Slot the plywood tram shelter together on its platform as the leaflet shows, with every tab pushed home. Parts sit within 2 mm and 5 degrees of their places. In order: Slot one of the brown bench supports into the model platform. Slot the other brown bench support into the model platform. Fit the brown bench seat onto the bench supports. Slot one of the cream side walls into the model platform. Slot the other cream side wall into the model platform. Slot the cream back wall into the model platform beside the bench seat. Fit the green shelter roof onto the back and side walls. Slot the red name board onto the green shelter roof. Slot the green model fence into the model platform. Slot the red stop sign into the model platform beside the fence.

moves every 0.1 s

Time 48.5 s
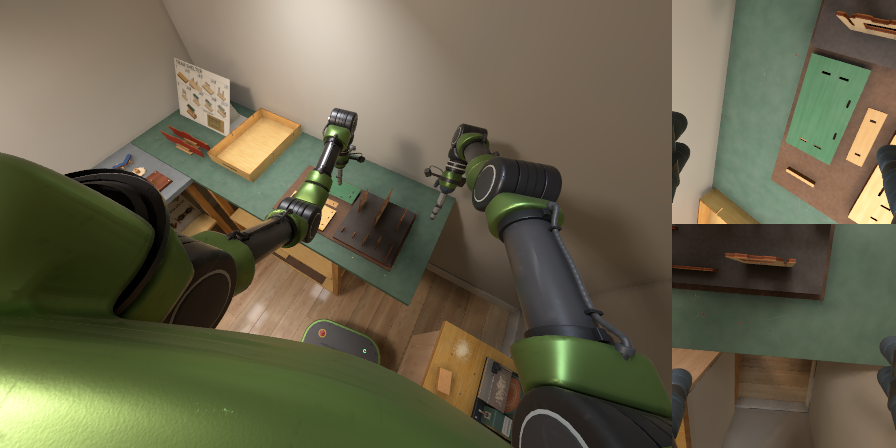C561 R592677374500600500535500594126t500425646i512574647m488574647e578584315 L508677416517588545469548418126t500575645i512426647m488426647e474631325

R499498496t500501500i500499500m500499500 L500499498
R494499504503502499500t500509500i500491500m500491500 L496502495502500499500
R487499517507506496500t500512500i500488500m500488500 L491506490504499499500
R475499533513511494500t500511500i500489500m500489500e482533495 L484511482506498498500
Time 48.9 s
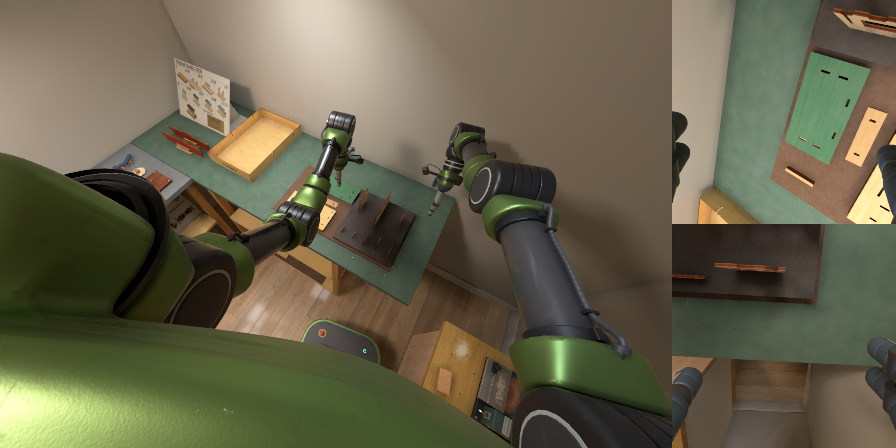C561 R590678378502600504538496592111t500435646i512563647m488563647e577586314 L506678415517587547470550419126t500575645i512426647m488426647e473633323

R459495551520519493500t500510499i500490499m500490499e473538495 L475513470509497497500
R444491560524524494500t500511500i500489500m500489500e467533494 L469513459512497495500
R435485558525527498500t500511500i500489500m500489500 L466509453513497495500
R432481550524527501500t500508500i500496500m500496500 L467503452513497496500
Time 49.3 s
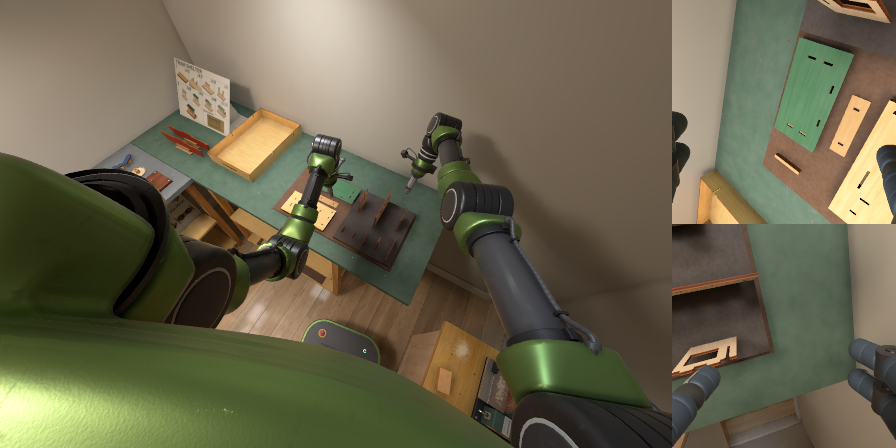C561 R572675399512596526560472575087t500447646i512551647m488551647e567597312 L497682402520579559476562425126t500575645i512426647m488426647e465646305

R427477540523528506500t500508500i500494500m500494500 L468496448513497496500
R418471533522529511500t500504500 L468490442513497496500
R410466523520529517500t500503500i500496500m500496500 L467482436514497496500
R404461513518528522500t500506500i500496500m500496500 L467474434514497496500
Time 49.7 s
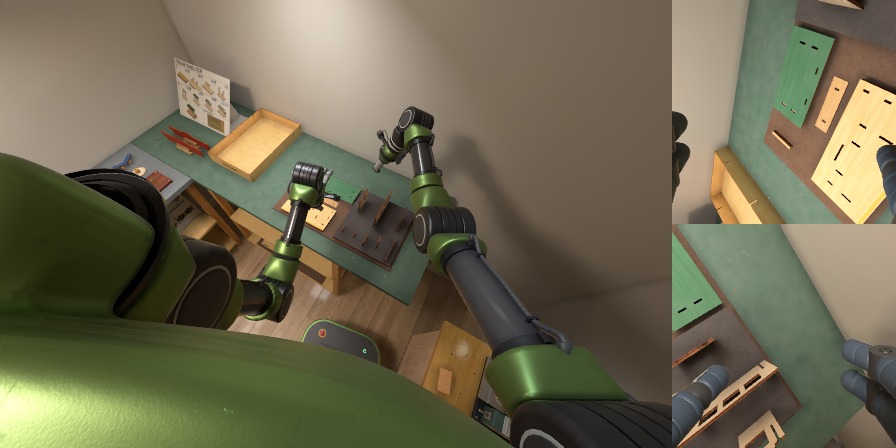C561 R545666410513589544584466543077t500453646i512547647m488547647e555610307 L486678383521568571481574435126t500575645i512426647m488426647e456655280

R403459499514526526500t500516498i500489499m500489499 L468467434514497496500
R404458488511523529500t500504500i500497500m500496500 L470462436513497497500
R416461481507519528500t500495500i500502500m500502500 L475462444511497497500
R433468480505513524500i500505500m500505500 L482467455509497498500
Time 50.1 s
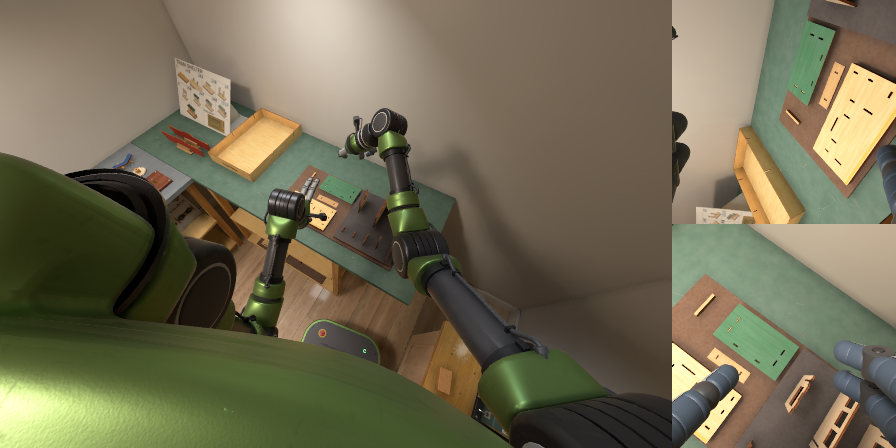C561 R514652408499585553598492515069t500457646i512544647m488543647e546622299 L477666364521556580486583446126t500575645i512426647m488426647e450655254

R457478484502508517500 L489477471
R478489491 L496488485
L499495495501500500500
hold
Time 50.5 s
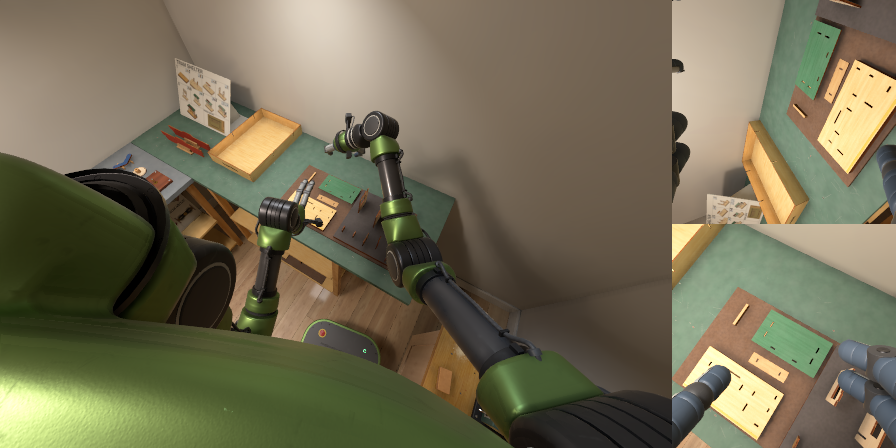C561 R505648405492584554599503510075t500454645i512546646m488545646e543625295 L475662359520553582488585448126t500575645i512426647m488426647e447654246

R501499499
hold
hold
hold
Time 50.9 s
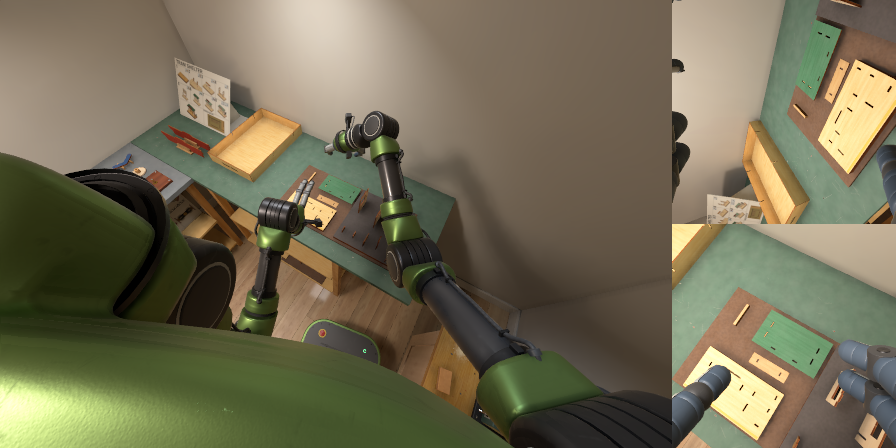C561 R505648405492584554599503511075t500454645i512546646m488545646e543626295 L474662359520553582488585449126t500575645i512426647m488426647e448654245

R501499498 L501499498
R502498497 L502499497
hold
hold
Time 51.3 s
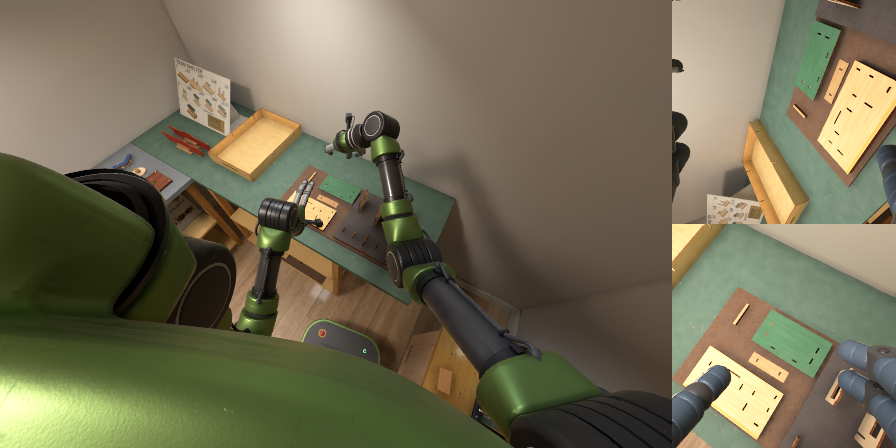C561 R506648405492584554599503511075t500454645i512546646m488545646e543626295 L475662358520553582488585449126t500575645i512426647m488426647e447654245

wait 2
R500498498 L500498498
R500493498e500494500 L500493499e500494501
R501487499e501488500 L500487499e500488501
R501483499e501483500 L501482499e500483501
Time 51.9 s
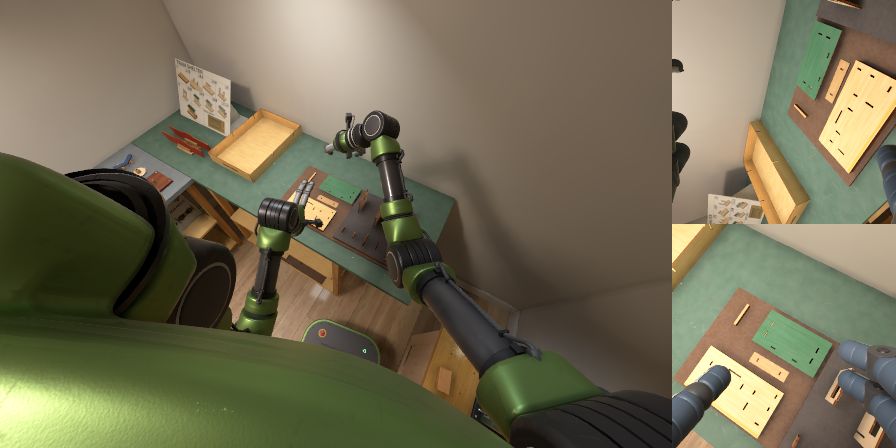C561 R506647404492584554599503511075t500454645i512546646m488545646e543626295 L474661358520553582488585449126t500575645i512426647m488426647e447654245

R501486498e501486500 L501486498e500486501
L501492498
hold
hold
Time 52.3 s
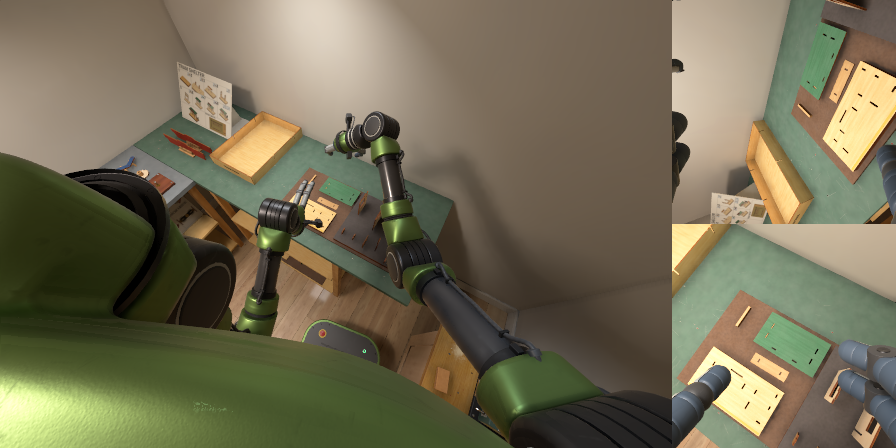C561 R506648405492584554599503511075t500454645i512546646m488545646e543626295 L475661358520553582488585449126t500575645i512426647m488426647e447654245

hold
R502499499
R504499497 B501501502
R507498496501501501500 B502502504
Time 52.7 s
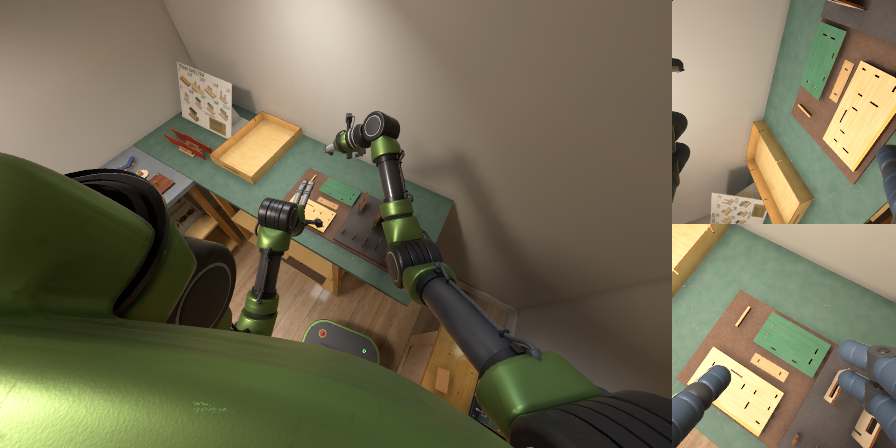C561 R506648404492584554599503511075t500454645i512546646m488545646e543626295 L475661358520553582488585449126t500575645i512426647m488426647e447654245

R510499494 B502503506
R513499494500502500500 B503503507
R516499492500502500500 B504504509
R520499490500503500500 B505505511
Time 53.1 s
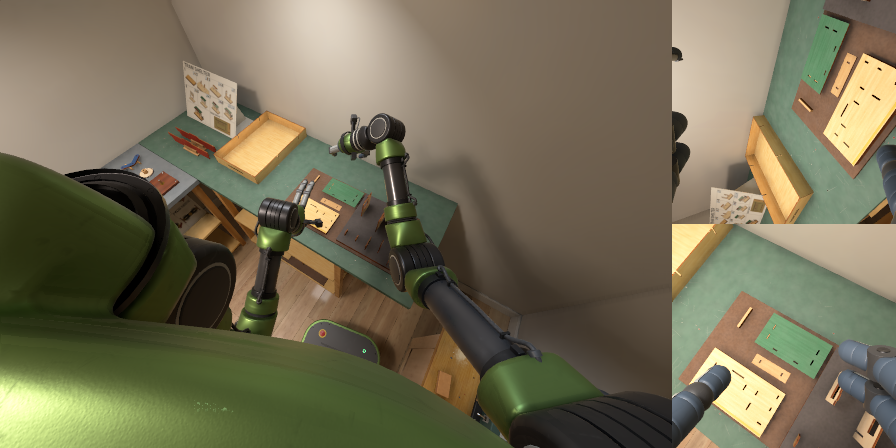C561 R510647403493584554600503509075t500454645i512546646m488545646e545628293 L475661358520553582488585449126t500575645i512426647m488426647e447654245

R524500488500503500500 B505506513
R527499487500504500500 B506507515
R529499485500504500500 B506508516
R531499484500504500500 B507509517
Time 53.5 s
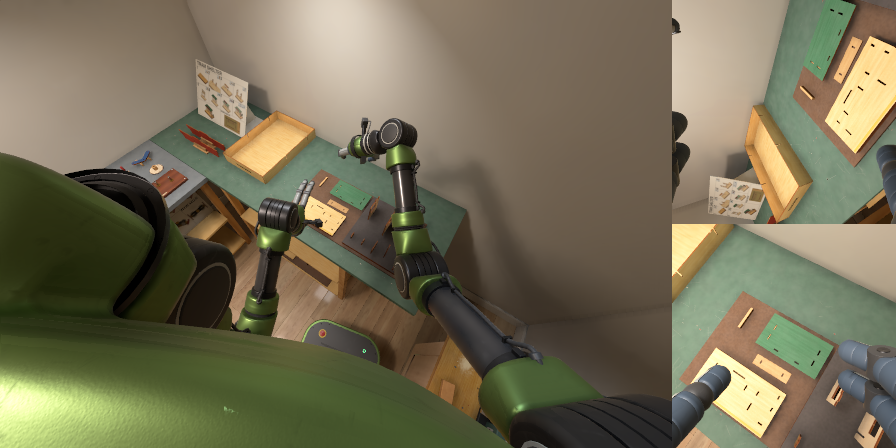C561 R518648399495584555600503505075t500454645i512546646m488545646e548632289 L474661358520553582488585449126t500575645i512426647m488426647e447654245

R533499482500505500500 B507509519
R535499481500505500500 B508510521
R538500479500505499500 B509510522
R540499477500505499500 B509511522
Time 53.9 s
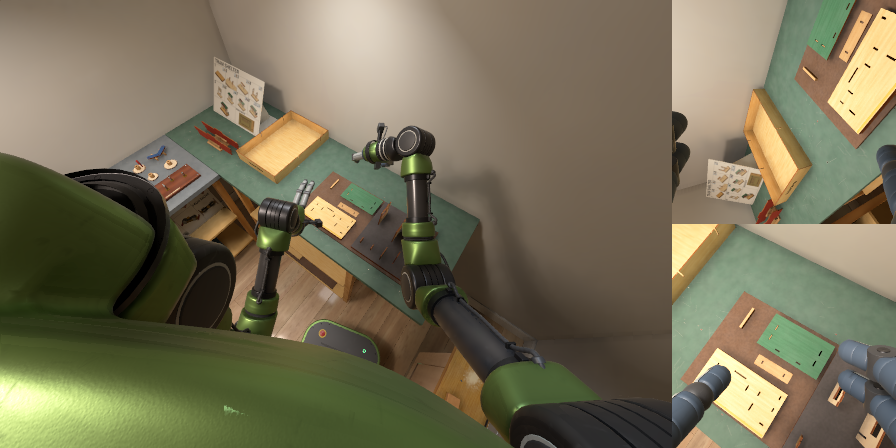C561 R530648393498583555600503499075t500454645i512546646m488545646e553637284 L475661358520553582488585449126t500575645i512426647m488426647e447654245

R541499476500506500500 B509511523
R542500474500506500500 B509511524
R541499472500506500500 B510511525
R542499471500506500500 B510512525
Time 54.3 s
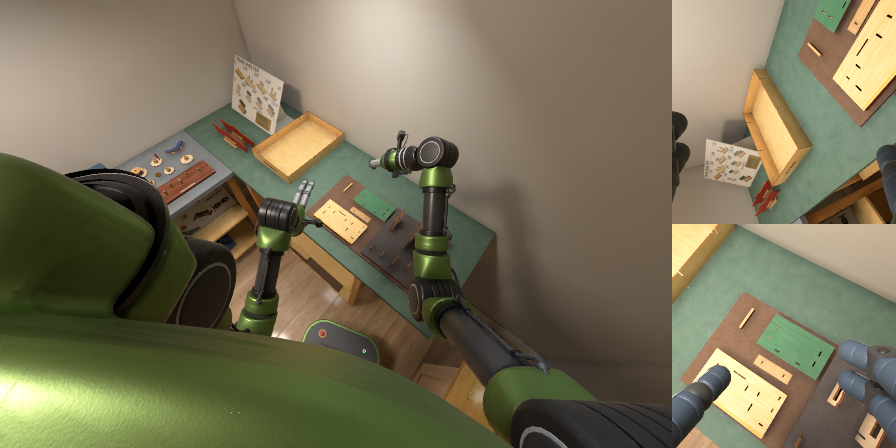C561 R544648385501583555600503493075t500454645i512546646m488545646e558642277 L475661358520553582488585449126t500575645i512426647m488426647e447654245

R542499471500507500500 B510512525
R542500470499507500500 B510512525
R541500469499506500500 B510512526
R541500468500506500500 B510512525
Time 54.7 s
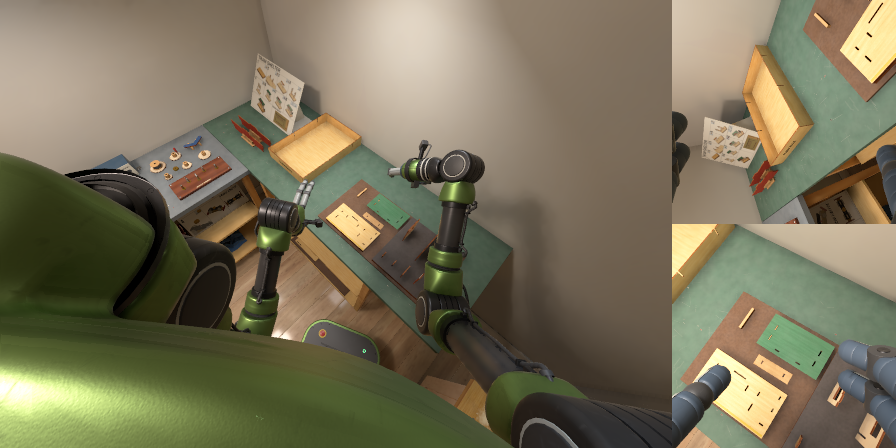C561 R558648376505584555599503485075t500454645i512546646m488545646e562646269 L474661358520553582488585449126t500575645i512426647m488426647e447654245

R539499468500506499500 B510512525
R538499468500506499500 B510512524
R537499468500506500500 B510512524
R535500468500506500500 B509511523
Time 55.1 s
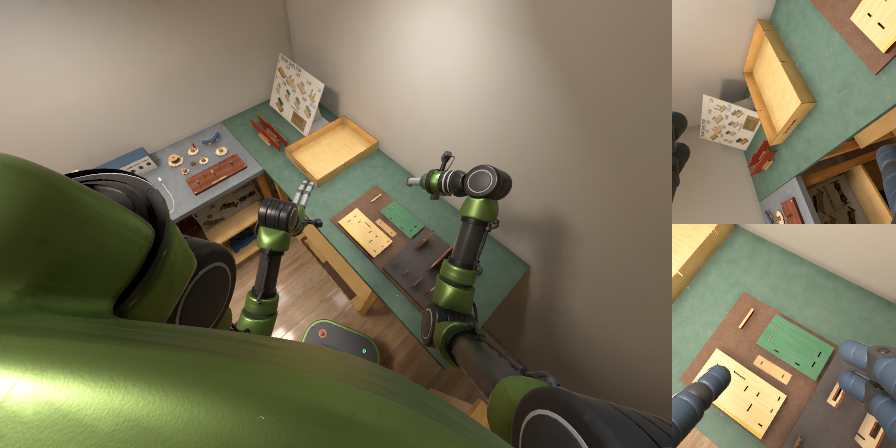C561 R572648365509583554598503479075t500454645i512546646m488545646e565649262 L474661358520553582488585449126t500575645i512426647m488426647e447654245

R533499469500506500500 B509510523
R531500469499506500500 B508510521
R530499470499505500500 B508510520
R528500472500505500500 B508509519
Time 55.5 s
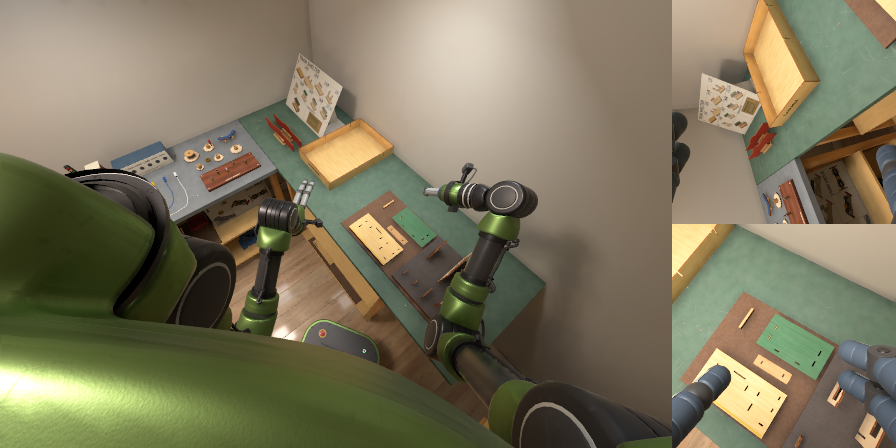C561 R583648355513584553596503472075t500454645i512546646m488545646e566651255 L474661358520553582488585449126t500575645i512426647m488426647e447654245

R525499474500504499500 B507508518
R522500476500504499500 B506507516
R520499477500504500500 B506507514
R517499478500503500500 B505506512
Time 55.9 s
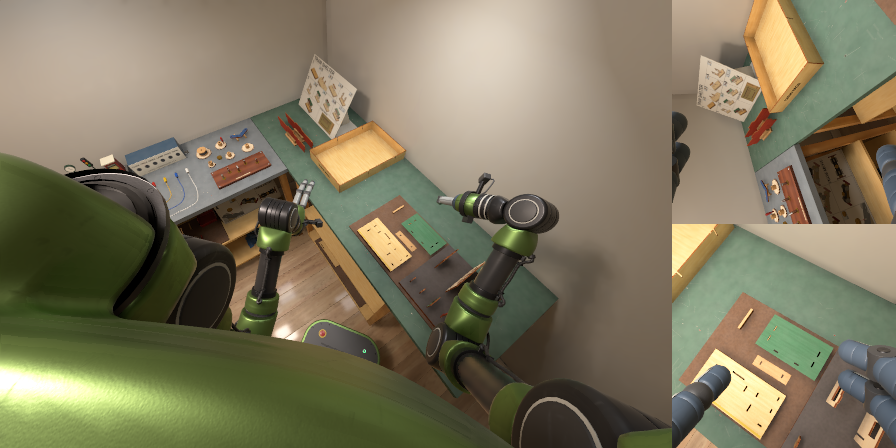C561 R591648347515583553595503468075t500454645i512546646m488545646e567653250 L475661358520553582488585449126t500575645i512426647m488426647e447654245

R515499482500503500500 B504505511
R512499485 B503504509
R510500487500502500500 B503503507
R508500490 B503502505
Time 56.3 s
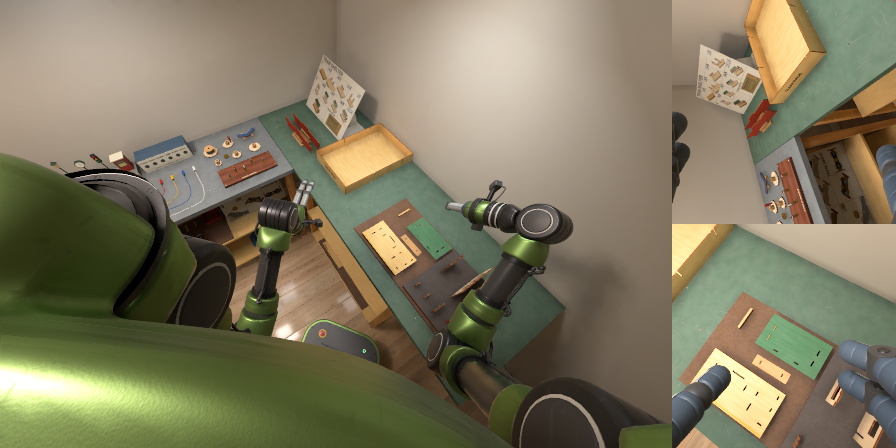C561 R595647342517583553594503465075t500454645i512546646m488545646e567653247 L475661358520553582488585449126t500575645i512426647m488426647e447654245

R505500493 B502502503
hold
hold
hold
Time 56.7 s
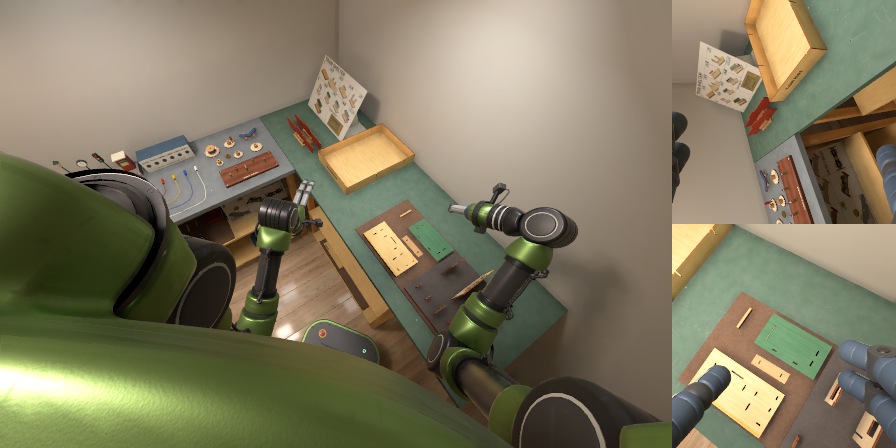C561 R597648341517583552593503465075t500454645i512546646m488545646e567653246 L474661358520553582488585449126t500575645i512426647m488426647e447654245

hold
R500499499
hold
hold
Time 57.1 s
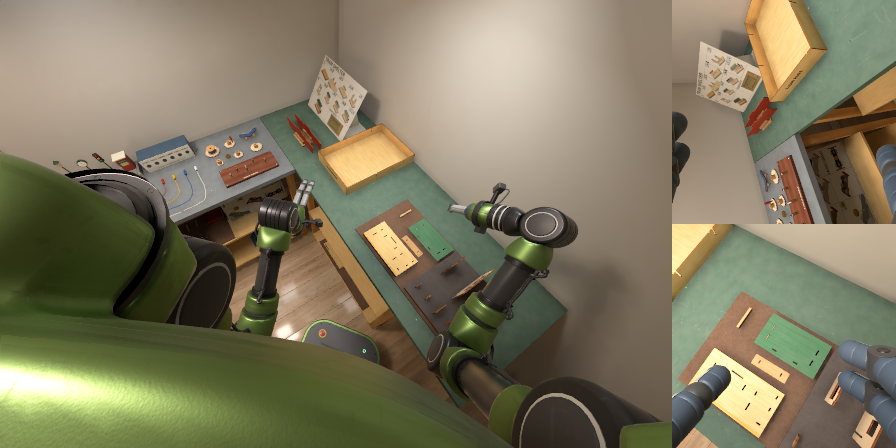C561 R597648341517583552593503464075t500454645i512546646m488545646e567653247 L475661358520553582488585449126t500575645i512426647m488426647e447654246

hold
hold
R497504495497504502500t500504500i500496500m500496500
R496510491494507504500t500512500i500488500m500488500
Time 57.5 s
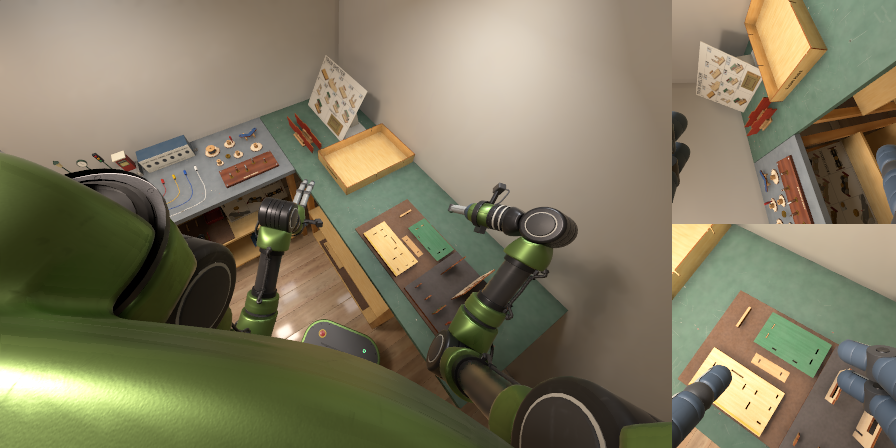C561 R597648340517584551593504463071t500455646i512544646m488544646e567653247 L474661358520553582488585449126t500575645i512426647m488426647e447654246

R494518488493509505500t500512500i500488500m500488500
R493522486493509505500t500512500i500488500m500488500
R492526485494509505500t500512500i500488500m500488500
R493526485494508505500t500512500i500488500m500488500
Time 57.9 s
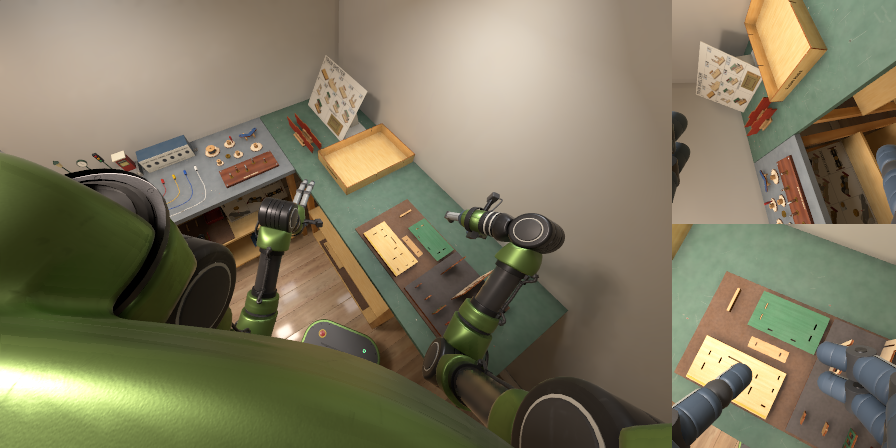C561 R594656336517589542588506453041t500471646i512529647m488529647e564654243 L475661358520553582488585449126t500575645i512426647m488426647e447654246

R493527485494507504500t500512500i500488500m500488500
R493526486495507504500t500511500i500488500m500488500
R493527486495507504500t500506498i500496499m500496499
R493527486495507504500t500503500i500498500m500498500
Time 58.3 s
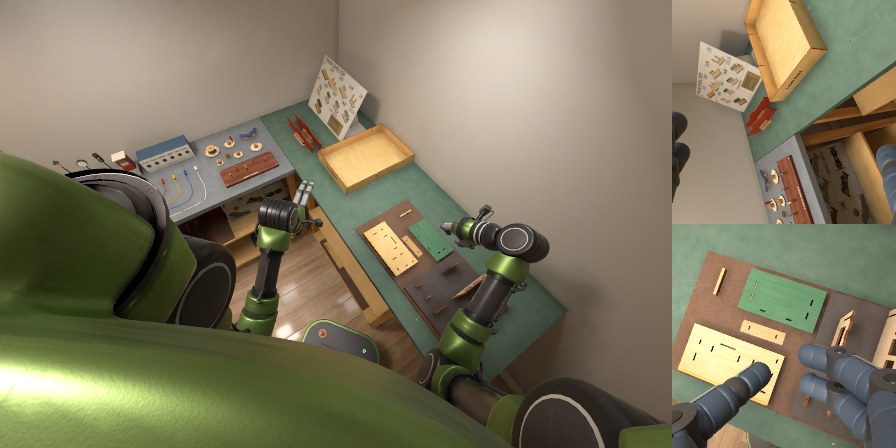C561 R592665331515593535583507445018t500483645i512518646m488518646e561655237 L475661358520553582488585449126t500575645i512426647m488426647e447654246

R493527486495506503500t500504499i500497499m500497499
R493527486495506503500t500512496i500490497m500490497
R493527487495506503500t500501500i500499500m500499500
R494528487496506504500t500506498i500495499m500495499
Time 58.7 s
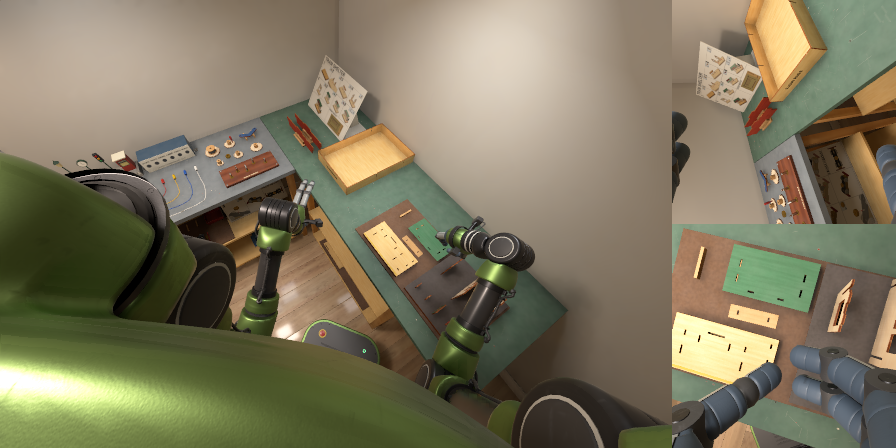C561 R590675327514595528579506439008t500488643i512514645m488513645e558656231 L475661359520553582488585449126t500575645i512426647m488426647e447654246

R494527487496506504500t500494503i500502502m500502502
R494527486496506504500
R494527486495506503500t500495502
R494528486495506503500
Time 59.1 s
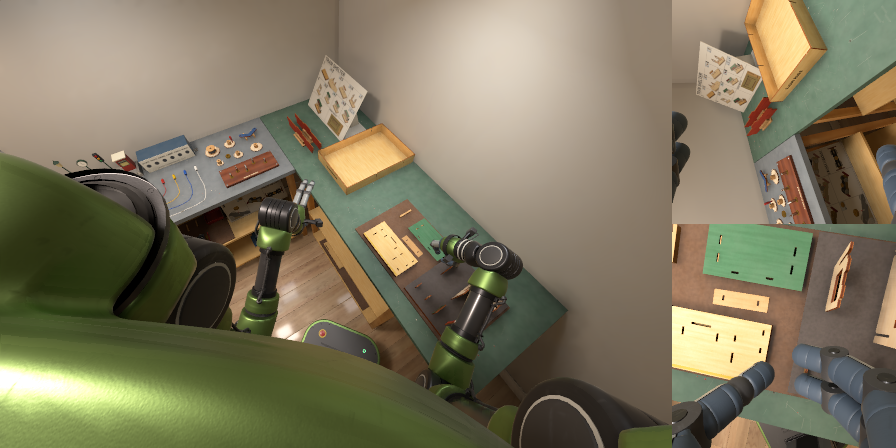C561 R588684322512597522574506433013t500484646i512514647m488514647e555656227 L475661359520553582488585449126t500575645i512426647m488426647e447654246

R494528487495506503500m500501500
R494528487496506503500
R494527487496506503500
R494528487496506503500
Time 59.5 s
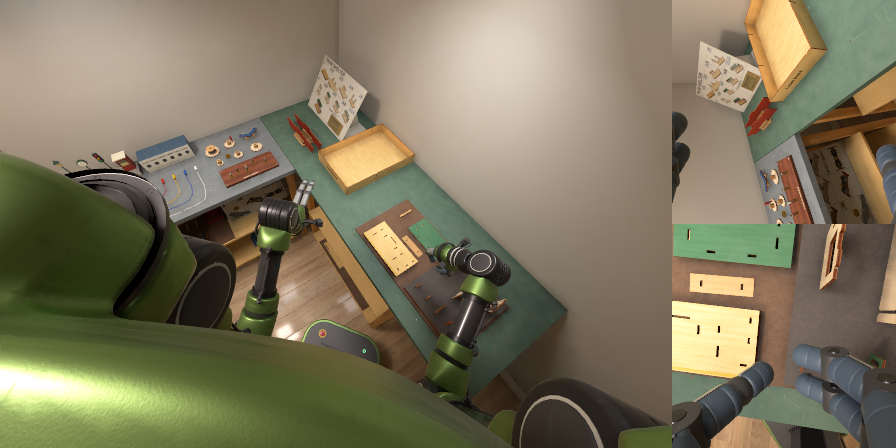C561 R586694318510598516569505428014t500484646i512515647m488515647e553656223 L475661359520553582488585449126t500575645i512426647m488426647e447654246

R494528487495506504500
R494528488495506504500
R494528488496506503500
R494529488496506503500
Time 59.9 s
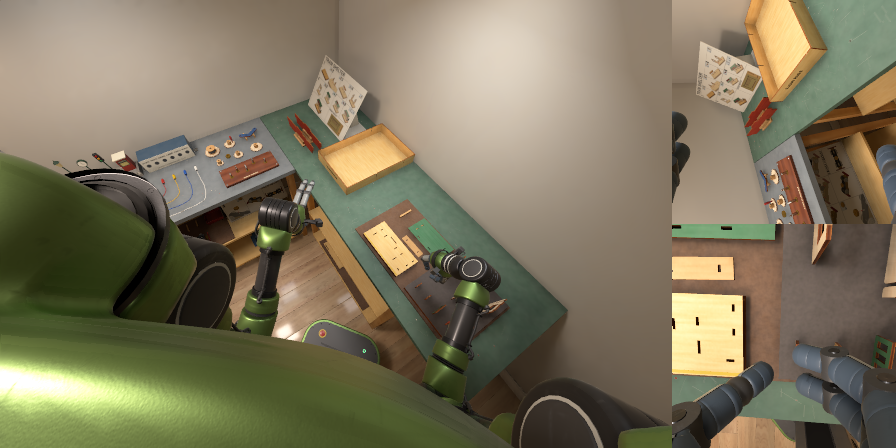C561 R584704314506599510564504423014t500484646i512515647m488515647e551656220 L475661359520553582488585449126t500575645i512426647m488426647e447654246

R494533487495507504500
R494537487494508505500
R495537489494508505500
R496533491494507504500
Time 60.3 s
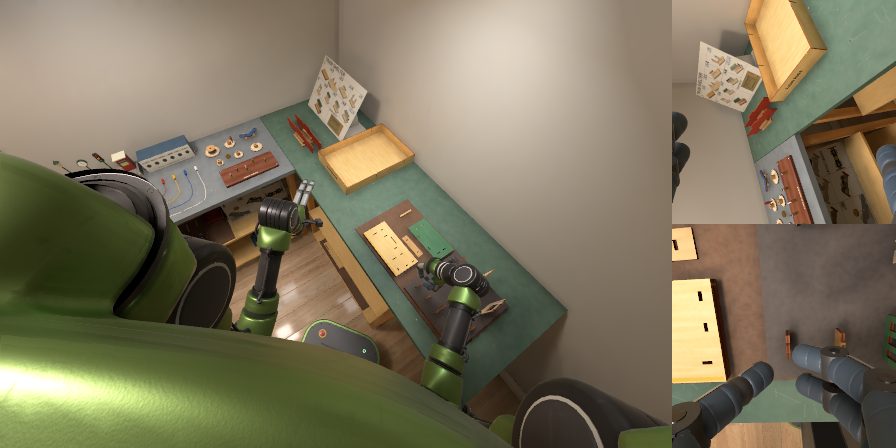C561 R582716310501600503556501417014t500484646i512515647m488515647e551656218 L475661359520553582488585449126t500575645i512426647m488426647e447654246

R498523495
R499515497
R499507499500501500500
hold
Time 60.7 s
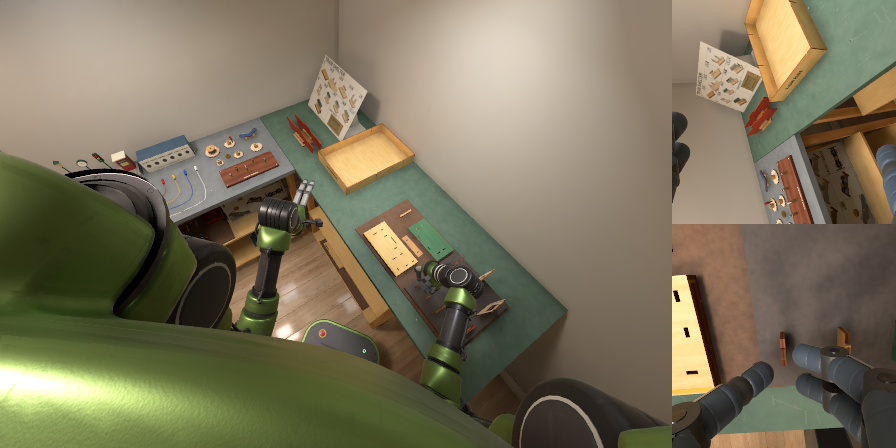C561 R582721310500600500554500416014t500484646i512515647m488515647e551656219 L475661359520553582488585449126t500575645i512426647m488426647e447654246

hold
hold
R500499499
hold
R499500500
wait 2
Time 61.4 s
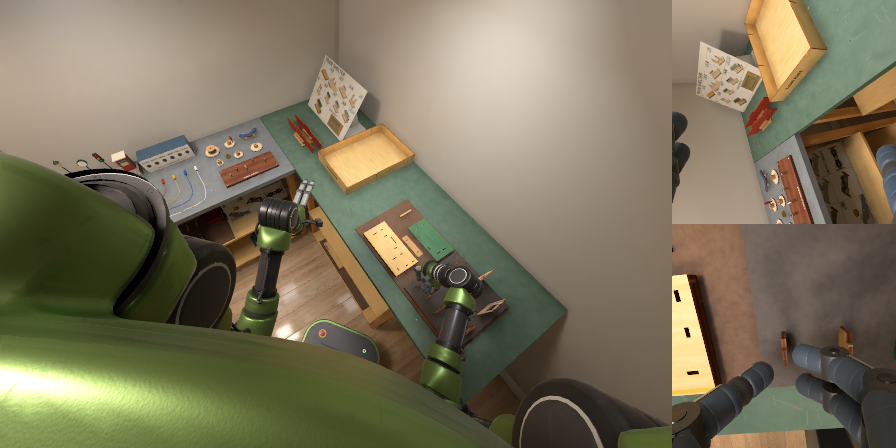C561 R582722310500600500554500416014t500484646i512515647m488515647e551656219 L475661359520553582488585449126t500575645i512426647m488426647e447654246

hold
R500507499
R501515499
R501521499
R501522499t500504500i500496500m500496500
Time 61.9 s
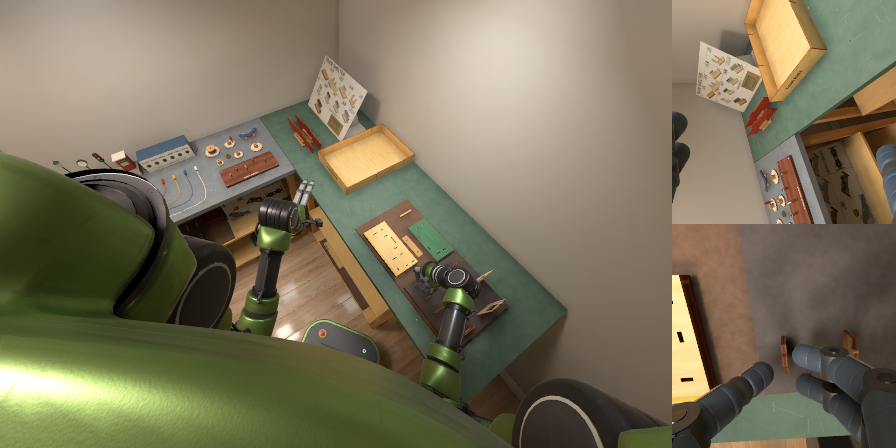C561 R582725310500600500554500416014t500484646i512515647m488515647e551656220 L475661359520553582488585449126t500575645i512426647m488426647e447654246

R500519499t500505500i500495500m500495500
R500514499t500505500i500495500m500495500
R499508499t500505500i500495500m500495500
Rt500505500i500495500m500495500
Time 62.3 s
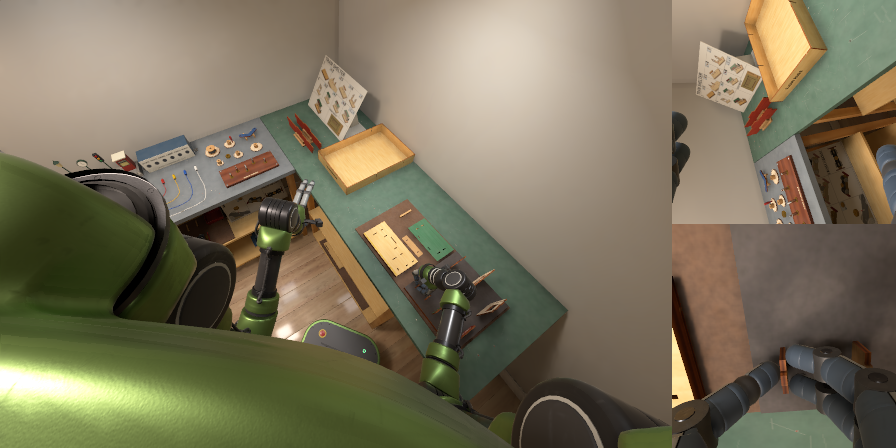C561 R582731310500600500554500416003t500489646i512510647m488510647e552656221 L475661359520553582488585449126t500575645i512426647m488426647e447654246

Rt500505500i500495500m500495500
Rt500504498i500496498m500497498
Rt500513493i500490495m500490495
Rt500520487i500484491m500484491
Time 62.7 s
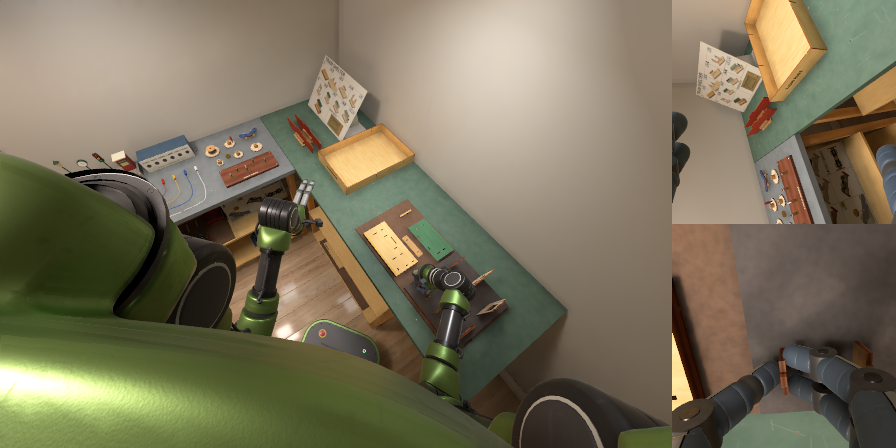C561 R582731310500600500554500416000t500491646i512508647m488508647e552656221 L475661359520553582488585449126t500575645i512426647m488426647e447654246

Rt500522487i500483491m500483491
Ri500482491m500482491
Rt500520489m500483492
hold
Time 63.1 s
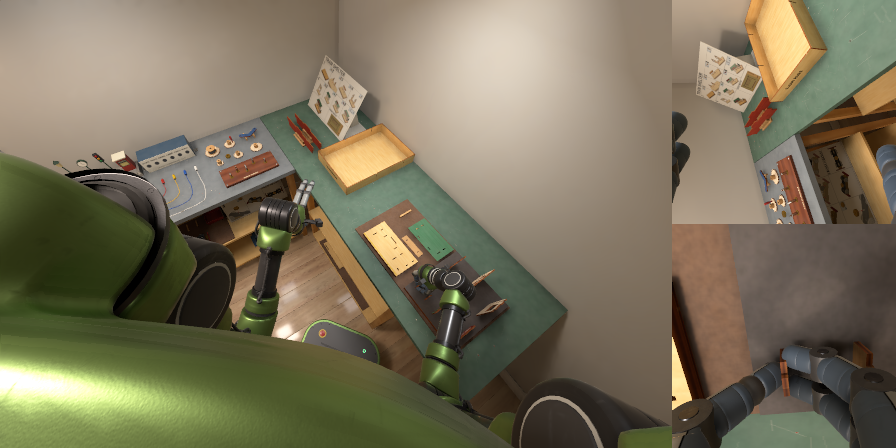C561 R582731310500600500554500416000t500493644i512508646m488508646e552656221 L475661359520553582488585449126t500575645i512426647m488426647e447654246

hold
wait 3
R499491499
R498482501
R495473508499500500500
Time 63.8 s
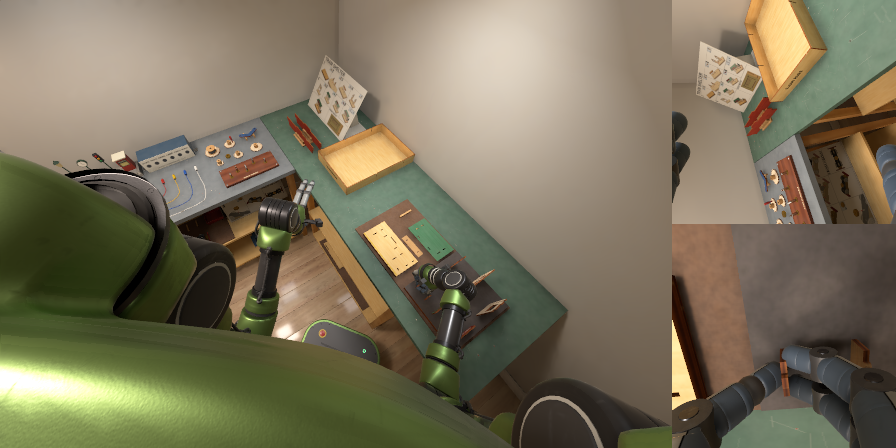C561 R582729310500600500554500416000t500493644i512508646m488508646e551656220 L475661359520553582488585449126t500575645i512426647m488426647e447654246

R490471518
R482473537498500499500
R475477554498500498500
R468483567497500498500
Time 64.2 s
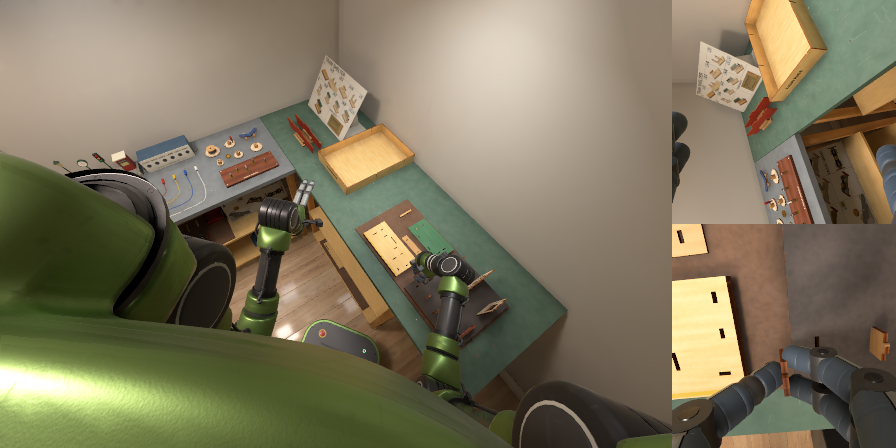C561 R577720320501600498554498416000t500493644i512508646m488508646e555656226 L475661359520553583488585449126t500575645i512426647m488426647e447654246

R465489572
R464494574498501499500
R464499573498501499500
R466504570498500498500
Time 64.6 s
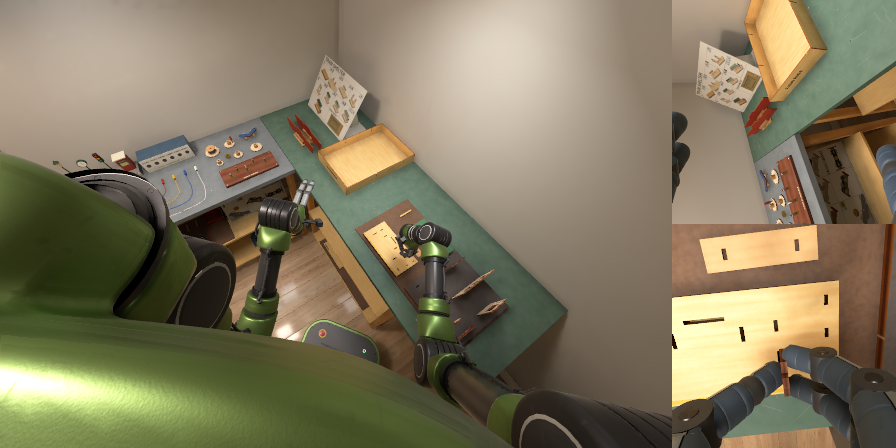C561 R565718344503600495553494415000t500493644i512508646m488508646e559654247 L475661358520553582488585449126t500575645i512426647m488426647e447654246

R469510563498500498500
R476515548
R484518531499500499500
R492516515
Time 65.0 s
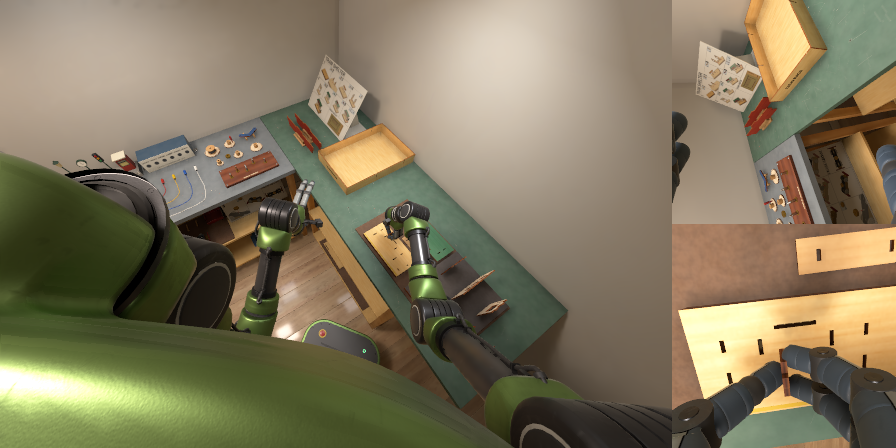C561 R557722362505600492553490416000t500493644i512508646m488508646e558647267 L475661358520553582488585449126t500575645i512426647m488426647e447654245

R498512505
R500506500
hold
hold
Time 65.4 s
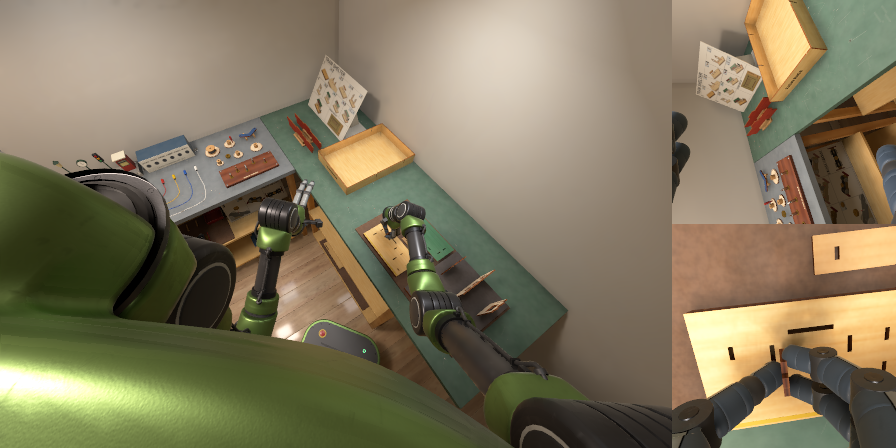C561 R556726364506600492553490416000t500493644i512508646m488508646e558645271 L474661358520553582488585449126t500575645i512426647m488426647e447654245

hold
R500500499
hold
R500500500
R499501501
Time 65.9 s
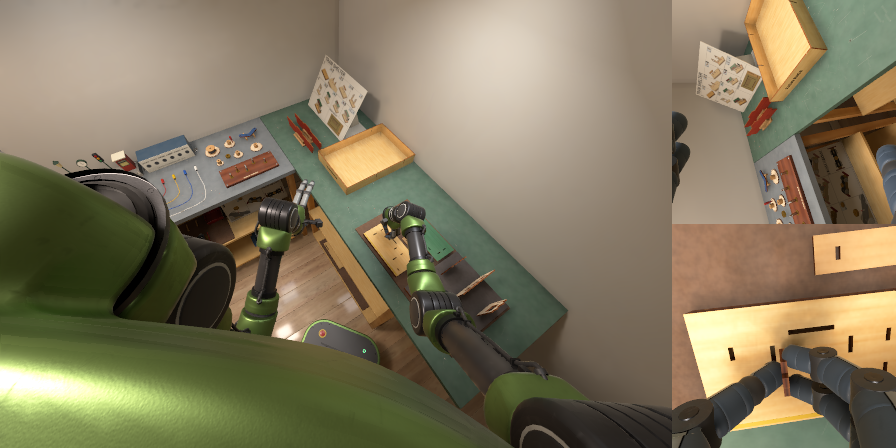C561 R556726364506600492553490416000t500493644i512508646m488508646e558645270 L475661358520553582488585449126t500575645i512426647m488426647e447654245

R498502503
R497502504
R497502504
hold
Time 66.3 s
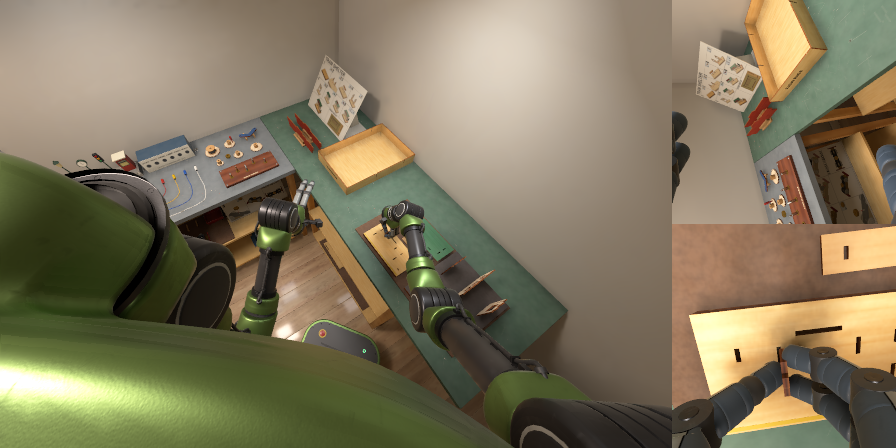C561 R555727366505600492553490416000t500493644i512508646m488508646e558644273 L475661358520553582488585449126t500575645i512426647m488426647e447654245

R499502500t500519490i500481491
R500501499
R500501498
R500501498
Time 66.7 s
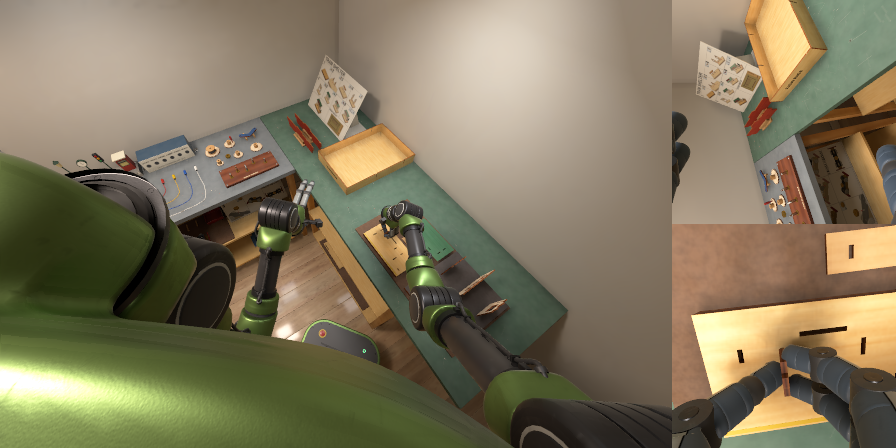C561 R555727366506600492553490416000t500493644i512507646m488508646e557644273 L475661358520553582488585449126t500575645i512426647m488426647e447654245

R500502498
R501503499
R501504498501500501500
R500499499500500500500
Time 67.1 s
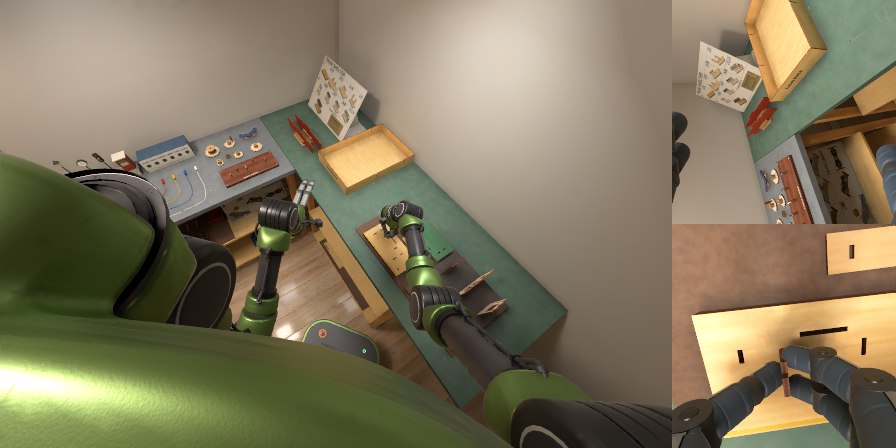C561 R555728366505600492553491416000t500493644i512507646m488508646e558644274 L475661358520553582488585449126t500575645i512426647m488426647e447654246

R500499498500500500500
hold
hold
hold
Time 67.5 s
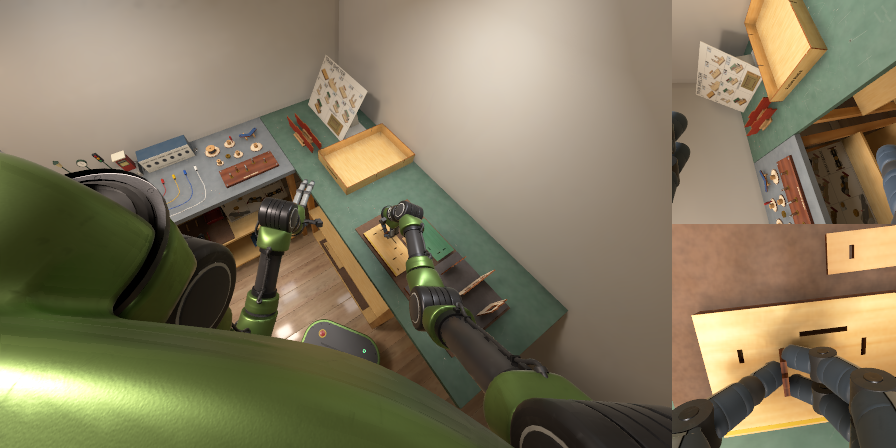C561 R555727366505600492553491416000t500493644i512507646m488508646e557644273 L475661358520553582488585449126t500575645i512426647m488426647e447654245

hold
R500498499501500500500
R501496498
R502496496501501501500
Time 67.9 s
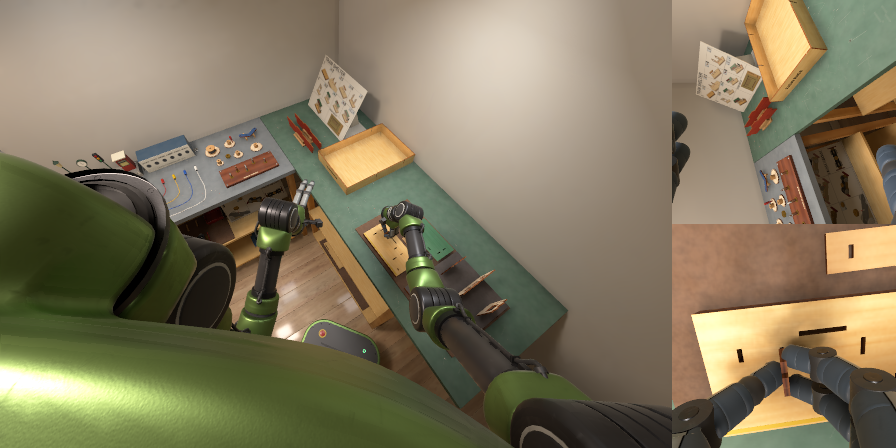C561 R555727366505600493553491416000t500493644i512507646m488508646e558644272 L475661358520553582488585449126t500575645i512426647m488426647e447654245

R504496493501501501500
R504497493501501501500
R504497493
hold
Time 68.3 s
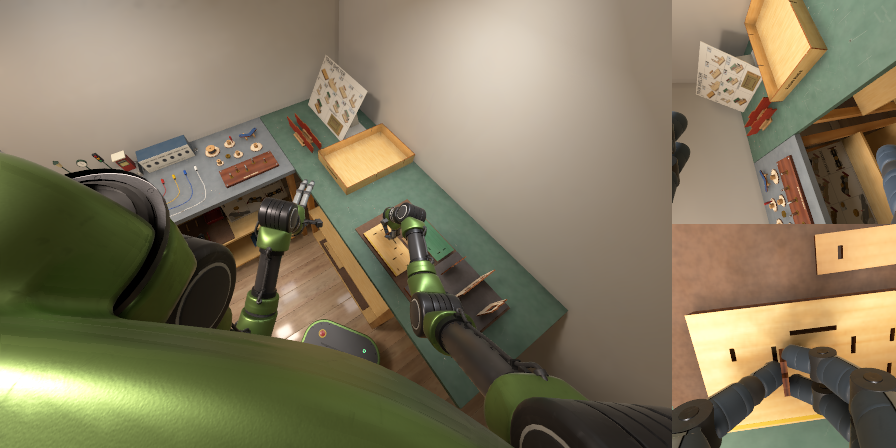C561 R556726364504600494552492415000t500493644i512507646m488508646e558646269 L475661358520553582488585449126t500575645i512426647m488426647e447654245

R501499497501500500500
hold
Ri500481489m500482491
hold
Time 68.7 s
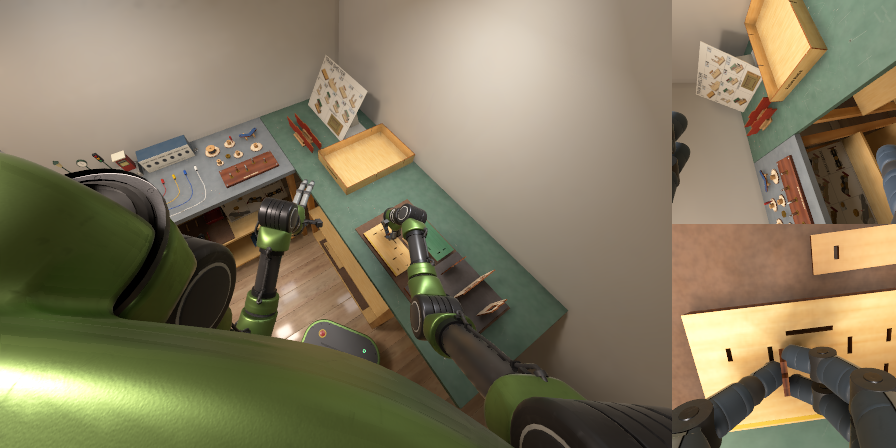C561 R556726364504600494552493415000t500493644i512507646m488508646e558647268 L475661358520553582488585449126t500575645i512426647m488426647e447654245

hold
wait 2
R501499498
hold
hold
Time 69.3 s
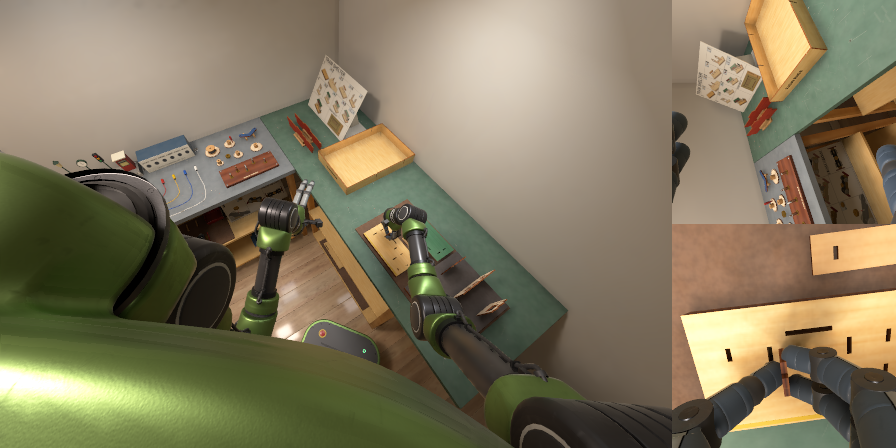C561 R556726363504600494552493415000t500493644i512507646m488508646e558647268 L475661358520553582488585449126t500575645i512426647m488426647e447654245

hold
R500500499
R499500501
R497501503
R496501505
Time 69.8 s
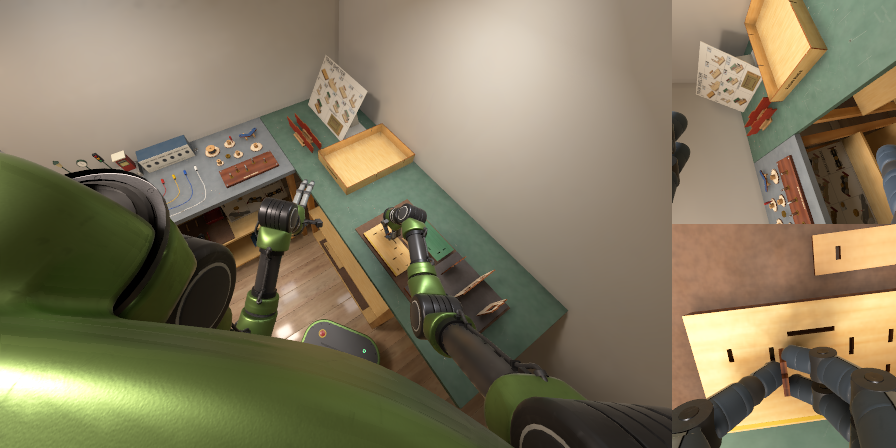C561 R556727364504600494552493415000t500493644i512507646m488508646e558646269 L475661358520553582488585449126t500575645i512426647m488426647e447654245

R497501504
R498501503
R498502501
hold
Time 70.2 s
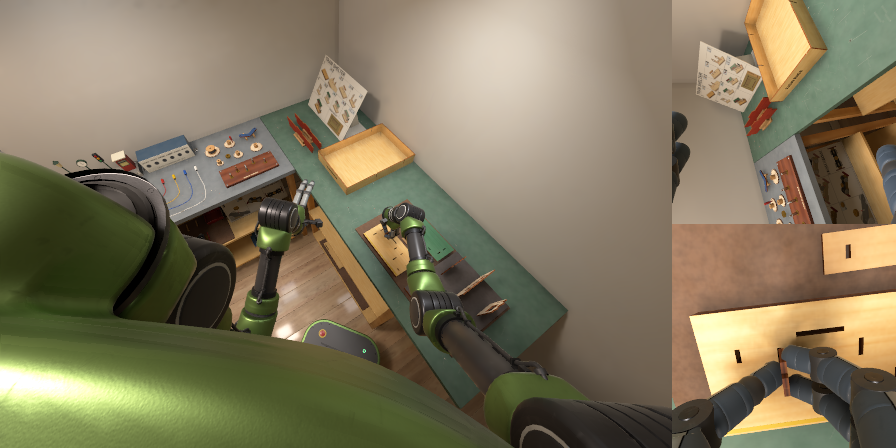C561 R555727365504600494552493415000t500493644i512507646m488508646e558645271 L475661358520553582488585449126t500575645i512426647m488426647e447654245

R500501499
R500501499
hold
R500501499
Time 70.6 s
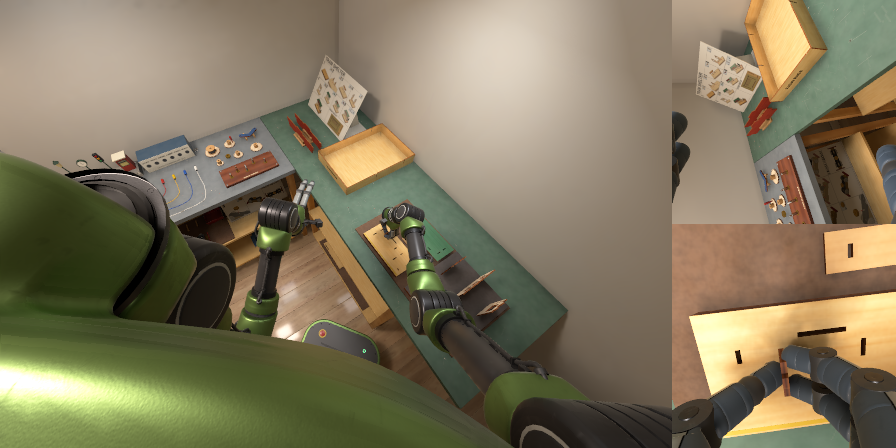C561 R555728366504600494552493415000t500493644i512507646m488508646e558645271 L475661358520553582488585449126t500575645i512426647m488426647e447654245

R500502499
R500503499
R500504499499501500500
R500504499
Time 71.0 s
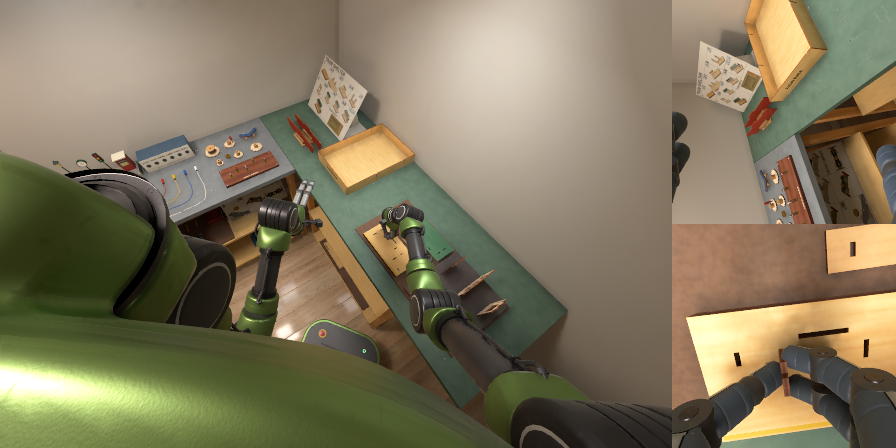C561 R555729366504600494552493415000t500493644i512507646m488508646e558645272 L475661358520553582488585449126t500575645i512426647m488426647e447654245

R500504499
R500504499
R500504499
R500504499
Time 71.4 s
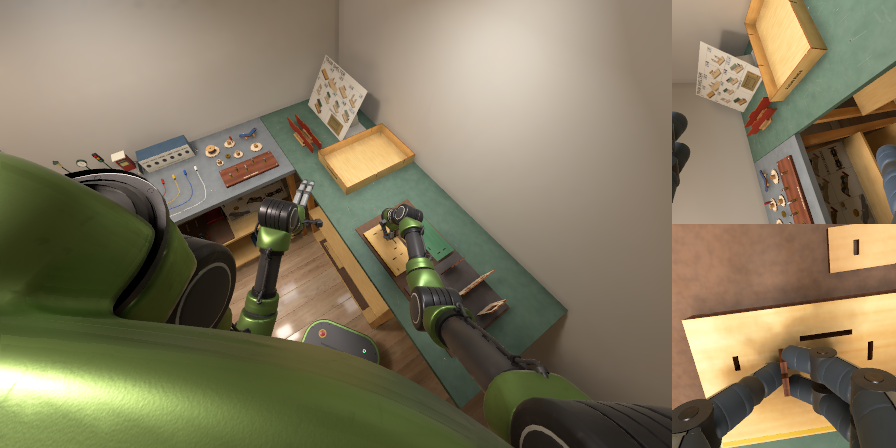C561 R555731366504600493552492415000t500493644i512507646m488508646e558644273 L475661358520553582488585449126t500575645i512426647m488426647e447654245

R500503499
R500502499
R501503499t500518491i500481490
R500499499
hold
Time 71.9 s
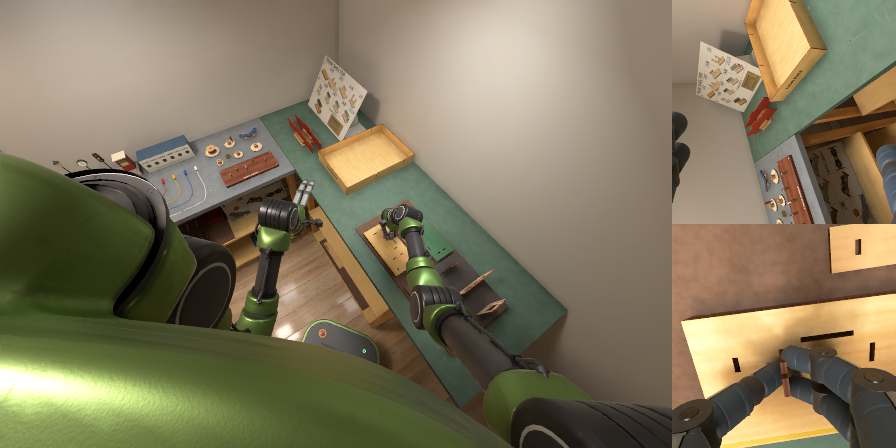C561 R555731366504600494552492415000t500493644i512507646m488508646e558644274 L475661358520553582488585449126t500575645i512426647m488426647e447654246

hold
R500500499
hold
hold
Rt500517491i500482491
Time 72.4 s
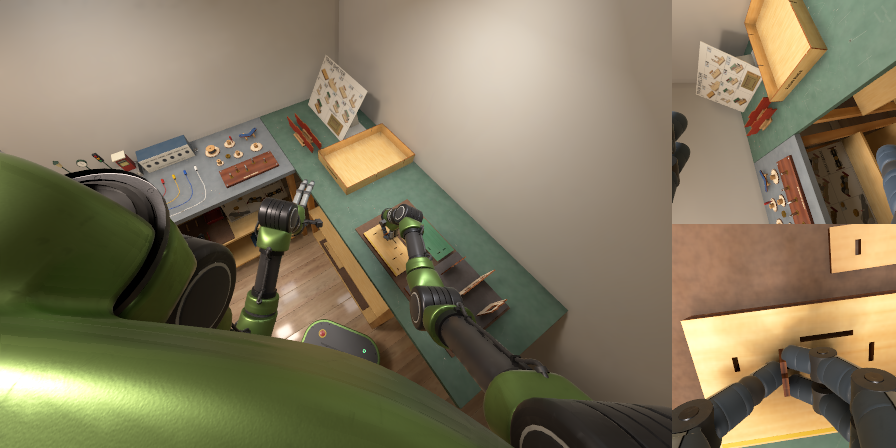C561 R555731366504600493552492415000t500492644i512507646m488508646e558644273 L475661358520553582488585449126t500575645i512426647m488426647e447654245

Rt500509496i500491496m500491496
Rt500499500i500500501m500500501
Rt500498500i500502500m500502500
Rt500498500i500503500m500503500
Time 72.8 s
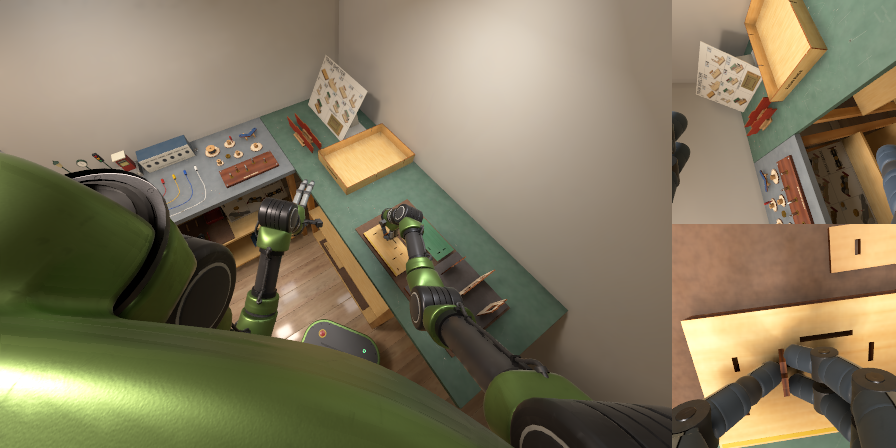C561 R555731366504600493552492415002t500490645i512509647m488509647e558644273 L475661358520553582488585449126t500575645i512426647m488426647e447654245

Rt500497500i500504499m500504499
hold
Rt500497500m500502500
Ri500502500
R501492498t500498501m500501501
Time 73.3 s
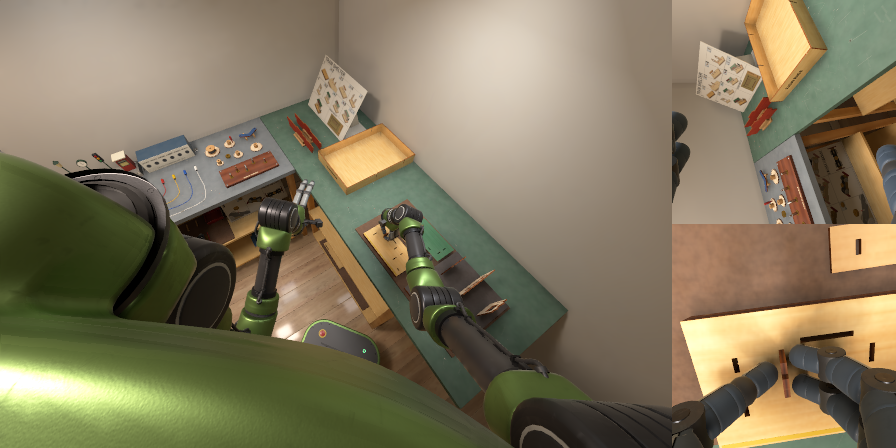C561 R555731366504600493552492415009t500487645i512512646m488513646e558644273 L475661358520553582488585449126t500575645i512426647m488426647e447654245

R501480498t500498501i500502501m500502501
R505471490500500501500t500498500
R512466475501500501500
R521469457t500499500i500501500m500501500
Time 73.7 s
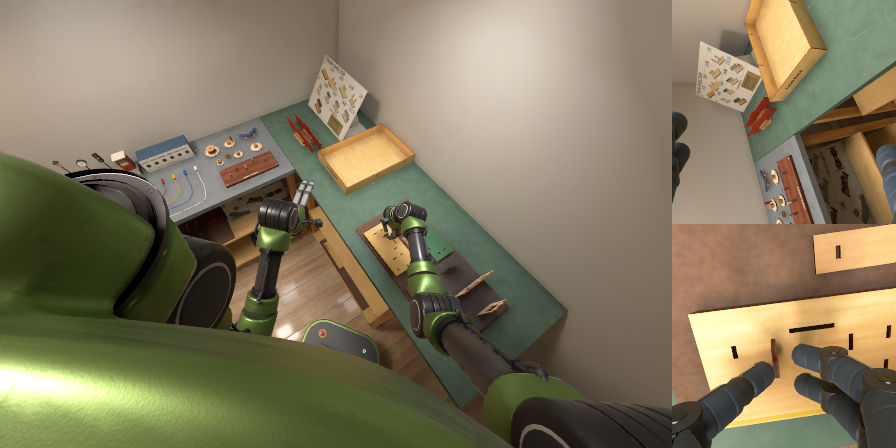C561 R556723363503600494552493415012t500485645i512514647m488514647e558647267 L475661358520553582488585449126t500575645i512426647m488426647e447654245

R529475441502499501500
R533481432
R536486427501499501500
R536490427501500501500
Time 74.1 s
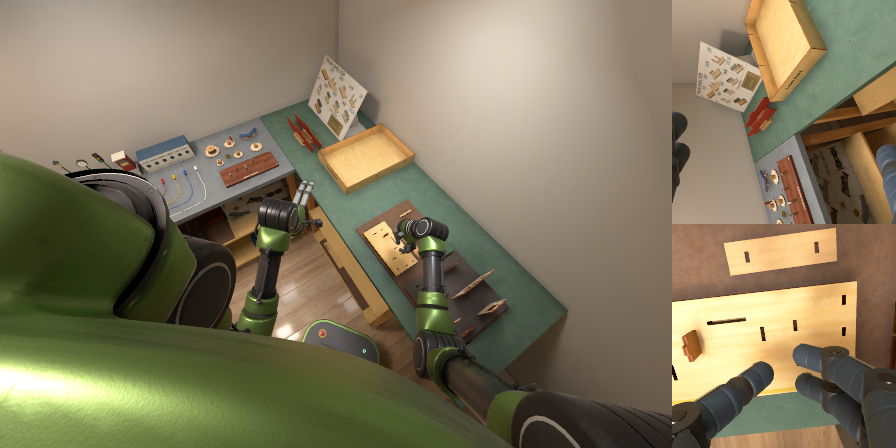C561 R567716343502600496553496415014t500484646i512515647m488515647e559654245 L474661358520553582488585449126t500575645i512426647m488426647e447654246

R536493427501500501500
R536497427501500501500
R535499426501499501500
R534503429501499501500
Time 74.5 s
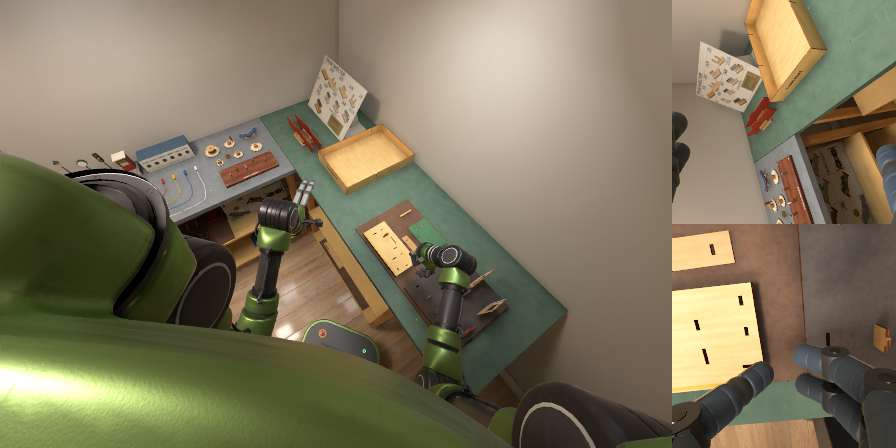C561 R579714319501600498553498415014t500484646i512515647m488515647e555656225 L475661358520553582488585449126t500575645i512426647m488426647e447654246

R532507433501499501500
R526512446501500501500
R518517462
R510517479500500500500
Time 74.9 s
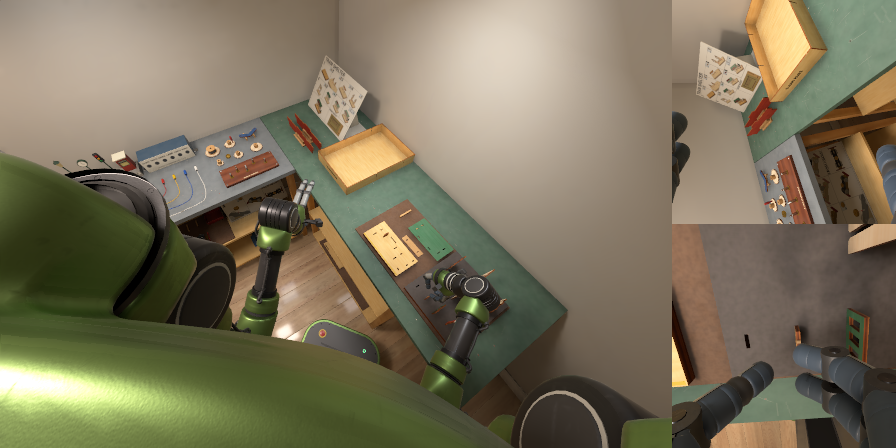C561 R588717300499600500553500415014t500484646i512515647m488515647e547655216 L475661359520553582488585449126t500575645i512426647m488426647e447654246

R504514490
R501509496
hold
hold
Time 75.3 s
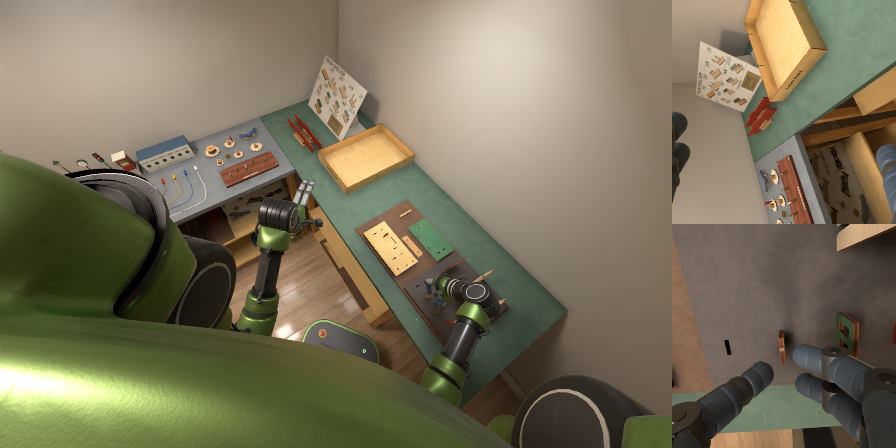C561 R589721298499600500553500415014t500484646i512515647m488515647e546655216 L475661359520553582488585449126t500575645i512426647m488426647e447654246

R500500499
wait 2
R500508500
R500516500
R500522500
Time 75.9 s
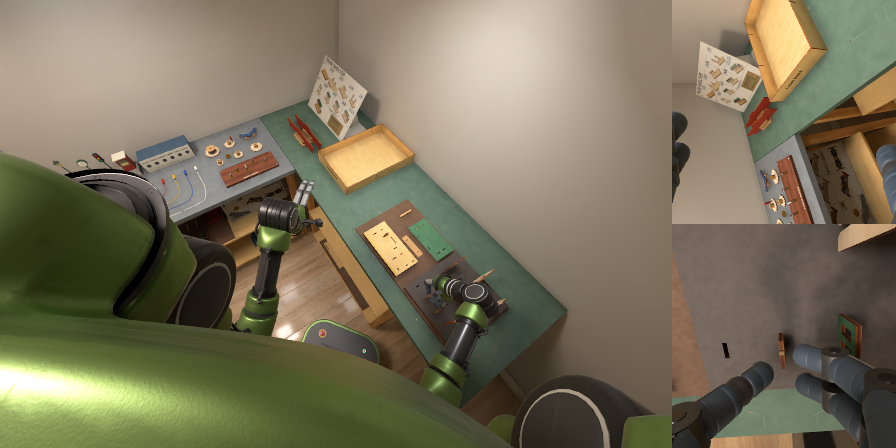C561 R590724298499600500553500415014t500484646i512515647m488515647e547655216 L475661359520553582488585449126t500575645i512426647m488426647e447654246

R500522500t500504500i500496500m500495500
R500518500t500505500i500495500m500494500
R499514499t500505500i500495500
R499508499t500505500i500495500m500494500
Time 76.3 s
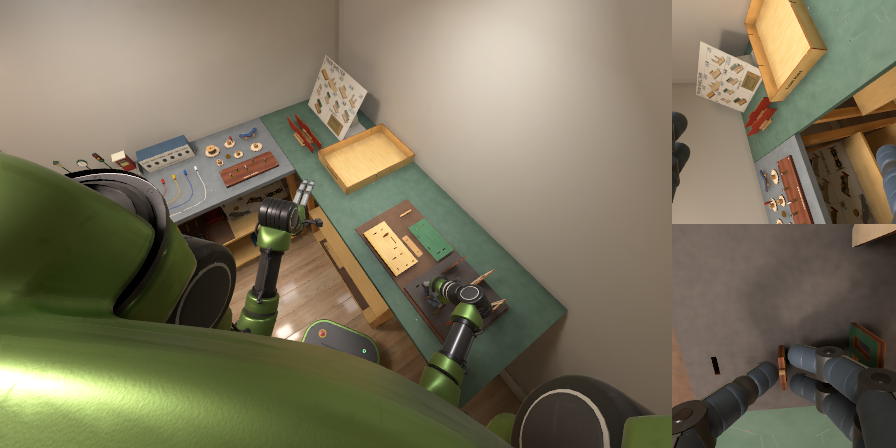C561 R590730298499600499553500415005t500488646i512511647m488510647e547655217 L475661359520553582488585449126t500575645i512426647m488426647e447654246

Rt500505500i500495500m500494500
Rt500501500i500495500
Rt500505498i500497499m500496498
Rt500513493i500491495m500490494
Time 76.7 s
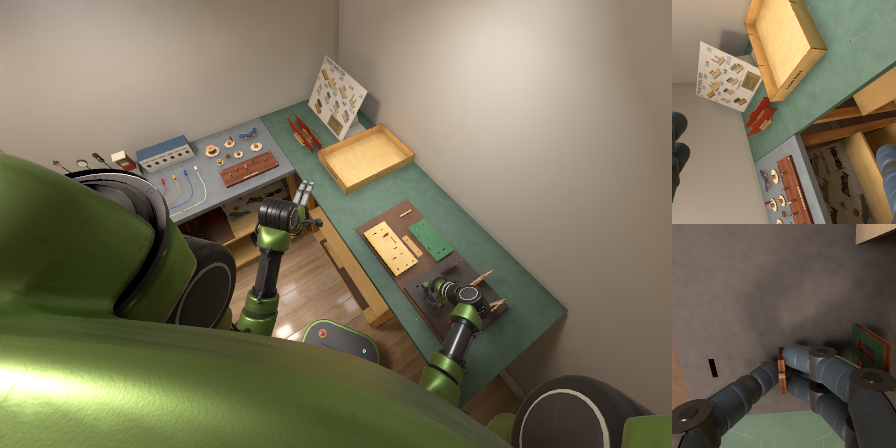C561 R590731298500600500553500415001t500490646i512508647m488507648e548655217 L475661359520553582488585449126t500575645i512426647m488426647e447654246

Rt500522488i500485492m500484491
Rt500523487i500483491m500482491
Rm500482491
Rt500521488
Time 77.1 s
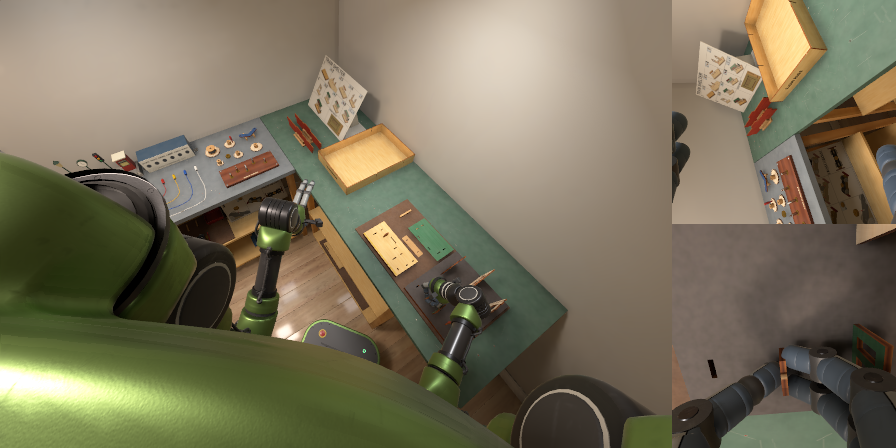C561 R589732298499600500553500415000t500492645i512507646m488507647e547655217 L475661359520553582488585449126t500575645i512426647m488426647e447654246

hold
R500495500
R500487500
R498478503
R495472510
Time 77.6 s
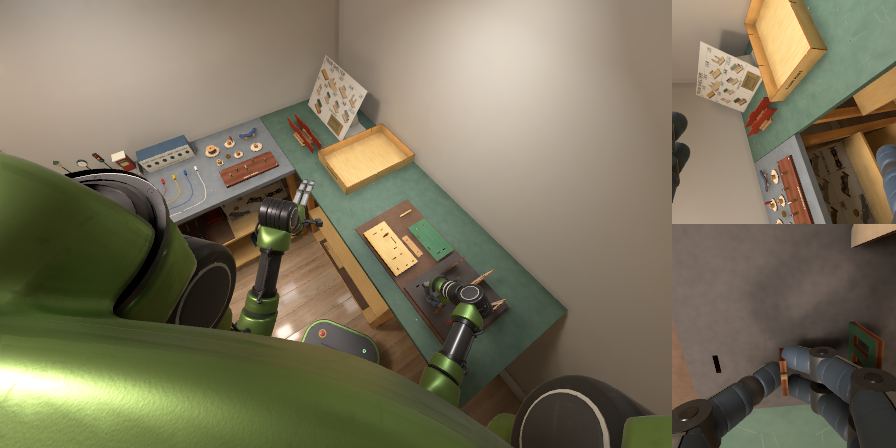C561 R589728298500600500553500415000t500492644i512507646m488507647e547655217 L475661359520553582488585449126t500575645i512426647m488426647e447654246

R488471524499500499500
R480475542498500499500
R473480558497500498500
R469486567497501499500
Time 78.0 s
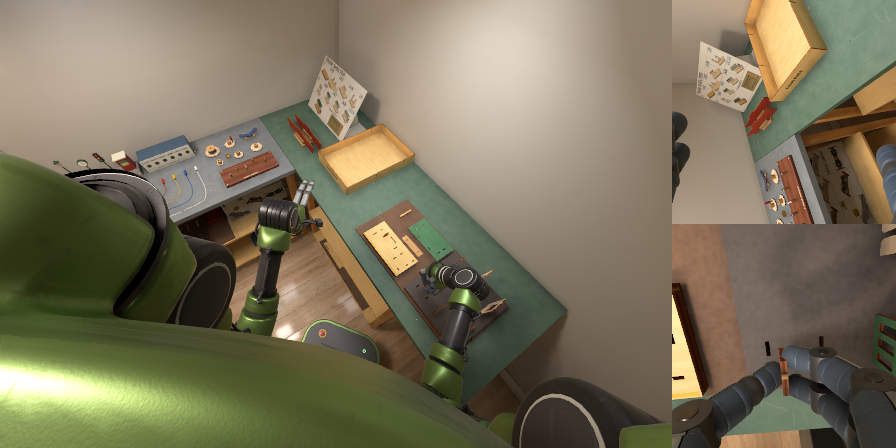C561 R584720310501600498553497415000t500492644i512507646m488507647e552656221 L475661359520553583488585449126t500575645i512426647m488426647e447654246

R467492571497501499500
R466497572497500499500
R466503569498500498500
R469508565498500498500
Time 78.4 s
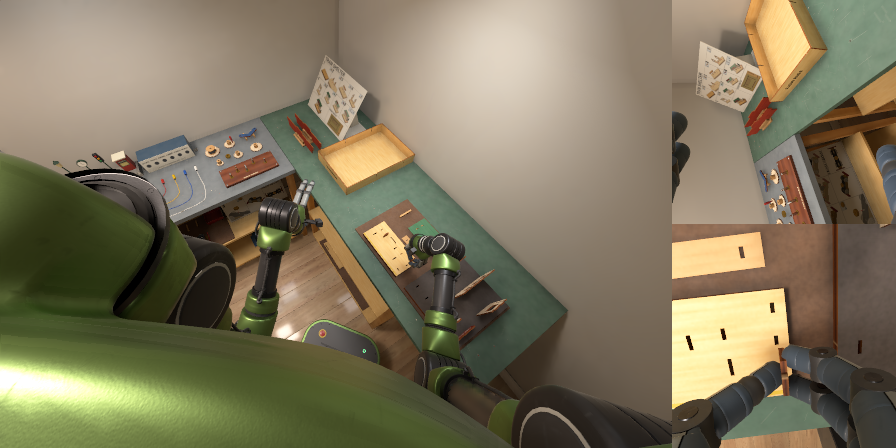C561 R573718334503600493553493415000t500492644i512507646m488507647e559655239 L475661359520553582488585449126t500575645i512426647m488426647e447654246

R474513552
R482517536499500500500
R490518519499500500500
R496515507
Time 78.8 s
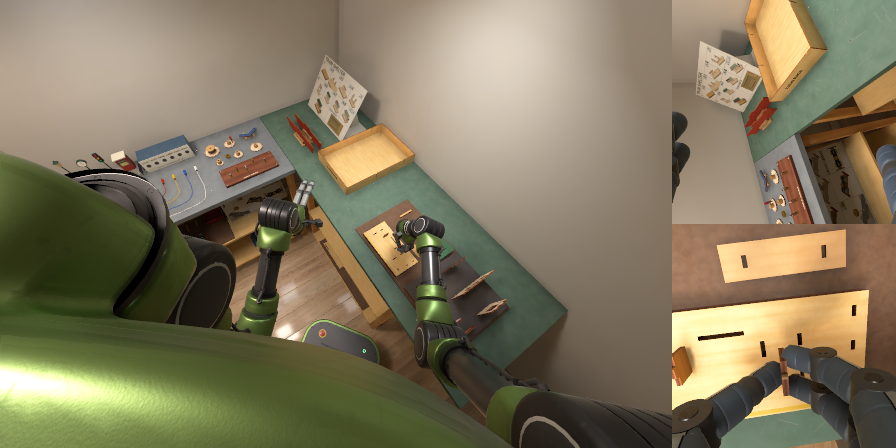C561 R566724348504599491553490416000t500492644i512507646m488507647e560652254 L475661358520553582488585449126t500575645i512426647m488426647e447654245

R499509501
R500504499
R500501499501500500500
hold
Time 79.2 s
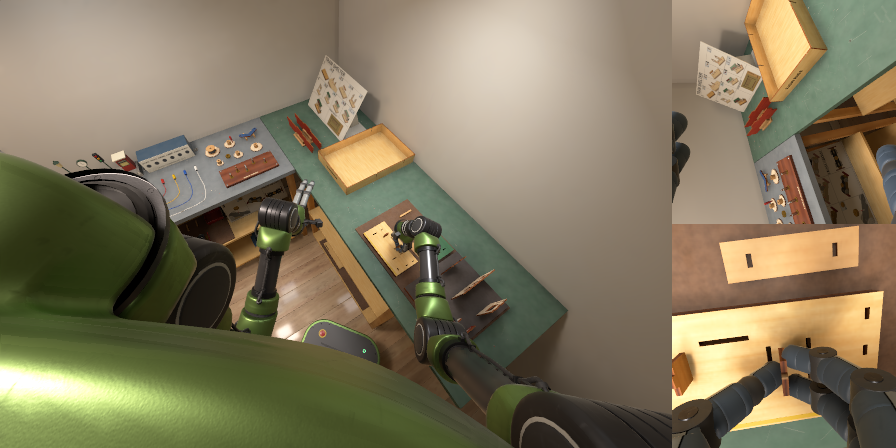C561 R566726349504599491553490416000t500492644i512507646m488507647e560652256 L474661358520553582488585449126t500575645i512426647m488426647e447654245

hold
Rt500520489i500483491
hold
R499500500
R498500502
R496501504
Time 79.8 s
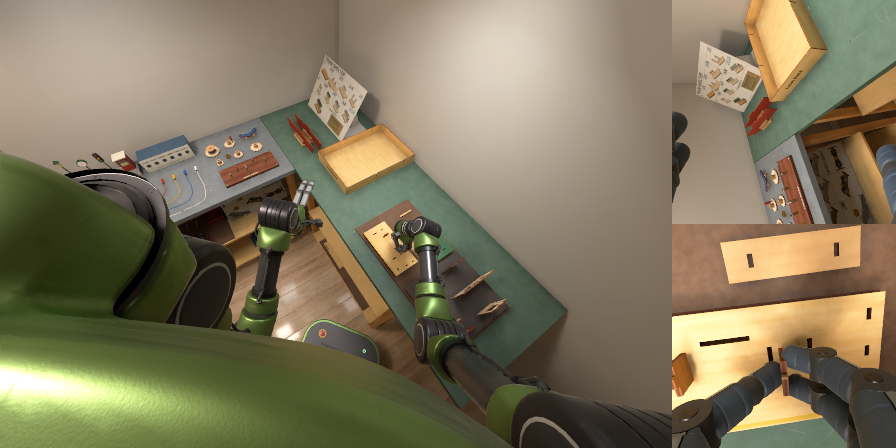C561 R565726349504600491553490415000t500492644i512507646m488507647e560652256 L475661358520553582488585449126t500575645i512426647m488426647e447654245

R496501505
R497501504
R498501502
R499501500
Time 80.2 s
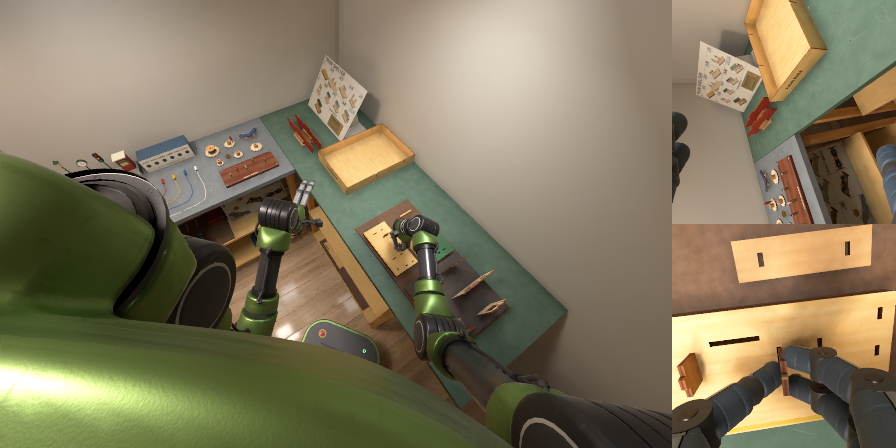C561 R564727351504600491553490415000t500492644i512507646m488507647e560651257 L475661358520553582488585449126t500575645i512426647m488426647e447654245

R499501499
R500502499
hold
R500502499
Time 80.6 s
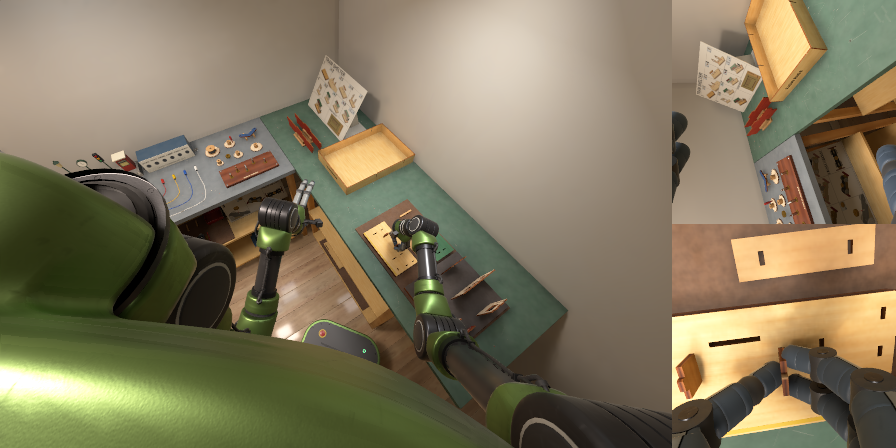C561 R564728351504600491553490416000t500492644i512507646m488507647e560651258 L475661358520553582488585449126t500575645i512426647m488426647e447654245

R500502499
R500503499501499500500
R500503499
R500504498501499500500
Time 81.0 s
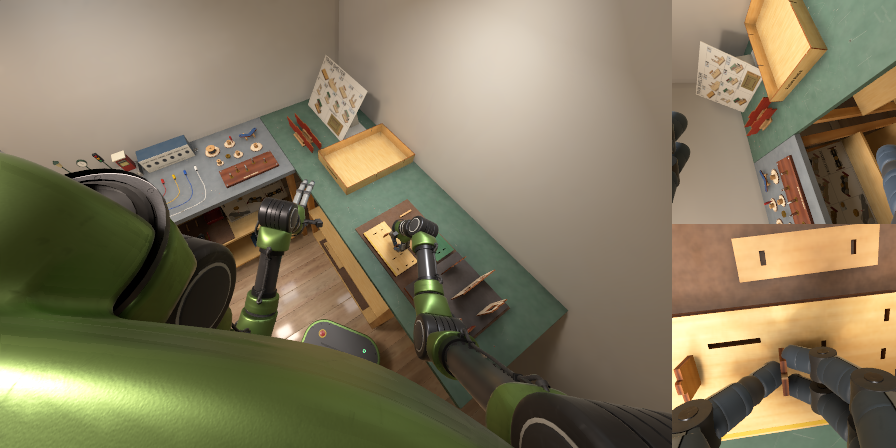C561 R564729351504600492553491416000t500492644i512507646m488507647e560651258 L475661358520553582488585449126t500575645i512426647m488426647e447654245

R500504498501499501500
R500504498
R500504499
R500504499
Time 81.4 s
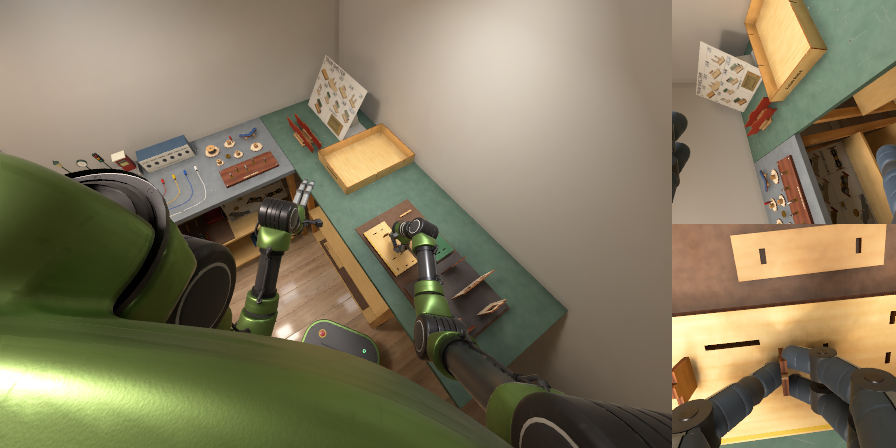C561 R564730351504600493554492416000t500492644i512507646m488507647e560651257 L475661358520553582488585449126t500575645i512426647m488426647e447654245

R500503499
R500503499
hold
hold
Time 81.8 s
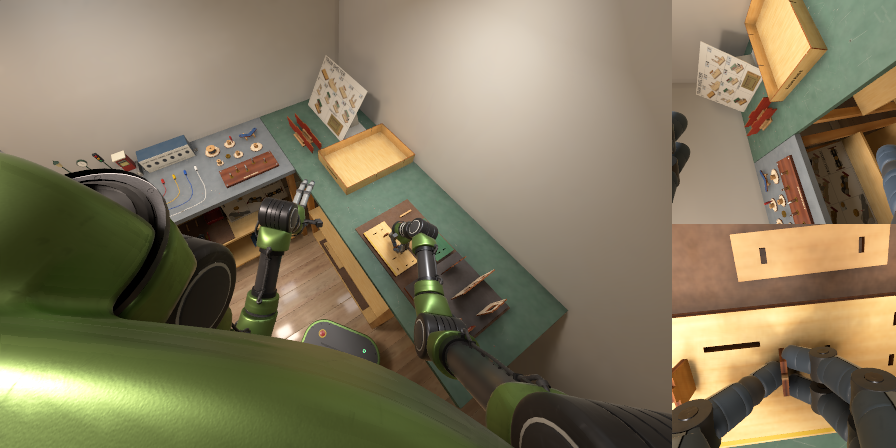C561 R564731351503600493554492416000t500492644i512507646m488507647e560651258 L475661358520553582488585449126t500575645i512426647m488426647e447654246

R500499499
Rt500519490m500481490
hold
hold
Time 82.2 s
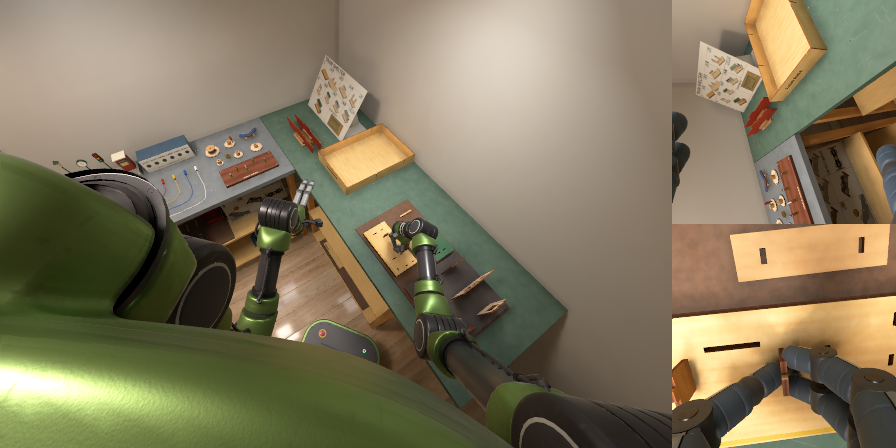C561 R564731351503600493554492416000t500492644i512507646m488507646e560651258 L475661358520553582488585449126t500575645i512426647m488426647e447654245

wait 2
R500500499t500512495i500489495m500488495
Rt500502499i500498499m500498499
Rt500499500i500501500m500501500
Rt500498500i500502500m500502500
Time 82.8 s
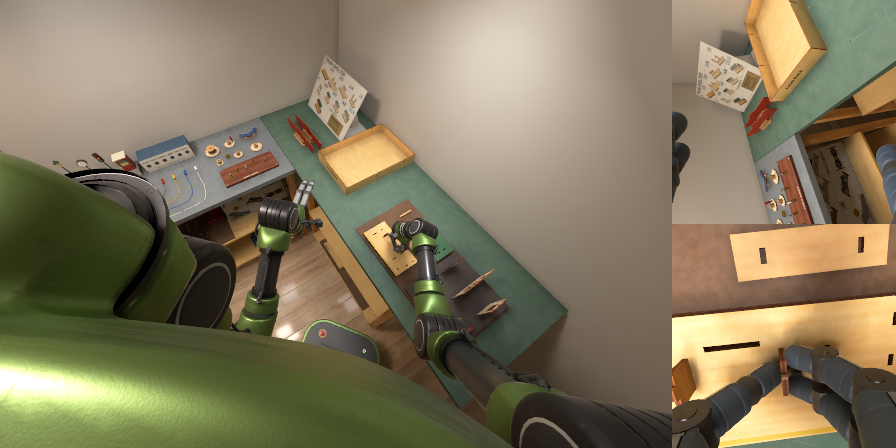C561 R564731351503600493554492416001t500490645i512509646m488509647e560651258 L475661358520553582488585449126t500575645i512426647m488426647e447654246

Rt500497500i500503500m500503500
Rt500497500i500503500m500503500
Ri500503500m500503500
Rt500498500m500503500
Rt500498500i500502500
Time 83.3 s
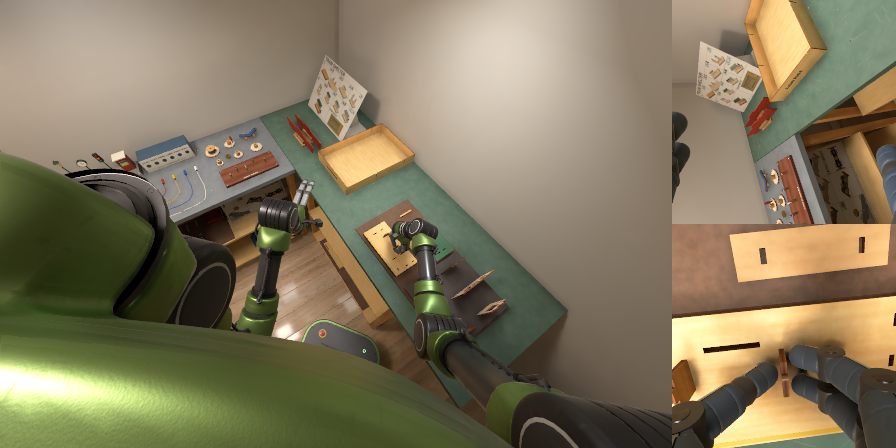C561 R564731351503600493554492416009t500486645i512513646m488513647e560651258 L475661358520553582488585449126t500575645i512426647m488426647e447654245

hold
R500495499
R500484499m500501500
R506474500t500493501i500507501m500507500
R519470502502500501500t500484501i500515501m500515500
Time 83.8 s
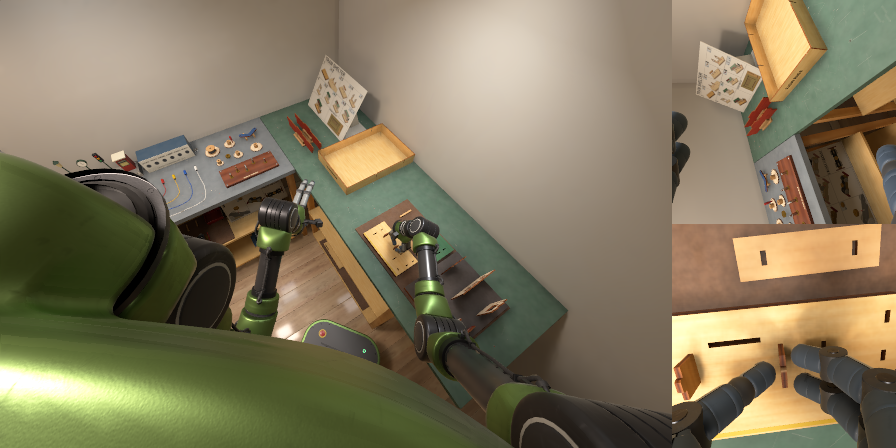C561 R565727351504600493554492416013t500484645i512515646m488515647e560651257 L475661358520553582488585449126t500575645i512426647m488426647e447654245

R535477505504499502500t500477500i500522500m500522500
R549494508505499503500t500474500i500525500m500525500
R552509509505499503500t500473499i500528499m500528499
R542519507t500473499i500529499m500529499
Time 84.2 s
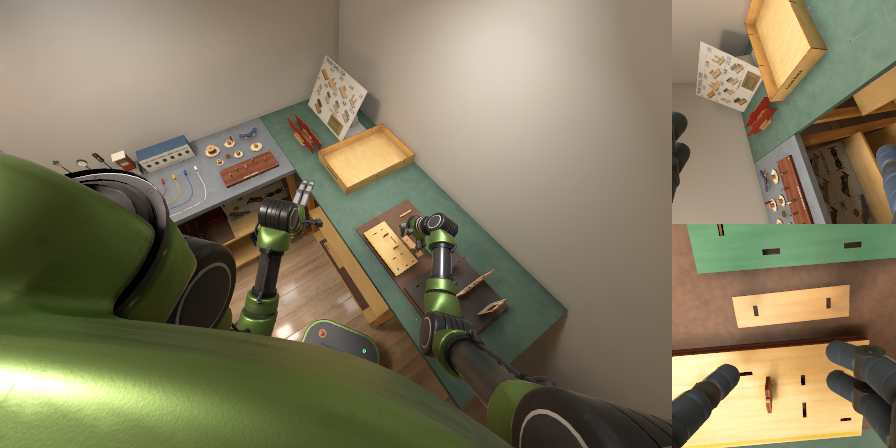C561 R578723354501600498555498417069t500456646i512542647m488542647e565650259 L475661358520553582488585449126t500575645i512426647m488426647e447654246

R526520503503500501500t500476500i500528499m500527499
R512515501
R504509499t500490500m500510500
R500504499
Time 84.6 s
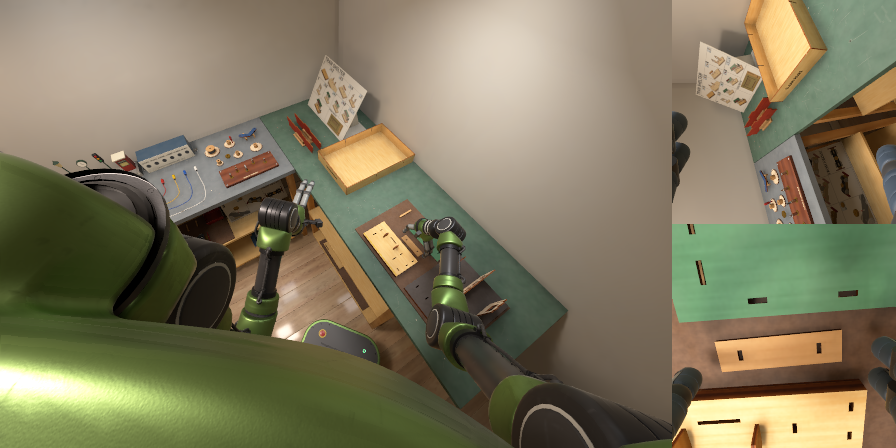C561 R585729355499600500555500416120t500432646i512569647m488568646e567649262 L474661358520553582488585449126t500575645i512426647m488426647e447654245

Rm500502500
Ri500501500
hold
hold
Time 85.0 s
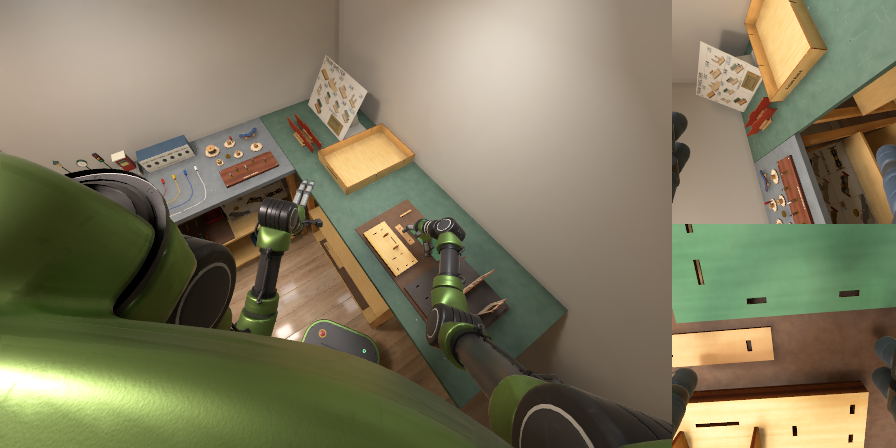C561 R585730355500600500555500417124t500429646i512570646m488570647e568649262 L475661358520553582488585449126t500575645i512426647m488426647e447654245

R499494500501494495500t500502500i500497500m500497500
R498489500503487489500t500511500i500488500m500489500
R497484500505479482500t500512500i500488500m500488500
R496482500507474478500t500511500i500488500m500489500
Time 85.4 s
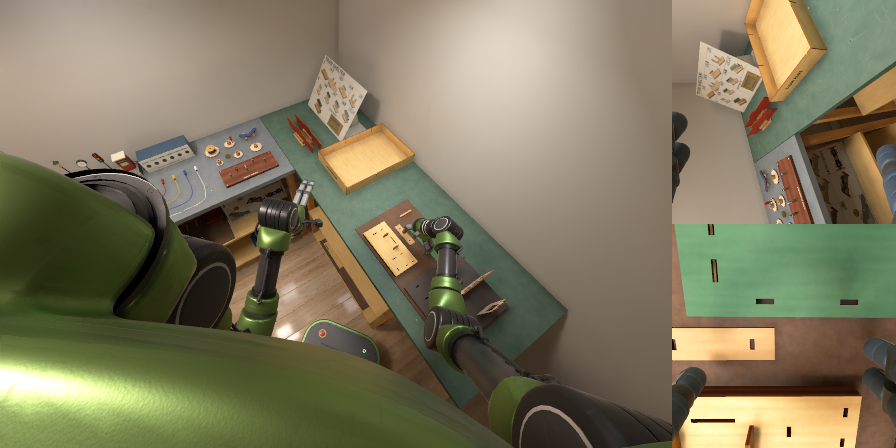C561 R585727355510599503564496424105t500438646i512560647m488561647e565650260 L474661358520553582488585449126t500575645i512426647m488426647e447654245

R496483500507472476500t500511500i500488500m500489500
R495484502507471476500t500511500i500488500m500488500
R496485503506470476500t500511500i500488500m500488500
R496487503505469476500t500511500i500488500m500488500
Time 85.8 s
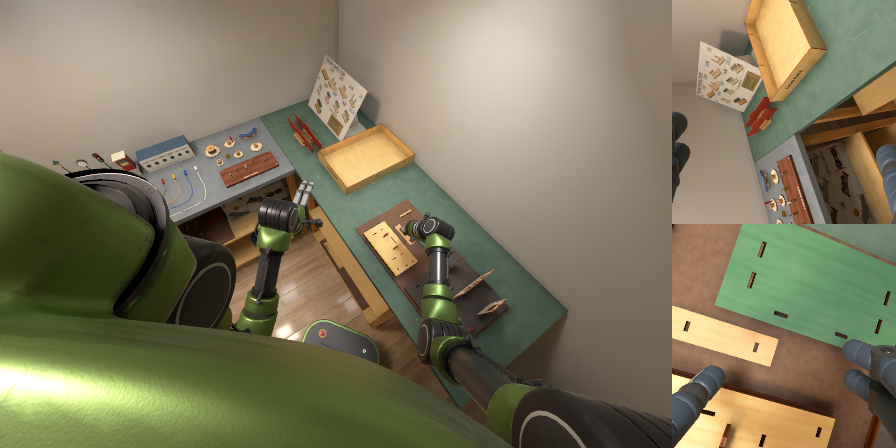C561 R584722356533593519583481448079t500451646i512547647m488547647e561652254 L475661358520553582488585449126t500575645i512426647m488426647e447654246

R496488503505469476500t500511500i500488500m500488500
R495489502505469477500t500511500i500488500m500488500
R496489502505469477500t500511500i500488500m500488500
R496490503504469478500t500512500i500488500m500488500
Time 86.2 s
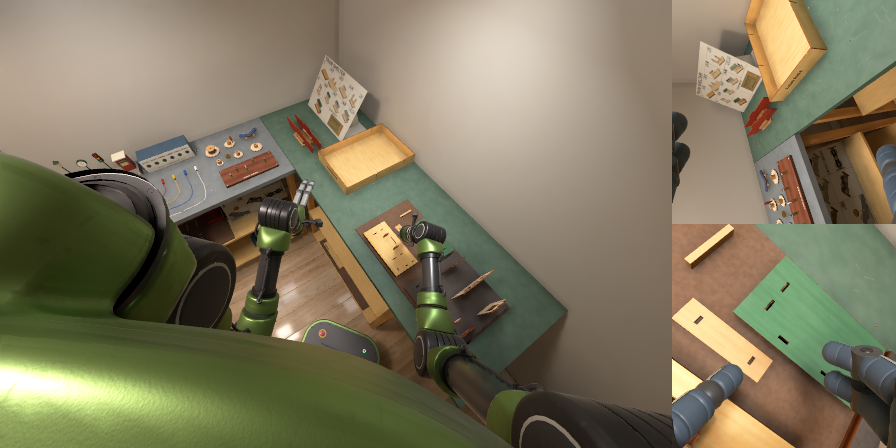C561 R583717358546580539589459478052t500464646i512533647m488534647e559654248 L475661358520553582488585449126t500575645i512426647m488426647e447654245

R497491503503468477500t500513500i500490500m500489500
R497492504502468478500t500507498i500495499m500495499
R497492504502467478500t500503500i500497500m500497500
R497492504502468478500t500506498i500496499m500495499
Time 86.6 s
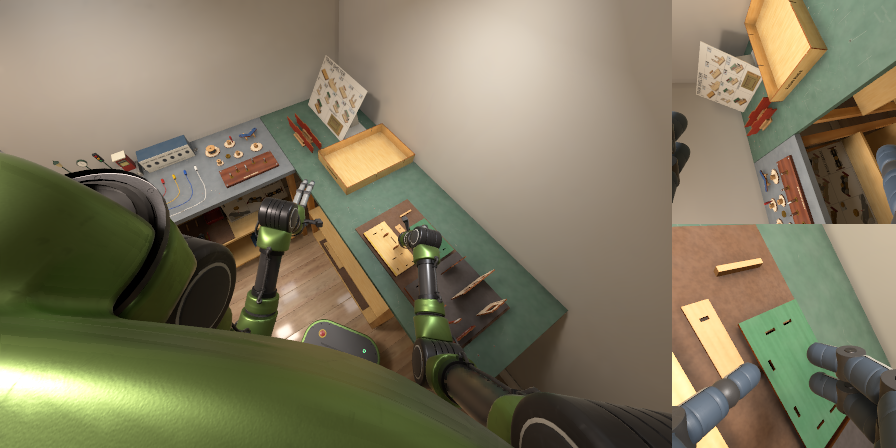C561 R582714360547566559577437508032t500475645i512524646m488525646e558655244 L475661358520553582488585449126t500575645i512426647m488426647e447654246

R497493504501467478500t500514496i500490497m500490497
R497493504501467478500t500503500i500498500m500498500
R498493504500467479500t500496501i500502501m500502501
R498493504499467479500
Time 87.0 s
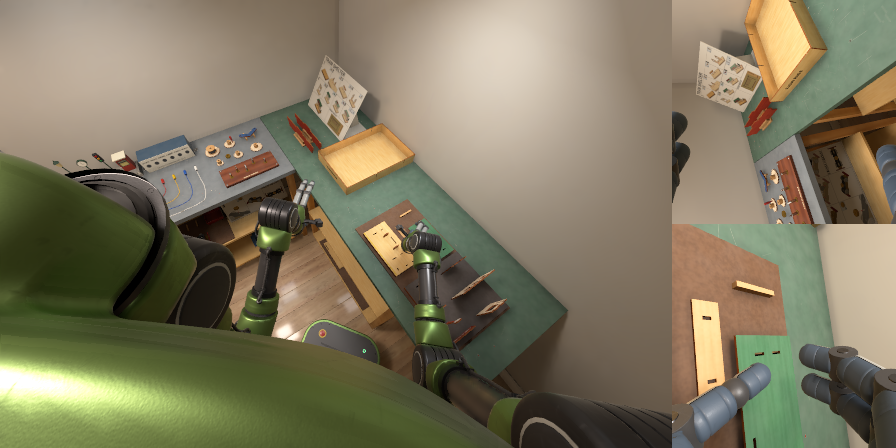C561 R581712362536554576551420532022t500480644i512520646m488520646e557655241 L475661358520553582488585449126t500575645i512426647m488426647e447654246

R499493505498467479500t500496501
R499493505498467479500
R499494505497467479500
R498494505497467479500
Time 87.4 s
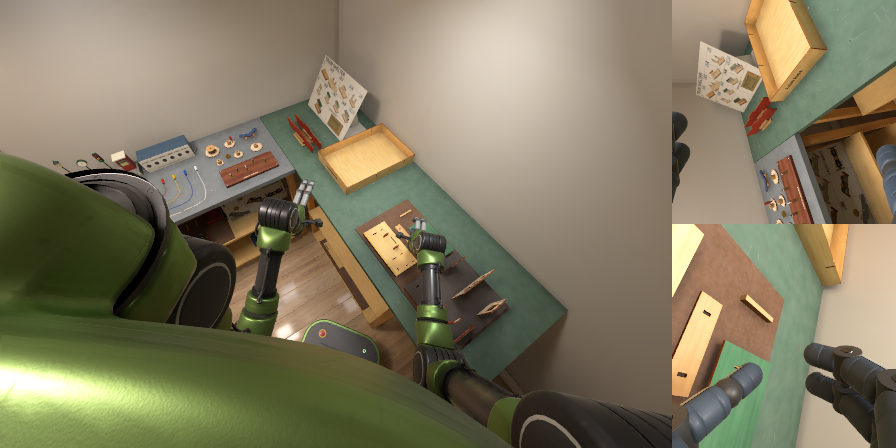C561 R580710365517549585514413547029t500476645i512522646m488522647e558655241 L475661358520553582488585449126t500575645i512426647m488426647e447654246

R498494505496467479500
R498494506495467479500
R498494506495467479500
R498495506494467480500
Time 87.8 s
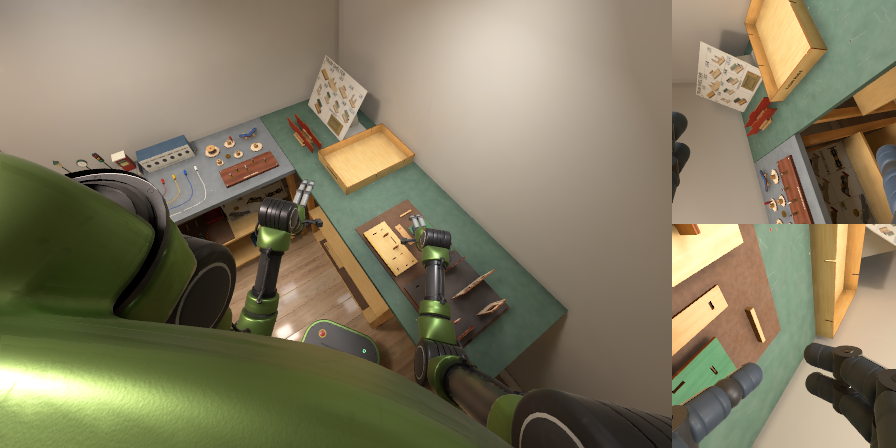C561 R579708367496552585474417549029t500476645i512522646m488522647e559655244 L475661358520553582488585449126t500575645i512426647m488426647e447654246

R498495506493467480500
R498495506492467480500
R498495507492468479500
R498495507491468479500
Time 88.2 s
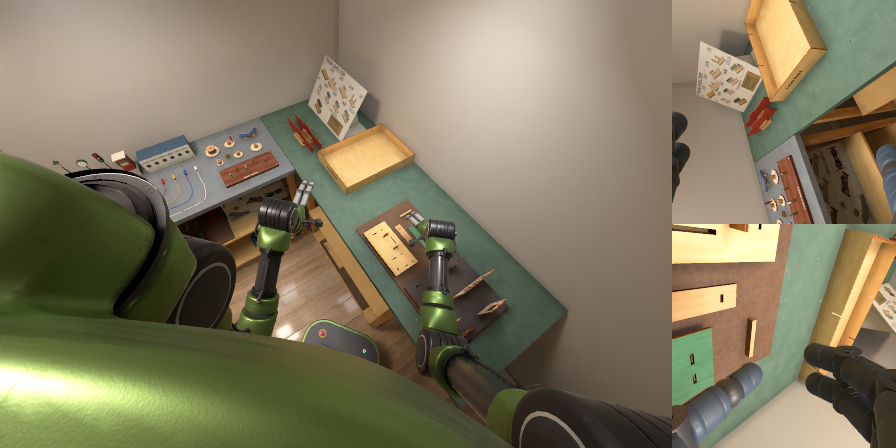C561 R578707369478562575439431539029t500476645i512522646m488522647e560653250 L475661358520553582488585449126t500575645i512426647m488426647e447654246

R497495507491468479500
R497496507490468480500
R497497507489468480500
R497497507488469479500
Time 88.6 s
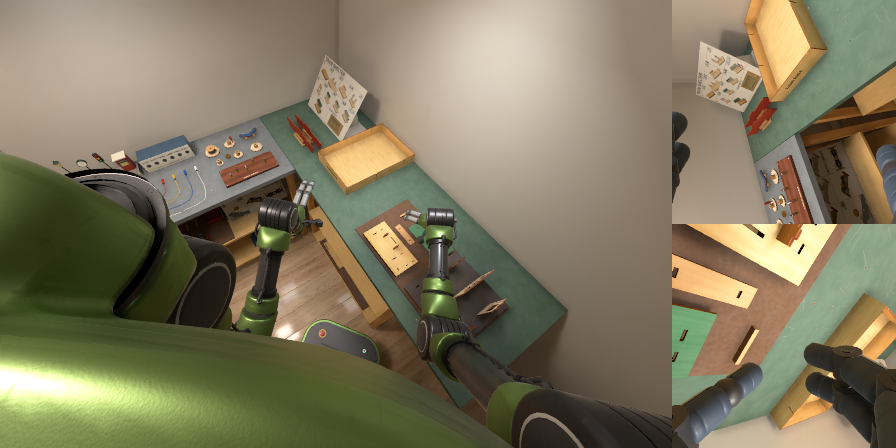C561 R577706371469576557414452517029t500476645i512522646m488522647e562651258 L475661358520553582488585449126t500575645i512426647m488426647e447654245

R496498507487469479500
R496498507486468479500
R496499507485466477500
R496501507483465476500
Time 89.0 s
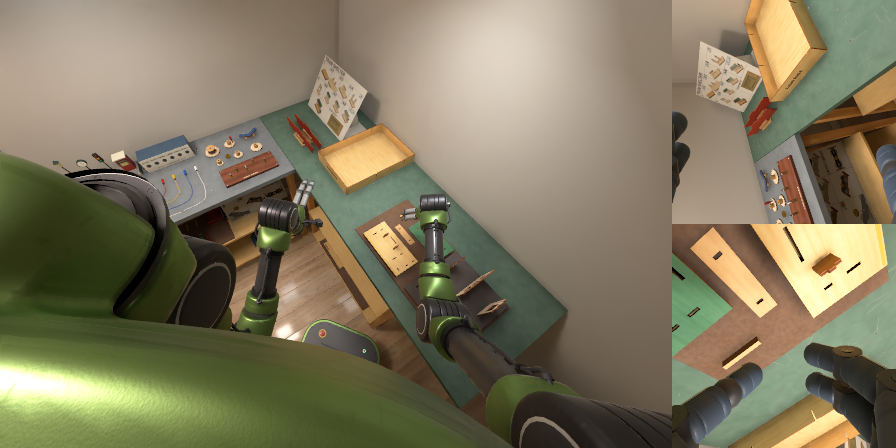C561 R576706373473591533404476488029t500476645i512522646m488522647e561647267 L475661358520553582488585449126t500575645i512426647m488426647e447654245

R495504507482466475500
R496505506482468476500
R496507504485473480500
R498507502489480485500
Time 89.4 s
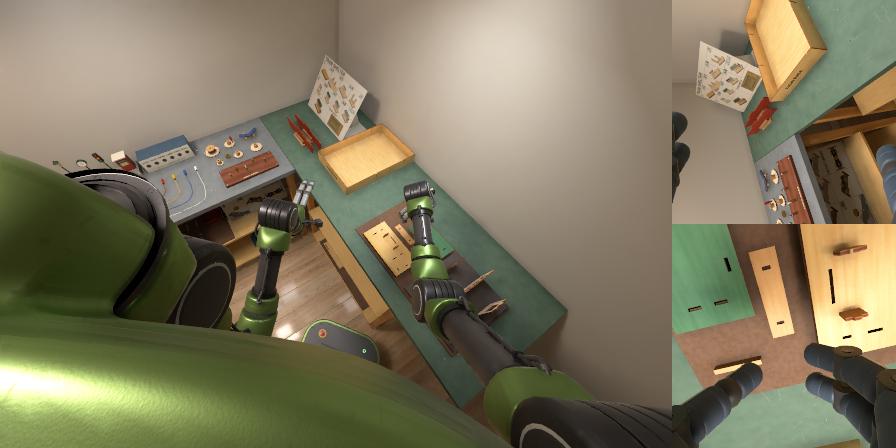C561 R575708375493600506411496455029t500476645i512522646m488522647e558641278 L475661358520553582488585449126t500575645i512426647m488426647e447654245

R499508500494489492500
R499507499497495496500
R500505498
hold
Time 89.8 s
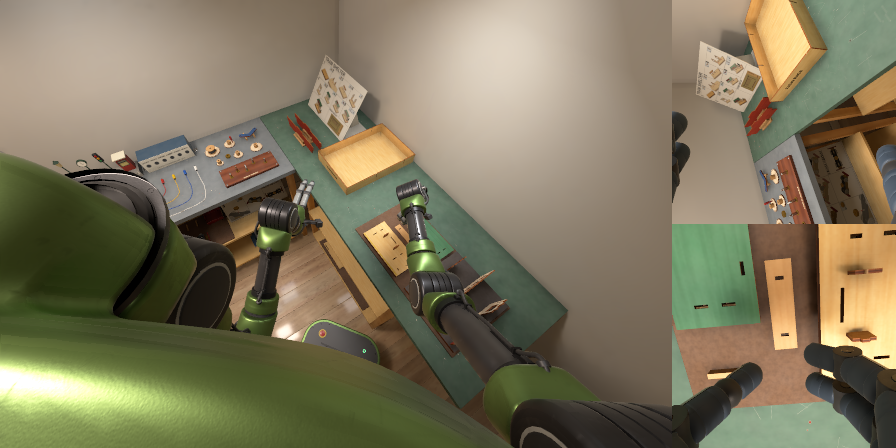C561 R575711375500600499416500446029t500476645i512522646m488522647e557639281 L475661358520553582488585449126t500575645i512426647m488426647e447654245

hold
R500500499
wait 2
R500501499 L500501499
R500508499e500508501 L500508499e500509501
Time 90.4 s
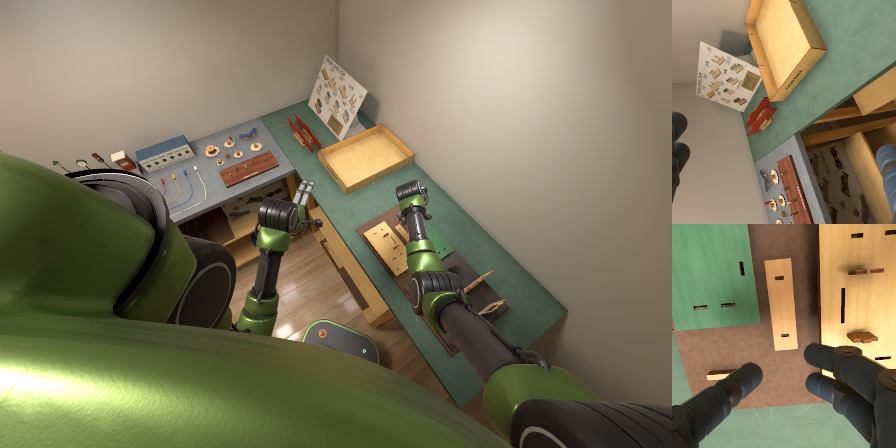C561 R575711375500600500416500446029t500476645i512522646m488522647e557639281 L475661358520553582488585449126t500575645i512426647m488426647e447654245

R500517499e500517501 L500517499e500518501
R500526499e500525501 L500527498e500525500
R500530499e500527501 L500530499e500527499
R500530499e500526501 L500531499e500527499
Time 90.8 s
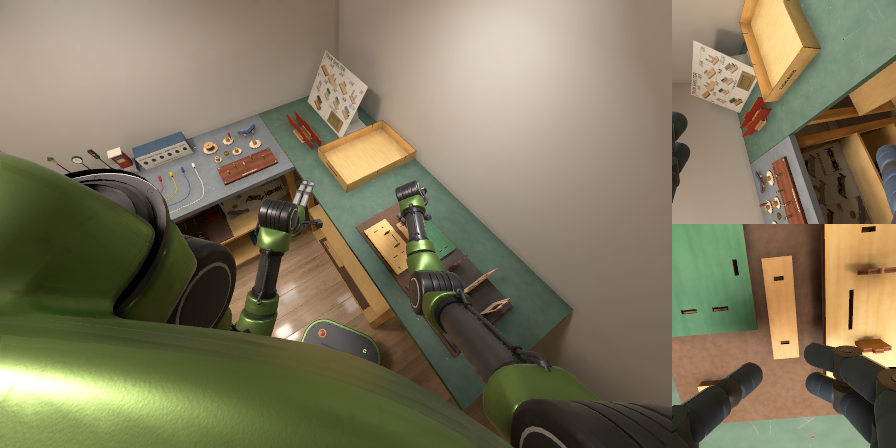C561 R575712375500600500416500446029t500476645i512522646m488522647e557639281 L474662358520553582488585449126t500575645i512426647m488426647e447654245

R500526499e500527500 L500526499e500527501
R500517499e500524499 L500517498e501524504
hold
hold
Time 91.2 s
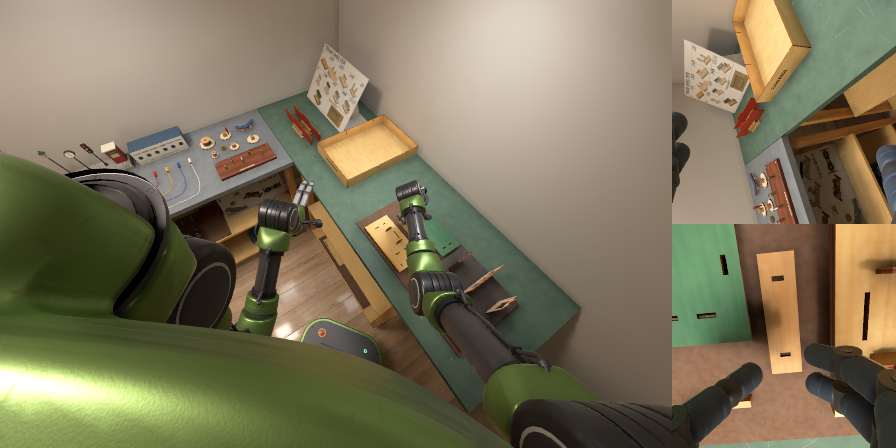C561 R575711375500600500416500446029t500476645i512522646m488522647e557639281 L474661358520553582488585449126t500575645i512426647m488426647e447654245

hold
hold
hold
R500510499
R500519499
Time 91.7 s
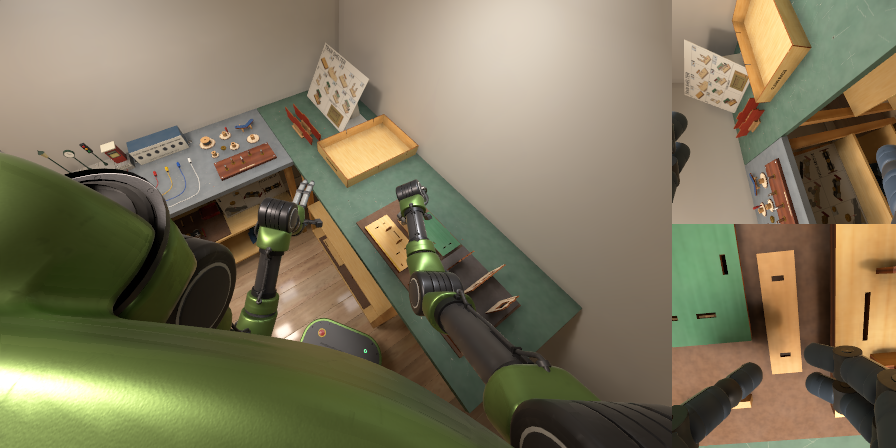C561 R575712375500600500416500446029t500476645i512522646m488522647e557639281 L474661358520553582488585449126t500575645i512426647m488426647e447654245

R499524498
R499521499
R499516499
R500512499
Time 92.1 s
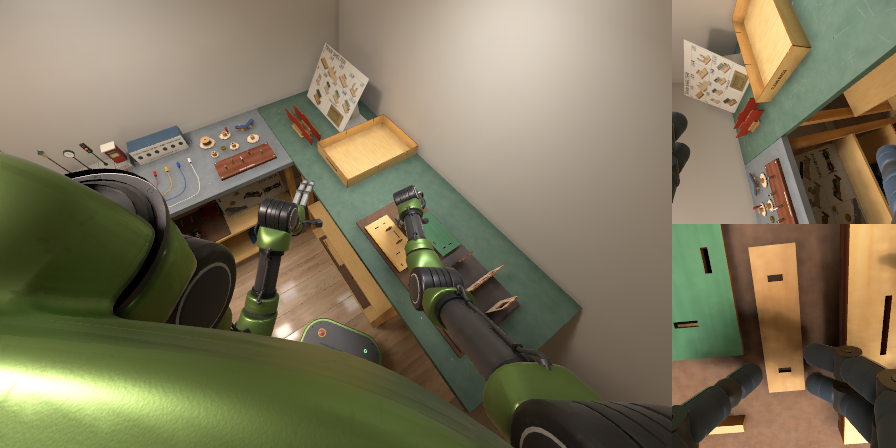C561 R574719375500600499416500446029t500476645i512522646m488522647e557637283 L474661358520553582488585449126t500575645i512426647m488426647e447654245

R500507498
hold
hold
hold
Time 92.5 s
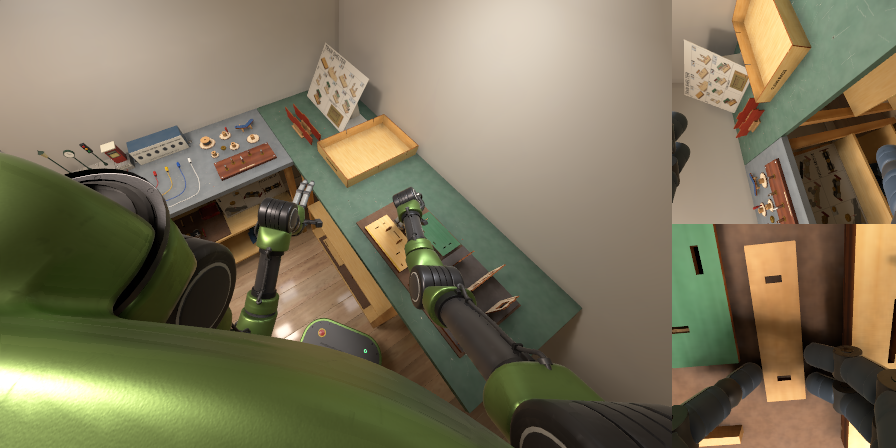C561 R574721375500600500416500446029t500476645i512522646m488522647e557637284 L474661358520553582488585449126t500575645i512426647m488426647e447654245

hold
hold
R500500499
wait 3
Rt500504500i500496500m500495500
R500500499
Rt500504500i500496500m500495500
Rt500505500i500496500m500495500
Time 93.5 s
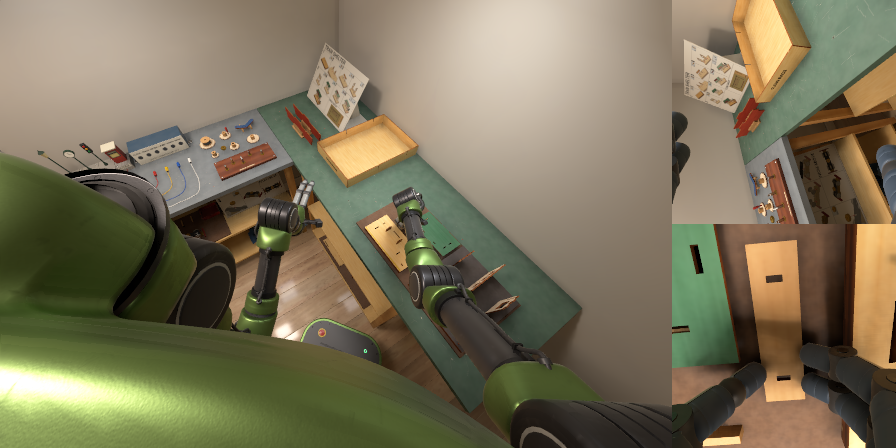C561 R574721375500600500416500446022t500479645i512519646m488519647e557637284 L474661358520553582488585449126t500575645i512426647m488426647e447654245

Rt500499500i500495500m500500499
Rt500501500i500499500m500499500
Rt500504499i500498499m500497499
Rt500506498i500497499m500496499
Rm500495499
Rt500504499
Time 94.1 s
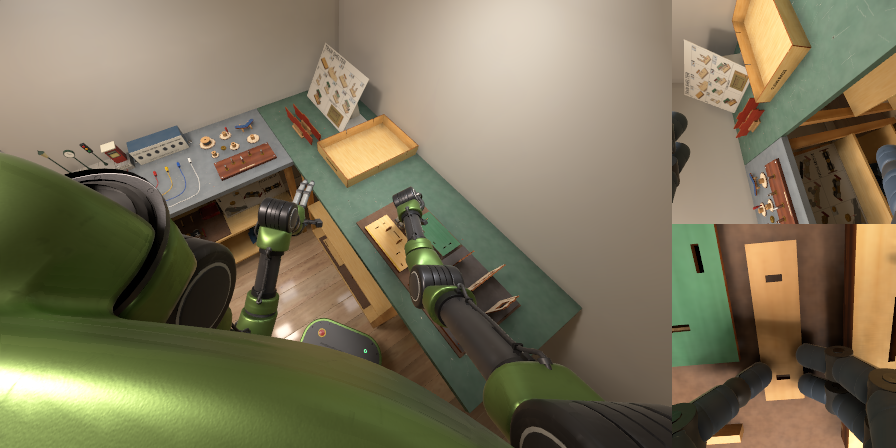C561 R574721375500600500416500446015t500484644i512516646m488516646e557637284 L475661358520553582488585449126t500575645i512426647m488426647e447654245

Rt500503499i500496499m500496499
hold
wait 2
R499489498
R496477496
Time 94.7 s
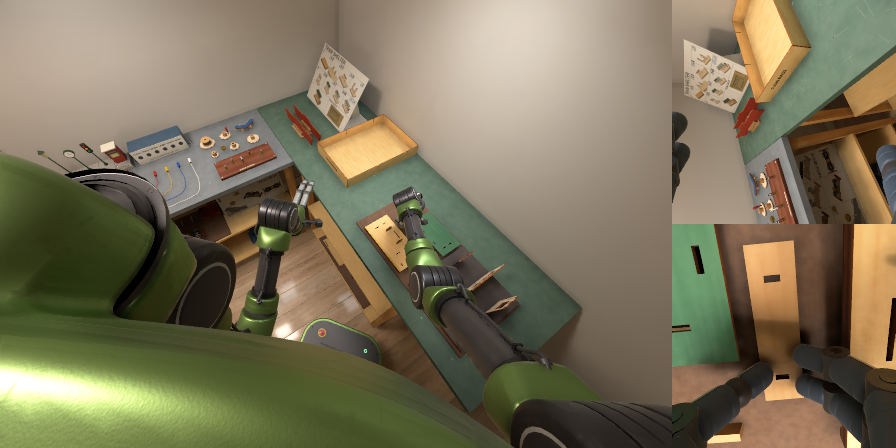C561 R574720375500600499416500446014t500484644i512515646m488515646e557637284 L474661358520553582488585449126t500575645i512426647m488426647e447654245

R485462489
R472456480500500501500
R459459472 L500499498
R453470469
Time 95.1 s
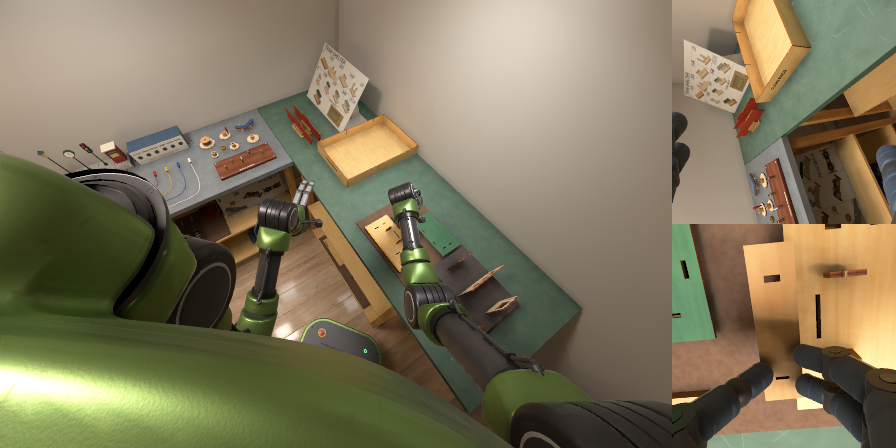C561 R565706369499600500416499446014t500484644i512515646m488515646e554643274 L474661358520553582488585449126t500575645i512426647m488426647e447654245

R461490474499500501500
R474506483
R488514492
R496512497
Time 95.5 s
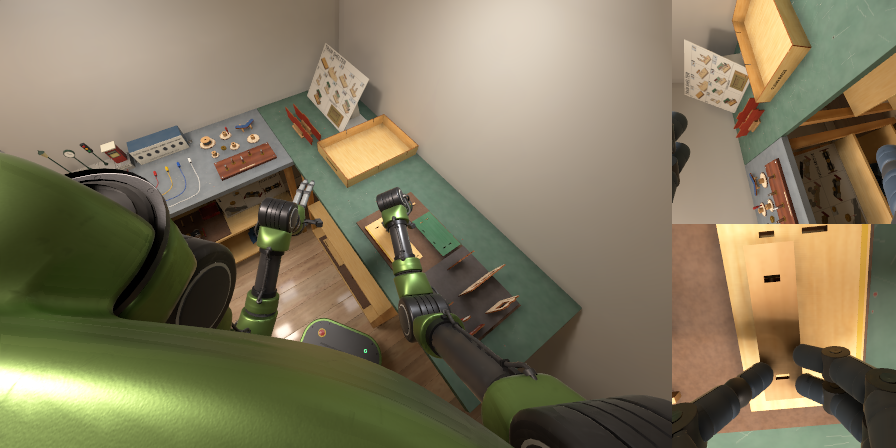C561 R556707364499600499416499446014t500484644i512515646m488515646e551646269 L475661358520553582488585449126t500575645i512426647m488426647e447654246

R499507499
hold
hold
hold
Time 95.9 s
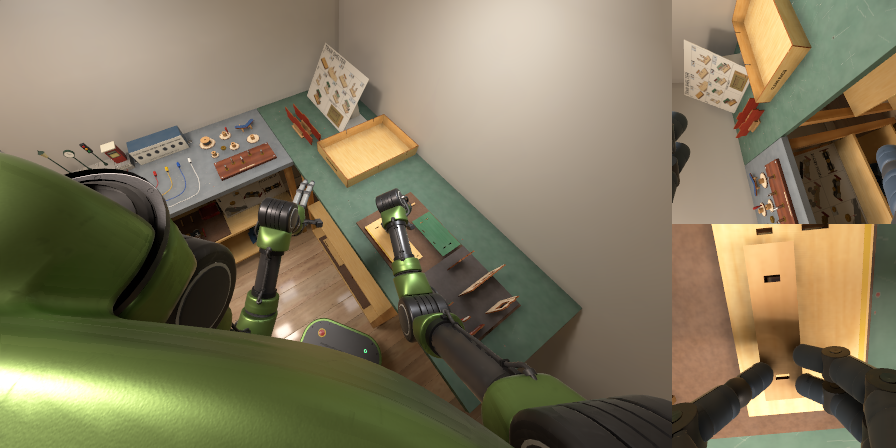C561 R556709364499600499416498446014t500484644i512515646m488515646e551646269 L475661358520553582488585449126t500575645i512426647m488426647e447654245

hold
hold
R500501499
R499502499
R499503499
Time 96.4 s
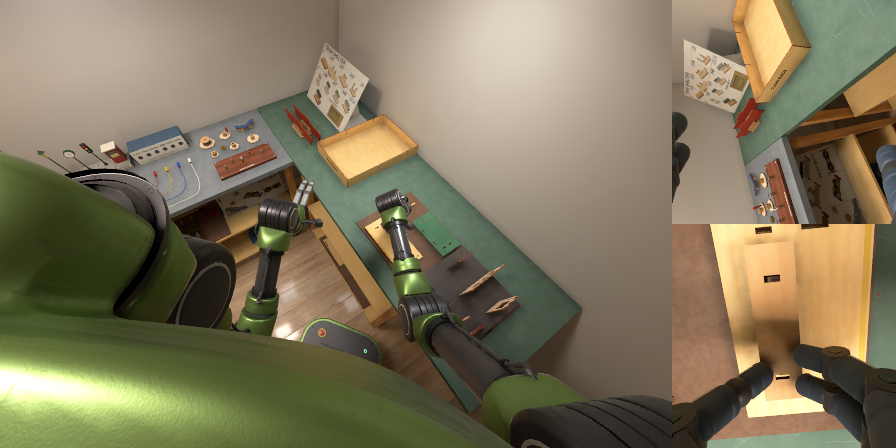C561 R556709364498600499416498446014t500484644i512515646m488515646e551646269 L475661358520553582488585449126t500575645i512426647m488426647e447654245

hold
R500502499
hold
R500501499
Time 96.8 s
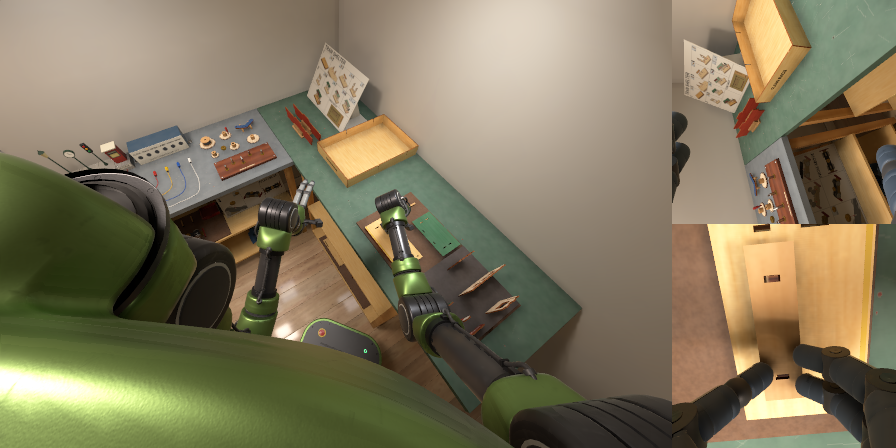C561 R556710364499600499416498446014t500484644i512515646m488515646e551646269 L475661358520553582488585449126t500575645i512426647m488426647e447654245

R500501499
hold
R500501499
R500501499
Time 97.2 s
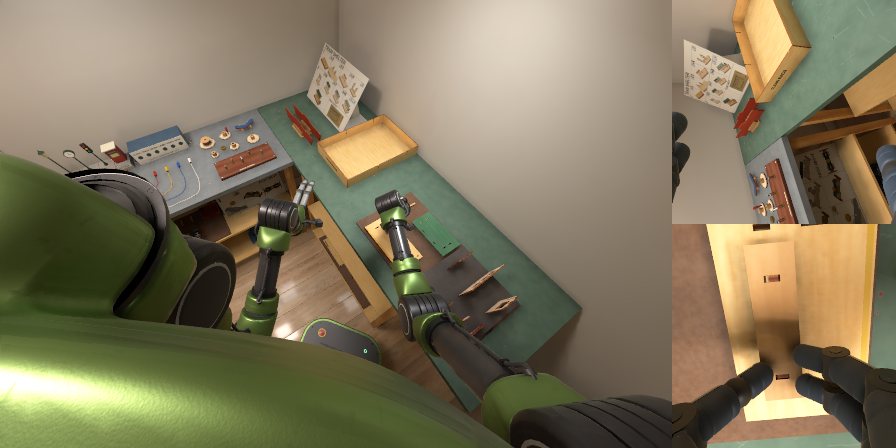C561 R556711364498600499416498446014t500484644i512515646m488515646e551646269 L475661358520553582488585449126t500575645i512426647m488426647e447654245

R500502499
R500502499
R500502499
R500503498
hold
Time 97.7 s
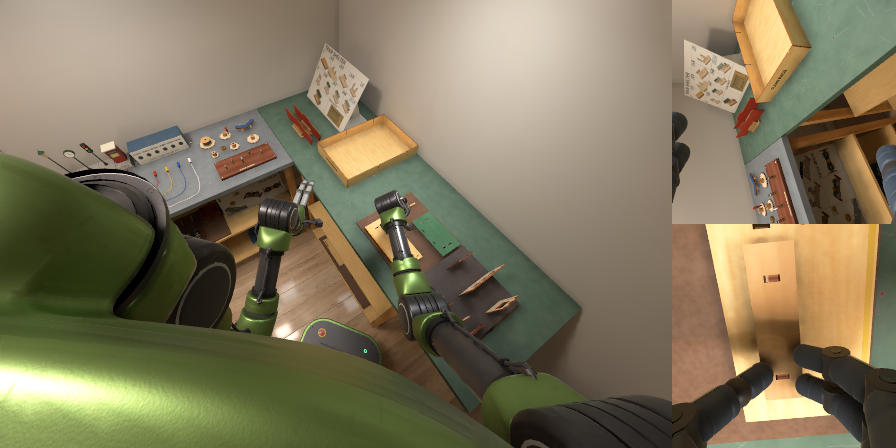C561 R556711364499600499416498446014t500484644i512515646m488515646e551646269 L475661358520553582488585449126t500575645i512426647m488426647e447654246

R500499499
hold
hold
hold
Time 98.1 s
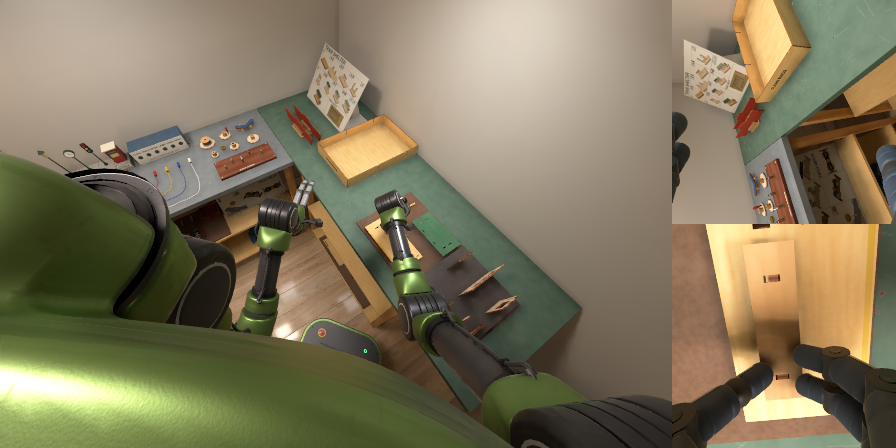C561 R556711364498600499416498446014t500484644i512515646m488515646e551646269 L475661358520553582488585449126t500575645i512426647m488426647e447654245

hold
hold
hold
hold
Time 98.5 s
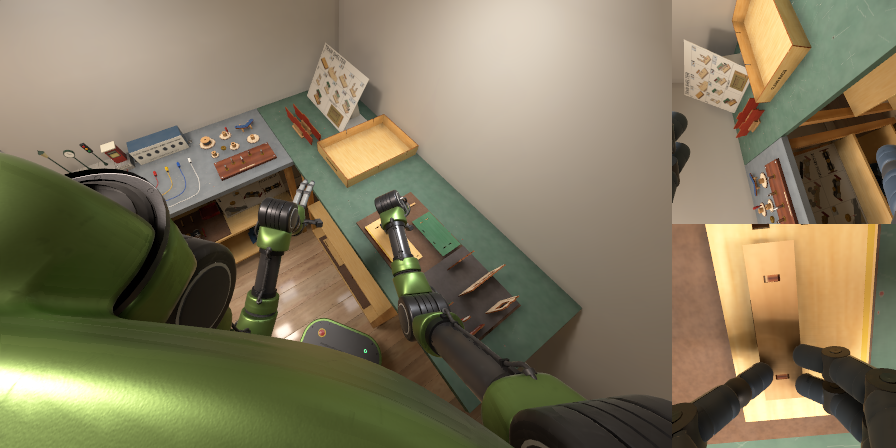C561 R556711364499600499416498446014t500484644i512515646m488515646e551646269 L475661358520553582488585449126t500575645i512426647m488426647e447654245

R501500498i500498499
Rt500501500i500501500m500500499
Rt500494501i500507501m500507501
Rt500489502i500511501m500511501
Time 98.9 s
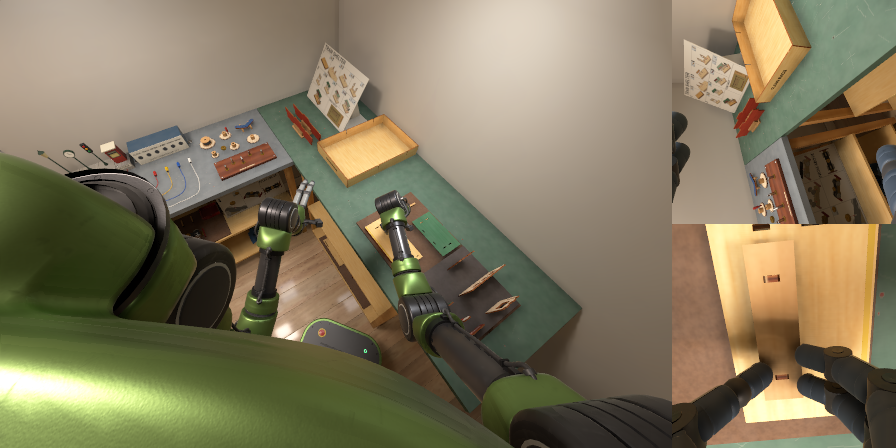C561 R556711364499600499416498446019t500482644i512518646m488518646e551646269 L475661358520553582488585449126t500575645i512426647m488426647e447654245

Rt500488502i500511501m500511501
Rt500489501i500507500
Rt500496500
hold
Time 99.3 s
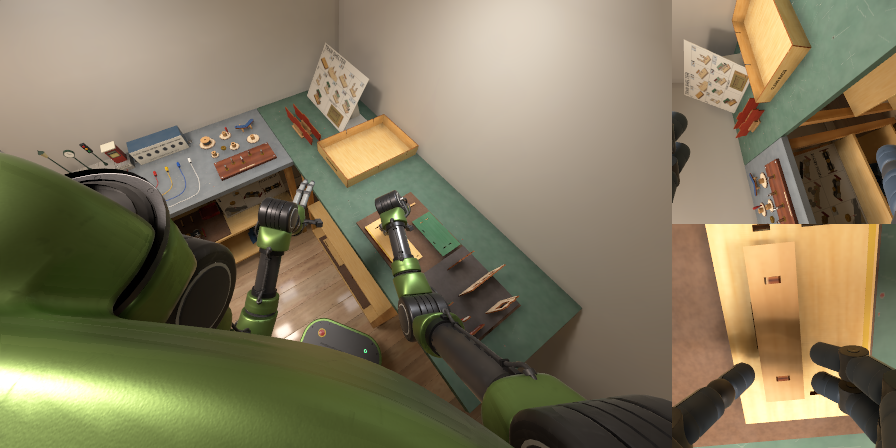C561 R556711363499600499416498446039t500471646i512527647m488527647e551646269 L475661358520553582488585449126t500575645i512426647m488426647e447654245

R500498499t500501500
R501494499502504503500
R502489498505509506500
R505486496509517511500
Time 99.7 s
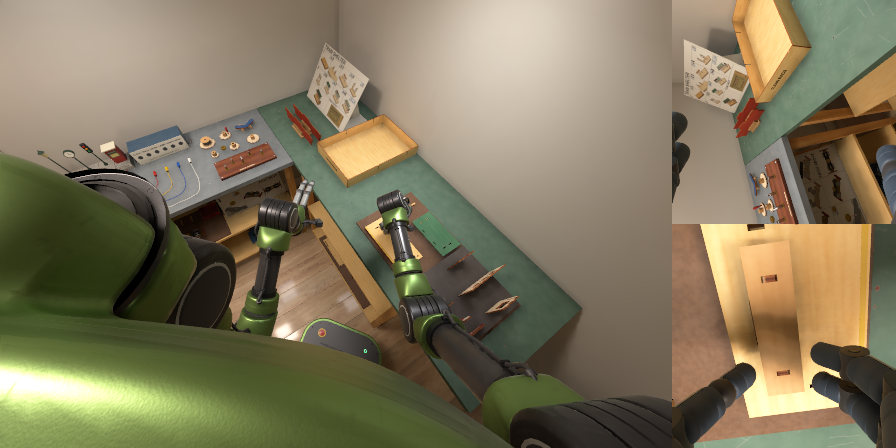C561 R556709363495600502413496451038t500471646i512527647m488527647e552647268 L475661358520553582488585449126t500575645i512426647m488426647e447654245

R508485493512525515500
R512486490514531519500
R515486489515535521500t500504500i500497500m500496500
R518487488515537521500t500512500i500488500m500488500
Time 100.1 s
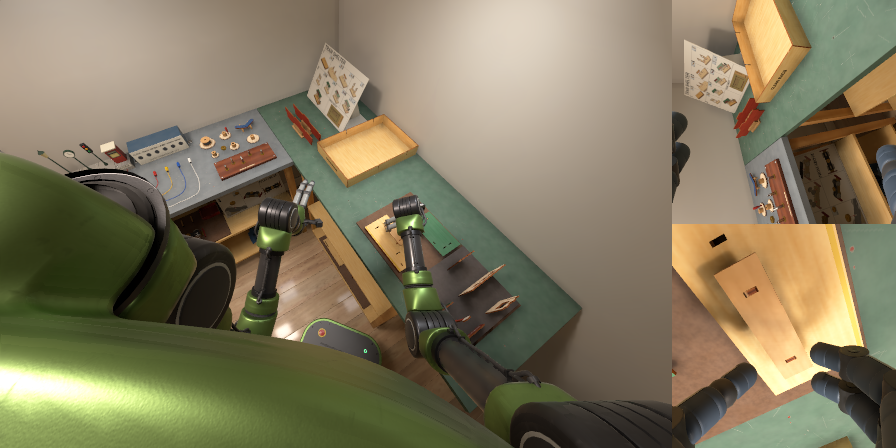C561 R559704361478595523403482483035t500473646i512526647m488525647e555650260 L475661358520553582488585449126t500575645i512426647m488426647e447654245

R519487487515538521500t500503499i500498500m500498500
R519487486514538521500t500503500i500498500m500498500
R519488486514538520500t500505500i500495500m500495500
R520488485514538520500t500505499i500496499m500495499
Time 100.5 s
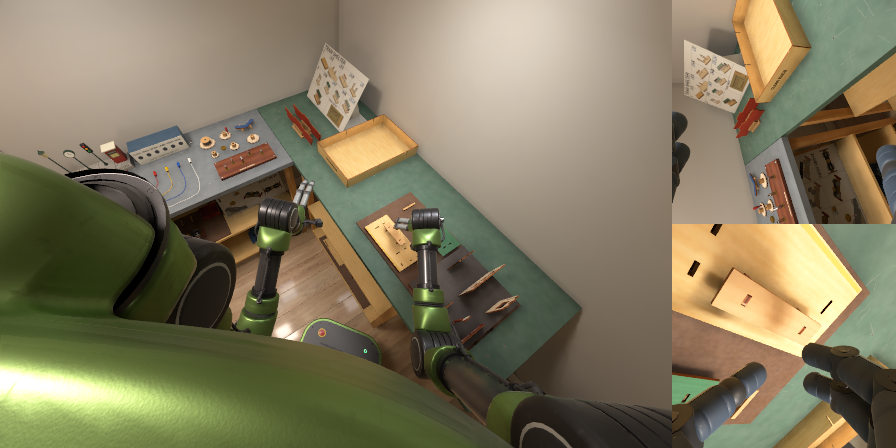C561 R566700358473582550411459520021t500481646i512519647m488519647e557654249 L475661358520553582488585449126t500575645i512426647m488426647e447654246

R520489485513539520500t500502500i500498500m500497500
R521489485512539520500t500502500i500499500m500499500
R521489485511540520500t500504499i500497499m500497499
R521490485511540520500t500501500i500499500m500499500
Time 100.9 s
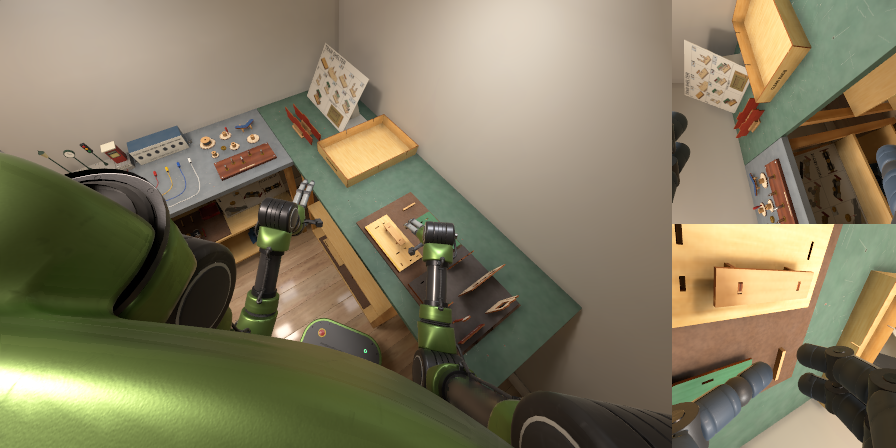C561 R573696354483568571440436548015t500484645i512517646m488516646e557655239 L475661358520553582488585449126t500575645i512426647m488426647e447654246

R521490485510540520500t500503499i500497499m500497499
R521490485509540520500t500500501i500499501m500499501
R521489486509540520500t500501500i500499500m500499500
R521490486508540520500t500499501i500499501
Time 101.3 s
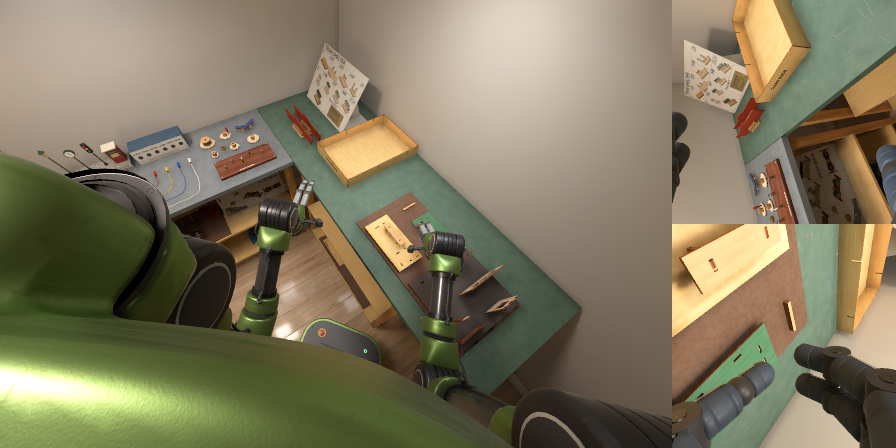C561 R581693349505558581483421558013t500485645i512516646m488515647e556656231 L475661358520553582488585449126t500575645i512426647m488426647e447654246

R522490486507540520500t500499500
R522491485506540520500
R522490486506540521500
R522490486505540521500
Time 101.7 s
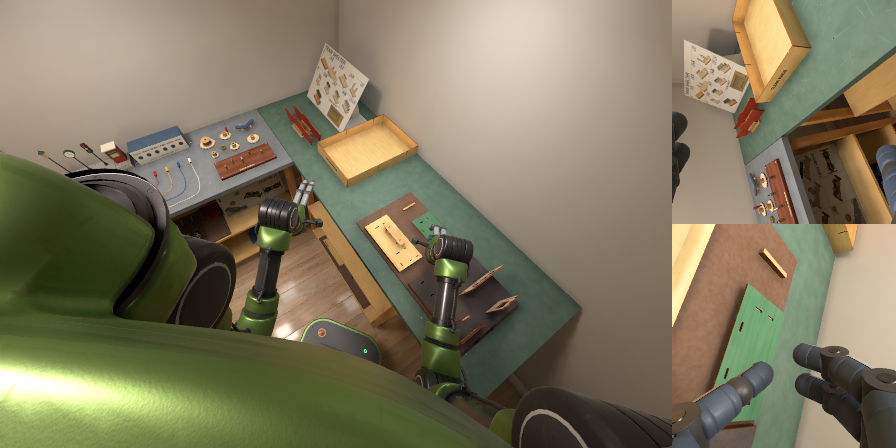C561 R589689345529557577528418550014t500484645i512515647m488515646e556656228 L475661359520553582488585449126t500575645i512426647m488426647e447654246

R522490486505540521500
R522490486504540522500
R523491487503540522500
R524490487502540523500
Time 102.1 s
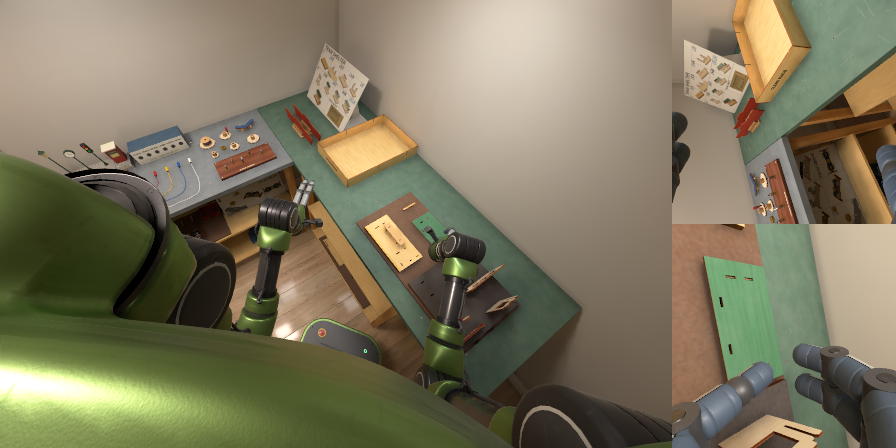C561 R597686340546563562566429524014t500484645i512515647m488515646e556656229 L475661359520553582488585449126t500575645i512426647m488426647e447654246

R524491488501540523500
R524491487500539524500
R524492488500539524500
R523492487499538525500
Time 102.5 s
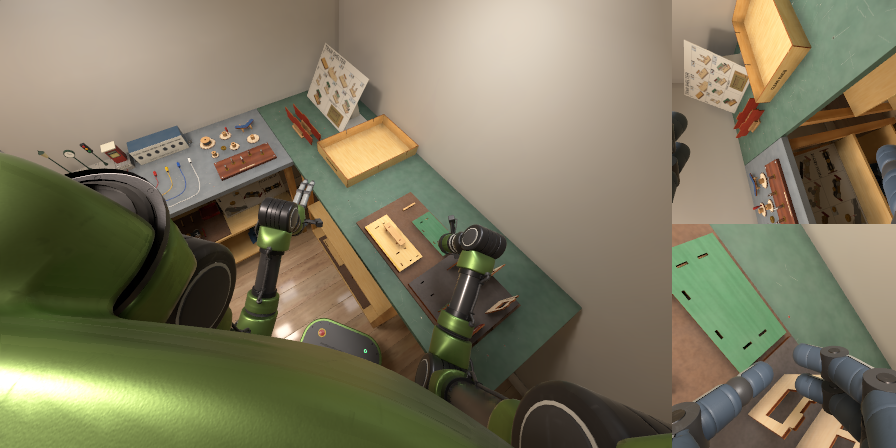C561 R605684336550577539586450488014t500484645i512515647m488515646e559656235 L475661358520553582488585449126t500575645i512426647m488426647e447654246

R523493488499538525500
R523494488498537526500
R524495488497537526500
R523497489496536527500
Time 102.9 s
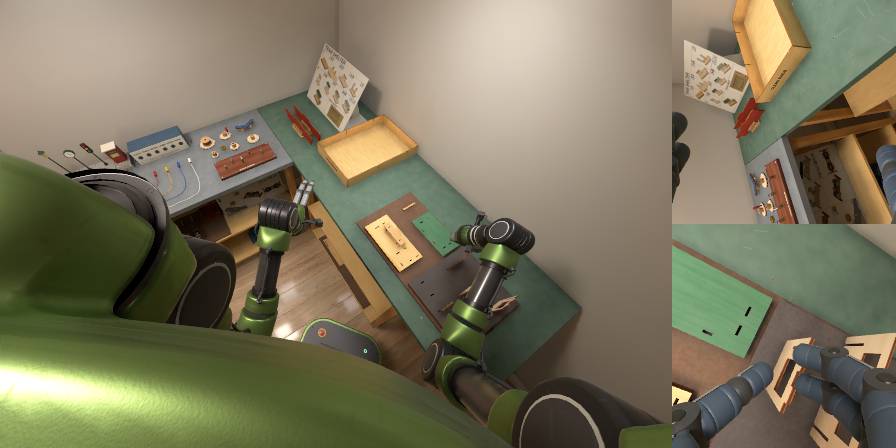C561 R613683332537591518584476451014t500484645i512515647m488515646e564655242 L475661358520553582488585449126t500575645i512426647m488426647e447654246

R521499489496536527500
R518501491496534527500
R515503492496531526500
R510505495496524521500
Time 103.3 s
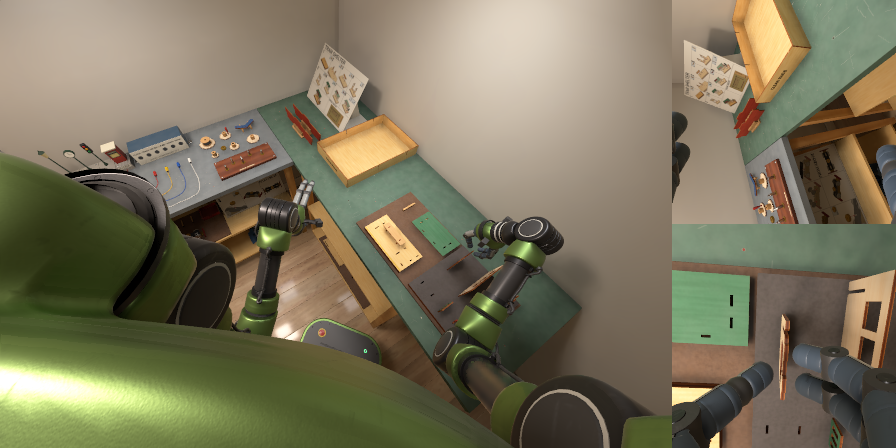C561 R618684329510599503563496423014t500484645i512515647m488515646e571652248 L474661358520553582488585449126t500575645i512426647m488426647e447654246

R506507497497517515500
R502508498498510509500
R500508499
R499505499
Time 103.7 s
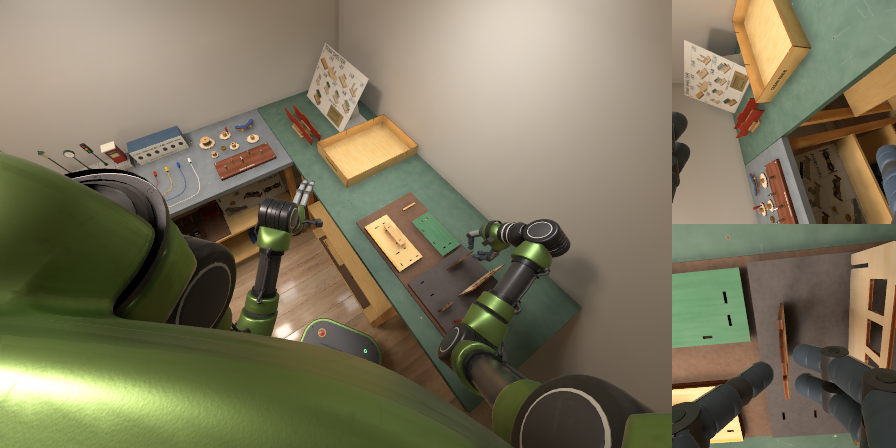C561 R619686328499600500554501416014t500484645i512515647m488515646e574651250 L474661358520553582487585449126t500575645i512426647m488426647e447654246

hold
hold
hold
R499507499
R499515499
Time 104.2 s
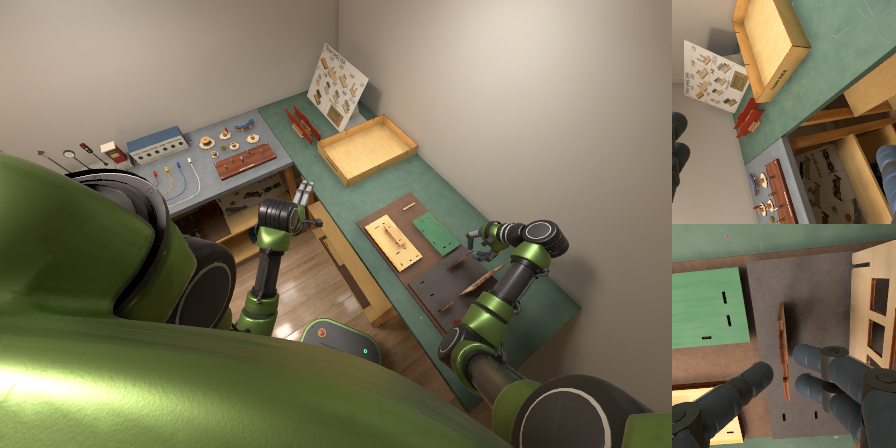C561 R619687328499600500554501416014t500484645i512515647m488515646e574651249 L474661358520553582488585449126t500575645i512426647m488426647e447654246

R498522499
R499522499t500504500i500495499m500497500
R499518499t500505500m500496500
R500513500i500495500m500496500
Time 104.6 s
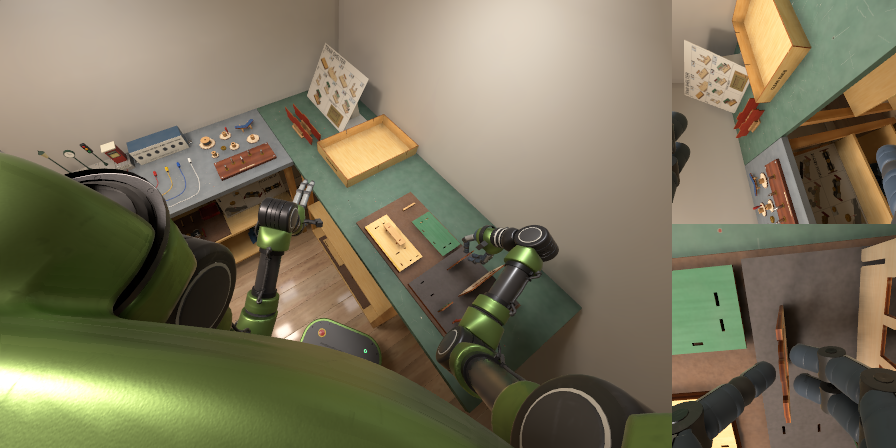C561 R619695328499600500554501416008t500487645i512512646m488513646e573652248 L474661358520553582488585449126t500575645i512426647m488426647e447654246

R499507499t500505500i500496500m500496500
R499503499t500505500i500496500m500496500
Rt500505500i500495500m500496500
Rt500499500i500500499m500495500
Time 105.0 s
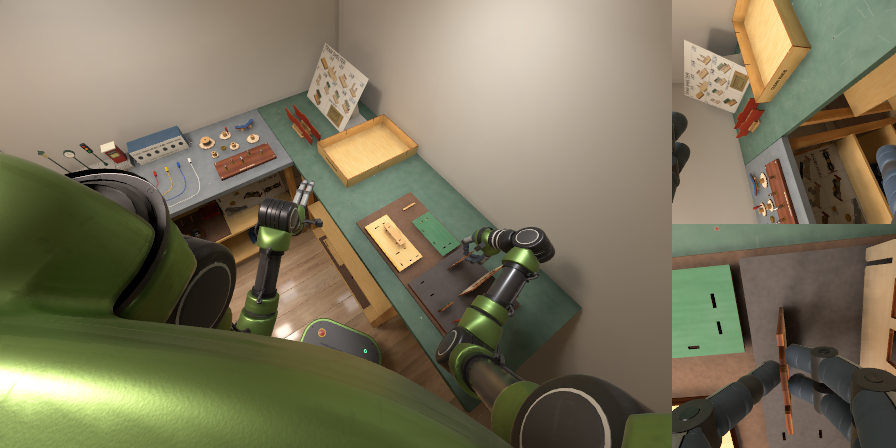C561 R619696328499600500554501416001t500491646i512509647m488509647e573652248 L474661358520553582488585449126t500575645i512426647m488426647e447654246

Rt500508496i500494497m500494497
Rt500517491i500488494m500489494
Rt500524487i500483492m500485492
Rt500522488
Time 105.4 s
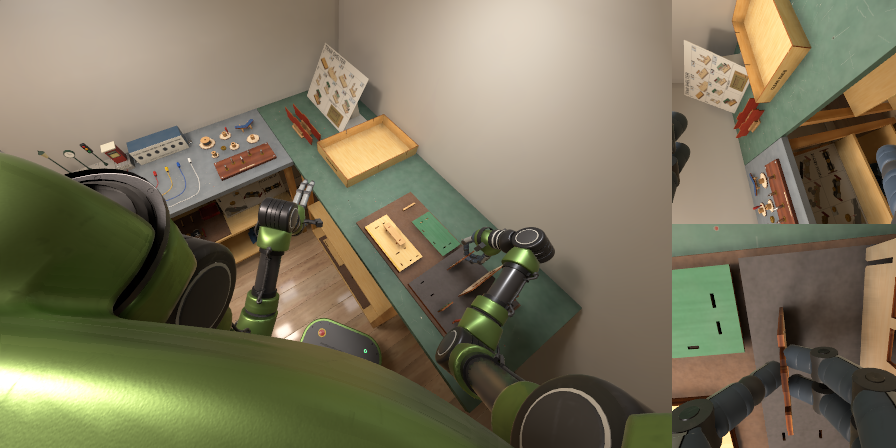C561 R619697328499600500554501416000t500493645i512508646m488508646e573652248 L474661358520553582487585449126t500575645i512426647m488426647e447654246

Ri500483492m500484492
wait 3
R499499500
hold
hold
R499491500
R498483500
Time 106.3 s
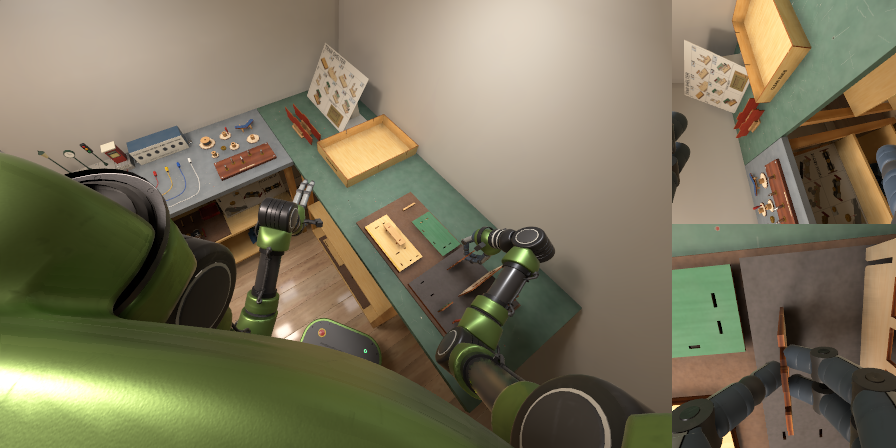C561 R619695328499600500554500416000t500493645i512508646m488508646e573652248 L474661358520553582487585449126t500575645i512426647m488426647e447654246

R494474503
R487470507499500499500
R474467516
R460466525498500499500
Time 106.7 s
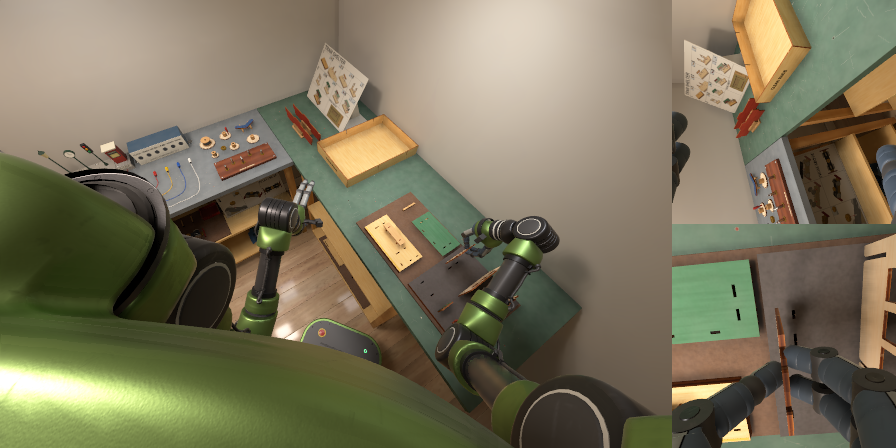C561 R613686332500600500554499416000t500493645i512508646m488508646e573652250 L474661358520553582487585449126t500575645i512426647m488426647e447654246

R449468533
R442471537498500499500
R439475538
R437477539499500499500
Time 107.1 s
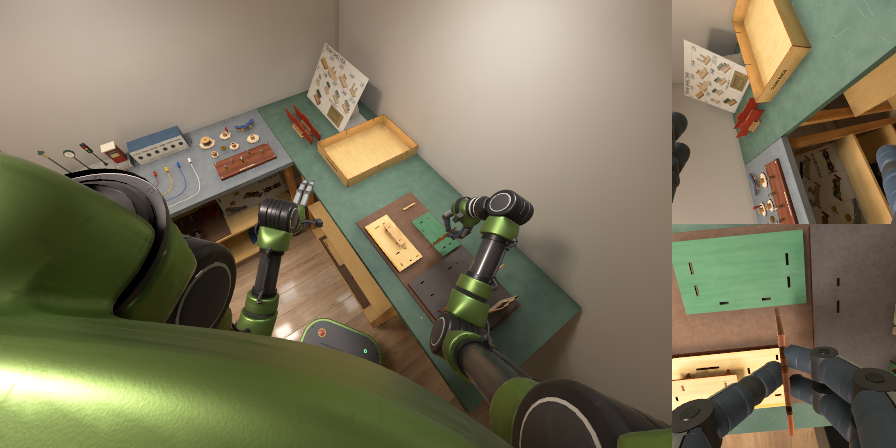C561 R595676344502600497554497416000t500493645i512508646m488508646e570650256 L475661358520553582488585449126t500575645i512426647m488426647e447654246

R436482539499500500500
R436486540498500499500
R436492541
R436497541499500499500
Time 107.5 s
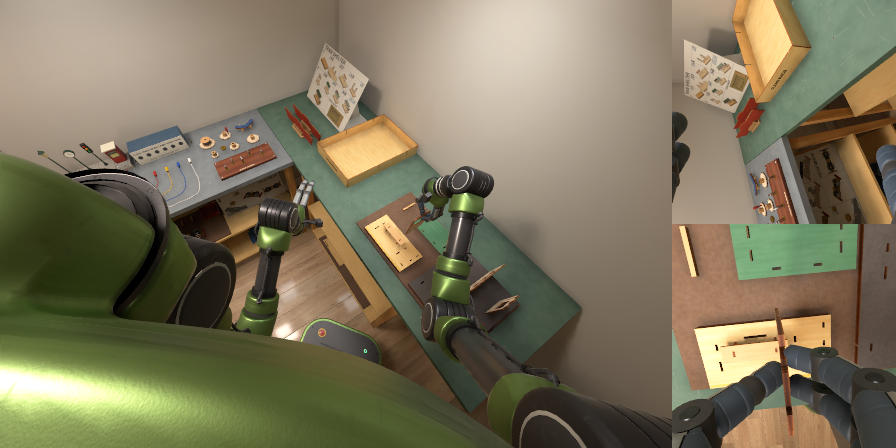C561 R573672358503600495554494416000t500493645i512508646m488508646e565647266 L475661358520553582488585449126t500575645i512426647m488426647e447654245

R437507540499500500500
R440518538499500499500
R450531531499500499500t500519489m500483492
R462540523
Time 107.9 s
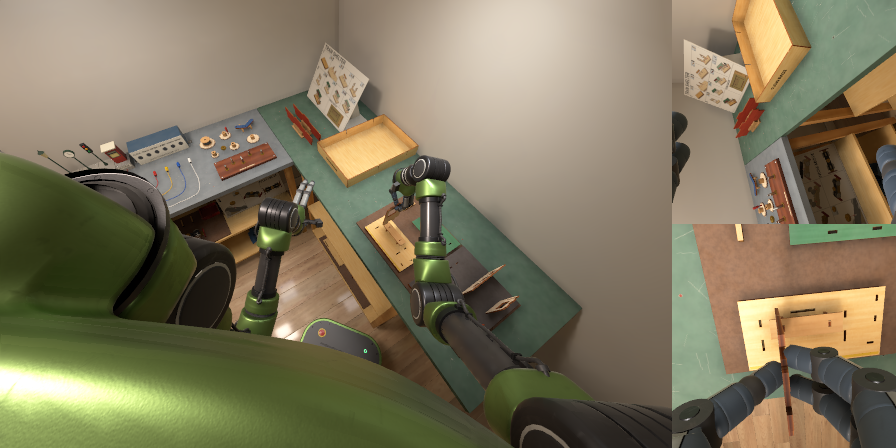C561 R554679370504600493553491416000t500493644i512508646m488508646e558643275 L475661358520553582488585449126t500575645i512426647m488426647e447654245

R478540513500500500500
R490534505
R497523501
R500514499
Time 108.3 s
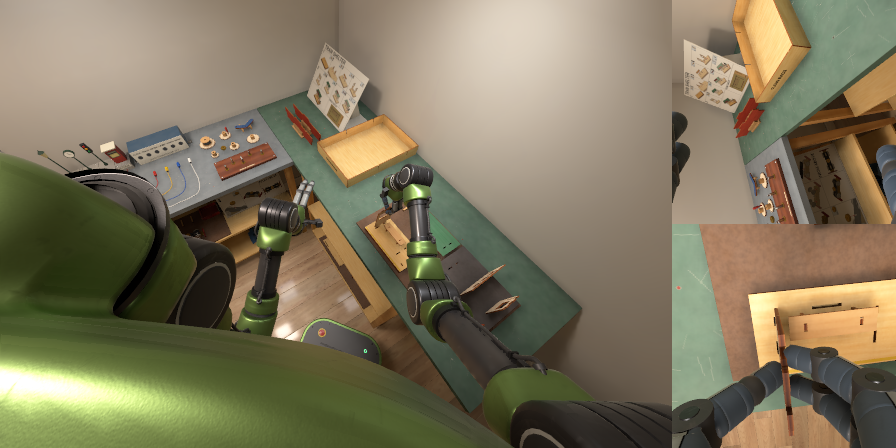C561 R550690373504600492553491416000t500493644i512508646m488508646e556642276 L475661358520553582488585449126t500575645i512426647m488426647e447654245

hold
hold
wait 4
R501500498
hold
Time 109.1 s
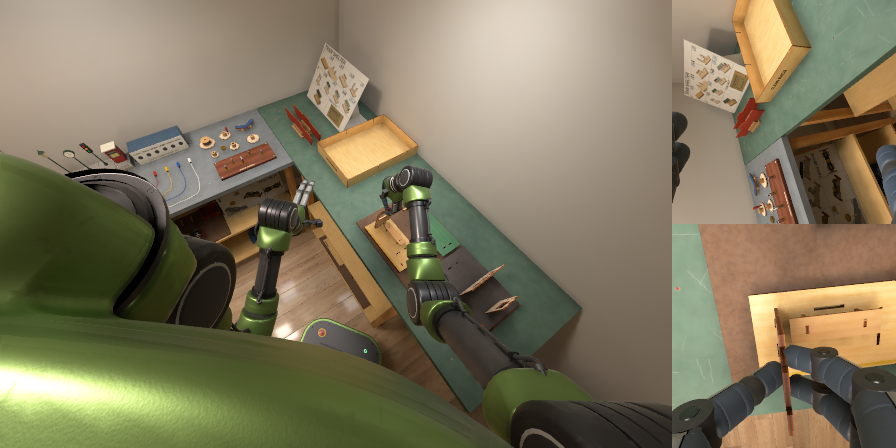C561 R550691373504600493553492416000t500493644i512508646m488508646e556642276 L475661358520553582488585449126t500575645i512426647m488426647e447654245

hold
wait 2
R500501500
R500503501
R500503501
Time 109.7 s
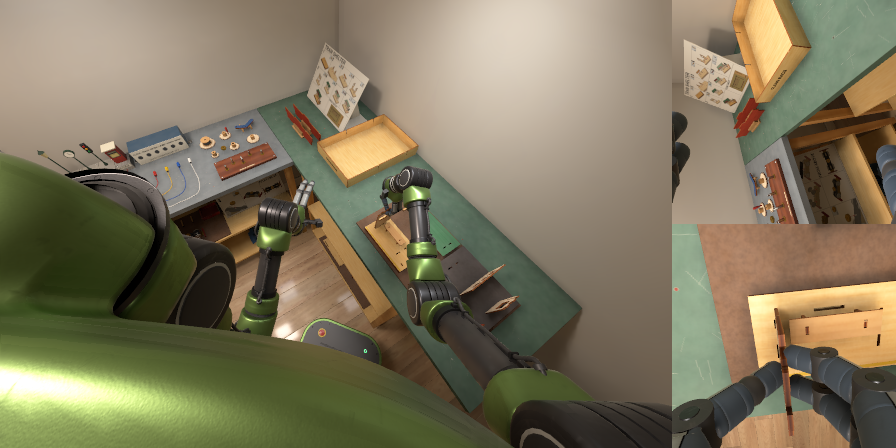C561 R550692373504600493553491416000t500493644i512508646m488508646e556642276 L475661358520553582488585449126t500575645i512426647m488426647e447654245

R500502500
R500501499
R500501499
R501502498
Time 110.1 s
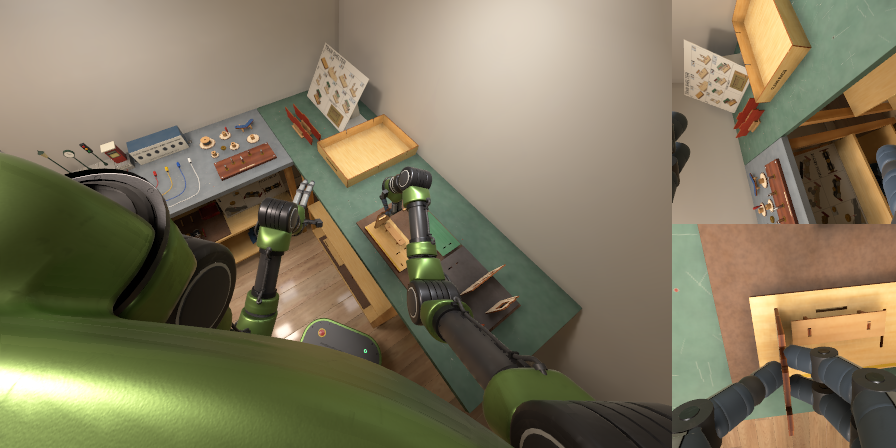C561 R550692373504600493553492416000t500493644i512508646m488508646e556642276 L475661358520553582488585449126t500575645i512426647m488426647e447654245

hold
R500502498
R500503499
R500504498t500519490i500482491m500482491
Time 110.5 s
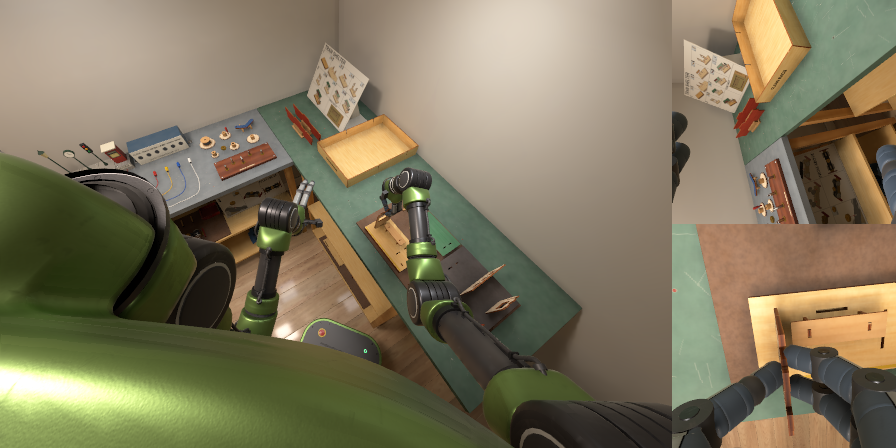C561 R550693373504600493553492416000t500493644i512508646m488508646e556642276 L475661358520553582488585449126t500575645i512426647m488426647e447654245

R500504498501500500500
R500504498
R500504499
R500504499
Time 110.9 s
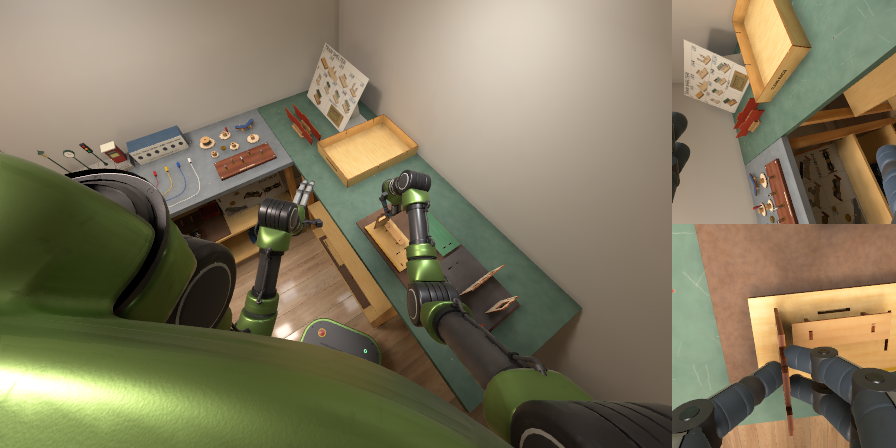C561 R550695373504600493553492416000t500493644i512508646m488508646e556643275 L475661358520553582488585449126t500575645i512426647m488426647e447654245

R500504499
R500503499
R500502499
hold
hold
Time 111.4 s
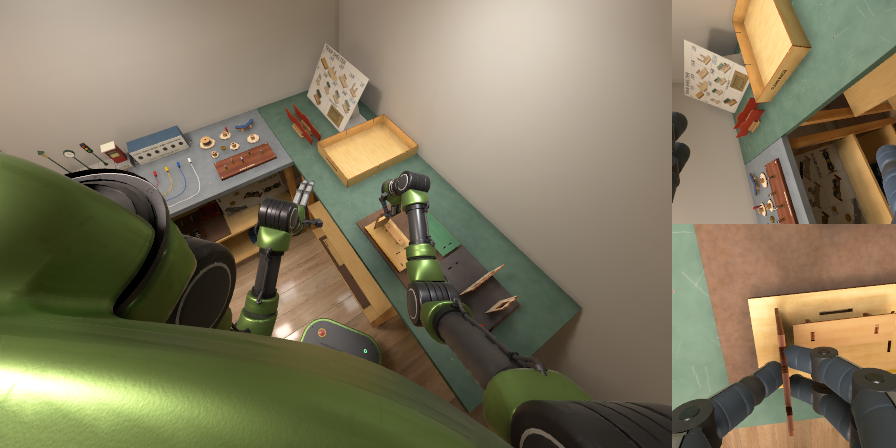C561 R550696373504600494553492416000t500493644i512508646m488508646e556643276 L475661358520553582488585449126t500575645i512426647m488426647e447654246

Rt500510496i500491496m500491496
Rt500500501i500499500m500499500
Rt500499500i500501500m500501500
Rt500498499i500503500m500503500
Rt500497499i500504500m500504500
hold
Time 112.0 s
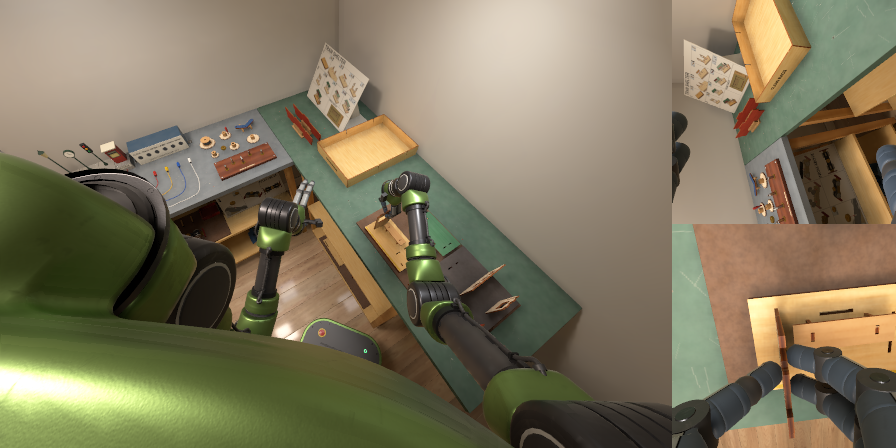C561 R550697373504600493553492416004t500490644i512511646m488511646e556643275 L475661358520553582488585449126t500575645i512426647m488426647e447654245

Rt500497500
Rt500497500
R500493498t500497501i500501500m500501500
R500483499
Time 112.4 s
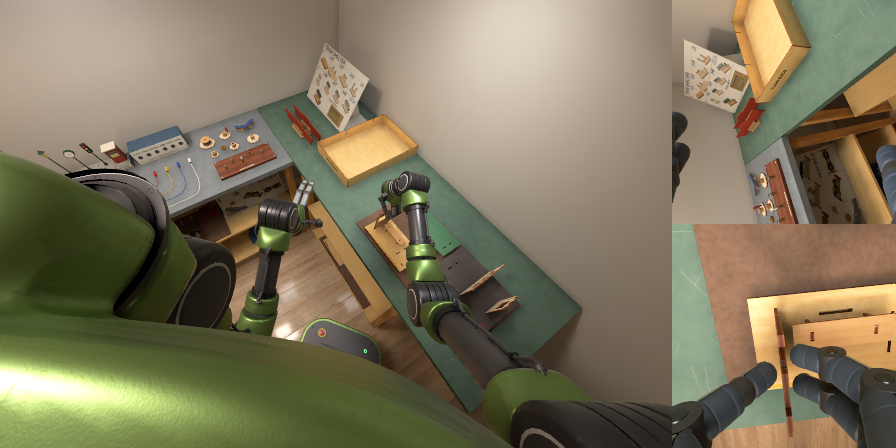C561 R550696373504600493553492416010t500486645i512513646m488513646e556643275 L475661358520553582488585449126t500575645i512426647m488426647e447654245

R506474493t500498501i500502500m500502500
R517469484501500499500
R531472470502500499500
R544477458503500498500t500499500
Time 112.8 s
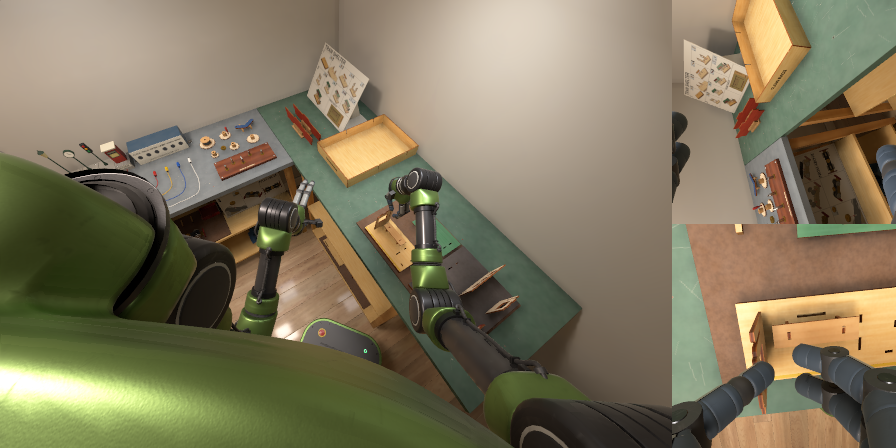C561 R556686367505600495553493416013t500485646i512515646m488515646e558645272 L475661358520553582488585449126t500575645i512426647m488426647e447654245

R553483450503500498500
R557487447
R558490446502499498500
R558492446502499498500
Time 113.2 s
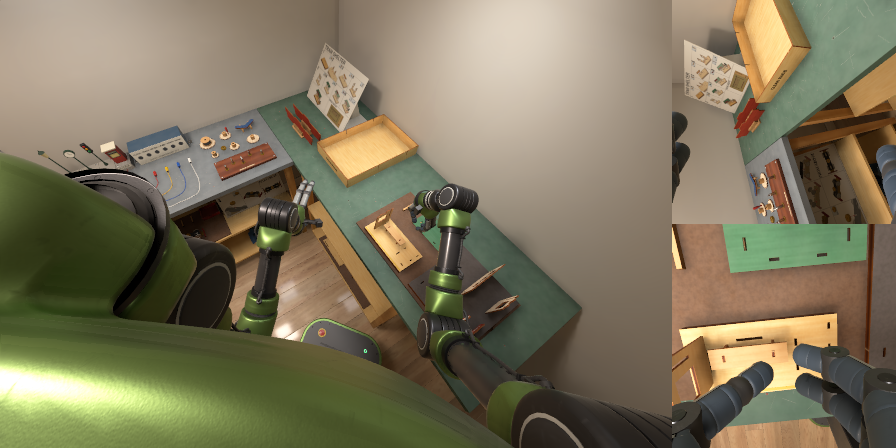C561 R575682351507600499554495416014t500484646i512515646m488515646e562651258 L474661358520553582488585449126t500575645i512426647m488426647e447654246

R558493446502500498500
R558494446502500498500
R557495446502500498500
R557496446502500498500
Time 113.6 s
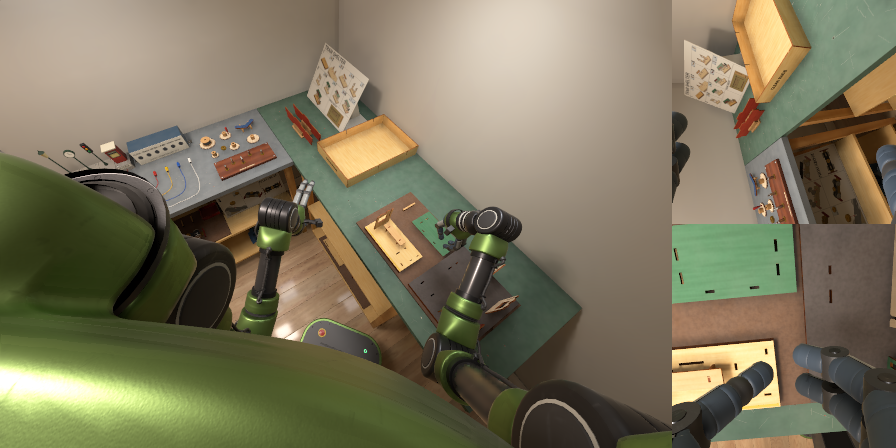C561 R595680333509600502554497416014t500484646i512515646m488515646e564654245 L475661358520553582488585449126t500575645i512426647m488426647e447654246

R557497446
R558497446501500498500
R558498446502500498500
R558499446502500498500
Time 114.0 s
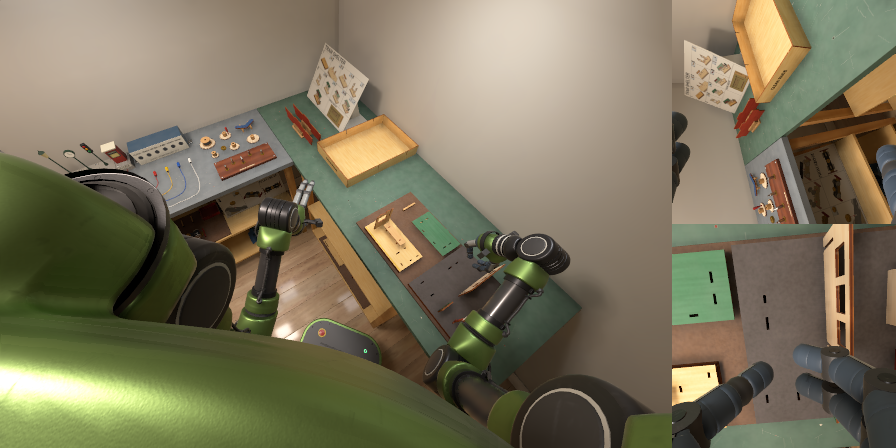C561 R615679315510599505554498416014t500484646i512515646m488515646e565655238 L475661358520553582488585449126t500575645i512426647m488426647e447654246

R557501446502500498500
R557503446502500498500
R555505448502500497500
R551508452502500497500
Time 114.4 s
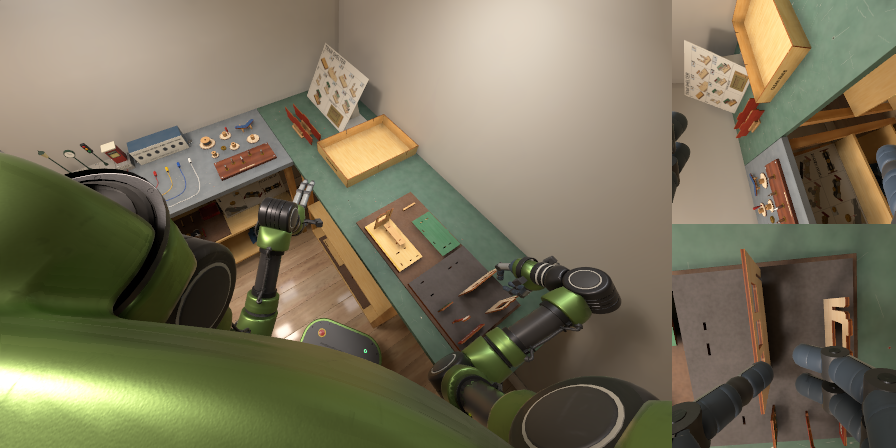C561 R634681298512599508554500416014t500484646i512515646m488515646e567655235 L475661359520553582488585449126t500575645i512426647m488426647e447654246

R542510460
R529514471501500498500
R517514483
R507512492
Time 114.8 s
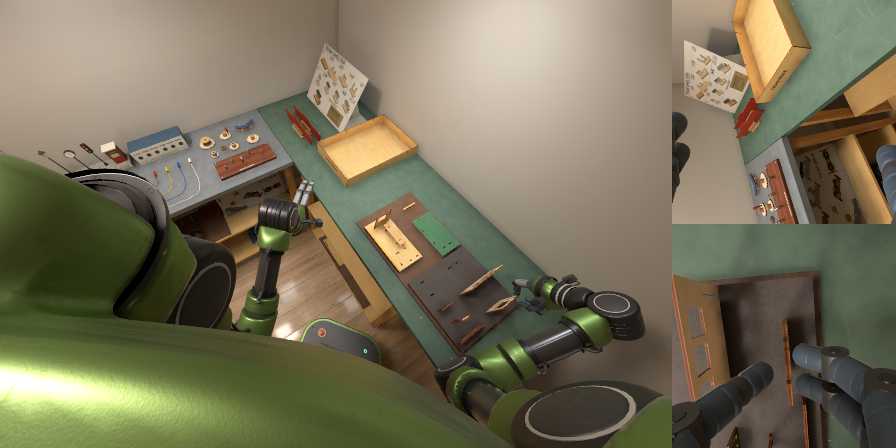C561 R644685289514599509554500416014t500484646i512515646m488515646e570655234 L474661359520553582487585449126t500575645i512426647m488426647e447654246

R502507497
R499503499
hold
hold
hold
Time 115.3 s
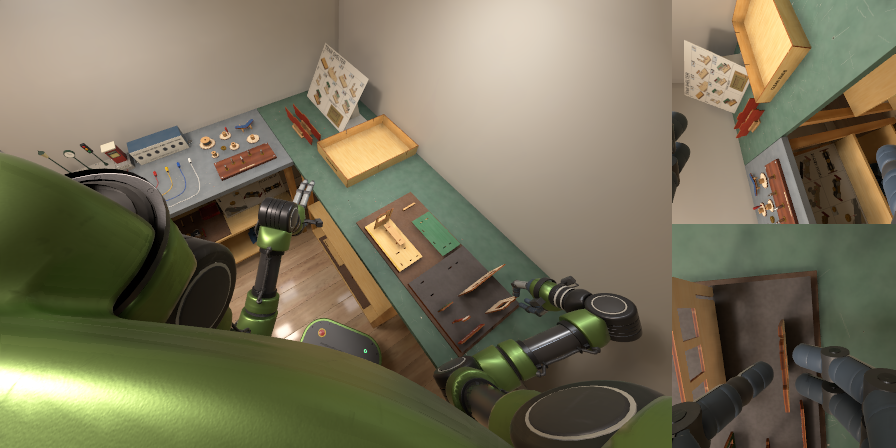C561 R644687288514599509554500416014t500484646i512515646m488515646e570655234 L475661359520553582487585449126t500575645i512426647m488426647e447654246

hold
hold
R498499500
hold
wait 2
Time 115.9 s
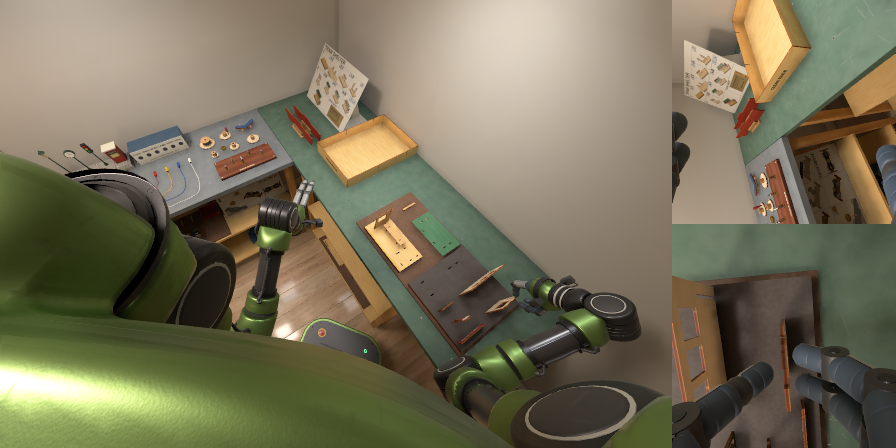C561 R644687288514599509554500416014t500484646i512515646m488515646e570655234 L475661359520553582487585449126t500575645i512426647m488426647e447654246

R499507499
R499515499501500500500
R498522499
R498522499t500504500i500496500m500496500
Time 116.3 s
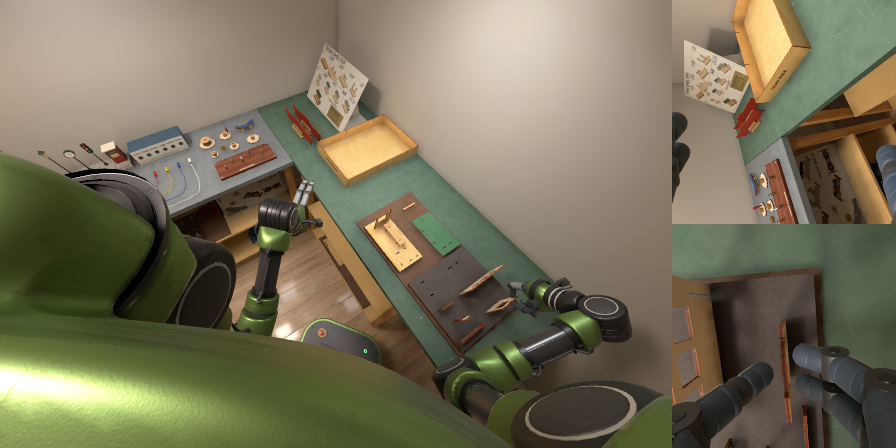C561 R644692288514598510554501416014t500484646i512515646m488515646e569655233 L474661359520553582487585449126t500575645i512426647m488426647e447654246

R499518499t500505500i500495500m500495500
R499513499t500505500
R499508500t500505500i500495500m500495500
Rt500505500i500495500m500495500
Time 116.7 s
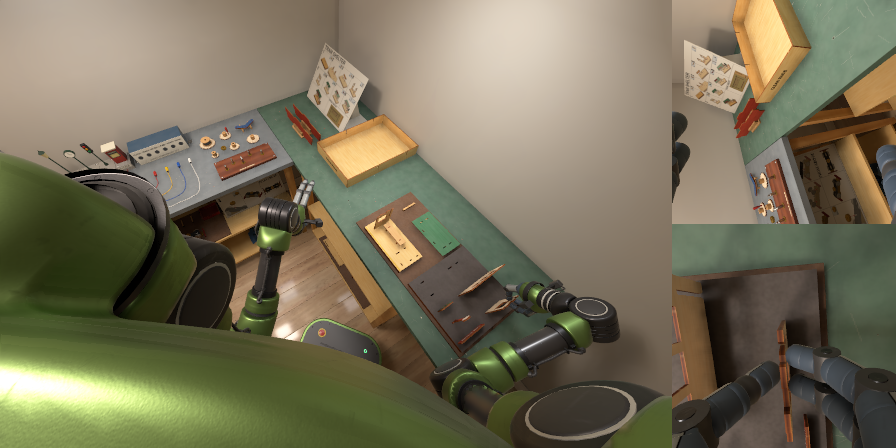C561 R644696288514598510554501416002t500490646i512509647m488509647e568655233 L475661359520553582487585449126t500575645i512426647m488426647e447654246

Rt500505500i500495500m500495500
R500499499t500504498i500497499m500497499
Rt500513493i500491495m500491495
Rt500520488i500485492m500485492
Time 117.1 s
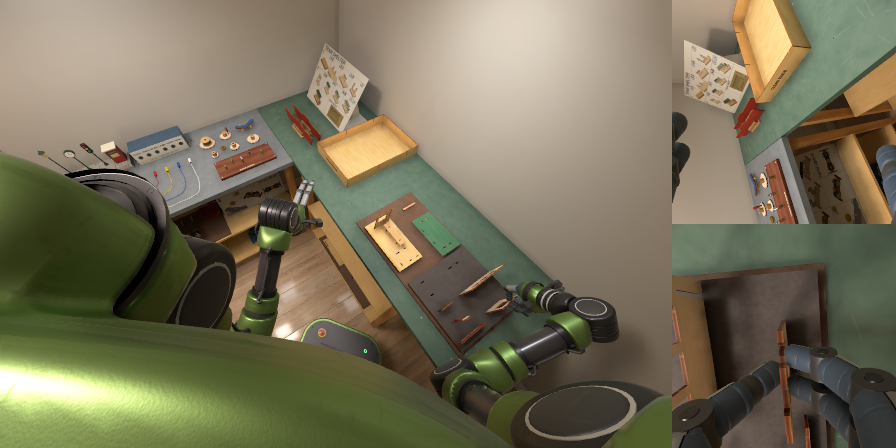C561 R644697288514598510554501416000t500492645i512508646m488508646e568655233 L475661359520553582487585449126t500575645i512426647m488426647e447654246

Rt500522487i500483491m500483491
R499499499i500483491
Rm500482491
hold
R499494499
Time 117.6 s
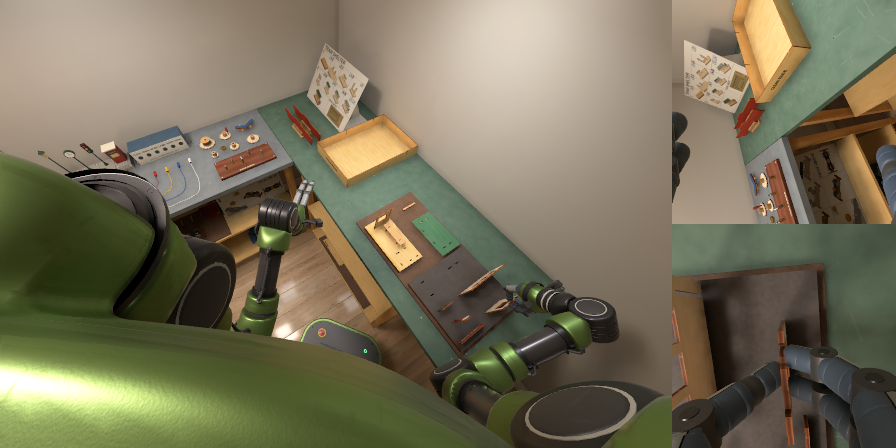C561 R644697288514598510554500416000t500493644i512508646m488508646e568655233 L475661359520553582487585449126t500575645i512426647m488426647e447654246

R499486499
R499475500
R498466501
R492454505499500500500
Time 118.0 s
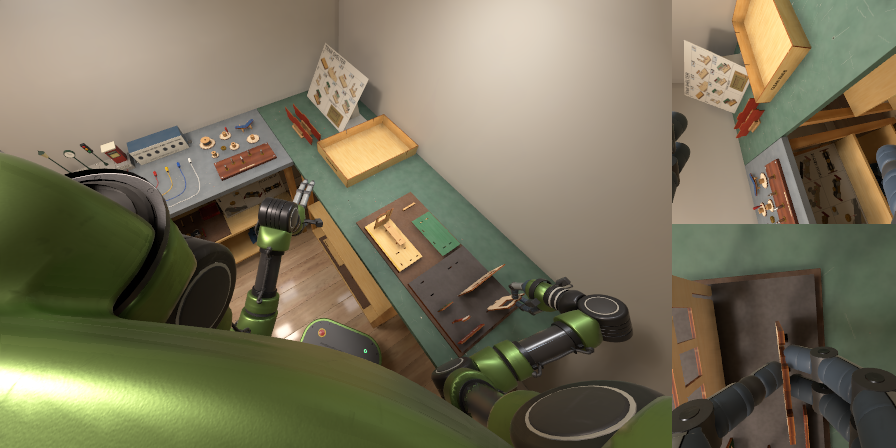C561 R644688289515598510554500416000t500493644i512508646m488508646e569655233 L475661359520553582487585449126t500575645i512426647m488426647e447654246

R483444511
R471440520499500499500
R458444529499501499500
R448455537
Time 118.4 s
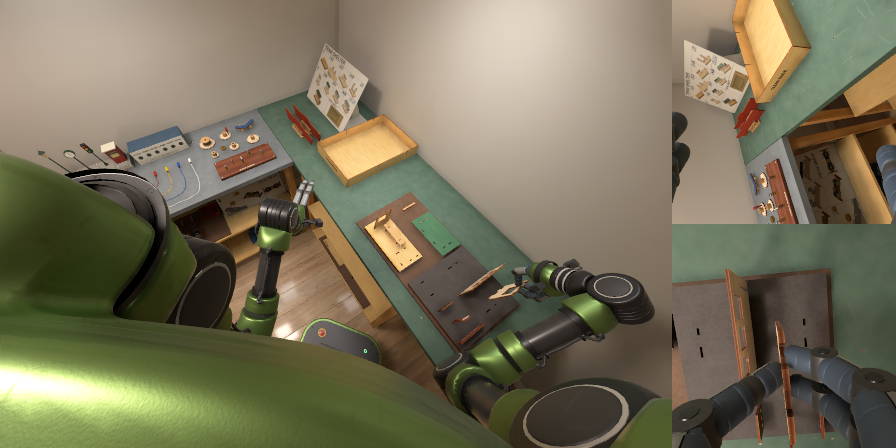C561 R634669296516598508553499415000t500493644i512508646m488508646e570655236 L474661359520553582487585449126t500575645i512426647m488426647e447654246

R440468542498501500500
R436480545498500500500
R434490547t500520489i500482491
R434498548499500499500
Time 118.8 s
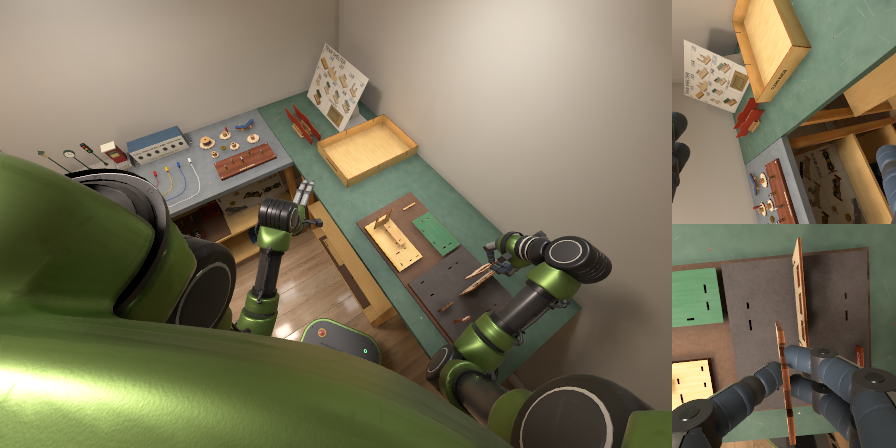C561 R613663311516598506553496415000t500493644i512508646m488508646e566655239 L475661358520553582488585449126t500575645i512426647m488426647e447654246

R434505548
R435512547499500499500
R435518546
R437524545499500499500
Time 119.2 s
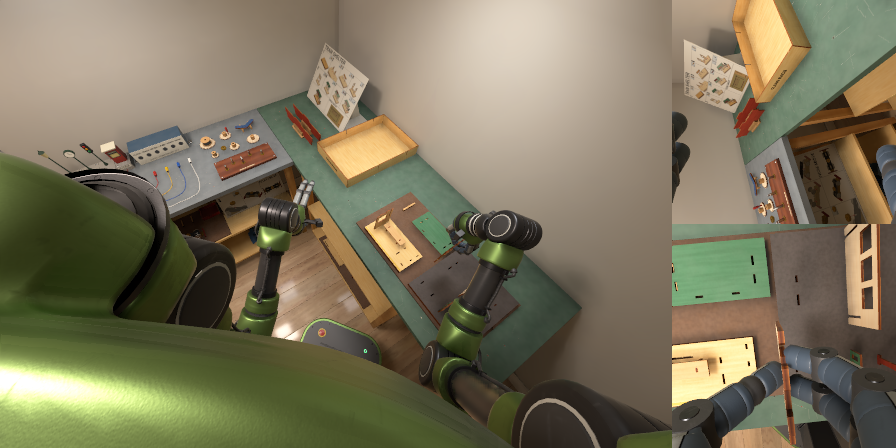C561 R591667327518598504553494415000t500493644i512508646m488508646e562655241 L475661358520553582488585449126t500575645i512426647m488426647e447654246

R439531544
R444538540
R452544535500500500500
R464545525
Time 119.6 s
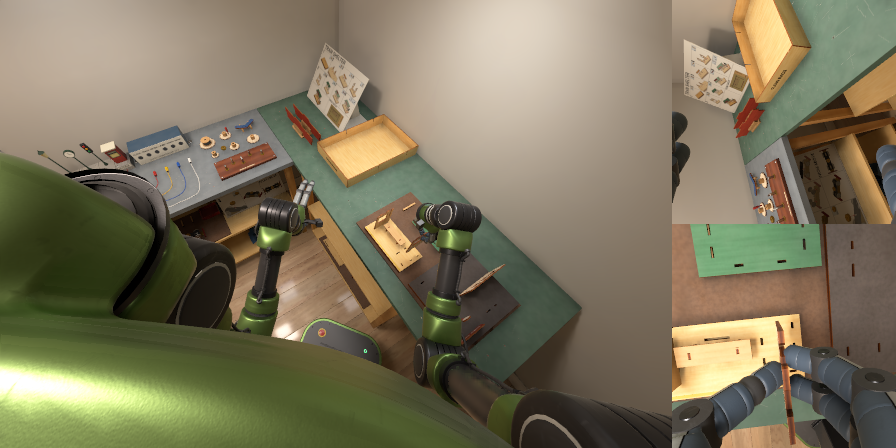C561 R573680341519598502552492415000t500493644i512508646m488508646e559654244 L475661358520553582488585449126t500575645i512426647m488426647e447654246

R478541516500500500500
R490532507500500500500
R497522502
R500512499
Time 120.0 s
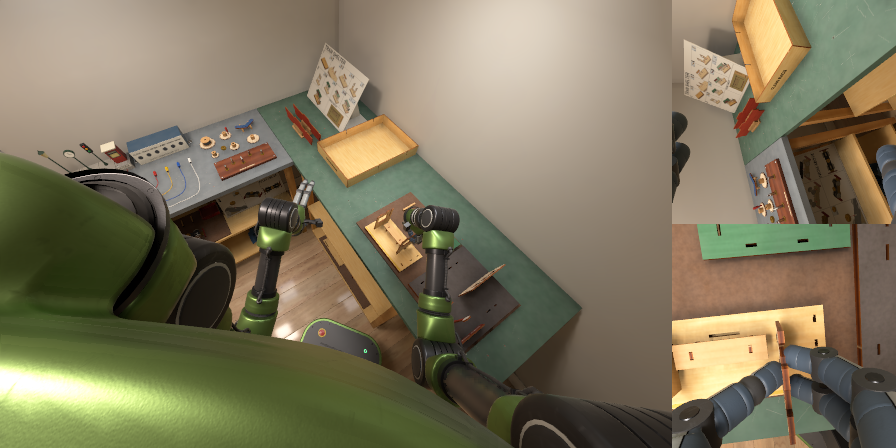C561 R569690344519598502552491415000t500493644i512508646m488508646e557655244 L475661358520553582488585449126t500575645i512426647m488426647e447654246

hold
hold
R500500499
Rt500519490
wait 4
R501499499
hold
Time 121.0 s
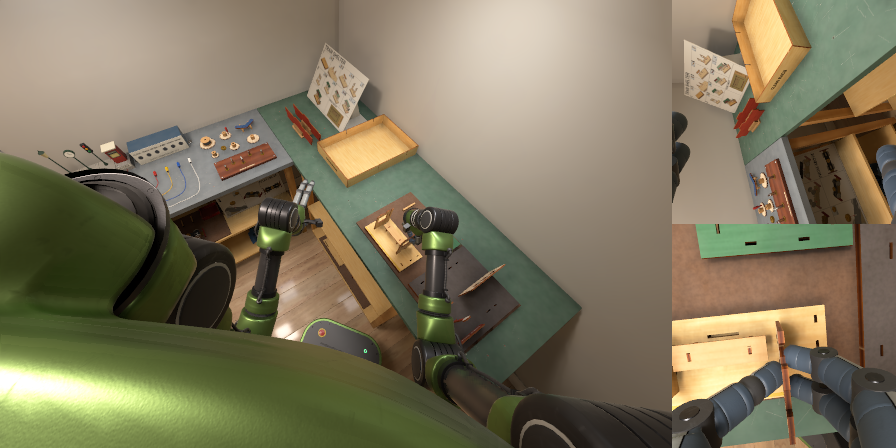C561 R569691344519598502552492415000t500493644i512508646m488508646e557655244 L475661358520553582488585449126t500575645i512426647m488426647e447654246

hold
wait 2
R499501499
R499503499
R499504499
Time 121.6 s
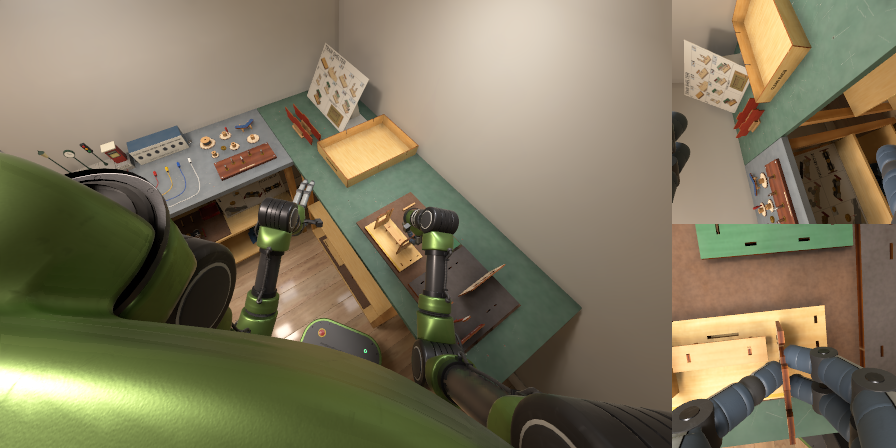C561 R569692344519598502552492415000t500493644i512508646m488508646e557655244 L475661358520553582488585449126t500575645i512426647m488426647e447654246

R500503499
R500502499
R500502499
hold
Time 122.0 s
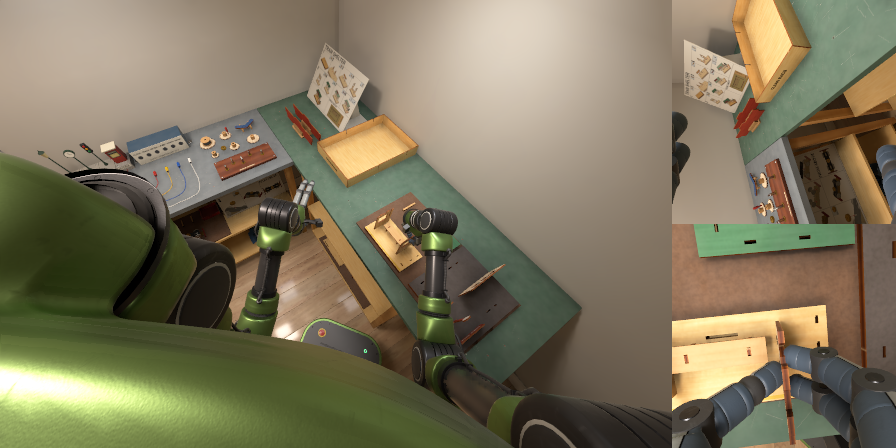C561 R569693344519598502552492415000t500493644i512508646m488508646e557655244 L475661358520553582488585449126t500575645i512426647m488426647e447654246

R500502499
R500503499
R500504499m500481490
R500499499
hold
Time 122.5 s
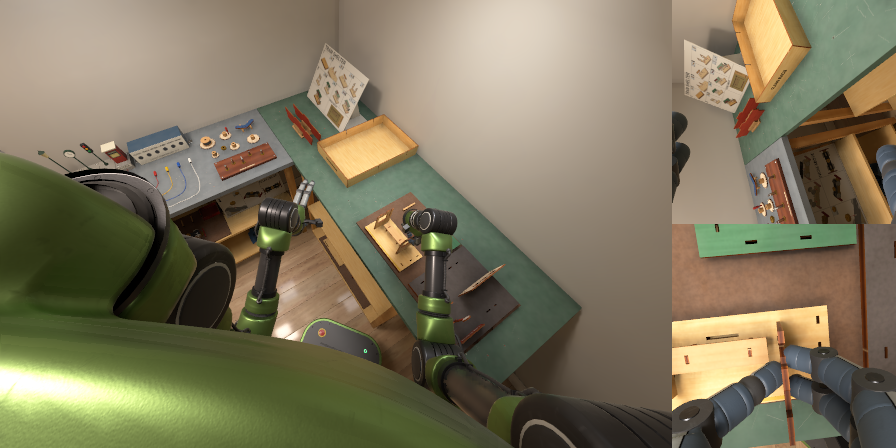C561 R569693344519598502552492415000t500493644i512508646m488508646e558655244 L475661359520553582488585449126t500575645i512426647m488426647e447654246

hold
hold
hold
hold
R499498498
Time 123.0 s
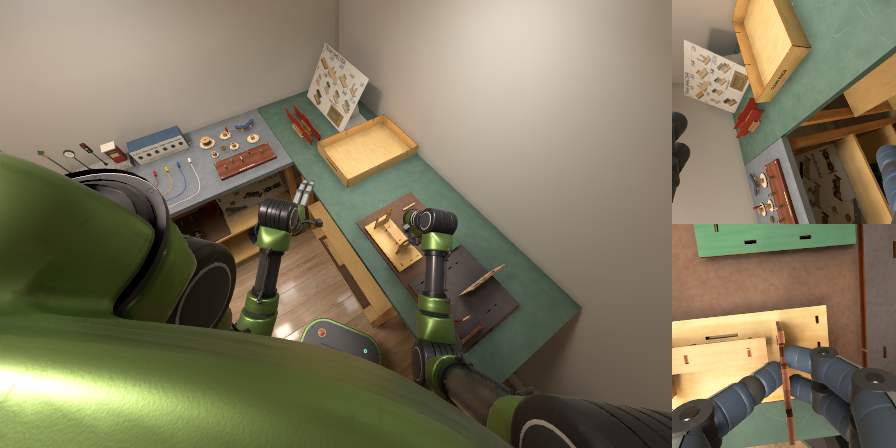C561 R569693344519598502552492415000t500493644i512508646m488508646e557655244 L475661358520553582488585449126t500575645i512426647m488426647e447654246

R500496499
R500496499
hold
R500498499
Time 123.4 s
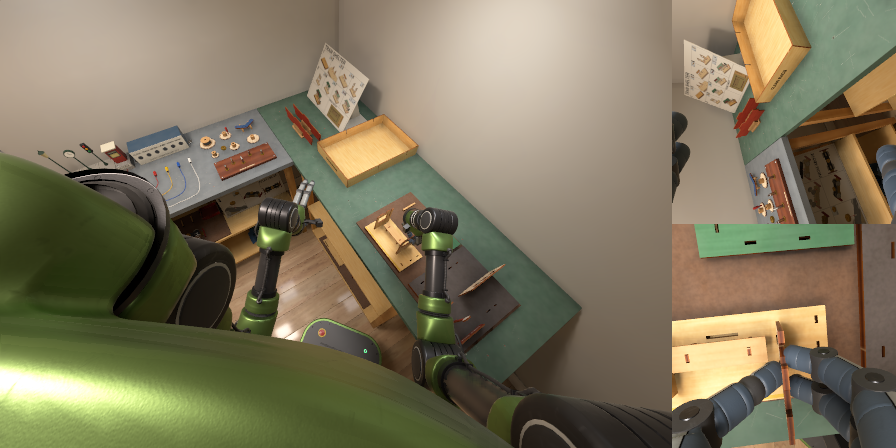C561 R569692344519598502552492415000t500493644i512508646m488508646e557655244 L475661358520553582488585449126t500575645i512426647m488426647e447654246

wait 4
R499500499
R499501500
R499502500
hold
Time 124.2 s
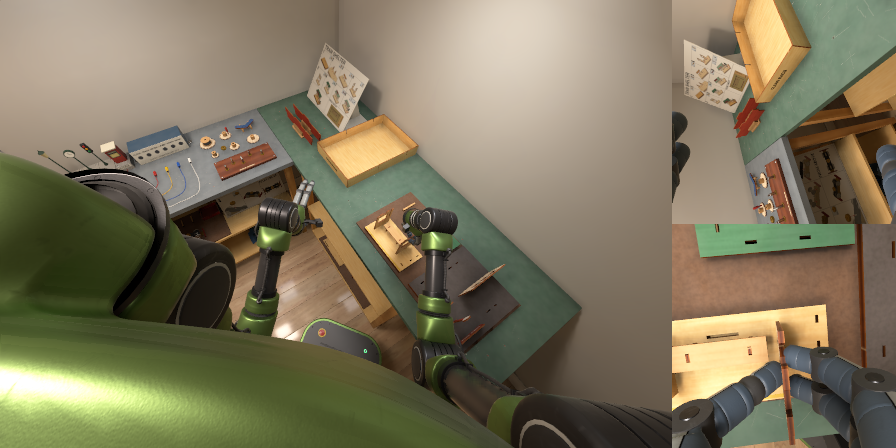C561 R568692344519598502552492415000t500493644i512508646m488508646e557655244 L475661358520553582488585449126t500575645i512426647m488426647e447654246

R500502499
hold
R500502498
R500502499t500518491
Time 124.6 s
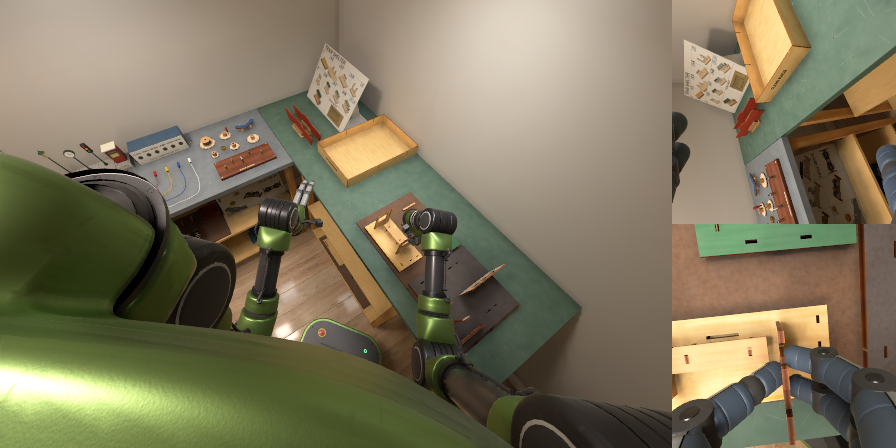C561 R569693344519598502552492415000t500493644i512508646m488508646e557655244 L475661358520553582488585449126t500575645i512426647m488426647e447654246

R500503499
R500503499
R500504498
R500504498
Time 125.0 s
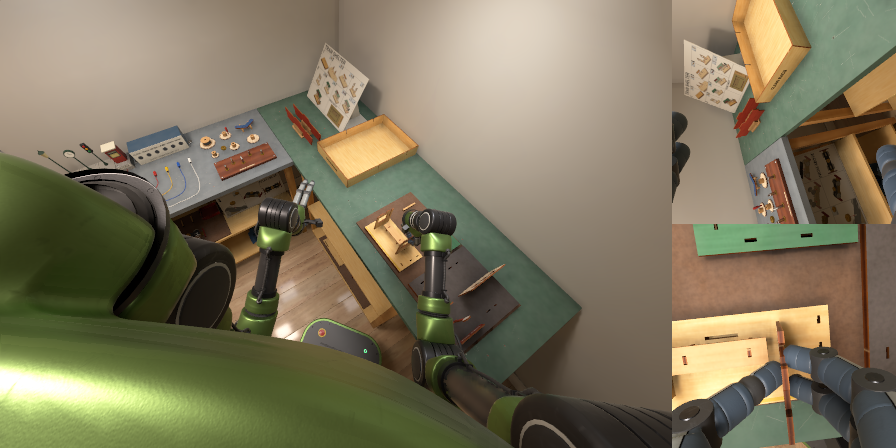C561 R569694344519598502552492415000t500493645i512508646m488508646e557655243 L475661358520553582488585449126t500575645i512426647m488426647e447654246

R500504498501499500500
R500504499
R500504499
R500503499500500500500
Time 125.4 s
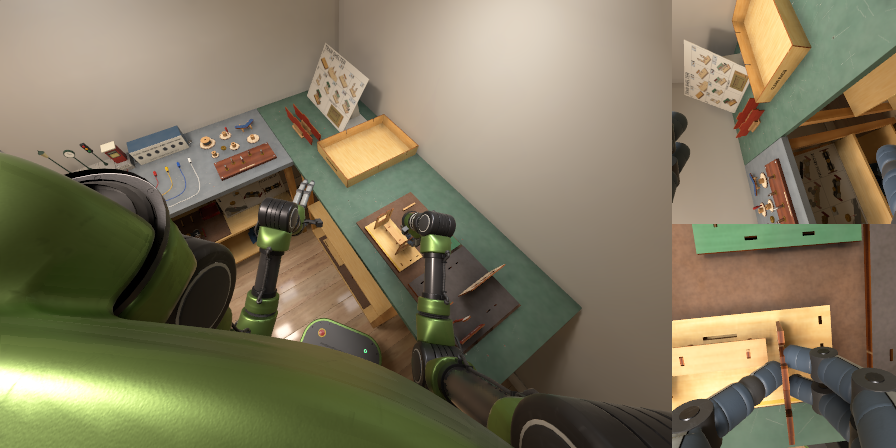C561 R569696344519598503553492416000t500493645i512508646m488508646e557655243 L475661358520553582488585449126t500575645i512426647m488426647e447654246

R500503499
R500502499
R500502499
R500499499
hold
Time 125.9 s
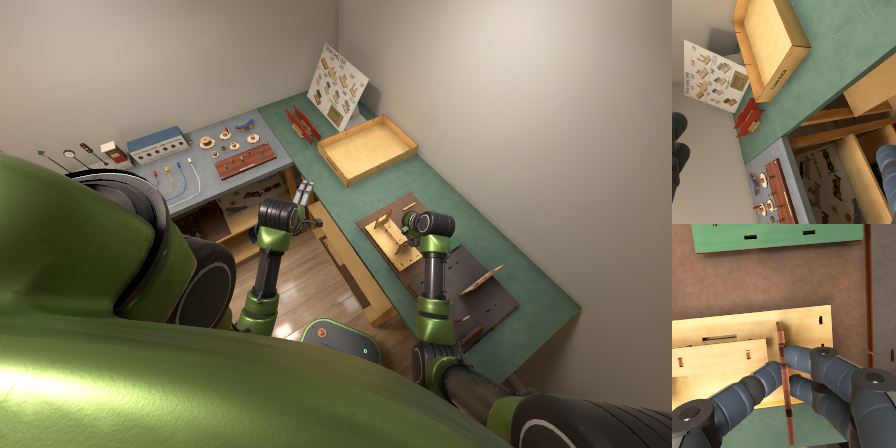C561 R569696344519598503553492416000t500493645i512508646m488507646e557655243 L475661358520553582488585449126t500575645i512426647m488426647e447654246

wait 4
Rt500513494i500487494m500486494
Rt500504498i500496498m500496498
Rt500499500i500501500m500501500
Rt500498500i500502500m500502500
Rt500497500i500503500m500503500
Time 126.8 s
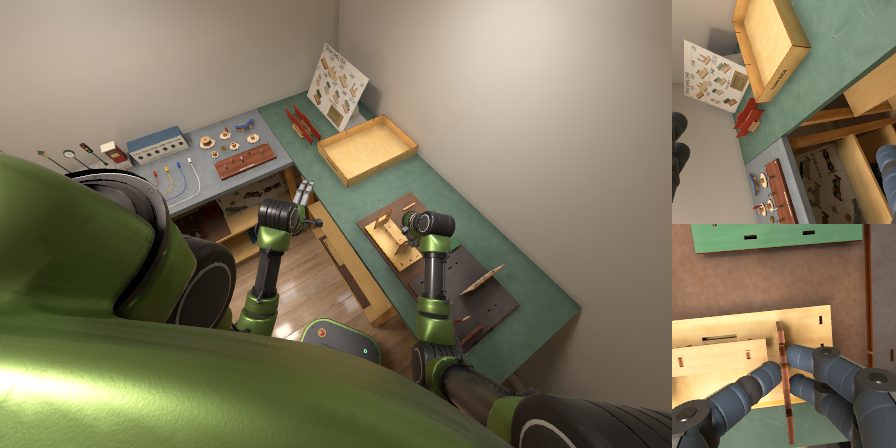C561 R569696344519598503553492416003t500490645i512510646m488510646e557655243 L475661358520553582488585449126t500575645i512426647m488426647e447654246

Rt500497500i500503500m500503500
Rt500497500i500503500m500503500
Rt500497500
Rm500502500
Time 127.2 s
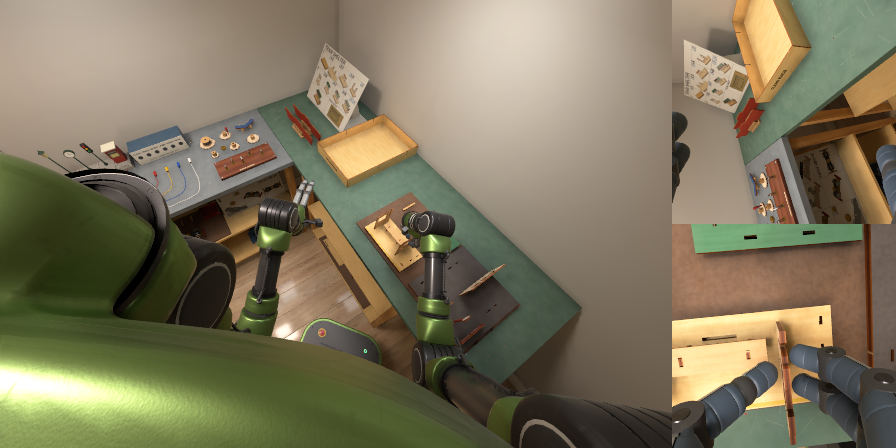C561 R569696344519598503553492416009t500487645i512513646m488513646e557655243 L475661358520553582488585449126t500575645i512426647m488426647e447654246

Rt500498500i500501500
R500497499
R500487498
R503476497t500499500i500502500m500501500
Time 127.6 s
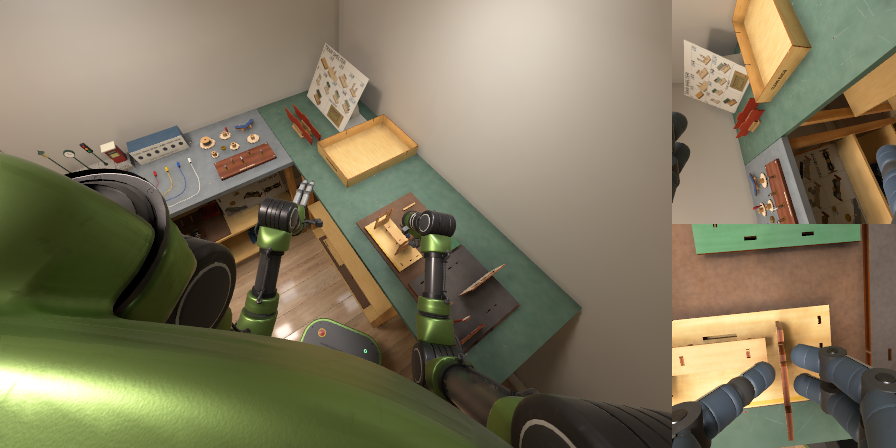C561 R569694344519598503553492416011t500485645i512513646m488514646e557655243 L475661358520553582488585449126t500575645i512426647m488426647e447654246

R516467492500500502500
R532466485500500503500m500501500
R551471478499500505500
R564478472499500505500
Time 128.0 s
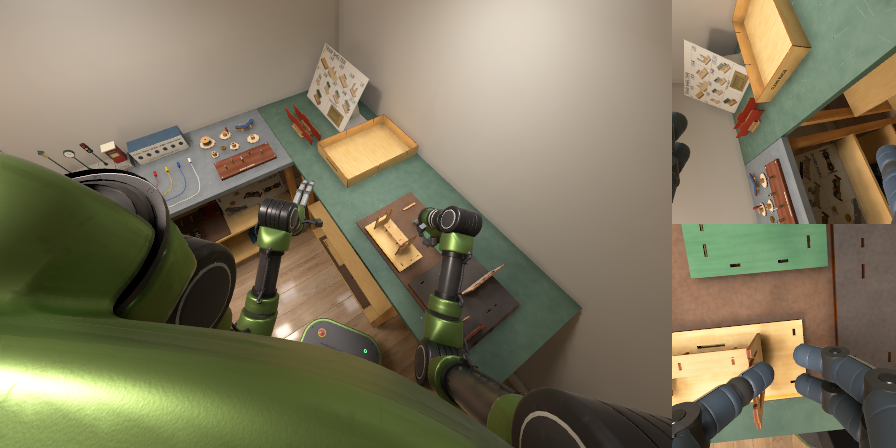C561 R580684339515599503553494416013t500484645i512515646m488515646e559655243 L475661358520553582488585449126t500575645i512426647m488426647e447654246

R572484469499500505500
R575488467499500505500
R575491467499500505500
R575494467499500504500
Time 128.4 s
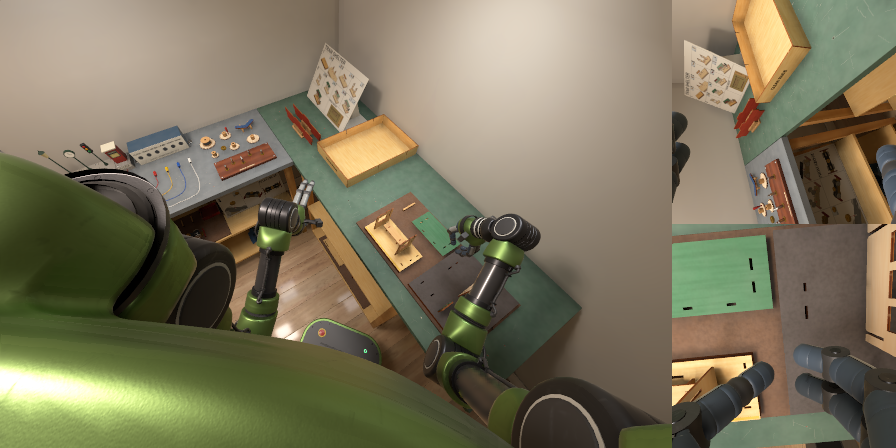C561 R605680329509600502554497416013t500484645i512515646m488515646e565654244 L475661358520553582488585449126t500575645i512426647m488426647e447654246

R575497467499500504500
R574500467499501504500
R571504468499501504500
R563509472499500504500
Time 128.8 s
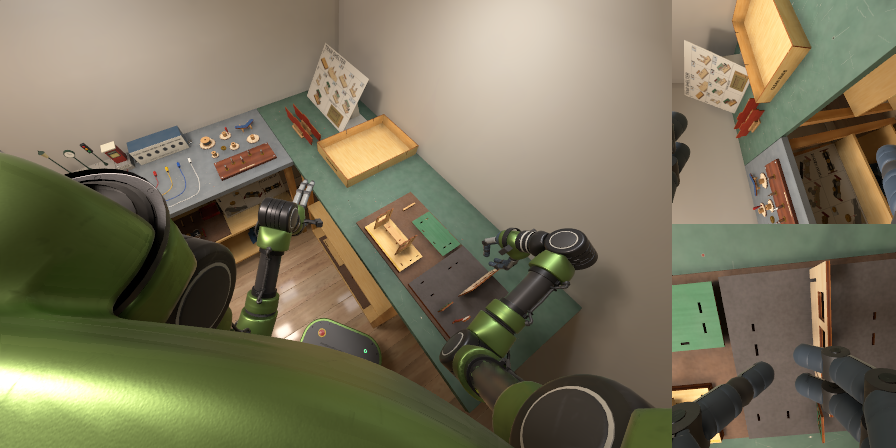C561 R629680318503600501553499415013t500484645i512515646m488515646e575652247 L474661358520553582488585449126t500575645i512426647m488426647e447654246

R547514478499500504500
R530516486
R515515493
R505510497500500500500
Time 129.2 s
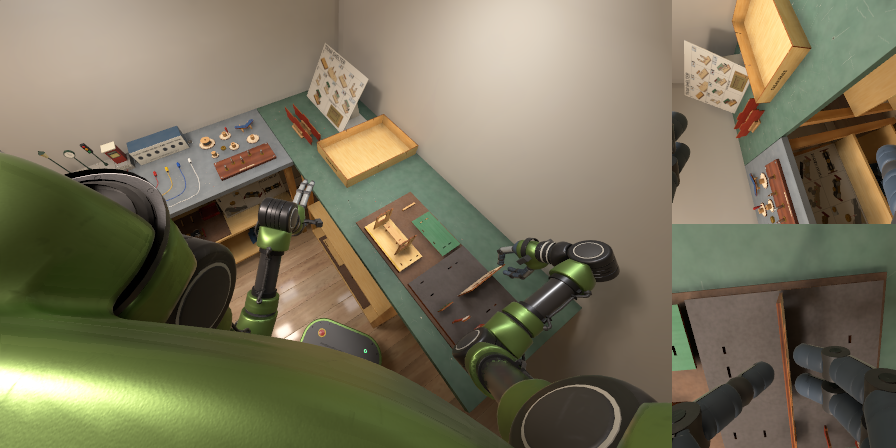C561 R640686314500600500553500415013t500484645i512515646m488515646e582650248 L474661358520553582487585449126t500575645i512426647m488426647e447654246

R500505499
hold
hold
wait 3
R498499500
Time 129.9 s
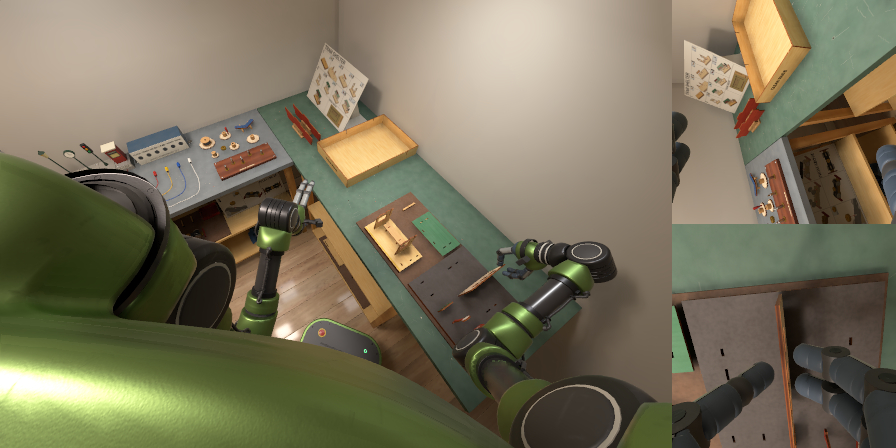C561 R640687314500600500553500415013t500484645i512515646m488515646e582650248 L474661358520553582487585449126t500575645i512426647m488426647e447654246

hold
hold
hold
R499507499
R499515500
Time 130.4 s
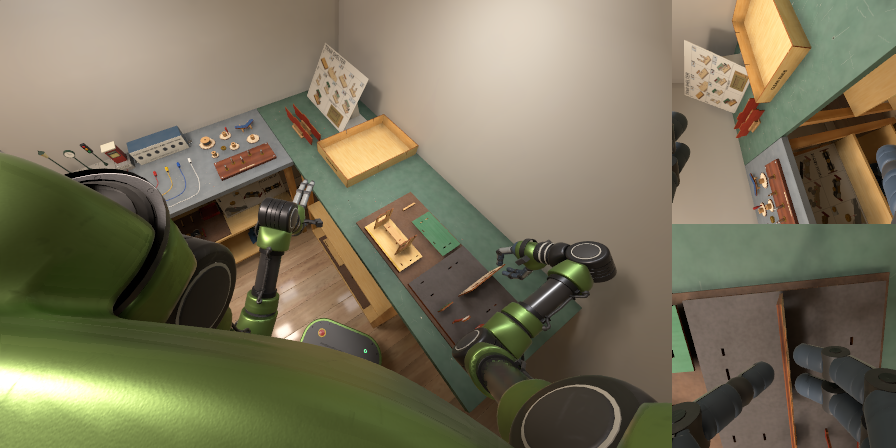C561 R640687314500600501553500415013t500484645i512515646m488515646e582650247 L474661358520553582487585449126t500575645i512426647m488426647e447654246

R499521500
R500522500t500503500i500496500m500496500
R500519499t500504500m500495500
R499514499i500495500
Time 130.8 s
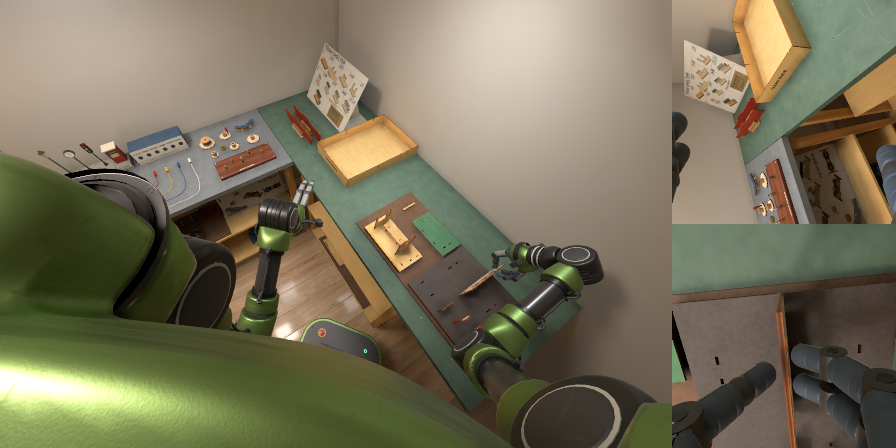C561 R640694314500600500553500415009t500487645i512513646m488512647e581650247 L474661358520553582487585449126t500575645i512426647m488426647e447654246

R499508499t500504500i500495500m500495500
Rt500504500i500495500m500495500
Rt500504500i500495500m500495500
Rt500499500i500495500m500499500
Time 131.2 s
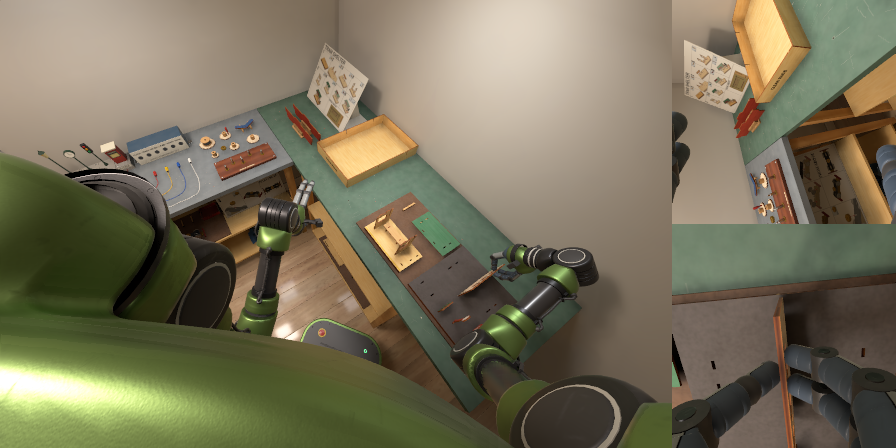C561 R640697314500600500553500415001t500490646i512508647m488508647e581650247 L474661358520553582487585449126t500575645i512426647m488426647e447654246

Rt500508496i500494497m500494497
Rt500516492i500489494m500487494
Rt500523487i500485491m500483491
hold
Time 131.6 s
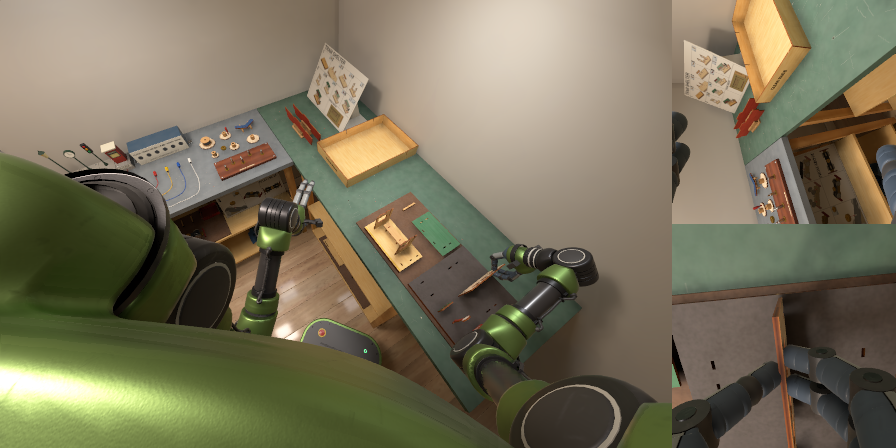C561 R640697314500600500553500415000t500491644i512507646m488507646e581650247 L474661358520553582487585449126t500575645i512426647m488426647e447654246

Rt500521489i500484492m500483491
Rt500520489
R499494499
R499486499
R498480500501497497500
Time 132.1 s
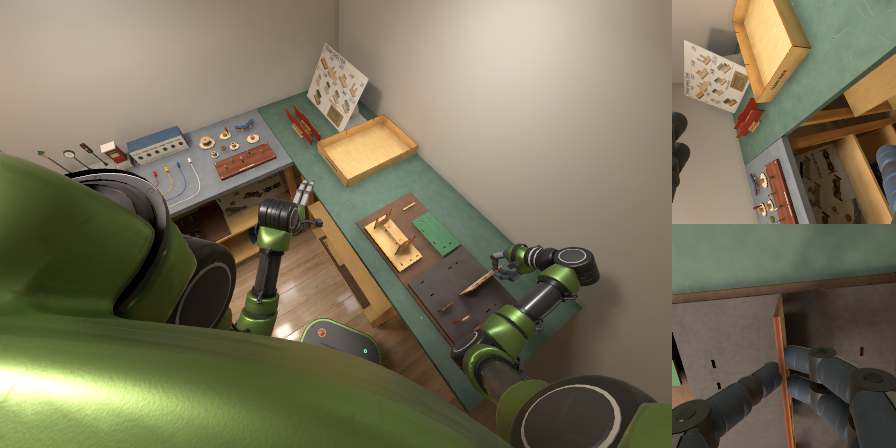C561 R640695314500600500553500415000t500492644i512507646m488507646e581650247 L474661358520553582487585449126t500575645i512426647m488426647e447654246

R497480500501492493500
R493482501503483487500
R489484502504475480500
R484484505505468476500
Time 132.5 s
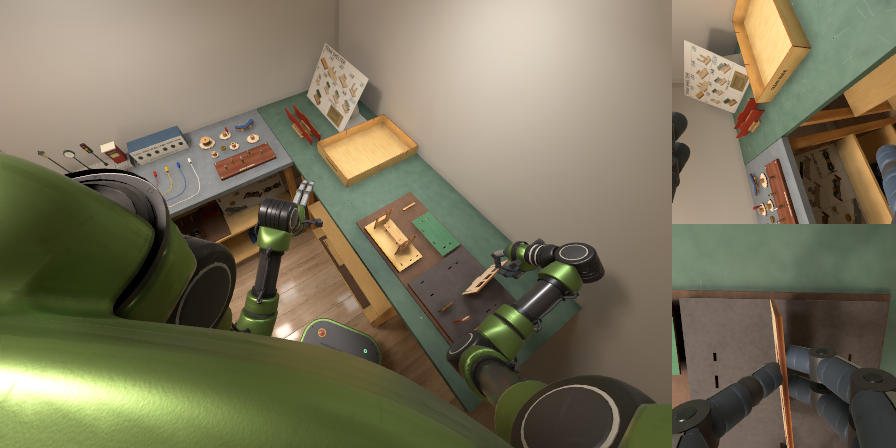C561 R639689314512599504566495425000t500492644i512507646m488507646e578652245 L474661358520553582487585449126t500575645i512426647m488426647e447654246

R480485507505464473500
R477485508505462473500
R476486509505462473500
R475487510504461474500
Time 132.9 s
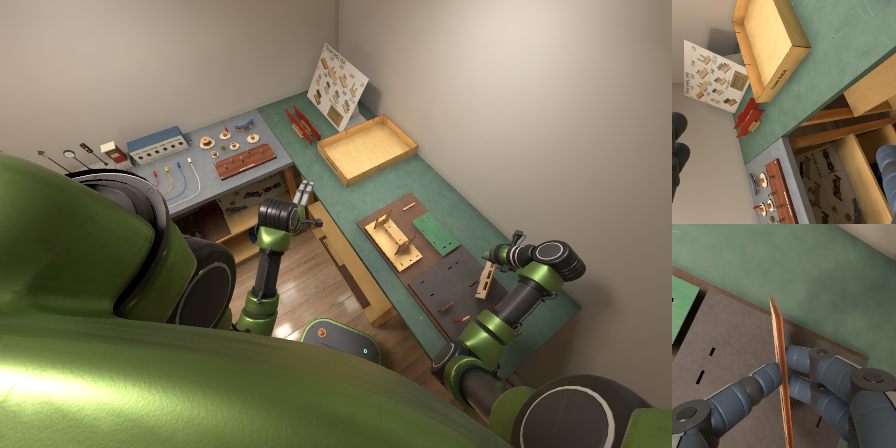C561 R633684318537590521587474457000t500492644i512507646m488507646e568654240 L475661358520553582488585449126t500575645i512426647m488426647e447654246

R475488510503460474500
R474488510503460475500
R474488511503459476500
R474488511502459477500
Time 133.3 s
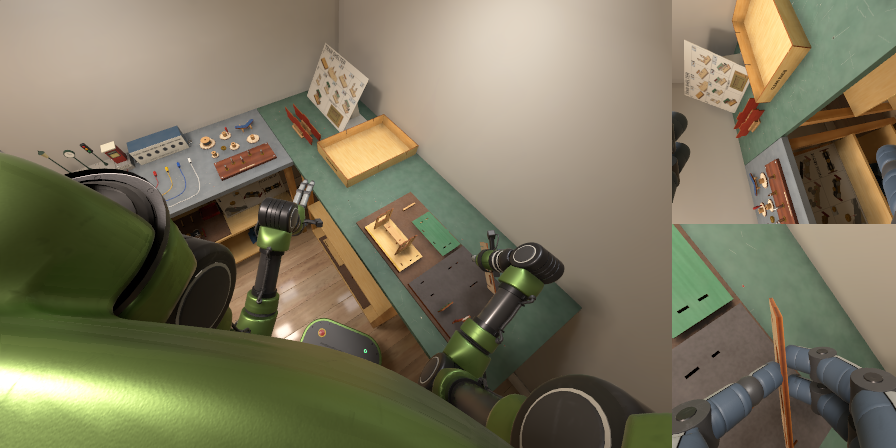C561 R624680322547576545586449497000t500492644i512507646m488507646e561656234 L475661358520553582488585449126t500575645i512426647m488426647e447654246

R473489512502459477500
R473489512501459477500
R473489512501458477500
R473489512500458478500
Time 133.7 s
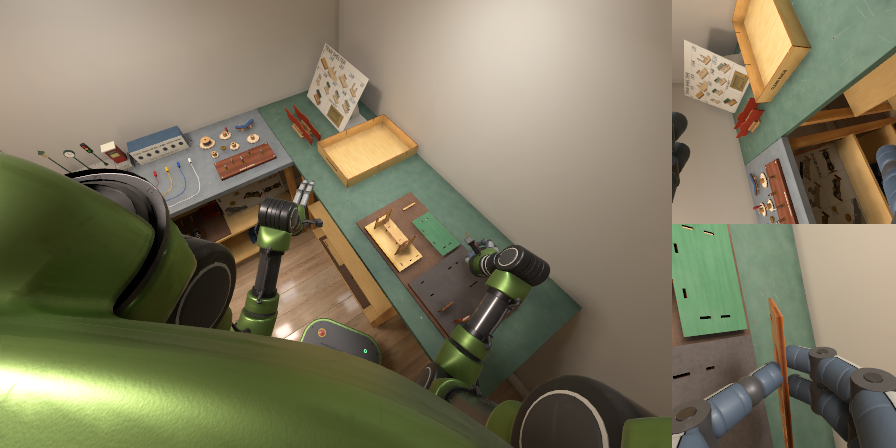C561 R615676327539563567561428532000t500492644i512507646m488507646e557656229 L475661359520553582488585449126t500575645i512426647m488426647e447654246

R474490513499458478500
R474490513498458479500
R474490514497457479500
R473490514497457479500
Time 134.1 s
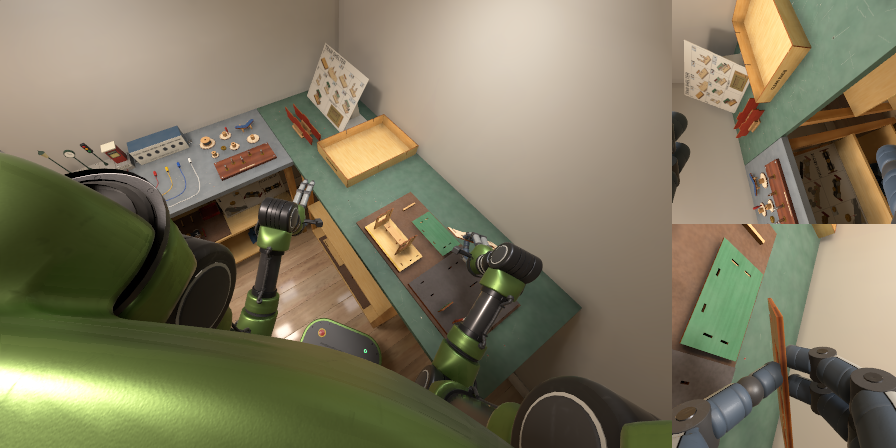C561 R606673332517557580520418554000t500492644i512507646m488507646e556656229 L475661359520553582488585449126t500575645i512426647m488426647e447654246

R473490514496457479500t500519490i500483491
R473490514495458479500
R473490514494458479500
R473490515494458480500
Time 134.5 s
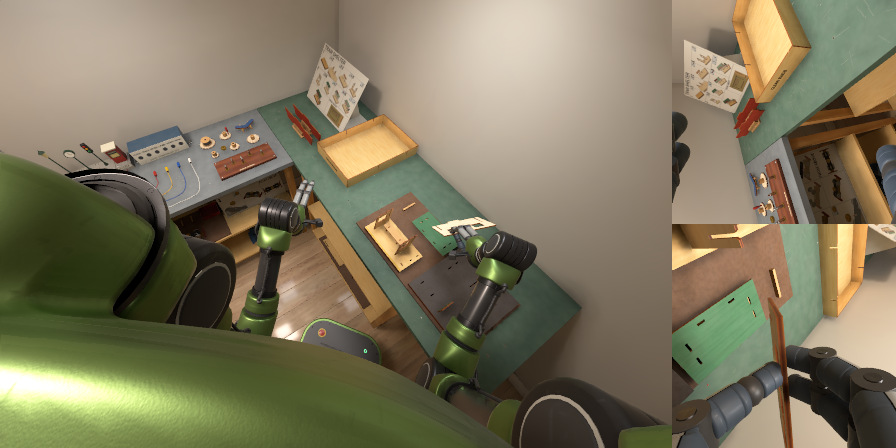C561 R597670337491561579472423557000t500492644i512507646m488507646e559656233 L475661359520553582488585449126t500575645i512426647m488426647e447654246

R474491515493457480500
R474491516492458480500
R474492515491458479500
R473492515490458479500
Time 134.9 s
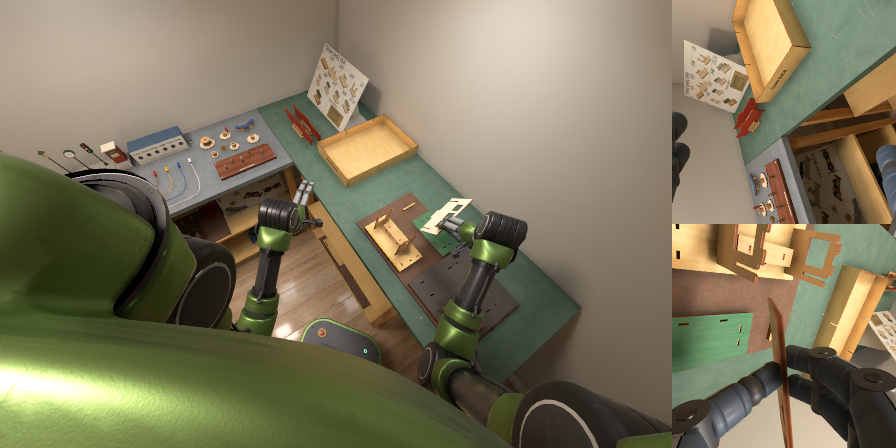C561 R587667342471572563431439538000t500492644i512507646m488507646e562655242 L475661358520553582488585449126t500575645i512426647m488426647e447654246

R473493515489458479500
R473493515489459479500
R474495515488460479500
R475496514487460479500
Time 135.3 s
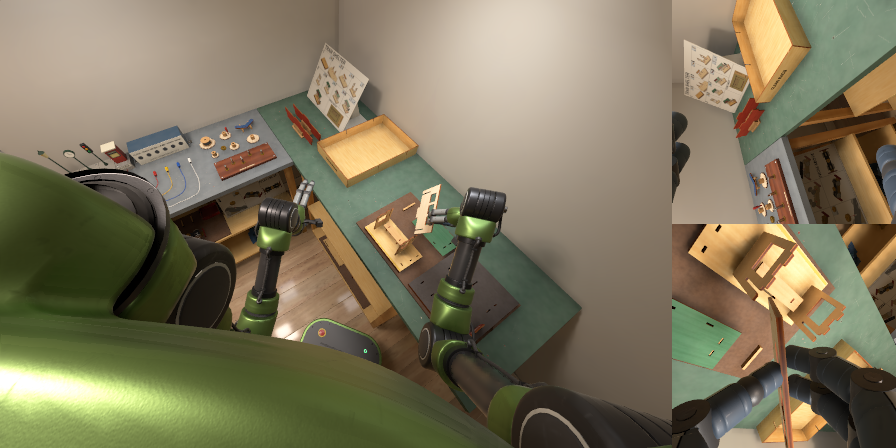C561 R578666347466587537408462505000t500492644i512507646m488507646e562652253 L475661358520553582488585449126t500575645i512426647m488426647e447654246

R476498514486460479500
R478500512486462479500
R481502510486464480500
R486504507487469482500
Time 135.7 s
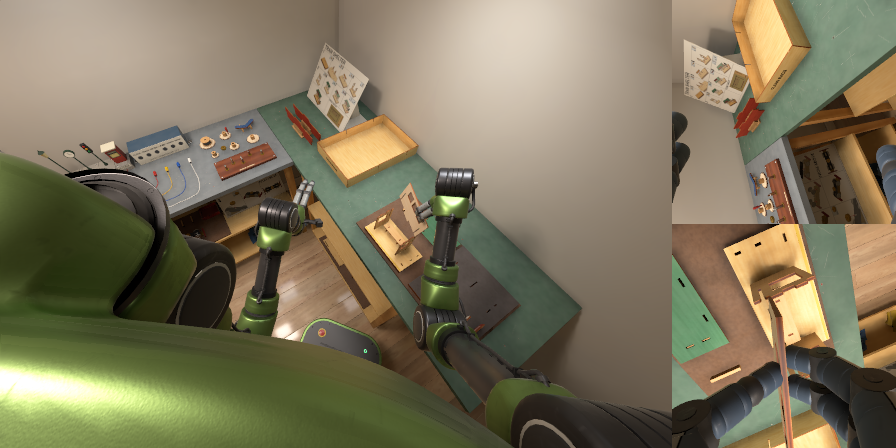C561 R571666350479597509407483467000t500492644i512507646m488507646e559649263 L475661358520553582488585449126t500575645i512426647m488426647e447654245

R491506505490476486500
R495508502493485490500
R498508500497492495500
R500506499
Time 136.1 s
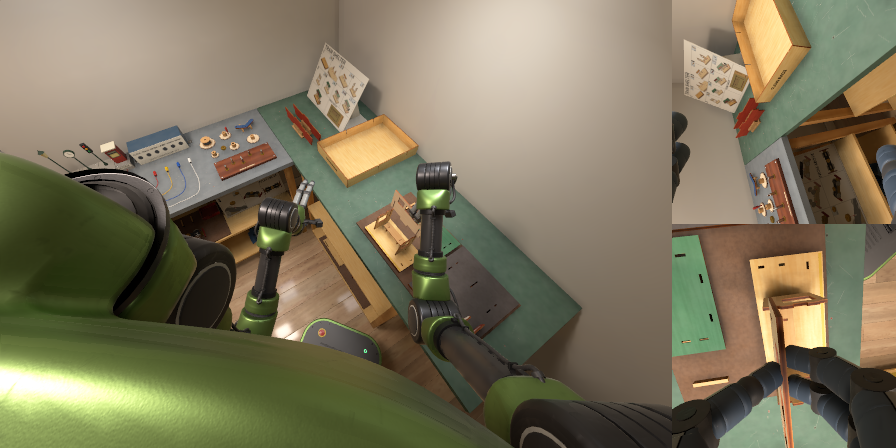C561 R569668352492600495415491448000t500492644i512507646m488507646e557647267 L475661358520553582488585449126t500575645i512426647m488426647e447654245

hold
hold
R500500498t500518491m500482491
hold
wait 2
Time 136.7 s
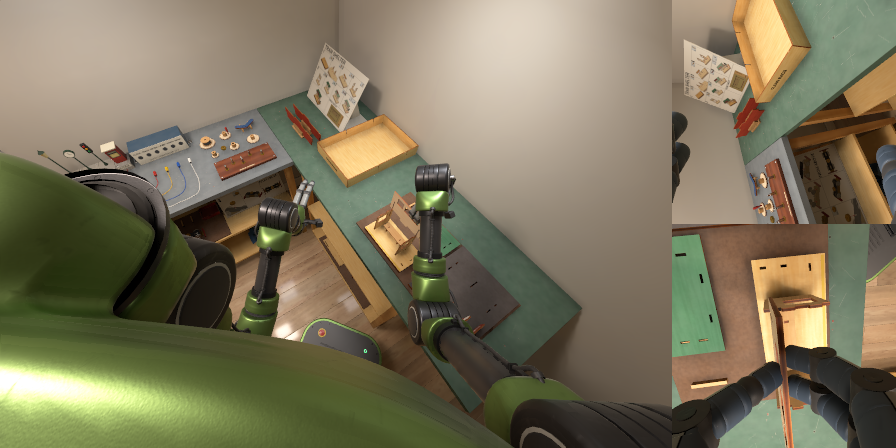C561 R569670351492600495416491447000t500492644i512507646m488507646e557648266 L475661358520553582488585449126t500575645i512426647m488426647e447654245

hold
hold
R501500498
hold
hold
R500499499
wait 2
R500500499500499502500
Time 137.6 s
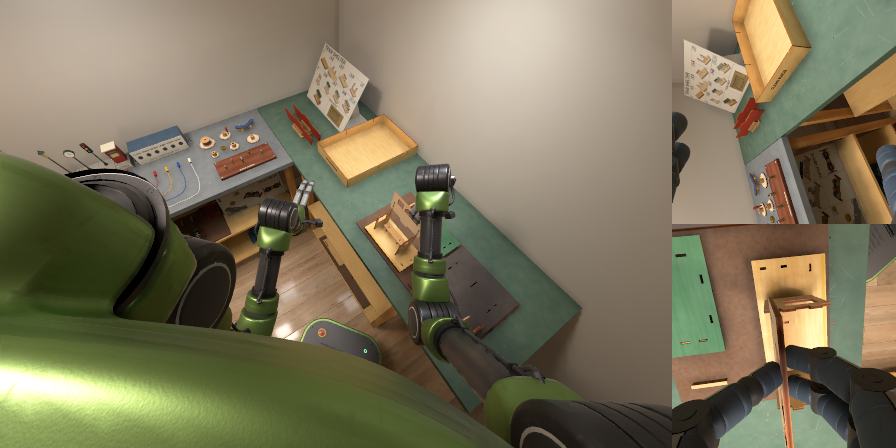C561 R569670351492600495416491447000t500492644i512507646m488507646e557648266 L475661358520553582488585449126t500575645i512426647m488426647e447654245

R500500499500499503500
R500501499500499503500
R500500499500499503500
R500500499
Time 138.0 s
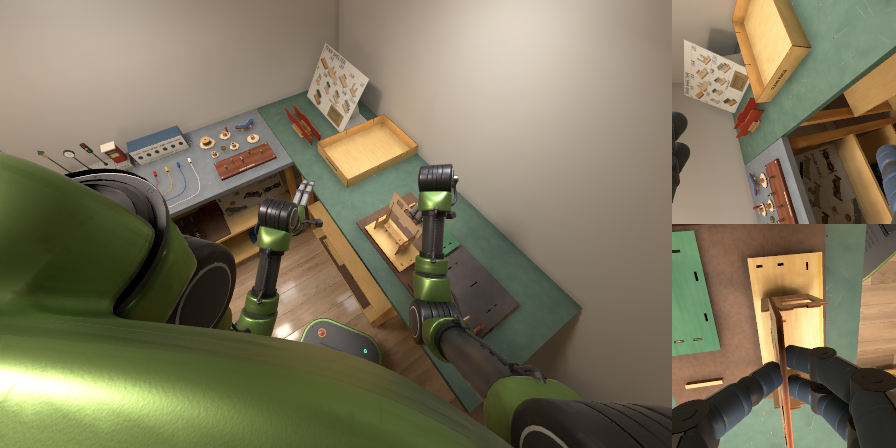C561 R569670351489599495417488446000t500492644i512507646m488507646e557648266 L475661358520553582488585449126t500575645i512426647m488426647e447654245

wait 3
R500500499
R500501499
R500503499
R500504498
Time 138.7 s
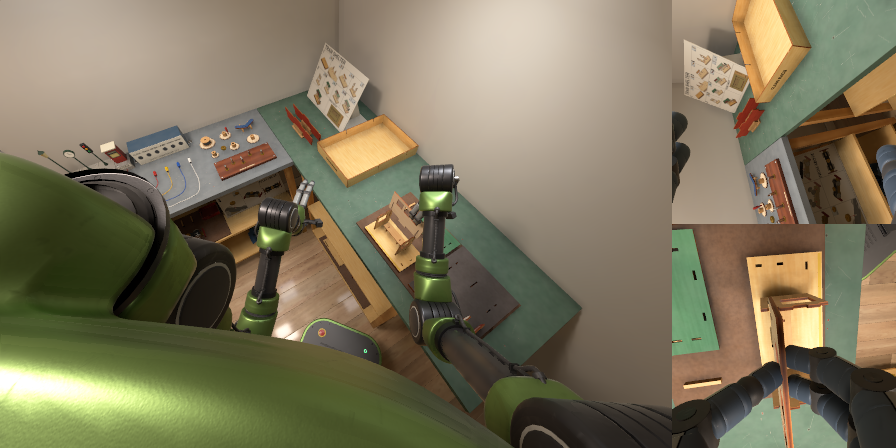C561 R569671352488599495417487446000t500492644i512507646m488507646e557648266 L475661358520553582488585449126t500575645i512426647m488426647e447654245

R500504498
R500505499
R500505499
R500506499
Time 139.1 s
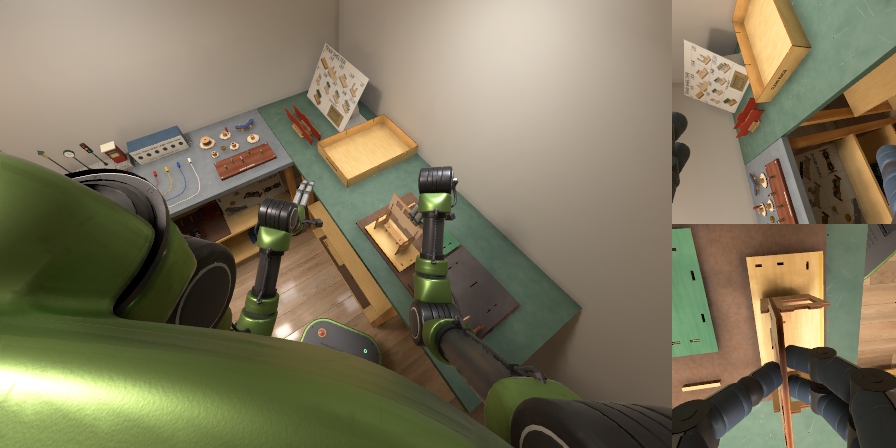C561 R569672351488599495417487446000t500492644i512507646m488507646e557648265 L475661358520553582488585449126t500575645i512426647m488426647e447654245

R500506499
R500507498
R500507498
R500507498
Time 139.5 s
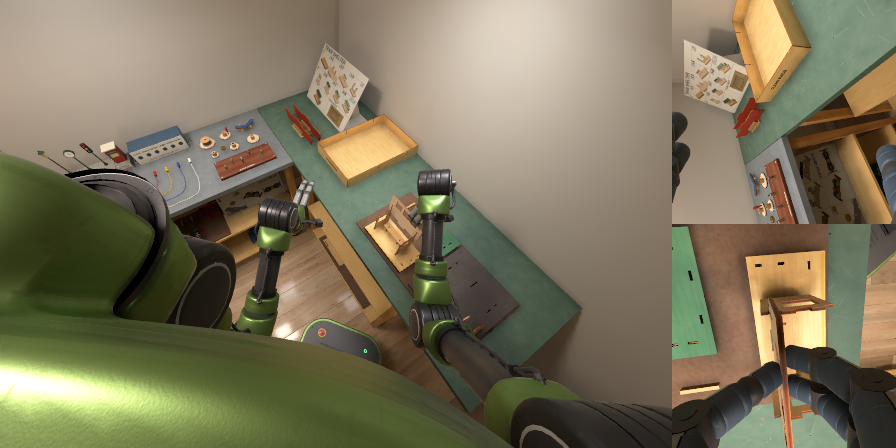C561 R569675351488599495417487446000t500492644i512507646m488507646e557648264 L475661358520553582488585449126t500575645i512426647m488426647e447654245

R500507499
R500507499
R500506499t500518492i500482491m500481490
R499506499
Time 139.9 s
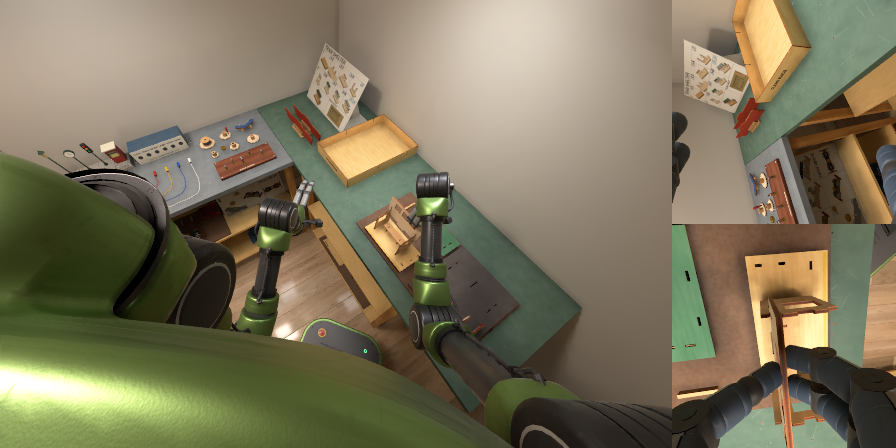C561 R569678351488599495417487446000t500492644i512507646m488507646e557649263 L475661358520553582488585449126t500575645i512426647m488426647e447654245

R500506499
R500507499
R500507499
R500507499
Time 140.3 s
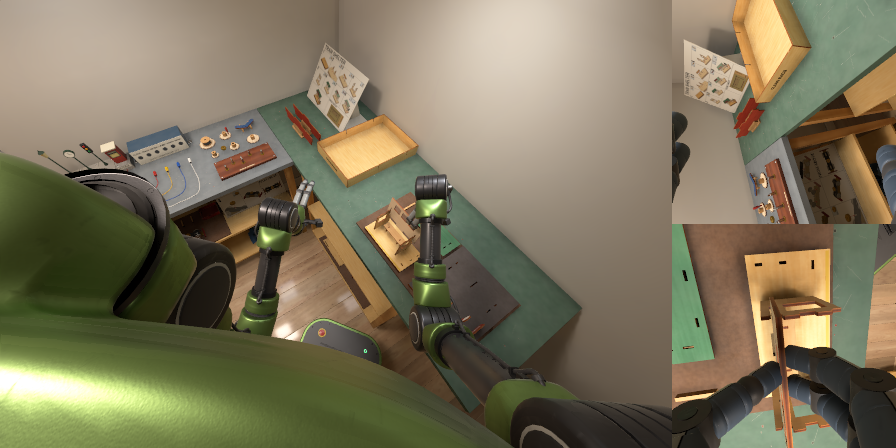C561 R569680351488599495417487446000t500492645i512507646m488507646e557649263 L475661358520553582488585449126t500575645i512426647m488426647e447654245

R500507499
R500506499
R500506499
R500506499
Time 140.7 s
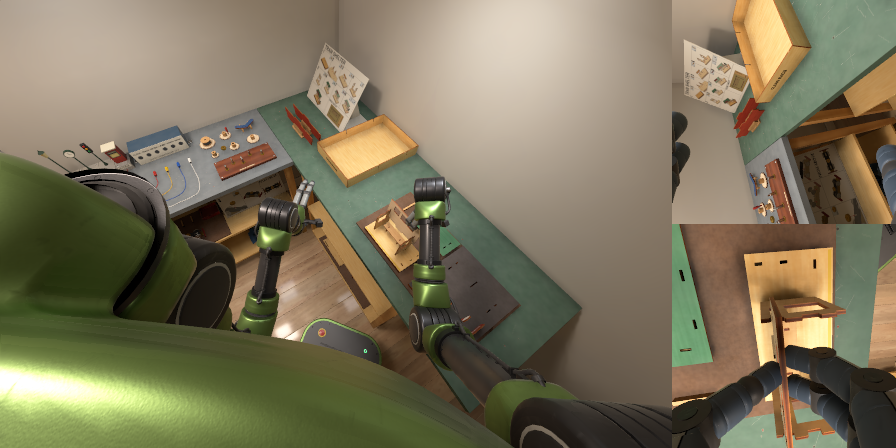C561 R569682351488599495417487446000t500492645i512507646m488507646e557649262 L475661358520553582488585449126t500575645i512426647m488426647e447654245

R500506499
R500505499
R500505499
R500506499
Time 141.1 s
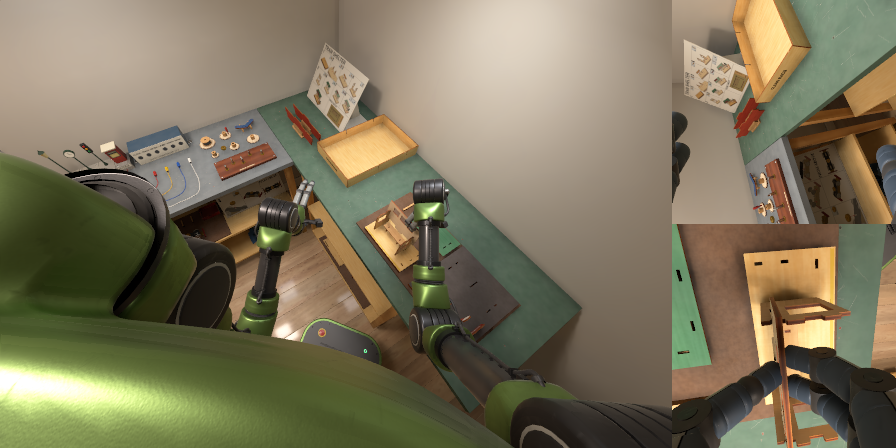C561 R569684352488599495417487446000t500492645i512507646m488507646e557650262 L475661358520553582488585449126t500575645i512426647m488426647e447654245

R500506499
R500507499
R500506498
R500507498
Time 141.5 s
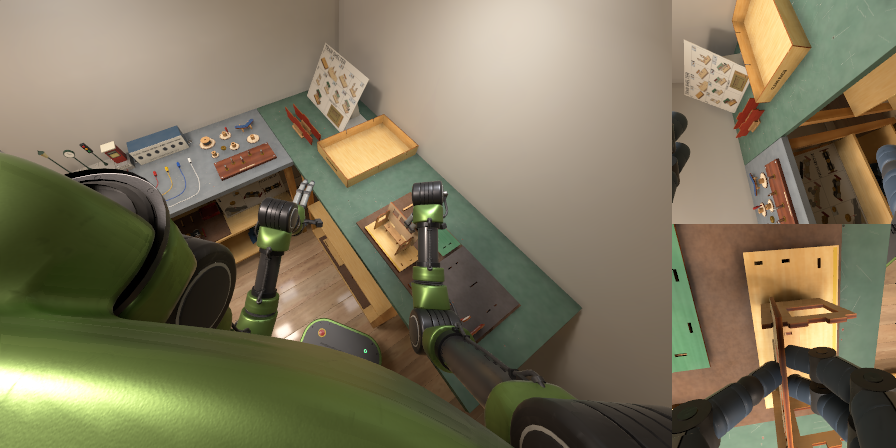C561 R569687351488599495417487446000t500492645i512507646m488507646e557650261 L475661358520553582488585449126t500575645i512426647m488426647e447654245

R500506499
R500507499
R499506499
R499507499
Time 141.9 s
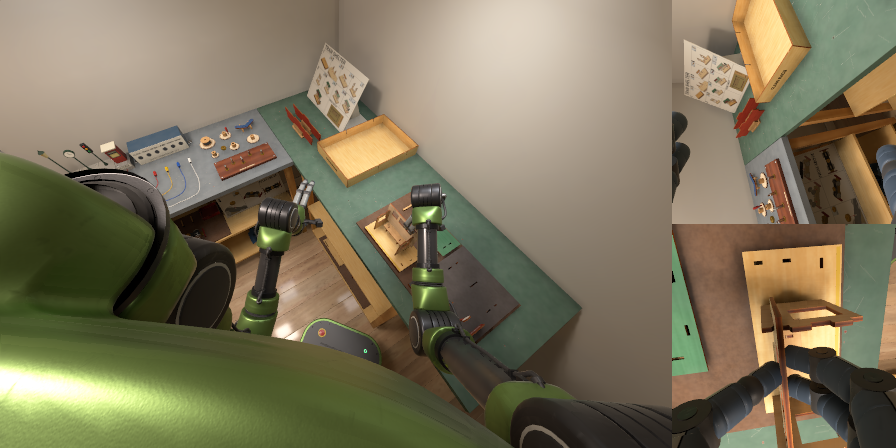C561 R569689351488599495417487446000t500492645i512507646m488507646e557650260 L475661358520553582488585449126t500575645i512426647m488426647e447654245

R500506499
R500507499
R500506499
R500505499
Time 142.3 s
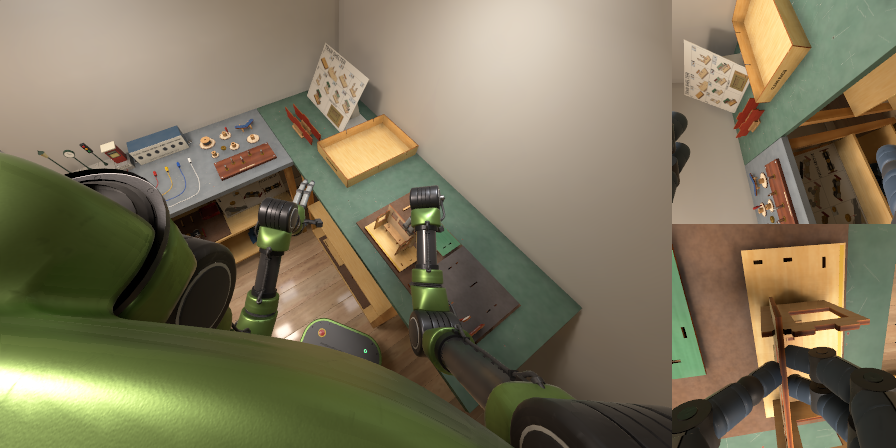C561 R569692351488599495417487446000t500492645i512507646m488507646e557650260 L475661358520553582488585449126t500575645i512426647m488426647e447654245

hold
R500501499
R500501499
R500502499
R500503499
R500505499
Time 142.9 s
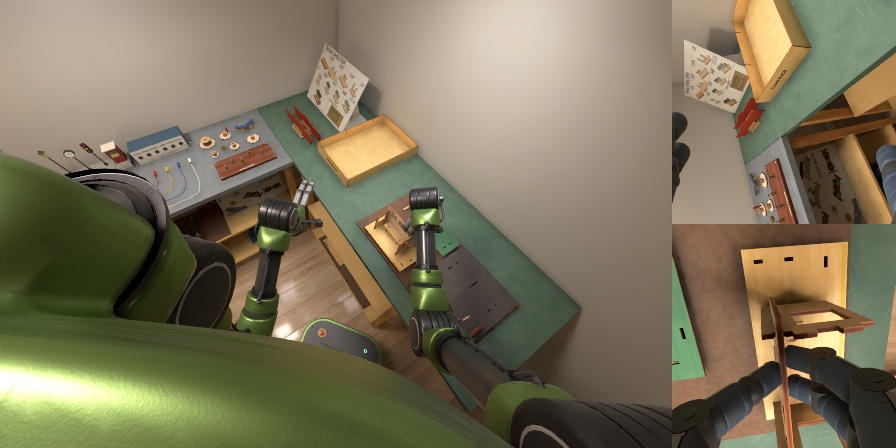C561 R569693352488599495417487446000t500492644i512507646m488507646e557650260 L475661358520553582488585449126t500575645i512426647m488426647e447654246

R500508499
R500499499
hold
hold
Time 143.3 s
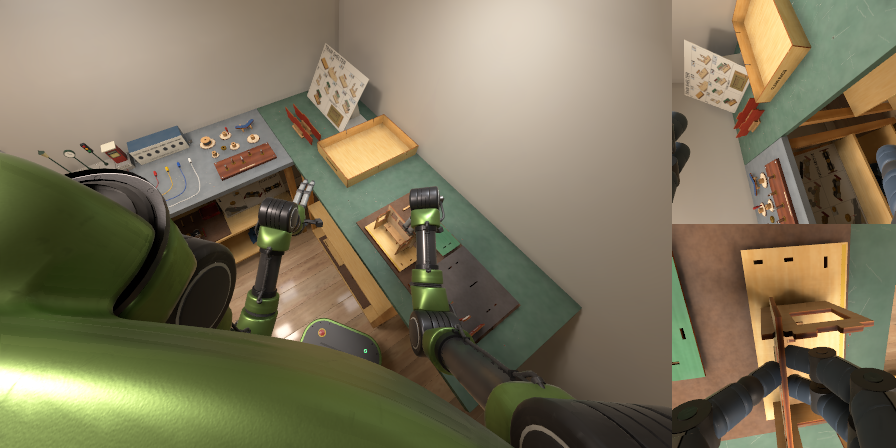C561 R570693352488599495417487446000t500492645i512507646m488507646e557650260 L475661359520553582488585449126t500575645i512426647m488426647e447654246

hold
hold
hold
hold
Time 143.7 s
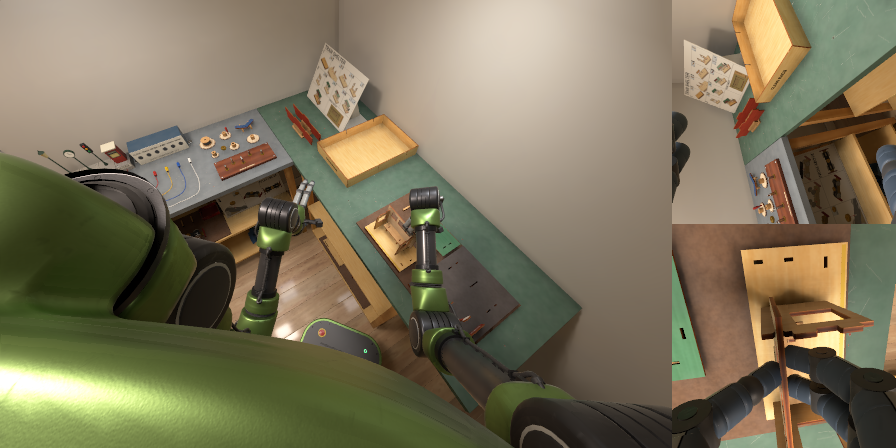C561 R569693352488599495417487446000t500492645i512507646m488506646e557650260 L475661358520553582488585449126t500575645i512426647m488426647e447654246

R499499499501500499500
R500499500501500498500
hold
R500500499
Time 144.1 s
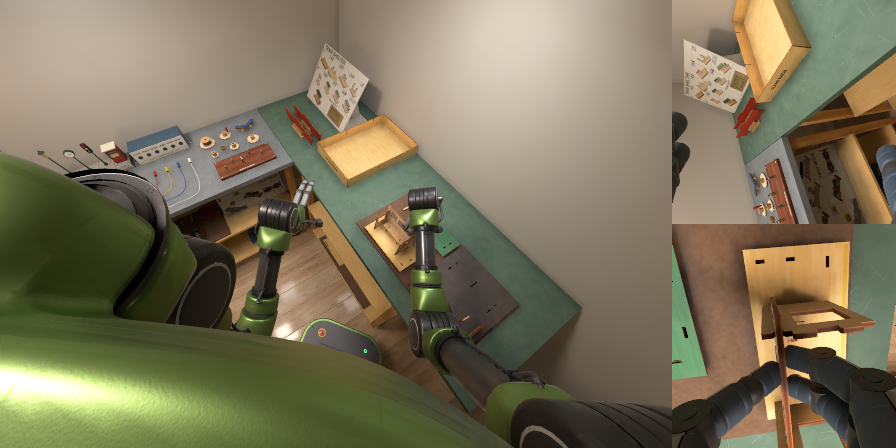C561 R569693352490599495417489446000t500492645i512507646m488506646e557650260 L475661358520553582488585449126t500575645i512426647m488426647e447654245

hold
R500502499
R500503499
R500505499
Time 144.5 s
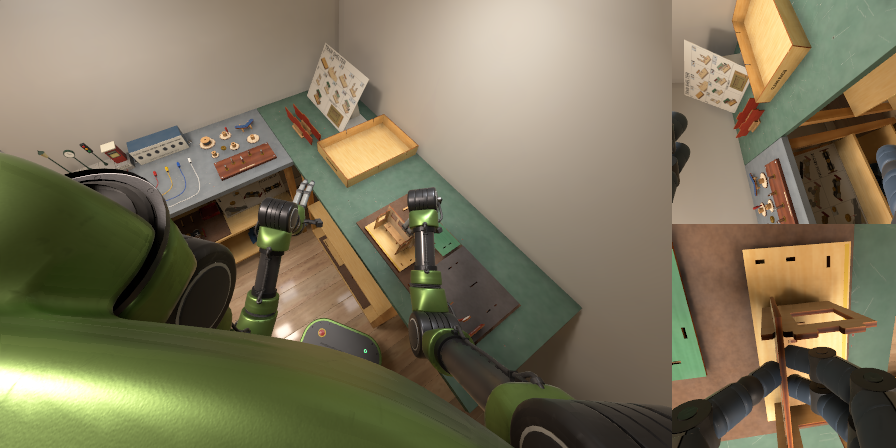C561 R569694352490599496417489446000t500492645i512507646m488506646e557650259 L475661358520553582488585449126t500575645i512426647m488426647e447654246

R500506499
R500507499
R500506499
R500506499
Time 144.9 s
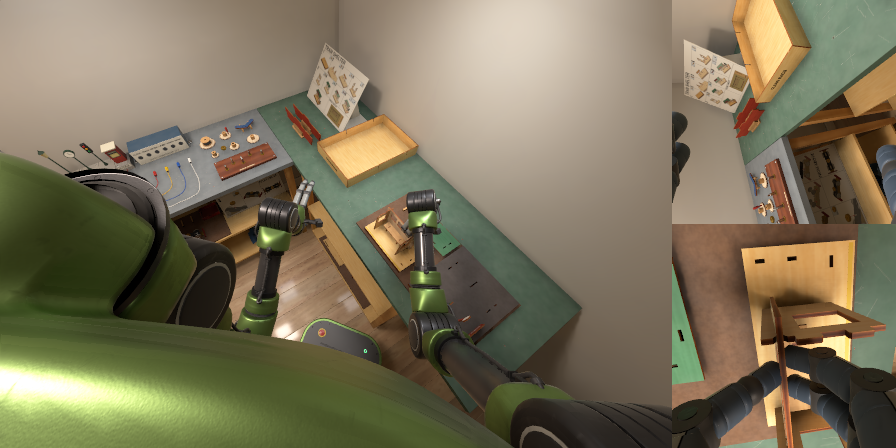C561 R569696352490599495417489446000t500492645i512507646m488506646e557650259 L475661358520553582488585449126t500575645i512426647m488426647e447654245

R500505499
R500504499
hold
R500499499
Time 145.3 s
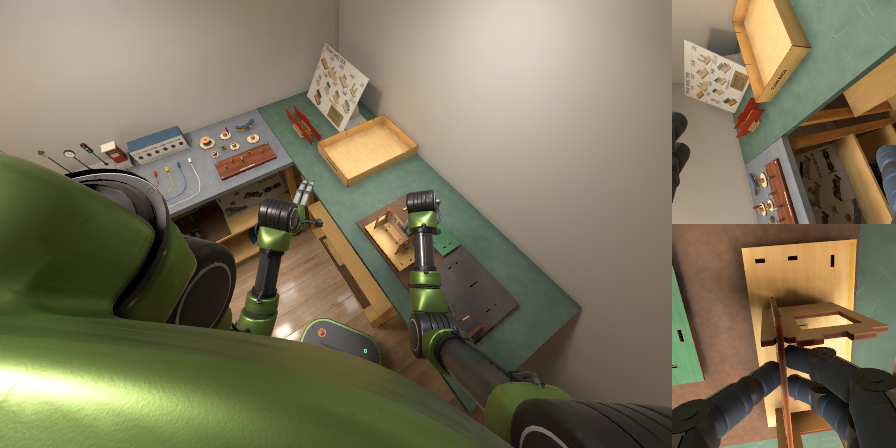C561 R570696352490599496417489446000t500492645i512507646m488507646e557650260 L475661359520553582488585449126t500575645i512426647m488426647e447654246

hold
hold
R500500499
hold
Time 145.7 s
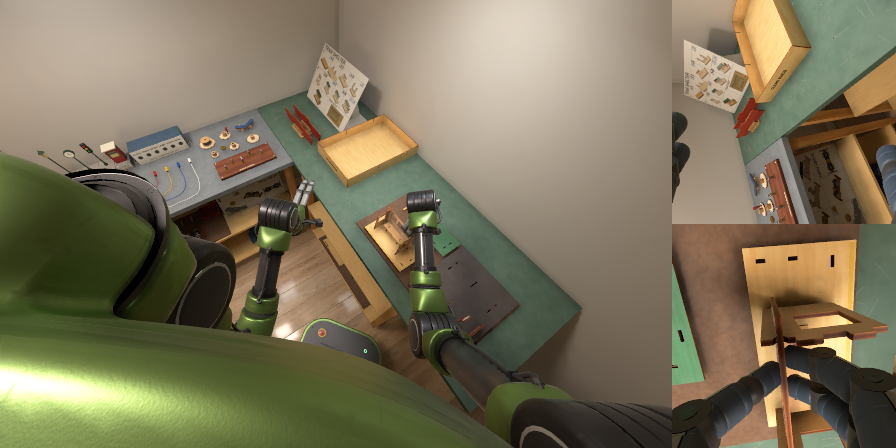C561 R569696352490599495417489446000t500492645i512507646m488507646e557650259 L475661358520553582488585449126t500575645i512426647m488426647e447654246

hold
Rt500512494i500488494m500488494
Rt500503499i500497499m500497499
R500500499t500499500i500501500m500501500
Rt500498500i500502500m500502500
Rt500497500i500503500m500503500
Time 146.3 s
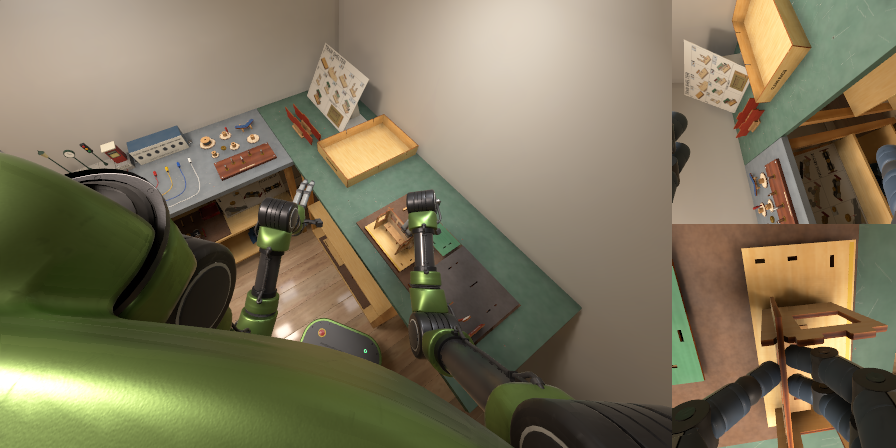C561 R569696352490599496417489446002t500490645i512509646m488509647e557651259 L475661358520553582488585449126t500575645i512426647m488426647e447654246

Rt500497500i500503500m500503500
Rt500497500i500503500m500503500
Ri500503500m500503500
Rm500503500
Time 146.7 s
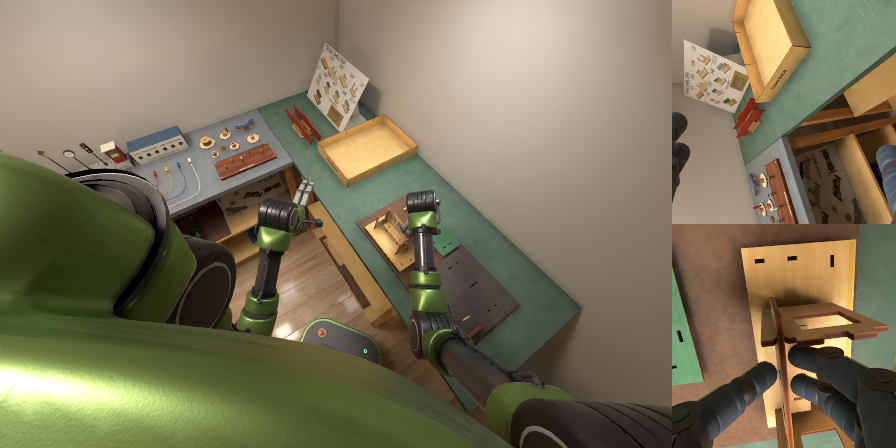C561 R569696352490599496417489446008t500486645i512512646m488512647e557651259 L475661358520553582488585449126t500575645i512426647m488426647e447654245

Rt500499500i500502500
R500496499
R500485499
R505472500t500493500i500507500m500506500
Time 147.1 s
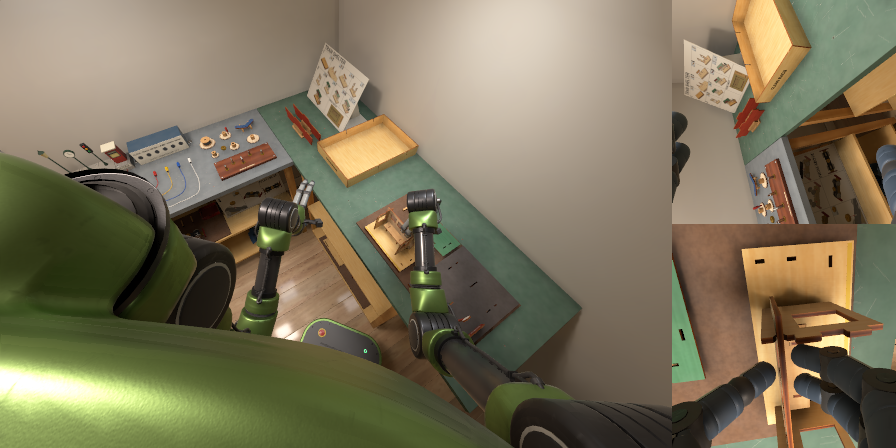C561 R569694352490599496417489446011t500485645i512514646m488514647e557650259 L475661358520553582488585449126t500575645i512426647m488426647e447654245

R520464505501500498500t500485500i500515500m500515500
R538468510502500496500t500478500i500522500m500522500
R556486516502501495500t500474500i500526500m500525500
R565508519502501495500t500473500i500528500m500528500
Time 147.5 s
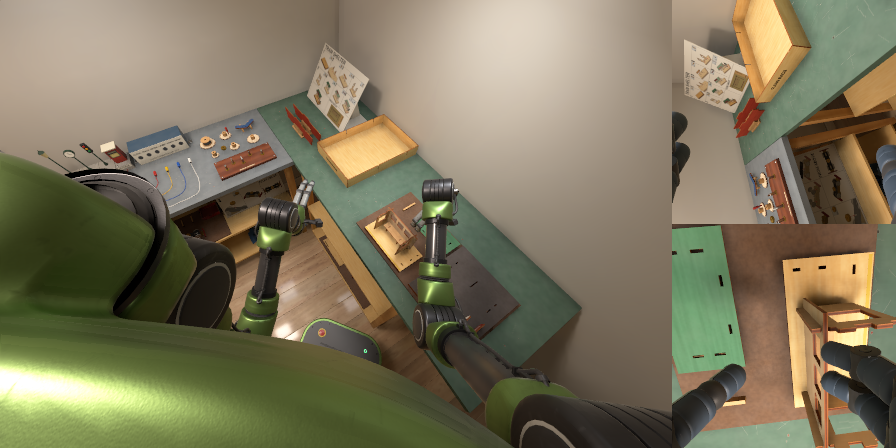C561 R582685356494600497416493446060t500460645i512538647m488537647e560649263 L475661358520553582488585449126t500575645i512426647m488426647e447654246

R567531519502501495500t500473500i500527500m500528500
R560545517502500496500t500478500i500524500m500524500
R548555513502500496500t500485500m500515499
R534557509502500497500
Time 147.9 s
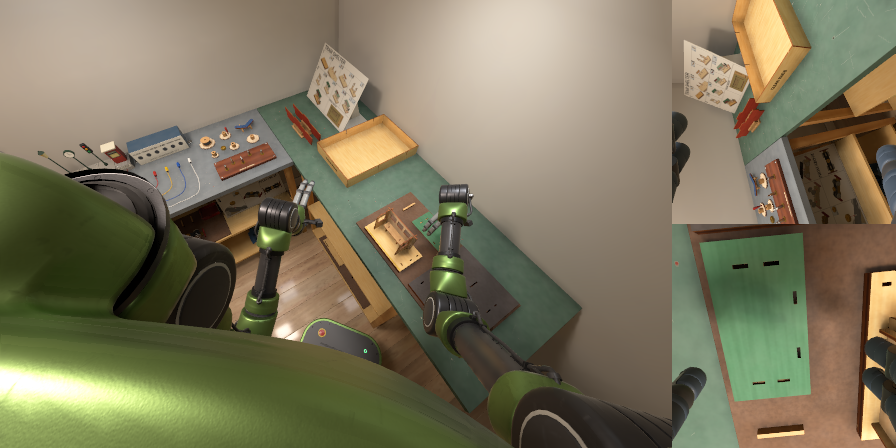C561 R602700362498600499416498446113t500434646i512565647m488564647e566646269 L474661358520553582487585449126t500575645i512426647m488426647e447654245

R519551504502500497500
R509539501
R502525500m500501500
R500515499
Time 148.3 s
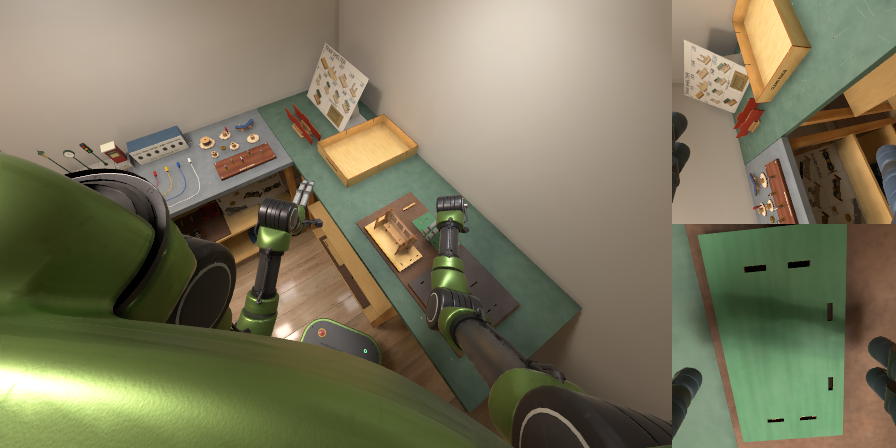C561 R605713363500600500416500446116t500433646i512566647m488566647e568644271 L474661358520553582488585449126t500575645i512426647m488426647e447654245

hold
hold
hold
hold
R499507499
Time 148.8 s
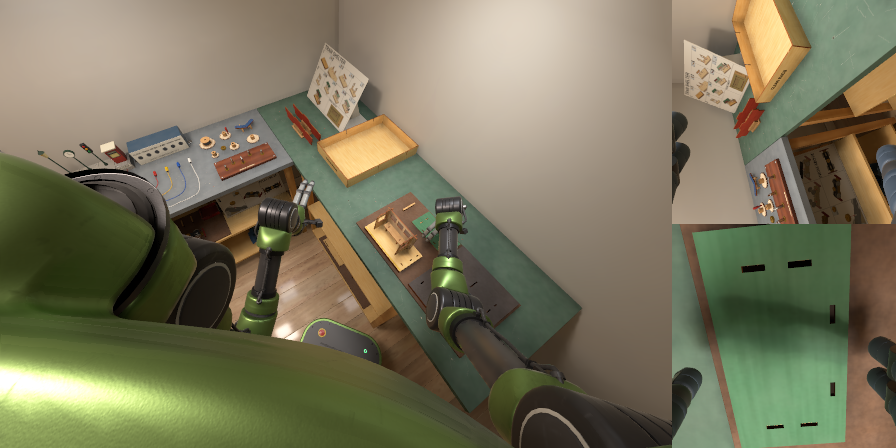C561 R605714363500600500416500446116t500433646i512566647m488566647e568644271 L474661358520553582488585449126t500575645i512426647m488426647e447654245

R499515499
R499518499
R500515499
R500508499
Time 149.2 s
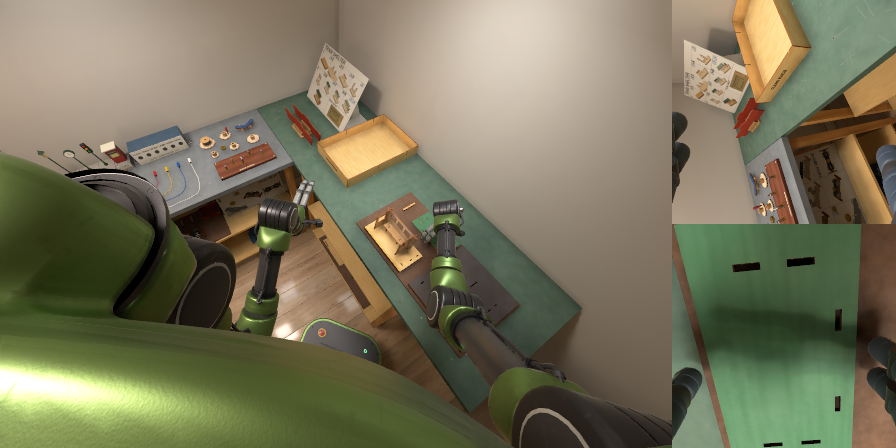C561 R605720363500600500416500446116t500433646i512566647m488566647e568644272 L474661358520553582488585449126t500575645i512426647m488426647e447654245

R500503499
hold
Rt500504500i500497500m500496500
Ri500496500m500495500
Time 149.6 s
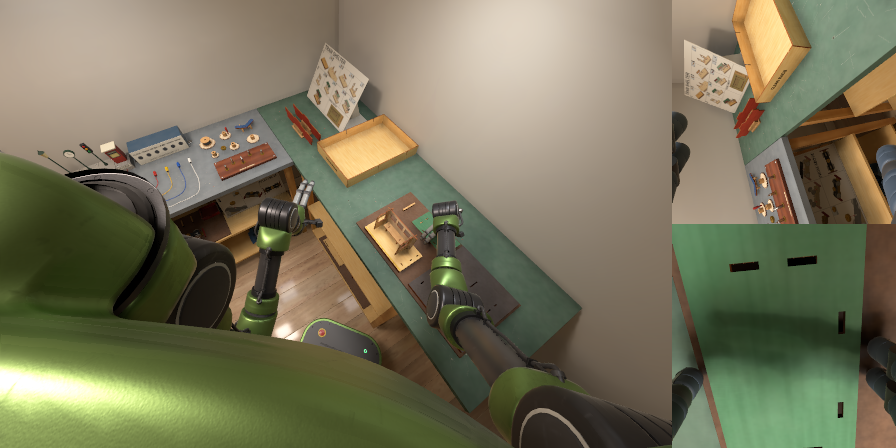C561 R605721363500600500416500446112t500435646i512564647m488564647e568644272 L474661358520553582488585449126t500575645i512426647m488426647e447654245

Rt500504500m500495500
Rt500504500i500496500m500495500
Rt500504500i500496500m500495500
Rt500504500m500495500
Rt500504500i500496500m500495500
Rt500499500i500496500m500499500
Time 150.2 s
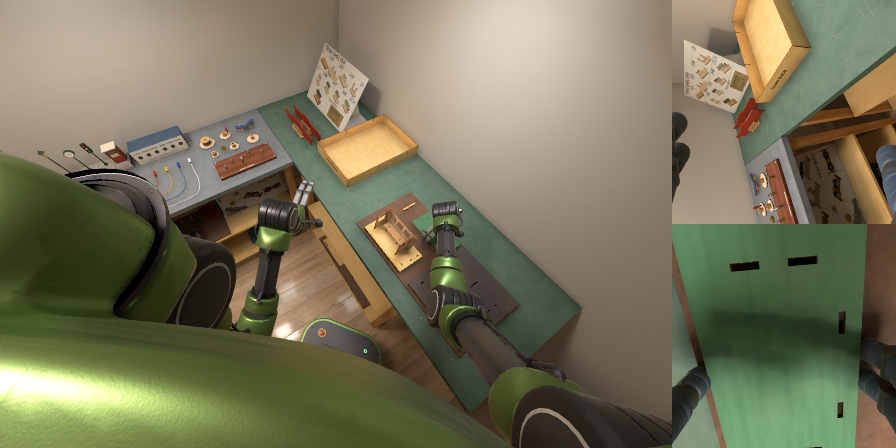C561 R605721363500600500416500446100t500441646i512558647m488557646e568644272 L474661358520553582488585449126t500575645i512426647m488426647e447654245

Ri500496500
Rt500502500i500501500m500498500
Rt500508501i500498501m500495501
Rt500512501i500495501m500492501
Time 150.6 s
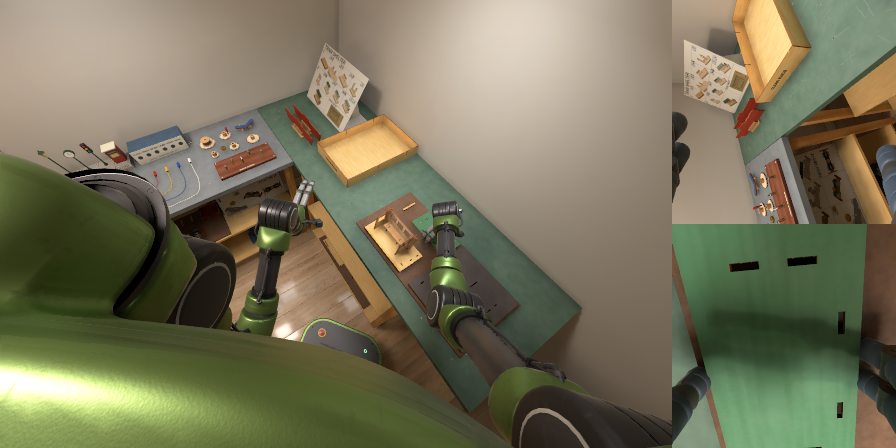C561 R605721363500600500416500446099t500441646i512557647m488557646e568644272 L474661358520553582488585449126t500575645i512426647m488426647e447654245

Rt500511501i500492501m500491501
Rm500490501
Rt500510501i500492501m500489501
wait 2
R499488499
R498474499
R492456499
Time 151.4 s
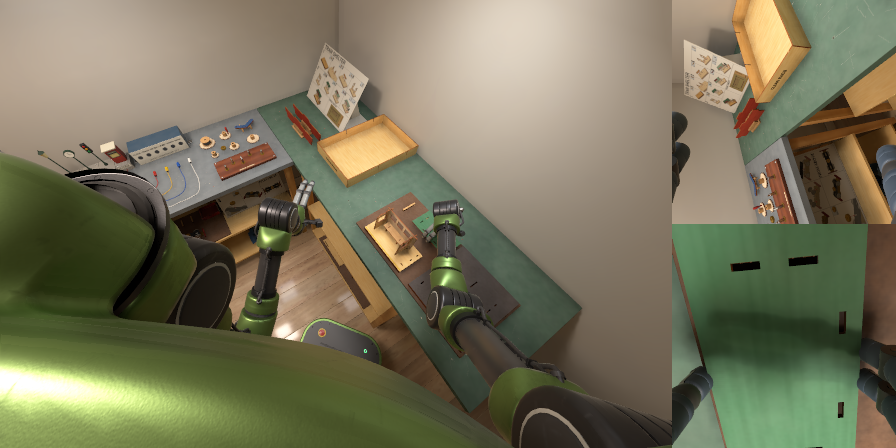C561 R605717363500600500416500446097t500442646i512557647m488557647e568644271 L474661358520553582488585449126t500575645i512426647m488426647e447654245

R485443497
R472436495
R460434494
R447441492
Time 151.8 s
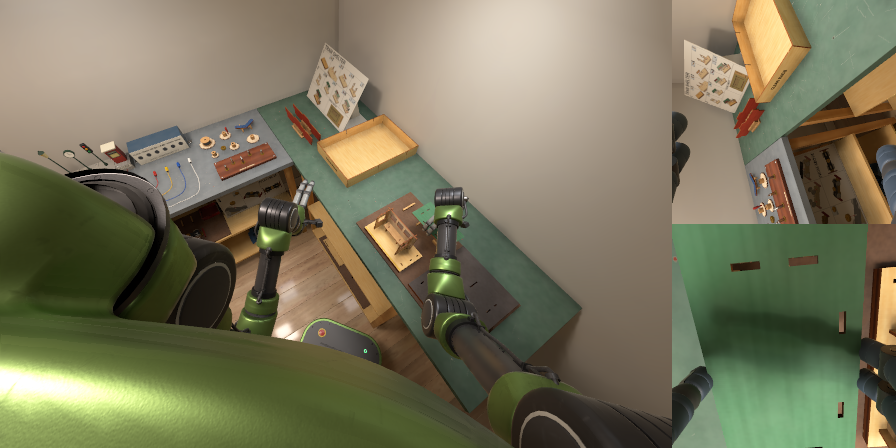C561 R598698362500600501416501446097t500442646i512557647m488557647e564647267 L474661358520553582488585449126t500575645i512426647m488426647e447654245

R438448492
R430460491499500501500
R426472490
R427490490
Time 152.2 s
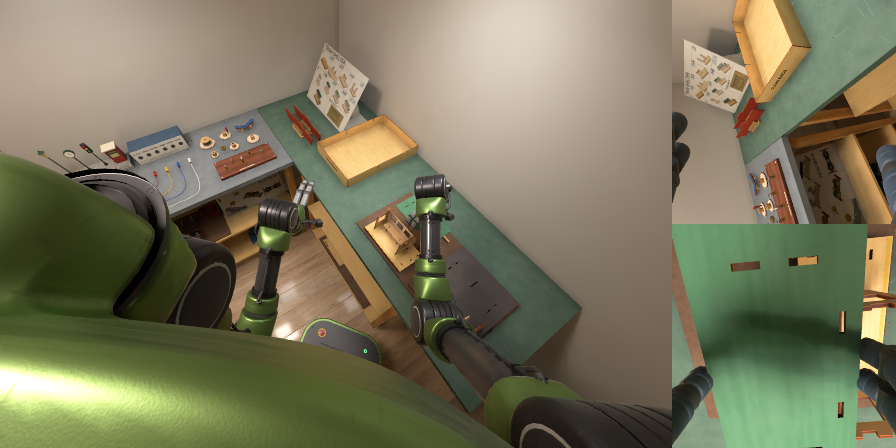C561 R576683359500600501416500446097t500442646i512557647m488557647e557648265 L475661358520553582488585449126t500575645i512426647m488426647e447654245

R434506491
R452519493
R472524496
R489521498
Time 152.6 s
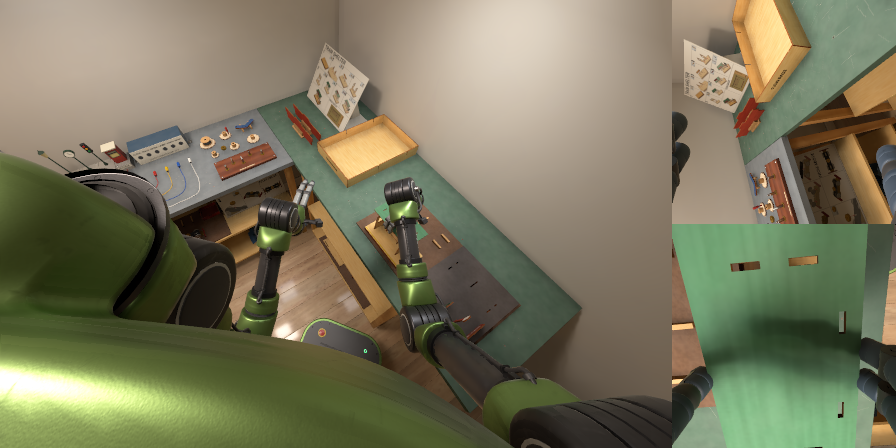C561 R558687357500600500416500446097t500442646i512557647m488557647e552649263 L475661358520553582488585449126t500575645i512426647m488426647e447654246

R497515499
hold
hold
hold
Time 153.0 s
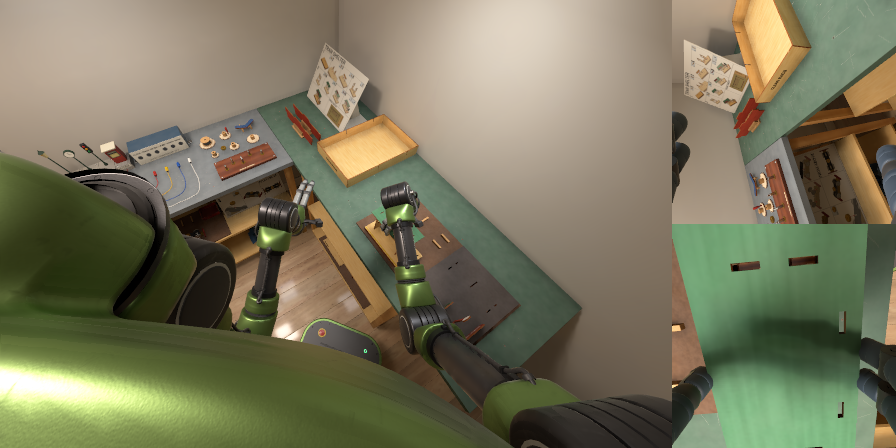C561 R557691357499600500416500446097t500442646i512557647m488557647e551649263 L475661358520553582488585449126t500575645i512426647m488426647e447654245

hold
R500500499
R500502498
R500503498500499500500
R500503498
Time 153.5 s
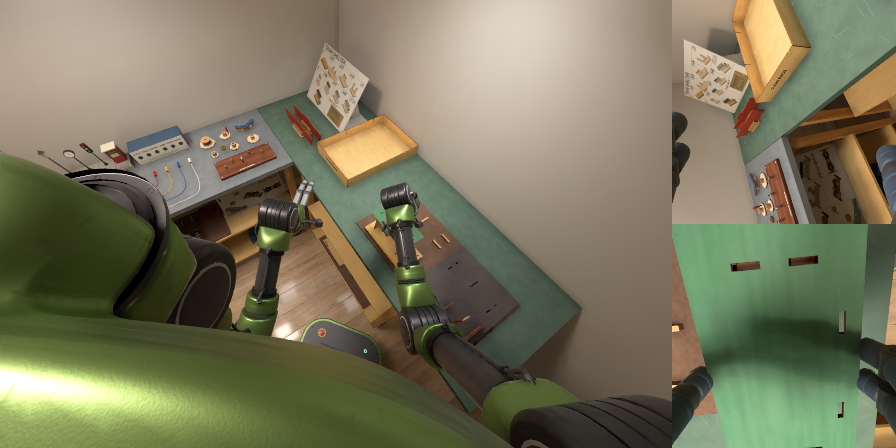C561 R557691357499600500416500446097t500442646i512557647m488557647e552649262 L475661358520553582488585449126t500575645i512426647m488426647e447654245

R500502498
R500502499
R500502499
hold
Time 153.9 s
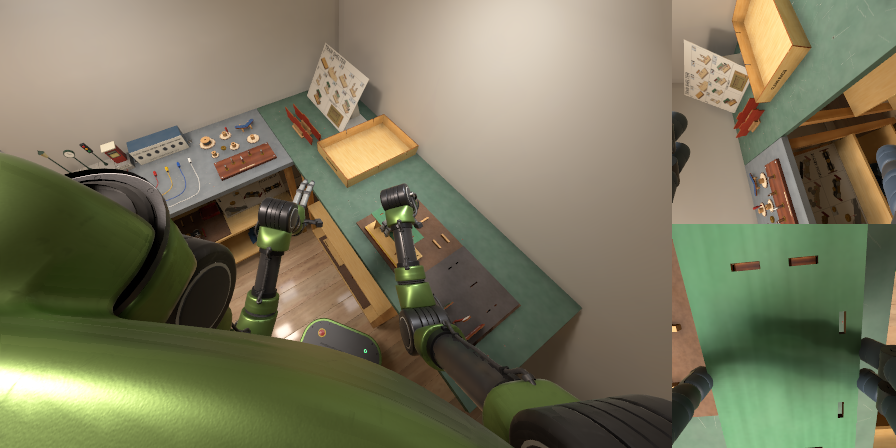C561 R557693357499600500416499446097t500442646i512557647m488557647e552649262 L475661358520553582488585449126t500575645i512426647m488426647e447654245

R501501499
R501503499
R501504499
R500504499
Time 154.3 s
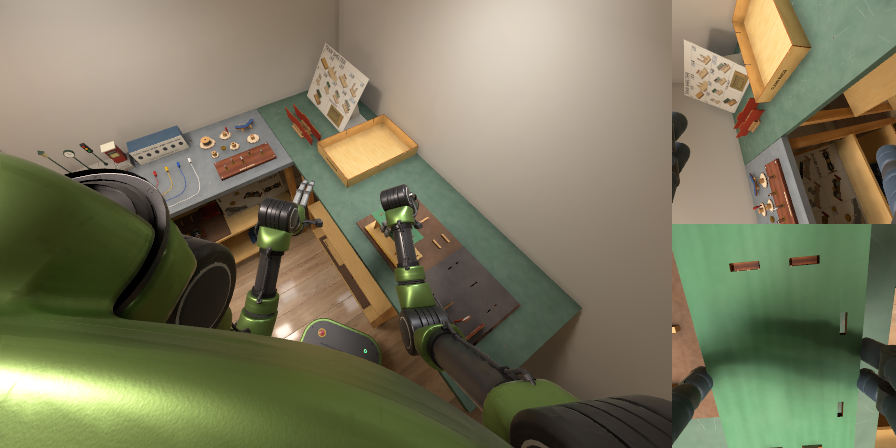C561 R557693357499600500416499446097t500442646i512557647m488557647e552649262 L475661358520553582488585449126t500575645i512426647m488426647e447654245

R500503499
R500504499
hold
hold
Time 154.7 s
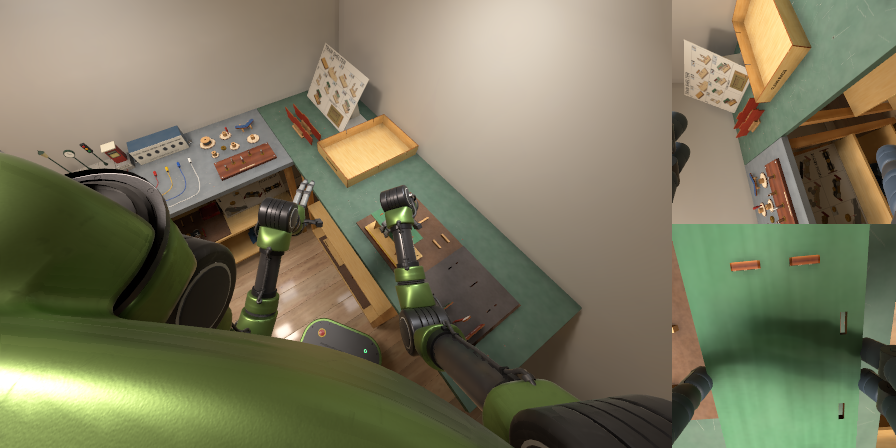C561 R557694357499600500416500446097t500442646i512557647m488557647e552649262 L475661358520553582488585449126t500575645i512426647m488426647e447654246

hold
R500499499
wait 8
Rt500505500i500496500m500495500
Rt500499500i500500501m500500501
Rt500499500i500502500m500502500
Rt500497500i500503500m500503500
Rt500497500i500503500m500503500
Rt500497500i500503500m500503500
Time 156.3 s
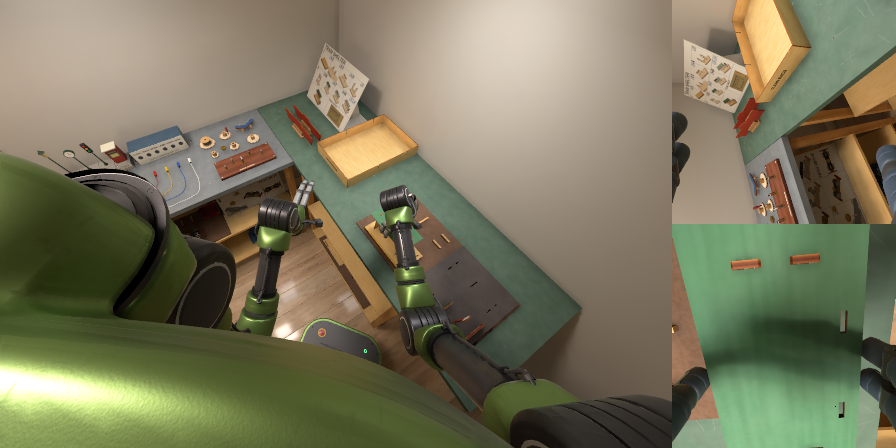C561 R557694357499600500416499446105t500438645i512561647m488561647e552649262 L475661358520553582488585449126t500575645i512426647m488426647e447654245

Rt500497500m500503500
hold
R501494498501501500500i500501499
R501485496502502500500
R504479491503505500500
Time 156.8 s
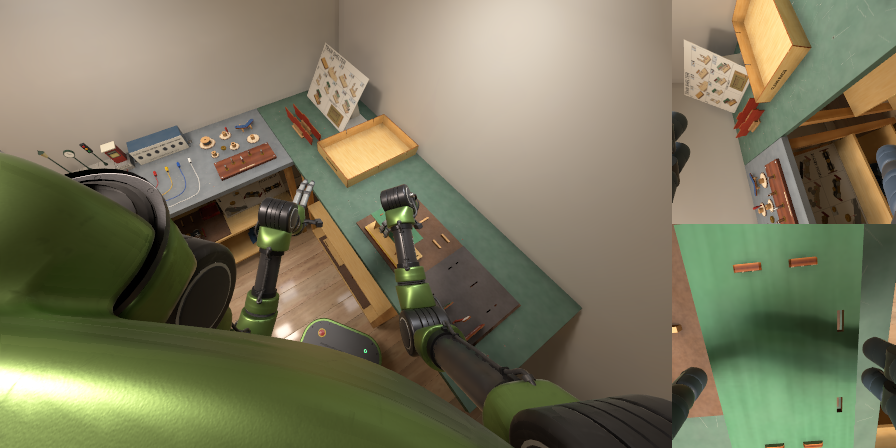C561 R557692356499600501415500447109t500436645i512562647m488562647e552649262 L475661358520553582488585449126t500575645i512426647m488426647e447654245

R508477484505508501500i500501500
R511480478506510501500
R513483474507510501500
R514486472506509500500t500509500i500491500m500492500
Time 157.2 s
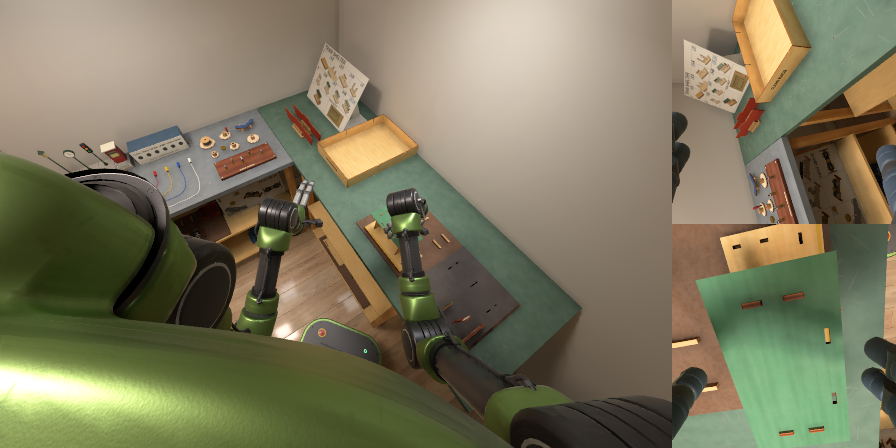C561 R560685350499600508410503456109t500437645i512563647m488562647e553652255 L475661358520553582488585449126t500575645i512426647m488426647e447654245

R515488471505509500500t500512500i500488500m500488500
R515489472505509500500t500512500i500488500m500488500
R515490471505509500500t500512500i500488500m500488500
R515491471504509500500t500512500i500488500m500488500
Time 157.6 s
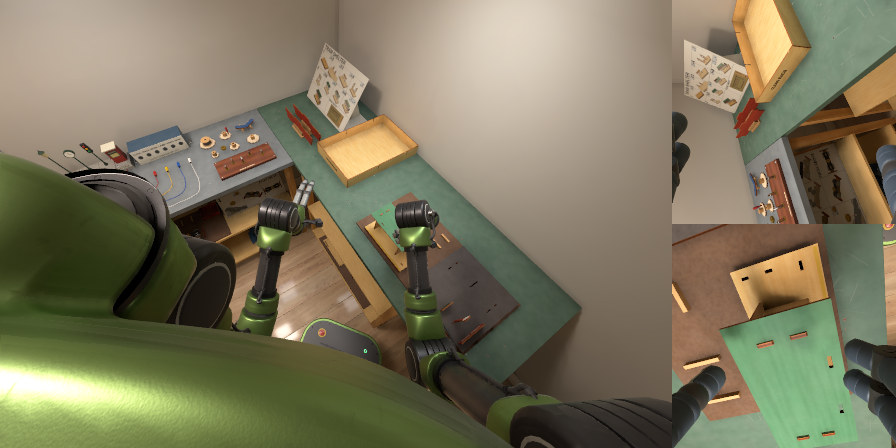C561 R565682341500599515406505466079t500452646i512548647m488548647e554654246 L475661358520553582488585449126t500575645i512426647m488426647e447654246

R515492471504509500500t500512500i500488500m500488500
R515492471503509500500t500512500i500488500m500488500
R515493470503509500500t500512500i500488500m500488500
R515493470503508500500t500512500i500488500m500488500
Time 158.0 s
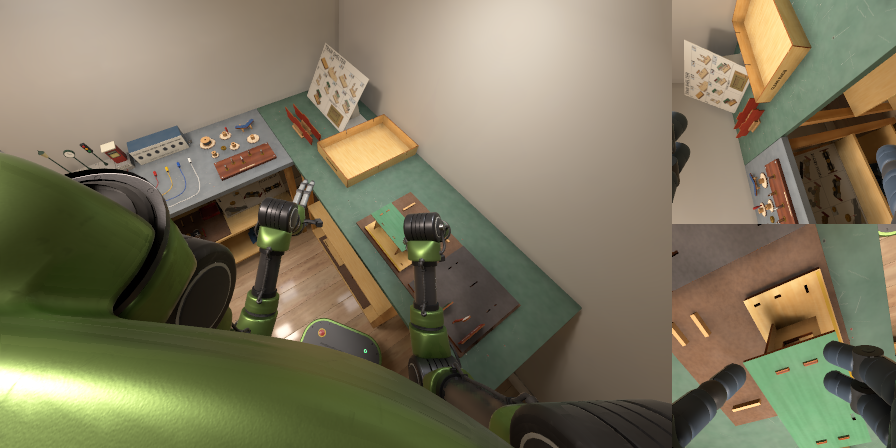C561 R571679331501598519403506476050t500466646i512534647m488533647e555656237 L475661358520553582488585449126t500575645i512426647m488426647e447654246

R515494471503509500500t500512500i500488500m500488500
R516494471502509501500t500512500i500488500m500488500
R515495470502510501500t500512500i500488500m500488500
R515495470502510501500t500502499i500498499m500498499
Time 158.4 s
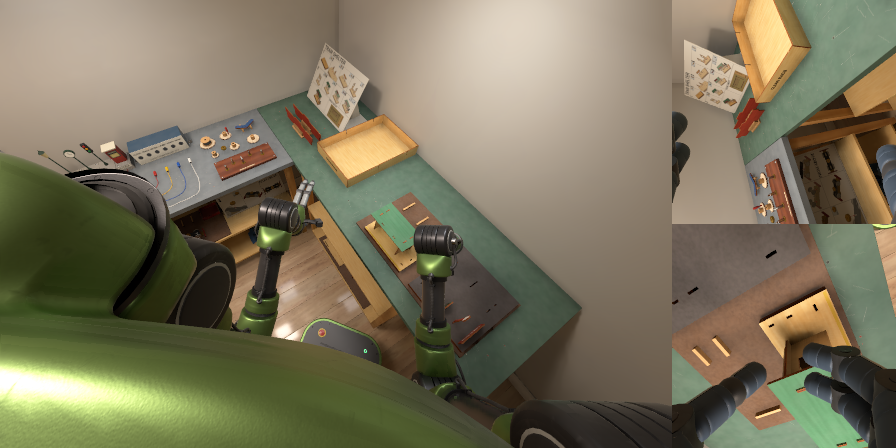C561 R576677322503598521401505487022t500480646i512520647m488520647e555656229 L475661359520553582488585449126t500575645i512426647m488426647e447654246

R515495470501510500500t500506498i500495499m500495499
R515496470501510500500t500501500i500498500m500499500
R515497471500510501500t500505500i500496500m500496500
R515497471500510501500t500506499i500495499m500495499
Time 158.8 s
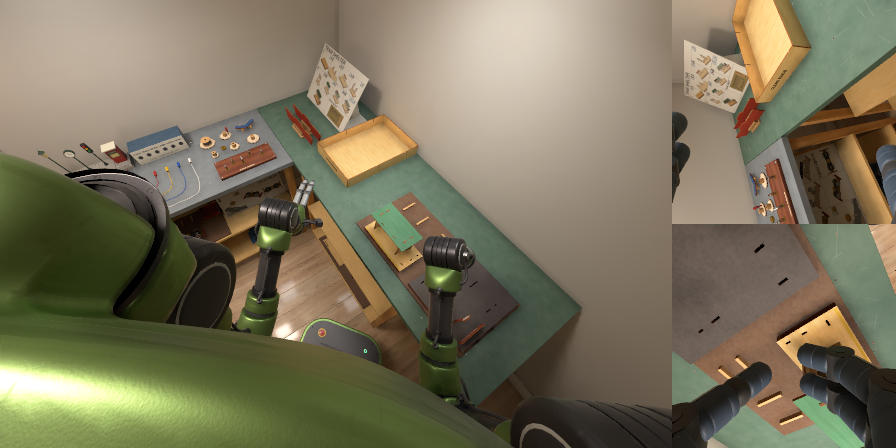C561 R581676312504597522400505499017t500484645i512517646m488517646e555656221 L475661359520553582488585449126t500575645i512426647m488426647e447654246

R515497470500511501500t500501500i500497500m500497500
R515498470500511501500t500501500m500499500
R515499470500512501500t500504499i500497499m500497499
R516500470499512501500t500501500i500499500m500499500
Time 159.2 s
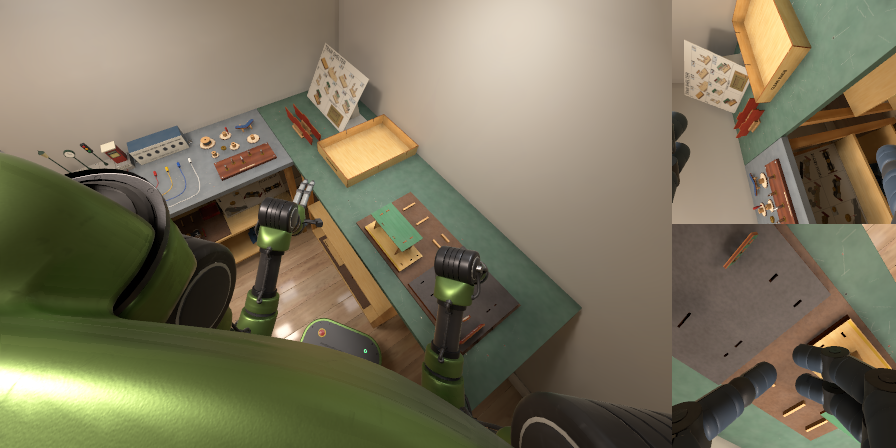C561 R586676303506597522401503512010t500487644i512514646m488514646e554655215 L475661359520553582488585449126t500575645i512426647m488426647e447654246

R516500471499512501500t500498501i500500501m500500501
R516501471499512501500
R515502471499513502500
R515503471498513502500
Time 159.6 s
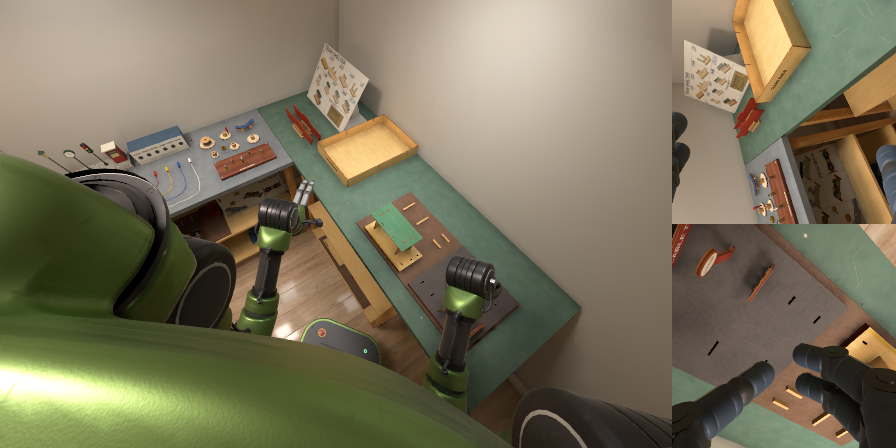C561 R592676293507598520403501526013t500485645i512515647m488515647e551654210 L475661359520553582488585449126t500575645i512426647m488426647e447654246

R515503471498514502500
R515504471497514502500
R515506471497514502500
R515507471497514502500
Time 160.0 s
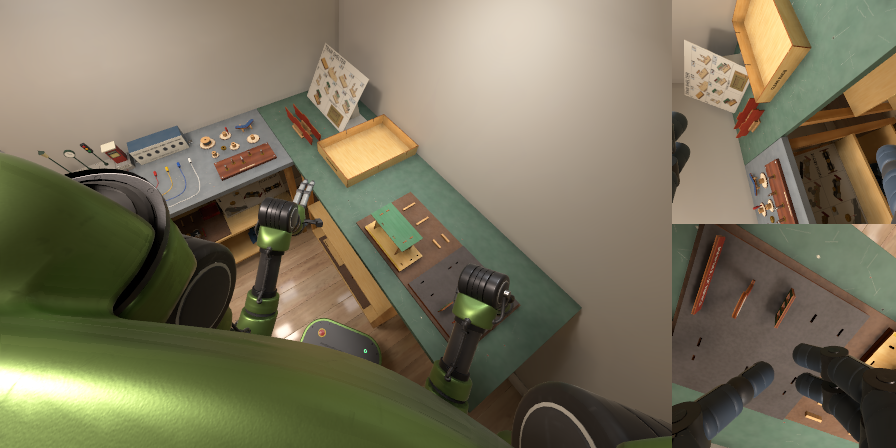C561 R597678283507599516409500541013t500484645i512515647m488515647e548654207 L475661359520553582488585449126t500575645i512426647m488426647e447654246

R515509472497515502500
R514510473497515503500
R514512473497516503500
R514516473496517503500
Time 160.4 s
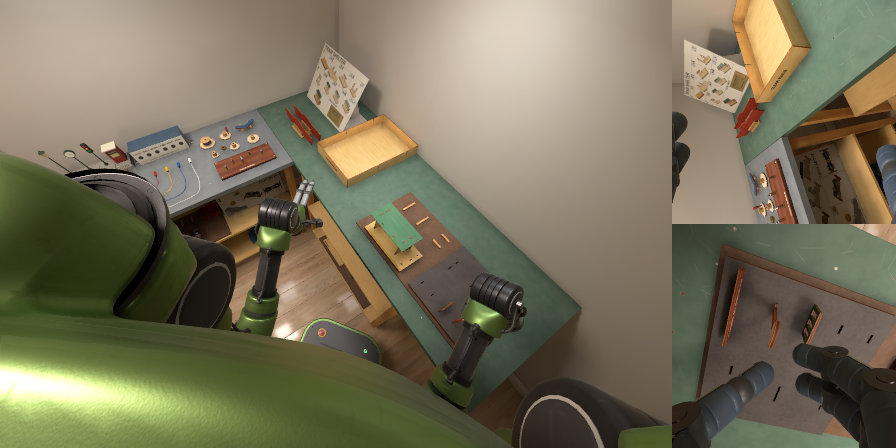C561 R602681274506599511418498557013t500484645i512515647m488515647e544653207 L475661359520553582488585449126t500575645i512426647m488426647e447654246

R516520471495519504500
R517531470494521504500
R517544470494524505500
R513551475494523505500
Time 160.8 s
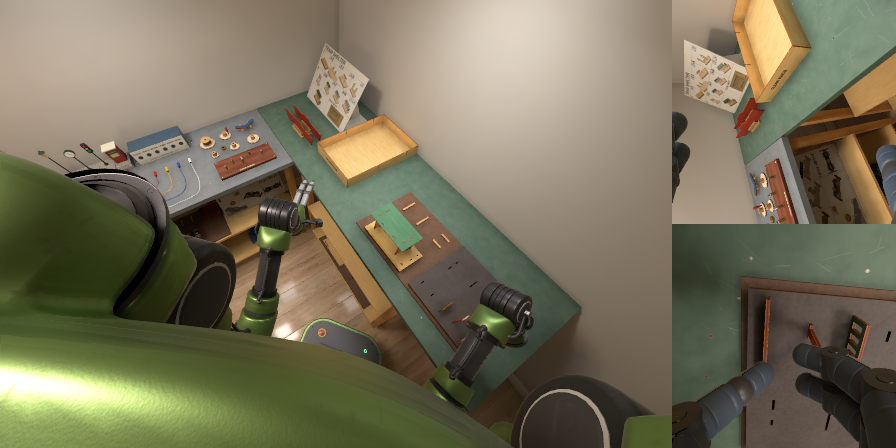C561 R608693264502600504435498576013t500484645i512515647m488515647e542653210 L475661359520553582488585449126t500575645i512426647m488426647e447654246

R509548483495519504500
R504536491497512502500
R502523496
R500513499
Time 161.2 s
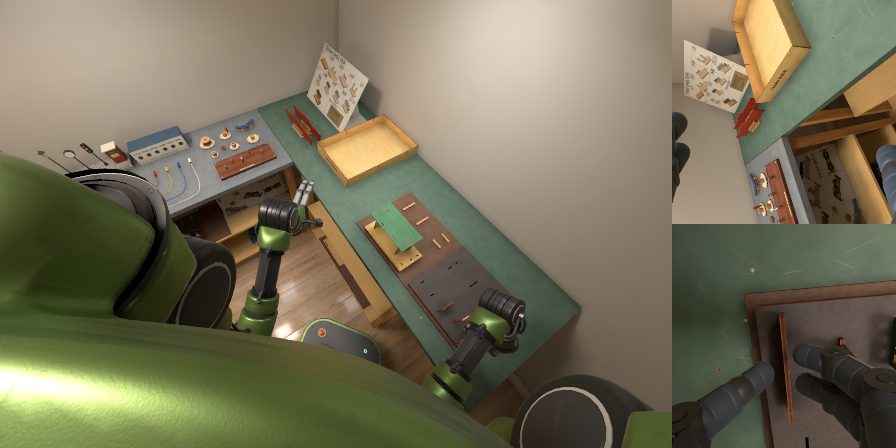C561 R609705261500600500446500584013t500484645i512515647m488515647e542654213 L475661359520553582488585449126t500575645i512426647m488426647e447654246

hold
hold
hold
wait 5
R499508500
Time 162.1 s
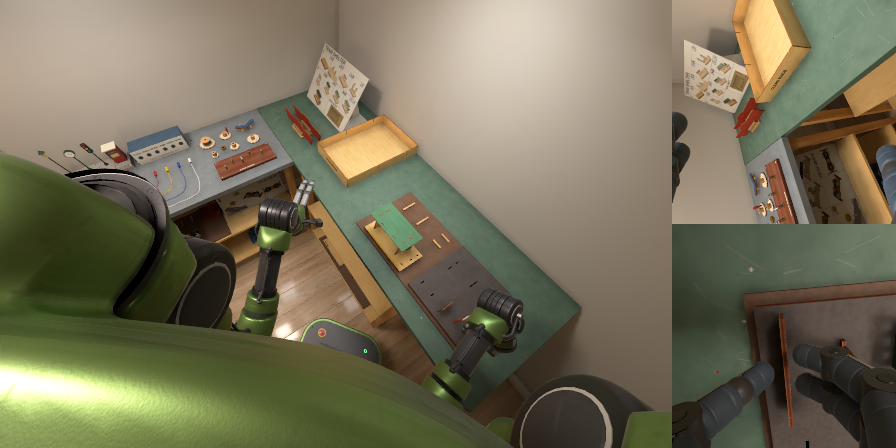C561 R610706261500600500446500584013t500484645i512515647m488515647e542654213 L475661359520553582488585449126t500575645i512426647m488426647e447654246

R499516500500501500500
R499522500
R499522500t500504500i500495500m500495500
R499518500t500505500i500494500m500494500
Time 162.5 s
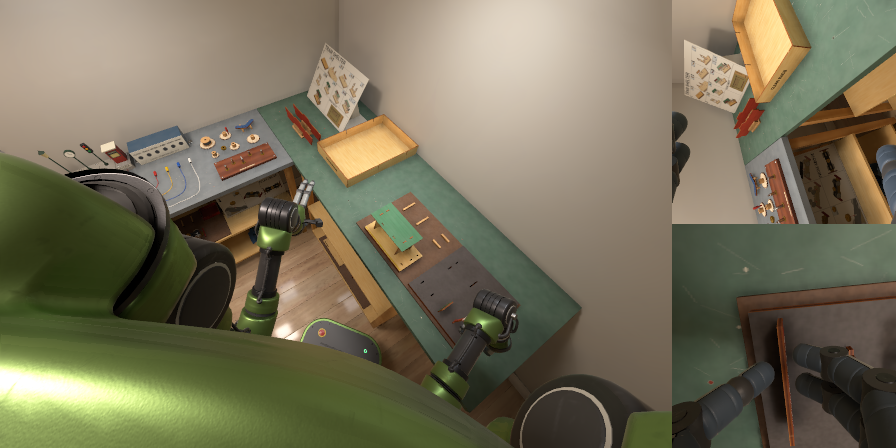C561 R609712262500600500447500585012t500485645i512514647m488514647e542654213 L475661359520553582488585449126t500575645i512426647m488426647e447654246

R499514499t500505500i500494500m500494500
Rt500505500i500494499m500494499
R500504499t500505500i500494500m500494500
Rt500503499i500496499m500497499
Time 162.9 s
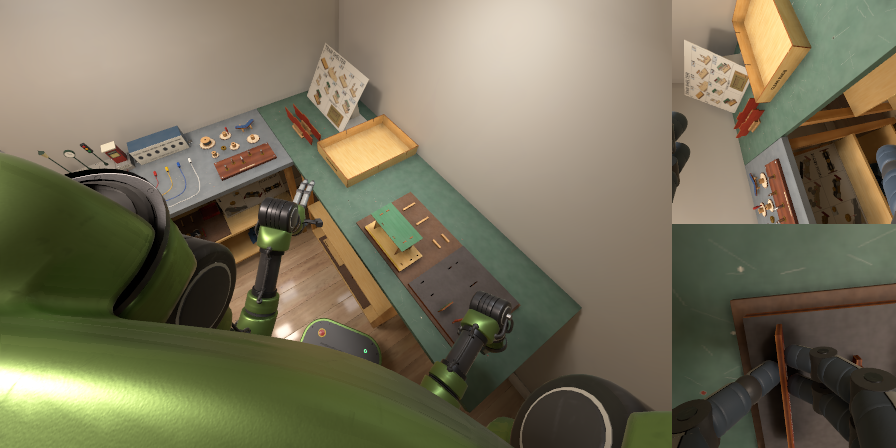C561 R609715262500600500447500585001t500490646i512508647m488508647e542654213 L475661359520553582488585449126t500575645i512426647m488426647e447654246

Rt500512494i500491496m500491496
Rt500519488i500484491m500485491
Rt500522487i500483490m500483491
Ri500482491m500482491
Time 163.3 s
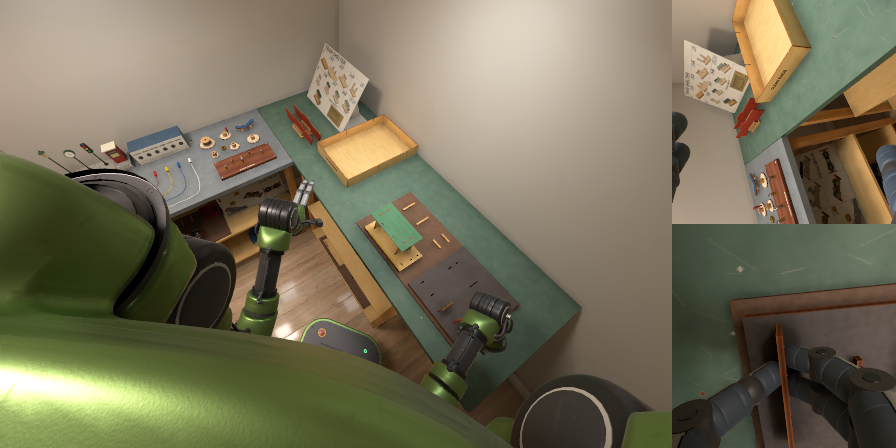C561 R609716262500600500447500585000t500492644i512507646m488507646e542654213 L475661359520553582488585449126t500575645i512426647m488426647e447654246

hold
Rt500520489
hold
R499494499
R499485499500499500500
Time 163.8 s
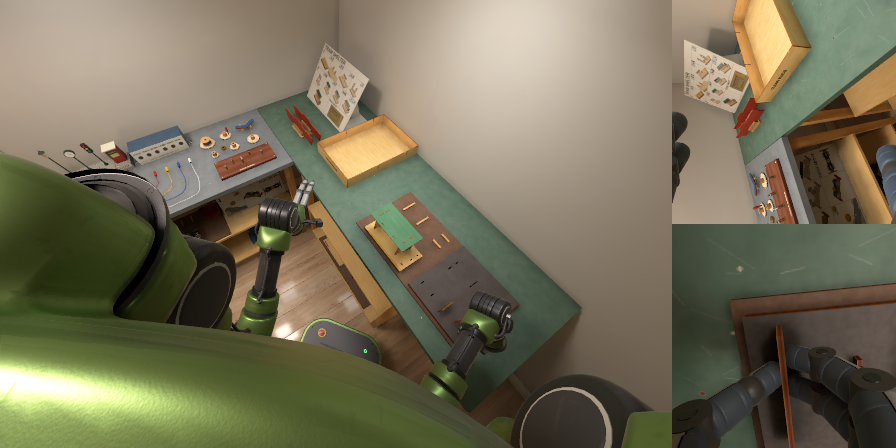C561 R609715262500600500447500585000t500492644i512507646m488507646e542654213 L475661359520553582488585449126t500575645i512426647m488426647e447654246

R499472499501497500500
R499458500504492500500
R494446506507486499500
R487438516509478498500
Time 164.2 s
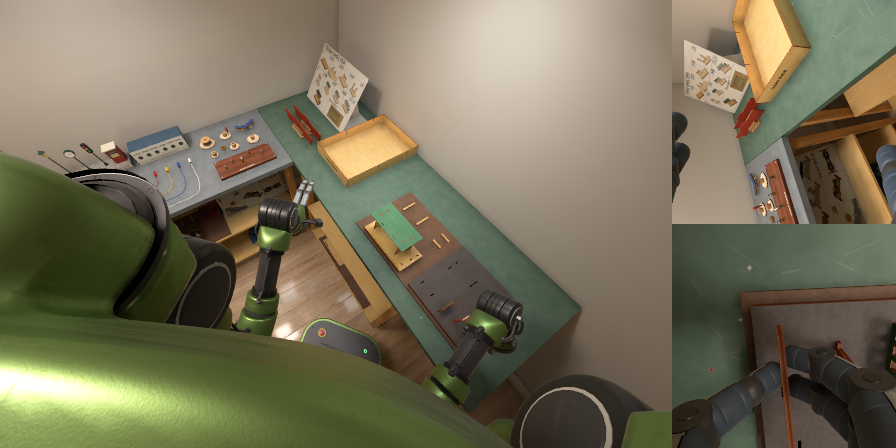C561 R609703262500600504440497580000t500492644i512507646m488507646e540653211 L475661359520553582488585449126t500575645i512426647m488426647e447654246

R478438529509471496500
R470445542509466495500
R463457552508464495500
R459469559507464496500
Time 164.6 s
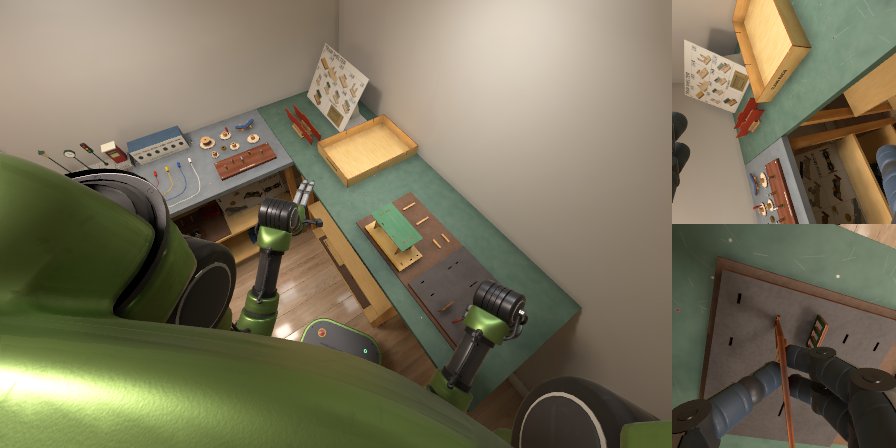C561 R600684275502599514416494554000t500492644i512507646m488507646e542653205 L475661359520553583488585449126t500575645i512426647m488426647e447654246

R457479563505465497500
R456486566504467497500
R455491568502468498500
R454495569501469499500
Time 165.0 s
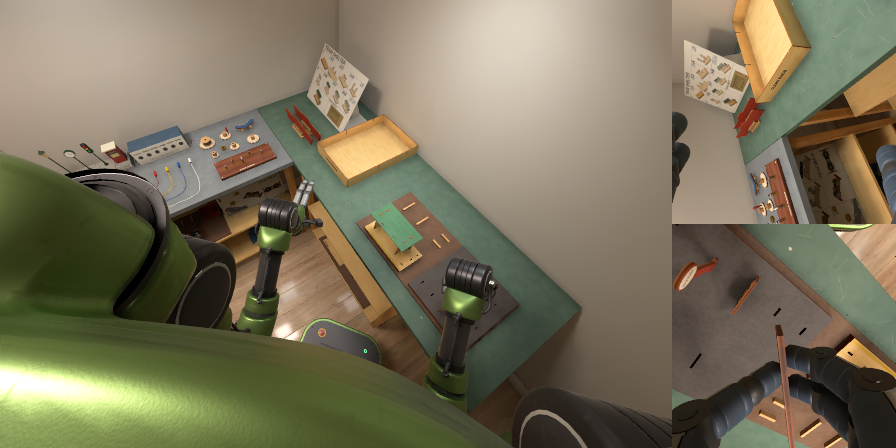C561 R586678296499598519402496517000t500492644i512507646m488507646e552655210 L475661359520553582488585449126t500575645i512426647m488426647e447654246

R454499569499469500500
R454502568497470500500
R454505568495472501500
R454508569492473501500
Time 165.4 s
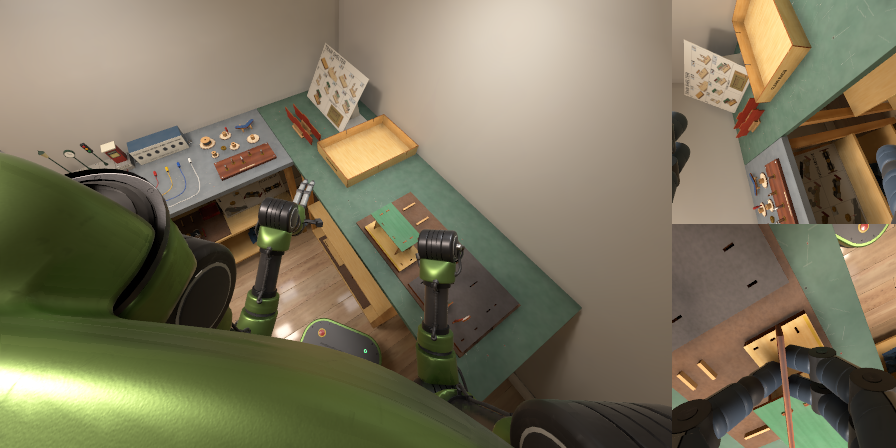C561 R570679319494599514402497482000t500492644i512507646m488507646e555656228 L475661359520553582488585449126t500575645i512426647m488426647e447654246

R456510567491474501500
R458511563490476501500
R464511553491479501500
R473511540493483500500i500481490
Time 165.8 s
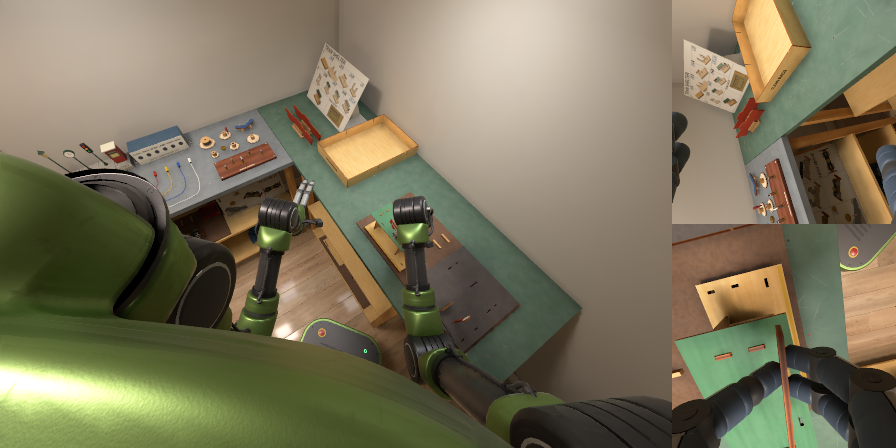C561 R556682339491600500411492456000t500492644i512507646m488507646e553653250 L475661358520553582488585449126t500575645i512426647m488426647e447654246

R483510525495488500500
R492509512
R497506504
R500504500
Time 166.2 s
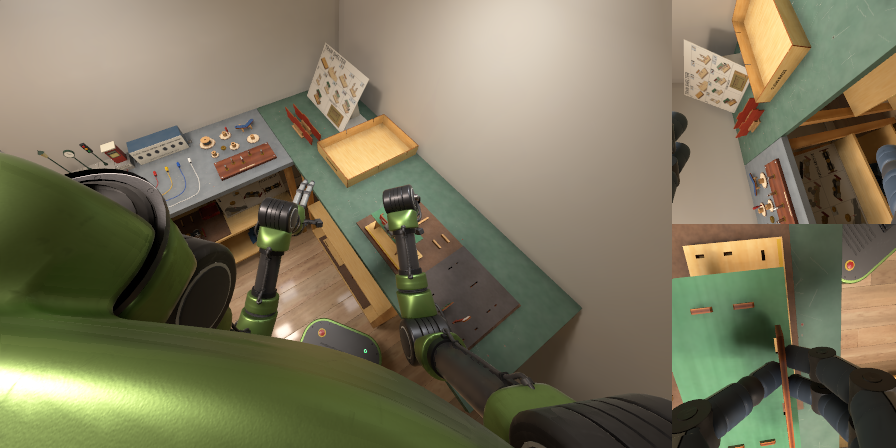C561 R552686346492600494416490447000t500492644i512507646m488507646e552651257 L475661358520553582488585449126t500575645i512426647m488426647e447654245

hold
hold
hold
hold
R501501499
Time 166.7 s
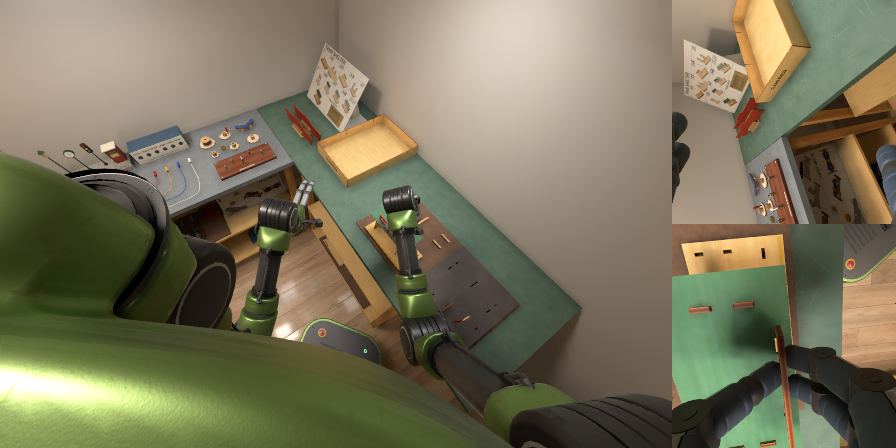C561 R552686346492600495416490447000t500492644i512507646m488507646e552651257 L475661358520553582488585449126t500575645i512426647m488426647e447654245

R501503498
R501504498
R501503499
R501502499
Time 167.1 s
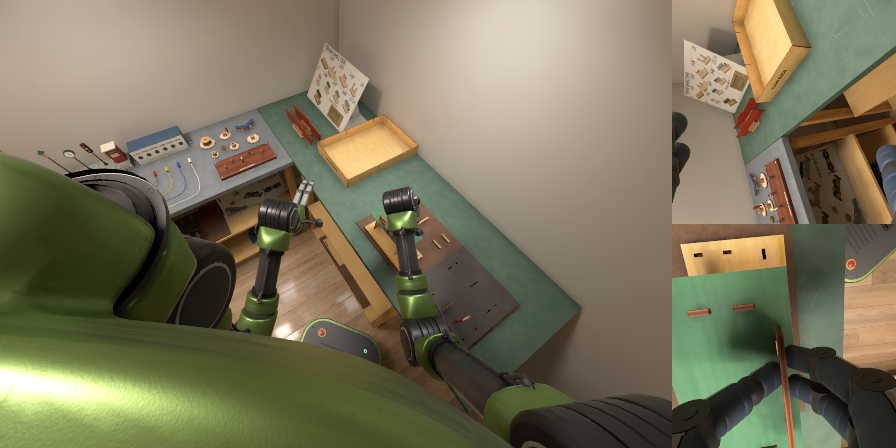C561 R552687346492600495416490447000t500492644i512507646m488507646e552651257 L475661358520553582488585449126t500575645i512426647m488426647e447654246

hold
R500501499
R500502499
R500503499
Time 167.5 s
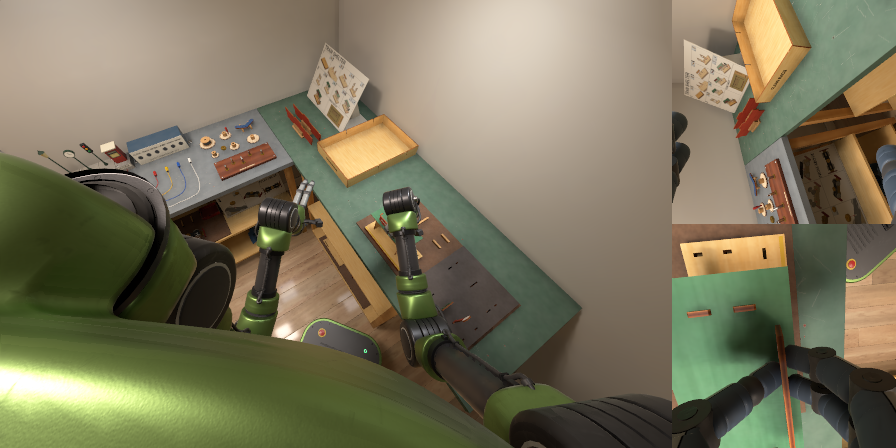C561 R552688346492600495416490447000t500492644i512507646m488507646e552651257 L475661358520553582488585449126t500575645i512426647m488426647e447654246

R500503499
R500503499
R500503499
R500503499t500519490
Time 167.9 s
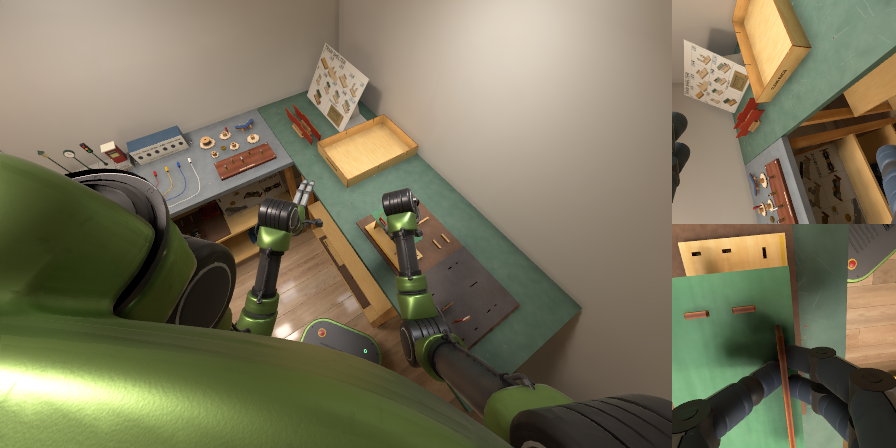C561 R552689346492600495416490447000t500492644i512507646m488507646e552651256 L475661358520553582488585449126t500575645i512426647m488426647e447654246

R500503499
hold
hold
R500500499
hold
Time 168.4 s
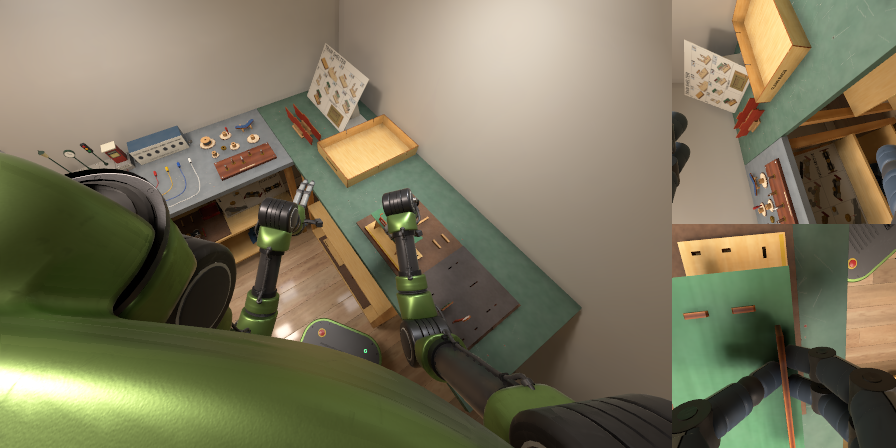C561 R552689347492600495416490447000t500492644i512507646m488507646e552651257 L475661359520553582488585449126t500575645i512426647m488426647e447654246

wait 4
Rt500515493i500485493m500486493
Rt500505498i500495498m500495498
Rt500499500i500501500m500501500
Rt500498500i500502500m500502500
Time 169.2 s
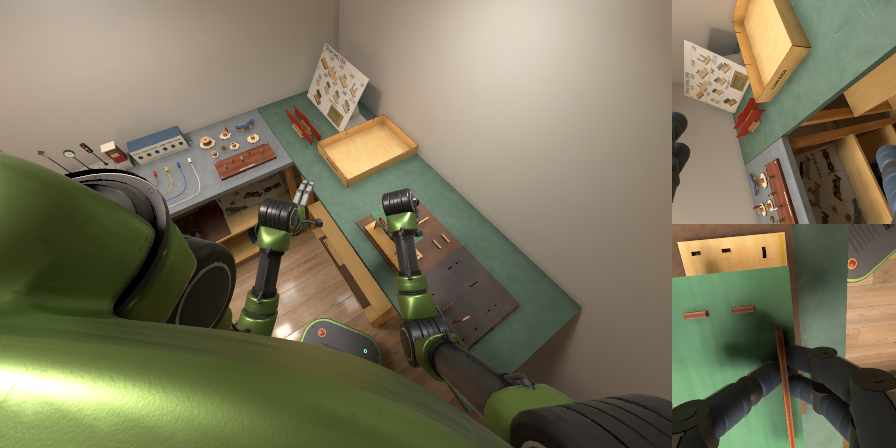C561 R552689346492600495416490447001t500490645i512508647m488509647e552651257 L475661358520553582488585449126t500575645i512426647m488426647e447654246

Rt500497500i500503500m500503500
Rt500497500i500503500m500503500
Rt500497500
Ri500503500m500503500
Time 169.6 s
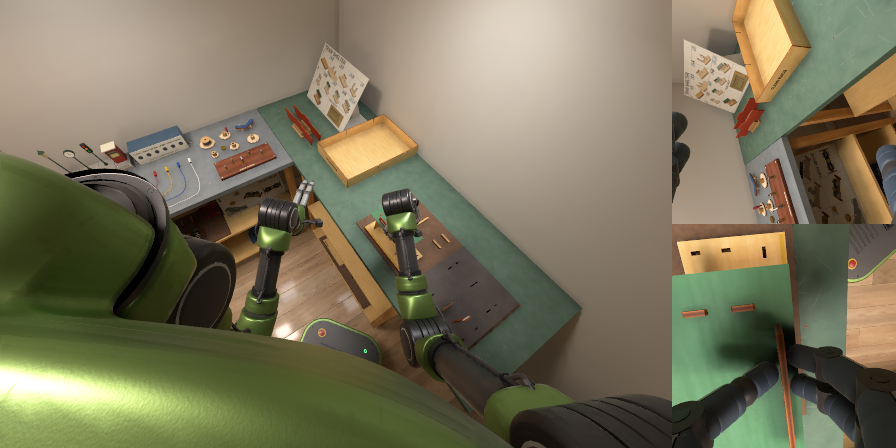C561 R552689346492600495416490447007t500487645i512511647m488512647e552651256 L475661358520553582488585449126t500575645i512426647m488426647e447654246

R500497498i500503500
R501487498t500499501m500502500
R503477495t500495501i500505500m500505500
R513474482502498498500t500487501i500513500m500513500
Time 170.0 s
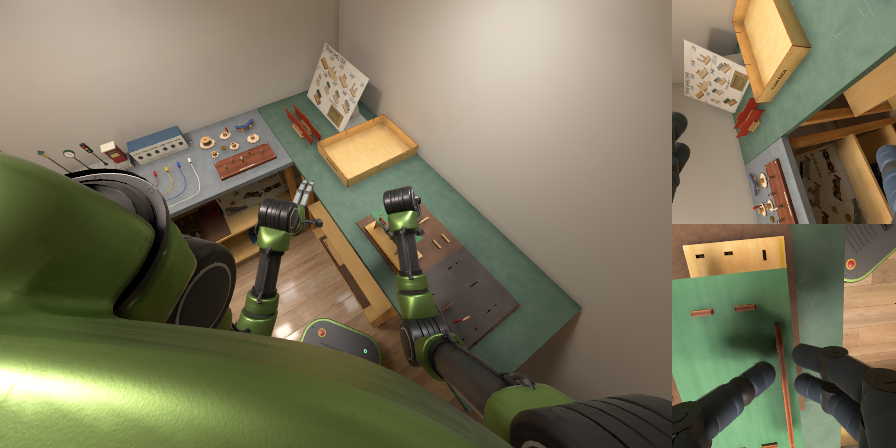C561 R552685346492600495416490447014t500484645i512515647m488515646e552651257 L475661358520553582488585449126t500575645i512426647m488426647e447654246

R525480465502496496500t500479500i500520500m500520500
R537491448503495495500t500479500i500521500m500521500
R543499439503495495500m500515500
R546506435503495496500
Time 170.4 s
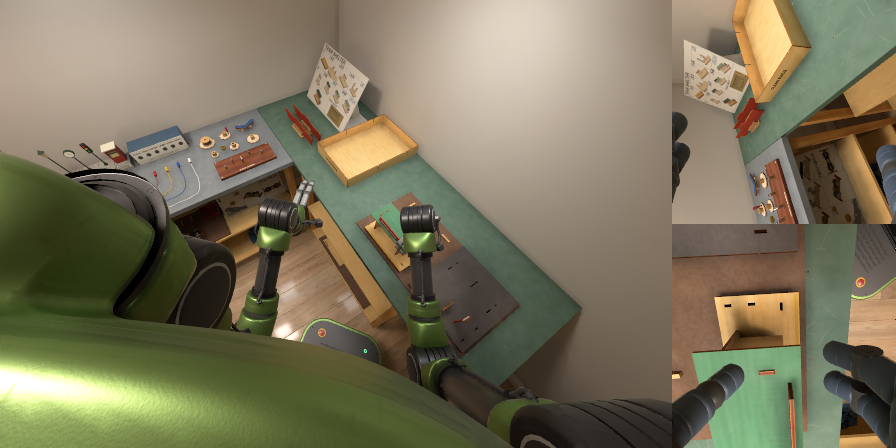C561 R565682329497600498418497443057t500462646i512536647m488536647e555655242 L475661358520553582488585449126t500575645i512426647m488426647e447654245

R547511435502495496500t500497500
R547515436502495495500
R546517436502496495500i500501500
R545520436503496495500
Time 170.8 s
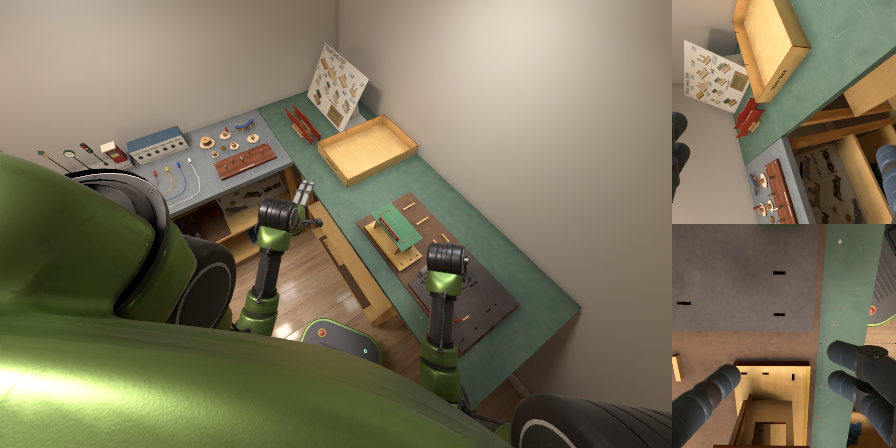C561 R581687308502600501422502438061t500460646i512538647m488538647e554656218 L475661359520553582488585449126t500575645i512426647m488426647e447654246

R544522437503496495500
R541525441503495495500
R536526448502495495500
R526527461502496496500
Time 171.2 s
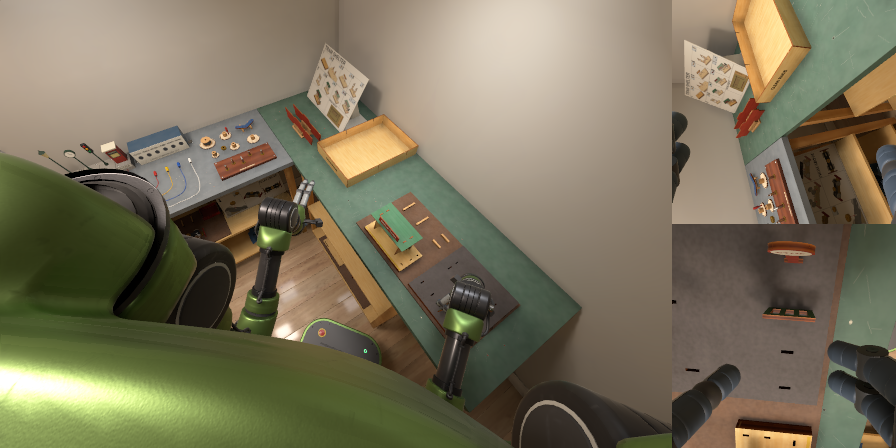C561 R595695290506600504425508434061t500460646i512538647m488538647e543651199 L475661359520553582488585449126t500575645i512426647m488426647e447654246

R517525475502497496500
R508519488
R504513495
R501507499
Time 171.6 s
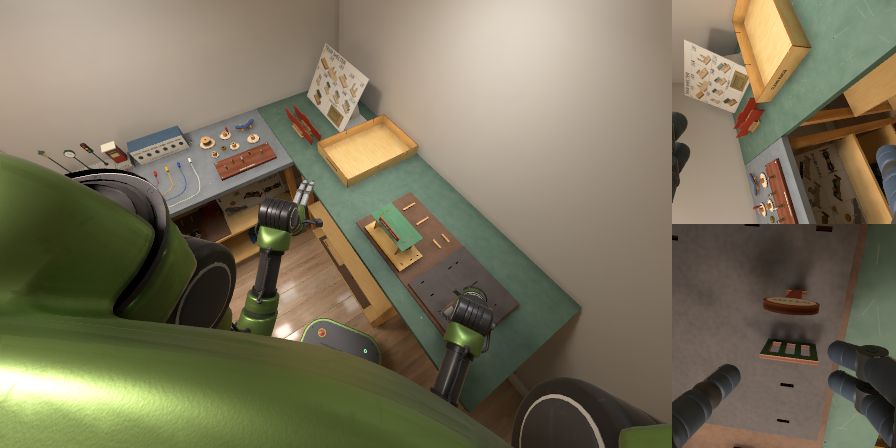C561 R598702285509599506427511432061t500460646i512538647m488538647e537649195 L475661359520553582488585449126t500575645i512426647m488426647e447654246

hold
hold
hold
R499508499
R499516499
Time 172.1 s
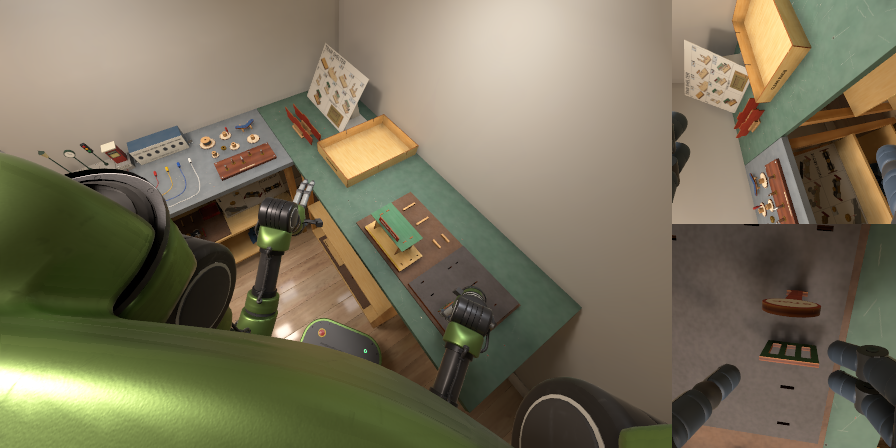C561 R598703285509599506427511433061t500460646i512538647m488538647e537649195 L475661359520553582488585449126t500575645i512426647m488426647e447654246

R499522499
R499522499t500504500i500496500m500496500
R500518500i500498500m500498500
R500514500t500507499i500495500m500495500
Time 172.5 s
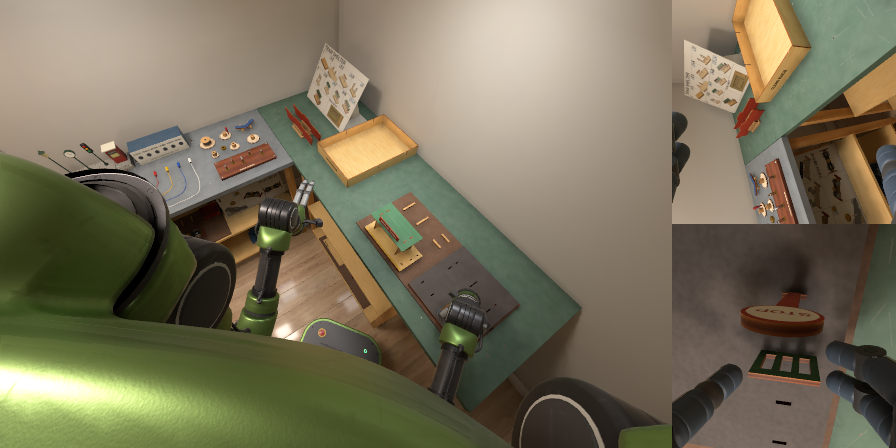C561 R598710285509599506427511433056t500463646i512537647m488536647e537649195 L475661359520553582488585449126t500575645i512426647m488426647e447654246

R500508500t500503500i500497500m500497500
Rt500505500i500495500m500495500
Rt500505500i500495500m500495500
Rt500501500i500495500m500495500
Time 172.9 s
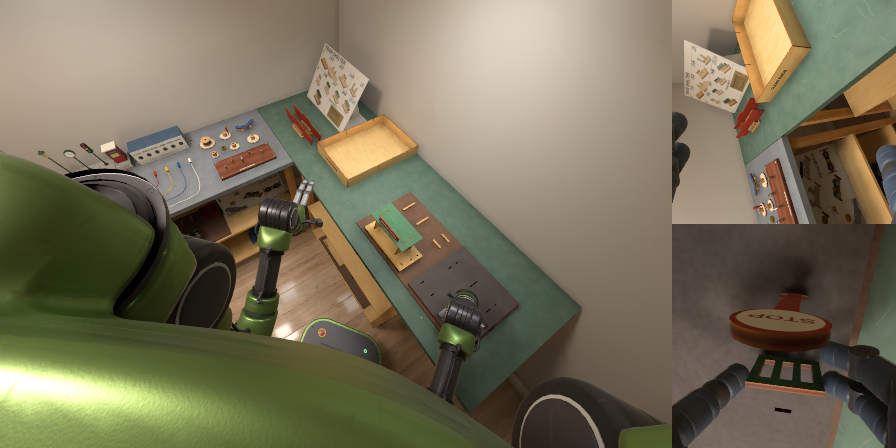C561 R598712285509599506427511433048t500467646i512532647m488533647e537649196 L475661359520553582488585449126t500575645i512426647m488426647e447654246

Rt500507499i500495499m500494499
Rt500516495i500490497m500487497
Rt500524492i500485495m500482495
Rt500520494i500489497
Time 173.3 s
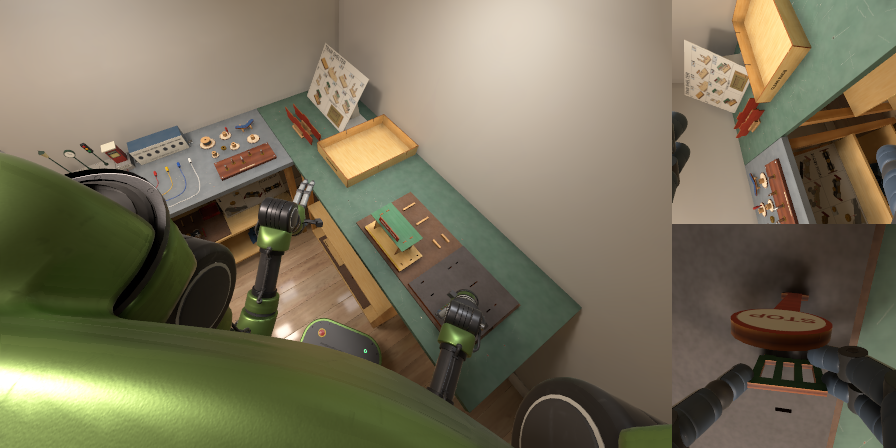C561 R598712285509599506427511433040t500471644i512522644m488534647e537649196 L475661359520553582488585449126t500575645i512426647m488426647e447654246

Rt500518495m500480495
Rt500514497i500500501m500482497
R498495498t500510498i500503502m500485497
R498488498t500509499i500505502m500486498
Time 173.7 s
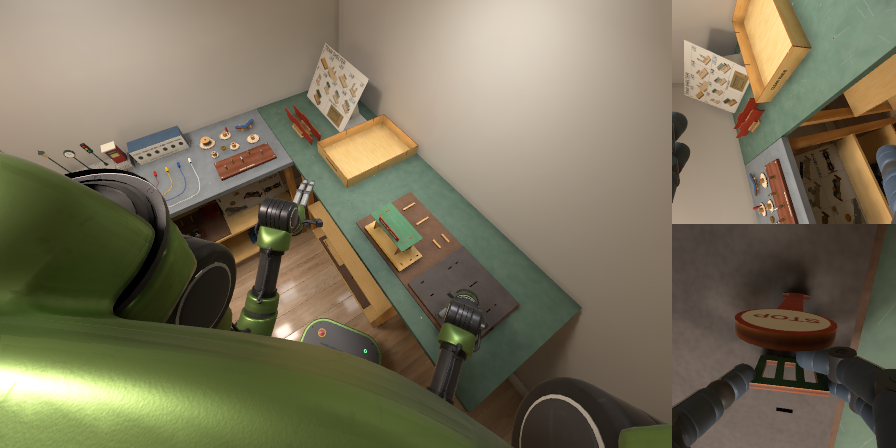C561 R598712285509599506427511433037t500471645i512517644m488534647e537649196 L475661359520553582488585449126t500575645i512426647m488426647e447654246

R498480502t500508499i500505502m500488498
R496473507500500501500t500507499i500504501m500489498
R492472521499500501500t500505499i500504501m500490498
R485474539t500504499
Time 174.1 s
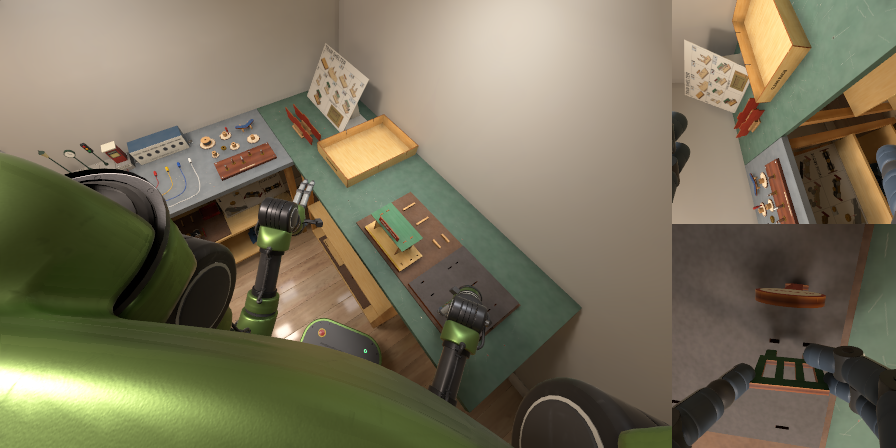C561 R597704288508599506427510433040t500471645i512522645m488535647e539649196 L475661359520553583488585449126t500575645i512426647m488426647e447654246

R480479556499500501500i500503500m500491498
R476485566m500489498
R474491570499500502500t500507499i500499500m500488498
R472496572t500510498i500497499m500486497
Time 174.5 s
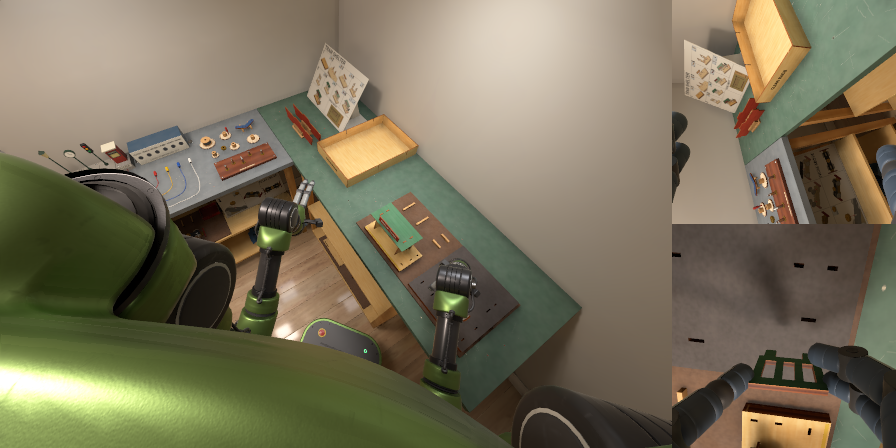C561 R589699308508600504427509432042t500470645i512525645m488534647e551654210 L475661359520553582488585449126t500575645i512426647m488426647e447654246

R473503568499500502500t500511497i500496499m500485497
R475509562
R481514549499500501500t500509498i500499500m500488498
R487517533t500507499i500501501
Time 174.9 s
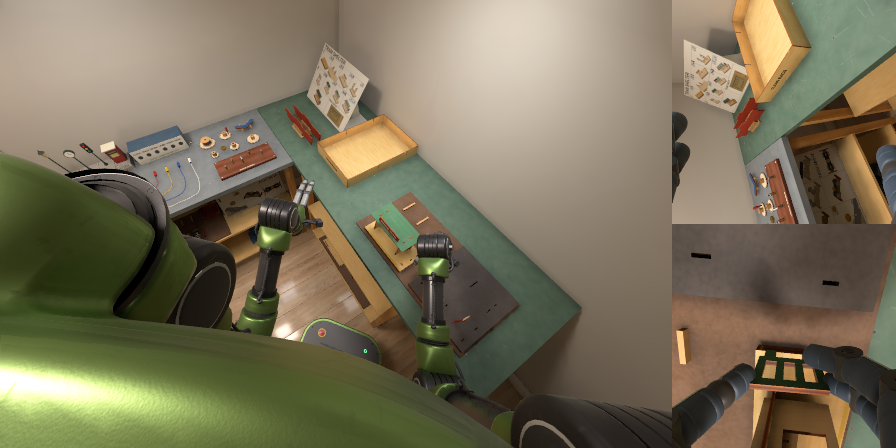C561 R581701329506600503427506432039t500472645i512521645m488534647e556656230 L475661358520553582488585449126t500575645i512426647m488426647e447654246

R493517517500500501500m500488498
R497514506t500506499
R499509500t500506499i500501500m500489498
Rt500505499i500501500
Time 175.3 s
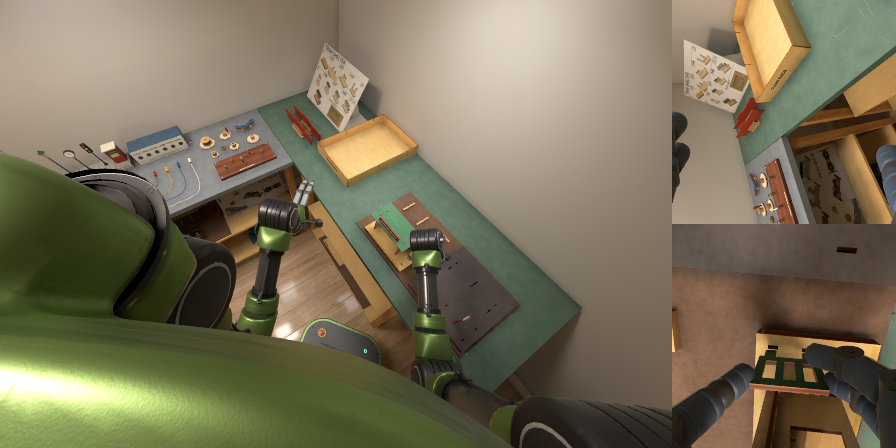C561 R579706334505600502427505432040t500471645i512523646m488534647e556656234 L475661358520553582488585449126t500575645i512426647m488426647e447654246

Ri500502500m500490498
Rm500489498
Ri500501500m500488498
Rt500506499i500499500m500487498
Rt500507499
R500501498t500508498i500498499m500486497
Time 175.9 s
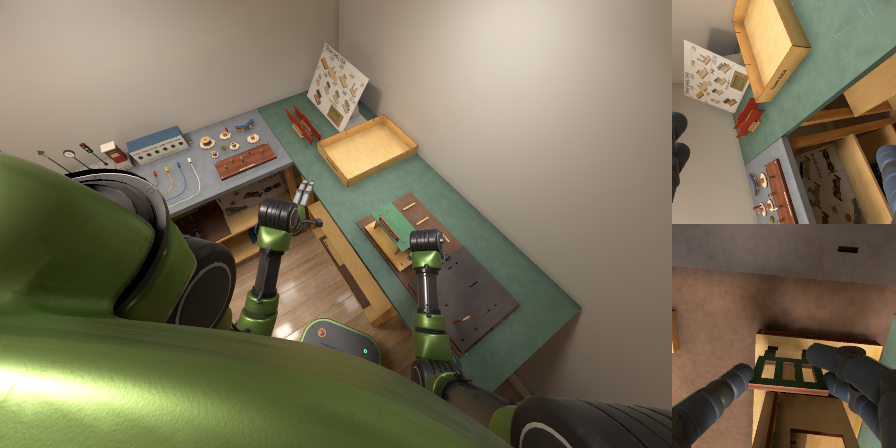C561 R579707334505600503427506432041t500470645i512524646m488534647e556656234 L475661358520553582488585449126t500575645i512426647m488426647e447654246

R500503498m500487498
R500504498m500489498
R500503499
R500502499t500506499i500501501
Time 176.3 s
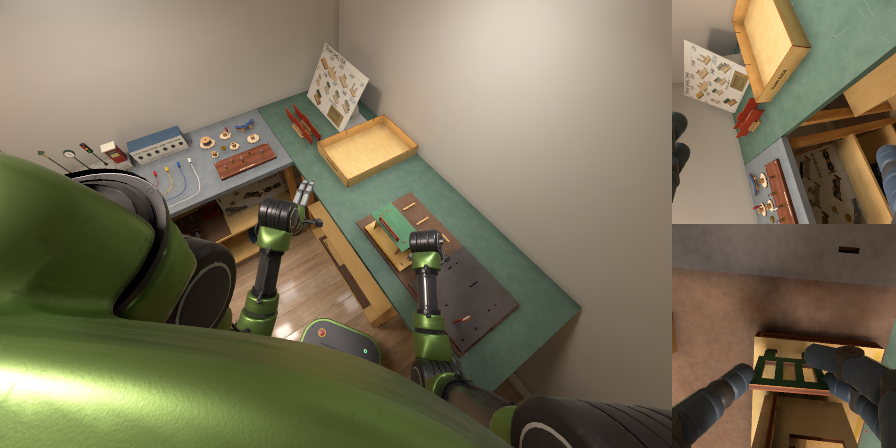C561 R579708333505600503427506432040t500471645i512522645m488534647e556656234 L475661358520553582488585449126t500575645i512426647m488426647e447654246

R500502499
Rm500487498
R500501499
R500502499500500501500
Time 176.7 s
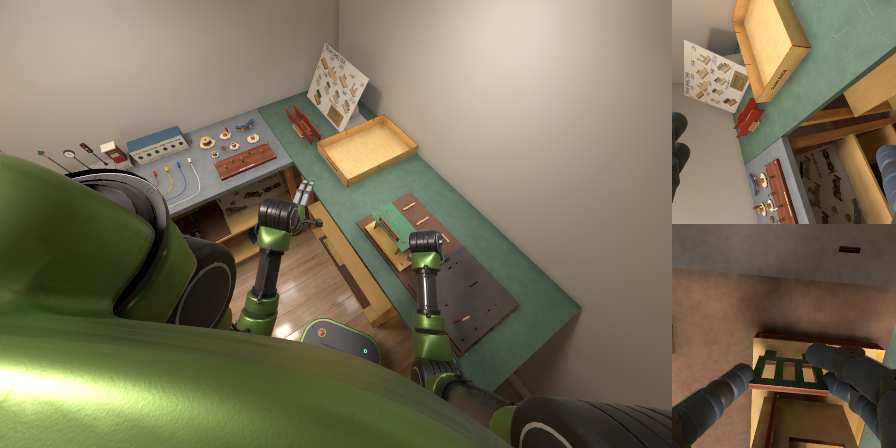C561 R579709333505600503427505432041t500471645i512524646m488534647e556656234 L475661358520553582488585449126t500575645i512426647m488426647e447654246

R501504500500500502500m500489498
R501504500
R502504500500500502500m500490498
R501504499t500506499
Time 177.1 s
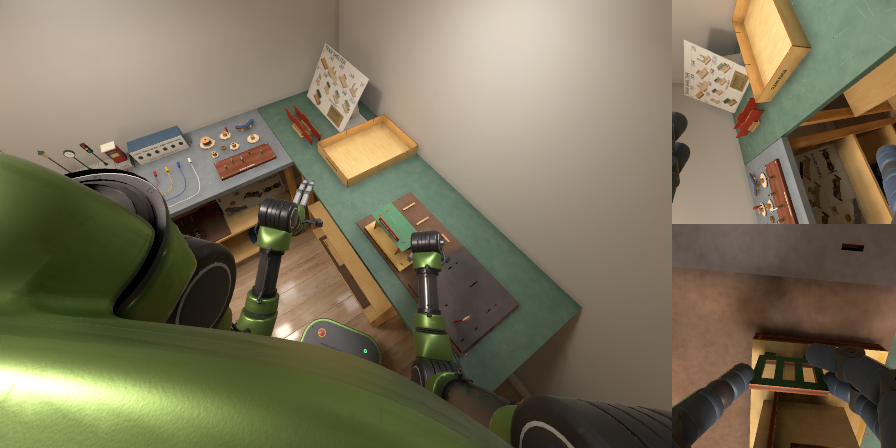C561 R579710334503600502427504432041t500471645i512524646m488534647e556656234 L475661358520553582488585449126t500575645i512426647m488426647e447654246

R501504499i500501500
R500504499500500501500m500489498
R500504499
Rm500488498
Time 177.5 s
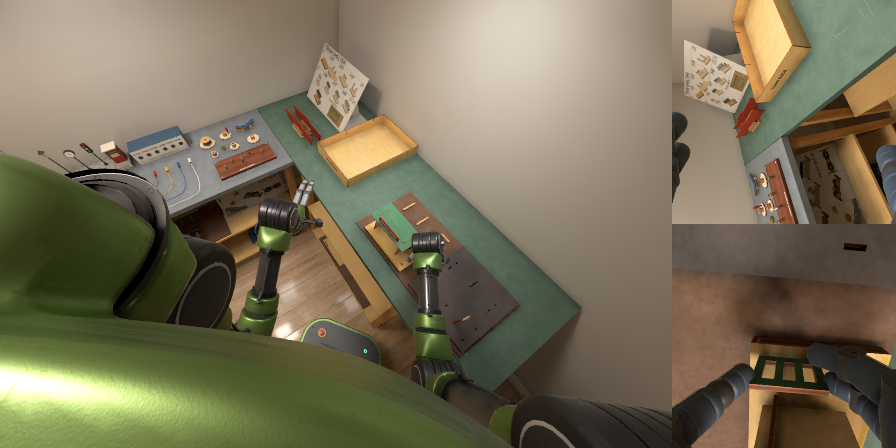C561 R579712334502600502426503432041t500471645i512524646m488534647e556656235 L475661358520553582488585449126t500575645i512426647m488426647e447654246

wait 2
Rt500503499m500494499
Rt500501500m500500501
Rt500498500i500502500m500502500
Rt500497500i500503500m500503500
Rt500496500i500505500m500503499
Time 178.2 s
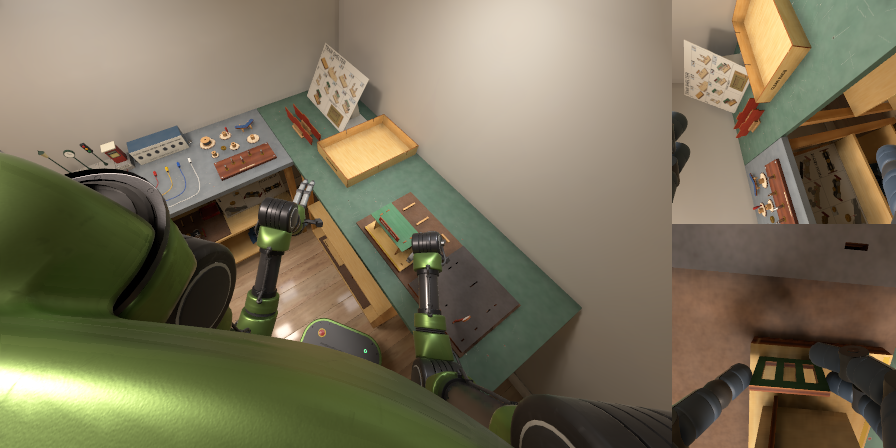C561 R579712334502600502426503432046t500468645i512526646m488537647e556656234 L475661358520553582488585449126t500575645i512426647m488426647e447654246

Rt500493500i500511500m500506499
Rt500494500m500503500
Rt500495500i500508501m500499500
hold
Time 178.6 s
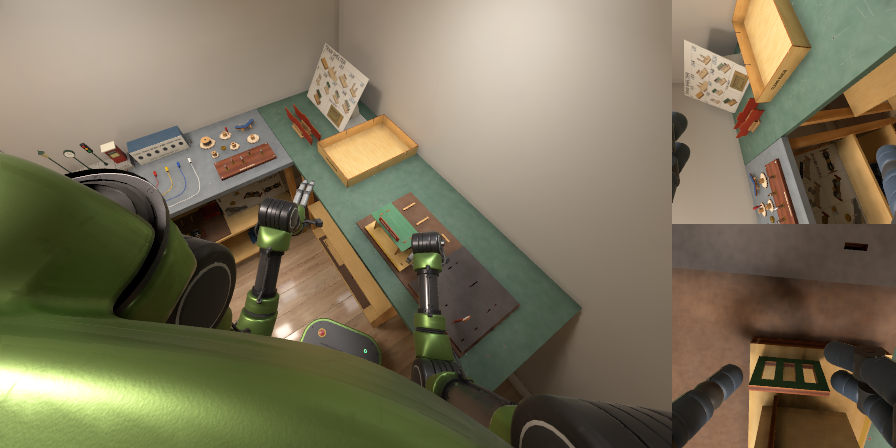C561 R579712334502600502426503432059t500462645i512536646m488540647e556656235 L475661358520553582488585449126t500575645i512426647m488426647e447654246

hold
R500493499
R500482499
R500474498502505504500
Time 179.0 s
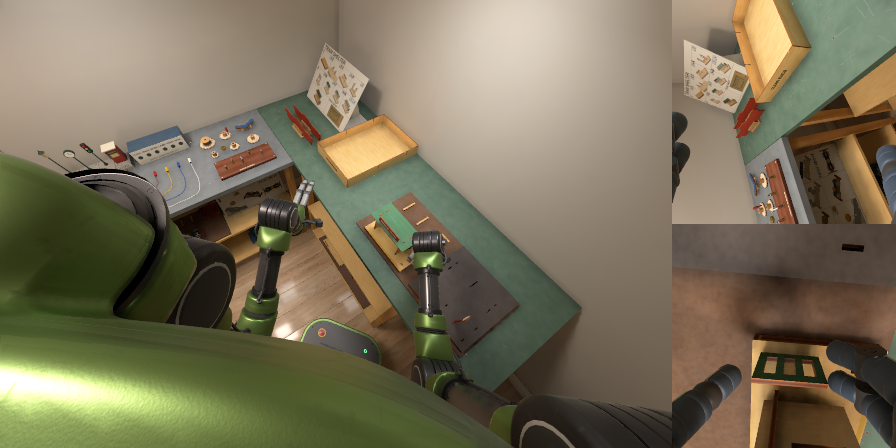C561 R579709334502600502426503432059t500461645i512537647m488538647e556656234 L475661358520553582488585449126t500575645i512426647m488426647e447654246

R501472497506515511500
R503475494510525518500
R505478492513532522500
R505481489513535524500t500508500i500491500m500492500
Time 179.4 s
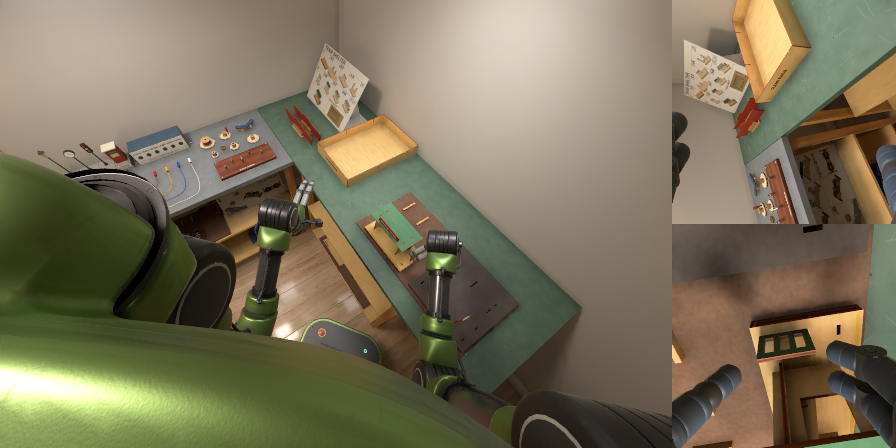C561 R580701332484597516411493455059t500461645i512537647m488538647e556656232 L475661358520553582488585449126t500575645i512426647m488426647e447654246

R505482488514537525500t500512500i500488500m500488500
R505484487513538525500t500512500i500488500m500488500
R505486486513538524500t500512500i500487500m500488500
R505488485512539523500t500512500i500487500m500488500
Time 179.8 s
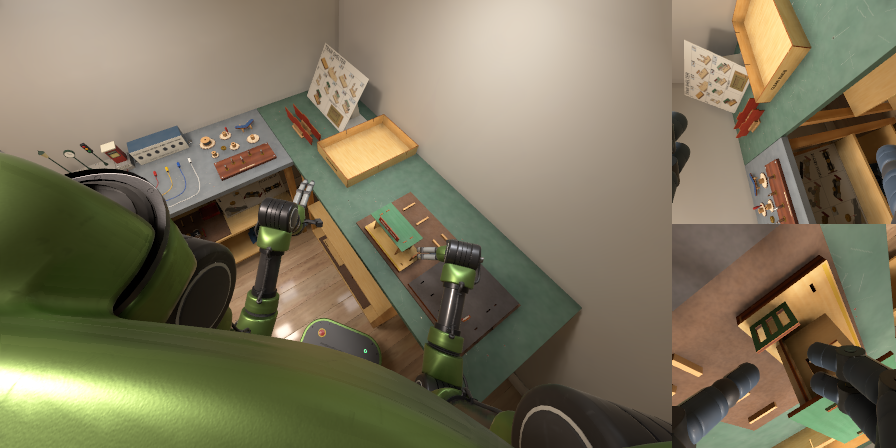C561 R581695329470586541405469494030t500476645i512523647m488524647e555656225 L475661358520553582488585449126t500575645i512426647m488426647e447654246

R505489484512539523500t500502499i500498499m500498499
R505489484512540523500t500509497i500492497m500492498
R505490484512540523500t500502500i500499500m500497500
R505491483511540523500t500509498i500492499m500493499
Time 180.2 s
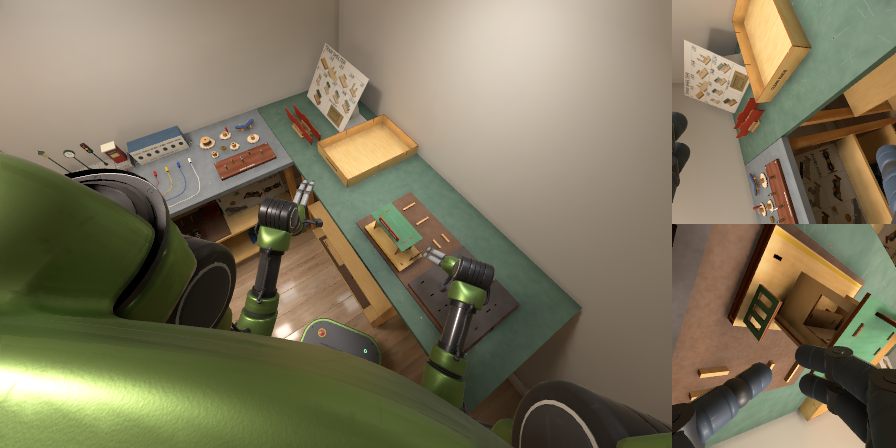C561 R583691324474571566423444529017t500483644i512516646m488517646e551655216 L475661359520553582488585449126t500575645i512426647m488426647e447654246

R505492483510540523500t500514494i500488496m500489496
R504492483510540523500t500499501i500500501m500500501
R504492483509540523500t500503499i500497499m500496499
R504493483508540523500t500493505i500506503m500504503
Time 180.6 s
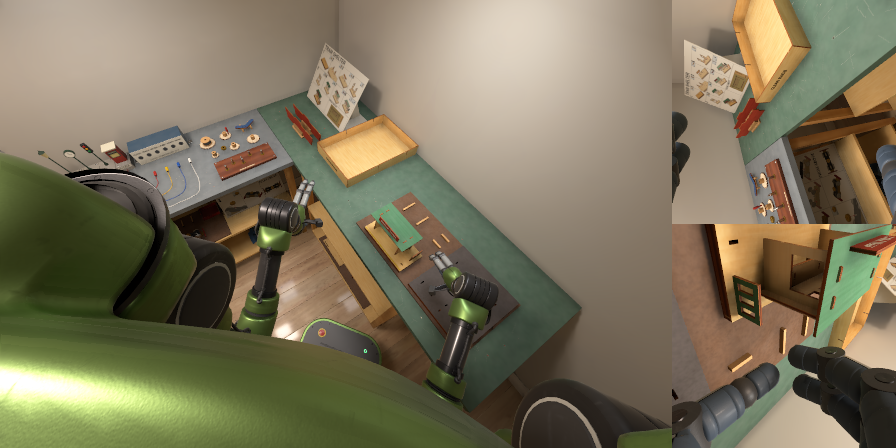C561 R585688319491557581460423550006t500489643i512511645m488512645e545653207 L475661359520553582488585449126t500575645i512426647m488426647e447654246

R505493483507541523500
R505493483507541523500
R505493483506541523500t500498500
R504493483506541523500
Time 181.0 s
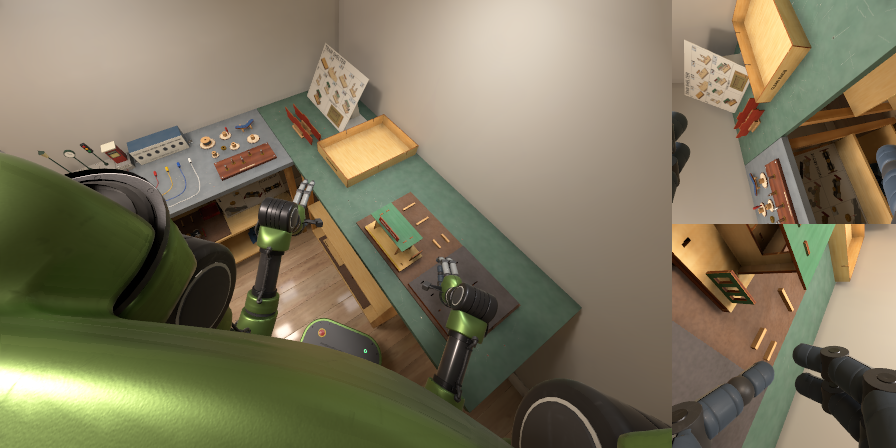C561 R588686314517552584507415552013t500484646i512515647m488515647e542651200 L475661359520553582488585449126t500575645i512426647m488426647e447654246

R505494483505541523500
R505494482504541523500
R506494483503541524500
R506494482502541524500
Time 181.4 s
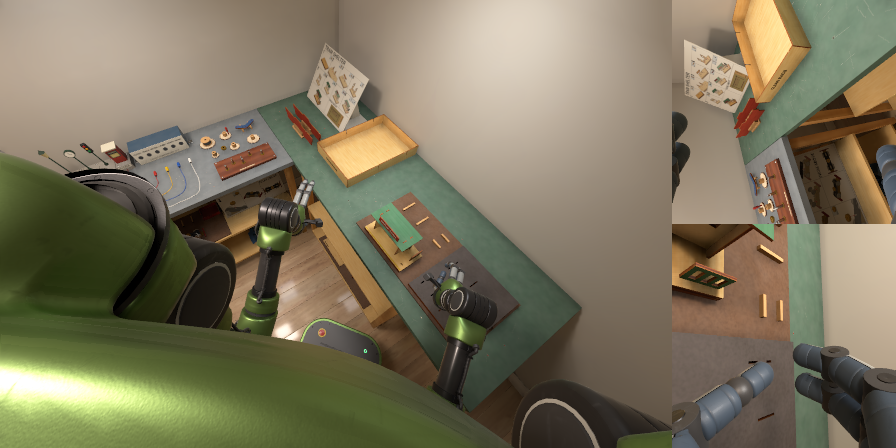C561 R590684308540556572551421533014t500484645i512515647m488515647e541650196 L475661359520553582488585449126t500575645i512426647m488426647e447654246

R506495482502541525500
R507495482501540525500
R508495482501540525500
R509494482500540526500
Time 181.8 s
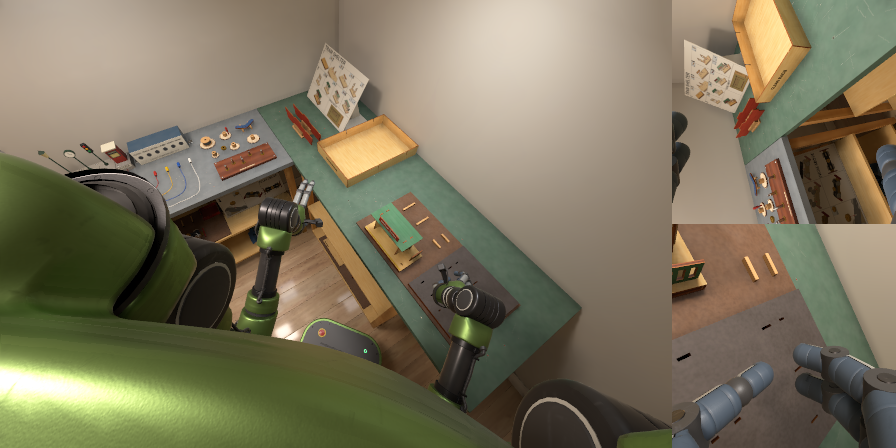C561 R593683302551569551580440501014t500484645i512515647m488515647e541650197 L475661359520553582488585449126t500575645i512426647m488426647e447654246

R509495481499539526500
R510495480498539527500
R510496479497538528500
R511496479496538528500
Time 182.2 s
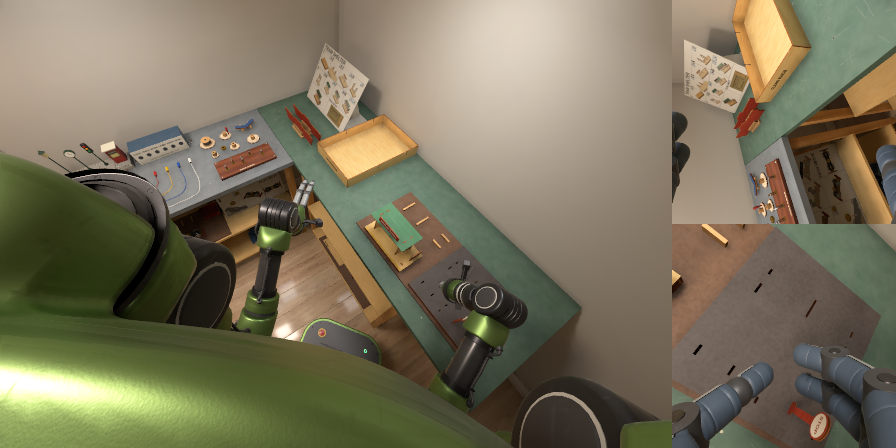C561 R596682295544586527587467463014t500484645i512515647m488515647e540652204 L475661359520553582488585449126t500575645i512426647m488426647e447654246

R511497478496538528500
R512498477495537529500
R513499475494537530500
R514501472494533528500
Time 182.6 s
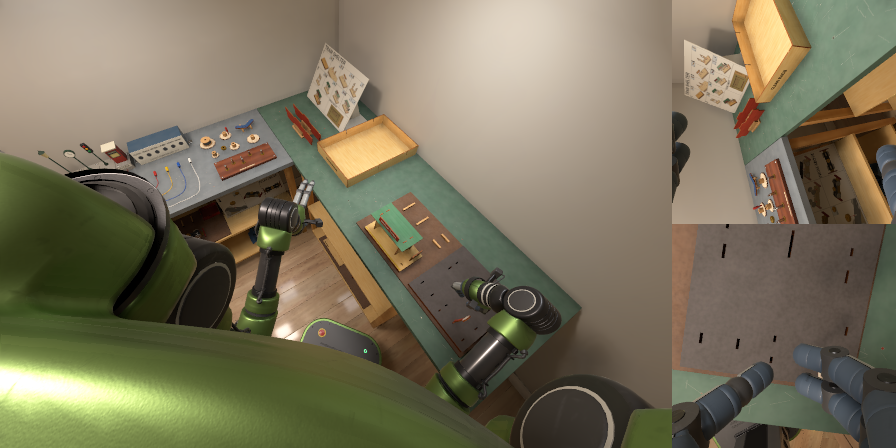C561 R600681286519598507570491429014t500484645i512515647m488515647e541654213 L475661359520553582488585449126t500575645i512426647m488426647e447654246

R516504469494528524500
R515509469496520518500
R512514473
R507516481
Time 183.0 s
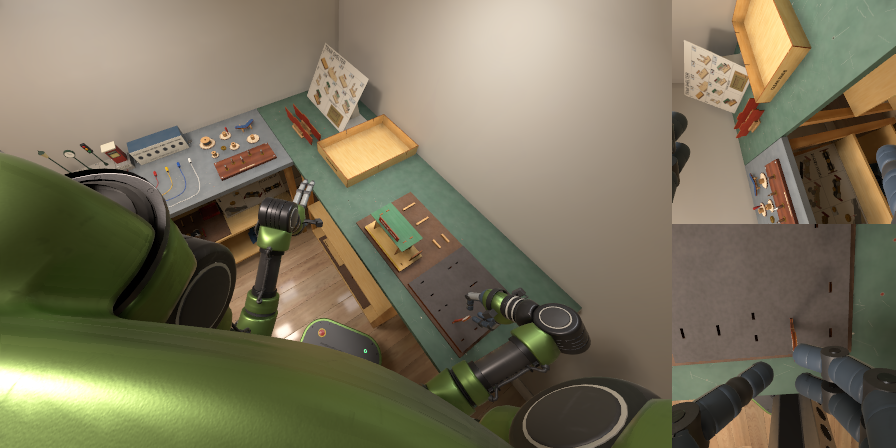C561 R604685277500600501554501416014t500484645i512515647m488515647e543655220 L475661359520553582487585449126t500575645i512426647m488426647e447654246

R503514489499501500500
R501510495
hold
hold
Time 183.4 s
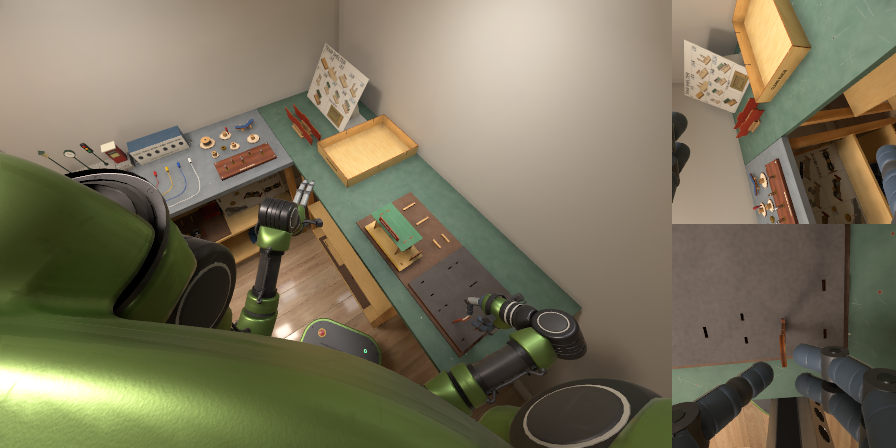C561 R605688275500600500553500415014t500484645i512515647m488515647e541655220 L475661359520553582488585449126t500575645i512426647m488426647e447654246

hold
hold
R499507499
R499515499
R499522499
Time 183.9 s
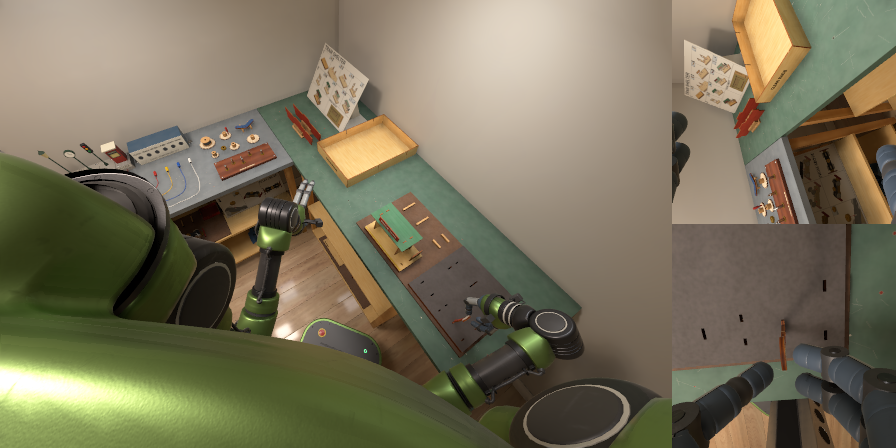C561 R604690275500600500553500415014t500484645i512515647m488515647e541655219 L475661359520553582488585449126t500575645i512426647m488426647e447654246

R499523500t500503501i500495500m500495500
R499520500t500504501
R500514500t500504500i500494500m500494500
R500508499t500506500i500494500m500494500
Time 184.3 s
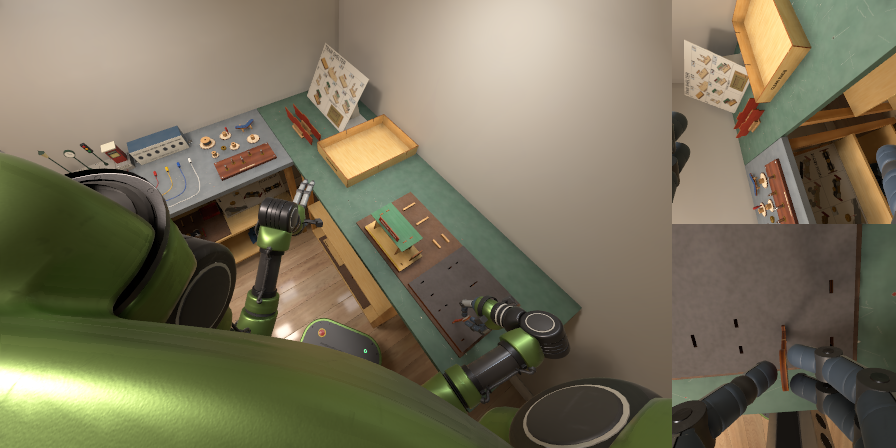C561 R604697275500600500553500415006t500487646i512511647m488510647e539654218 L475661359520553582488585449126t500575645i512426647m488426647e447654246

Rt500506500i500494500m500494500
Rt500505500
Rt500505498i500496498m500495498
Rt500513492i500489494m500489494
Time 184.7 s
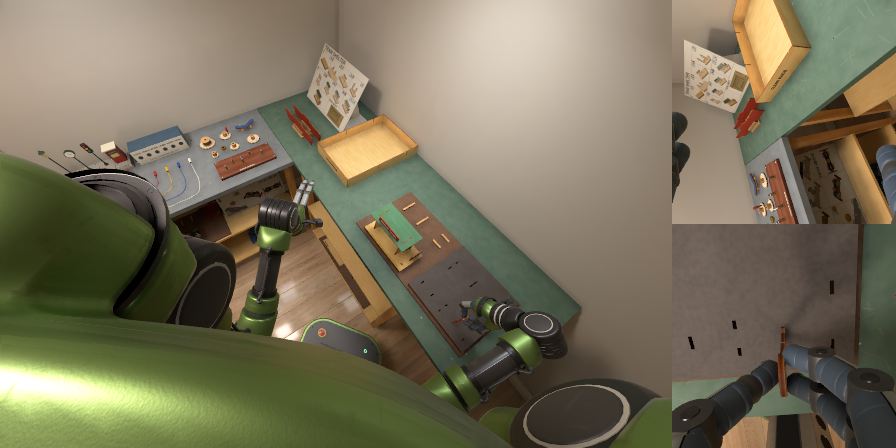C561 R604698275500600500553500415001t500490647i512508648m488507648e539654218 L475661359520553582488585449126t500575645i512426647m488426647e447654246

Rt500521487i500483490m500483490
Rt500522486i500482490m500482490
Rt500522488i500483491
hold
Rt500521489
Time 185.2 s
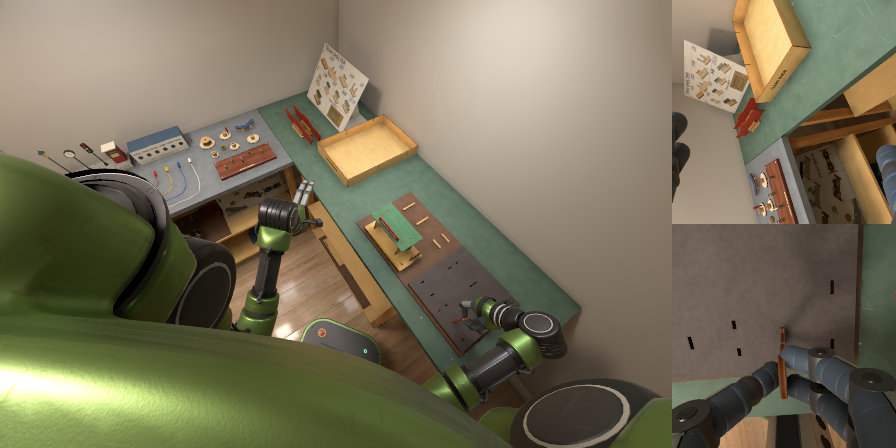C561 R604698275500600500553500415000t500491644i512506646m488506646e539654218 L475661359520553582488585449126t500575645i512426647m488426647e447654246

R499495500
R499487500
R497479503
R493473509
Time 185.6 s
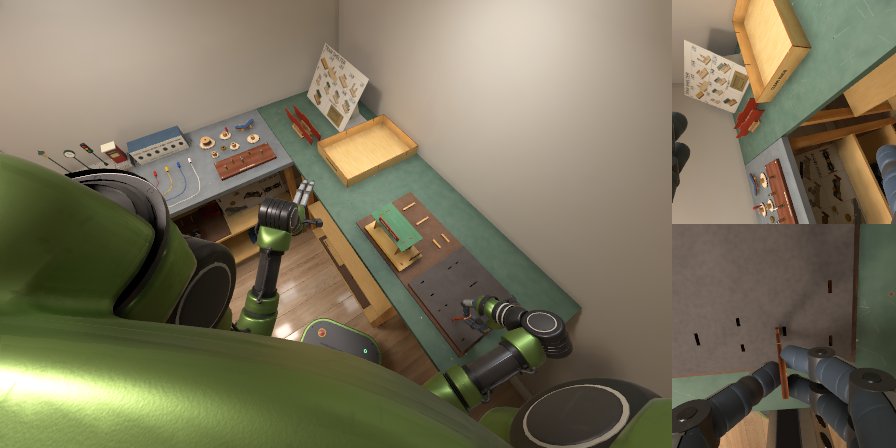C561 R604694276500600500553500415000t500491644i512506646m488506646e540654219 L475661359520553582488585449126t500575645i512426647m488426647e447654246

R484473520500499500500
R473476533501497498500
R468482539502490493500
R470488535503480485500
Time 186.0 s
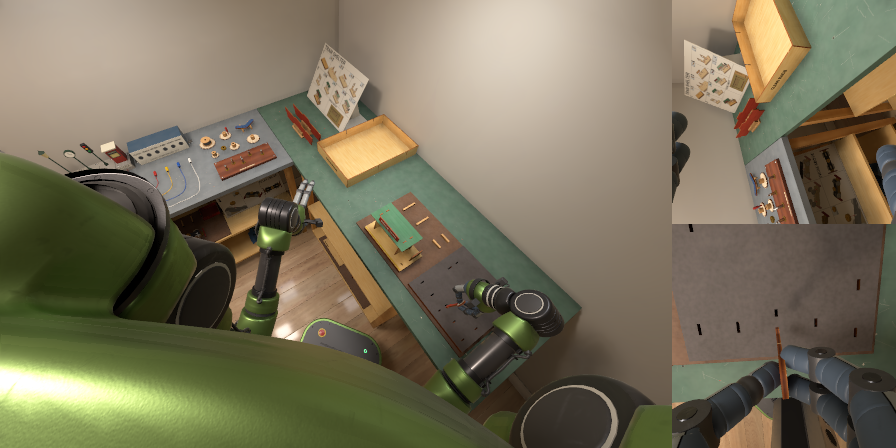C561 R596686286505600501558498419000t500491644i512506646m488506646e542655216 L475661359520553582488585449126t500575645i512426647m488426647e447654246

R475493527504471478500
R479496520505465475500
R482498517505462475500
R484498515504462475500
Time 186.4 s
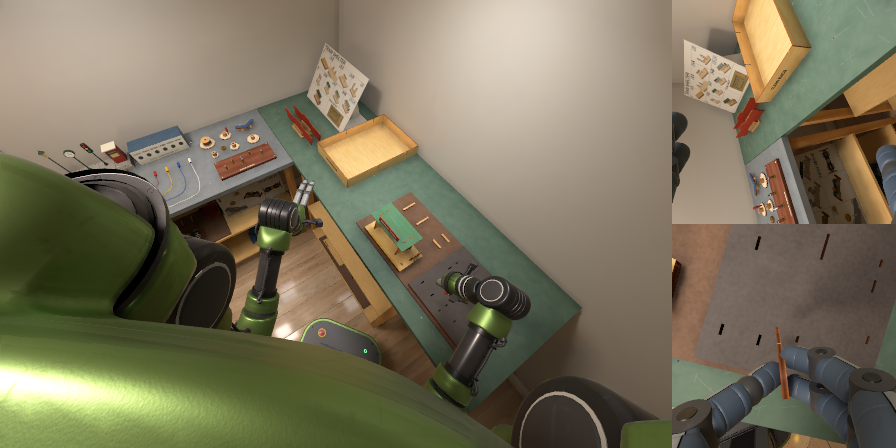C561 R590685294531594513583480447000t500491644i512506646m488506646e543653209 L475661359520553582488585449126t500575645i512426647m488426647e447654246

R485499515504461476500
R486499514504461476500
R487500513503461477500
R488500512503460478500
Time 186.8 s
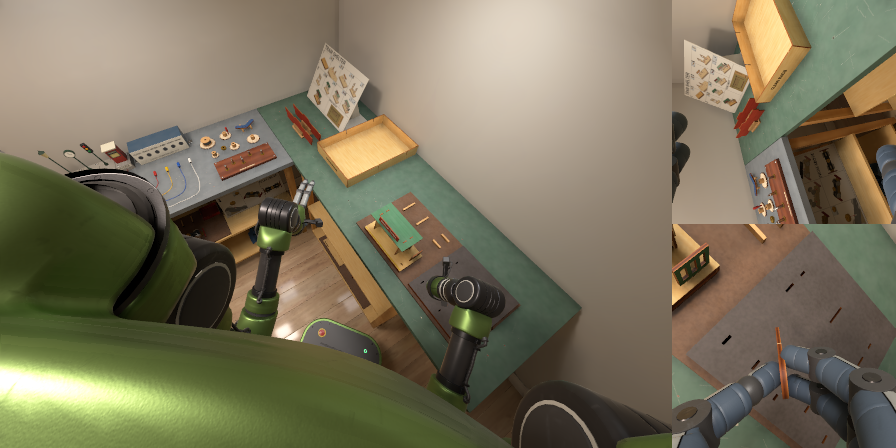C561 R585684299545582534589457486000t500491644i512506646m488506646e544652201 L475661359520553582488585449126t500575645i512426647m488426647e447654246

R488500512502460479500
R489500512502459479500
R489500512501459479500
R490501511501459480500
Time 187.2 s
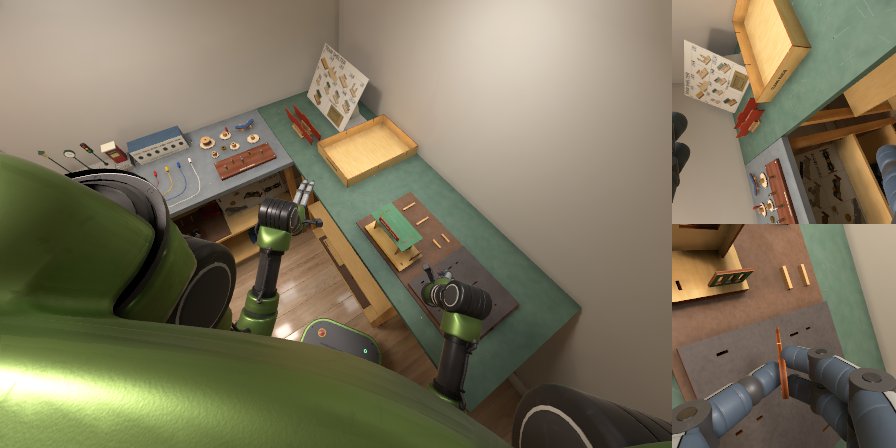C561 R582684304542570557573436525000t500491644i512506646m488506646e545650196 L475661359520553582488585449126t500575645i512426647m488426647e447654246

R491501511500459480500
R491501511500459481500
R491500511499458481500
R492500511498458481500
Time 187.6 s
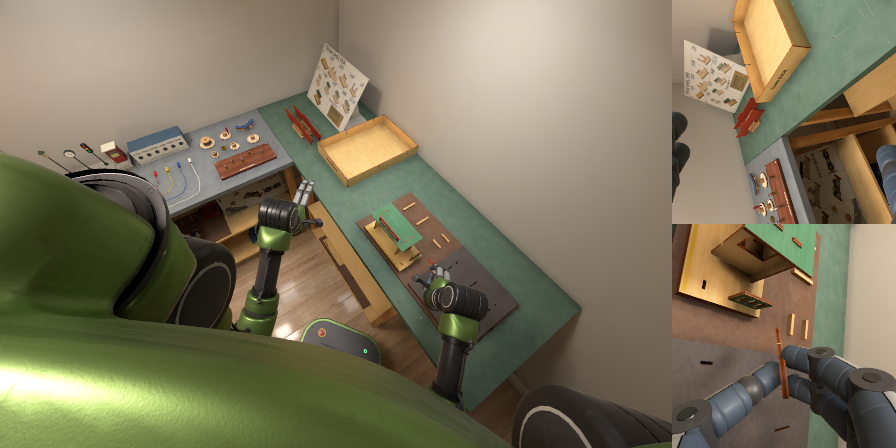C561 R578684309525563574538424552000t500491644i512506646m488506646e545650195 L475661359520553582488585449126t500575645i512426647m488426647e447654246

R492500511497458481500
R493501512497458481500
R493500512496458482500
R493501512496458482500
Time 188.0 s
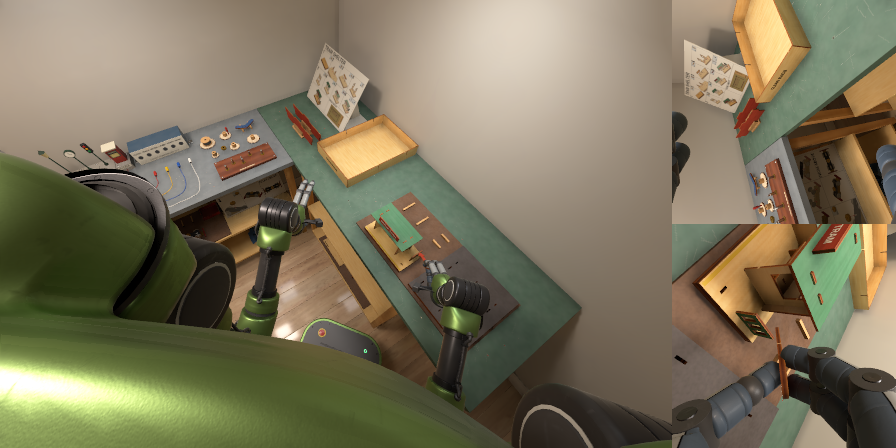C561 R576685313501563578492422563000t500491644i512506646m488506646e546651199 L475661359520553582488585449126t500575645i512426647m488426647e447654246

R493500512495458482500
R492501511494458482500
R492500512493458482500
R492501512493459482500
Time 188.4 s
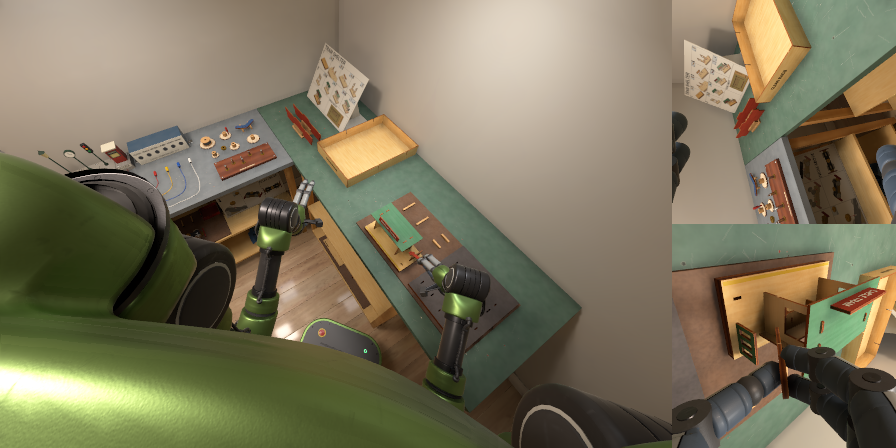C561 R572685317478570568448433552000t500491644i512506646m488506646e549654207 L475661359520553582488585449126t500575645i512426647m488426647e447654246

R493500512492459482500
R493501511491459482500
R492501511491459481500
R492501512490459481500
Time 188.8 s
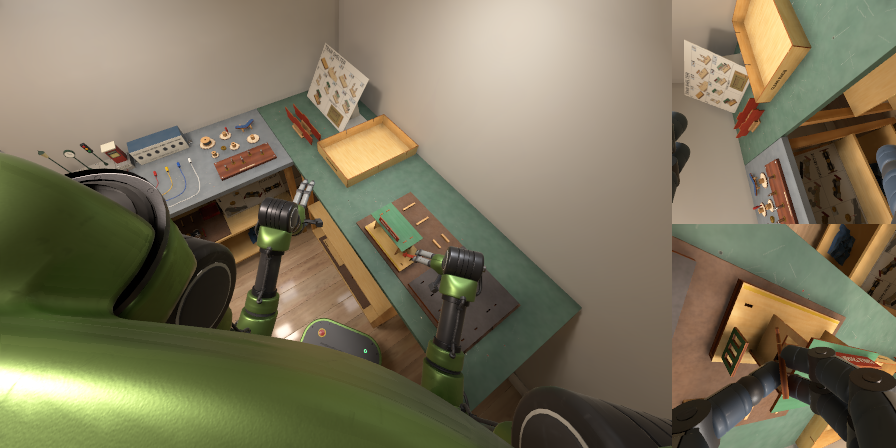C561 R570686320467582547416452525000t500491644i512506646m488506646e553656217 L475661359520553582488585449126t500575645i512426647m488426647e447654246

R492501512489459481500
R492502512488460481500
R492502511488460481500
R491503510488461480500
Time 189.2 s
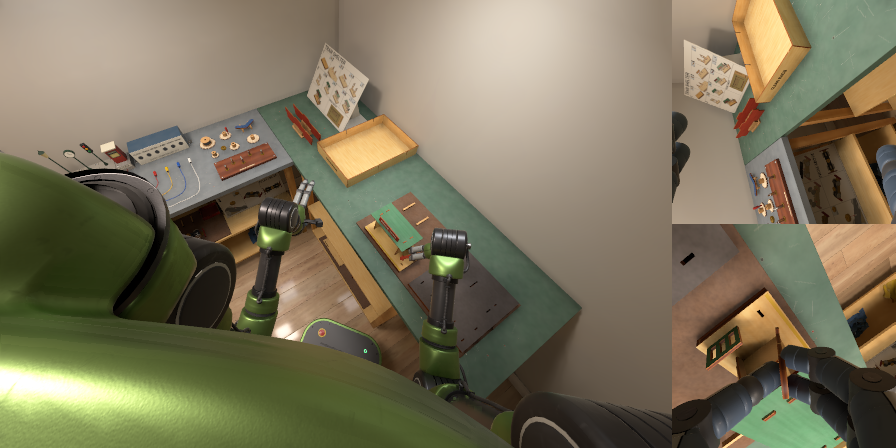C561 R567687324471594519405473487000t500491644i512506646m488506646e556656228 L475661359520553582488585449126t500575645i512426647m488426647e447654246

R491504509488462481500
R492504508488465481500
R493506507490472485500
R495509505493480489500
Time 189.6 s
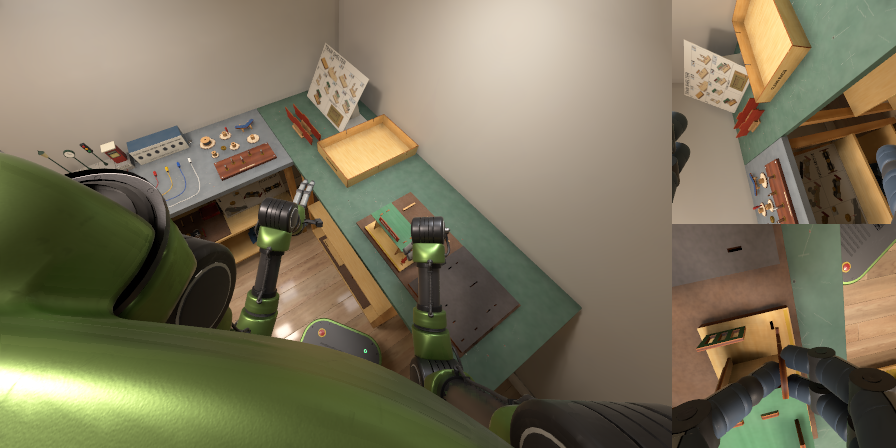C561 R565689326487599498412488453000t500491644i512506646m488506646e556656236 L475661358520553582488585449126t500575645i512426647m488426647e447654246

R497511503496488494500
R498511501
R499507500
hold
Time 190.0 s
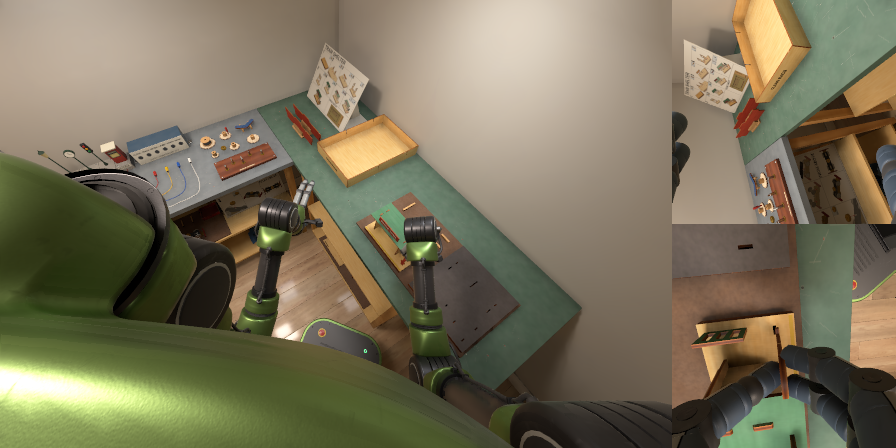C561 R564692327491599494416490447000t500491644i512506646m488506646e555656237 L475661358520553582488585449126t500575645i512426647m488426647e447654246

R500501499
hold
R500500499500500499500
hold
hold
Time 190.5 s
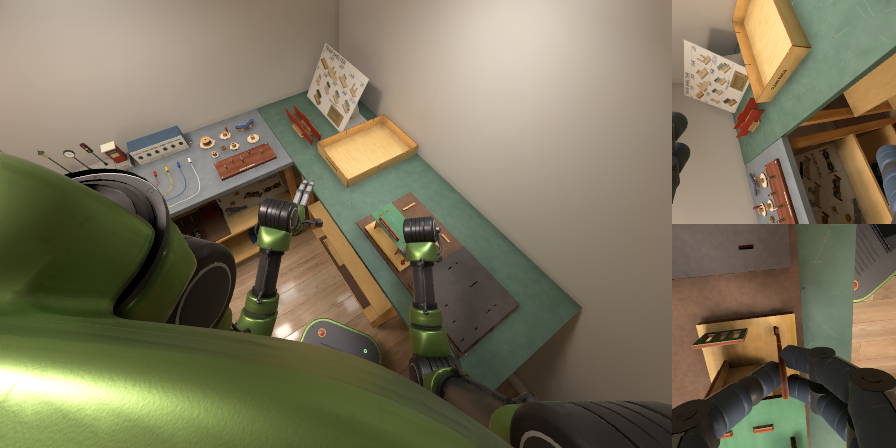C561 R565693327492600494416490447000t500491644i512506646m488506646e555656237 L475661358520553582488585449126t500575645i512426647m488426647e447654246

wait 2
R501501500
R501503500
R501503500
R501503499
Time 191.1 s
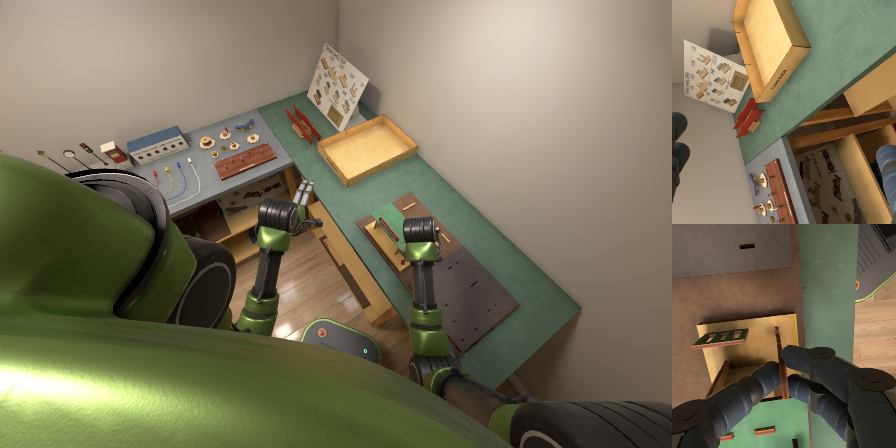C561 R565694328492600494416491447000t500491644i512506646m488506646e555656237 L475661358520553582488585449126t500575645i512426647m488426647e447654246

hold
R500502499
R500502499
R500502499
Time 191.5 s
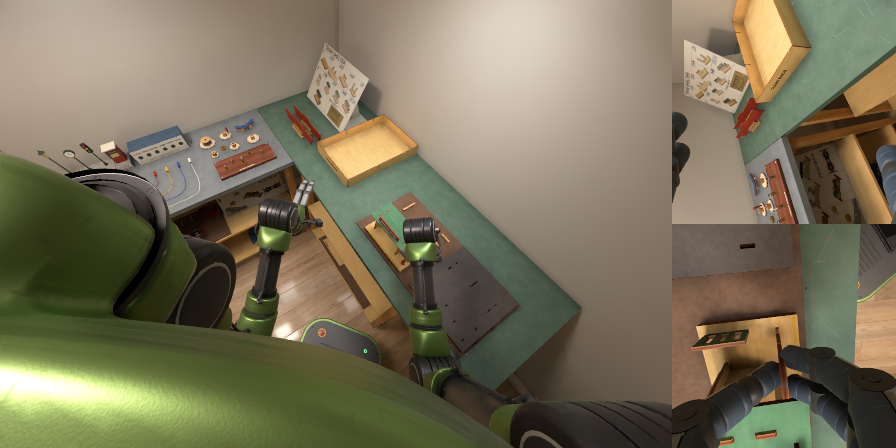C561 R565694328492600494416490447000t500491644i512506646m488506646e555656237 L475661358520553582488585449126t500575645i512426647m488426647e447654246

R499502499
R499503498501500499500
R498504498
R499504498
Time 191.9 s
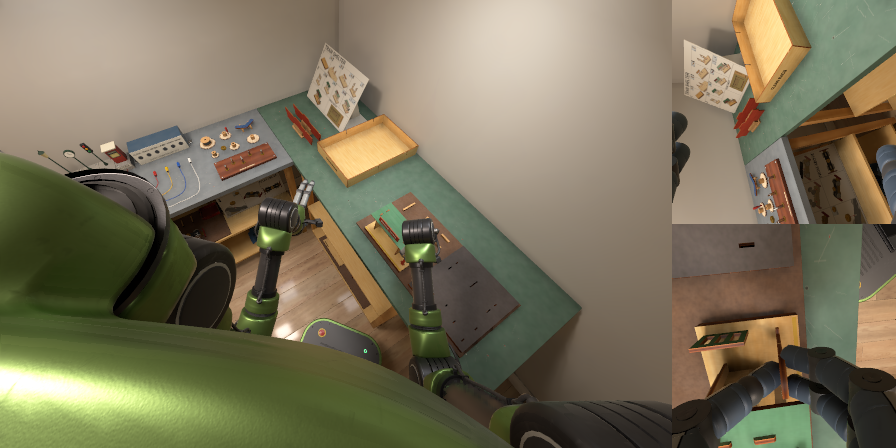C561 R565696327493600495416491447000t500491644i512506646m488506646e555656236 L475661358520553582488585449126t500575645i512426647m488426647e447654246

R499504498501500499500
R500504499
R500504499t500520489i500482491m500481490
R500504499
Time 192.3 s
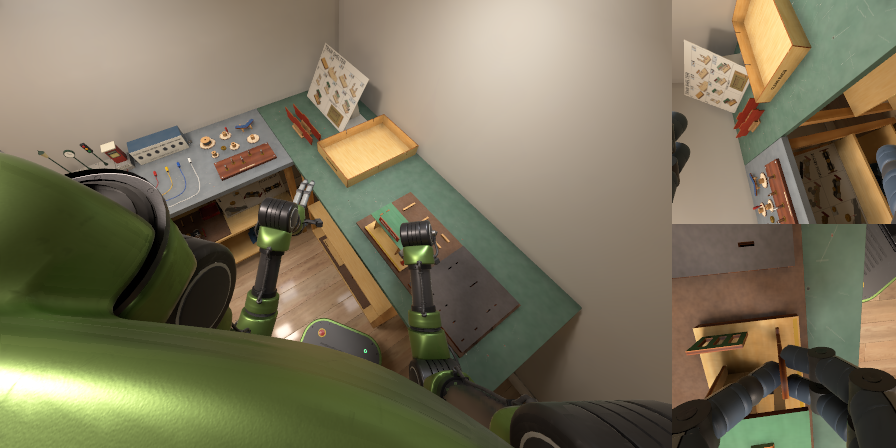C561 R565697327494600496416492447000t500491644i512506646m488506646e555656235 L475661358520553582488585449126t500575645i512426647m488426647e447654246

R500503499
R500503499
hold
R500499499
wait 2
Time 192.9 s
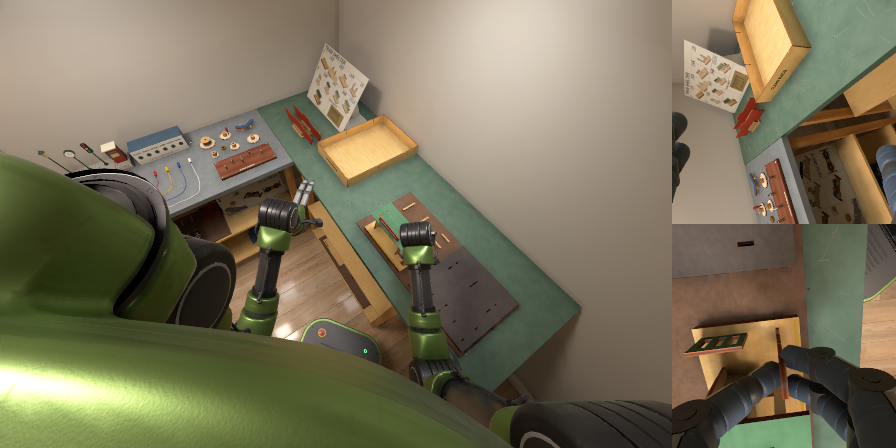C561 R565698327494600496416492447000t500491644i512506646m488506646e555656235 L475661359520553582488585449126t500575645i512426647m488426647e447654246

hold
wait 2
Rt500519491i500483492m500482491
Rt500509496i500492496m500491496
R500500499t500499500i500499500m500500501
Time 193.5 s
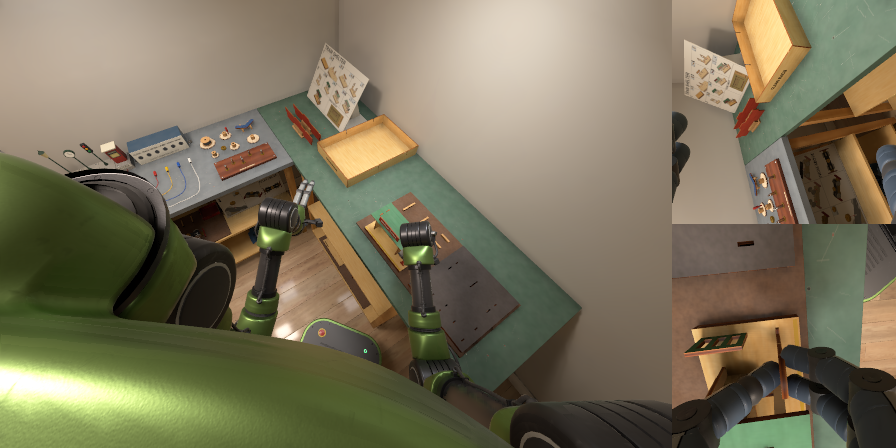C561 R565698327494600496416492447000t500491645i512507646m488506646e555656235 L475661358520553582488585449126t500575645i512426647m488426647e447654246

Rt500499500i500502500m500502500
Rt500498500i500503500m500503500
Rt500497499i500504499m500504499
Ri500503500
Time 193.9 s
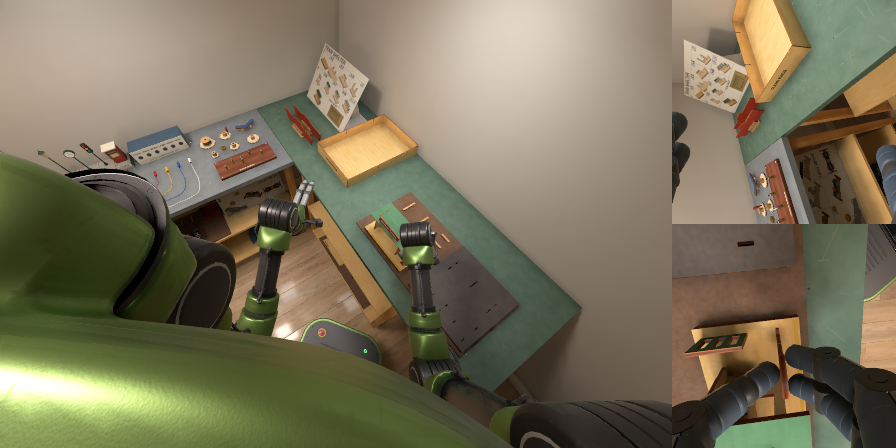C561 R565698327494600496416492447005t500488644i512510646m488510646e555656235 L475661358520553582488585449126t500575645i512426647m488426647e447654246

Rt500498500i500504500m500504500
hold
R500491499t500499501
R500479499t500499501
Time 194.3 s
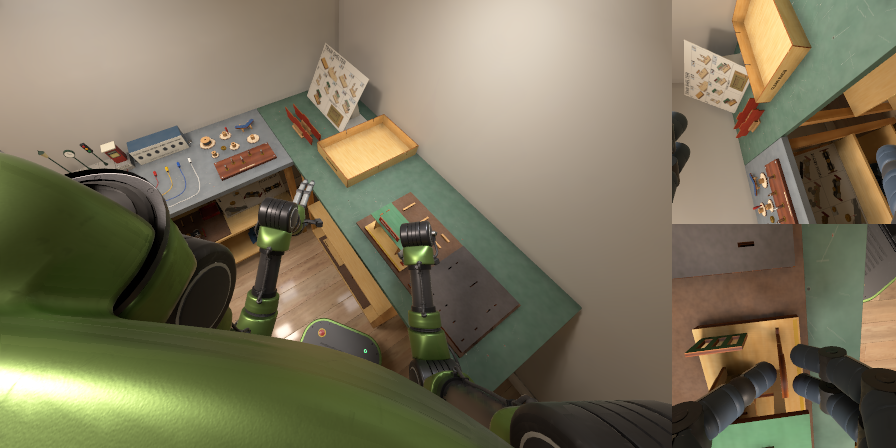C561 R565697327494600496416492447010t500486645i512513646m488513647e555656235 L475661358520553582488585449126t500575645i512426647m488426647e447654246

R500464499m500501500
R500453499
R499447499
R499445499
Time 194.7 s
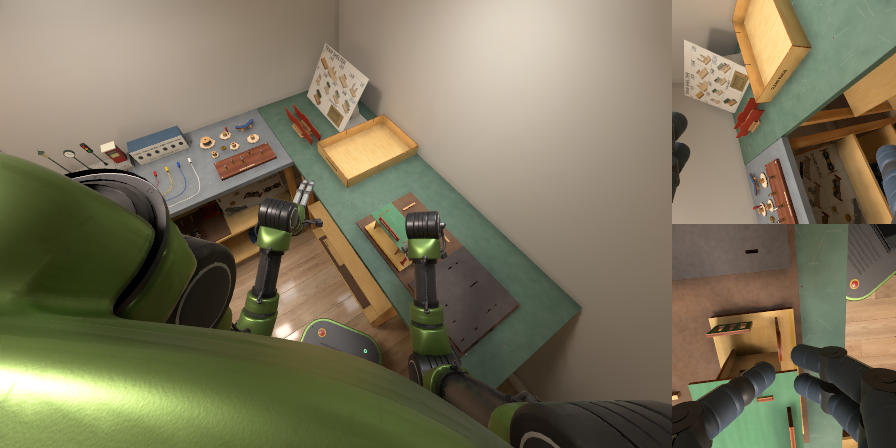C561 R565681327494600496416493447011t500485646i512513646m488514647e555655239 L475661358520553582488585449126t500575645i512426647m488426647e447654246

R499450499
R500460499
R500474499
hold
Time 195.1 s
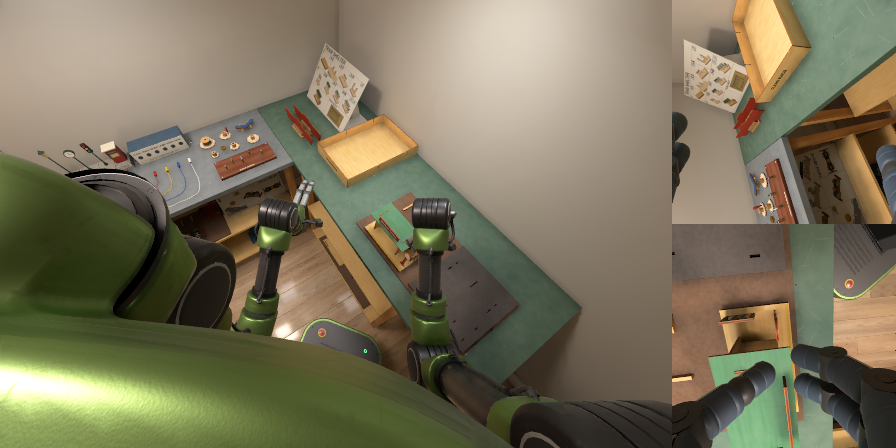C561 R564669327494600496416493447011t500485646i512513646m488514647e555655245 L475661358520553582488585449126t500575645i512426647m488426647e447654246

hold
R500499498
hold
hold
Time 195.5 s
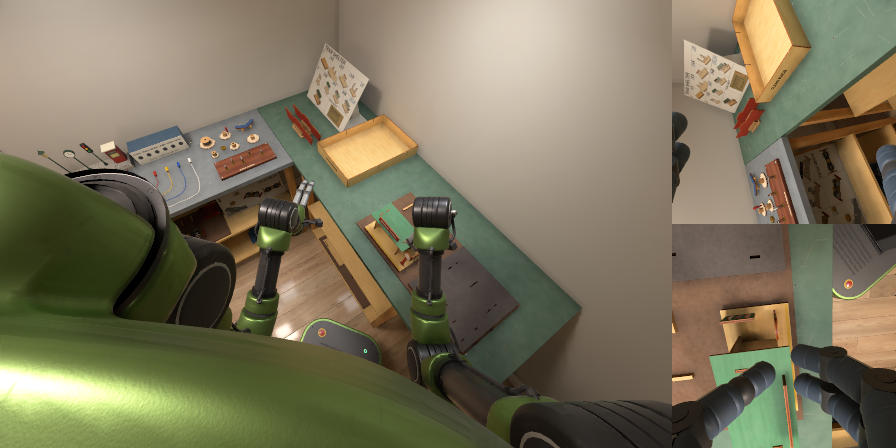C561 R564668327494600496416492447011t500485646i512513646m488514647e555654245 L475661358520553582488585449126t500575645i512426647m488426647e447654246

hold
hold
hold
hold
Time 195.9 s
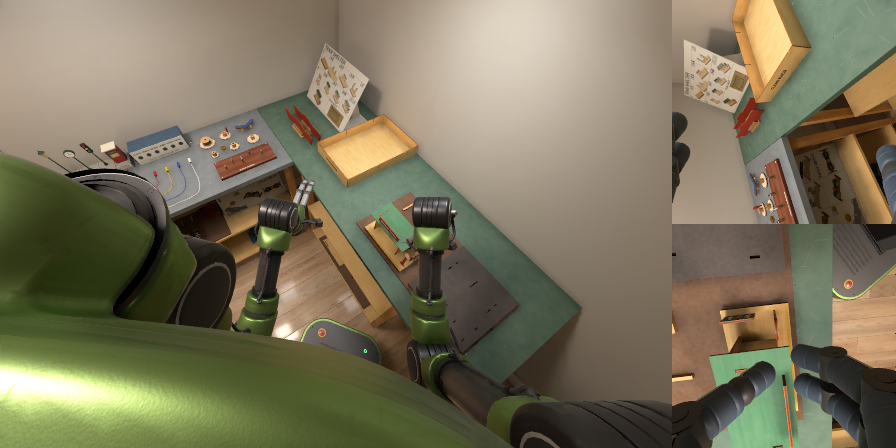C561 R564668327494600496416492447011t500485646i512513646m488514647e555654245 L475661358520553582488585449126t500575645i512426647m488426647e447654246

hold
hold
hold
hold
hold
hold
hold
R500499499
done
